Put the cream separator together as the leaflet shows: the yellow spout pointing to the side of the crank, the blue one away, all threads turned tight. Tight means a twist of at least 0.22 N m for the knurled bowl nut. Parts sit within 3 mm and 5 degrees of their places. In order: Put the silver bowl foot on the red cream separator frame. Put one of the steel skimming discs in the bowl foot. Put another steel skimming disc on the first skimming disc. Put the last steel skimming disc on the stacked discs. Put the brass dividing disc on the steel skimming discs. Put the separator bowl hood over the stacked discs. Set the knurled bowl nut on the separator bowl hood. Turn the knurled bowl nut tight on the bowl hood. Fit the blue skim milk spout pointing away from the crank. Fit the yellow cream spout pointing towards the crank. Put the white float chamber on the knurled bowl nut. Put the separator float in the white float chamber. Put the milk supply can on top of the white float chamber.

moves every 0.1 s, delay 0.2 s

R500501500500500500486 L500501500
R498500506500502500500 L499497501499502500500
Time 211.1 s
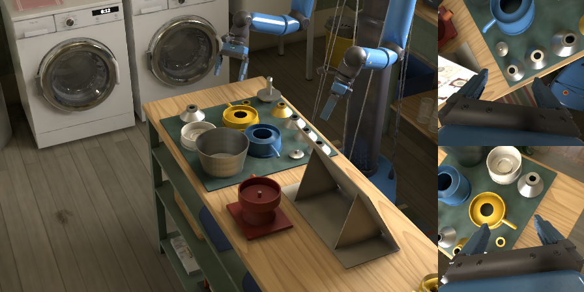C535 R503820825475584452410497543094e579794900 L590820755460590482527531591094e661794824

R494499516500504500462 L498491502496505499500
R489497529499507500500 L497484504493509499500
R485496541499510500460 L496478506491513499500
R483496548499512500465 L495475507490515498500
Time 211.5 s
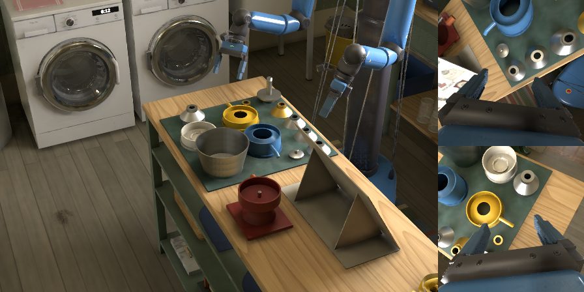C535 R502819830473584453412497547088e580794902 L589817755459589480532534588094e661794824

R482495550499513501500 L494475507489515498500
R482496550500513501500 L494476507489515498500
R482496550500513500500 L494477507490515497500
R481497550499513500500 L494478506489515497500
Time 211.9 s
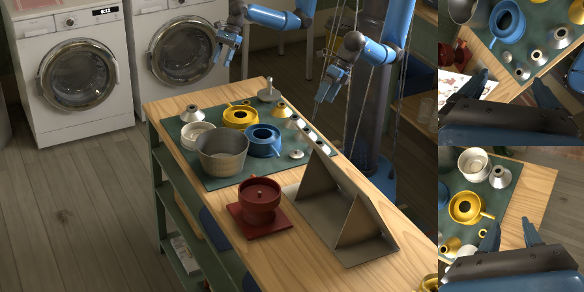C535 R494816852464583457422498562046e584795907 L587806758456586475551547572094e660794824

R481497550499513501500 L494479506489515497500
R481498551500514501500 L494479506489515497500
R482498551500514501500 L494479506489515497500
R482498551500513501500 L494481507489515497500
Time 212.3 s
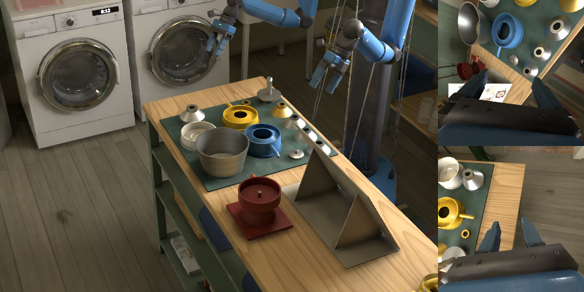C535 R487814874455582464435499576046e586795909 L584795761454584471568554549094e658794824

R481498551500513500500 L495483507488514497500
R481499550500513500500 L494483507488514497500
R481499551500513501500 L494484507488514497500
R482500551500513501500 L494485506488514497500
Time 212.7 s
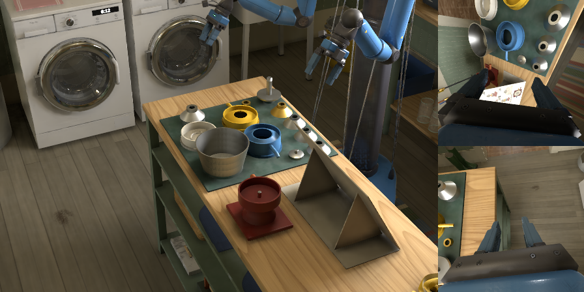C535 R479813897449581473452499588046e585795911 L582787764450580467579558522094e656793823

R482500551500513501500 L494486506488514497500
R482501551500513501500 L494487507488514496500
R482501551500513501500 L494488507488514496500
R482501551500512501500 L494488506488513496500
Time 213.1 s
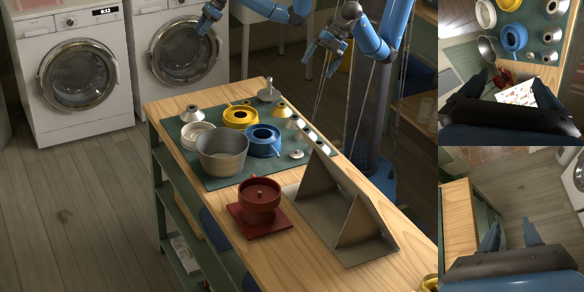C535 R472813919443580482470500595046e579794913 L579779767446576464583555494094e654793823

R482501551500512501500 L494489507488513496500
R482502551500512501500 L495492506489511497500
R483502551500512501500 L497494504491508498500
R485502546500510501500 L498497503495505499500
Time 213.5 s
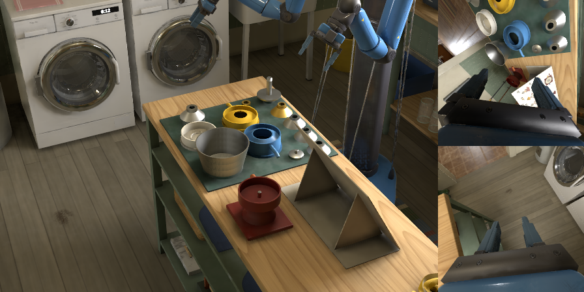C535 R464813942440580493488500599046e571792918 L577774770443572461582547467094e652793823

R487502539501508501500
R490502528501506500500
R495501516500504500500 L501501499500500500500
R498501507
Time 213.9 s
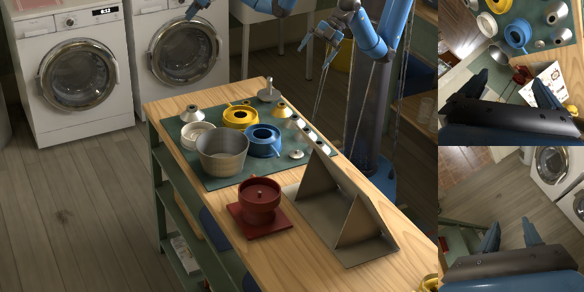C535 R458814961439579501502500600046e564789925 L576772771442571460580543459094e653793824

R499501502
hold
R500501500
R500501500500501500500
hold
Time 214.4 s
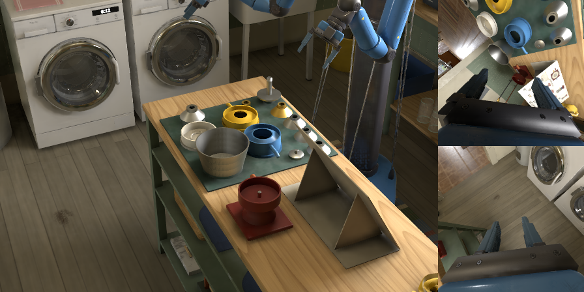C535 R457814964439579503504500600046e562788927 L576772771442571460580543459094e653793824

hold
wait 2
R501502500 L500502501
hold
hold
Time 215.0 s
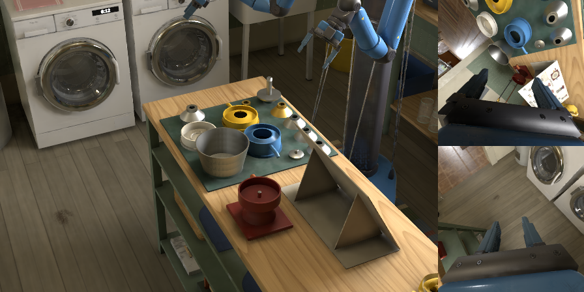C535 R457814964439579503505500600046e562788927 L576772771442571460580543459094e653793824

hold
B500502500
B502506499
L501501499 B504512498
B505518497
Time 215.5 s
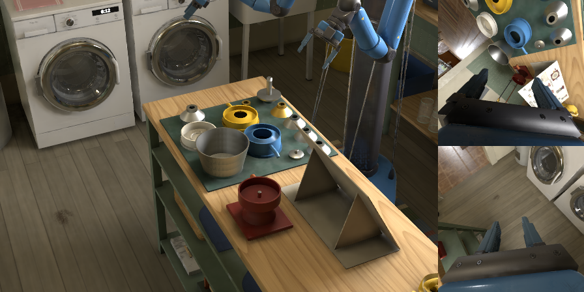C535 R457814964439579503505500600046e562788927 L576773771442571460580543459094e653793824

B507524496
B509530495
B510536494
B511541493
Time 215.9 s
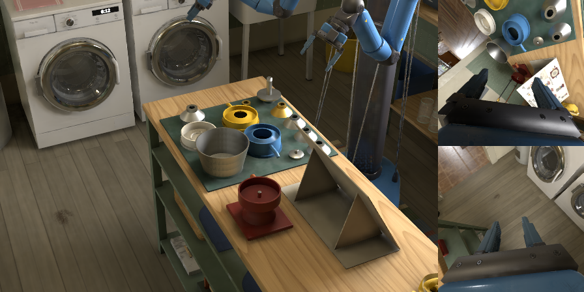C535 R462814960439579503506500600046e566788921 L579773765441571460580543458094e656793817

B513545493
B514549492
B515553491
B517557490
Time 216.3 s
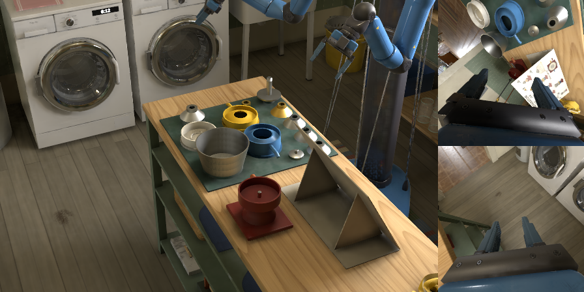C535 R473814947439579505508500600046e576788906 L586773750441571461579543457094e664793801

B518560490
B518563490
B518565490
B519567489
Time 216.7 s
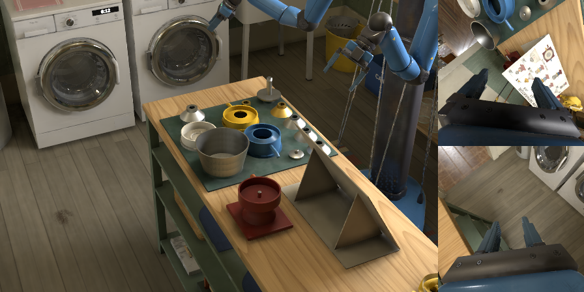C535 R487814929439579507511500599046e590788885 L594773729439571463578543454094e674793777

B520568488
R500501500 B520569488
B520569489
B520569489
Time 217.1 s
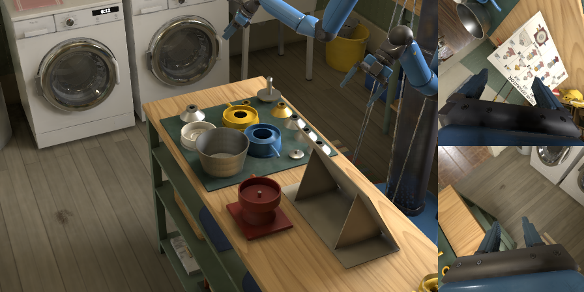C535 R504814908439579509515500599046e605788860 L604773704438570465576543452094e686793750

B520567489
B519566489
B518564489
B518561490
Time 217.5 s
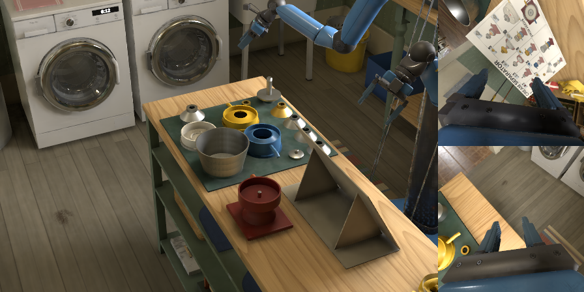C535 R520814885439579511518500598046e619788834 L613773678437571468574543449094e696793720

B517558491
B516554491
B514550491
B513546492
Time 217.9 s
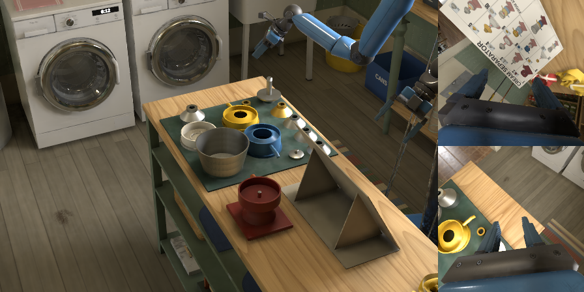C535 R534814863440579513521500598046e632788810 L621773654436571470573543447094e705793694

B512542493
B511537494
B509531495
B507525496
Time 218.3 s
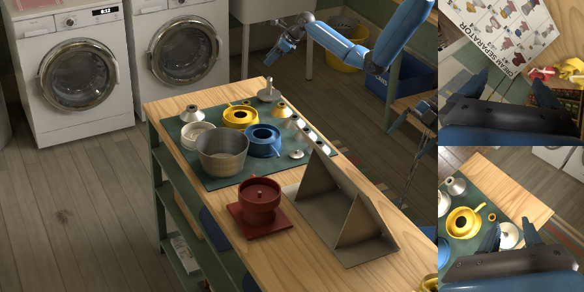C535 R545814847440579514524500597046e640788791 L626773636435571471571543445094e711793674

B505520497
B504514498
B502508499
hold
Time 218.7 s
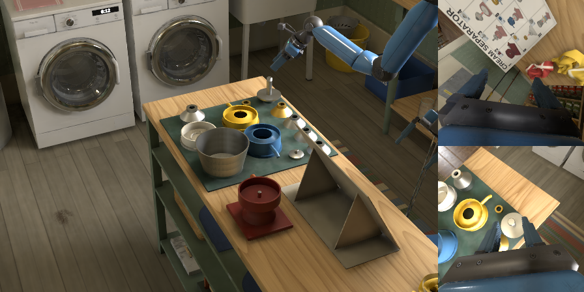C535 R550814838440579515525500597046e645788781 L629773625435571472571543444094e714793662

hold
hold
hold
hold
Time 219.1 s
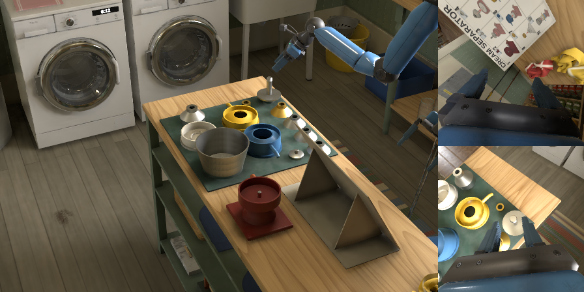C535 R551814837440579515525500597046e646788779 L629773624435571472571543444094e715793660

hold
R500507502
R499514506
R499515507
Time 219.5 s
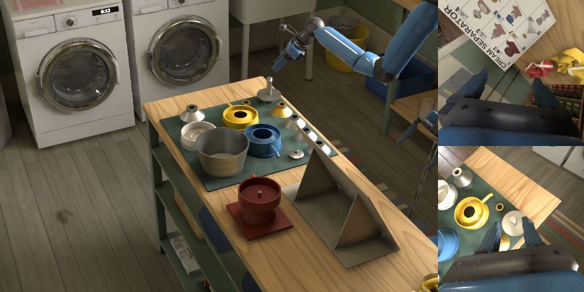C535 R551814837440579515525500597046e646788779 L629773624435571472571543444094e715793660

R499513506
R499509504
R499505501
R500503500
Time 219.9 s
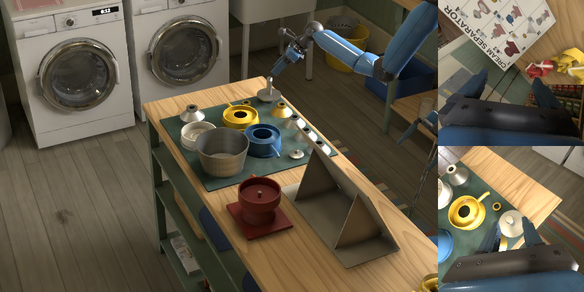C535 R551820839441579515525500597046e646788780 L629773624435571472571543444094e715793660

hold
hold
hold
R497510500
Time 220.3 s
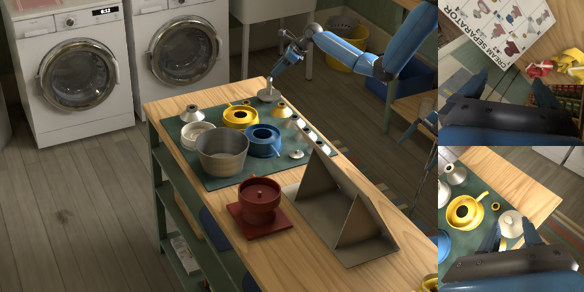C535 R550821840440579515525500597046e646788780 L629773624435571472571543444094e715793660

R493519499
R490524499
R489525499501499500500
R491524499
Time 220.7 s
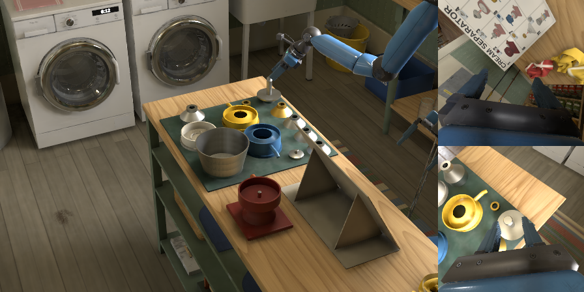C535 R548826840440579515525500597046e645788780 L629773624435571472571543444094e715793660

R493521499
R496512499
hold
hold
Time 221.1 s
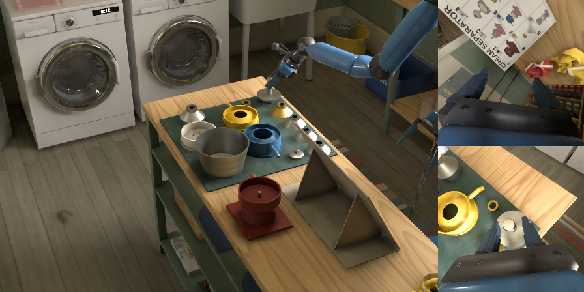C535 R544836839441579515524500597046e643787781 L629773624435571472571543444094e715793660

R501501500500500500460
R500501500500500500460
R500501500500500500460
R500501500500500500462
hold
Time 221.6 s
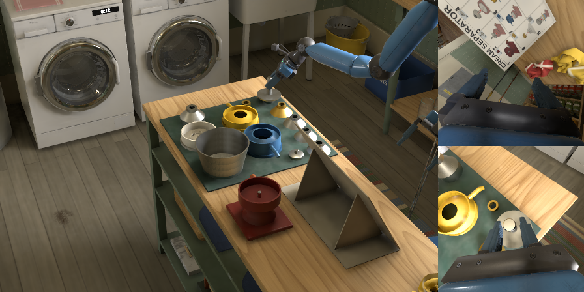C535 R544836839440579515524500597031e642787781 L629773624435571472571543444094e715793660

hold
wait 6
R499501501
hold
R499502501
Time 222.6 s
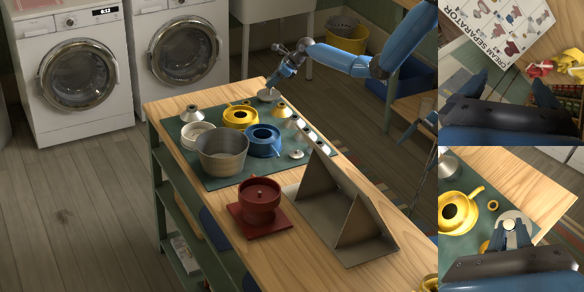C535 R545836839440579515524500597023e643787781 L629773624435571472571543444094e715793660

hold
R500502501
R500500500
R499492498
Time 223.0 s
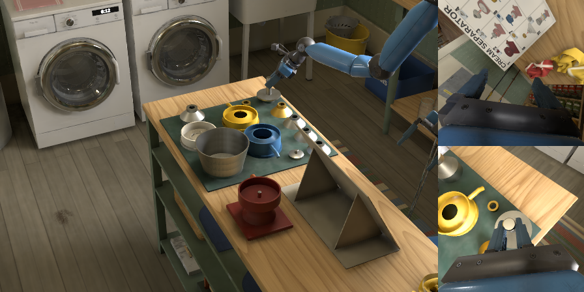C535 R544836839440579515524500597023e642786781 L629773624435571472571543444094e715793660

R498481494500499500500
R493470482500496501500
R489466468500493500500
R486471458500490500500
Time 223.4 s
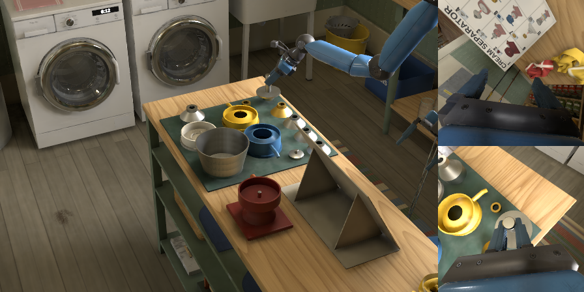C535 R543831837440579514523500597022e642787781 L629773624435571472571543444094e715793660

R484479452500489501500
R483485450500489501500
R483486450500489501500
R485486449500488501500
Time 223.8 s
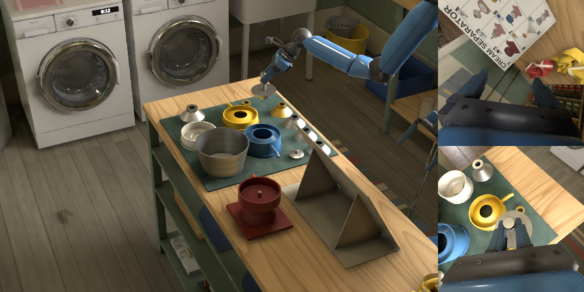C535 R537819818439579505508500600022e641787777 L629773624435571472571543444094e715793660

R487487448500488500500
R488488449500489500500
R489488448499489500500
R490489448499489501500
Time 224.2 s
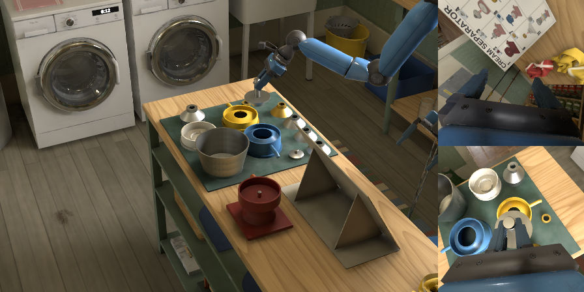C535 R529814796439579495491499600022e638787771 L629773624435571472571543444094e715793660

R490490448500489501500
R492491447500488500500
R493491447500488500500
R494492448500489501500
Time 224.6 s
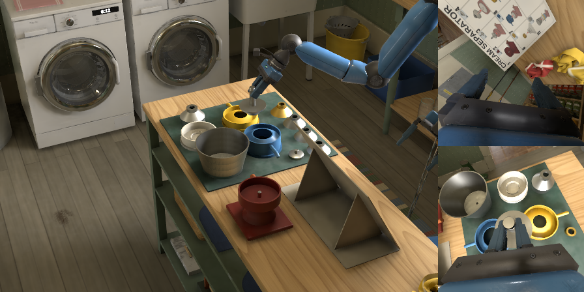C535 R524809773441579484474500597022e635786766 L629773624435571472571543444094e715793660

R495492447500489501500
R496492447499489500500
R497493447499489500500
R498494447500489500500
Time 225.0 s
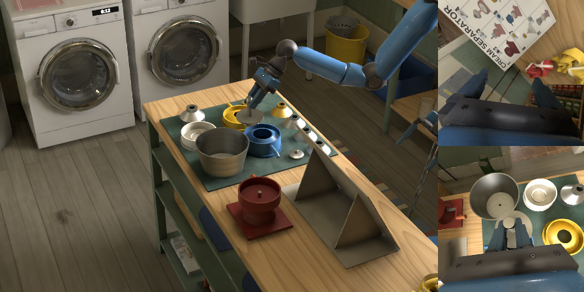C535 R521806749444579474457500590022e630785760 L629773624435571472571543444094e715793660

R499495447500489500500
R500494447500489501500
R502495446500489501500
R503496447499490500500
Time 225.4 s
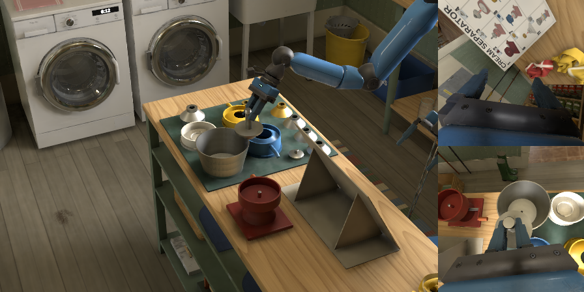C535 R519804725450579465443500582022e625782754 L629773624435571472571543444094e715793660

R504497447499490500500
R504497447500489500500
R505497447500489500500
R507498447500490500500
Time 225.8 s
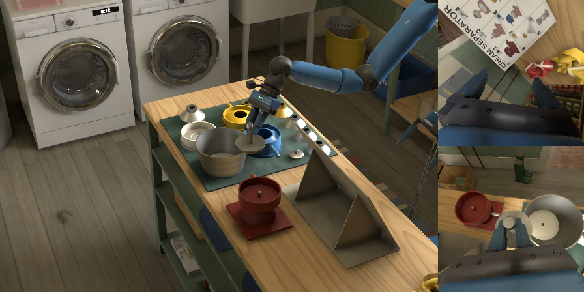C535 R519803701456579457430500572022e621778745 L629773624435571472571543444094e715793660

R508499449500491501500
R508498455499491501500
R507498464499492500500
R505499477500495500500
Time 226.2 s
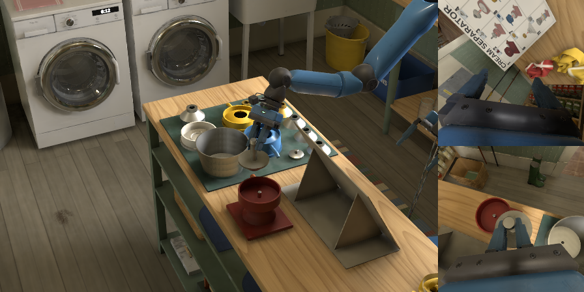C535 R522802677463579451420500560022e617773736 L629773624435571472571543444094e715793660

R503499488
R502499495
R501499499499499500500
hold
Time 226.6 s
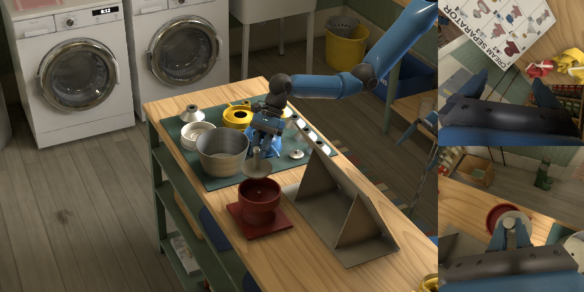C535 R523802668466579449417500555022e615769731 L629773624435571472571543444094e715793660

R500499501
hold
hold
hold
hold
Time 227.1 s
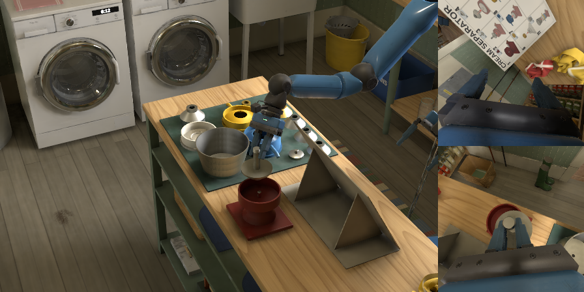C535 R523802668467579448416500554022e615769731 L629773624435571472571543444094e715793660

hold
R502499500
hold
R501499500
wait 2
R503496490500498501500
R505495480500496501500
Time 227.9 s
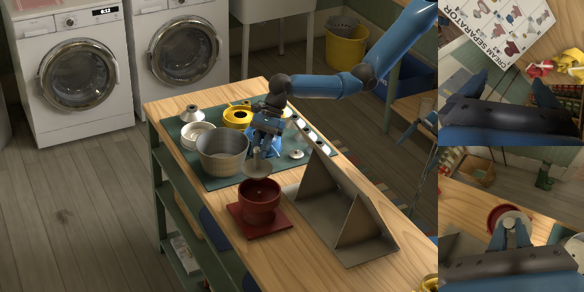C535 R523802668467579448416500554022e615769731 L629773624435571472571543444094e715793660

R505505476500496500500
R505517478500496500500
R503520487
R502518497
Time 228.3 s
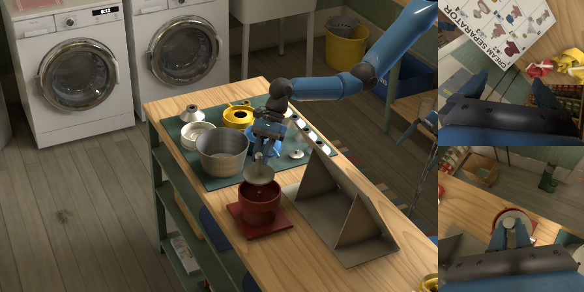C535 R525804659469579447413500550022e614767727 L629773624435571472571543444094e715793660

R501516502
R501514502
R501512501
R501510501
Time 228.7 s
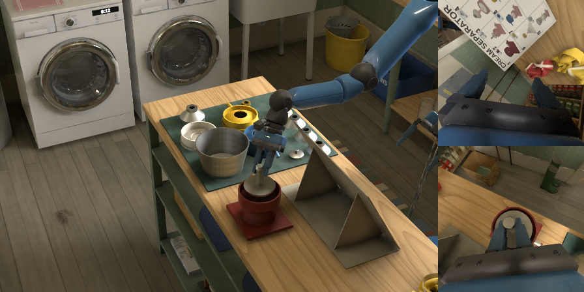C535 R525812657470579446413500549022e614766726 L629773624435571472571543444094e715793660

R501506501
hold
hold
R501501501500500500516
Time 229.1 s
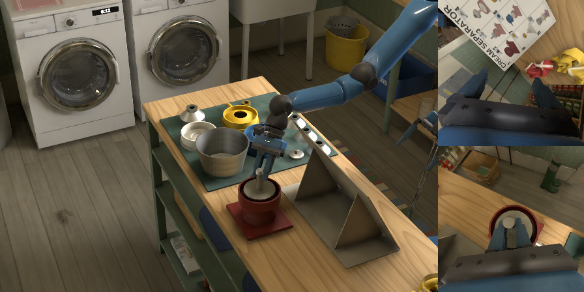C535 R525815657469578446413499549022e614766726 L629773624435571472571543444094e715793660

hold
hold
hold
R501500501
R504494507
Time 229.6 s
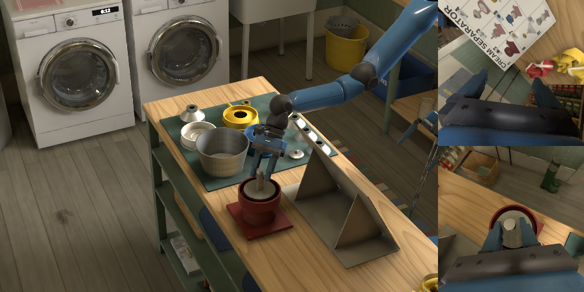C535 R525815657469578446413499549038e614766726 L629773624435571472571543444094e715793660

R507485514
R509472518
R509462521
R504465529500502500500
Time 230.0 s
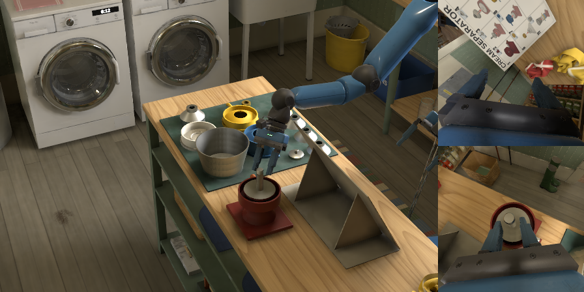C535 R527810661469579446413499549038e616769728 L629773624435571472571543444094e715793660

R497473538500504500500
R493483547500505499500
R492490553500506499500
R494495555500507499500
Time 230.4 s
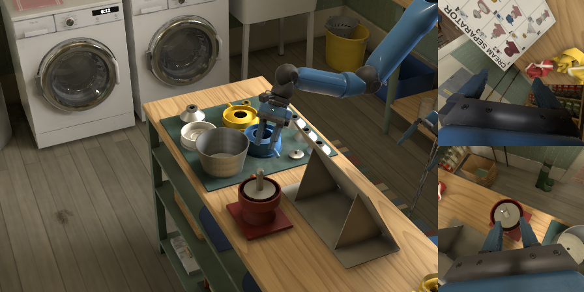C535 R528796676467578447415499552038e619774734 L629773624435571472571543444094e715793660

R497496555501507500500
R500499555501507500500
R501501555500507500500
R503502554500507500500
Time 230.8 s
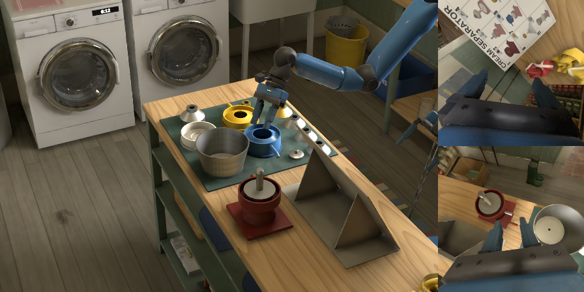C535 R527793700462579452421499561038e621778744 L629773624435571472571543444094e715793660

R506505554500507499500
R508508554500507499500
R510509554501507500500
R513511552501507500500
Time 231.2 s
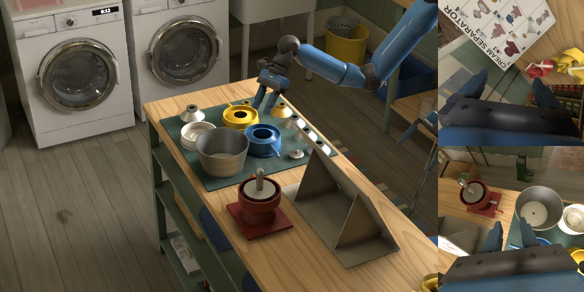C535 R529794724457579456428500569038e626782753 L629773624435571472571543444094e715793660

R516514551500508500500
R518517549500508500500
R519519548500507500500
R521521546500507500500
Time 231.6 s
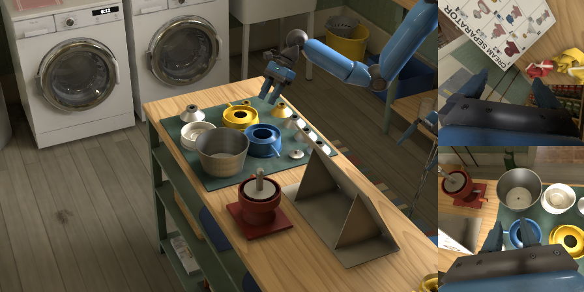C535 R536799748452579461437500577038e635787761 L629773624435571472571543444094e715793660

R522523544500508500500
R524526542500508500500
R526528541501507499500
R527529538501507500500
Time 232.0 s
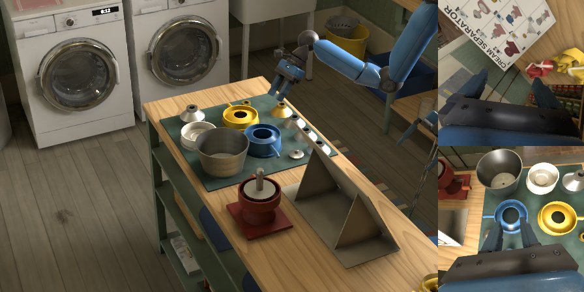C535 R546808768448578466446500584038e646791765 L629773624435571472571543444094e715793660

R528531535500507500500
R528533533500507500500
R528534531500507500500
R526532527500507500500
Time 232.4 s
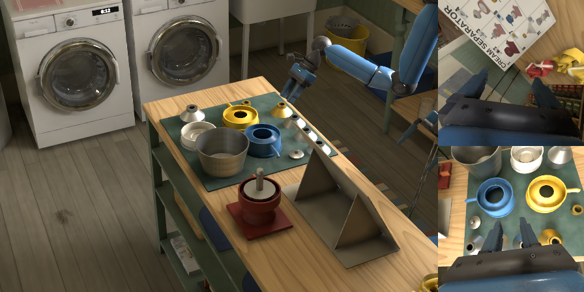C535 R558821784445579472455500589038e658794765 L629773624435571472571543444094e715793660

R523528522501506500500
R516519515
R508511508500502499500
R503506503
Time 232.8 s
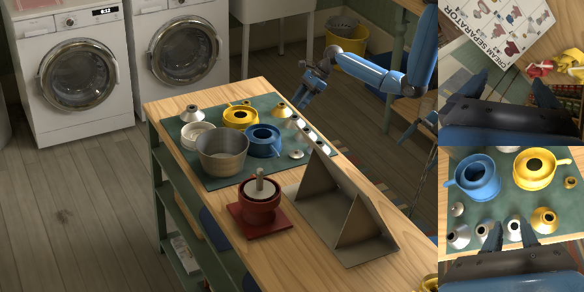C535 R570834795442578477463500593038e667795761 L629773624435571472571543444094e715793660

R501503501
hold
hold
hold
hold
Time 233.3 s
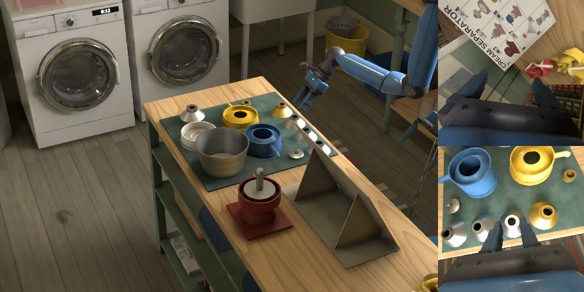C535 R571836796443579478464500593038e668795761 L629773624435571472571543444094e715793660

R500502500
hold
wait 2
R493507497
R487513494
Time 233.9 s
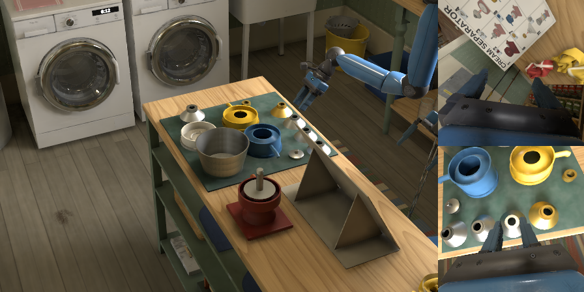C535 R571836796443579478464500593038e668795761 L629773624435571472571543444094e715793660

R486515494
R489515496
R494515498
R499514499
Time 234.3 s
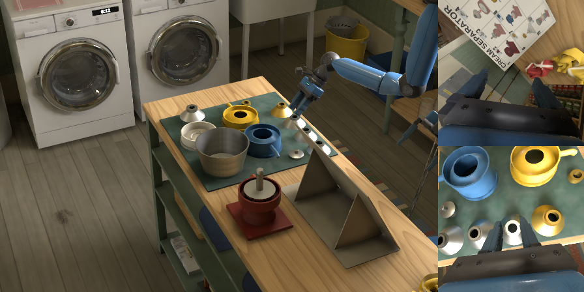C535 R566841794443579478464500593038e666795762 L629773624435571472571543444094e715793660

R501509500
hold
hold
R500501500500500500492
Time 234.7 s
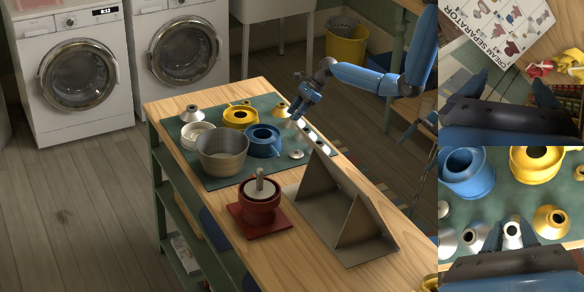C535 R565845794442579478464500593038e665795763 L629773624435571472571543444094e715793660

hold
hold
R500502500500500500492
hold
hold
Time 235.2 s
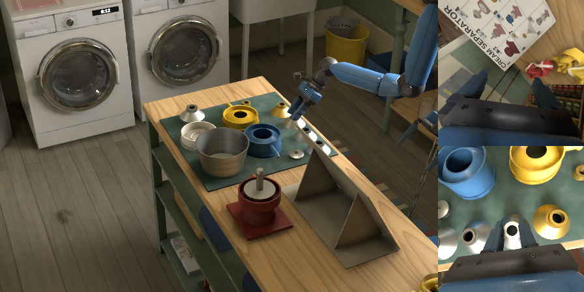C535 R565845794442579478464500593032e665795762 L629773624435571472571543444094e715793660

R500502500500500500492
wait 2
R500490500
R498478497
R493468488500497500500
R487463477500495500500
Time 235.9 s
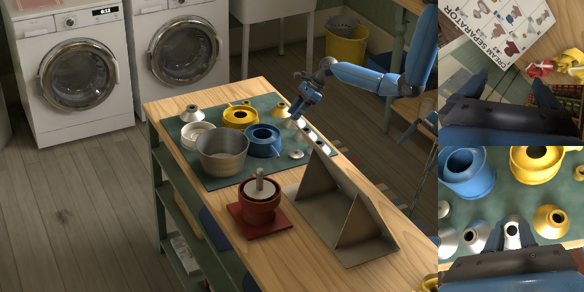C535 R565844794442579478464500593032e665795762 L629773624435571472571543444094e715793660

R482464467500493500500
R479469461500491500500
R478472458500491500500
R478473457499491500500
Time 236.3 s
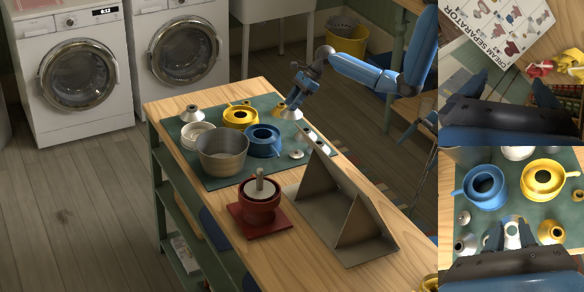C535 R560828785444579475458500591032e662795763 L629773624435571472571543444094e715793660

R479475457499491500500
R480476456499491500500
R481478454500491501500
R482479453500491501500
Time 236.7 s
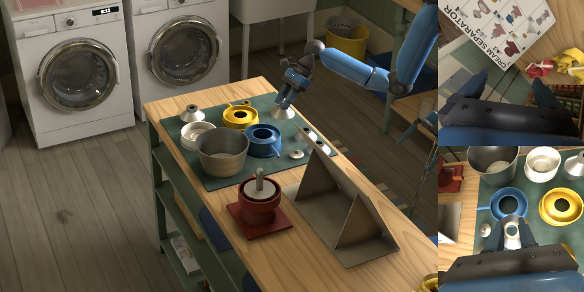C535 R550816766448579467446500584032e653793763 L629773624435571472571543444094e715793660

R482480452499492500500
R483482451499492500500
R484483450500492500500
R485485450500492500500
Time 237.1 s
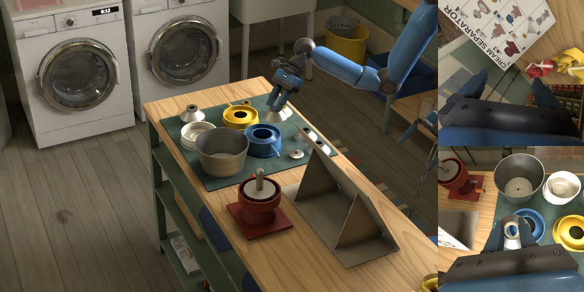C535 R541806745453579461436500577032e642790760 L629773624435571472571543444094e715793660

R487486449500491500500
R488487449499492500500
R488488448499492501500
R489490448500492501500
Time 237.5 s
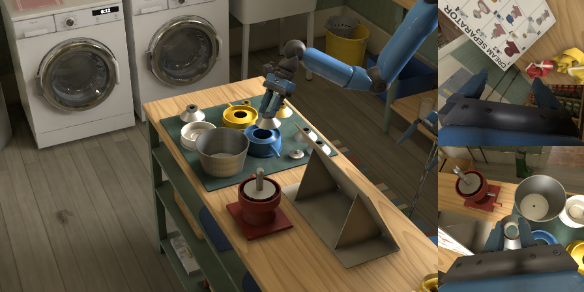C535 R534799723459579455426500568032e631785754 L629773624435571472571543444094e715793660

R491492447500493500500
R493493447500493500500
R494495447500492500500
R495496446499492500500
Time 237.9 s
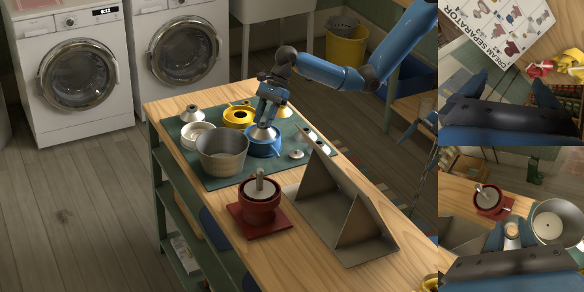C535 R528794699464579450419500559032e621778745 L629773624435571472571543444094e715793660

R496497446499493501500
R497499447500493501500
R498500452500494500500
R499500459500495500500
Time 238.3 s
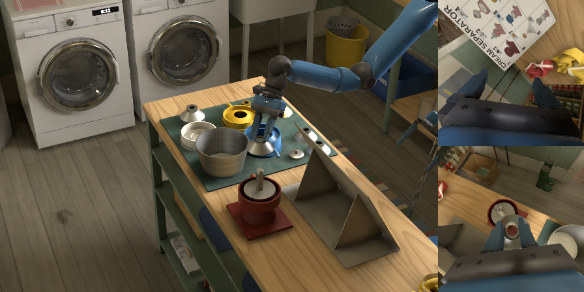C535 R525792675470579446413500549032e614770734 L629773624435571472571543444094e715793660

R500500473
R500501487499498501500
R499501495
hold
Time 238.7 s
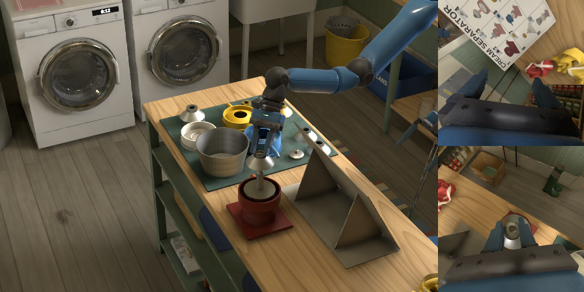C535 R524792657474579445409500542032e610761725 L629773624435571472571543444094e715793660

R500500500
hold
hold
R501510500
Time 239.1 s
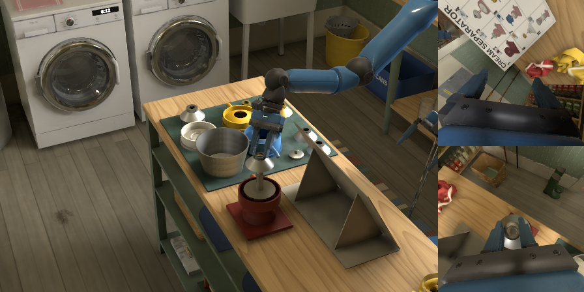C535 R524792656475579444409500541032e609760724 L629773624435571472571543444094e715793660

R501519500
R500523500
R500523500
R500523500
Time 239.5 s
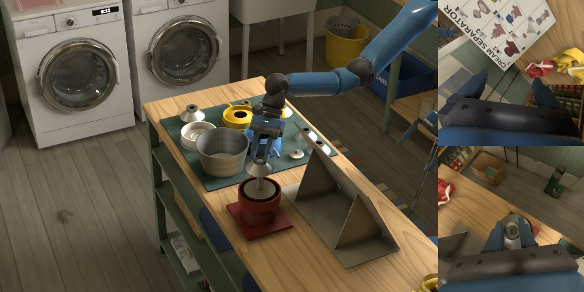C535 R524797655475579444409500541032e610761725 L629773624435571472571543444094e715793660

R500521500
R501520501
R500520501
R500520500
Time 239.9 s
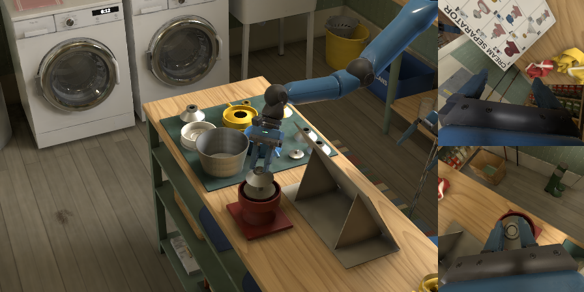C535 R524807655475579444409500541032e610762725 L629773624435571472571543444094e715793660

R500519500
R500515500
R500510500
R500505500
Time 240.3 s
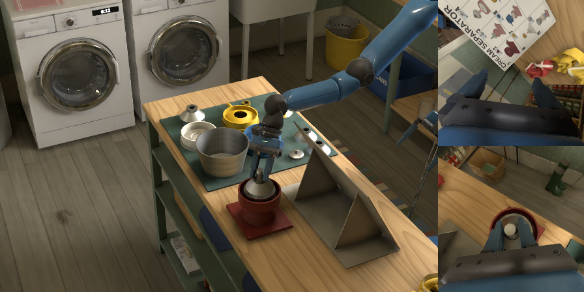C535 R524815655475579444409500541032e610761725 L629773624435571472571543444094e715793660

hold
hold
R500502500500500500510
R500502500500500500505
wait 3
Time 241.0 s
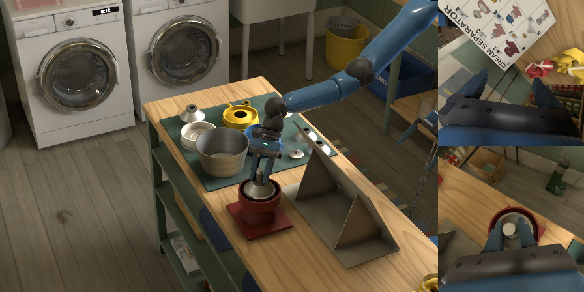C535 R524817655474578443409500541032e610761725 L629773624435571472571543444094e715793660

hold
R500500501
R502493505
R504484511
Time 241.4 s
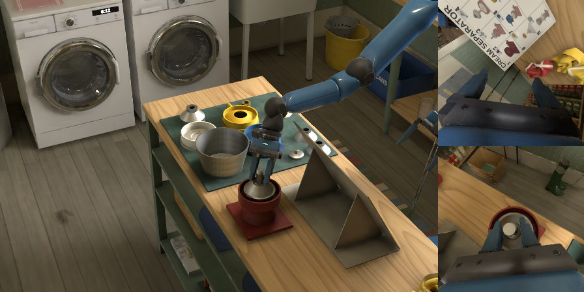C535 R524817655474578443409500541037e610761725 L629773624435571472571543444094e715793660

R504477522
R503475533501499499500
R499484544503499497500
R495494550503499496500
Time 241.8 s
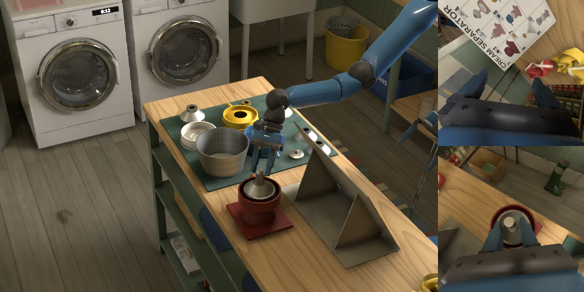C535 R526810661474579444409500541037e613766728 L629773624435571472571543444094e715793660

R495499552503499496500
R497500553503499497500
R501501553502499497500
R505502553501498497500
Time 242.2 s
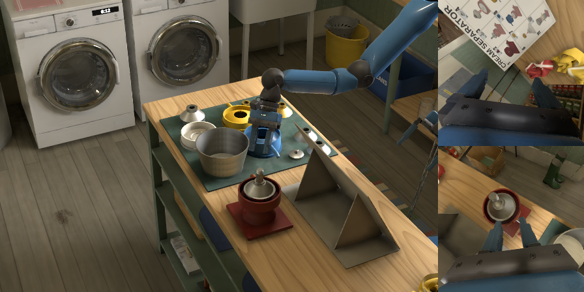C535 R525805682479582447408502540037e613770737 L629773624435571472571543444094e715793660

R509503552501498498500
R513505551501499498500
R517508549500498498500
R520510547
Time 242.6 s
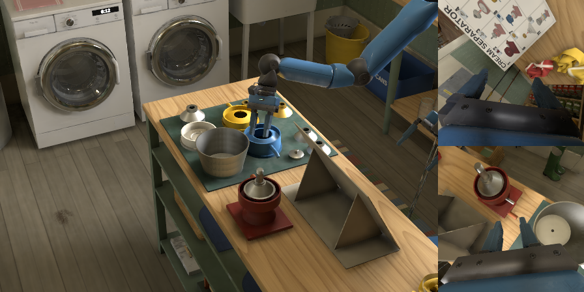C535 R527806705483584448408505538037e615774748 L629773624435571472571543444094e715793660

R524512544499498499500
R528514542499498499500
R532516538499497500500
R535518534499497501500
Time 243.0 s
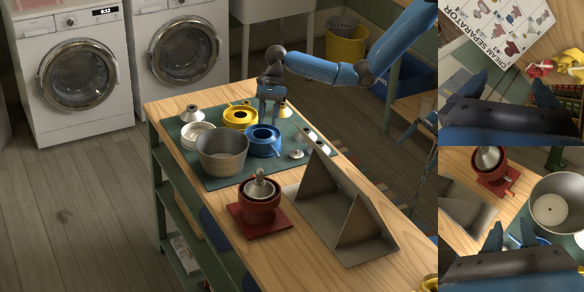C535 R537809726486584447407507536037e623780757 L629773624435571472571543444094e715793660

R537520530499498501500
R539522527498498502500
R541524522498497502500
R543525518499497502500
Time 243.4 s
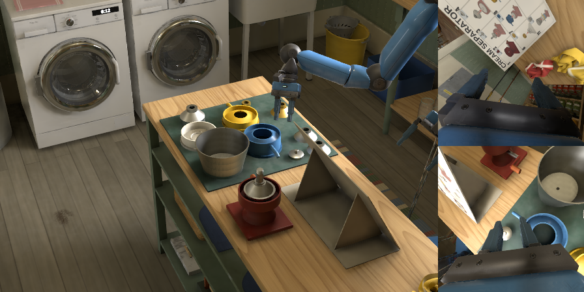C535 R552817741486582445406506532037e637788762 L629773624435571472571543444094e715793660

R543526515499497502500
R543526513498497503500
R538523510499497502500
R531520507499497502500
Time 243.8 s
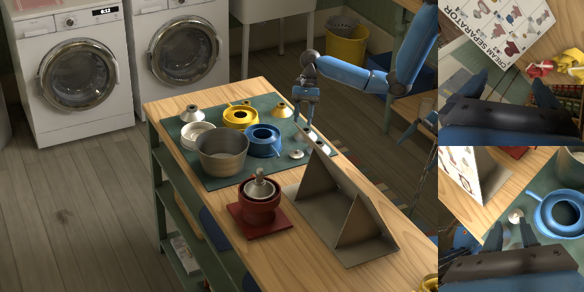C535 R571827749485580442404503528037e656794762 L629773624435571472571543444094e715793660

R520514505
R510508503
R504504501
hold
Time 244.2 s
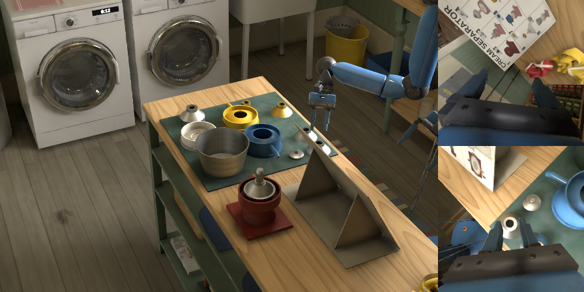C535 R585835752485579440403500525037e668795759 L629773624435571472571543444094e715793660

hold
hold
R499507493
R498513487
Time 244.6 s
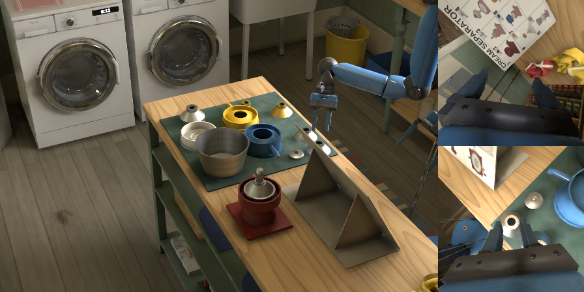C535 R586836753485579440403500525037e669795759 L629773624435571472571543444094e715793660

R498516486
R498516489
R499515494
R500514498
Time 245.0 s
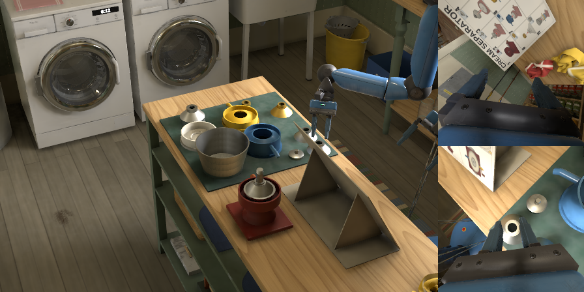C535 R585841748485579440403500524037e670795758 L629773624435571472571543444094e715793660

R501509500
hold
hold
R500502500500500500492
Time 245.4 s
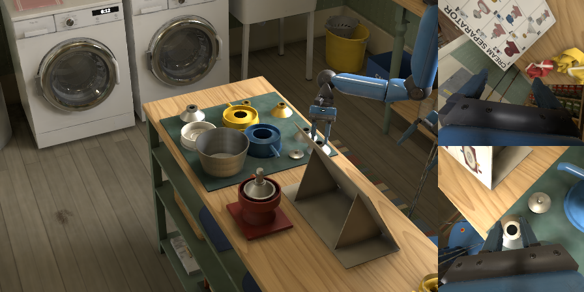C535 R585845747485579440403500525037e670795758 L629773624435571472571543444094e715793660

hold
hold
hold
R500502500500500500492
hold
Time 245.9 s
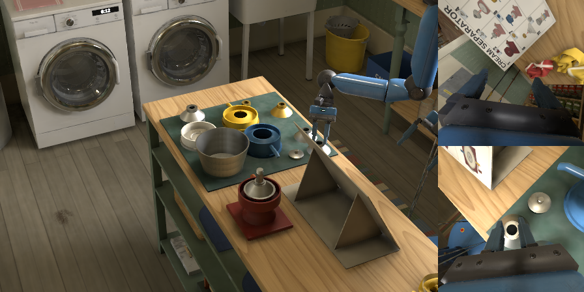C535 R585845747485579440403500525031e670795758 L629773624435571472571543444094e715793660

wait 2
R500491500
R498479500
R490468497500502500500
R480461494500504500500
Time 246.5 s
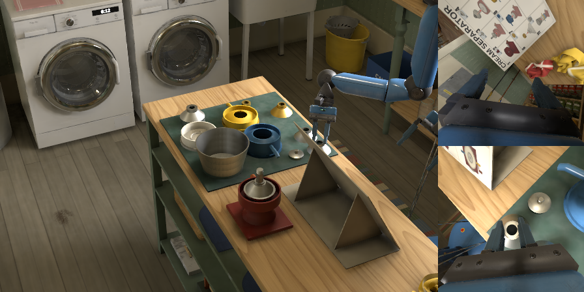C535 R585844747485579440403500525031e670795758 L629773624435571472571543444094e715793660

R471461491500505500500
R465464488500506500500
R463467485500507500500
R462468483499507500500
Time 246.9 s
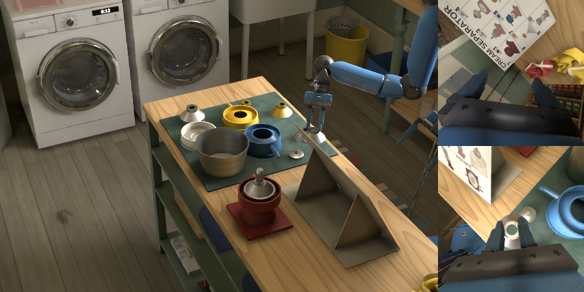C535 R577827745482579442405500530031e664795760 L629773624435570472571543444094e715793660

R462470480499506500500
R463471477500506501500
R464473474500506501500
R466475471500505500500
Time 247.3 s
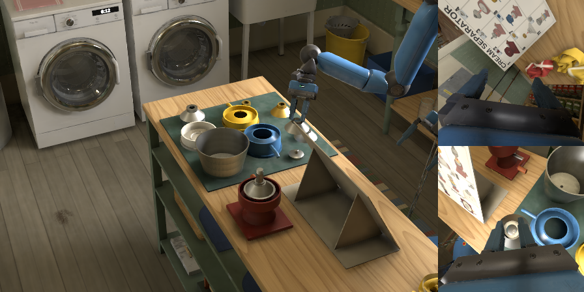C535 R560813737477579443408501539031e649792760 L629773624435571472571543444094e715793660

R467478468500505500500
R468480465500505501500
R471482462500504501500
R473483459500504501500
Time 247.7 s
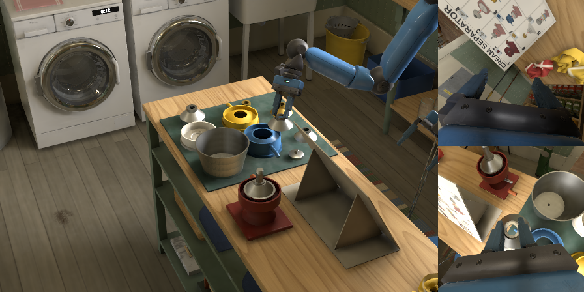C535 R544802725472579446411500547031e634787757 L629773624435571472571543444094e715793660

R476487457499504500500
R480490455499503500500
R483492452500502501500
R486494450500502501500
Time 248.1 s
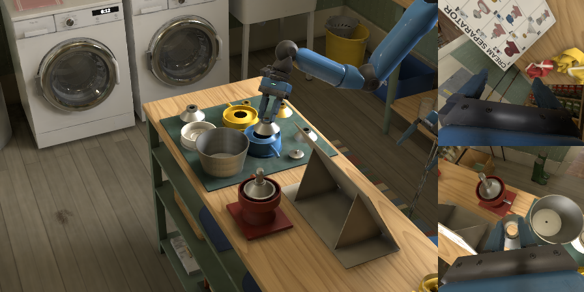C535 R531794707468579447415500552031e623780749 L629773624435571472571543444094e715793660

R491497450500502500500
R494499449500502500500
R497501449
R500503450
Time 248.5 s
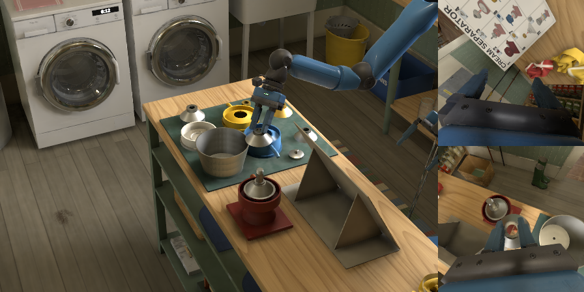C535 R524791685467579448416500555031e616772739 L629773624435571472571543444094e715793660

R502504456500501501500
R503504464
R502504477
R501502488
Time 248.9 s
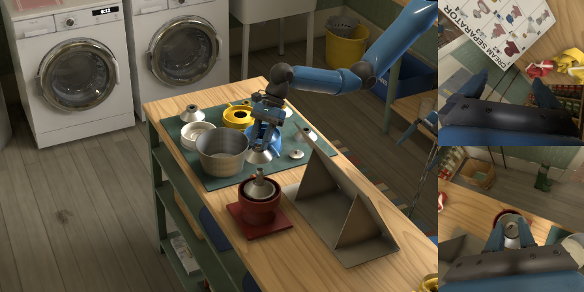C535 R523792663466579449417500556031e613766727 L629773624435571472571543444094e715793660

R501501495
hold
R500501500
hold
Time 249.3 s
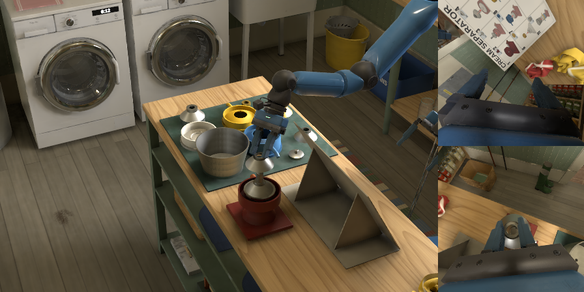C535 R524792656465579449417500556031e613763724 L629773624435571472571543444094e715793660

hold
hold
R501511500
R501522501
R501526501
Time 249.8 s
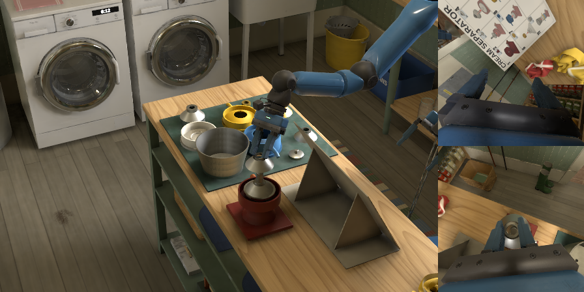C535 R524793656465579449417500556031e613763724 L629773624435571472571543444094e715793660

R501525501
R501524500
R500523500
R500522500
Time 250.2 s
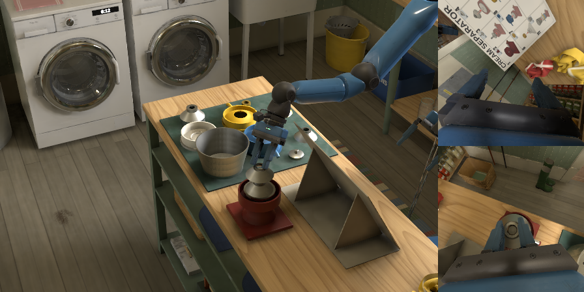C535 R524804656465579449417500556031e614765724 L629773624435571472571543444094e715793660

R500521500
R500517500
R501512500
R501507500
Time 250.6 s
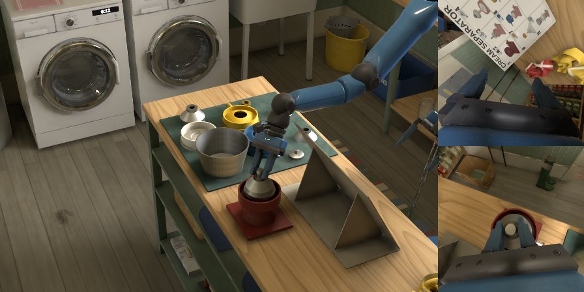C535 R524813656465579449417500556031e614766725 L629773624435571472571543444094e715793660

hold
hold
R500502501501500500510
R500502500501500500506
R500502500
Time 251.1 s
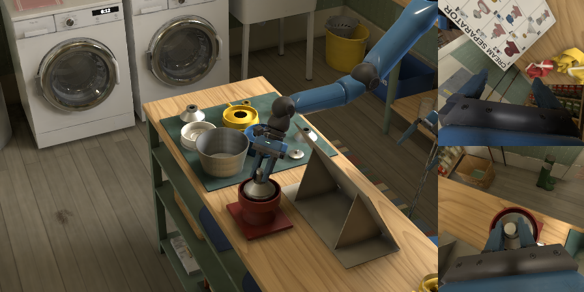C535 R524815656465579449417500556031e614766725 L629773624435571472571543444094e715793660

hold
hold
hold
R502496503
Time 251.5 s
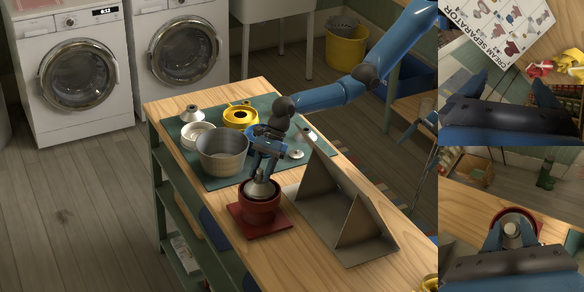C535 R524815656465579450417499556037e614766724 L629773624435571472571543444094e715793660

R505487507
R507474511
R508461513
R507458520
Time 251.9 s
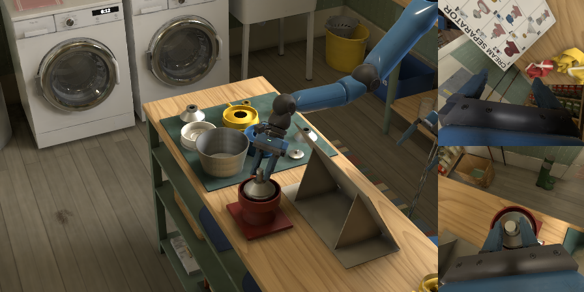C535 R525812657465579450417499556037e616768726 L629773624435571472571543444094e715793660

R502465531500501500500
R500477542
R499486550501501499500
R501493555501502499500
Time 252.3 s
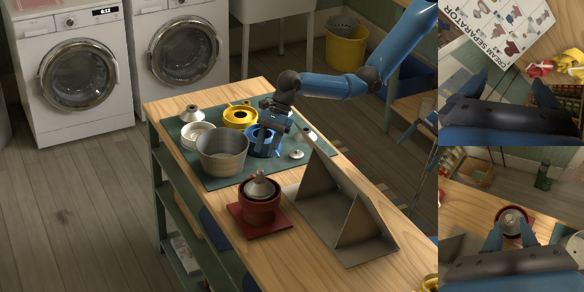C535 R528796667464579450418499557037e618772730 L629773624435571472571543444094e715793660

R503496555501502499500
R506498555501502499500
R508501555501502499500
R511504555501502499500
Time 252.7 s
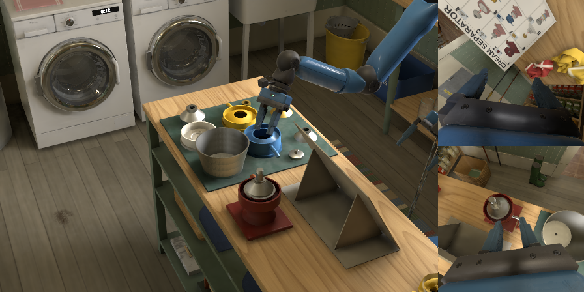C535 R529791690464580452419499559037e620777740 L629773624435571472571543444094e715793660

R513507554
R515510553500502500500
R517513552
R520515550500502499500
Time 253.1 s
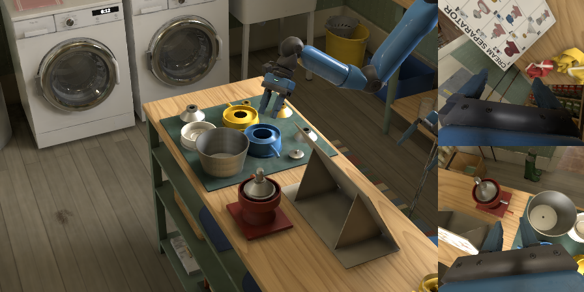C535 R534792713463580453421499561037e626782751 L629773624435571472571543444094e715793660

R522518548500502499500
R523521545500502500500
R525524542500502500500
R526527541500502500500
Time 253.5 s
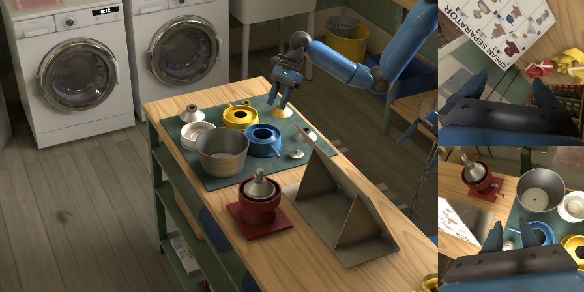C535 R544798736462580454423500564037e637788759 L629773624435571472571543444094e715793660

R527529538500502500500
R528531535500502500500
R529533533500502500500
R530535531500502500500
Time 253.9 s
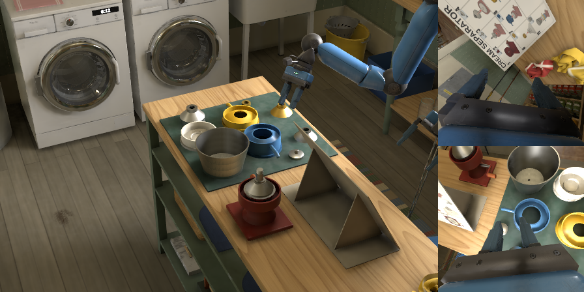C535 R555809753460580455425500566037e651792763 L629773624435571472571543444094e715793660

R530537528500502500500
R528536524499502500500
R525534521
R519526516500501501500
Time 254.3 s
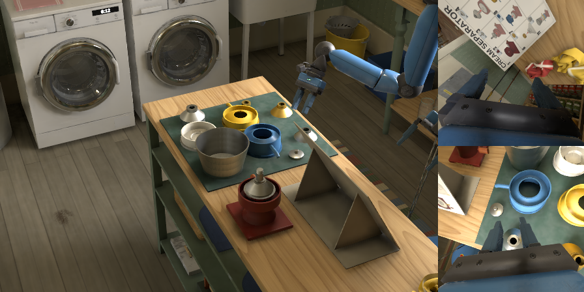C535 R569824767459579456427500568037e665795761 L629773624435571472571543444094e715793660

R512516509
R506509504
R502504502
R501502501
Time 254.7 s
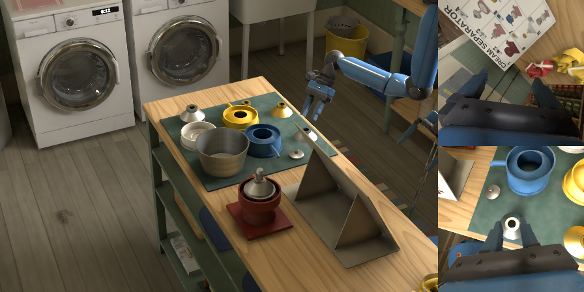C535 R578835774457578455428500569037e671795758 L629773624435571472571543444094e715793660

hold
hold
hold
R495507495
R490513490
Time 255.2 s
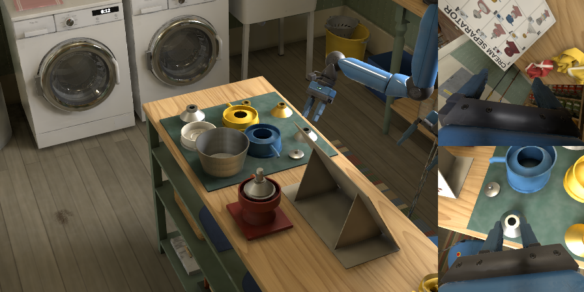C535 R578836774457579456428500569037e671795758 L629773624435571472571543444094e715793660

R490515489
R493515492
R496515496500501500500
R499514499
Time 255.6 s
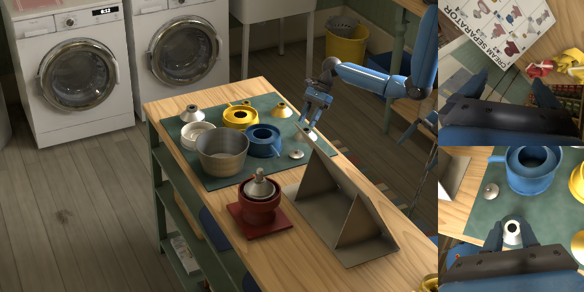C535 R575841770457579456428500569037e670795759 L629773624435571472571543444094e715793660

R501509500
hold
hold
R500502500500500500492
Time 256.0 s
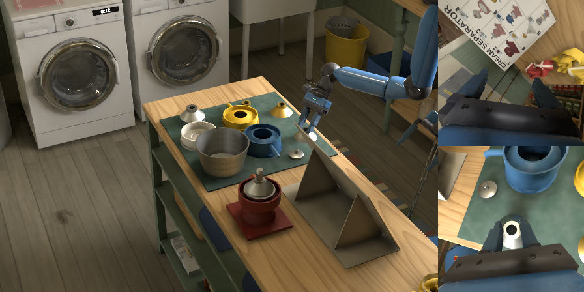C535 R574845770457579456428500570037e670795759 L629773624435571472571543444094e715793660

hold
hold
R500502500500500500492
hold
R500502500500500500492
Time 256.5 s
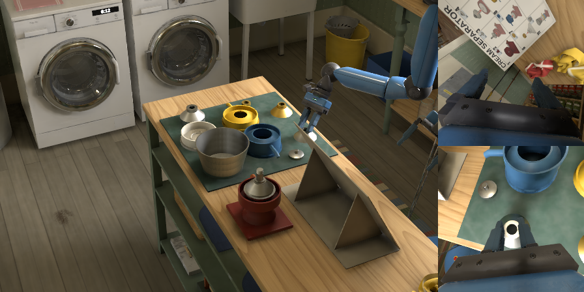C535 R574845770457579456428500570031e670795759 L629773624435571472571543444094e715793660

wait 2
R500490499
R498478498
R490467492500499500500
R481461485500498500500
R474463478500498500500
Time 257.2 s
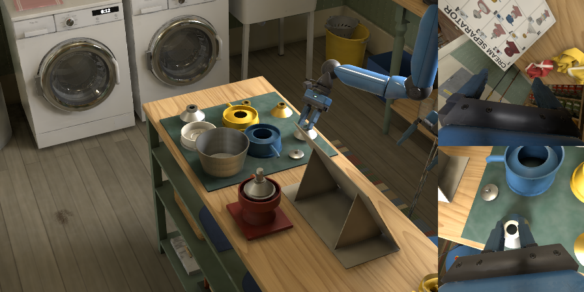C535 R574840770457579456429500570031e670795759 L629773624435571472571543444094e715793660

R469467473500498500500
R468470469500498500500
R469471467499498500500
R471472465499498500500
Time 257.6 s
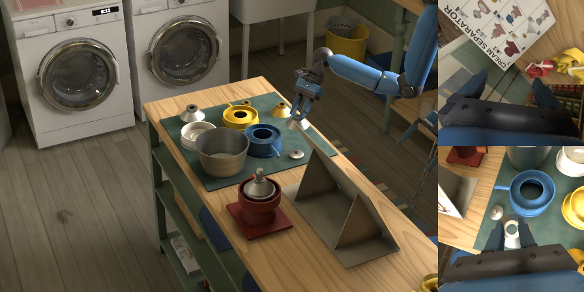C535 R563824761458579455427500568031e661794761 L629773624435571472571543444094e715793660

R471474463500498500500
R473476461500498501500
R474477459500498501500
R476480457499498500500
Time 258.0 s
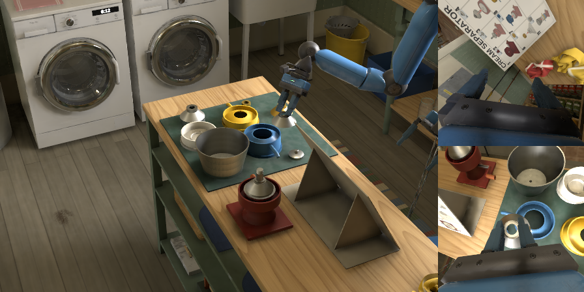C535 R549812745460579454425500566031e647792761 L629773624435571472571543444094e715793660

R477482455499498500500
R479483453500498500500
R481484452500498500500
R484487451500498501500
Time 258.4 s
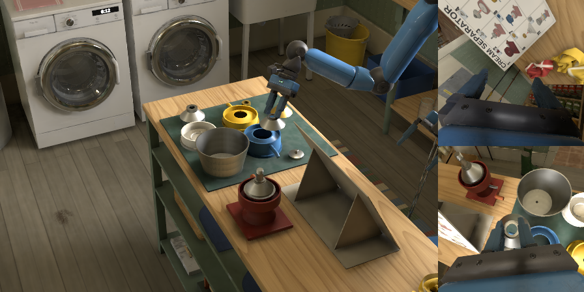C535 R538802726461579452423500563031e634787756 L629773624435571472571543444094e715793660

R486489450500498501500
R488490449
R489492449499498500500
R491494448
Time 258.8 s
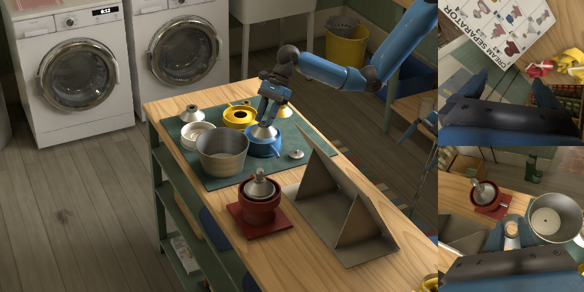C535 R529796704463579452421500561031e624780747 L629773624435571472571543444094e715793660

R494495447500498500500
R497497447500498501500
R498499448500498501500
R499500452
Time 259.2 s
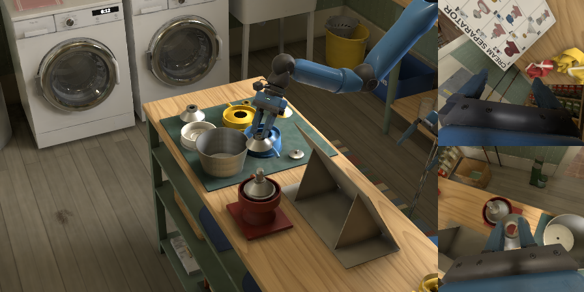C535 R525793681465579450419501559031e617773736 L629773624435571472571543444094e715793660

R500501460500499500500
R501501474
R500501487
R500501495
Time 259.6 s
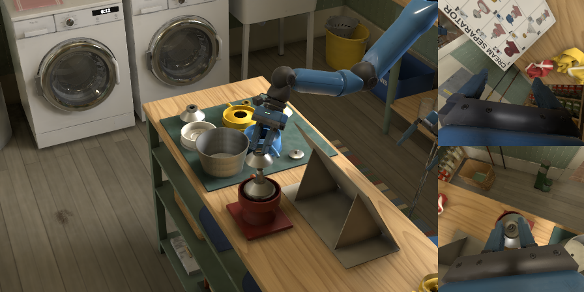C535 R524792660465579450418500557031e613765726 L629773624435571472571543444094e715793660

hold
R500500500
R500501500500499500500
hold
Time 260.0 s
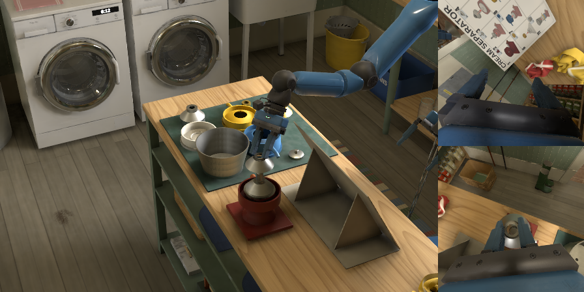C535 R524792656465579450418500557031e612763723 L629773624435571472571543444094e715793660

hold
R501510501499500501500
R502520502
R501524502
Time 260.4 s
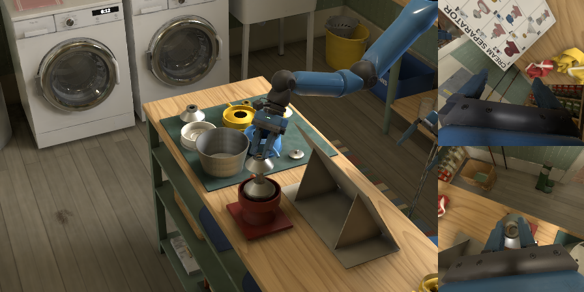C535 R524792656466579449417500556031e612763723 L629773624435571472571543444094e715793660

R500523501
R500522500
R501522500
R501521500
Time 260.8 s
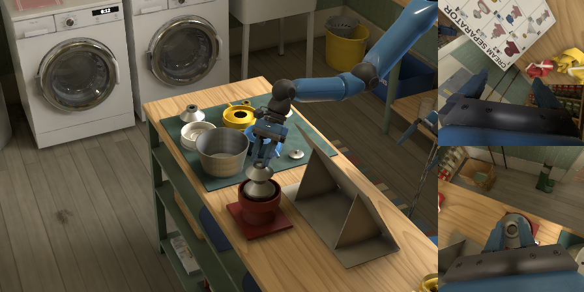C535 R524801656465578449417500556031e614765725 L629773624435571472571543444094e715793660

R500520500
R500516500
R500511500
R501506500
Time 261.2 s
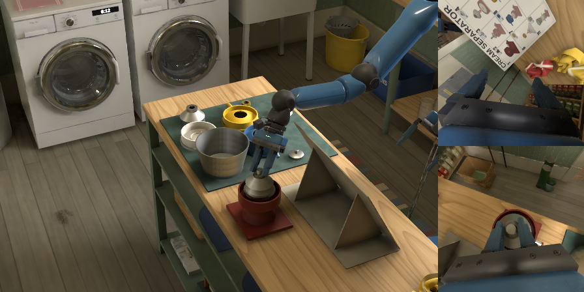C535 R524811656465578449417500556031e614766725 L629773624435571472571543444094e715793660

hold
hold
R500502500500500500510
R500502501500500500506
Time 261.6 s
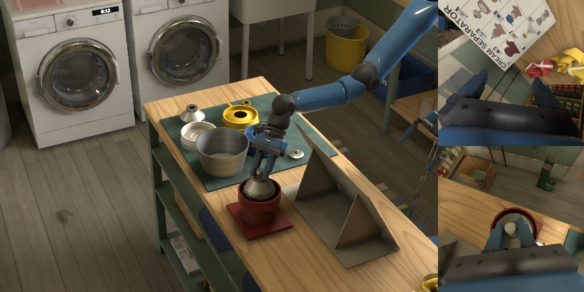C535 R524813656465578448417500556031e615766725 L629773624435571472571543444094e715793660

hold
hold
hold
hold
R500500500
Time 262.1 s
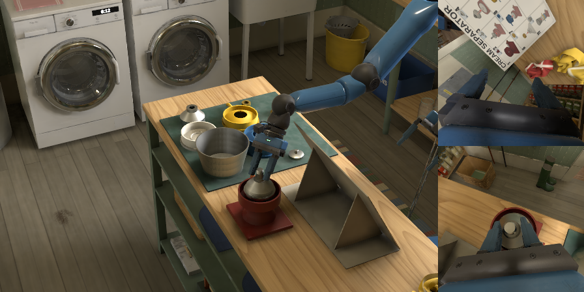C535 R524813656465578448417500556037e615766725 L629773624435571472571543444094e715793660

R503492504
R506483511
R505476522500502500500
R502474533500504500504
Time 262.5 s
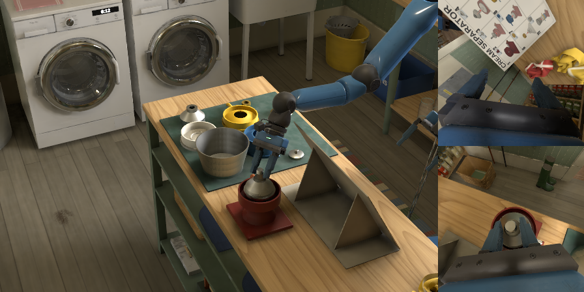C535 R525811658465578449417500556037e615767726 L629773624435571472571543444094e715793660

R495480543500506500500
R489489550500508500506
R486494552499510500500
R487495552499510500500
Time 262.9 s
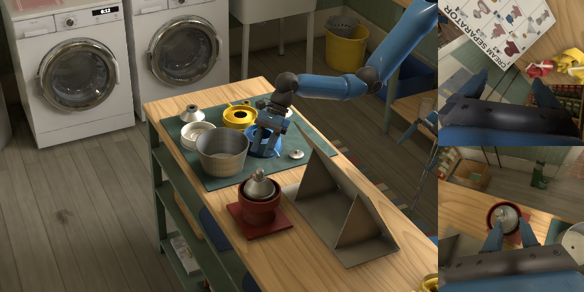C535 R525801674461578451421499562037e619773732 L629773624435571472571543444094e715793660

R489496553500510500500
R492498554500510501500
R494498554500510501500
R496500555500510500500
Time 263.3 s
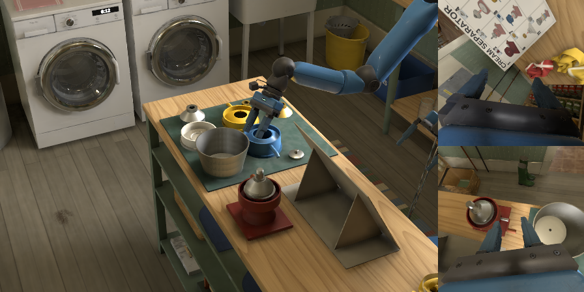C535 R520798697454578457432500573043e621777742 L629773624435571472571543444094e715793660

R498502554500510500500
R501504554500510500500
R503505554500510501500
R504506554500511501500
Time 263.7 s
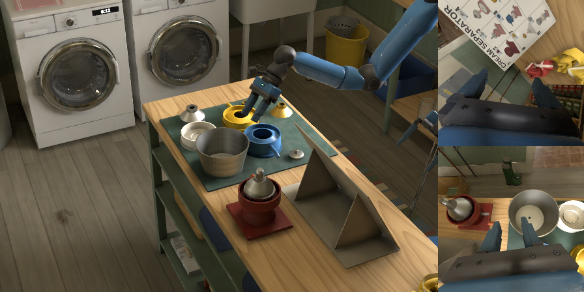C535 R519798721447577464444500583043e624781750 L629773624435571472571543444094e715793660

R507508553500511500500
R509510553500510500500
R511512552500510501500
R513513551500511501500
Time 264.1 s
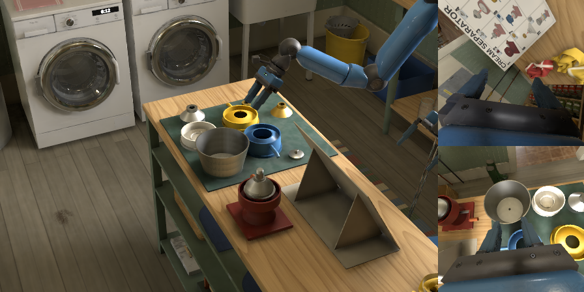C535 R522801745442577473458500591043e630785758 L629773624435571472571543444094e715793660

R515514550500511500500
R517516549500511500500
R519518548500511501500
R521520546500511501500
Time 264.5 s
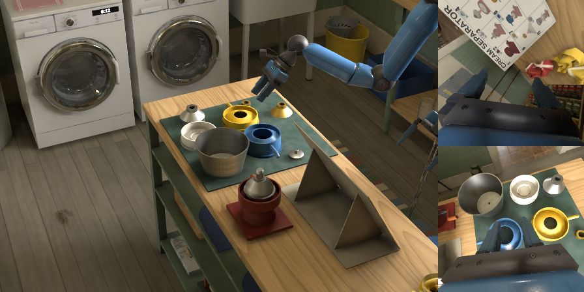C535 R529806768437576482473500596043e639788763 L629773624435571472571543444094e715793660

R522521544501510500500
R524523543501510500500
R526525542500511501500
R527526540500511501500
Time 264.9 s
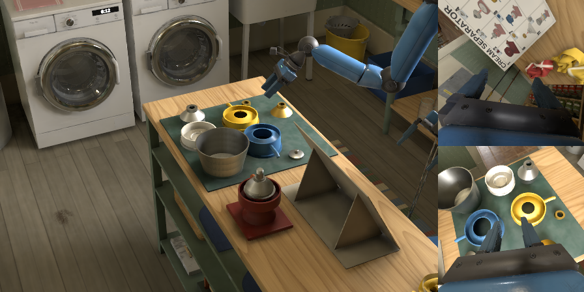C535 R539815788435575493489500599043e649792766 L629773624435571472571543444094e715793660

R528528538500511500500
R528528536500510500500
R525526531501509501500
R521522525501508500500
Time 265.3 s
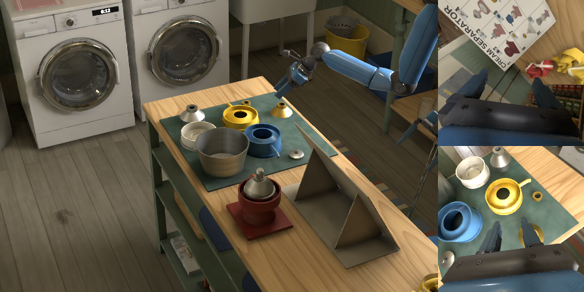C535 R552827805434575503505501600043e659794765 L629773624435571472571543444094e715793660

R514515517500505500500
R508509509500503500500
R504505504
hold
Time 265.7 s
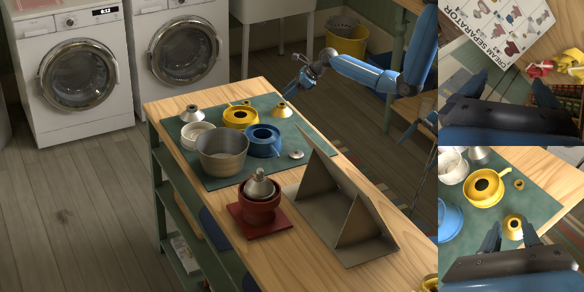C535 R560834815434574509515501599043e664795764 L629773624435571472571543444094e715793660

hold
hold
R492506502
R485512503
R486516502
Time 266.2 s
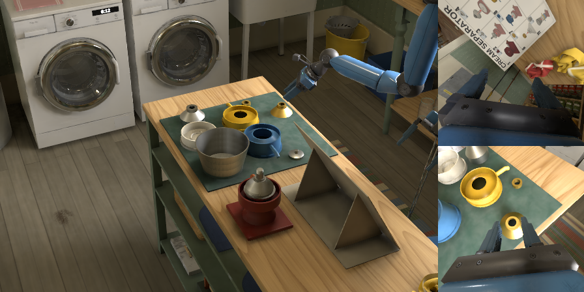C535 R560835816434574510516500599043e664795763 L629773624435571472571543444094e715793660

R490516502
R495515501
R499514500
hold
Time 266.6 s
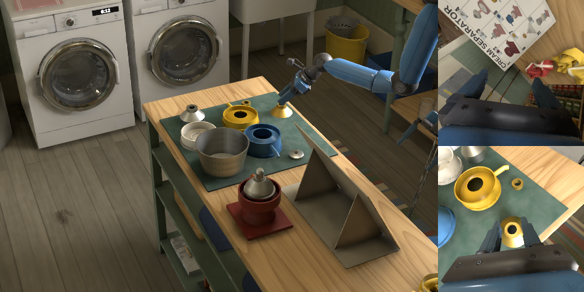C535 R555841817434574510516500599043e660794766 L629773624435571472571543444094e715793660

R500503500
hold
R500501500500500500492
hold
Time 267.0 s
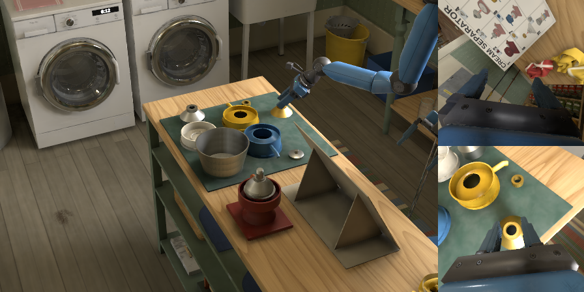C535 R554845817434574510516500599043e659794767 L629773624435571472571543444094e715793660

hold
hold
hold
R500501500500500500492
hold
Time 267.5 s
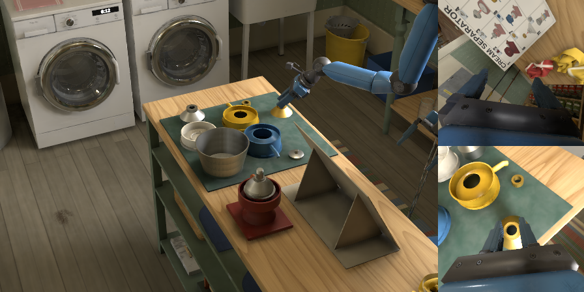C535 R554844817434574510516500599035e659794766 L629773624435571472571543444094e715793660

hold
hold
R500501500500500500492
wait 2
R500490500
R500477497
R498468485500497500500
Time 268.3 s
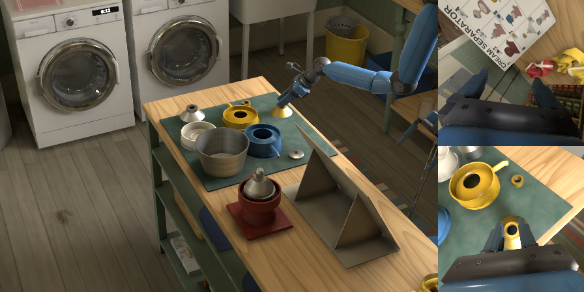C535 R554844817434574510515500599032e659794766 L629773624435571472571543444094e715793660

R495465471500494500500
R493468460500491500500
R492473452500489500500
R491476450500489500500
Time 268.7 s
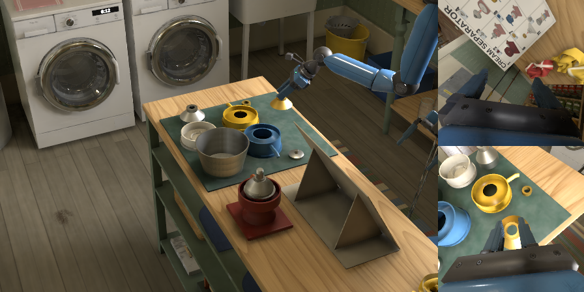C535 R553829808433574507510500600032e660794765 L629773624435571472571543444094e715793660

R490477450499489500500
R491478449499488500500
R491478448500488500500
R491479448500488501500
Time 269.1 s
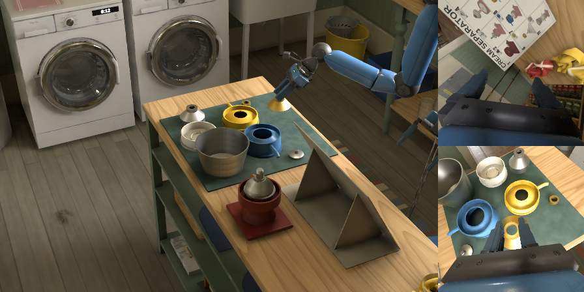C535 R548818786433575495493500600032e661794762 L629773624435571472571543444094e715793660

R491480448499488501500
R491481447499488500500
R491482447500488500500
R491484447500488500500
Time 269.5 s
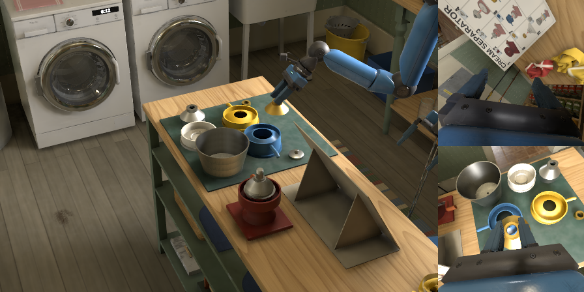C535 R544809763435574484475500597032e657794760 L629773624435571472571543444094e715793660

R490484447499489500500
R491485446499489500500
R492487446500488500500
R492488446500488500500
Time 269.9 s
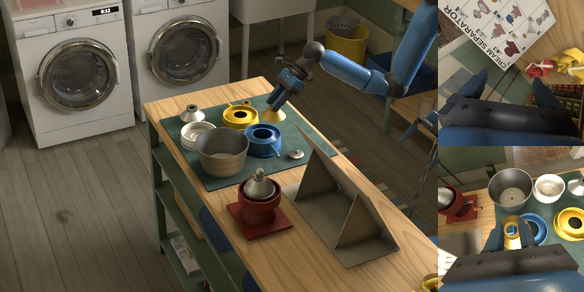C535 R539801739439574473459500591032e649792757 L629773624435571472571543444094e715793660

R491489446500489500500
R491490446500489500500
R491491446499489500500
R491493446499490500500
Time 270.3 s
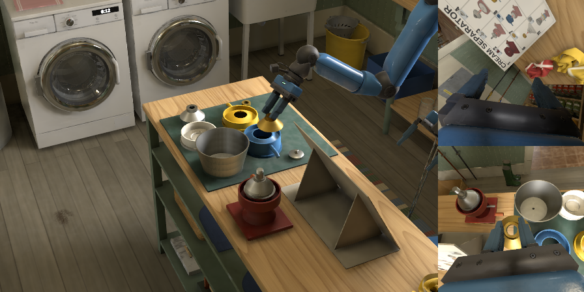C535 R535796715445575463444499583032e639789751 L629773624435571472571543444094e715793660

R492494446500490500500
R492495446500490500500
R491496445499490500500
R491498445499490501500
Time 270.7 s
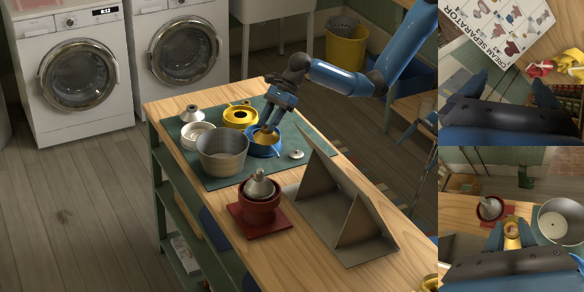C535 R530792691452575455431500573032e629783743 L629773624435571472571543444094e715793660

R492499447500490501500
R492500452500491500500
R493500459499493500500
R496500473499496500500
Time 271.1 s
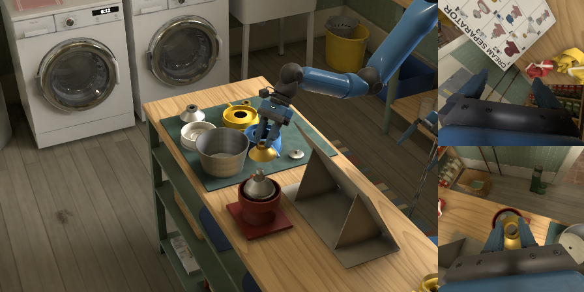C535 R526792667459575448421500561032e620774732 L629773624435571472571543444094e715793660

R498500486500498500500
R499501495
R499500498500499501500
hold
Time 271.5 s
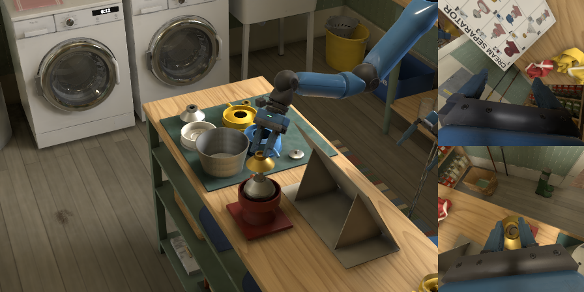C535 R524791656463575445417500556032e615767726 L629773624435571472571543444094e715793660

hold
hold
R500510501
R500518501
R501523501
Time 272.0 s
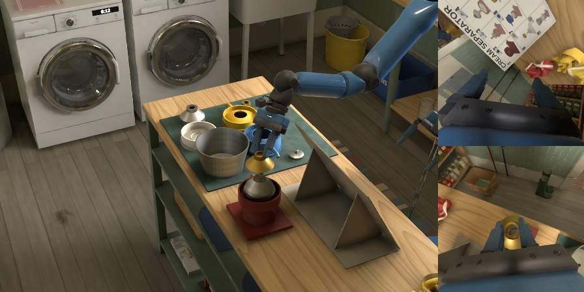C535 R524791656462574445417500556032e614766725 L629773624435571472571543444094e715793660

R500523501
R500522500
R500520500
R501519500
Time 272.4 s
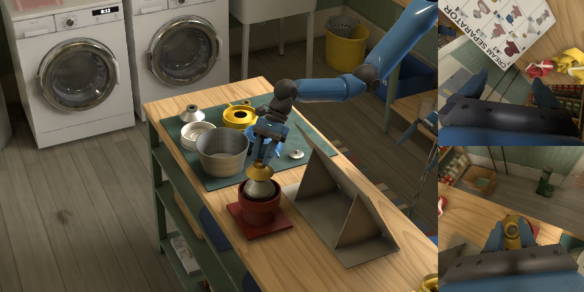C535 R524800656462574445417500556032e616768726 L629773624435571472571543444094e715793660

R501518500
R500514500
R500510501
hold
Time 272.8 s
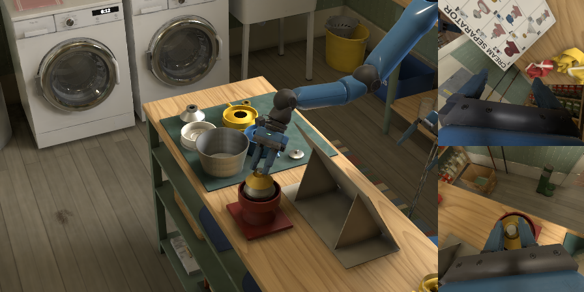C535 R524809656462574445417500556032e616768726 L629773624435571472571543444094e715793660

R500502500
hold
hold
R500502500500500500524
hold
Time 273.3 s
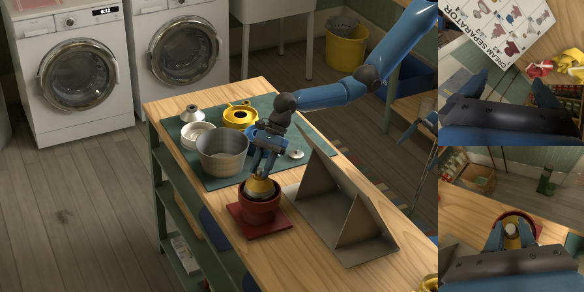C535 R524811656462574445417500556032e616768727 L629773624435571472571543444094e715793660

hold
hold
hold
hold
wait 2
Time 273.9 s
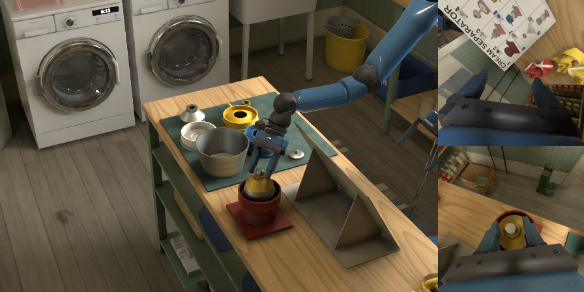C535 R524811656462574445417500556056e616769727 L629773624435571472571543444094e715793660

R501499501
R503491505
R505484511500501500500
R500480523499503500500
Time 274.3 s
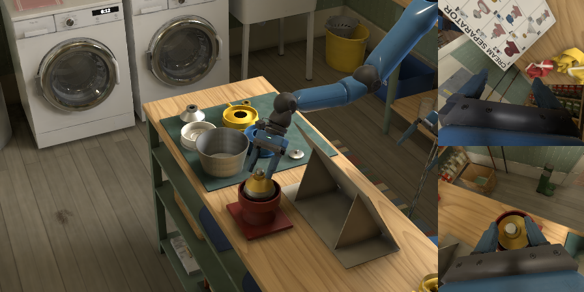C535 R524810656462574445417500556056e617769727 L629773624435571472571543444094e715793660

R494482535499505500500
R486489543499508501500
R481497548499510501500
R479501550499511501500
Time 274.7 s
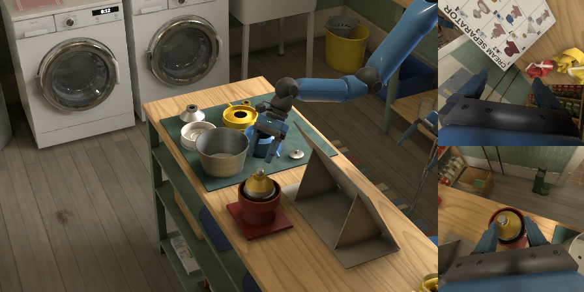C535 R523802668459574446421500561056e619773732 L629773624435571472571543444094e715793660

R480502550499511501500
R482503551499511501500
R485504551499511501500
R487505552499511502500
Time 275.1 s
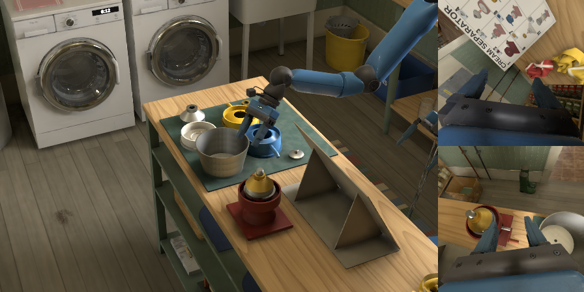C535 R515802691449572453432500573056e620776740 L629773624435571472571543444094e715793660

R489506553499511502500
R491508553499511501500
R492509553500511501500
R494510552500511502500
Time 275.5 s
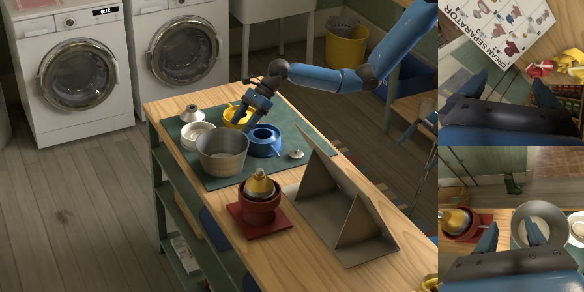C535 R510804714440570461445500584056e622779748 L629773624435571472571543444094e715793660

R495511552499511502500
R498512553499511502500
R500512553500511502500
R502515552500511501500
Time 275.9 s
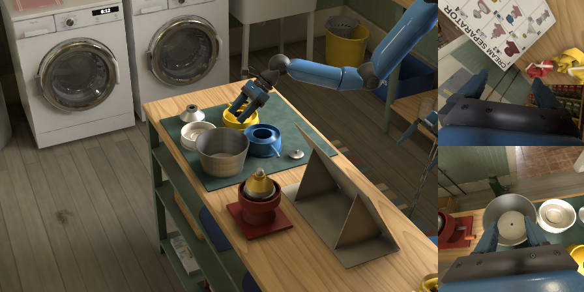C535 R508808738433568470460500592056e626782756 L629773624435571472571543444094e715793660

R503515552499511501500
R506517551499511502500
R507517550500511502500
R507516544500509501500
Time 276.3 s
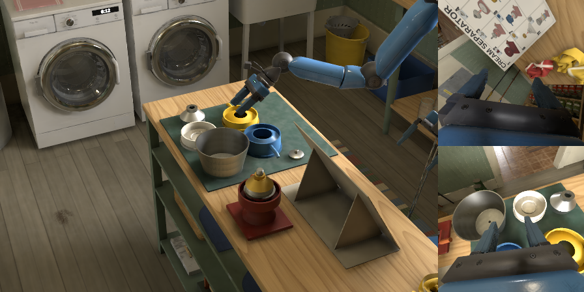C535 R509814761427566481476500597056e630784762 L629773624435571472571543444094e715793660

R506513535500508501500
R505510523500505501500
R503506512501503501500
R501503506
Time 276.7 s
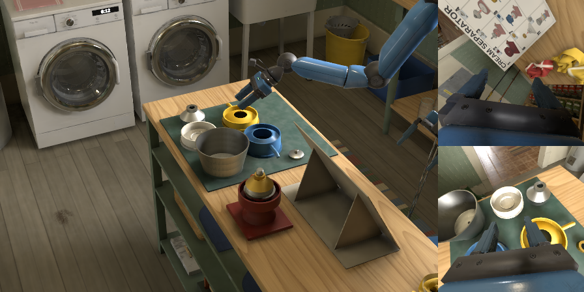C535 R513820779424565491488500599056e635786766 L629773624435571472571543444094e715793660

hold
hold
R500501500
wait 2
B502497500
B506487500
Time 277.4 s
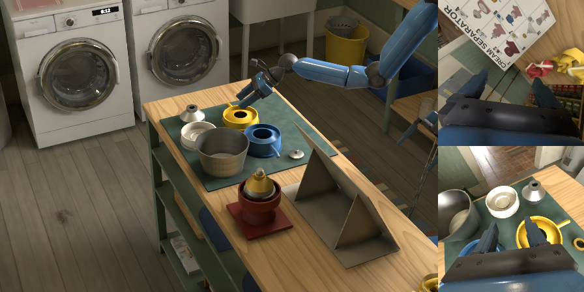C535 R513821781424564493490499600056e636787766 L629773624435571472571543444094e715793660

B512474500
R496505502499500499500 B518463500
B522455500
B525449500
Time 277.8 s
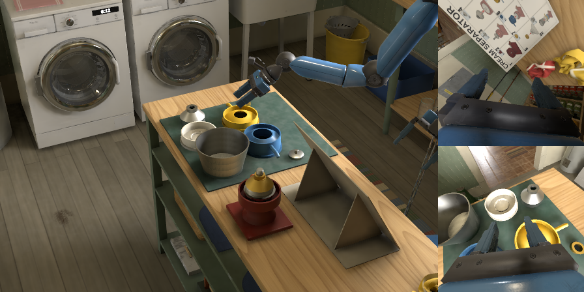C535 R509819783423564493490499600056e630787770 L626773626434570472570544444094e710793663

B526447500
R501500500 B524450500
B520458500
B516467500
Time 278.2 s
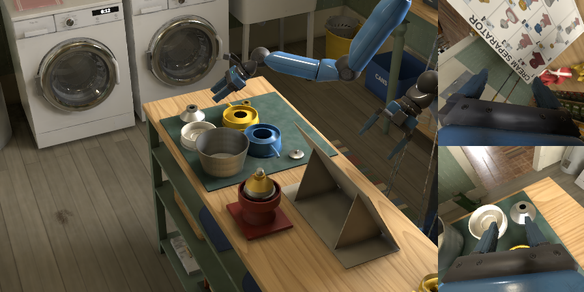C535 R486822796424565492490500600056e609787782 L602773639435571472571543444094e688793675

B510479500
B504491500
hold
hold
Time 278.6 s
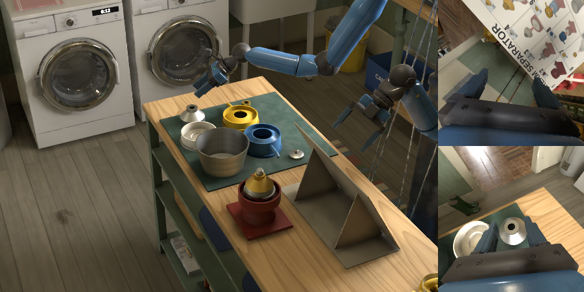C535 R471822805424565492490500600056e594787790 L587773648435571472571543444094e674793684

hold
hold
hold
hold
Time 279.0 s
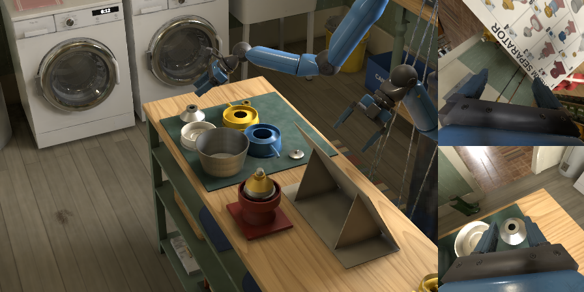C535 R472820804424564492490500600056e594787790 L589773647435570472571543444094e674793684

hold
hold
hold
R502510497
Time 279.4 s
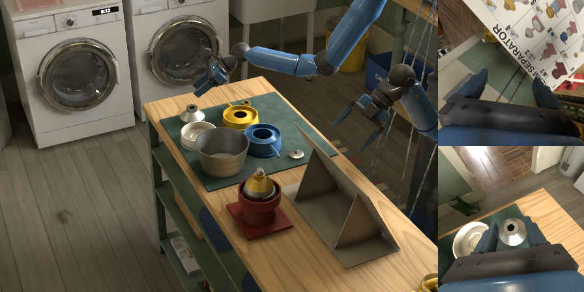C535 R471821805424565492490500600056e594787790 L587773648435571472571543444094e673793684

R502519495
R501519495
R500512497
R501507498
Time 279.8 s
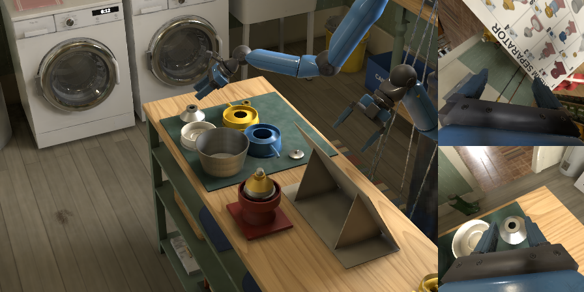C535 R472825803424565492490500600056e595787790 L588773647435571472571543444094e674793684

hold
R501501499
hold
hold
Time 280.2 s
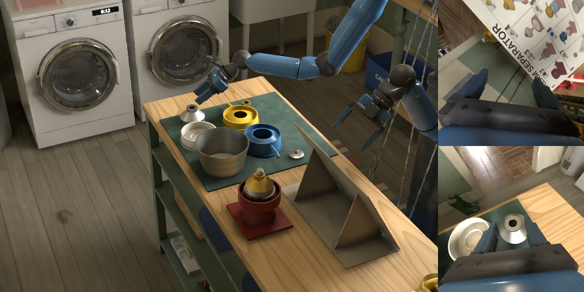C535 R472828803424564492490500600056e595787789 L588773647435571472571543444094e674793684

hold
hold
R491506500
R483512500500499500500
R483515500
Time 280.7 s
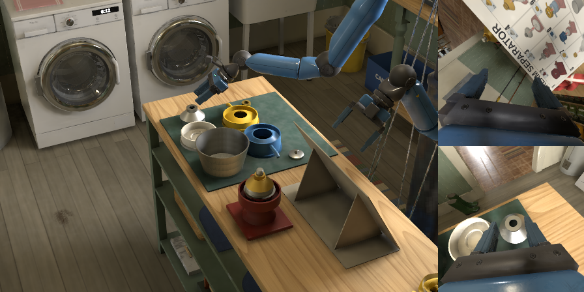C535 R472828802424564492490500600056e595787789 L588773647435571472571543444094e674793684

R488517500
R494517500
R499515500
R501508500
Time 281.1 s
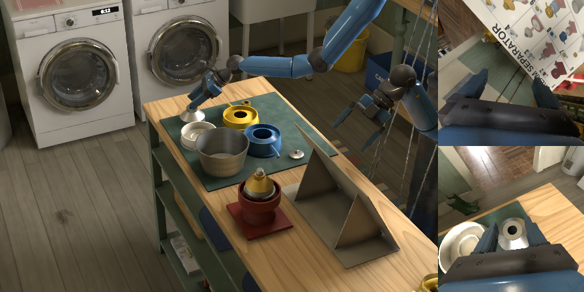C535 R466834803424565492489500599056e587783791 L588773647435571472571543444094e674793684

hold
hold
R500502500500500500460
R499502500500500500460
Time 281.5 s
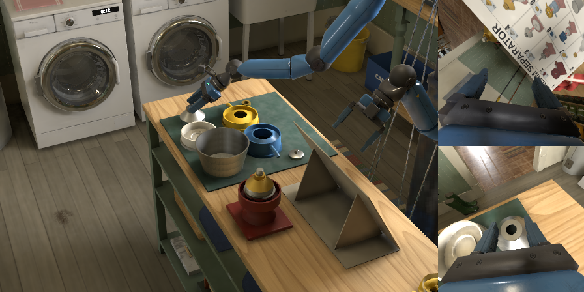C535 R466838802424564492489500599056e586783791 L588773647435571472571543444094e674793684

R500501500500500500460
R500500500500500500460
R500500501500500500490
R500501501500500500490
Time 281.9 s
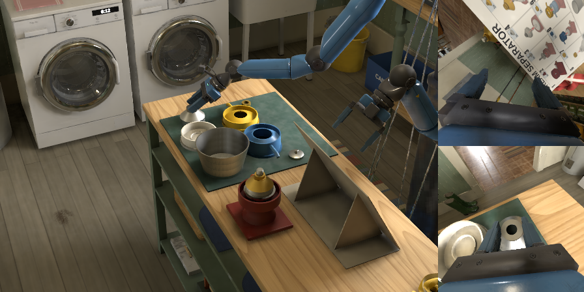C535 R465838802424564492489500599045e586783791 L588773647435571472571543444094e674793684

R500501500500500500490
hold
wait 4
R501490498
R503478495500499500500
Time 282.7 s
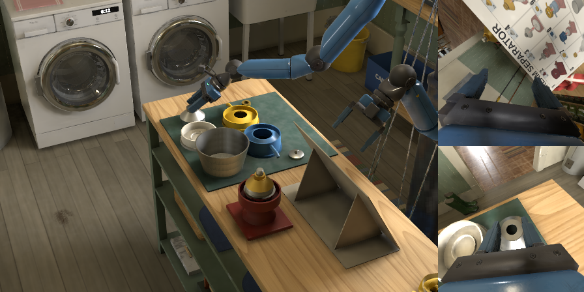C535 R465838803424564492489500599045e586782791 L588773647435571472571543444094e674793684

R506466485500496501500
R511461474500492501500
R516464464500490501500
R518470457500488501500
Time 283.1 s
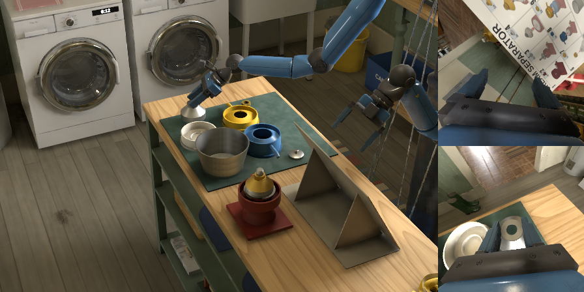C535 R467830799424565489486500599045e589784789 L587773648435571472571543444094e674793684

R518474455500487500500
R518475454500486500500
R520476453499486501500
R520477453499486501500
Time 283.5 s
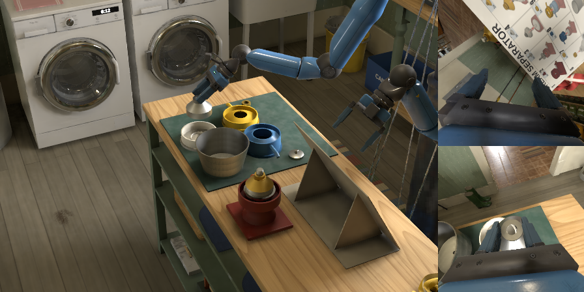C535 R474816782427565477470500595045e595788785 L588773647435571472571543444094e674793684

R520478452500486500500
R521478451500486500500
R521480451500485501500
R521481451500485501500
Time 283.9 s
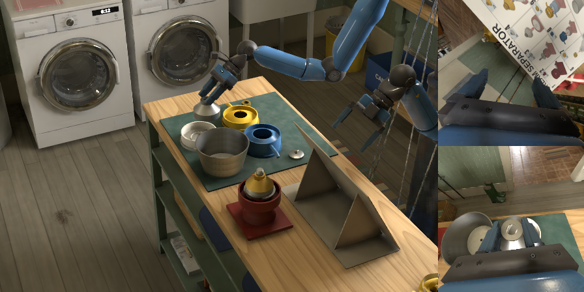C535 R482806761434565463451500587045e598789781 L588773647435571472571543444094e674793684

R521482451499485500500
R521483451499485500500
R521484450500484500500
R522485450500484500500
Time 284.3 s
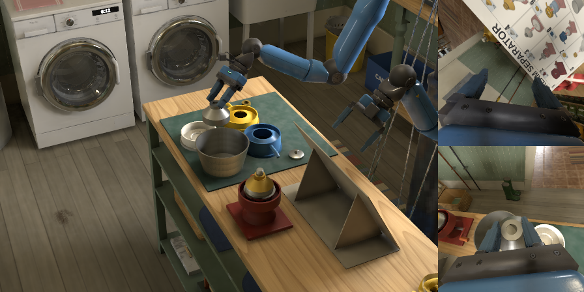C535 R491797739443565449433500574045e599789777 L588773647435571472571543444094e674793684

R523487450499485500500
R522488451499485500500
R522490451500485500500
R522491451500485500500
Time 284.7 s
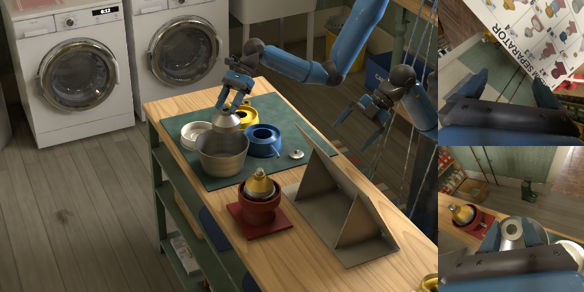C535 R500791717457565437418500557045e596787772 L588773647435571472571543444094e674793684

R523492450499485501500
R523493451499485500500
R520495457500487500500
R516496465500489500500
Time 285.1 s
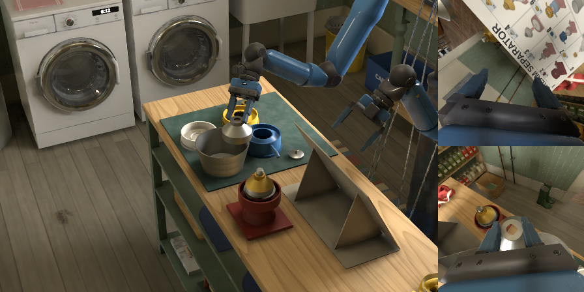C535 R509787694472564429407500536045e592785764 L588773647435571472571543444094e674793684

R511498478500493500500
R506499489500497500500
R503499496499498500500
R501499499
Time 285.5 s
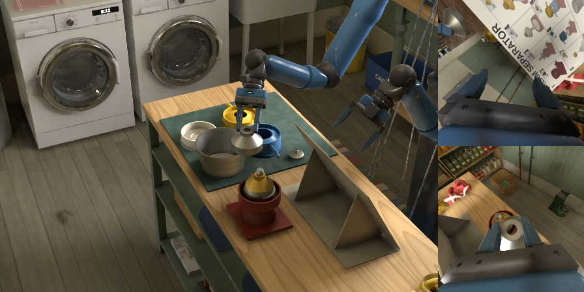C535 R516785679484565425402500521045e589781757 L588773647435571472571543444094e674793684

hold
hold
hold
R505498490500497501500
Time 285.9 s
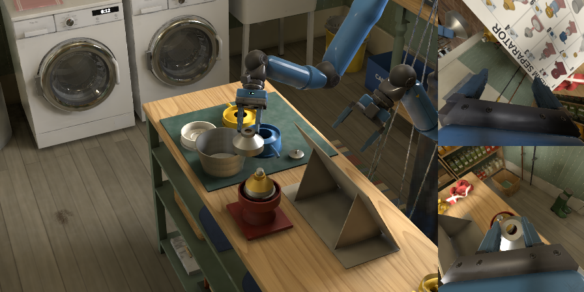C535 R517785677486564425402500519045e589781757 L588773647435571472571543444094e674793684

R510495479500494501500
R515496466500491500500
R519500457500488500500
R517510462500489501500
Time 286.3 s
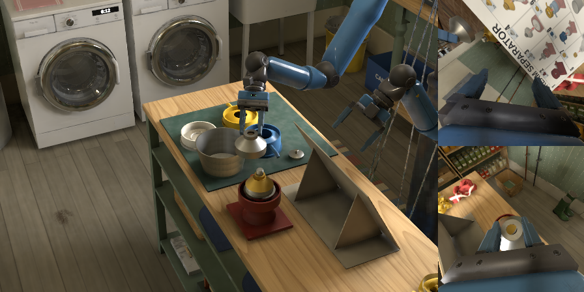C535 R519784671490564424401500513045e588780755 L588773648435571472571543444094e674793684

R512520474500493500500
R506529488500497500500
R502534498
R500533502500500500500
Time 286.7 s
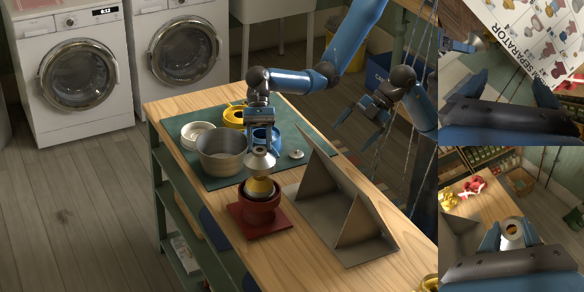C535 R525790655501565424400500499045e586775747 L588773647435571472571543444094e674793684

R500528502
R500524501
R501521501
R501516501
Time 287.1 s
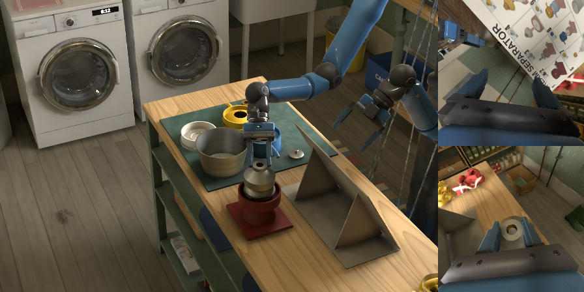C535 R525803656501565424400500498045e588777748 L588773648435571472571543444094e674793684

R500512501
R500506501
hold
hold
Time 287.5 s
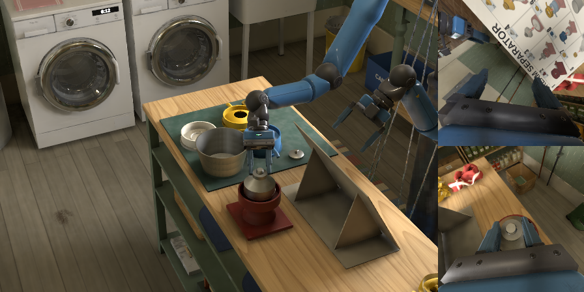C535 R525810656501565424400500498045e589778748 L588773647435571472571543444094e674793684

R500501500
R500502500500500500510
hold
hold
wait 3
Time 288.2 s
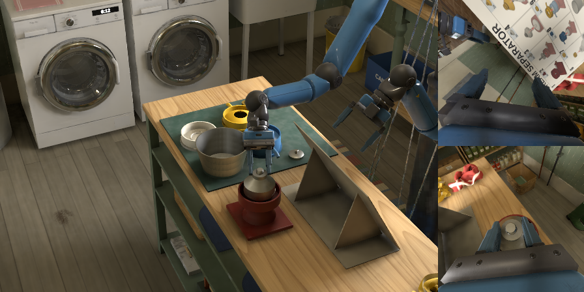C535 R525810656501565424400500498045e588778748 L588773647435571472571543444094e674793684

R501499501 L500500499
R500491505500500501500 L500495494497502499500
R500483512501499502500 L500489486494504497500
R499483522502496506500 L500483477491506495500
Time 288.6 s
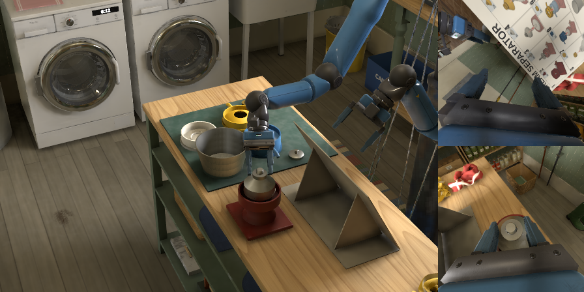C535 R525810656501565424400500499055e589778749 L588773647435571472571543444094e673793684

R498488530504493511500 L499480471488507494500
R498495534505491514500 L499482468486508493500
R497500534505491515500 L499485468486508492500
R498502534506491515500 L500490468487508492500
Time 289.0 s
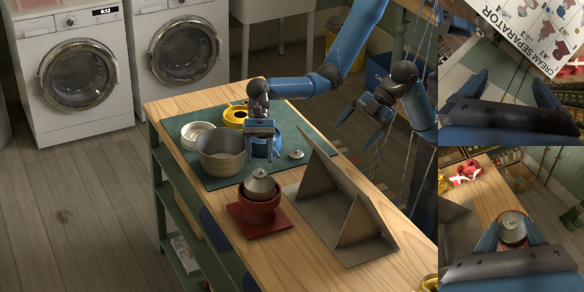C535 R525803665499567426401490493055e590780753 L587765638437571468568530433094e665790678

R498502534506490515500 L500494469488508492500
R498501534507490514500 L500497475490507494500
R498502534507490514500 L500500483493505496500
R498502535507489514500 L500501492
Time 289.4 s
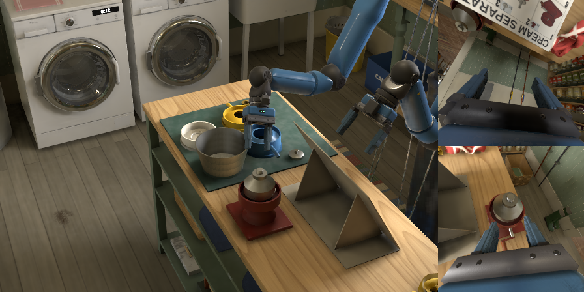C535 R524802680492573432408469477055e595784759 L587760624441571462560508420094e659786670

R497502535508489513500 L500501498499500499500
R497503536508489512500
R498503536508489512500
R498504536508489512500
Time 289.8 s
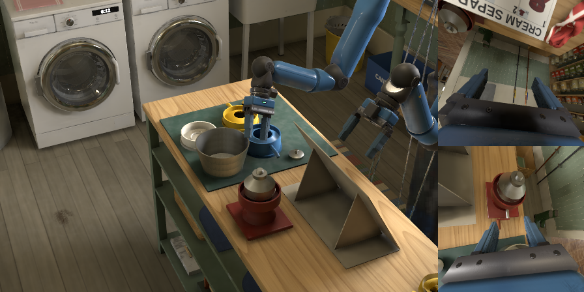C535 R524803696487578439421455459055e598787764 L586760619442571460557500418094e658785668

R498503536509488511500
R498504537509488510500
R498504537509488510500
R498504538510488510500
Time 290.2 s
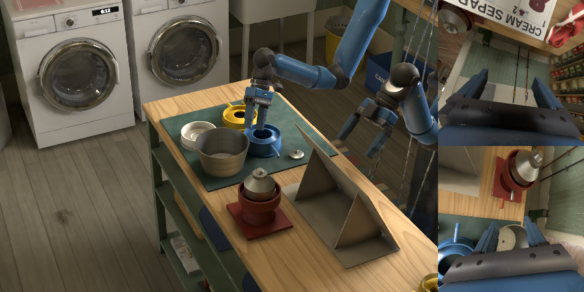C535 R523804712483583446439448440055e601789769 L586760619442571460557500418094e658785668

R498504538510487509500
R498505539510487508500
R498505539511487508500
R498506539511487507500
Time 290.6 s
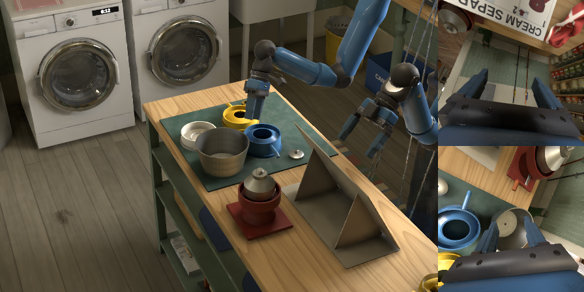C535 R522805729480587455460451423055e603790773 L586760619442571460557500418094e658785668

R498506539510486506500
R498506540510486506500
R498506541511486505500
R499507541511485504500
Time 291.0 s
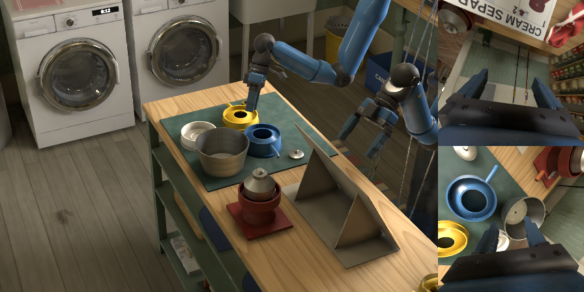C535 R522807746478591465482461410055e605791777 L586760619442571460557500418094e658785668

R499507541510485504500
R499508542510485503500
R498508542510484502500
R498508542510484501500
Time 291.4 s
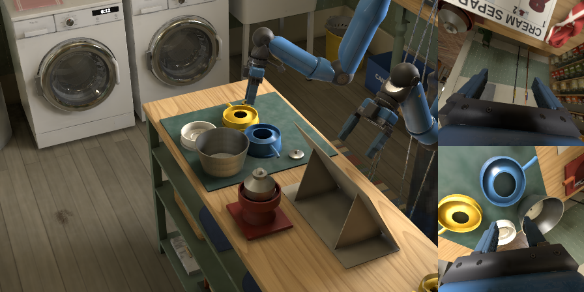C535 R522809765479594474506475403055e605791781 L586760619442571460557500418094e658785668

R499508542510484500500
R499508543509484500500
R499509543509484499500
R500510542508483498500
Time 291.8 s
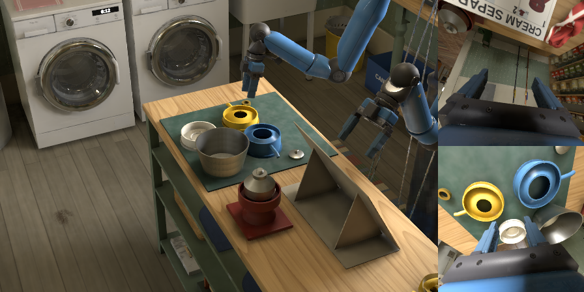C535 R521813783483597484530489405055e603791784 L586760619442571460557500418094e658785668

R499509542507483498500
R499510542507483497500
R499510542506483497500
R500510542505483496500
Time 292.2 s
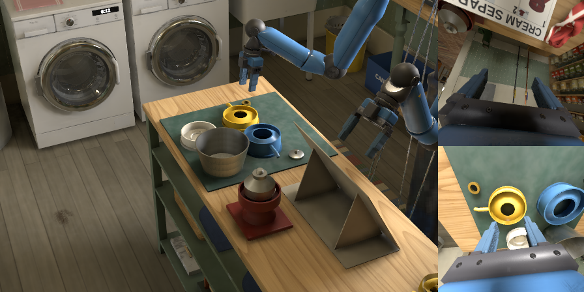C535 R521816802488599491554498416055e600789789 L586760619442571460557500418094e658785668

R500510541505483496500
R500510536505485497500
R500508530504488497500
R500505520502492498500
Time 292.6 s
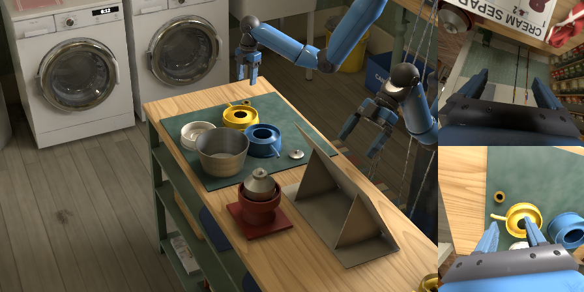C535 R522821821496600496574500433055e595786795 L586760619442571460557500418094e658785668

R500503510501495499500
R500502504
hold
R500500500501500500500
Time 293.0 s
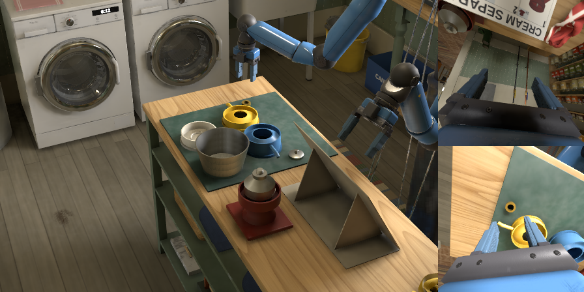C535 R522823831500600499583500444055e592784799 L586760619442571460557500418094e658785668

hold
R500501500
hold
R500502500
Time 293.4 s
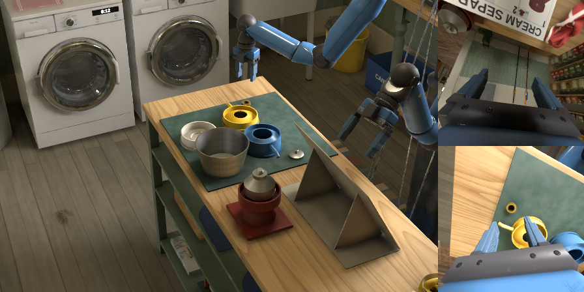C535 R522823831500600500583500444055e592784799 L586760619442571460557500418094e658785668

R500506500e500505500 L500506500e499504499
R500514500e500513500 L500514500e499513499
R500521500e500519500 L500521500e499519499
R500524500e500521500 L500524500e500521500
R500522500e500521500 L500522500e499520499
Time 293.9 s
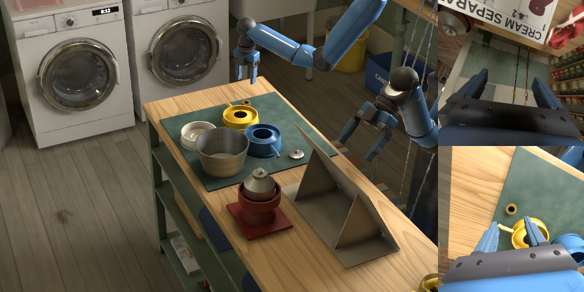C535 R522827831500600500583500444055e592787799 L586764619442571460557500418094e658788668

R500517500e499519501 L500517500e496517497
R500509500e499511501 L500508500e496509497
hold
hold
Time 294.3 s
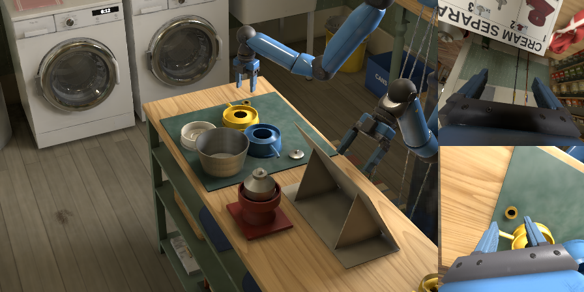C535 R522836831500600500583500444055e592796799 L586773619442571460557500418094e658797668

hold
hold
R500511500
R500519500
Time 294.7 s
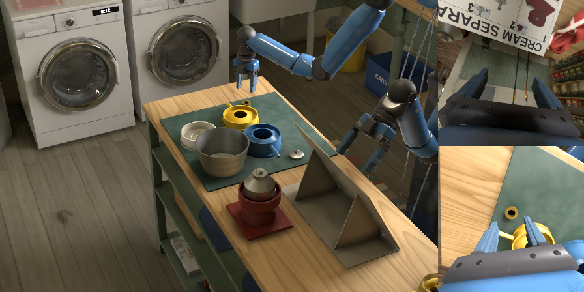C535 R522836831500600500583500444055e592797799 L586772619442571460557500418094e658797668

R501518500
R501513500
R501508500
hold
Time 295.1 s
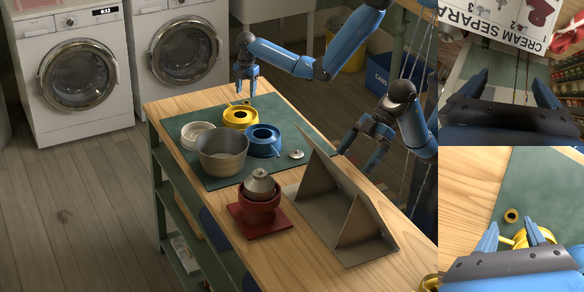C535 R522842831500600500583500444055e593798798 L586772619442571460557500418094e658798668

R500502500
hold
R500501500
hold
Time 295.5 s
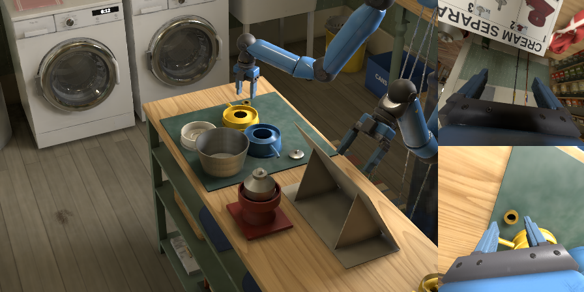C535 R522843831500600500583500444055e594798798 L586772619442571460557500418094e658798668

R500502500
R500509500
R501516500
R501518501
R500516501
R500515500
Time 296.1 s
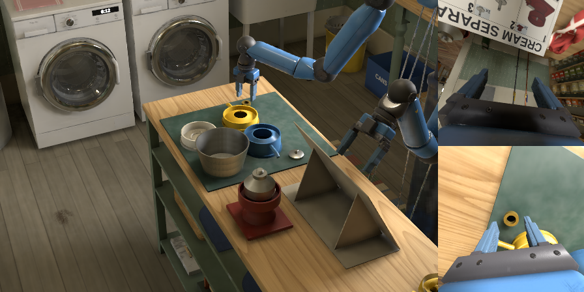C535 R522847831500600500583500444055e594798798 L586772619442571460557500418094e658798668

R500513500
R500508500
hold
hold
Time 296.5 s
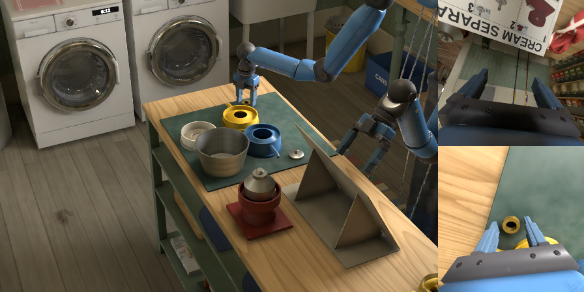C535 R522853831500600500583500444055e595798798 L586772619442571460557500418094e658798668

R500501500500500500460
R500501500500500500460
R500501500500500500460
hold
R500501500500500500460
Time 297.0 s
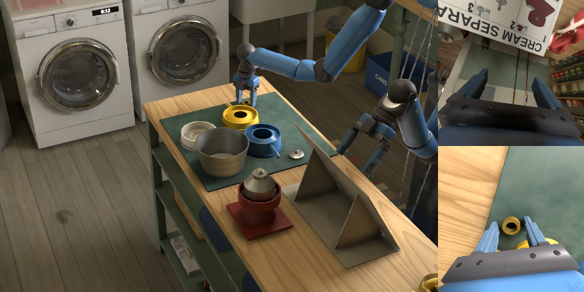C535 R522854831500600500583500444052e595798798 L586772619442571460557500418094e658798668

R500501500500500500490
R500501500500500500490
R500501500499500500490
hold
R500501500500500500500
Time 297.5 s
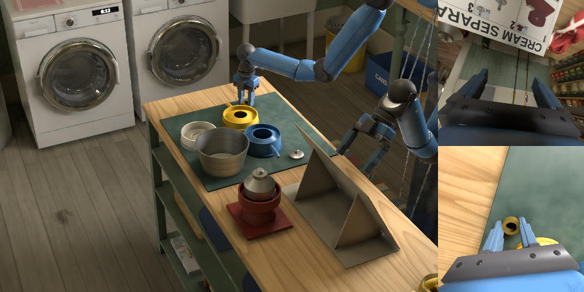C535 R522854831500600500583500444035e595798798 L586772619442571460557500418094e658798668

hold
hold
hold
R500489500
R499477498500499501500
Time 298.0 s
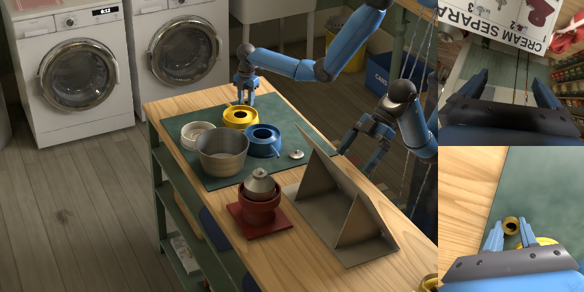C535 R522854831500600500583500444035e594798798 L586772619442571460557500418094e658798668

R494470490501494502500
R488468480502488503500
R483472474502485505500
R482479471502483506500
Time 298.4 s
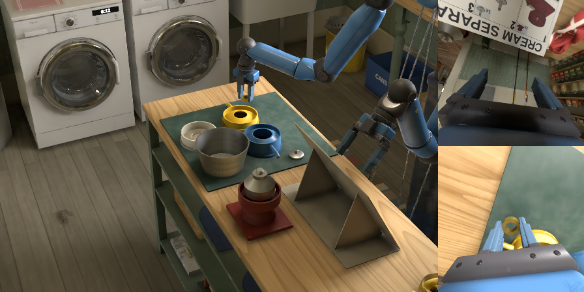C535 R521845829498600500585502447035e594798797 L586772619442571460557500418094e658798668

R482482469502482506500
R482482468503482505500
R483483468503483505500
R484483467502483505500
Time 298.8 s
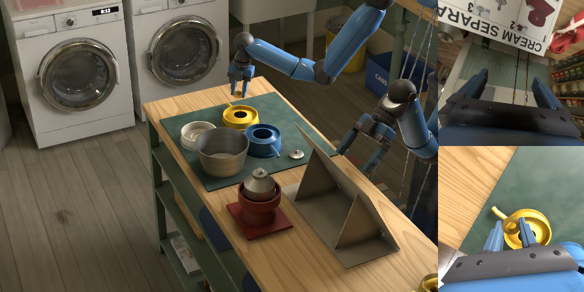C535 R513834817490599503595511471035e592798793 L586773619442571460557500418094e658798668

R485484466502482505500
R486484464502482505500
R487485463502482504500
R487485463502482503500
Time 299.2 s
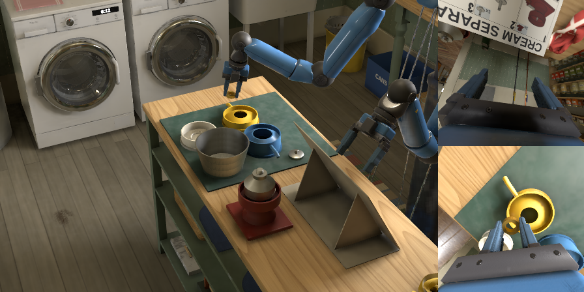C535 R505826802481598503598519498035e590797788 L586772619442571460557500418094e658798668

R489485462502482503500
R491486461502482503500
R492487460502482503500
R493487459502481503500
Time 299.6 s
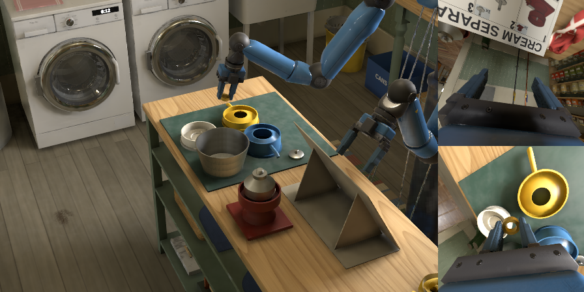C535 R499819785476597501594523526035e586796782 L586772619442571460557500418094e658798668

R495488459502481502500
R496488458503482502500
R497489458503482502500
R498490457502481501500
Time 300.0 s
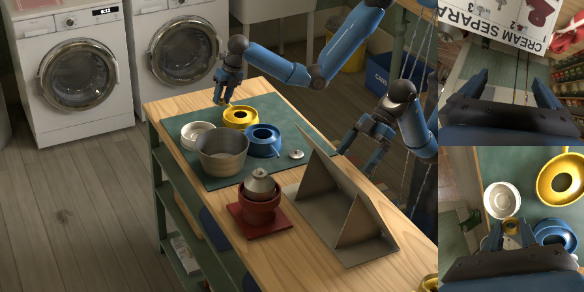C535 R495813767472596497581525552035e583793776 L586772619442571460557500418094e658798668

R500490457502481501500
R502491456503482501500
R504492456503482500500
R505492456503482500500
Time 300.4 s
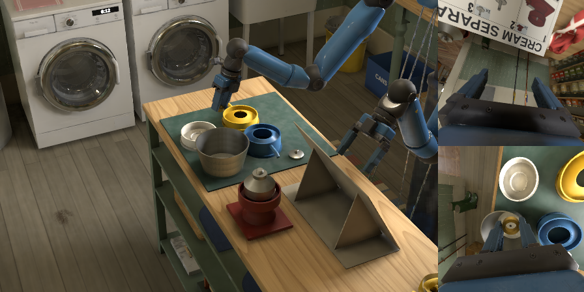C535 R494808748472596493562524574035e579790768 L586773619442571460557500418094e658798668

R507492456503482500500
R508493456503481499500
R510494457503481498500
R511494457503482499500
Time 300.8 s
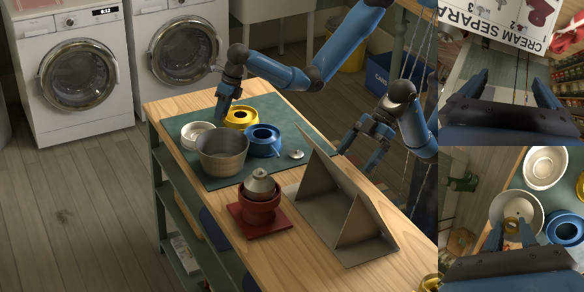C535 R496804728474596491539519590035e577786759 L586773619442571460557500418094e658798668

R512495457503482499500
R514496457503482498500
R516496458503482498500
R517497458504482498500
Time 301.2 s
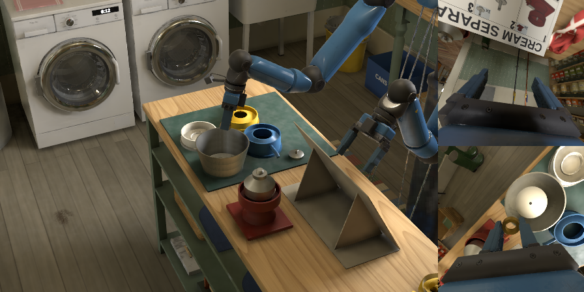C535 R500801709479597489512514598035e575781750 L586773619442571460557500418094e658798668

R519498459504482497500
R521498459504482497500
R522498460504483497500
R523499461504483496500
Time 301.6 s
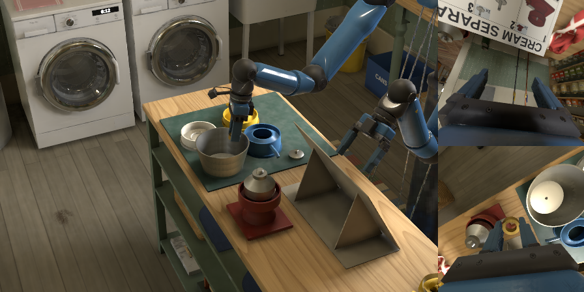C535 R507800690486599490485508599035e574774739 L586773619442571460557500418094e658798668

R524500461504482496500
R524500462505483496500
R522500467504485497500
R519500472503487497500
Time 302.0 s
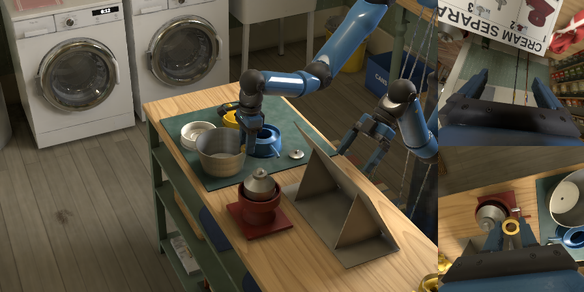C535 R517799672494600494459503591035e576765728 L586773619442571460557500418094e658798668

R513500482502491498500
R506500491501495499500
R503501496
hold
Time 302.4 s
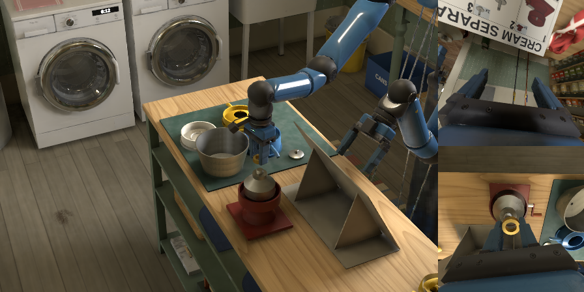C535 R525799659499600500442500582035e577755719 L586773619442571460557500418094e658798668

hold
hold
hold
R500508500
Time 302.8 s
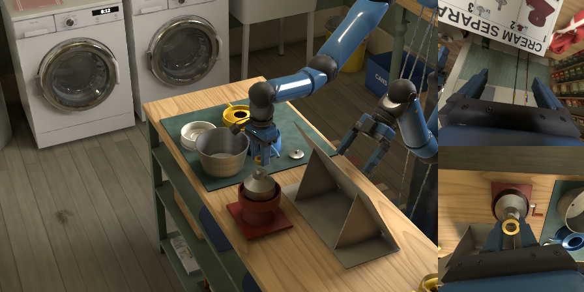C535 R525799658500600500441500581035e577754718 L586773619442571460557500418094e658798668

R499516500
R499517500
R499513500
R500510500
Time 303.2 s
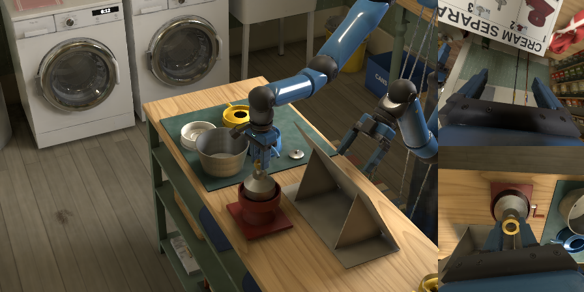C535 R525803658500600500441500581035e577754718 L586773619442571460557500418094e658798668

R501509500
hold
R500503500
hold
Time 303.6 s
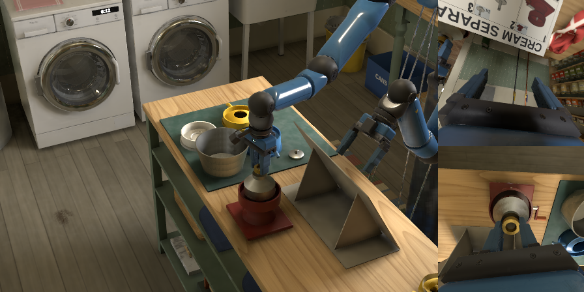C535 R525807658500600500441500581035e578755718 L586772619442571460557500418094e658798668

hold
R499502500500523500500 L491502494501501499490
R499502500500546500500 L481504486501503497471
R500502500500553500500 L471505478501505496500
R500502500500554500500 L463506472502507495460
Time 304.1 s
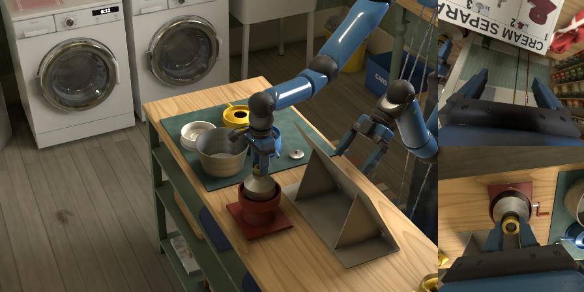C535 R525807658500600500462500593035e577755718 L584773617442572461556500417094e657797667

R500502500500555500500 L459506469502508494460
R500502500500555500500 L459506469502508494460
R499502500500554500500 L459507469502509493473
R499502500500554500500 L460509470502510493500
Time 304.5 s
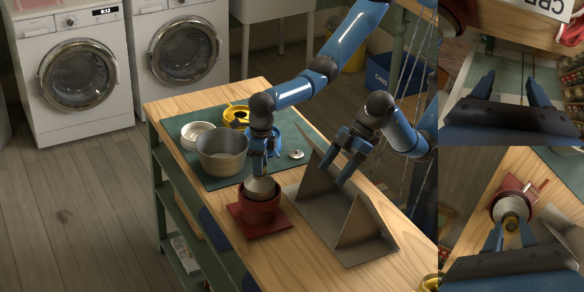C535 R525807658500600500543500590035e578755718 L567775605445578469546498411060e647788658

R499502500500554500500 L464512472503512493500
R499502500500553500500 L468514475503514493500
R499502499500553500500 L476515483503516494500
R499502499500554500500 L485517492503517495500
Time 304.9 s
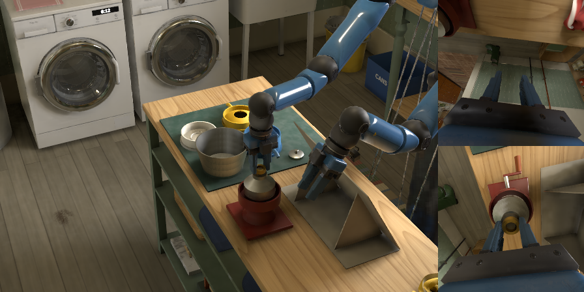C535 R525807658500600500595500530035e578755718 L550780593450585482530497405040e635772648

R500502500499554500500 L494519501503518496500
R499502500499555501500 L500520508503518497500
R499502500500555500500 L505521515503518498500
R499502500500554500500 L507521521503518499500
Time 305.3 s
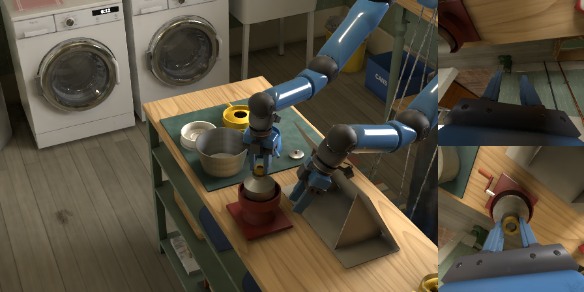C535 R525807658500600500587500450035e578755718 L544787591455589499504501400040e630759641

R499502500500554500500 L508522526502518500500
R499502500500555500500 L507522530502518501500
R499501501500555500500 L506522533502518502500
R499501501500555500500 L504522535502518502500
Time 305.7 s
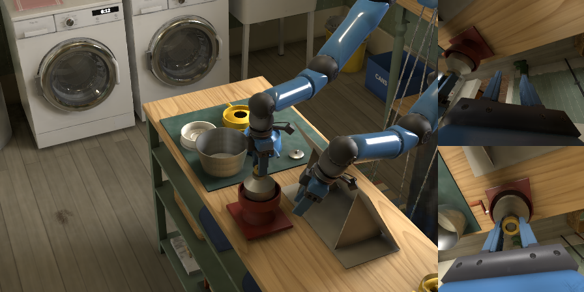C535 R525807658500600500521500402035e577754718 L548796600457589514477504403040e632762641

R499501501500555500500 L500521536502518503500
R499501501500554500500 L496520537502518504500
R499501501500554500500 L492520537501518504500
R499501501500555501500 L487519537501518504500
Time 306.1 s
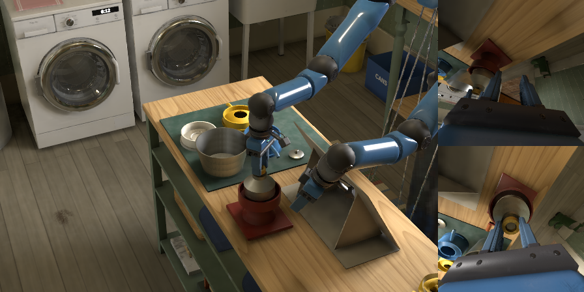C535 R525807658500600500441500419035e577755718 L549805616459587528450505413040e635770646

R499501501500555501500 L483519537501518505500
R499501501500554500500 L481518535501517505500
R499501501500555500500 L484515528501513504500
R500501501500552501500 L488510521501510503500
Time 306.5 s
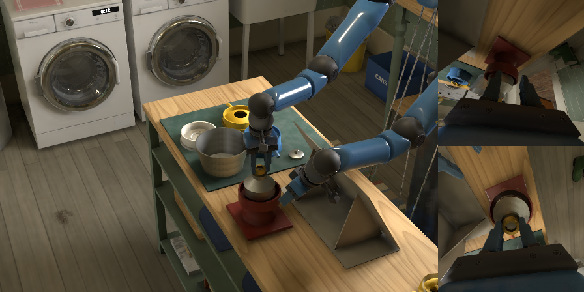C535 R525807658500600500401500489035e577755718 L543814632463584541428502430040e632772652

R500501501500533501500 L494506511
R500501500500512500500 L498502503500501501500
hold
hold
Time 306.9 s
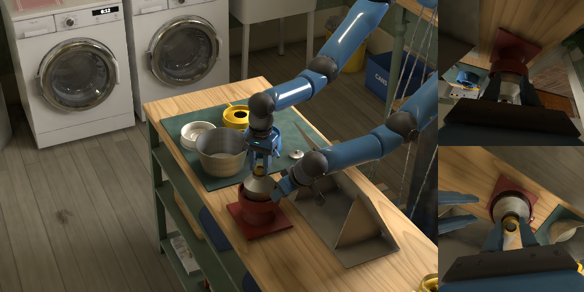C535 R525807658500600499412501548035e578755719 L539818640466582546420501440040e628768654

R500501501500500501510
L500501501
hold
hold
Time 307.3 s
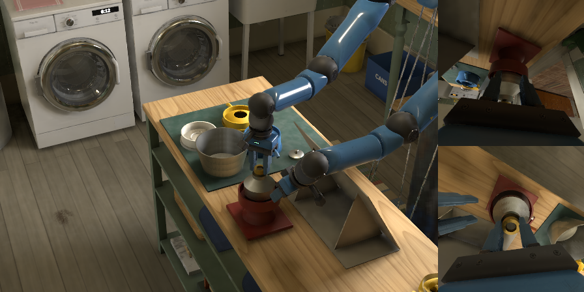C535 R525807658500600500413500549035e578755718 L539817640465582546420500440040e628769654

R500501500
hold
R500501499500497500500
R500501500500479500500
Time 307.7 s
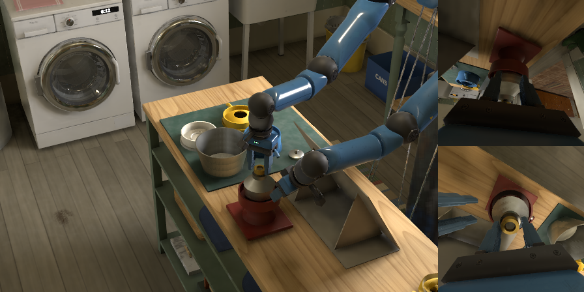C535 R525808658500600500413500549045e578756719 L539817640465582546420500440040e628769654

R500500500500458500500
R500501500501448500500
R500501500500446500500
R501501501500446500500
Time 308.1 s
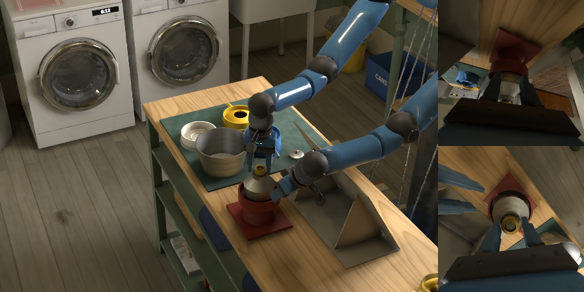C535 R525808658500600500400500508045e578755718 L539817640465582546420500440040e628769654

R501501501500446500500
R501501500500445500500
R500500500500445500500
R500500500500446500500
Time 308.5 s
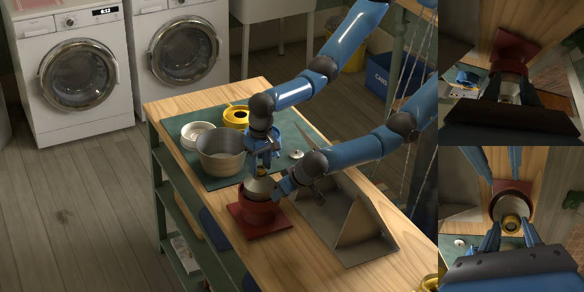C535 R525808658500600500427500431045e578755718 L539817640465582546420500440040e628769654

R500501500500446500500
R500501500500445500500
R500501500500445500500
R500501501500446500500
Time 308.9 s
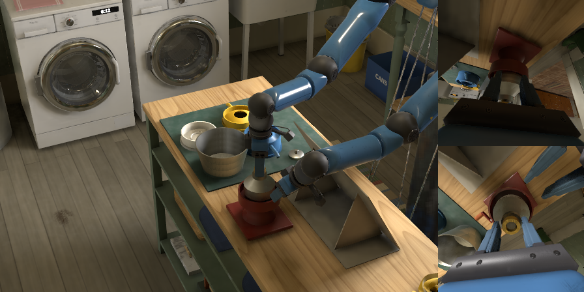C535 R525808658500600500502500400045e578755718 L539817640465582546420500440040e628769654

R501501501500446500500
R501501500500446500500
R500501500500445501500
R500500500500445501500
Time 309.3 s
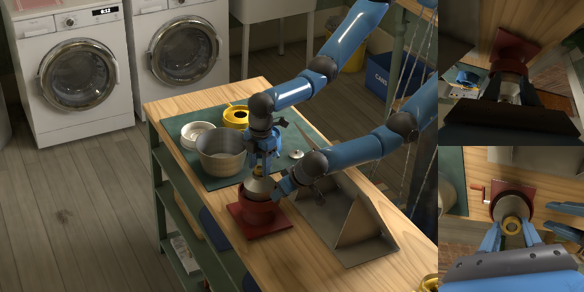C535 R525808658500600500576499435045e577755719 L539817640465582546420500440040e628769654

R501501500501446500500
R500500500500446500500
R500500500500446500500
R500501501500445500500
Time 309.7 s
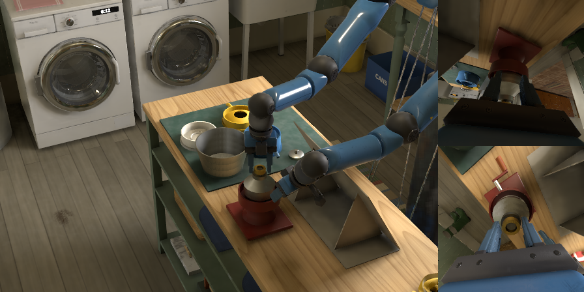C535 R525808658500600500599500513045e578755718 L539817640465582546420500440040e628769654

R500501500500445500500
R500501500500446500500
R500501500500446500500
R501501500500446500500
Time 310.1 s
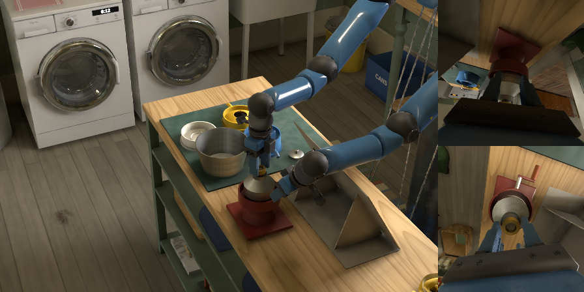C535 R525808658500600500557500582045e577755718 L539817640465582546420500440040e628769654

R500501500500446500500
R500501500500445500500
R500501500500448500500
R500500500500467500500
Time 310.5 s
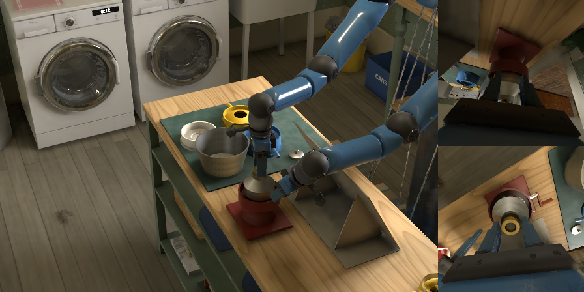C535 R525808658500600500477500597045e577754718 L539817640465582546420500440040e628769654

R500500500499488500500
hold
R501501501500500500460
R501501501500500500460
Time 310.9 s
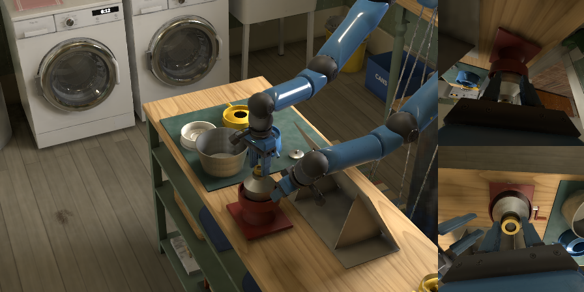C535 R525807658500600500441500580045e577755718 L539817640465582546420500440040e628769654

R500501500500500500460
R500501500
hold
R500501501500500500490
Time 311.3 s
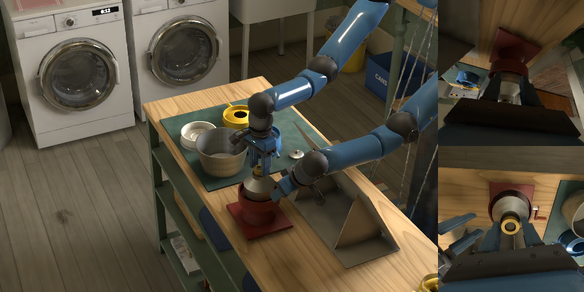C535 R525807658500600500441500580039e577755718 L539817640465582546420500440040e628769654

R500501501500503500490
R500501501500521500490
R500502500500542500500
R500502500500552500500
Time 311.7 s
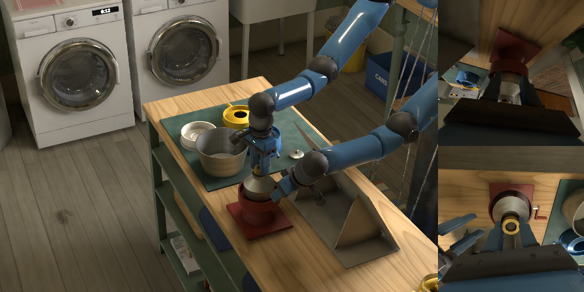C535 R525807658500600500446500584035e578755718 L539817640465582546420500440040e628769654

R500502501500554500500
R500502501500555500500
R500502501500555500500
R500502501500554500500
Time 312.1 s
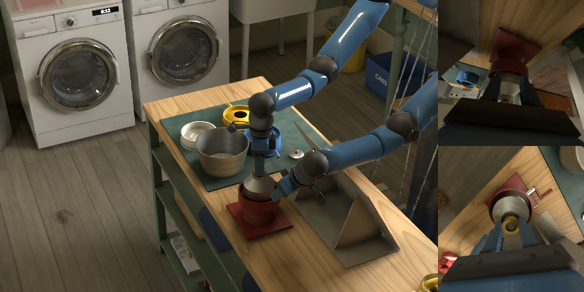C535 R525807658500600500521500598035e578755718 L539817640465582546420500440040e628769654

R500502501500554500500
R500502501500555500500
R500502501500555500500
R500502501500554500500
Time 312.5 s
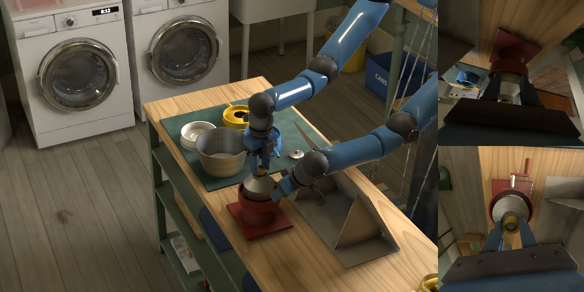C535 R525808658500600500587500550035e578755719 L539817640465582546420500440040e628769654

R500502501501554500500
R500502501501555500500
R500502501500555500500
R500501501500554500500
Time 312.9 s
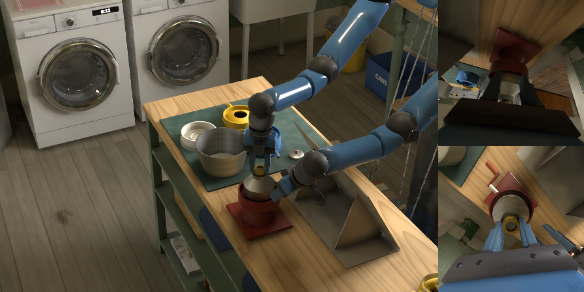C535 R525808658500600500595500469035e578755718 L539817640465582546420500440040e628769654

R500501501500555500500
R500502501500555500500
R500502501500554500500
R500502501500554500500
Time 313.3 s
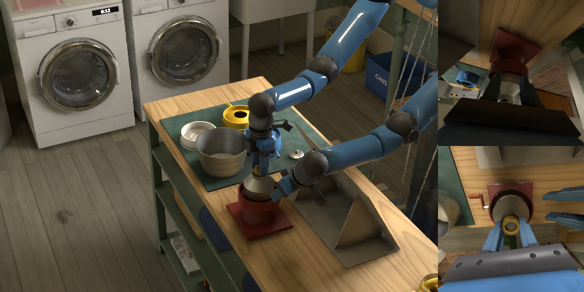C535 R525808658500600500541500409035e578755719 L539818640465582546420500440040e628769654

R500502500500554500500
R500501500500555500500
R500501501500555500500
R500501501500554500500
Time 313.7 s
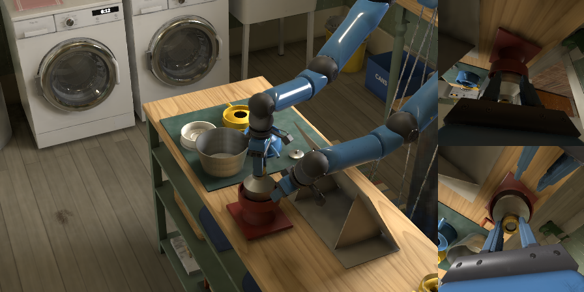C535 R525808658500600500460500408035e578755718 L539817640465582546420500440040e628769654

R500502501500554500500
R500502500500555500500
R500501500500554500500
R500501500500554500500
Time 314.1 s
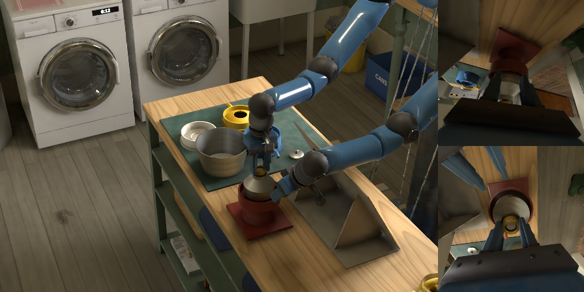C535 R525808658500600500405500469035e578755719 L539817640465582546420500440040e628769654

R500501501500552500500
R500501501500534500500
R500501501500512500500
hold
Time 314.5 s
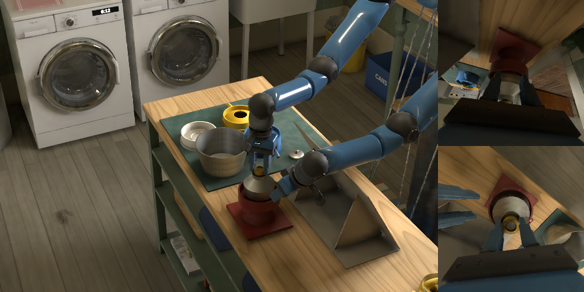C535 R525808658500600500410500544035e578755718 L539818640465582546420500440040e628769654

hold
R500501500500500500510
hold
hold
hold
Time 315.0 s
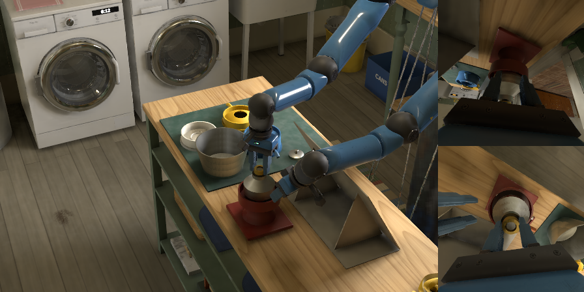C535 R525808658500600500412500548035e578755718 L539817640465582546420500440040e628769654

hold
hold
R500501500500490500500
R500501500500468500500
R500501500500452500500
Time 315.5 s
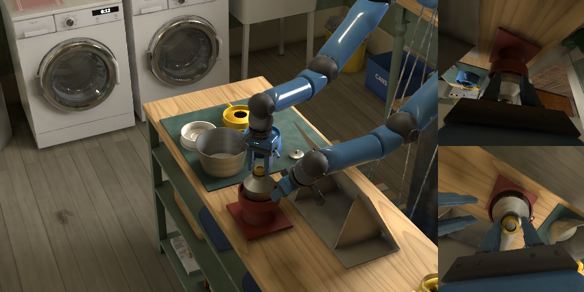C535 R525808658500600500412500548045e578755718 L539817640465582546420500440040e628769654

R501501501500446500500
R501501501500445500500
R500501500500446500500
R500500500500446500500
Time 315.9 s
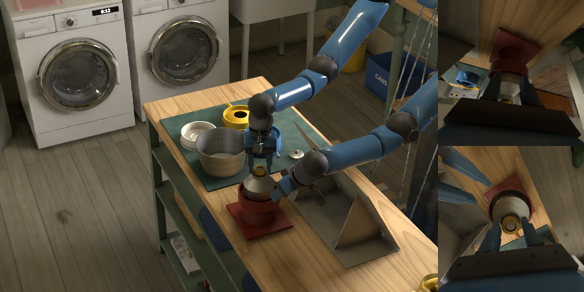C535 R525808658500600500401500486045e578755718 L539817640465582546420500440040e628769654

R500500500500446500500
R500501500500446500500
R500501500500445500500
R500501500500445500500
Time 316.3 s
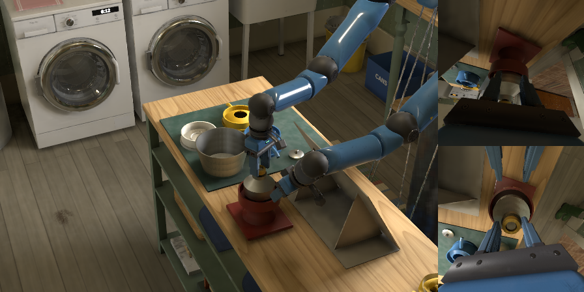C535 R525808658500600500443500418045e578755719 L539817640465582546420500440040e628769654

R500501500500446500500
R500501500500446500500
R501501500500446500500
R501500501500446500500
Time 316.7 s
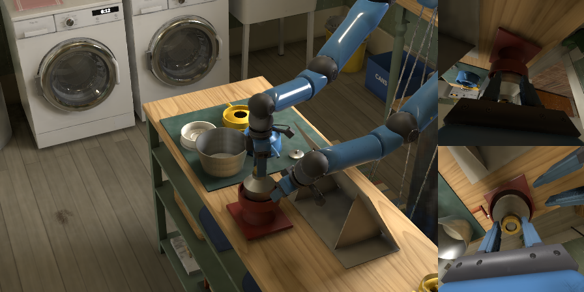C535 R525808658500600500523500403045e578755719 L539817640465582546420500440040e628769654

R500501501500445500500
R500501500500445500500
R500500500500446501500
R500501500500446501500
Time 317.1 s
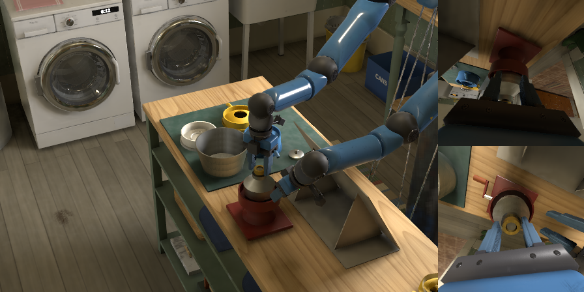C535 R525808658500600500588500452045e578755719 L539817640465582546420500440040e628769654

R501501500501445500500
R500500500501445500500
R500501500500446500500
R500501500500446500500
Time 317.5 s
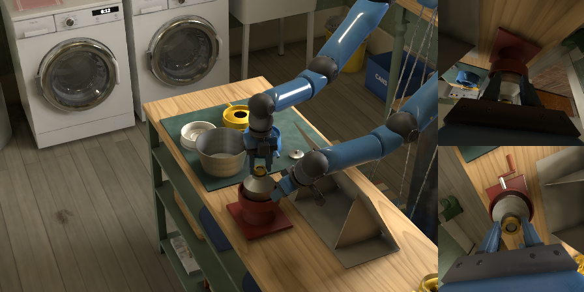C535 R525808658500600500594500533045e578755718 L539817640465582546420500440040e628769654

R500501501500446500500
R500501500500445500500
R500501500500446500500
R501500500500446500500
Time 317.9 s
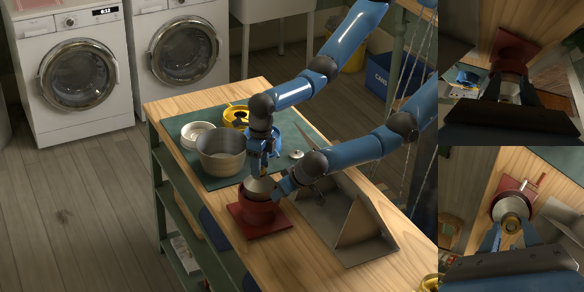C535 R525808658500600500539500592045e578755718 L539817640465582546420500440040e628769654

R501501501500446500500
R500501500500456500500
R500501500500478500500
R500501500500494500500
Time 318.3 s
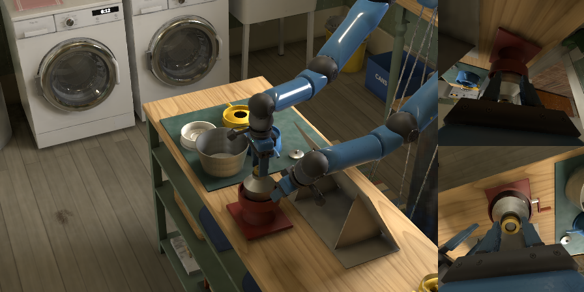C535 R525808658500600500458500591045e578755718 L539817640465582546420500440040e628769654

hold
R500500500500500500460
R500500500500500500460
R500501500500500500460
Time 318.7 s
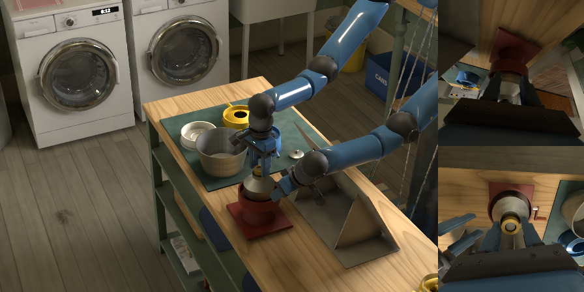C535 R525808658500600500441500580045e578755718 L539817640465582546420500440040e628769654

hold
R500501501500501500465
hold
R500501501500511500500
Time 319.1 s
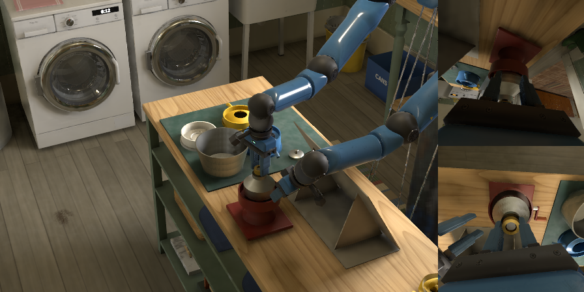C535 R525808658500600500440500580034e577755718 L539817640465582546420500440040e628769654

R500501501500532500500
R500501501500548500500
R500501501500554500500
R500501501500554500500
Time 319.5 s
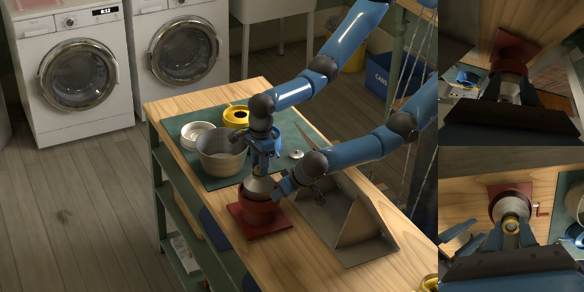C535 R525808658500600500461500592034e577755718 L539817640465582546420500440040e628769654

R500501501500554500500
R500501501500555500500
R500501500500555500500
R500501500500555500500
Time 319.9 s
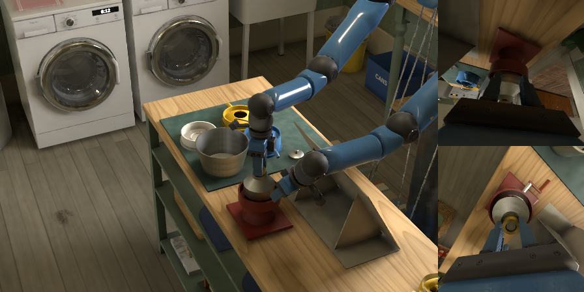C535 R525808658500600500541500591034e577755719 L539817640465582546420500440040e628769654

R500501501500554501500
R500501501500554500500
R500501500500554500500
R500501500500555500500
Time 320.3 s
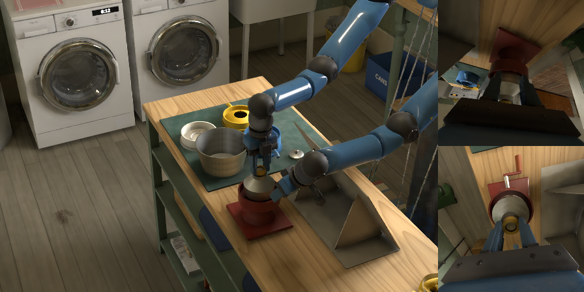C535 R525808658500600500595500531034e578756719 L539817640465582546420500440040e628769654

R500501501500555500500
R500501501500554500500
R500501501500554500500
R500501501500555500500
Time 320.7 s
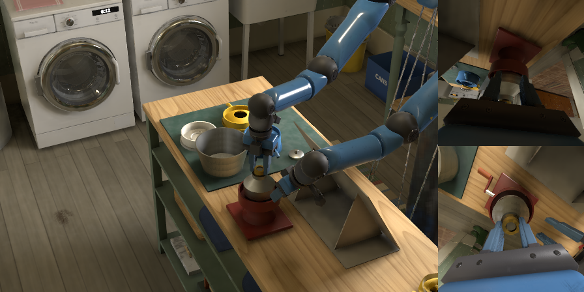C535 R525808658500600500586500450034e578755719 L539817640465582546420500440040e628769654

R500501501500555500500
R500501501500554500500
R500501501500554500500
R500501501500555500500
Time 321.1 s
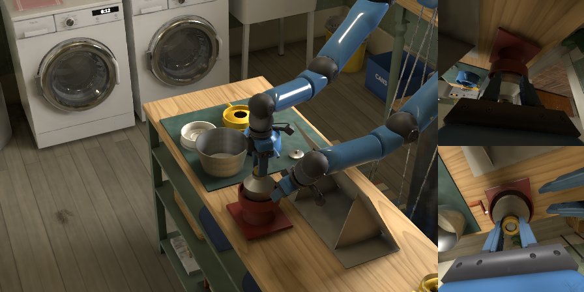C535 R525808658500600500521500402034e578756719 L539817640465582546420500440040e628769654

R500501501500555500500
R500501501500555500500
R500501501500555500500
R500501501500554500500
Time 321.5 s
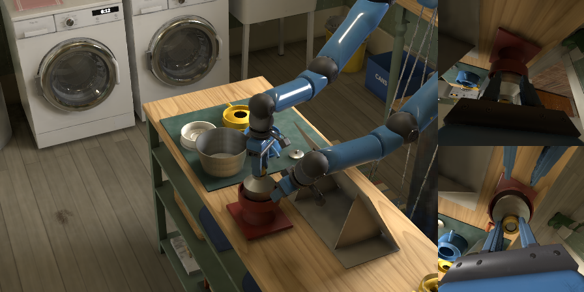C535 R525808658500600500442500419034e578756719 L539818640465582546420500440040e628769654

R500501501500554500500
R500501501500554500500
R500501501500555500500
R500501501500544500500
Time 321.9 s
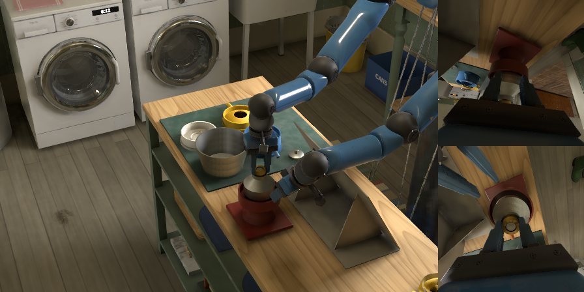C535 R525808658500600500401500489034e578756719 L539817640465582546420500440040e628769654

R500501501500522500500
hold
hold
R500501501500500500511
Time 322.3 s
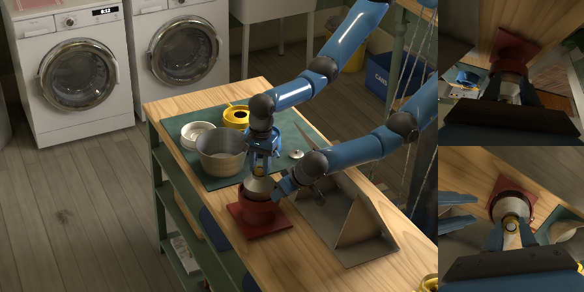C535 R525808658500600500412500548034e578756719 L539818640465582546420500440040e628769654

hold
hold
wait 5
R500500500500497500500
R500500499500479500500
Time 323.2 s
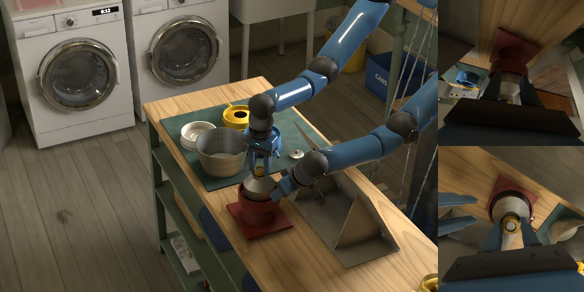C535 R525809658500600500413500549045e578756719 L539817640465582546420500440040e628769654

R500501499500458500500
R501501500500448500500
R501501500500446500500
R500501500500445500500
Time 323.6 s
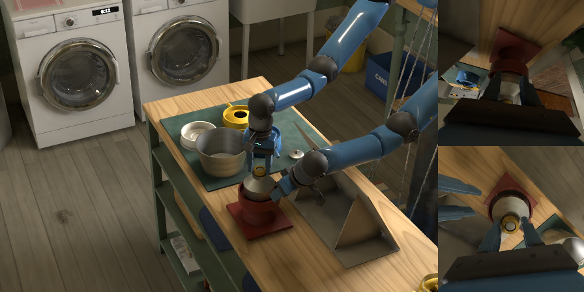C535 R525808658500600500402500518045e578755719 L539817640465582546420500440040e628769654

R500501500500445500500
R500501501500446500500
R500501501500446500500
R500501500500446500500
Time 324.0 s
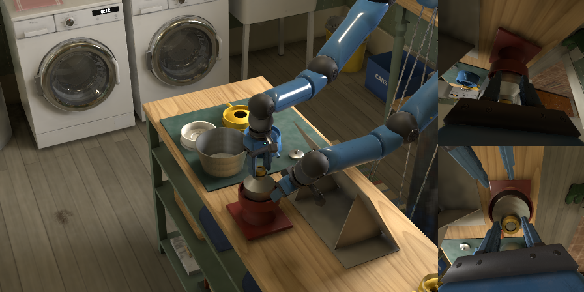C535 R525808658500600500421500439045e578755718 L539817640465582546420500440040e628769654

R501501500500446500500
R501500500500445500500
R500501500500445500500
R500500500500446500500
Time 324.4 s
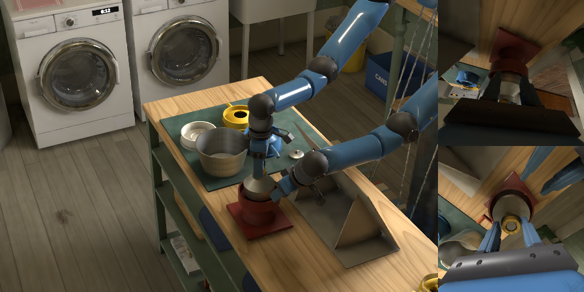C535 R525809658500600500492500400045e578756719 L539817640465582546420500440040e628769654

R500501500500446500500
R500501500500445500500
R500501500500446500500
R500501501500446501500
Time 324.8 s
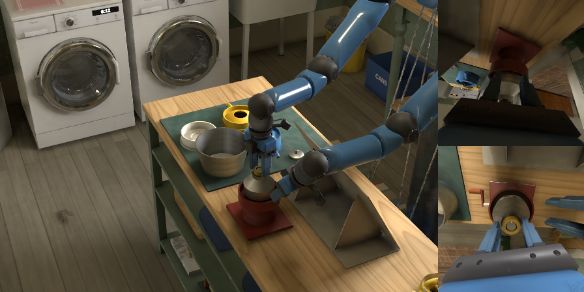C535 R525808658500600500569500427045e578755719 L539817640465582546420500440040e628769654

R501501501500445501500
R501501500500445500500
R500500499500446500500
R500500500500446500500
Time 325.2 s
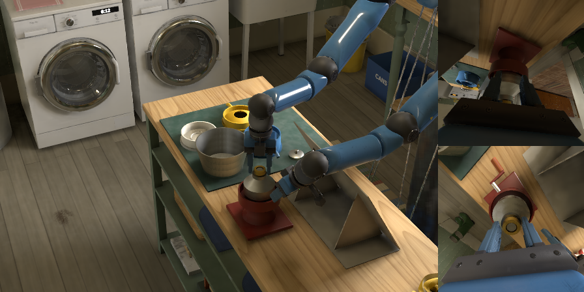C535 R525809658500600500600500503045e578756719 L539817640465582546420500440040e628769654

R500501500500446500500
R500501500500446500500
R500501501500445501500
R500501501500446501500
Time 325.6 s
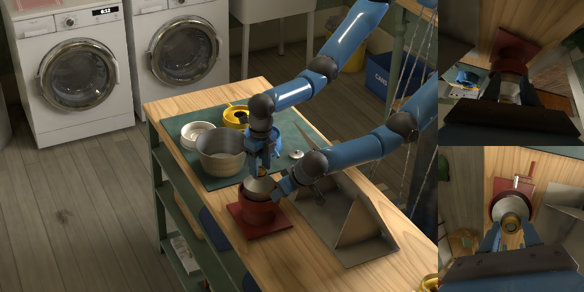C535 R525808658500600500565500576045e577755719 L539817640465582546420500440040e628769654

R501501500500446500500
R500500499500446500500
R500501500500448500500
R500501500500466500500
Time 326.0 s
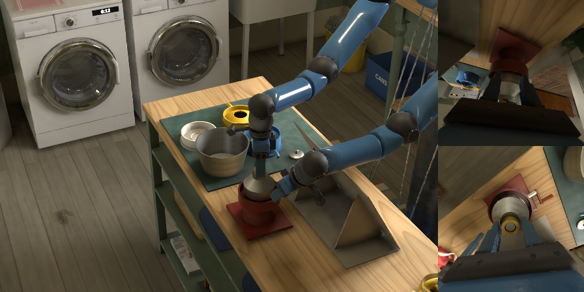C535 R525809658500600500488500599045e578756719 L539817640465582546420500440040e628769654

R501501500500488500500
hold
R500501501500500500460
R500501501500500500460
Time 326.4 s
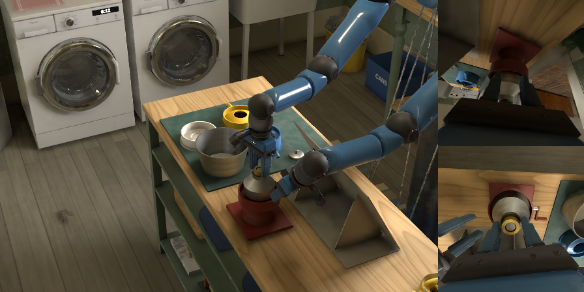C535 R525808658500600500441500581045e578755718 L539817640465582546420500440040e628769654

R500501500500500500460
R500501500500500500463
R500501500500503500500
R500501500500521500500
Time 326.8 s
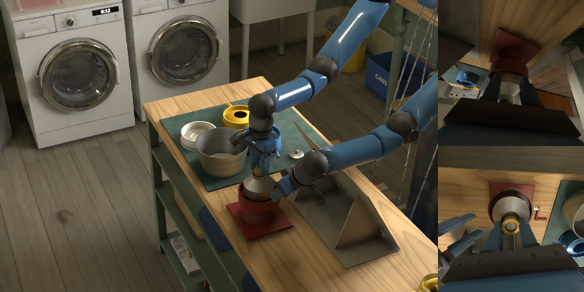C535 R525808658500600500440500580035e578755718 L539817640465582546420500440040e628769654

R500501500500542500500
R500501501500552500500
R500501501500555500500
R500501501500555500500
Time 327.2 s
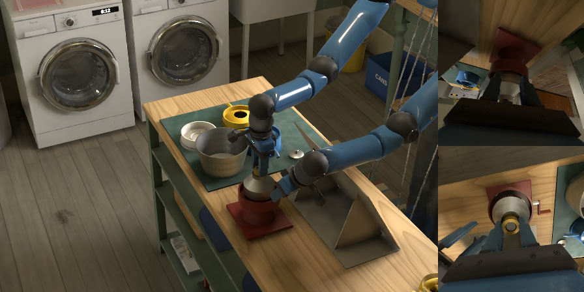C535 R525809658500600500469500595034e578755718 L539817640465582546420500440040e628769654

R500501501500554500500
R500501501500554500500
R500501501500555500500
R500501501500555500500
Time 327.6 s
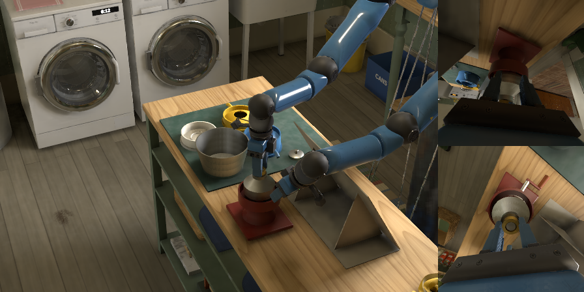C535 R525809658500600500550500587034e578756719 L539818640465582546420500440040e628769654

R500501501500555500500
R500501501500554500500
R500501501500554500500
R500501501500554500500
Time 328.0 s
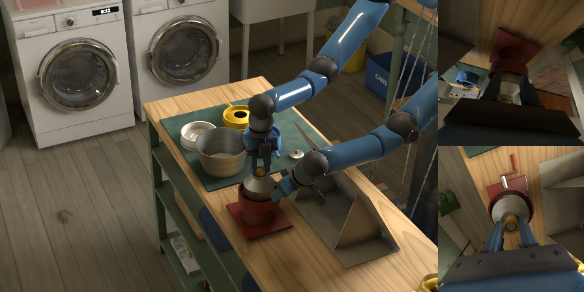C535 R525809658500600500598500521034e578756719 L539818640465582546420500440040e628769654

R500501501500555500500
R500501501500555500500
R500501501500555500500
R500501501500554500500
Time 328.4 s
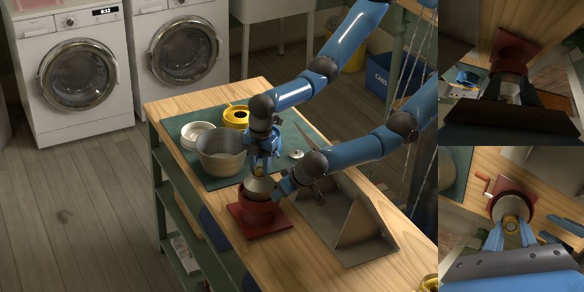C535 R525809658500600500581500441034e578756719 L539818640465582546420500440040e628769654

R500501501500554500500
R500501501500555500500
R500501501500555500500
R500501500500554500500
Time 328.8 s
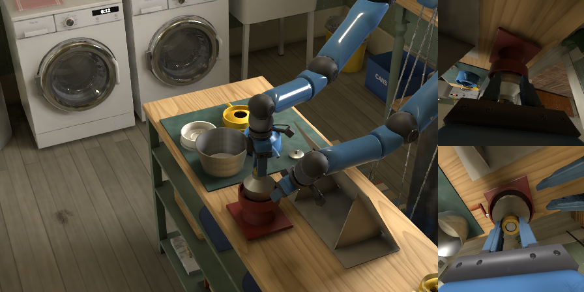C535 R525809658500600500511500401034e578756719 L539818640465582546420500440040e628769654

R500501500500554500500
R500501501500555500500
R500501501500555500500
R500501500500554500500
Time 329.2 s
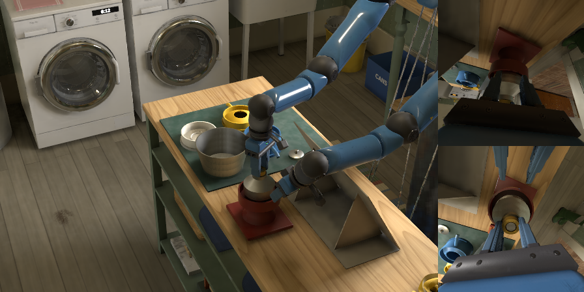C535 R525809658500600500434500425034e578755719 L539817640465582546420500440040e628769654

R500501500500554500500
R500501500500554500500
R500501500500552500500
R500501500500534500500
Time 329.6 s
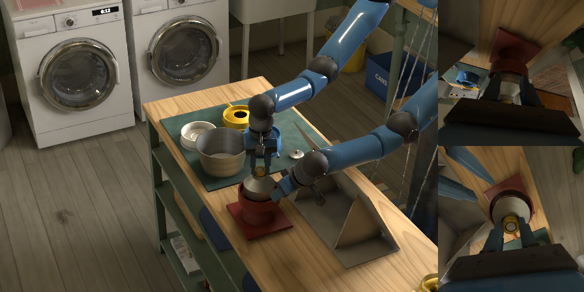C535 R525809658500600500400500499034e578755719 L539817640465582546420500440040e628769654

hold
R500501501500502500500
hold
hold
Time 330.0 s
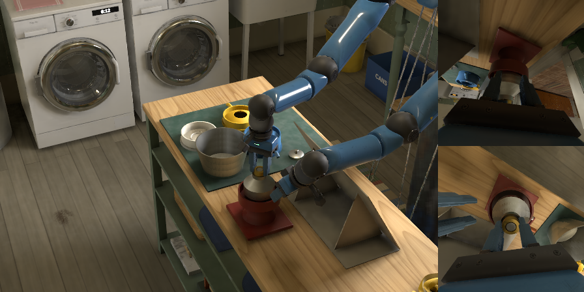C535 R525809658500600500412500548034e578755718 L539817640465582546420500440040e628769654

R500501500500500500511
hold
hold
hold
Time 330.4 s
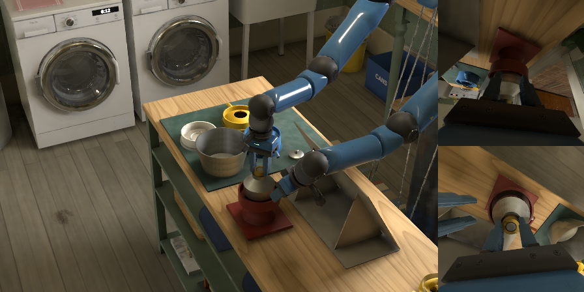C535 R525809658500600500412500548034e578755719 L539817640465582546420500440040e628769654

hold
hold
R500500501500497500500
R500500500500479500500
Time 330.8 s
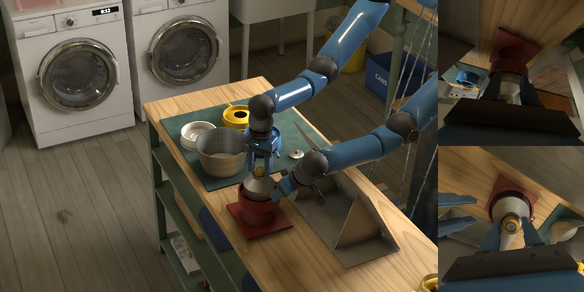C535 R525809658500600500412500548045e578755718 L539817640465582546420500440040e628769654

R501501500500458500500
R501501500500448500500
R500501500500446500500
R500501500500445500500
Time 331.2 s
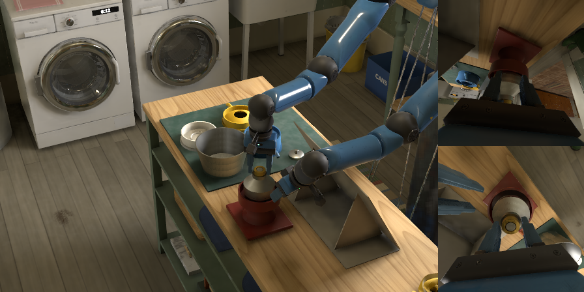C535 R525809658500600500400500507045e578755719 L539817640465582546420500440040e628769654

R500501500500445500500
R500501501500446500500
R500501500500446500500
R500501500500446500500
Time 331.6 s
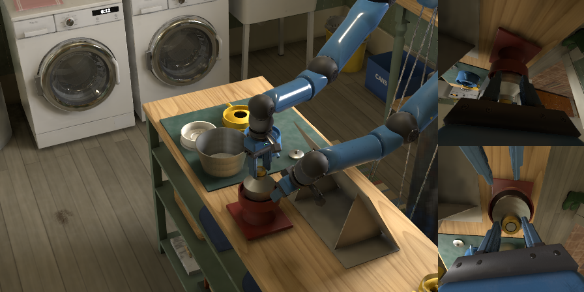C535 R525809658500600500428500430045e578755719 L539817640465582546420500440040e628769654

R501500500500446500500
R501501500500445500500
R500501500500445500500
R500501500500446500500
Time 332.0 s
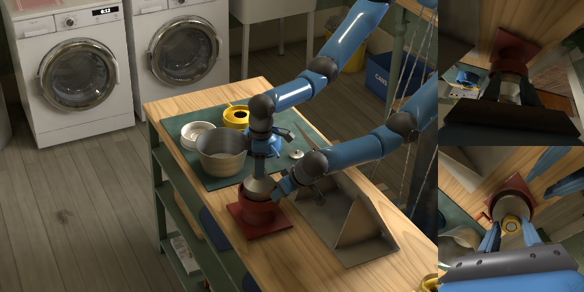C535 R525809658500600500503500400045e578756719 L539817640465582546420500440040e628769654

R500501500500446500500
R500501500500446500500
R500501501500446500500
R500501501500445501500
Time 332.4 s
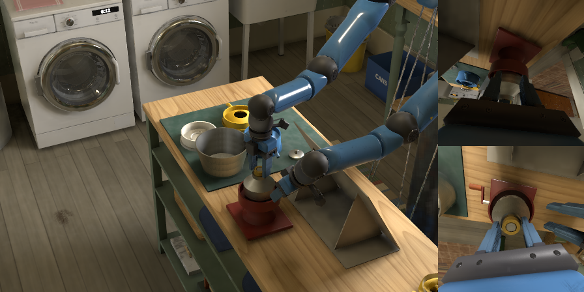C535 R525809658500600500576500435045e578755719 L539817640465582546420500440040e628769654

R500501500500445501500
R501501500501446500500
R500500500500446500500
R500501500500445500500 L495502506
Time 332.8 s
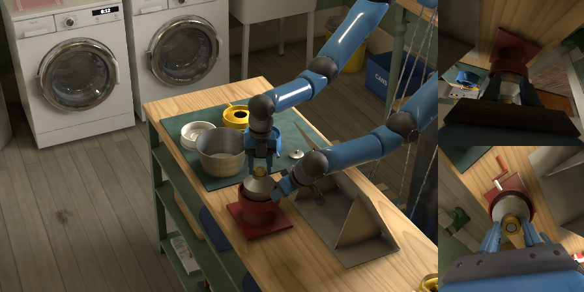C535 R525809658500600500599500513045e578756719 L539817640465582546420500440040e628769654

R500501500500446500500 L490502513
R500501500500446500500 L487503517
R500501501500445500500 L486505518
R500501501500445500500 L490507514
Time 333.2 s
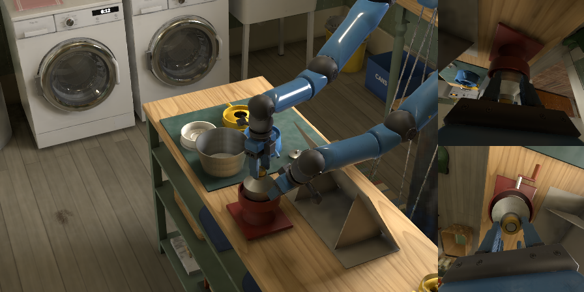C535 R525809658500600500557500582045e578755718 L536818643465582546420500440040e627768655

R500501500500446500500 L494508509
R501501499500446500500 L496509506
R501501499500448500500 L497511505
R499501500500466500500 L497511505
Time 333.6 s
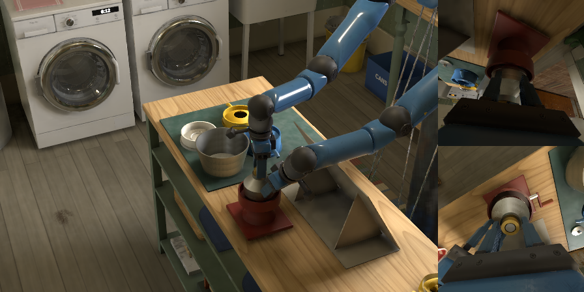C535 R525809658500600500477500597045e577755718 L533820649465582546420500440040e624766657

L497512505
hold
R497503500500500500460
R497503500500500500460
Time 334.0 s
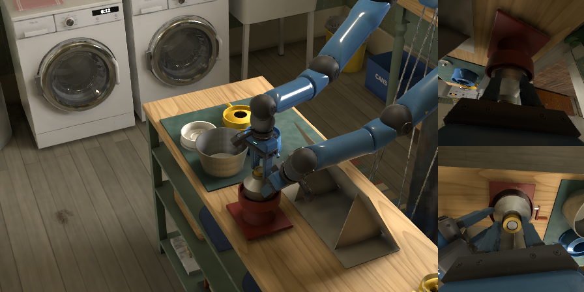C535 R526809658500600500440499580045e578755718 L532820649464581547420500440040e624764657

R498503500500500500460
R497503500499500499460
R498502499499500499490
R498502499500500499490
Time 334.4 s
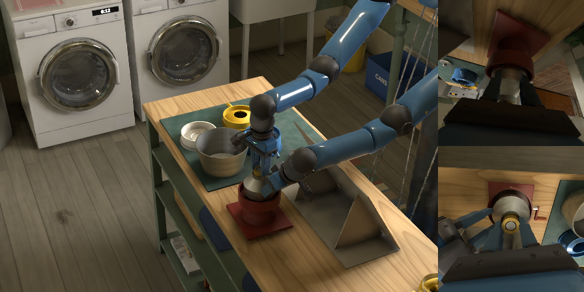C535 R526809658499600500440499580035e578755718 L532820649465581547420500440040e623764657

R498502499500502499490
R498503499500519500500
R498503499499539500500
R498503499499547500500
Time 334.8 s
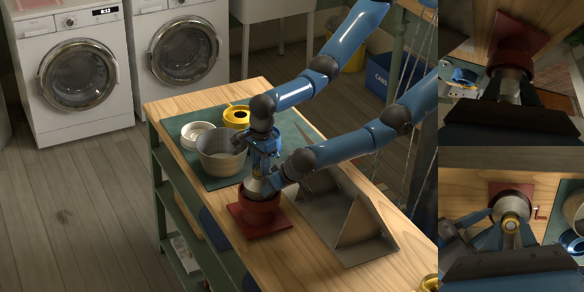C535 R526809658500600500445500583035e577755718 L532820649465581547420500440040e623765657

R498503500500549499500
R498503500500549499500
R498503500500550499500
R498503501499550500500
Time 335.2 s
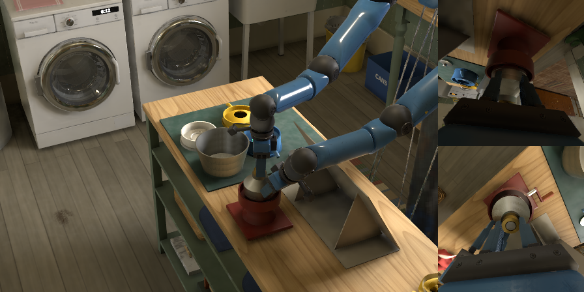C535 R526809658500600500513500599035e578755718 L532820649465581547420500440040e623765657

R498503501499549500500
R498502501500549499500
R498502502500549499500
R499502502500543499500
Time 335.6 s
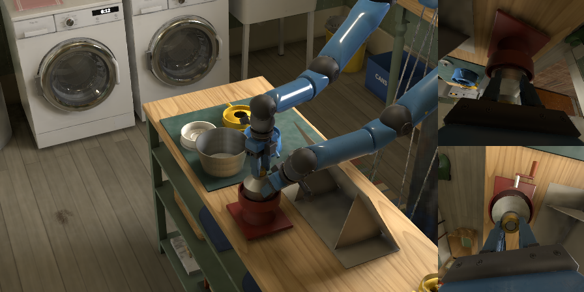C535 R526809658499600500577501563035e578756718 L532820649465581547420500440040e623765657

R499502502500536499500
R499502502500534499500
R499503502500533499500
R500503502500533499500
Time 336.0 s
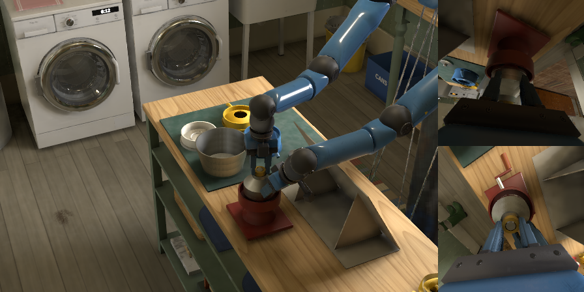C535 R525809658499600500600501506034e578755718 L532820649465581547420500440041e623765657

R500503502500534499500
R500503501500535499500
R499502501500533499500
R499502501500521499500
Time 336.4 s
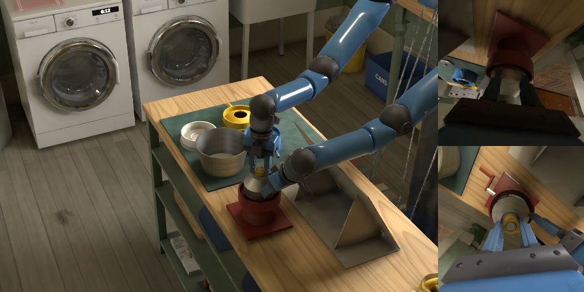C535 R525809658499600500591501458036e578756719 L532820648465581547420500440040e623764657

hold
R499502500
L497511507
hold
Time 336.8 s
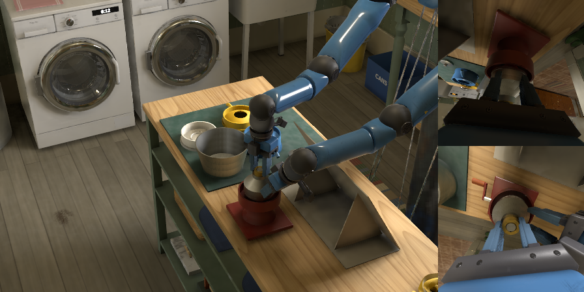C535 R526809658499600500578501438034e578755718 L532820648465581547420500440040e623764657

R499502500499501499511 L497511507499500499510
hold
hold
hold
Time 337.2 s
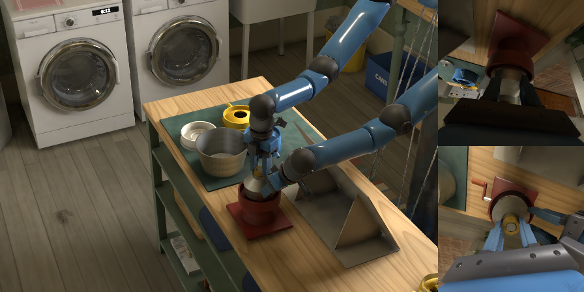C535 R526809658500600500578500437034e578755719 L532820648466581547420501440040e623764657

hold
hold
L498510505499500499540
R498493500 L501504500499500499540
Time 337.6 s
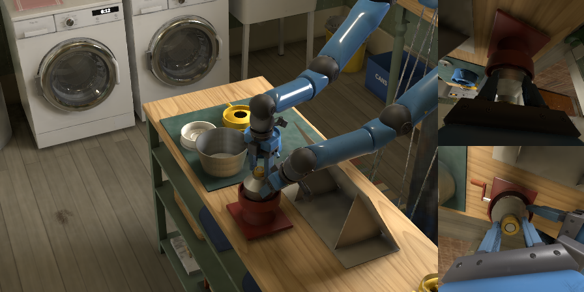C535 R526809658500600500577500437045e578756719 L532820649465581546420500440050e623764657

R498482502500501500489 L507495491500500499530
R498480507497506501500 L516488476500498499500
R500485514493512501479 L526488465500496498500
R501492519491515501500 L527487463499491497500
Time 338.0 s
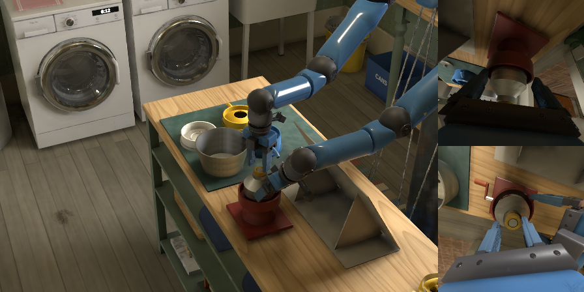C535 R524804659500600499576499435044e577756719 L533819647466582546420500440094e624766657

R499498521491516501493 L523484464499486496500
R497502521491516500500 L518484466499483495500
R496502521491516500497 L515484466499483495500
R497502521492516500500 L512484465499483496500
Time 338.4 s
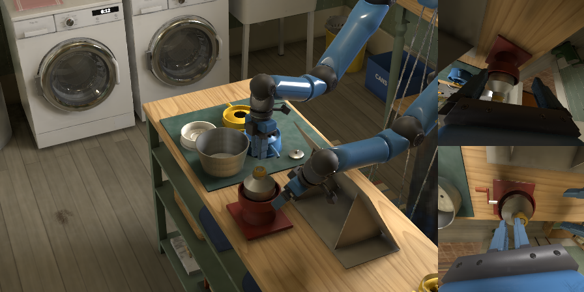C535 R525800667496599486560491420017e579769727 L544812629463584539432503427094e632771652

R498502521492516499500 L509483465499483496500
R498502521491516499500 L505482465499483496500
R498502521491515498500 L501481465498483497500
R498503522492515497500 L497482467498483497500
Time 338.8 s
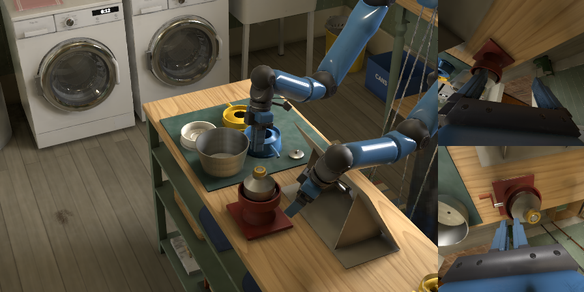C535 R523800676491596474538479410014e582779737 L549805614459587527453506412094e634771647

R497503522492516497500 L494482469498482498500
R497504522492516497500 L493481472498482499500
R498504522492516497500 L492481475498483500500
R498504522492515496500 L494485481498487500500
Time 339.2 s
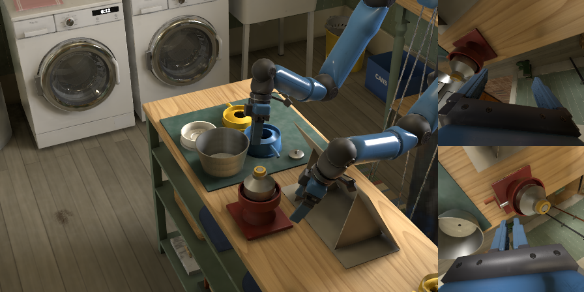C535 R523801686487593464515466407014e585787746 L547796600457589513479505402094e632763642

R498504523492515495500 L496490487498491500500
R497505523492516495500 L497495493498495500500
R497506522492516495500 L499499498499498500500
R498506522492515495500
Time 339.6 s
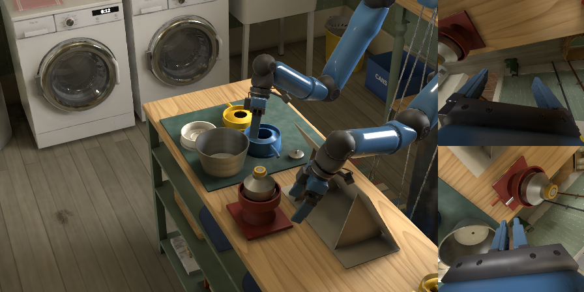C535 R522802696483588456490454411014e589793755 L544790592456590503497502400094e630757640

R498506523492515494500
R498506523492515493500
R498507523493515493500
R498507523493515493500
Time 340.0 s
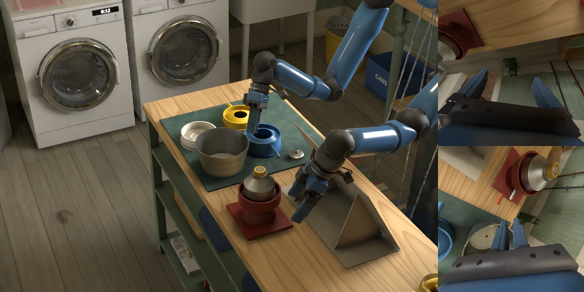C535 R521804706479584450466446423014e594798763 L544789592456590502498502400094e630757640

R498508523493514493500
R498508523493514492500
R498509523493514491500
R498510524493514491500
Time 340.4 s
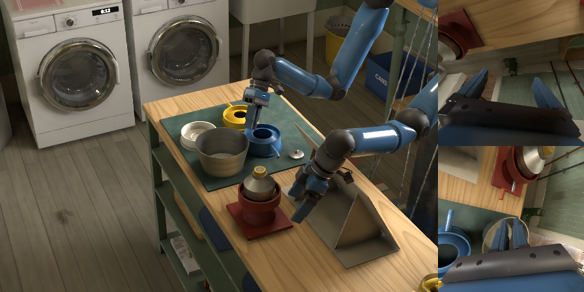C535 R520807716477581446444443440014e599801769 L544789592456590502498502400094e630757640

R498509524493514491500
R499510523493514491500
R498510523493514491500
R498510523493514490500
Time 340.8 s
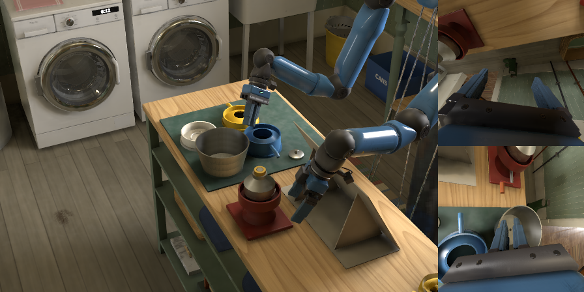C535 R519811727475577442425447461014e603803775 L544789592456590502498502400094e630757640

R498511523494514490500
R499512523494513489500
R499512523494513489500
R498512523494513489500
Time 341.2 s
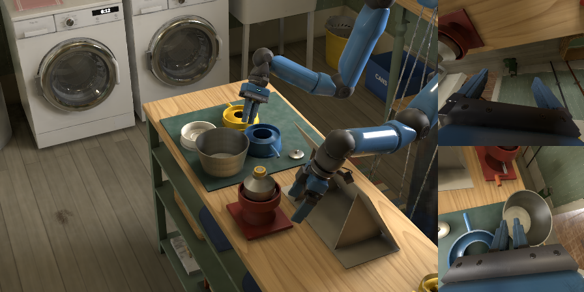C535 R519815737474575439412456484014e606804778 L544789592456590502498502400094e630757640

R498512522494512489500
R499513522494512488500
R499513523494512488500
R499514523494512488500
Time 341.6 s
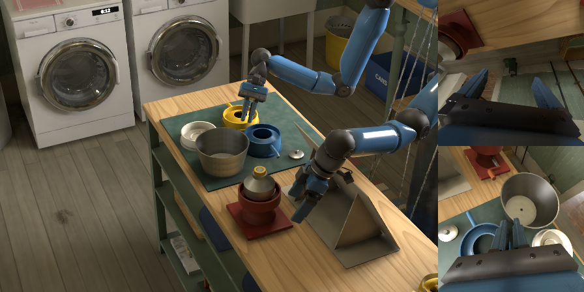C535 R518820747475573436404471505014e608805781 L544789592456590502498502400094e630757640

R499513522494512488500
R499512520495511489500
R499510516496509491500
R499507510498505494500
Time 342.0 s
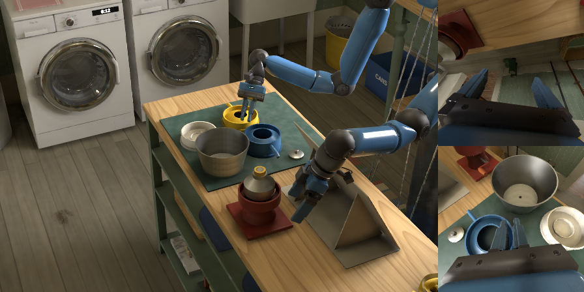C535 R518826757476571434404491525014e608805784 L544789592456590502498502400094e630757640

R499504506499503497500
hold
R501502501500501499500
hold
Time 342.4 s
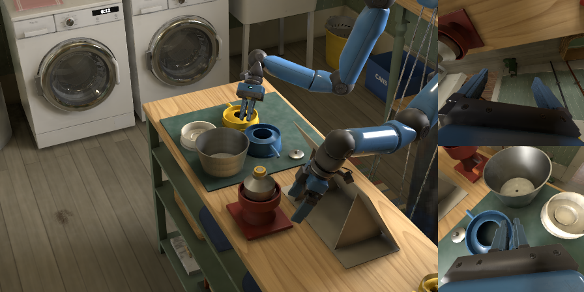C535 R518828761477571433405500532014e608805786 L544789592456590502498502400094e630757640

hold
hold
R500509496
R499517493
R499519494
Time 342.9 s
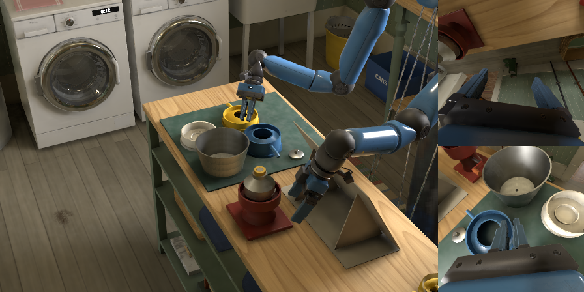C535 R518828761477571433406500533014e608805786 L544789592456590502498502400094e630757640

R500517497
R501516499
R500515500
R500510500
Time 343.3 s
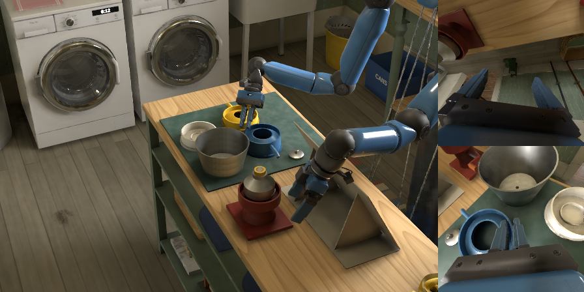C535 R517835759477571433406501533014e609805785 L544789592456590502498502400094e630757640

R500503500
hold
R500501500500500500486
hold
hold
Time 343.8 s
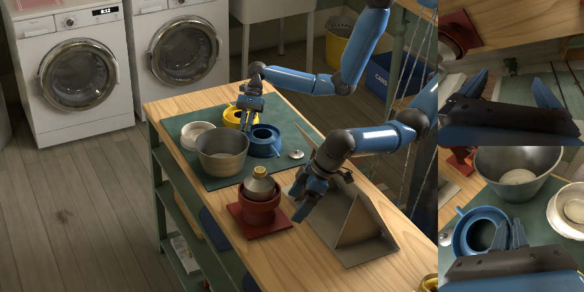C535 R517839759477571433406500533014e609805785 L544789592456590502498502400094e630757640

hold
hold
hold
hold
hold
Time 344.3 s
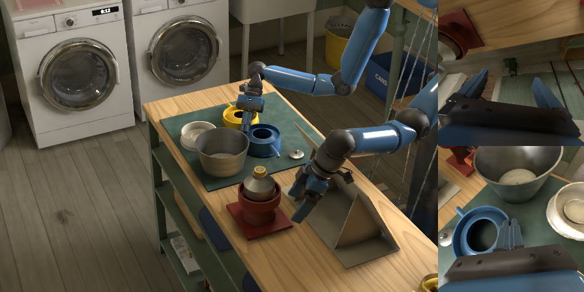C535 R517839759477571433406500533003e609805785 L544789592456590502498502400094e630757640

R501491500
R501478500
R500464500
R499454498
R497453489500499500500
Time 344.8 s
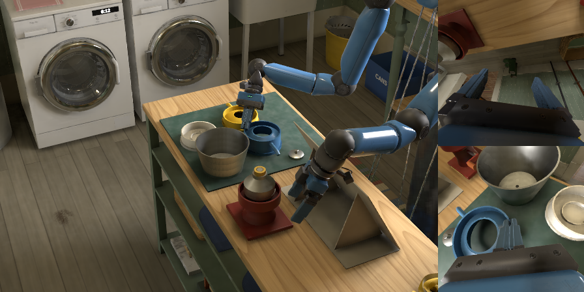C535 R517834759477571433406500533003e609805785 L544789592456590502498502400094e630757640

R495456479
R493460470
R492463465
R492466462
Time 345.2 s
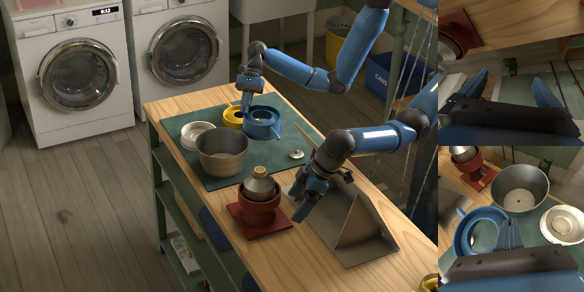C535 R516814754477571434405499533003e603803784 L544789592456590502498502400094e630757640

R493468461
R493470459
R494472458
R495475456
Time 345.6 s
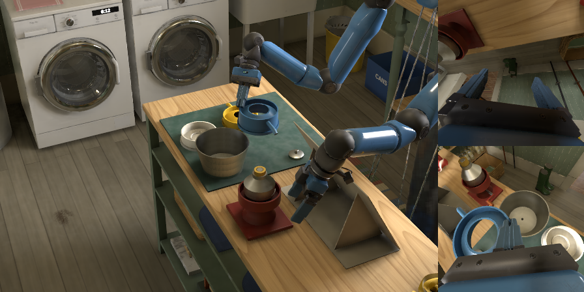C535 R512799738477571434405500532003e594800779 L544790592456590502498502400094e630757640

R495477454
R496480453
R497484452499500500500
R498488450
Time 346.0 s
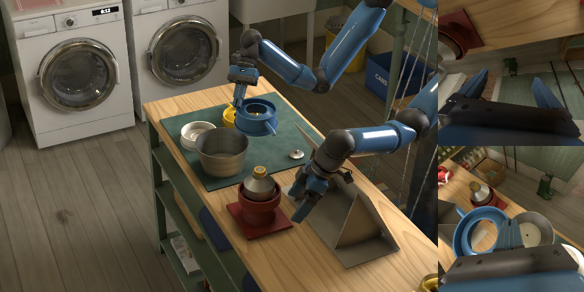C535 R509787718477571434405500532003e585794771 L544789592456590502498502400094e630757640

R500491450
R501496450499501500500
R502500449
R504504449500501500500
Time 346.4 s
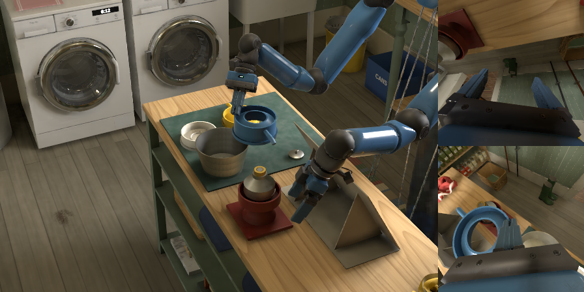C535 R507781696477571433405500532003e580789759 L544789592456590502498502400094e630757640

R505507451
R504509457499501500500
R504509466
R503507479
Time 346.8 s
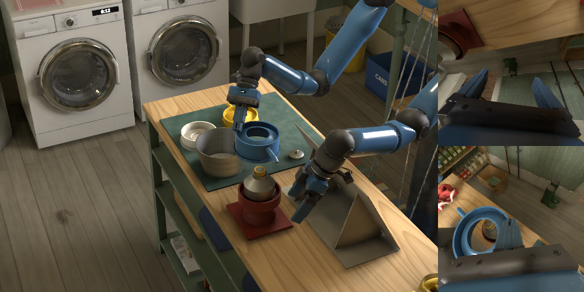C535 R508783673476571434406499534003e580784748 L544790592456590502498502400094e630757640

R502504490
R501501497
R500501499
R500501500
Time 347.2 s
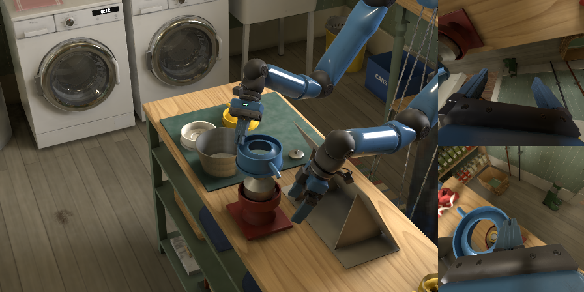C535 R509786662475571434406500534003e580782743 L544790592456590502498502400094e630757640

R500500501500501499500
R500500501
hold
R501502501
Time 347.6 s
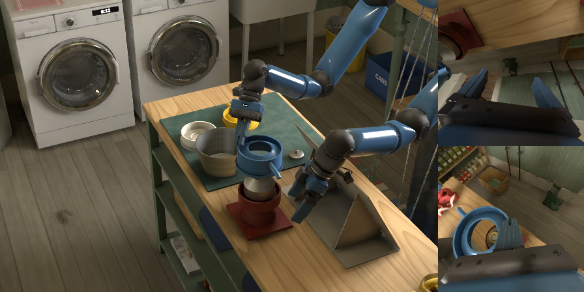C535 R509786661475571434406500535003e580782743 L544790592456590502498502400094e630757640

R501511501498500498500
R501522501497501497500
R501531501
R501536501
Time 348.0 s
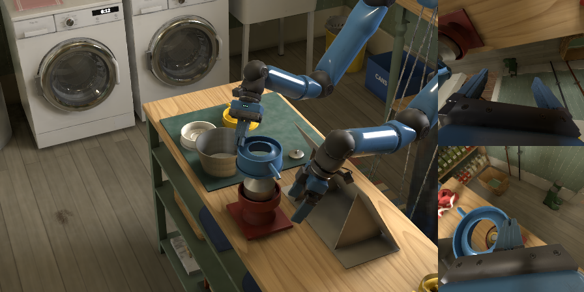C535 R509788661476570433406501535003e581782743 L544789592456590502498502400094e630757640

R501537501
R501535501
R501526500
R501517500
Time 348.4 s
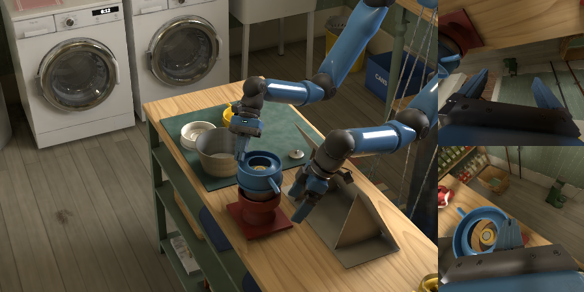C535 R509803662476570432407503536003e584787746 L544790592456590502498502400094e630757640

R501512501
R501510501
hold
hold
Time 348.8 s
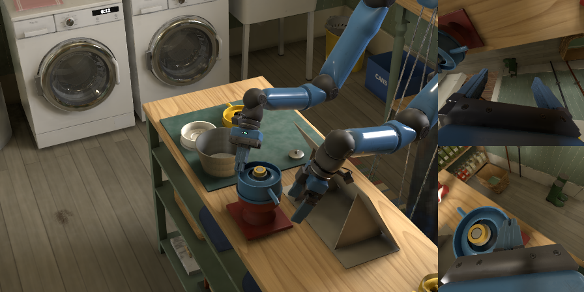C535 R509812662476570432407503536003e586788748 L544790592456590502498502400094e630757640

hold
R500501500500500500511
hold
hold
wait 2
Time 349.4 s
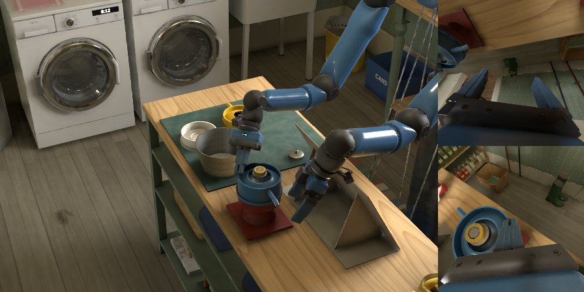C535 R509813662476570433407503536003e586789748 L544789592456590502498502400094e630757640

hold
R501496500
R500485501
R499477509
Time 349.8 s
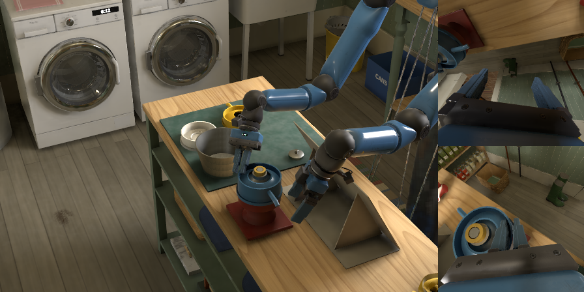C535 R509813662476570432407503536014e586788748 L544789592456590502498502400094e630757640

R498476523501500500500
R497482536502500500500
R496493547503499500500
R496500553503499499500
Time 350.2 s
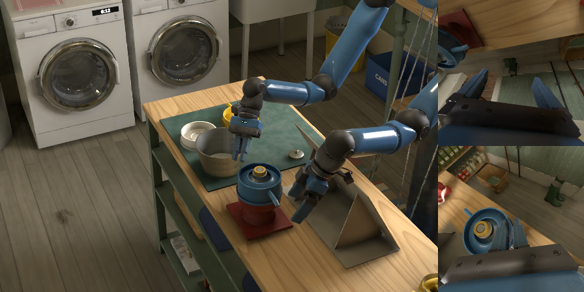C535 R509803668476570433407502536014e585789749 L544790592456590502498502400094e630757640

R495503555503499499500 L500501501
R495505554503500500500
R496506554502500500500
R496507554502500499500
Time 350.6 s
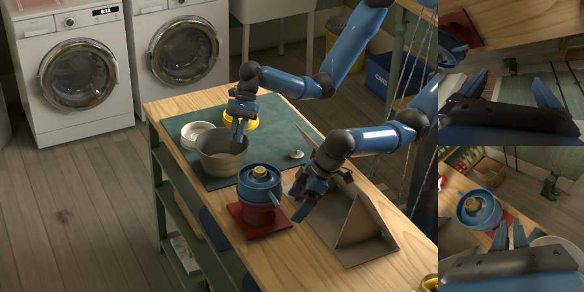C535 R507802692477573436406501535014e586793759 L544789592456590502498502400094e630757640

R496508554
R496509554
R496510553501500500500
R496511552
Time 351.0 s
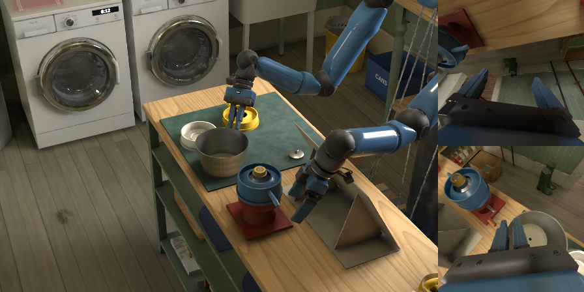C535 R506805715477575438407501536014e589796769 L544790592456590502498502400094e630757640

R495513552501500499500
R495514552501501499500
R496514552
R496515551500501500500
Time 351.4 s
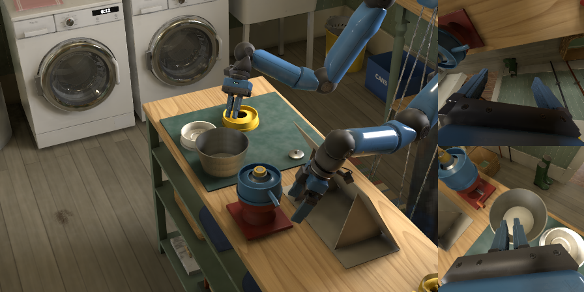C535 R504810739477575438407501536014e591798778 L544790592456590502498502400094e630757640

R496516551499501500500
R496517550499501501500
R496518550499501501500
R496519550
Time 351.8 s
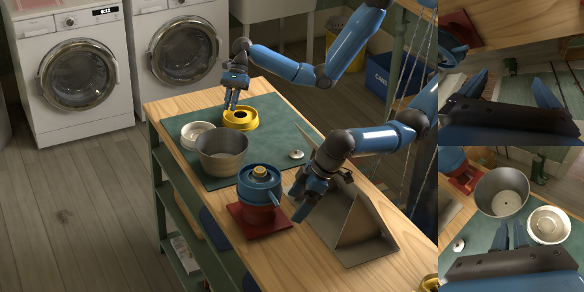C535 R503816762476575438407502537014e592799786 L544790592456590502498502400094e630757640

R495519550499502501500
R495520549
R496522548499501501500
R496521545499501502500
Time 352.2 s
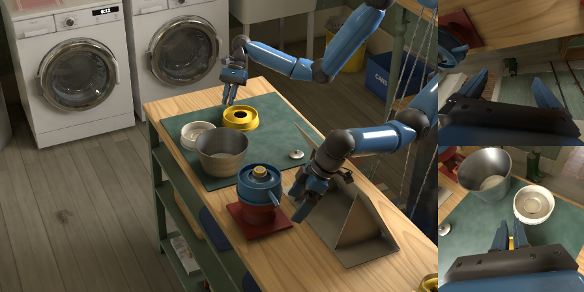C535 R502824784474573437408501539014e591797794 L544790592456590502498502400094e630757640

R497519540499502501500
R498514530499501501500
R498508517
R499504508
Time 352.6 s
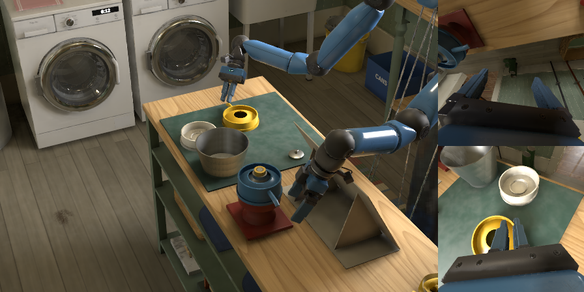C535 R500832803472571435409501541014e588794803 L544790592456590502498502400094e630757640

R500502503
R500502501
hold
hold
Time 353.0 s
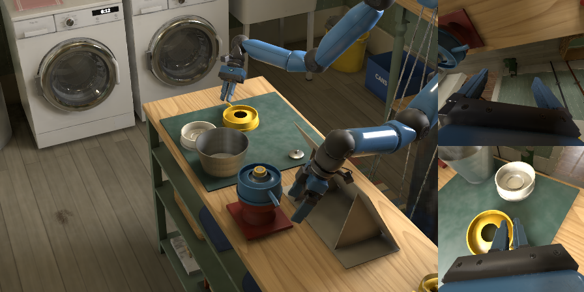C535 R500834806471571435408500540014e587792806 L544790592456590502498502400094e630757640

hold
R499510496
R498518493
R498519494
R498518497500501500500
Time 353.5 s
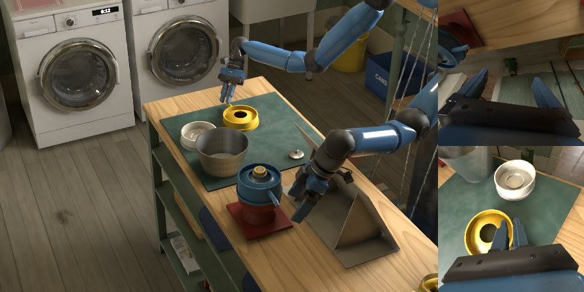C535 R500837805472571435408500540014e587792805 L544789592456590502498502400094e630757640

R499517499
R500515500
R500509501
hold
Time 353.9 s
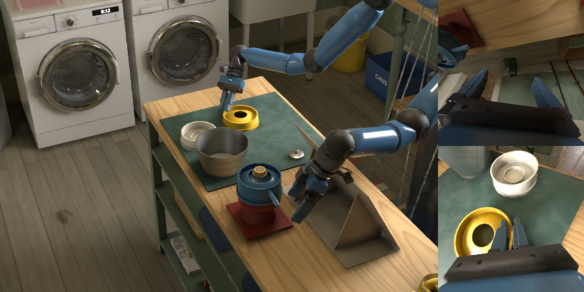C535 R499844804471571435409500541014e586792805 L544790592456590502498502400094e630757640

hold
R500501500500500500486
hold
hold
hold
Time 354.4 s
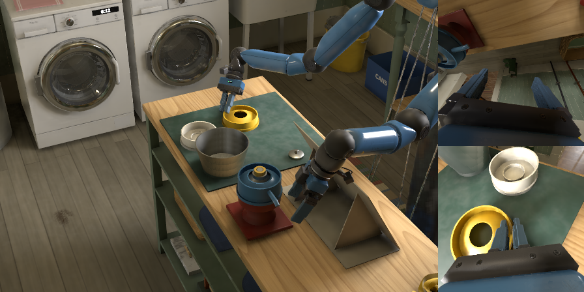C535 R499846804471571435409500541014e586792805 L544790592456590502498502400094e630757640

hold
hold
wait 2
R501489500
R501477497
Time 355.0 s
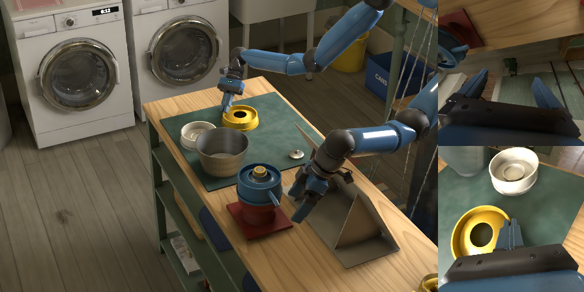C535 R499846804471571435409500541003e586792805 L544790592456590502498502400094e630757640

R502468487
R503464474
R504466463500499500500
R504471456
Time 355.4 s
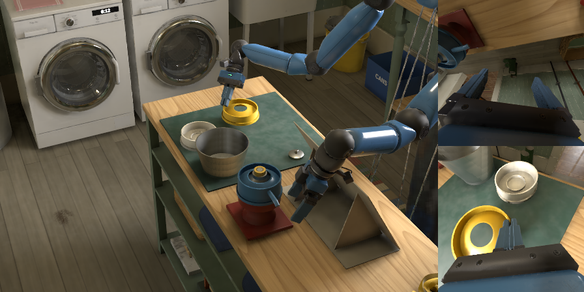C535 R499835800471571436409500541003e588793803 L544790592456590502498502400094e630757640

R504474454499499500500
R505475454
R505475453499499500500
R505477452
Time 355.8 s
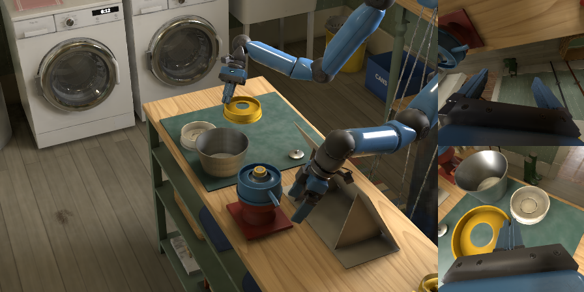C535 R500821781471571436408499540003e591797795 L544790592456590502498502400094e630757640

R505478452499499500500
R505479452
R504480451500499500500
R504481451
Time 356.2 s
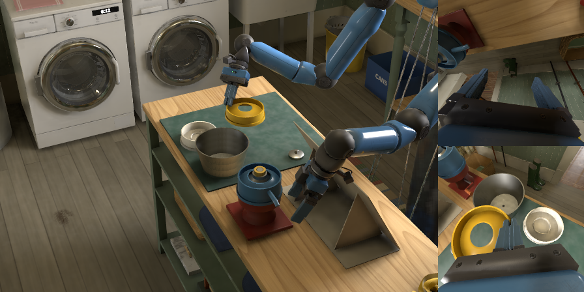C535 R502811759472571435408499539003e592799787 L544790592456590502498502400094e630757640

R505482450
R506483450499499500500
R505484450
R505486449
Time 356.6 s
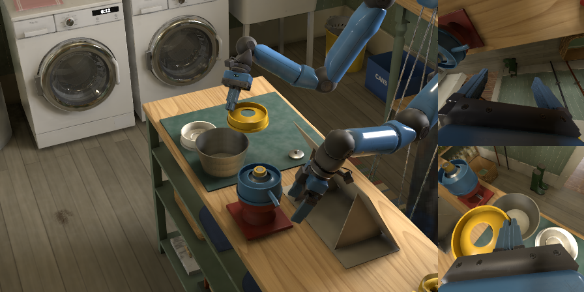C535 R504803737472571435408499539003e591798780 L544790592456590502498502400094e630757640

R506488449
R506489449500501499500
R506490448
R506491448
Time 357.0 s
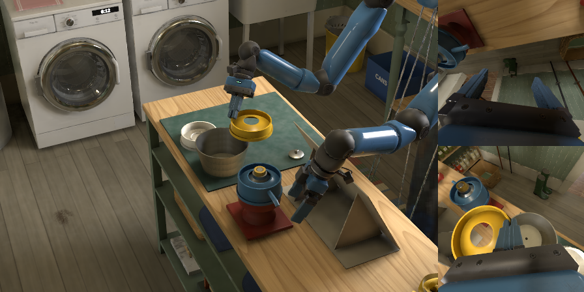C535 R505796714473571435408499538003e588796771 L544790592456590502498502400094e630757640

R506493448499501500500
R505495448499502500500
R506497448500502500500
R506498449500502500500
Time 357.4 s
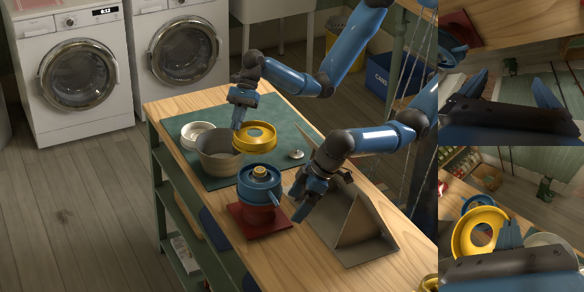C535 R507793690472571435408500540003e586793760 L544790592456590502498502400094e630757640

R505499454
R504500462499501500500
R503500476
R502500488500501500500
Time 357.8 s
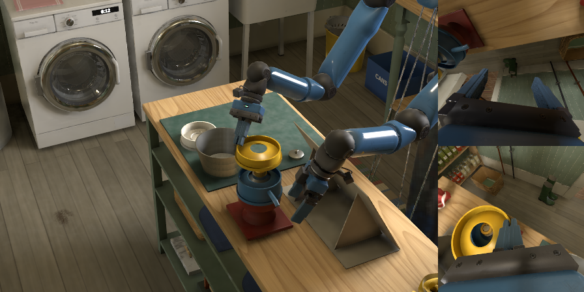C535 R509792668470571436409500542003e585788748 L544790592456590502498502400094e630757640

R501501496
R500501499
R500500500
hold
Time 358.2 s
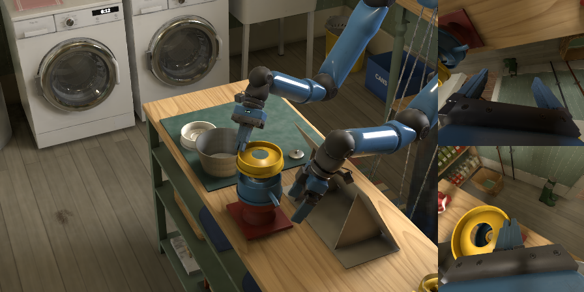C535 R509792663469571437410500543003e585786744 L544790592456590502498502400094e630757640

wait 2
R501509501
R501518501
R501523500
R500522500
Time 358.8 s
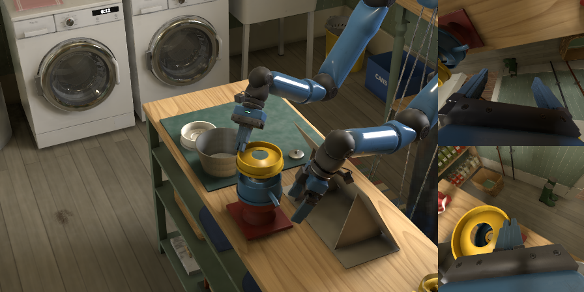C535 R509793663469571437410500543003e585786745 L544790592456590502498502400094e630757640

R501518500
R501512501
R501509501
R500508501
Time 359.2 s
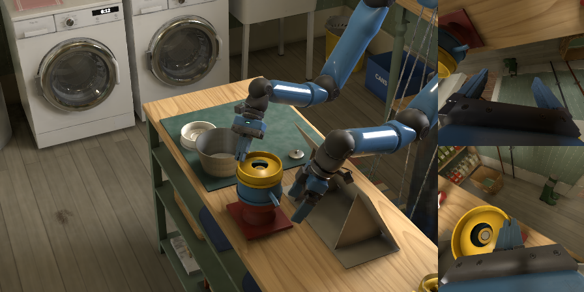C535 R509802663469571436410500543003e587788746 L544790592456590502498502400094e630757640

R500505500
hold
hold
R501501500499500500511
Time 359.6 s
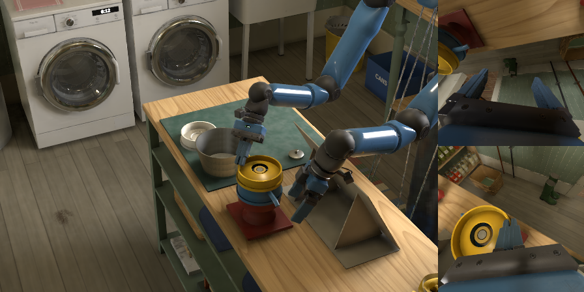C535 R509806663469571436410500543003e588789747 L544790592456590502498502400094e630757640

hold
hold
hold
hold
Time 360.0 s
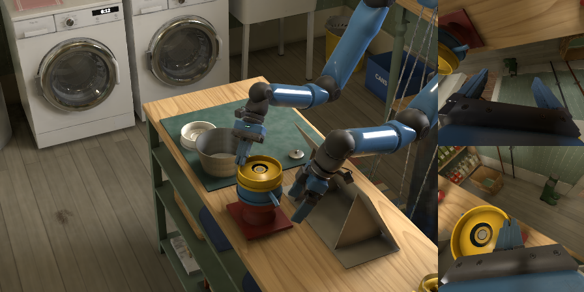C535 R510806663469570436410500543003e588789747 L544790592456590502498502400094e630757640

hold
R500499501
R500490501
R499481503500501500500
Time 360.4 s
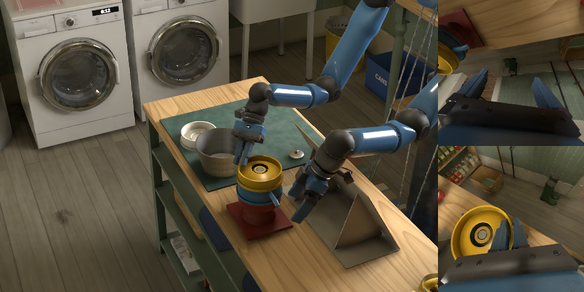C535 R510806663469570436410500543014e588789747 L544790592456590502498502400094e630757640

R495478514500503500500
R490481528500505500503
R486489540500508500500
R484498547500509500500
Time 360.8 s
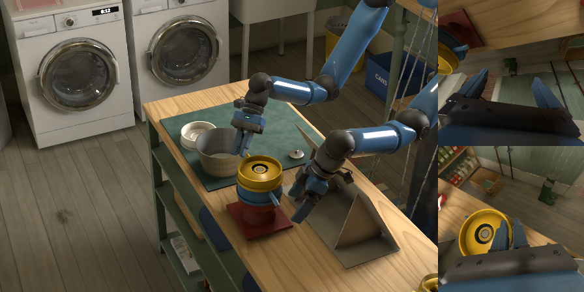C535 R508797667467570437411500546014e587788747 L544790592456590502498502400094e630757640

R482503550500509500500
R482505550500510500500
R483507549500510500500
R483509549500510500500
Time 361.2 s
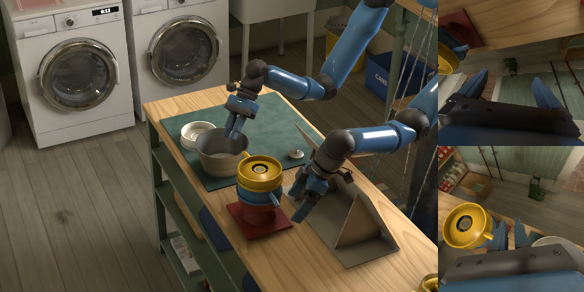C535 R501796688459570442418500558017e587792755 L544790592456590502498502400094e630757640

R483511549500510500500
R483511549500510500500
R484513549500510500500
R484515548501510500500
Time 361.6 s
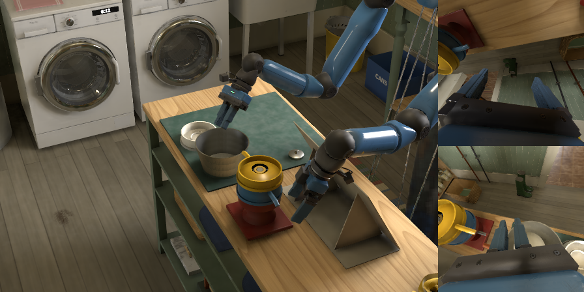C535 R494800710451570448428501570017e589796764 L544790592456590502498502400094e630757640

R483516547501510501500
R484518547500510501500
R485520547500510500500
R484520547500510500500
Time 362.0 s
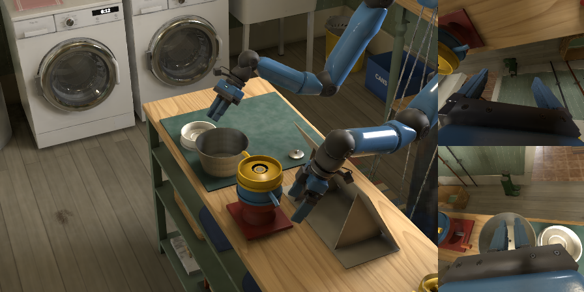C535 R487806732443570457440500580017e592798772 L544790592456590502498502400094e630757640

R485522547500510500500
R485523546500509500500
R485524545501509501500
R485524544501510501500
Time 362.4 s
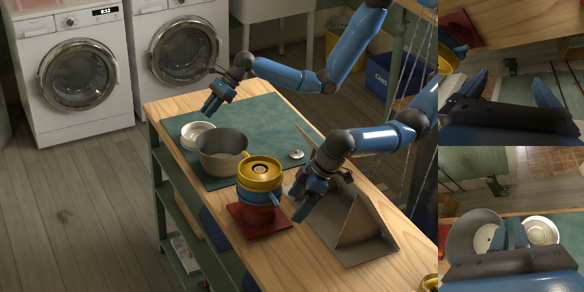C535 R481815753438570465452501588017e593799778 L544790592456590502498502400094e630757640

R486526543500509500500
R486526542500508500500
R489524537500508501500
R491519530500507501500
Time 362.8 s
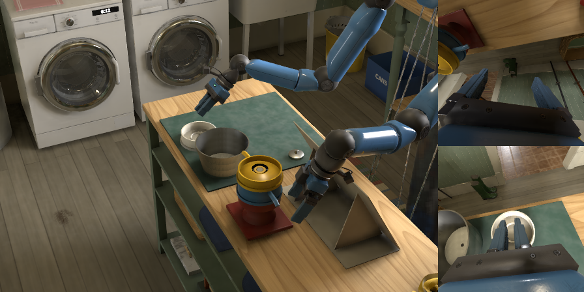C535 R474826772433570474464501593017e593799783 L544790592456590502498502400094e630757640

R494512519501504500500
R497506510501502500500
R499504504
hold
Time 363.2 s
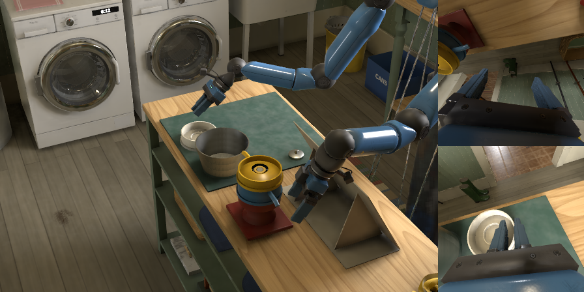C535 R471833784431570480472500596017e591798786 L544790592456590502498502400094e630757640

R500501500
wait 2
R497507499
R494513498
R495515498
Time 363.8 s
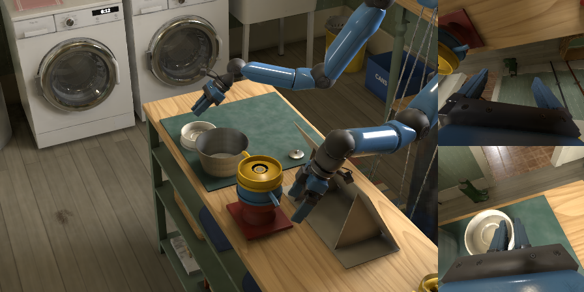C535 R471834785431569480472500596017e591798786 L544790592456590502498502400094e630757640

R496514499
R498513500
R500513500
R501513500
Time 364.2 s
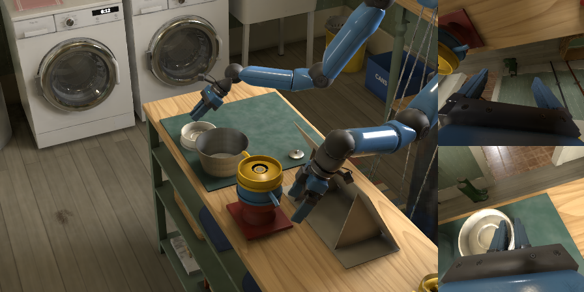C535 R468839784431569480472500596017e588797786 L544790592456590502498502400094e630757640

R500511500
R500507500
R500503500
hold
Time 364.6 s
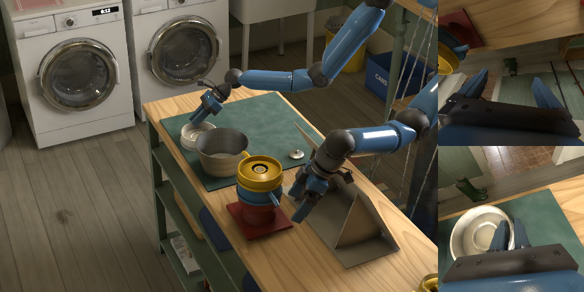C535 R468845784431569480472500596017e588797786 L544790592456590502498502400094e630757640

R501501501500500500483
hold
R500501500
hold
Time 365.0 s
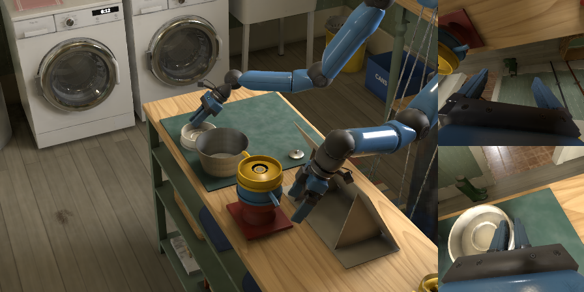C535 R468845784431569480472500596017e588797786 L544790592456590502498502400094e630757640

hold
hold
hold
hold
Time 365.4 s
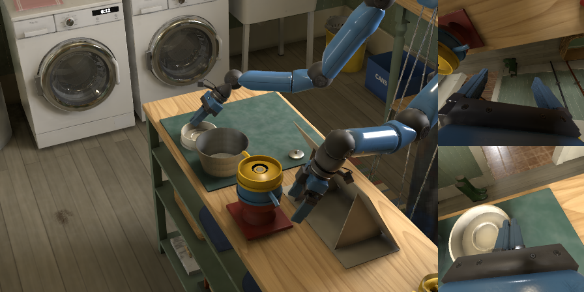C535 R468845784431569480472499596004e588797786 L544790592456590502498502400094e630757640

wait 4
R500490501
R500477500
R499461499
R501451497
R505449487499497500500
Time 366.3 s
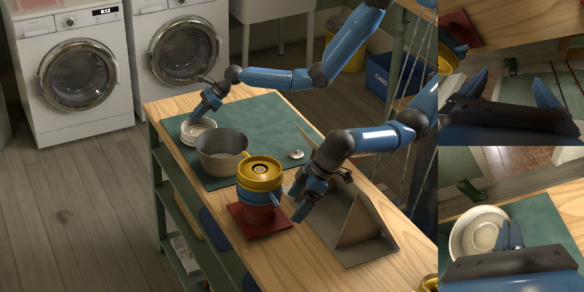C535 R468838784431570481472499596004e588797786 L544790592456590502498502400094e630757640

R508452476499494500500
R510456468500493500500
R511459463500492500500
R512461461499491500500
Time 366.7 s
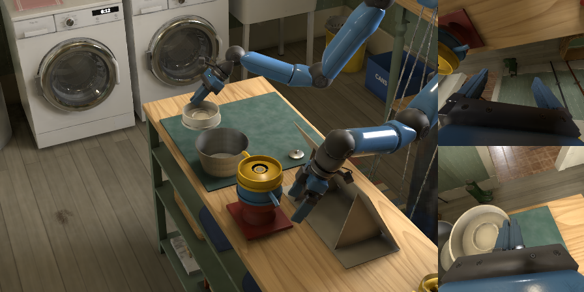C535 R471816777432570477467499594004e588797785 L544790592456590502498502400094e630757640

R513462460499490500500
R514464458499490500500
R515466457499490500500
R515468455499489500500
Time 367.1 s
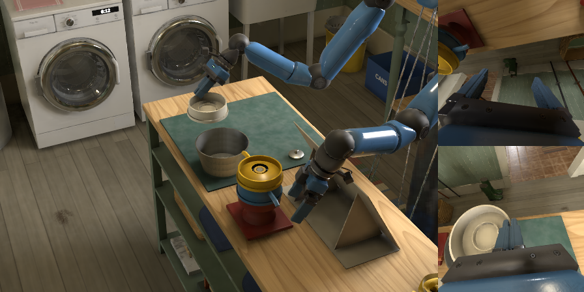C535 R476799760436570468455499589004e585795781 L544790592456590502498502400094e630757640

R515470454500489500500
R516473452500489500500
R517476451499488500500
R518481450499488500500
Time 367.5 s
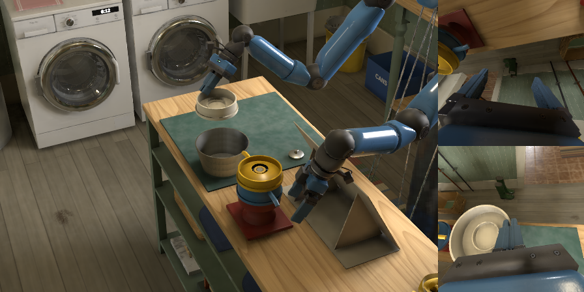C535 R482785740442570458441499581004e581792774 L544790592456590502498502400094e630757640

R518484449499488500500
R519489448500488499500
R519493447500488500500
R520498447499488500500
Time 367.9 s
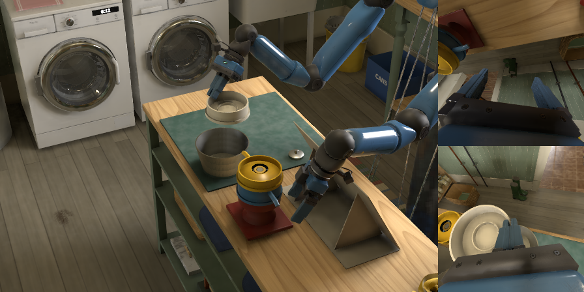C535 R489777717450569448427499569004e578789766 L544790592456590502498502400094e630757640

R520502448499488500500
R520507449499488500500
R520511449499488499500
R520515450500489500500
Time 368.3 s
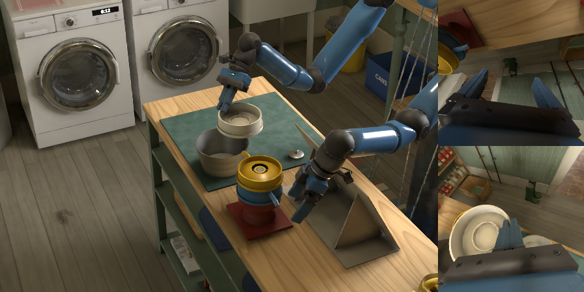C535 R497777693461570440416499554004e577786757 L544790592456590502498502400094e630757640

R519518452500490500500
R518519458499491500500
R515517465499492500500
R510512477500494499500
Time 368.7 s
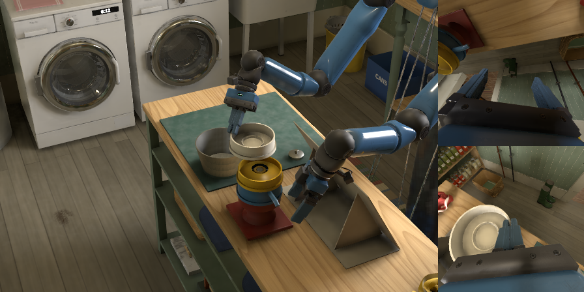C535 R505784671471570434408499540004e580784748 L544790592456590502498502400094e630757640

R505507488500497499500
R502504496
hold
R501500500
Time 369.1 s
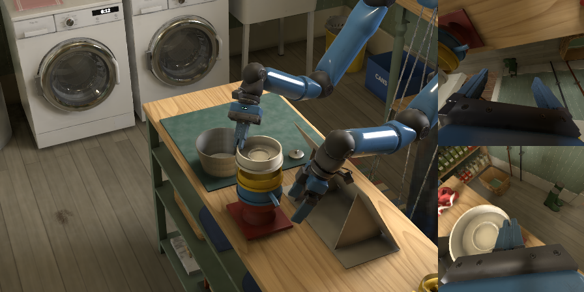C535 R509789661476570432406500533004e581783744 L544790592456590502498502400094e630757640

R501500500
hold
hold
R501509501499500500500
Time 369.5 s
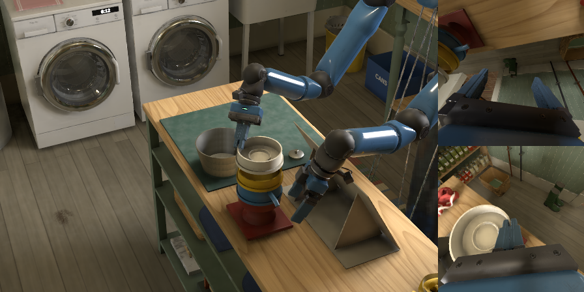C535 R509789661476570432406500533004e581783744 L544790592456590502498502400094e630757640

R501517500
R501517500
R501512500
R501511501
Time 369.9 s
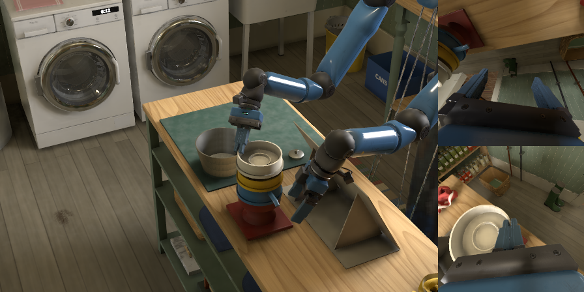C535 R509793661476569432406500533004e582784745 L544790592456590502498502400094e630757640

R501509501
R500505501
R500502500
hold
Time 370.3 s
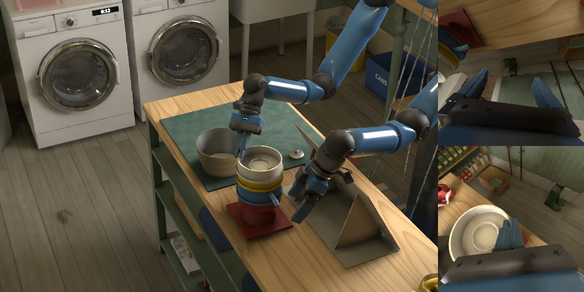C535 R509798661476569432406500533004e584786746 L544790592456590502498502400094e630757640

hold
R500502500499500500514
hold
hold
hold
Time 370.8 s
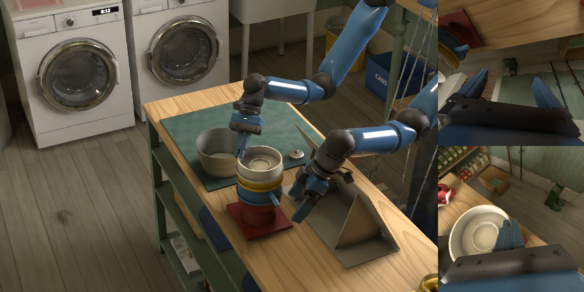C535 R509798661476569432406500533004e584786746 L544790592456590502498502400094e630757640

R500501500
hold
R500498500
R501490500
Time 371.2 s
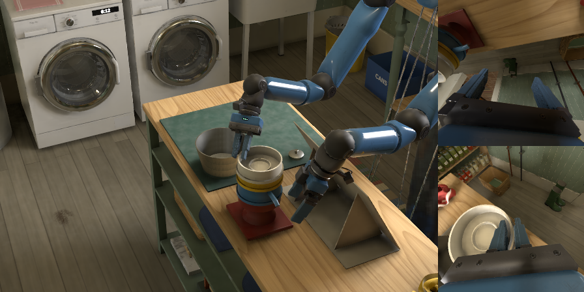C535 R509798661476569431406500533018e584786746 L544790592456590502498502400094e630757640

R502481503500499500505
R509479514502497500500
R517483527503496500508
R523493537504494500500
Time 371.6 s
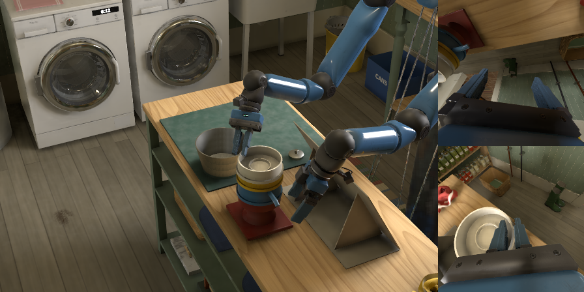C535 R509793662476569431405500532018e583785745 L544790592456590502498502400094e630757640

R527503543505493500500
R528510545505492500500
R528514545504492500500
R528518544504493499500
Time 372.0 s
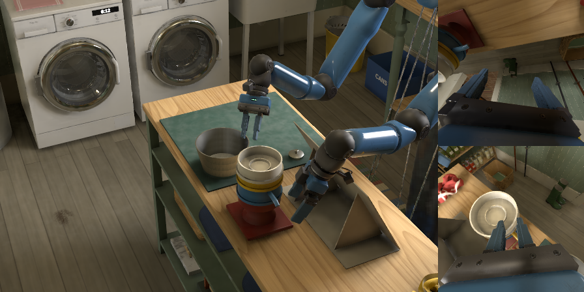C535 R519789676482573434403498525026e586790752 L544790592456590502498502400094e630757640

R528521544504493499500
R527523542503492499500
R526525541502493499500
R525528541502494499500
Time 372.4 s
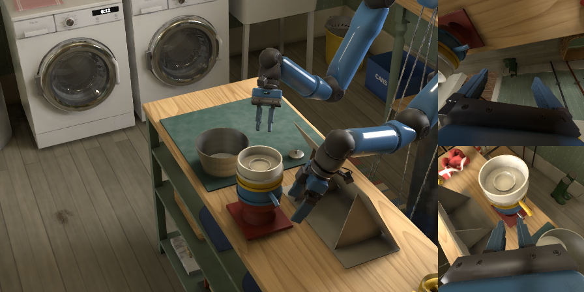C535 R532796696489576436401497514026e596799763 L544790592456590502498502400094e630757640

R525530540502494499500
R524531538502494499500
R524532537502494499500
R523534536501494499500
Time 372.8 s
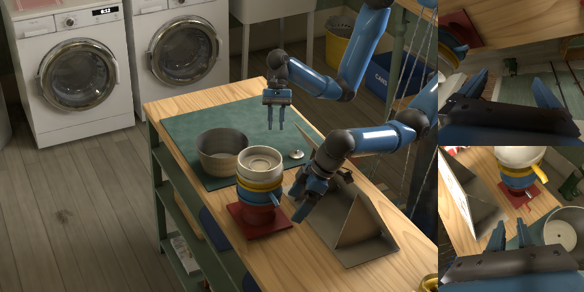C535 R543807713496578437400498504026e609805773 L544790592456590502498502400094e630757640

R522535535501495499500
R521536534501496499500
R520536532500496499500
R518533528500496499500
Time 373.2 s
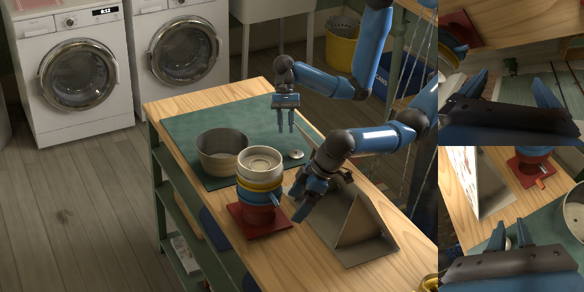C535 R553821729502579439400499496026e624808779 L544790592456590502498502400094e630757640

R515528523
R510519515501499500500
R505510508501499500500
R502505504
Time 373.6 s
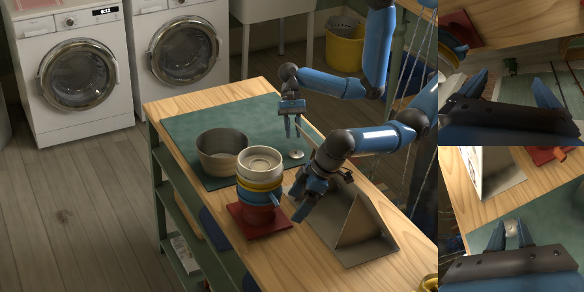C535 R562835741506578438400500491026e636808781 L544789592456590502498502400094e630757640

hold
hold
R500501500
hold
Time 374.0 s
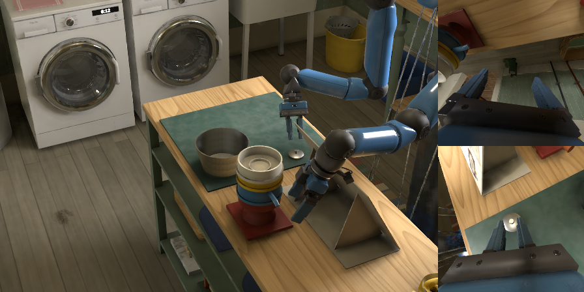C535 R563838744506579439401500490026e638808781 L544790592456590502498502400094e630757640

hold
R501507492
R502512485
R503515485
R502515490
R501515495
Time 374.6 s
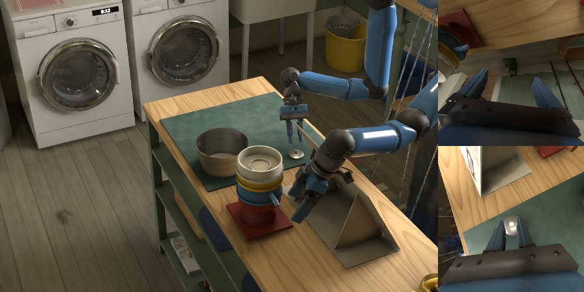C535 R563840740506579439401500490026e638808781 L544790592456590502498502400094e630757640

R500515499
R500510501
hold
hold
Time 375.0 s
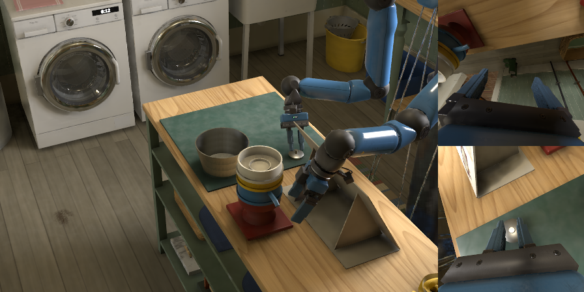C535 R564847737506579439401500490026e639808782 L544790592456590502498502400094e630757640

R501500500500500500492
hold
R500501500
hold
R500501500500500500492
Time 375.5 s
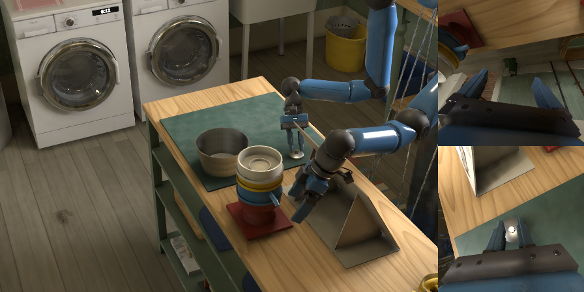C535 R564847737506579439401500490024e640808782 L544790592456590502498502400094e630757640

hold
R500501500500500500495
hold
R500501500500500500495
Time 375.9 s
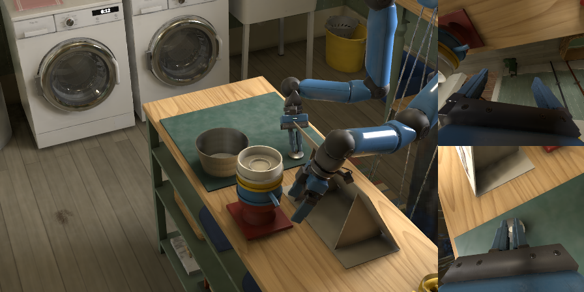C535 R564847737506579439401500490013e639808782 L544790592456590502498502400094e630757640

hold
hold
R500491500
R499479500
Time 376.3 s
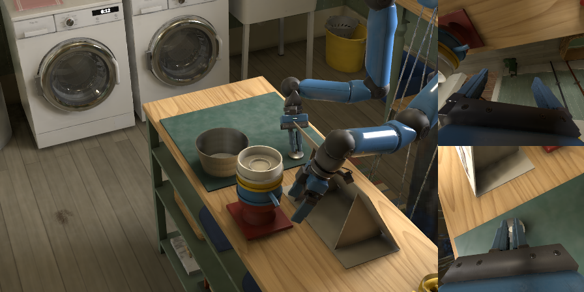C535 R564847737506579439401500490013e639808782 L544790592456590502498502400094e630757640

R493467497500501500500
R487458494499503500500
R479457490499505500500
R474459486500506500500
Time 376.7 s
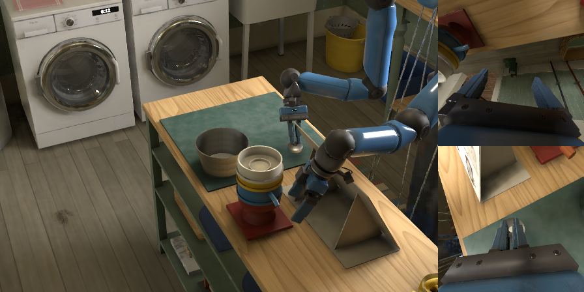C535 R562836737505579439400500491013e637808782 L544789592456590502498502400094e630757640

R472461483500506500500
R471462482500506500500
R471463479500505500500
R472465476499504500500
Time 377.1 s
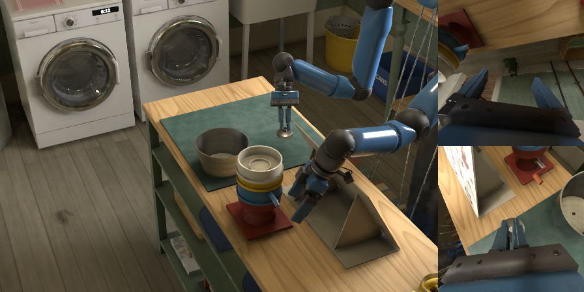C535 R550817730500579439400500500013e623808779 L544790592456590502498502400094e630757640

R473467473499504500500
R474468470500504500500
R476471466500503500500
R477474463500502501500
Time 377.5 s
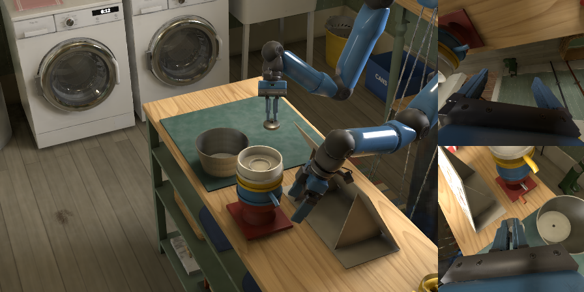C535 R537802720496579439400500507013e604803774 L544790592456590502498502400094e630757640

R480476460499502501500
R482479457
R486483455
R490486453
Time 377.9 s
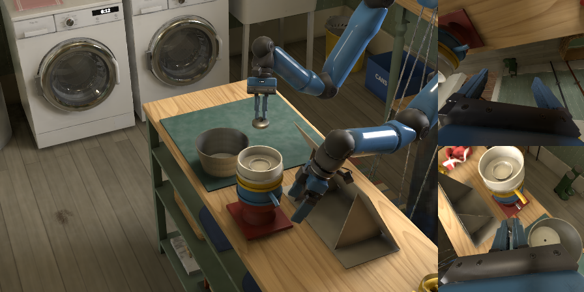C535 R527790703494579439401500510013e589796764 L544790592456590502498502400094e630757640

R494489450
R498493450
R502497450500499500500
R505499451500498500500
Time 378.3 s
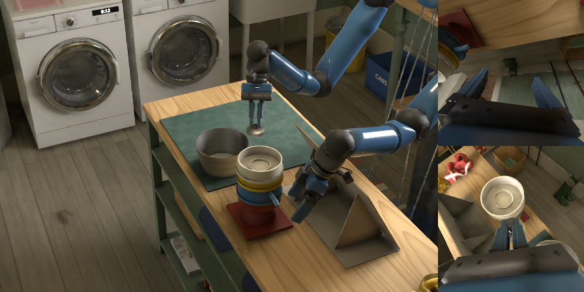C535 R523784681494579439401500510013e581787752 L544790592456590502498502400094e630757640

R506500456
R506501465499499501500
R504502478
R502502489500499500500
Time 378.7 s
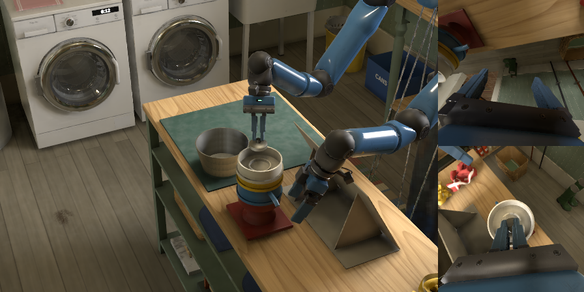C535 R524783660495579439400501508013e580780740 L544790592456590502498502400094e630757640

R501501496
R500501499
hold
R501501500
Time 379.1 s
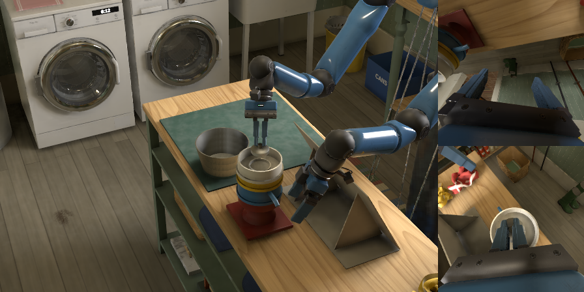C535 R525783656496579439400500507013e580777737 L544790592456590502498502400094e630757640

hold
hold
R500510501
R501519502
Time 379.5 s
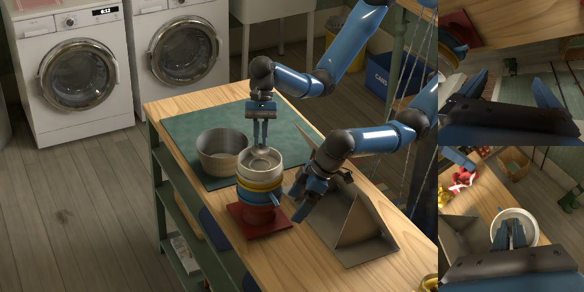C535 R525783655496579439400500507013e580777737 L544790592456590502498502400094e630757640

R501523501
R500523500
R500519500
R500513501
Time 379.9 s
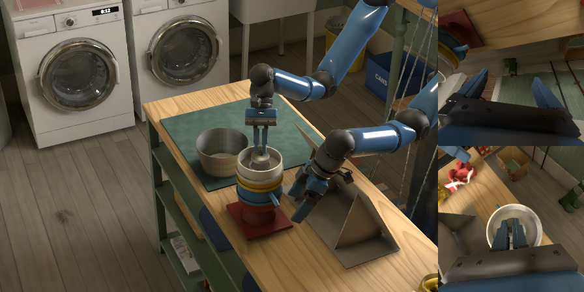C535 R525791656496579439400500507013e582780738 L544790592456590502498502400094e630757640

R501510501
R500508500
R500505500
hold
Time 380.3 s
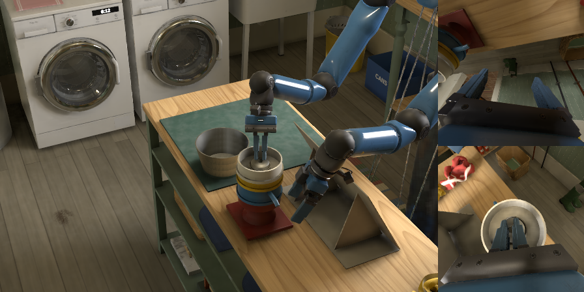C535 R525796656496579439400500507013e583782740 L544790592456590502498502400094e630757640

hold
R501501501500500500510
R501501501500500500508
R500501500
hold
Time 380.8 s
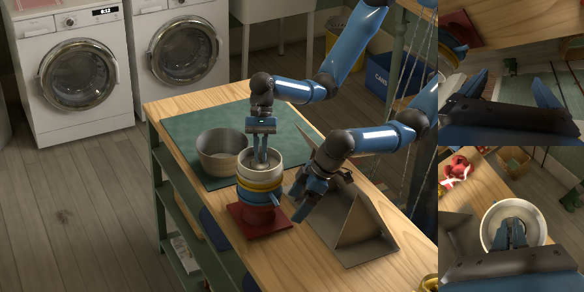C535 R525797656496579439400500507013e584782740 L544790592456590502498502400094e630757640

hold
hold
R500499501
R501489502
R500479505500501500500
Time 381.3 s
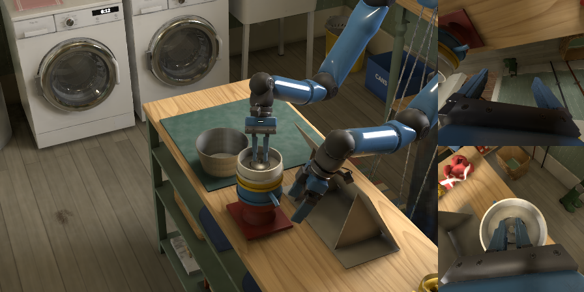C535 R525797656496579439400500507021e584782740 L544790592456590502498502400094e630757640

R493476517499504500500
R486478530498507499500
R481488540498511498500
R477498547497513497500
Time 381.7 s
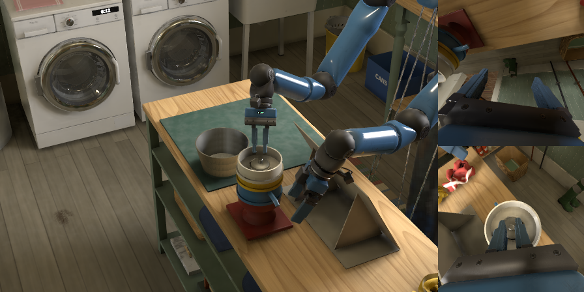C535 R524789659494579438400500510021e582782740 L544790592456590502498502400094e630757640

R475505549497514497500
R475508549497514497500
R475511548497514498500
R475513548497514498500
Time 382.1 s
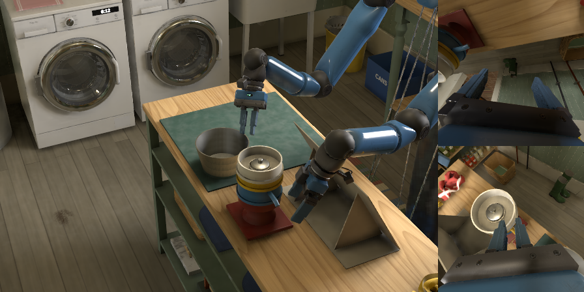C535 R515787679485576437404505528021e581786751 L544790592456590502498502400094e630757640

R476515548497514498500
R476518547497514498500
R476520546496513498500
R477522546496513498500
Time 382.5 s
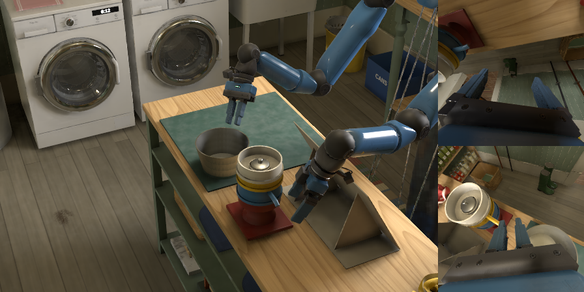C535 R504792701474574438413510548021e583791762 L544790592456590502498502400094e630757640

R477524545497513499500
R478527544497513499500
R478528543497513499500
R479528542497512499500
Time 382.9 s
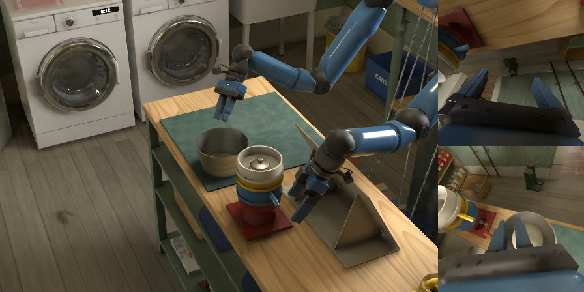C535 R494801722464571440424515564021e586795772 L544790592456590502498502400094e630757640

R481527538497511499500
R484525532497509500500
R489517522499506500500
R495509512500504500500
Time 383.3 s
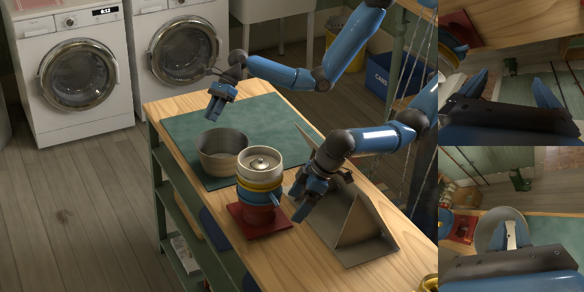C535 R485813740454569443437521575021e588797778 L544790592456590502498502400094e630757640

R498504505500502500500
hold
hold
hold
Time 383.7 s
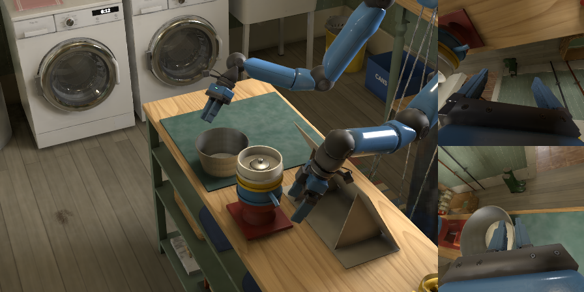C535 R482818747451568445442522579021e589797780 L544790592456590502498502400094e630757640

R498507497
R496513495
R497514495
R499513495
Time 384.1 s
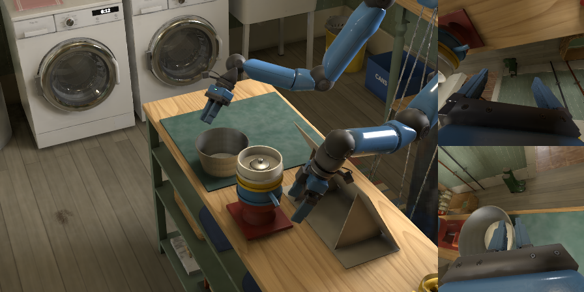C535 R481820746451568445443522579021e588797780 L544790592456590502498502400094e630757640

R501514496
R501513498
R502512498
R502511498
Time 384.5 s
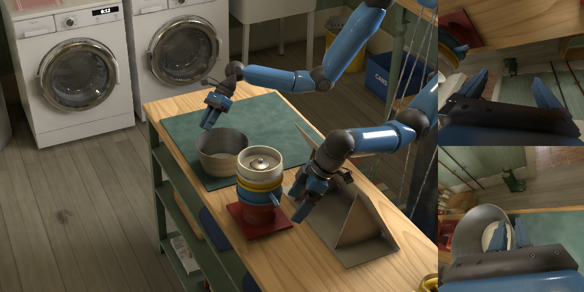C535 R481826744451568446443522579021e589797779 L544790592456590502498502400094e630757640

R501508499
hold
hold
R501500500500500500479
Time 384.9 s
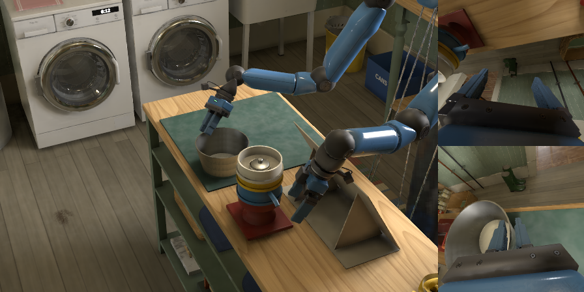C535 R481829743451568445442522579021e589798779 L544790592456590502498502400094e630757640

hold
hold
hold
hold
R500502501
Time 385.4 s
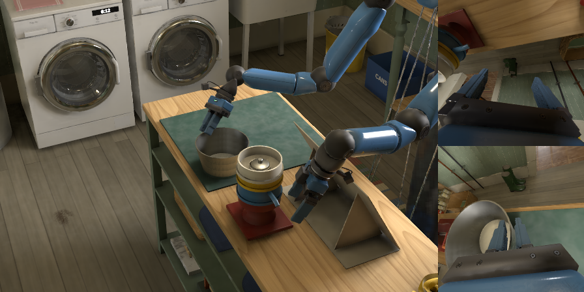C535 R481829743451568445442522579017e590798779 L544790592456590502498502400094e630757640

hold
hold
R500490500
R500477499
R501461494499498500500
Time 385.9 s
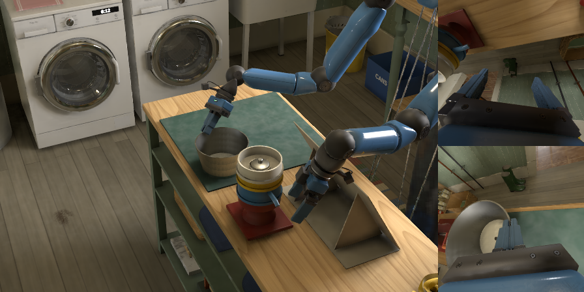C535 R481829743451568446443522579004e590798779 L544790592456590502498502400094e630757640

R504451487498497500500
R505447480498496500500
R506449476499494500500
R506450474499493500500
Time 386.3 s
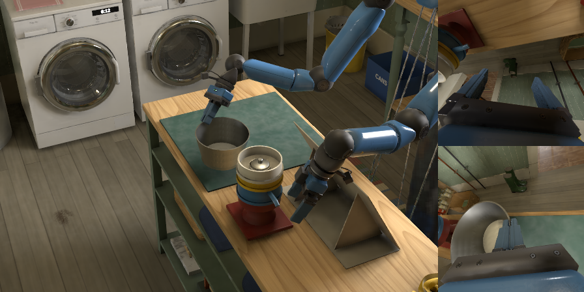C535 R482814741452568445441521578005e587796778 L544790592456590502498502400094e630757640

R507451472498493500500
R507452471498493499500
R508454469499492499500
R509455468499492500500
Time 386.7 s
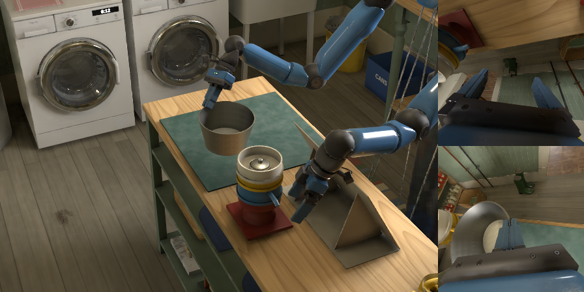C535 R484793730457568441433521572005e579791774 L544790592456590502498502400094e630757640

R510457466499492500500
R511460463499491500500
R512463460499490499500
R513468458499489499500
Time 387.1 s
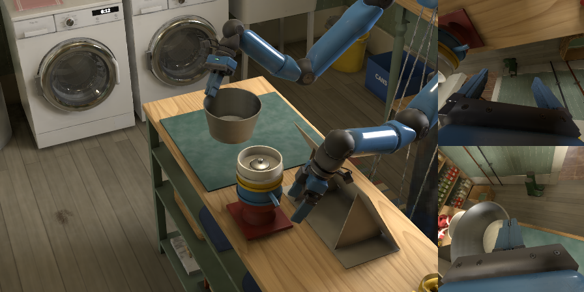C535 R487773715465568436425521563005e570782767 L544790592456590502498502400094e630757640

R514472455498489500500
R515480452498488500500
R516489450499488499500
R517500449499488499500
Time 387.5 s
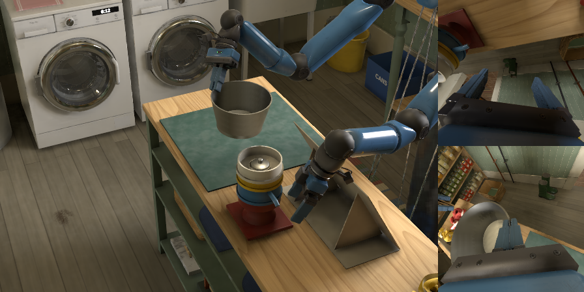C535 R492759696476568431416521550005e563772757 L544790592456590502498502400094e630757640

R517508450499488499500
R515514457499490499500
R513516466500492499500
R509513479500494499500
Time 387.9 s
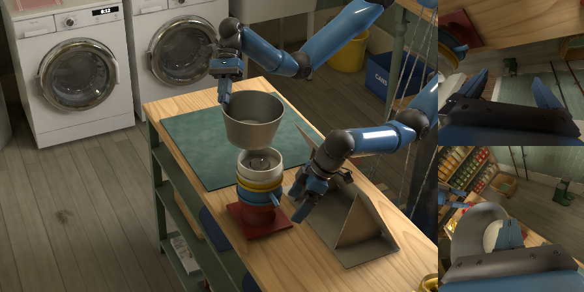C535 R499758673490568427408521533005e563765746 L544790592456590502498502400094e630757640

R504507490499497499500
R502503496
hold
hold
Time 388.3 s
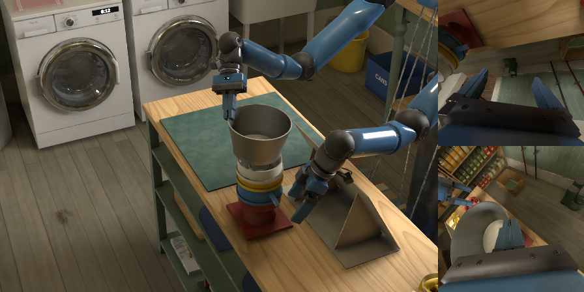C535 R502763662496568427405521524005e564763741 L544790592456590502498502400094e630757640

hold
hold
R501500501499500498500
hold
R502499501499500496500
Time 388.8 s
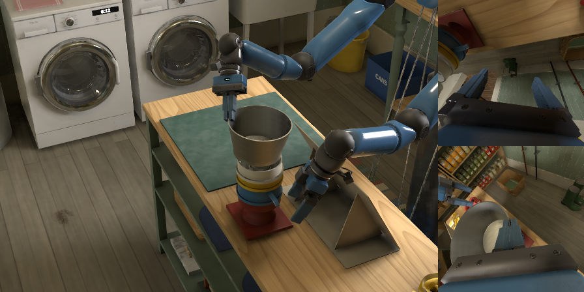C535 R502764661497568427405521524005e564763740 L544790592456590502498502400094e630757640

R502501500498500494500
R501510500498500495500
R501518501
R501517501
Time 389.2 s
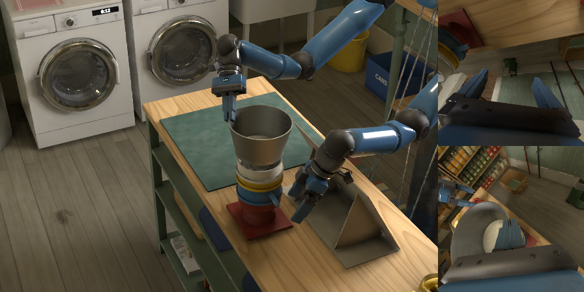C535 R502764661500567425407527524005e564763741 L544790592456590502498502400094e630757640

R501511501
R502508501
R502507501
R501504501
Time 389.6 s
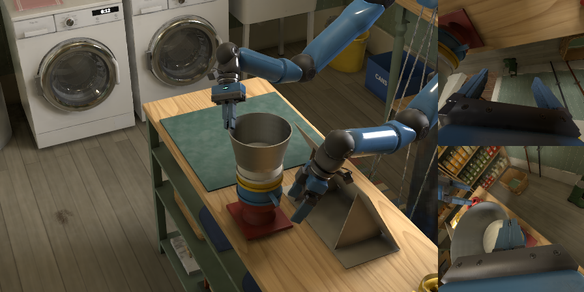C535 R502771661501566425407527523005e565765742 L544790592456590502498502400094e630757640

hold
hold
R501501500500500500516
hold
hold
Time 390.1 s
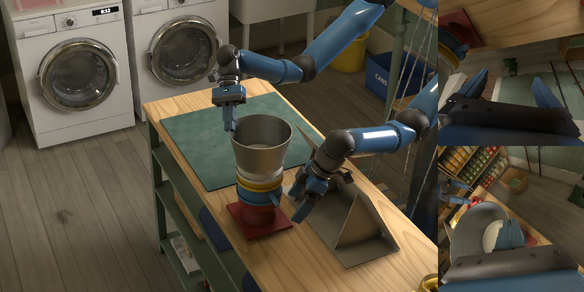C535 R503773661500566425407527523005e566766742 L544790592456590502498502400094e630757640

hold
hold
hold
R498495501
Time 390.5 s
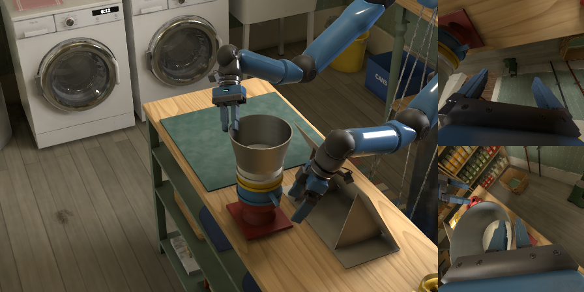C535 R503773661500566425407527523021e566766742 L544790592456590502498502400094e630757640

R496485502
R493478511500500500515
R490476526
R488480539500500500535
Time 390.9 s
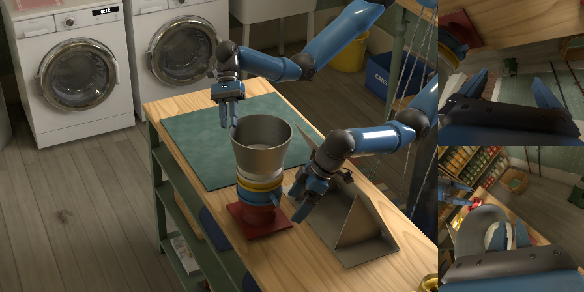C535 R502768662501566425407527523021e565765742 L544790592456590502498502400094e630757640

R489487548
R490492552500500499540
R490494552500500500527
R491494548500499500527
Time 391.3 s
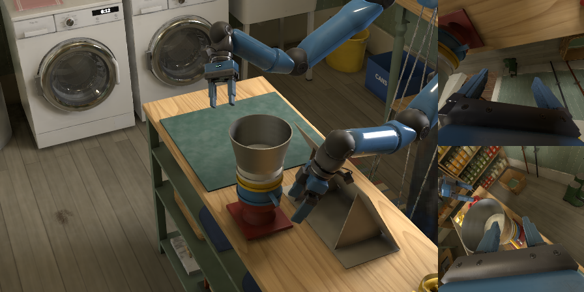C535 R497760680500566425407527524056e560763749 L544790592456590502498502400094e630757640

R492495542
R494496531500500500504
R497498518
R499500508
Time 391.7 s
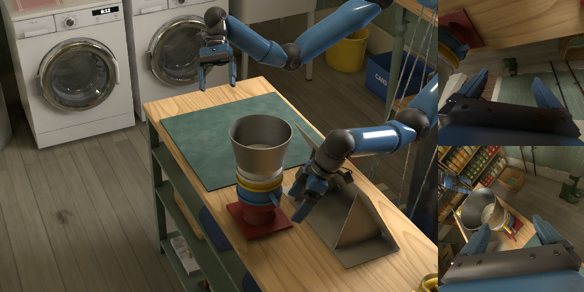C535 R493757700501566425407527523094e557765760 L544790592456590502498502400094e630757640

hold
R500501501
hold
hold
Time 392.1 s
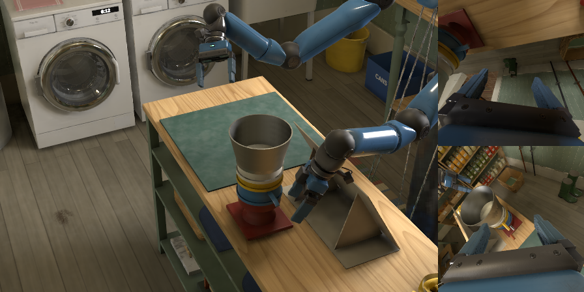C535 R493757704501566425407527523094e556765763 L544790592456590502498502400094e630757640

hold
hold
hold
hold
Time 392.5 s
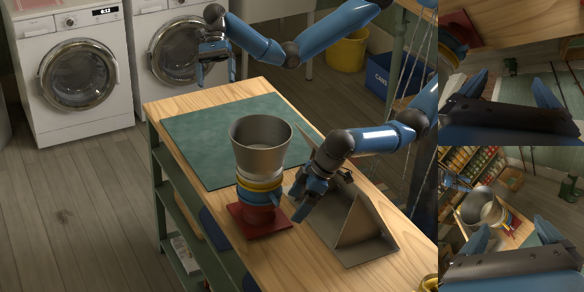C535 R493757704500566425407527523094e556765763 L544790592456590502498502400094e630757640

hold
hold
hold
hold
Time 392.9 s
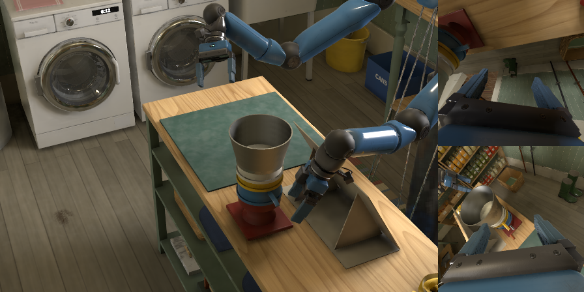C535 R493757704500566425407527523094e556765763 L544790592456590502498502400094e630757640

done
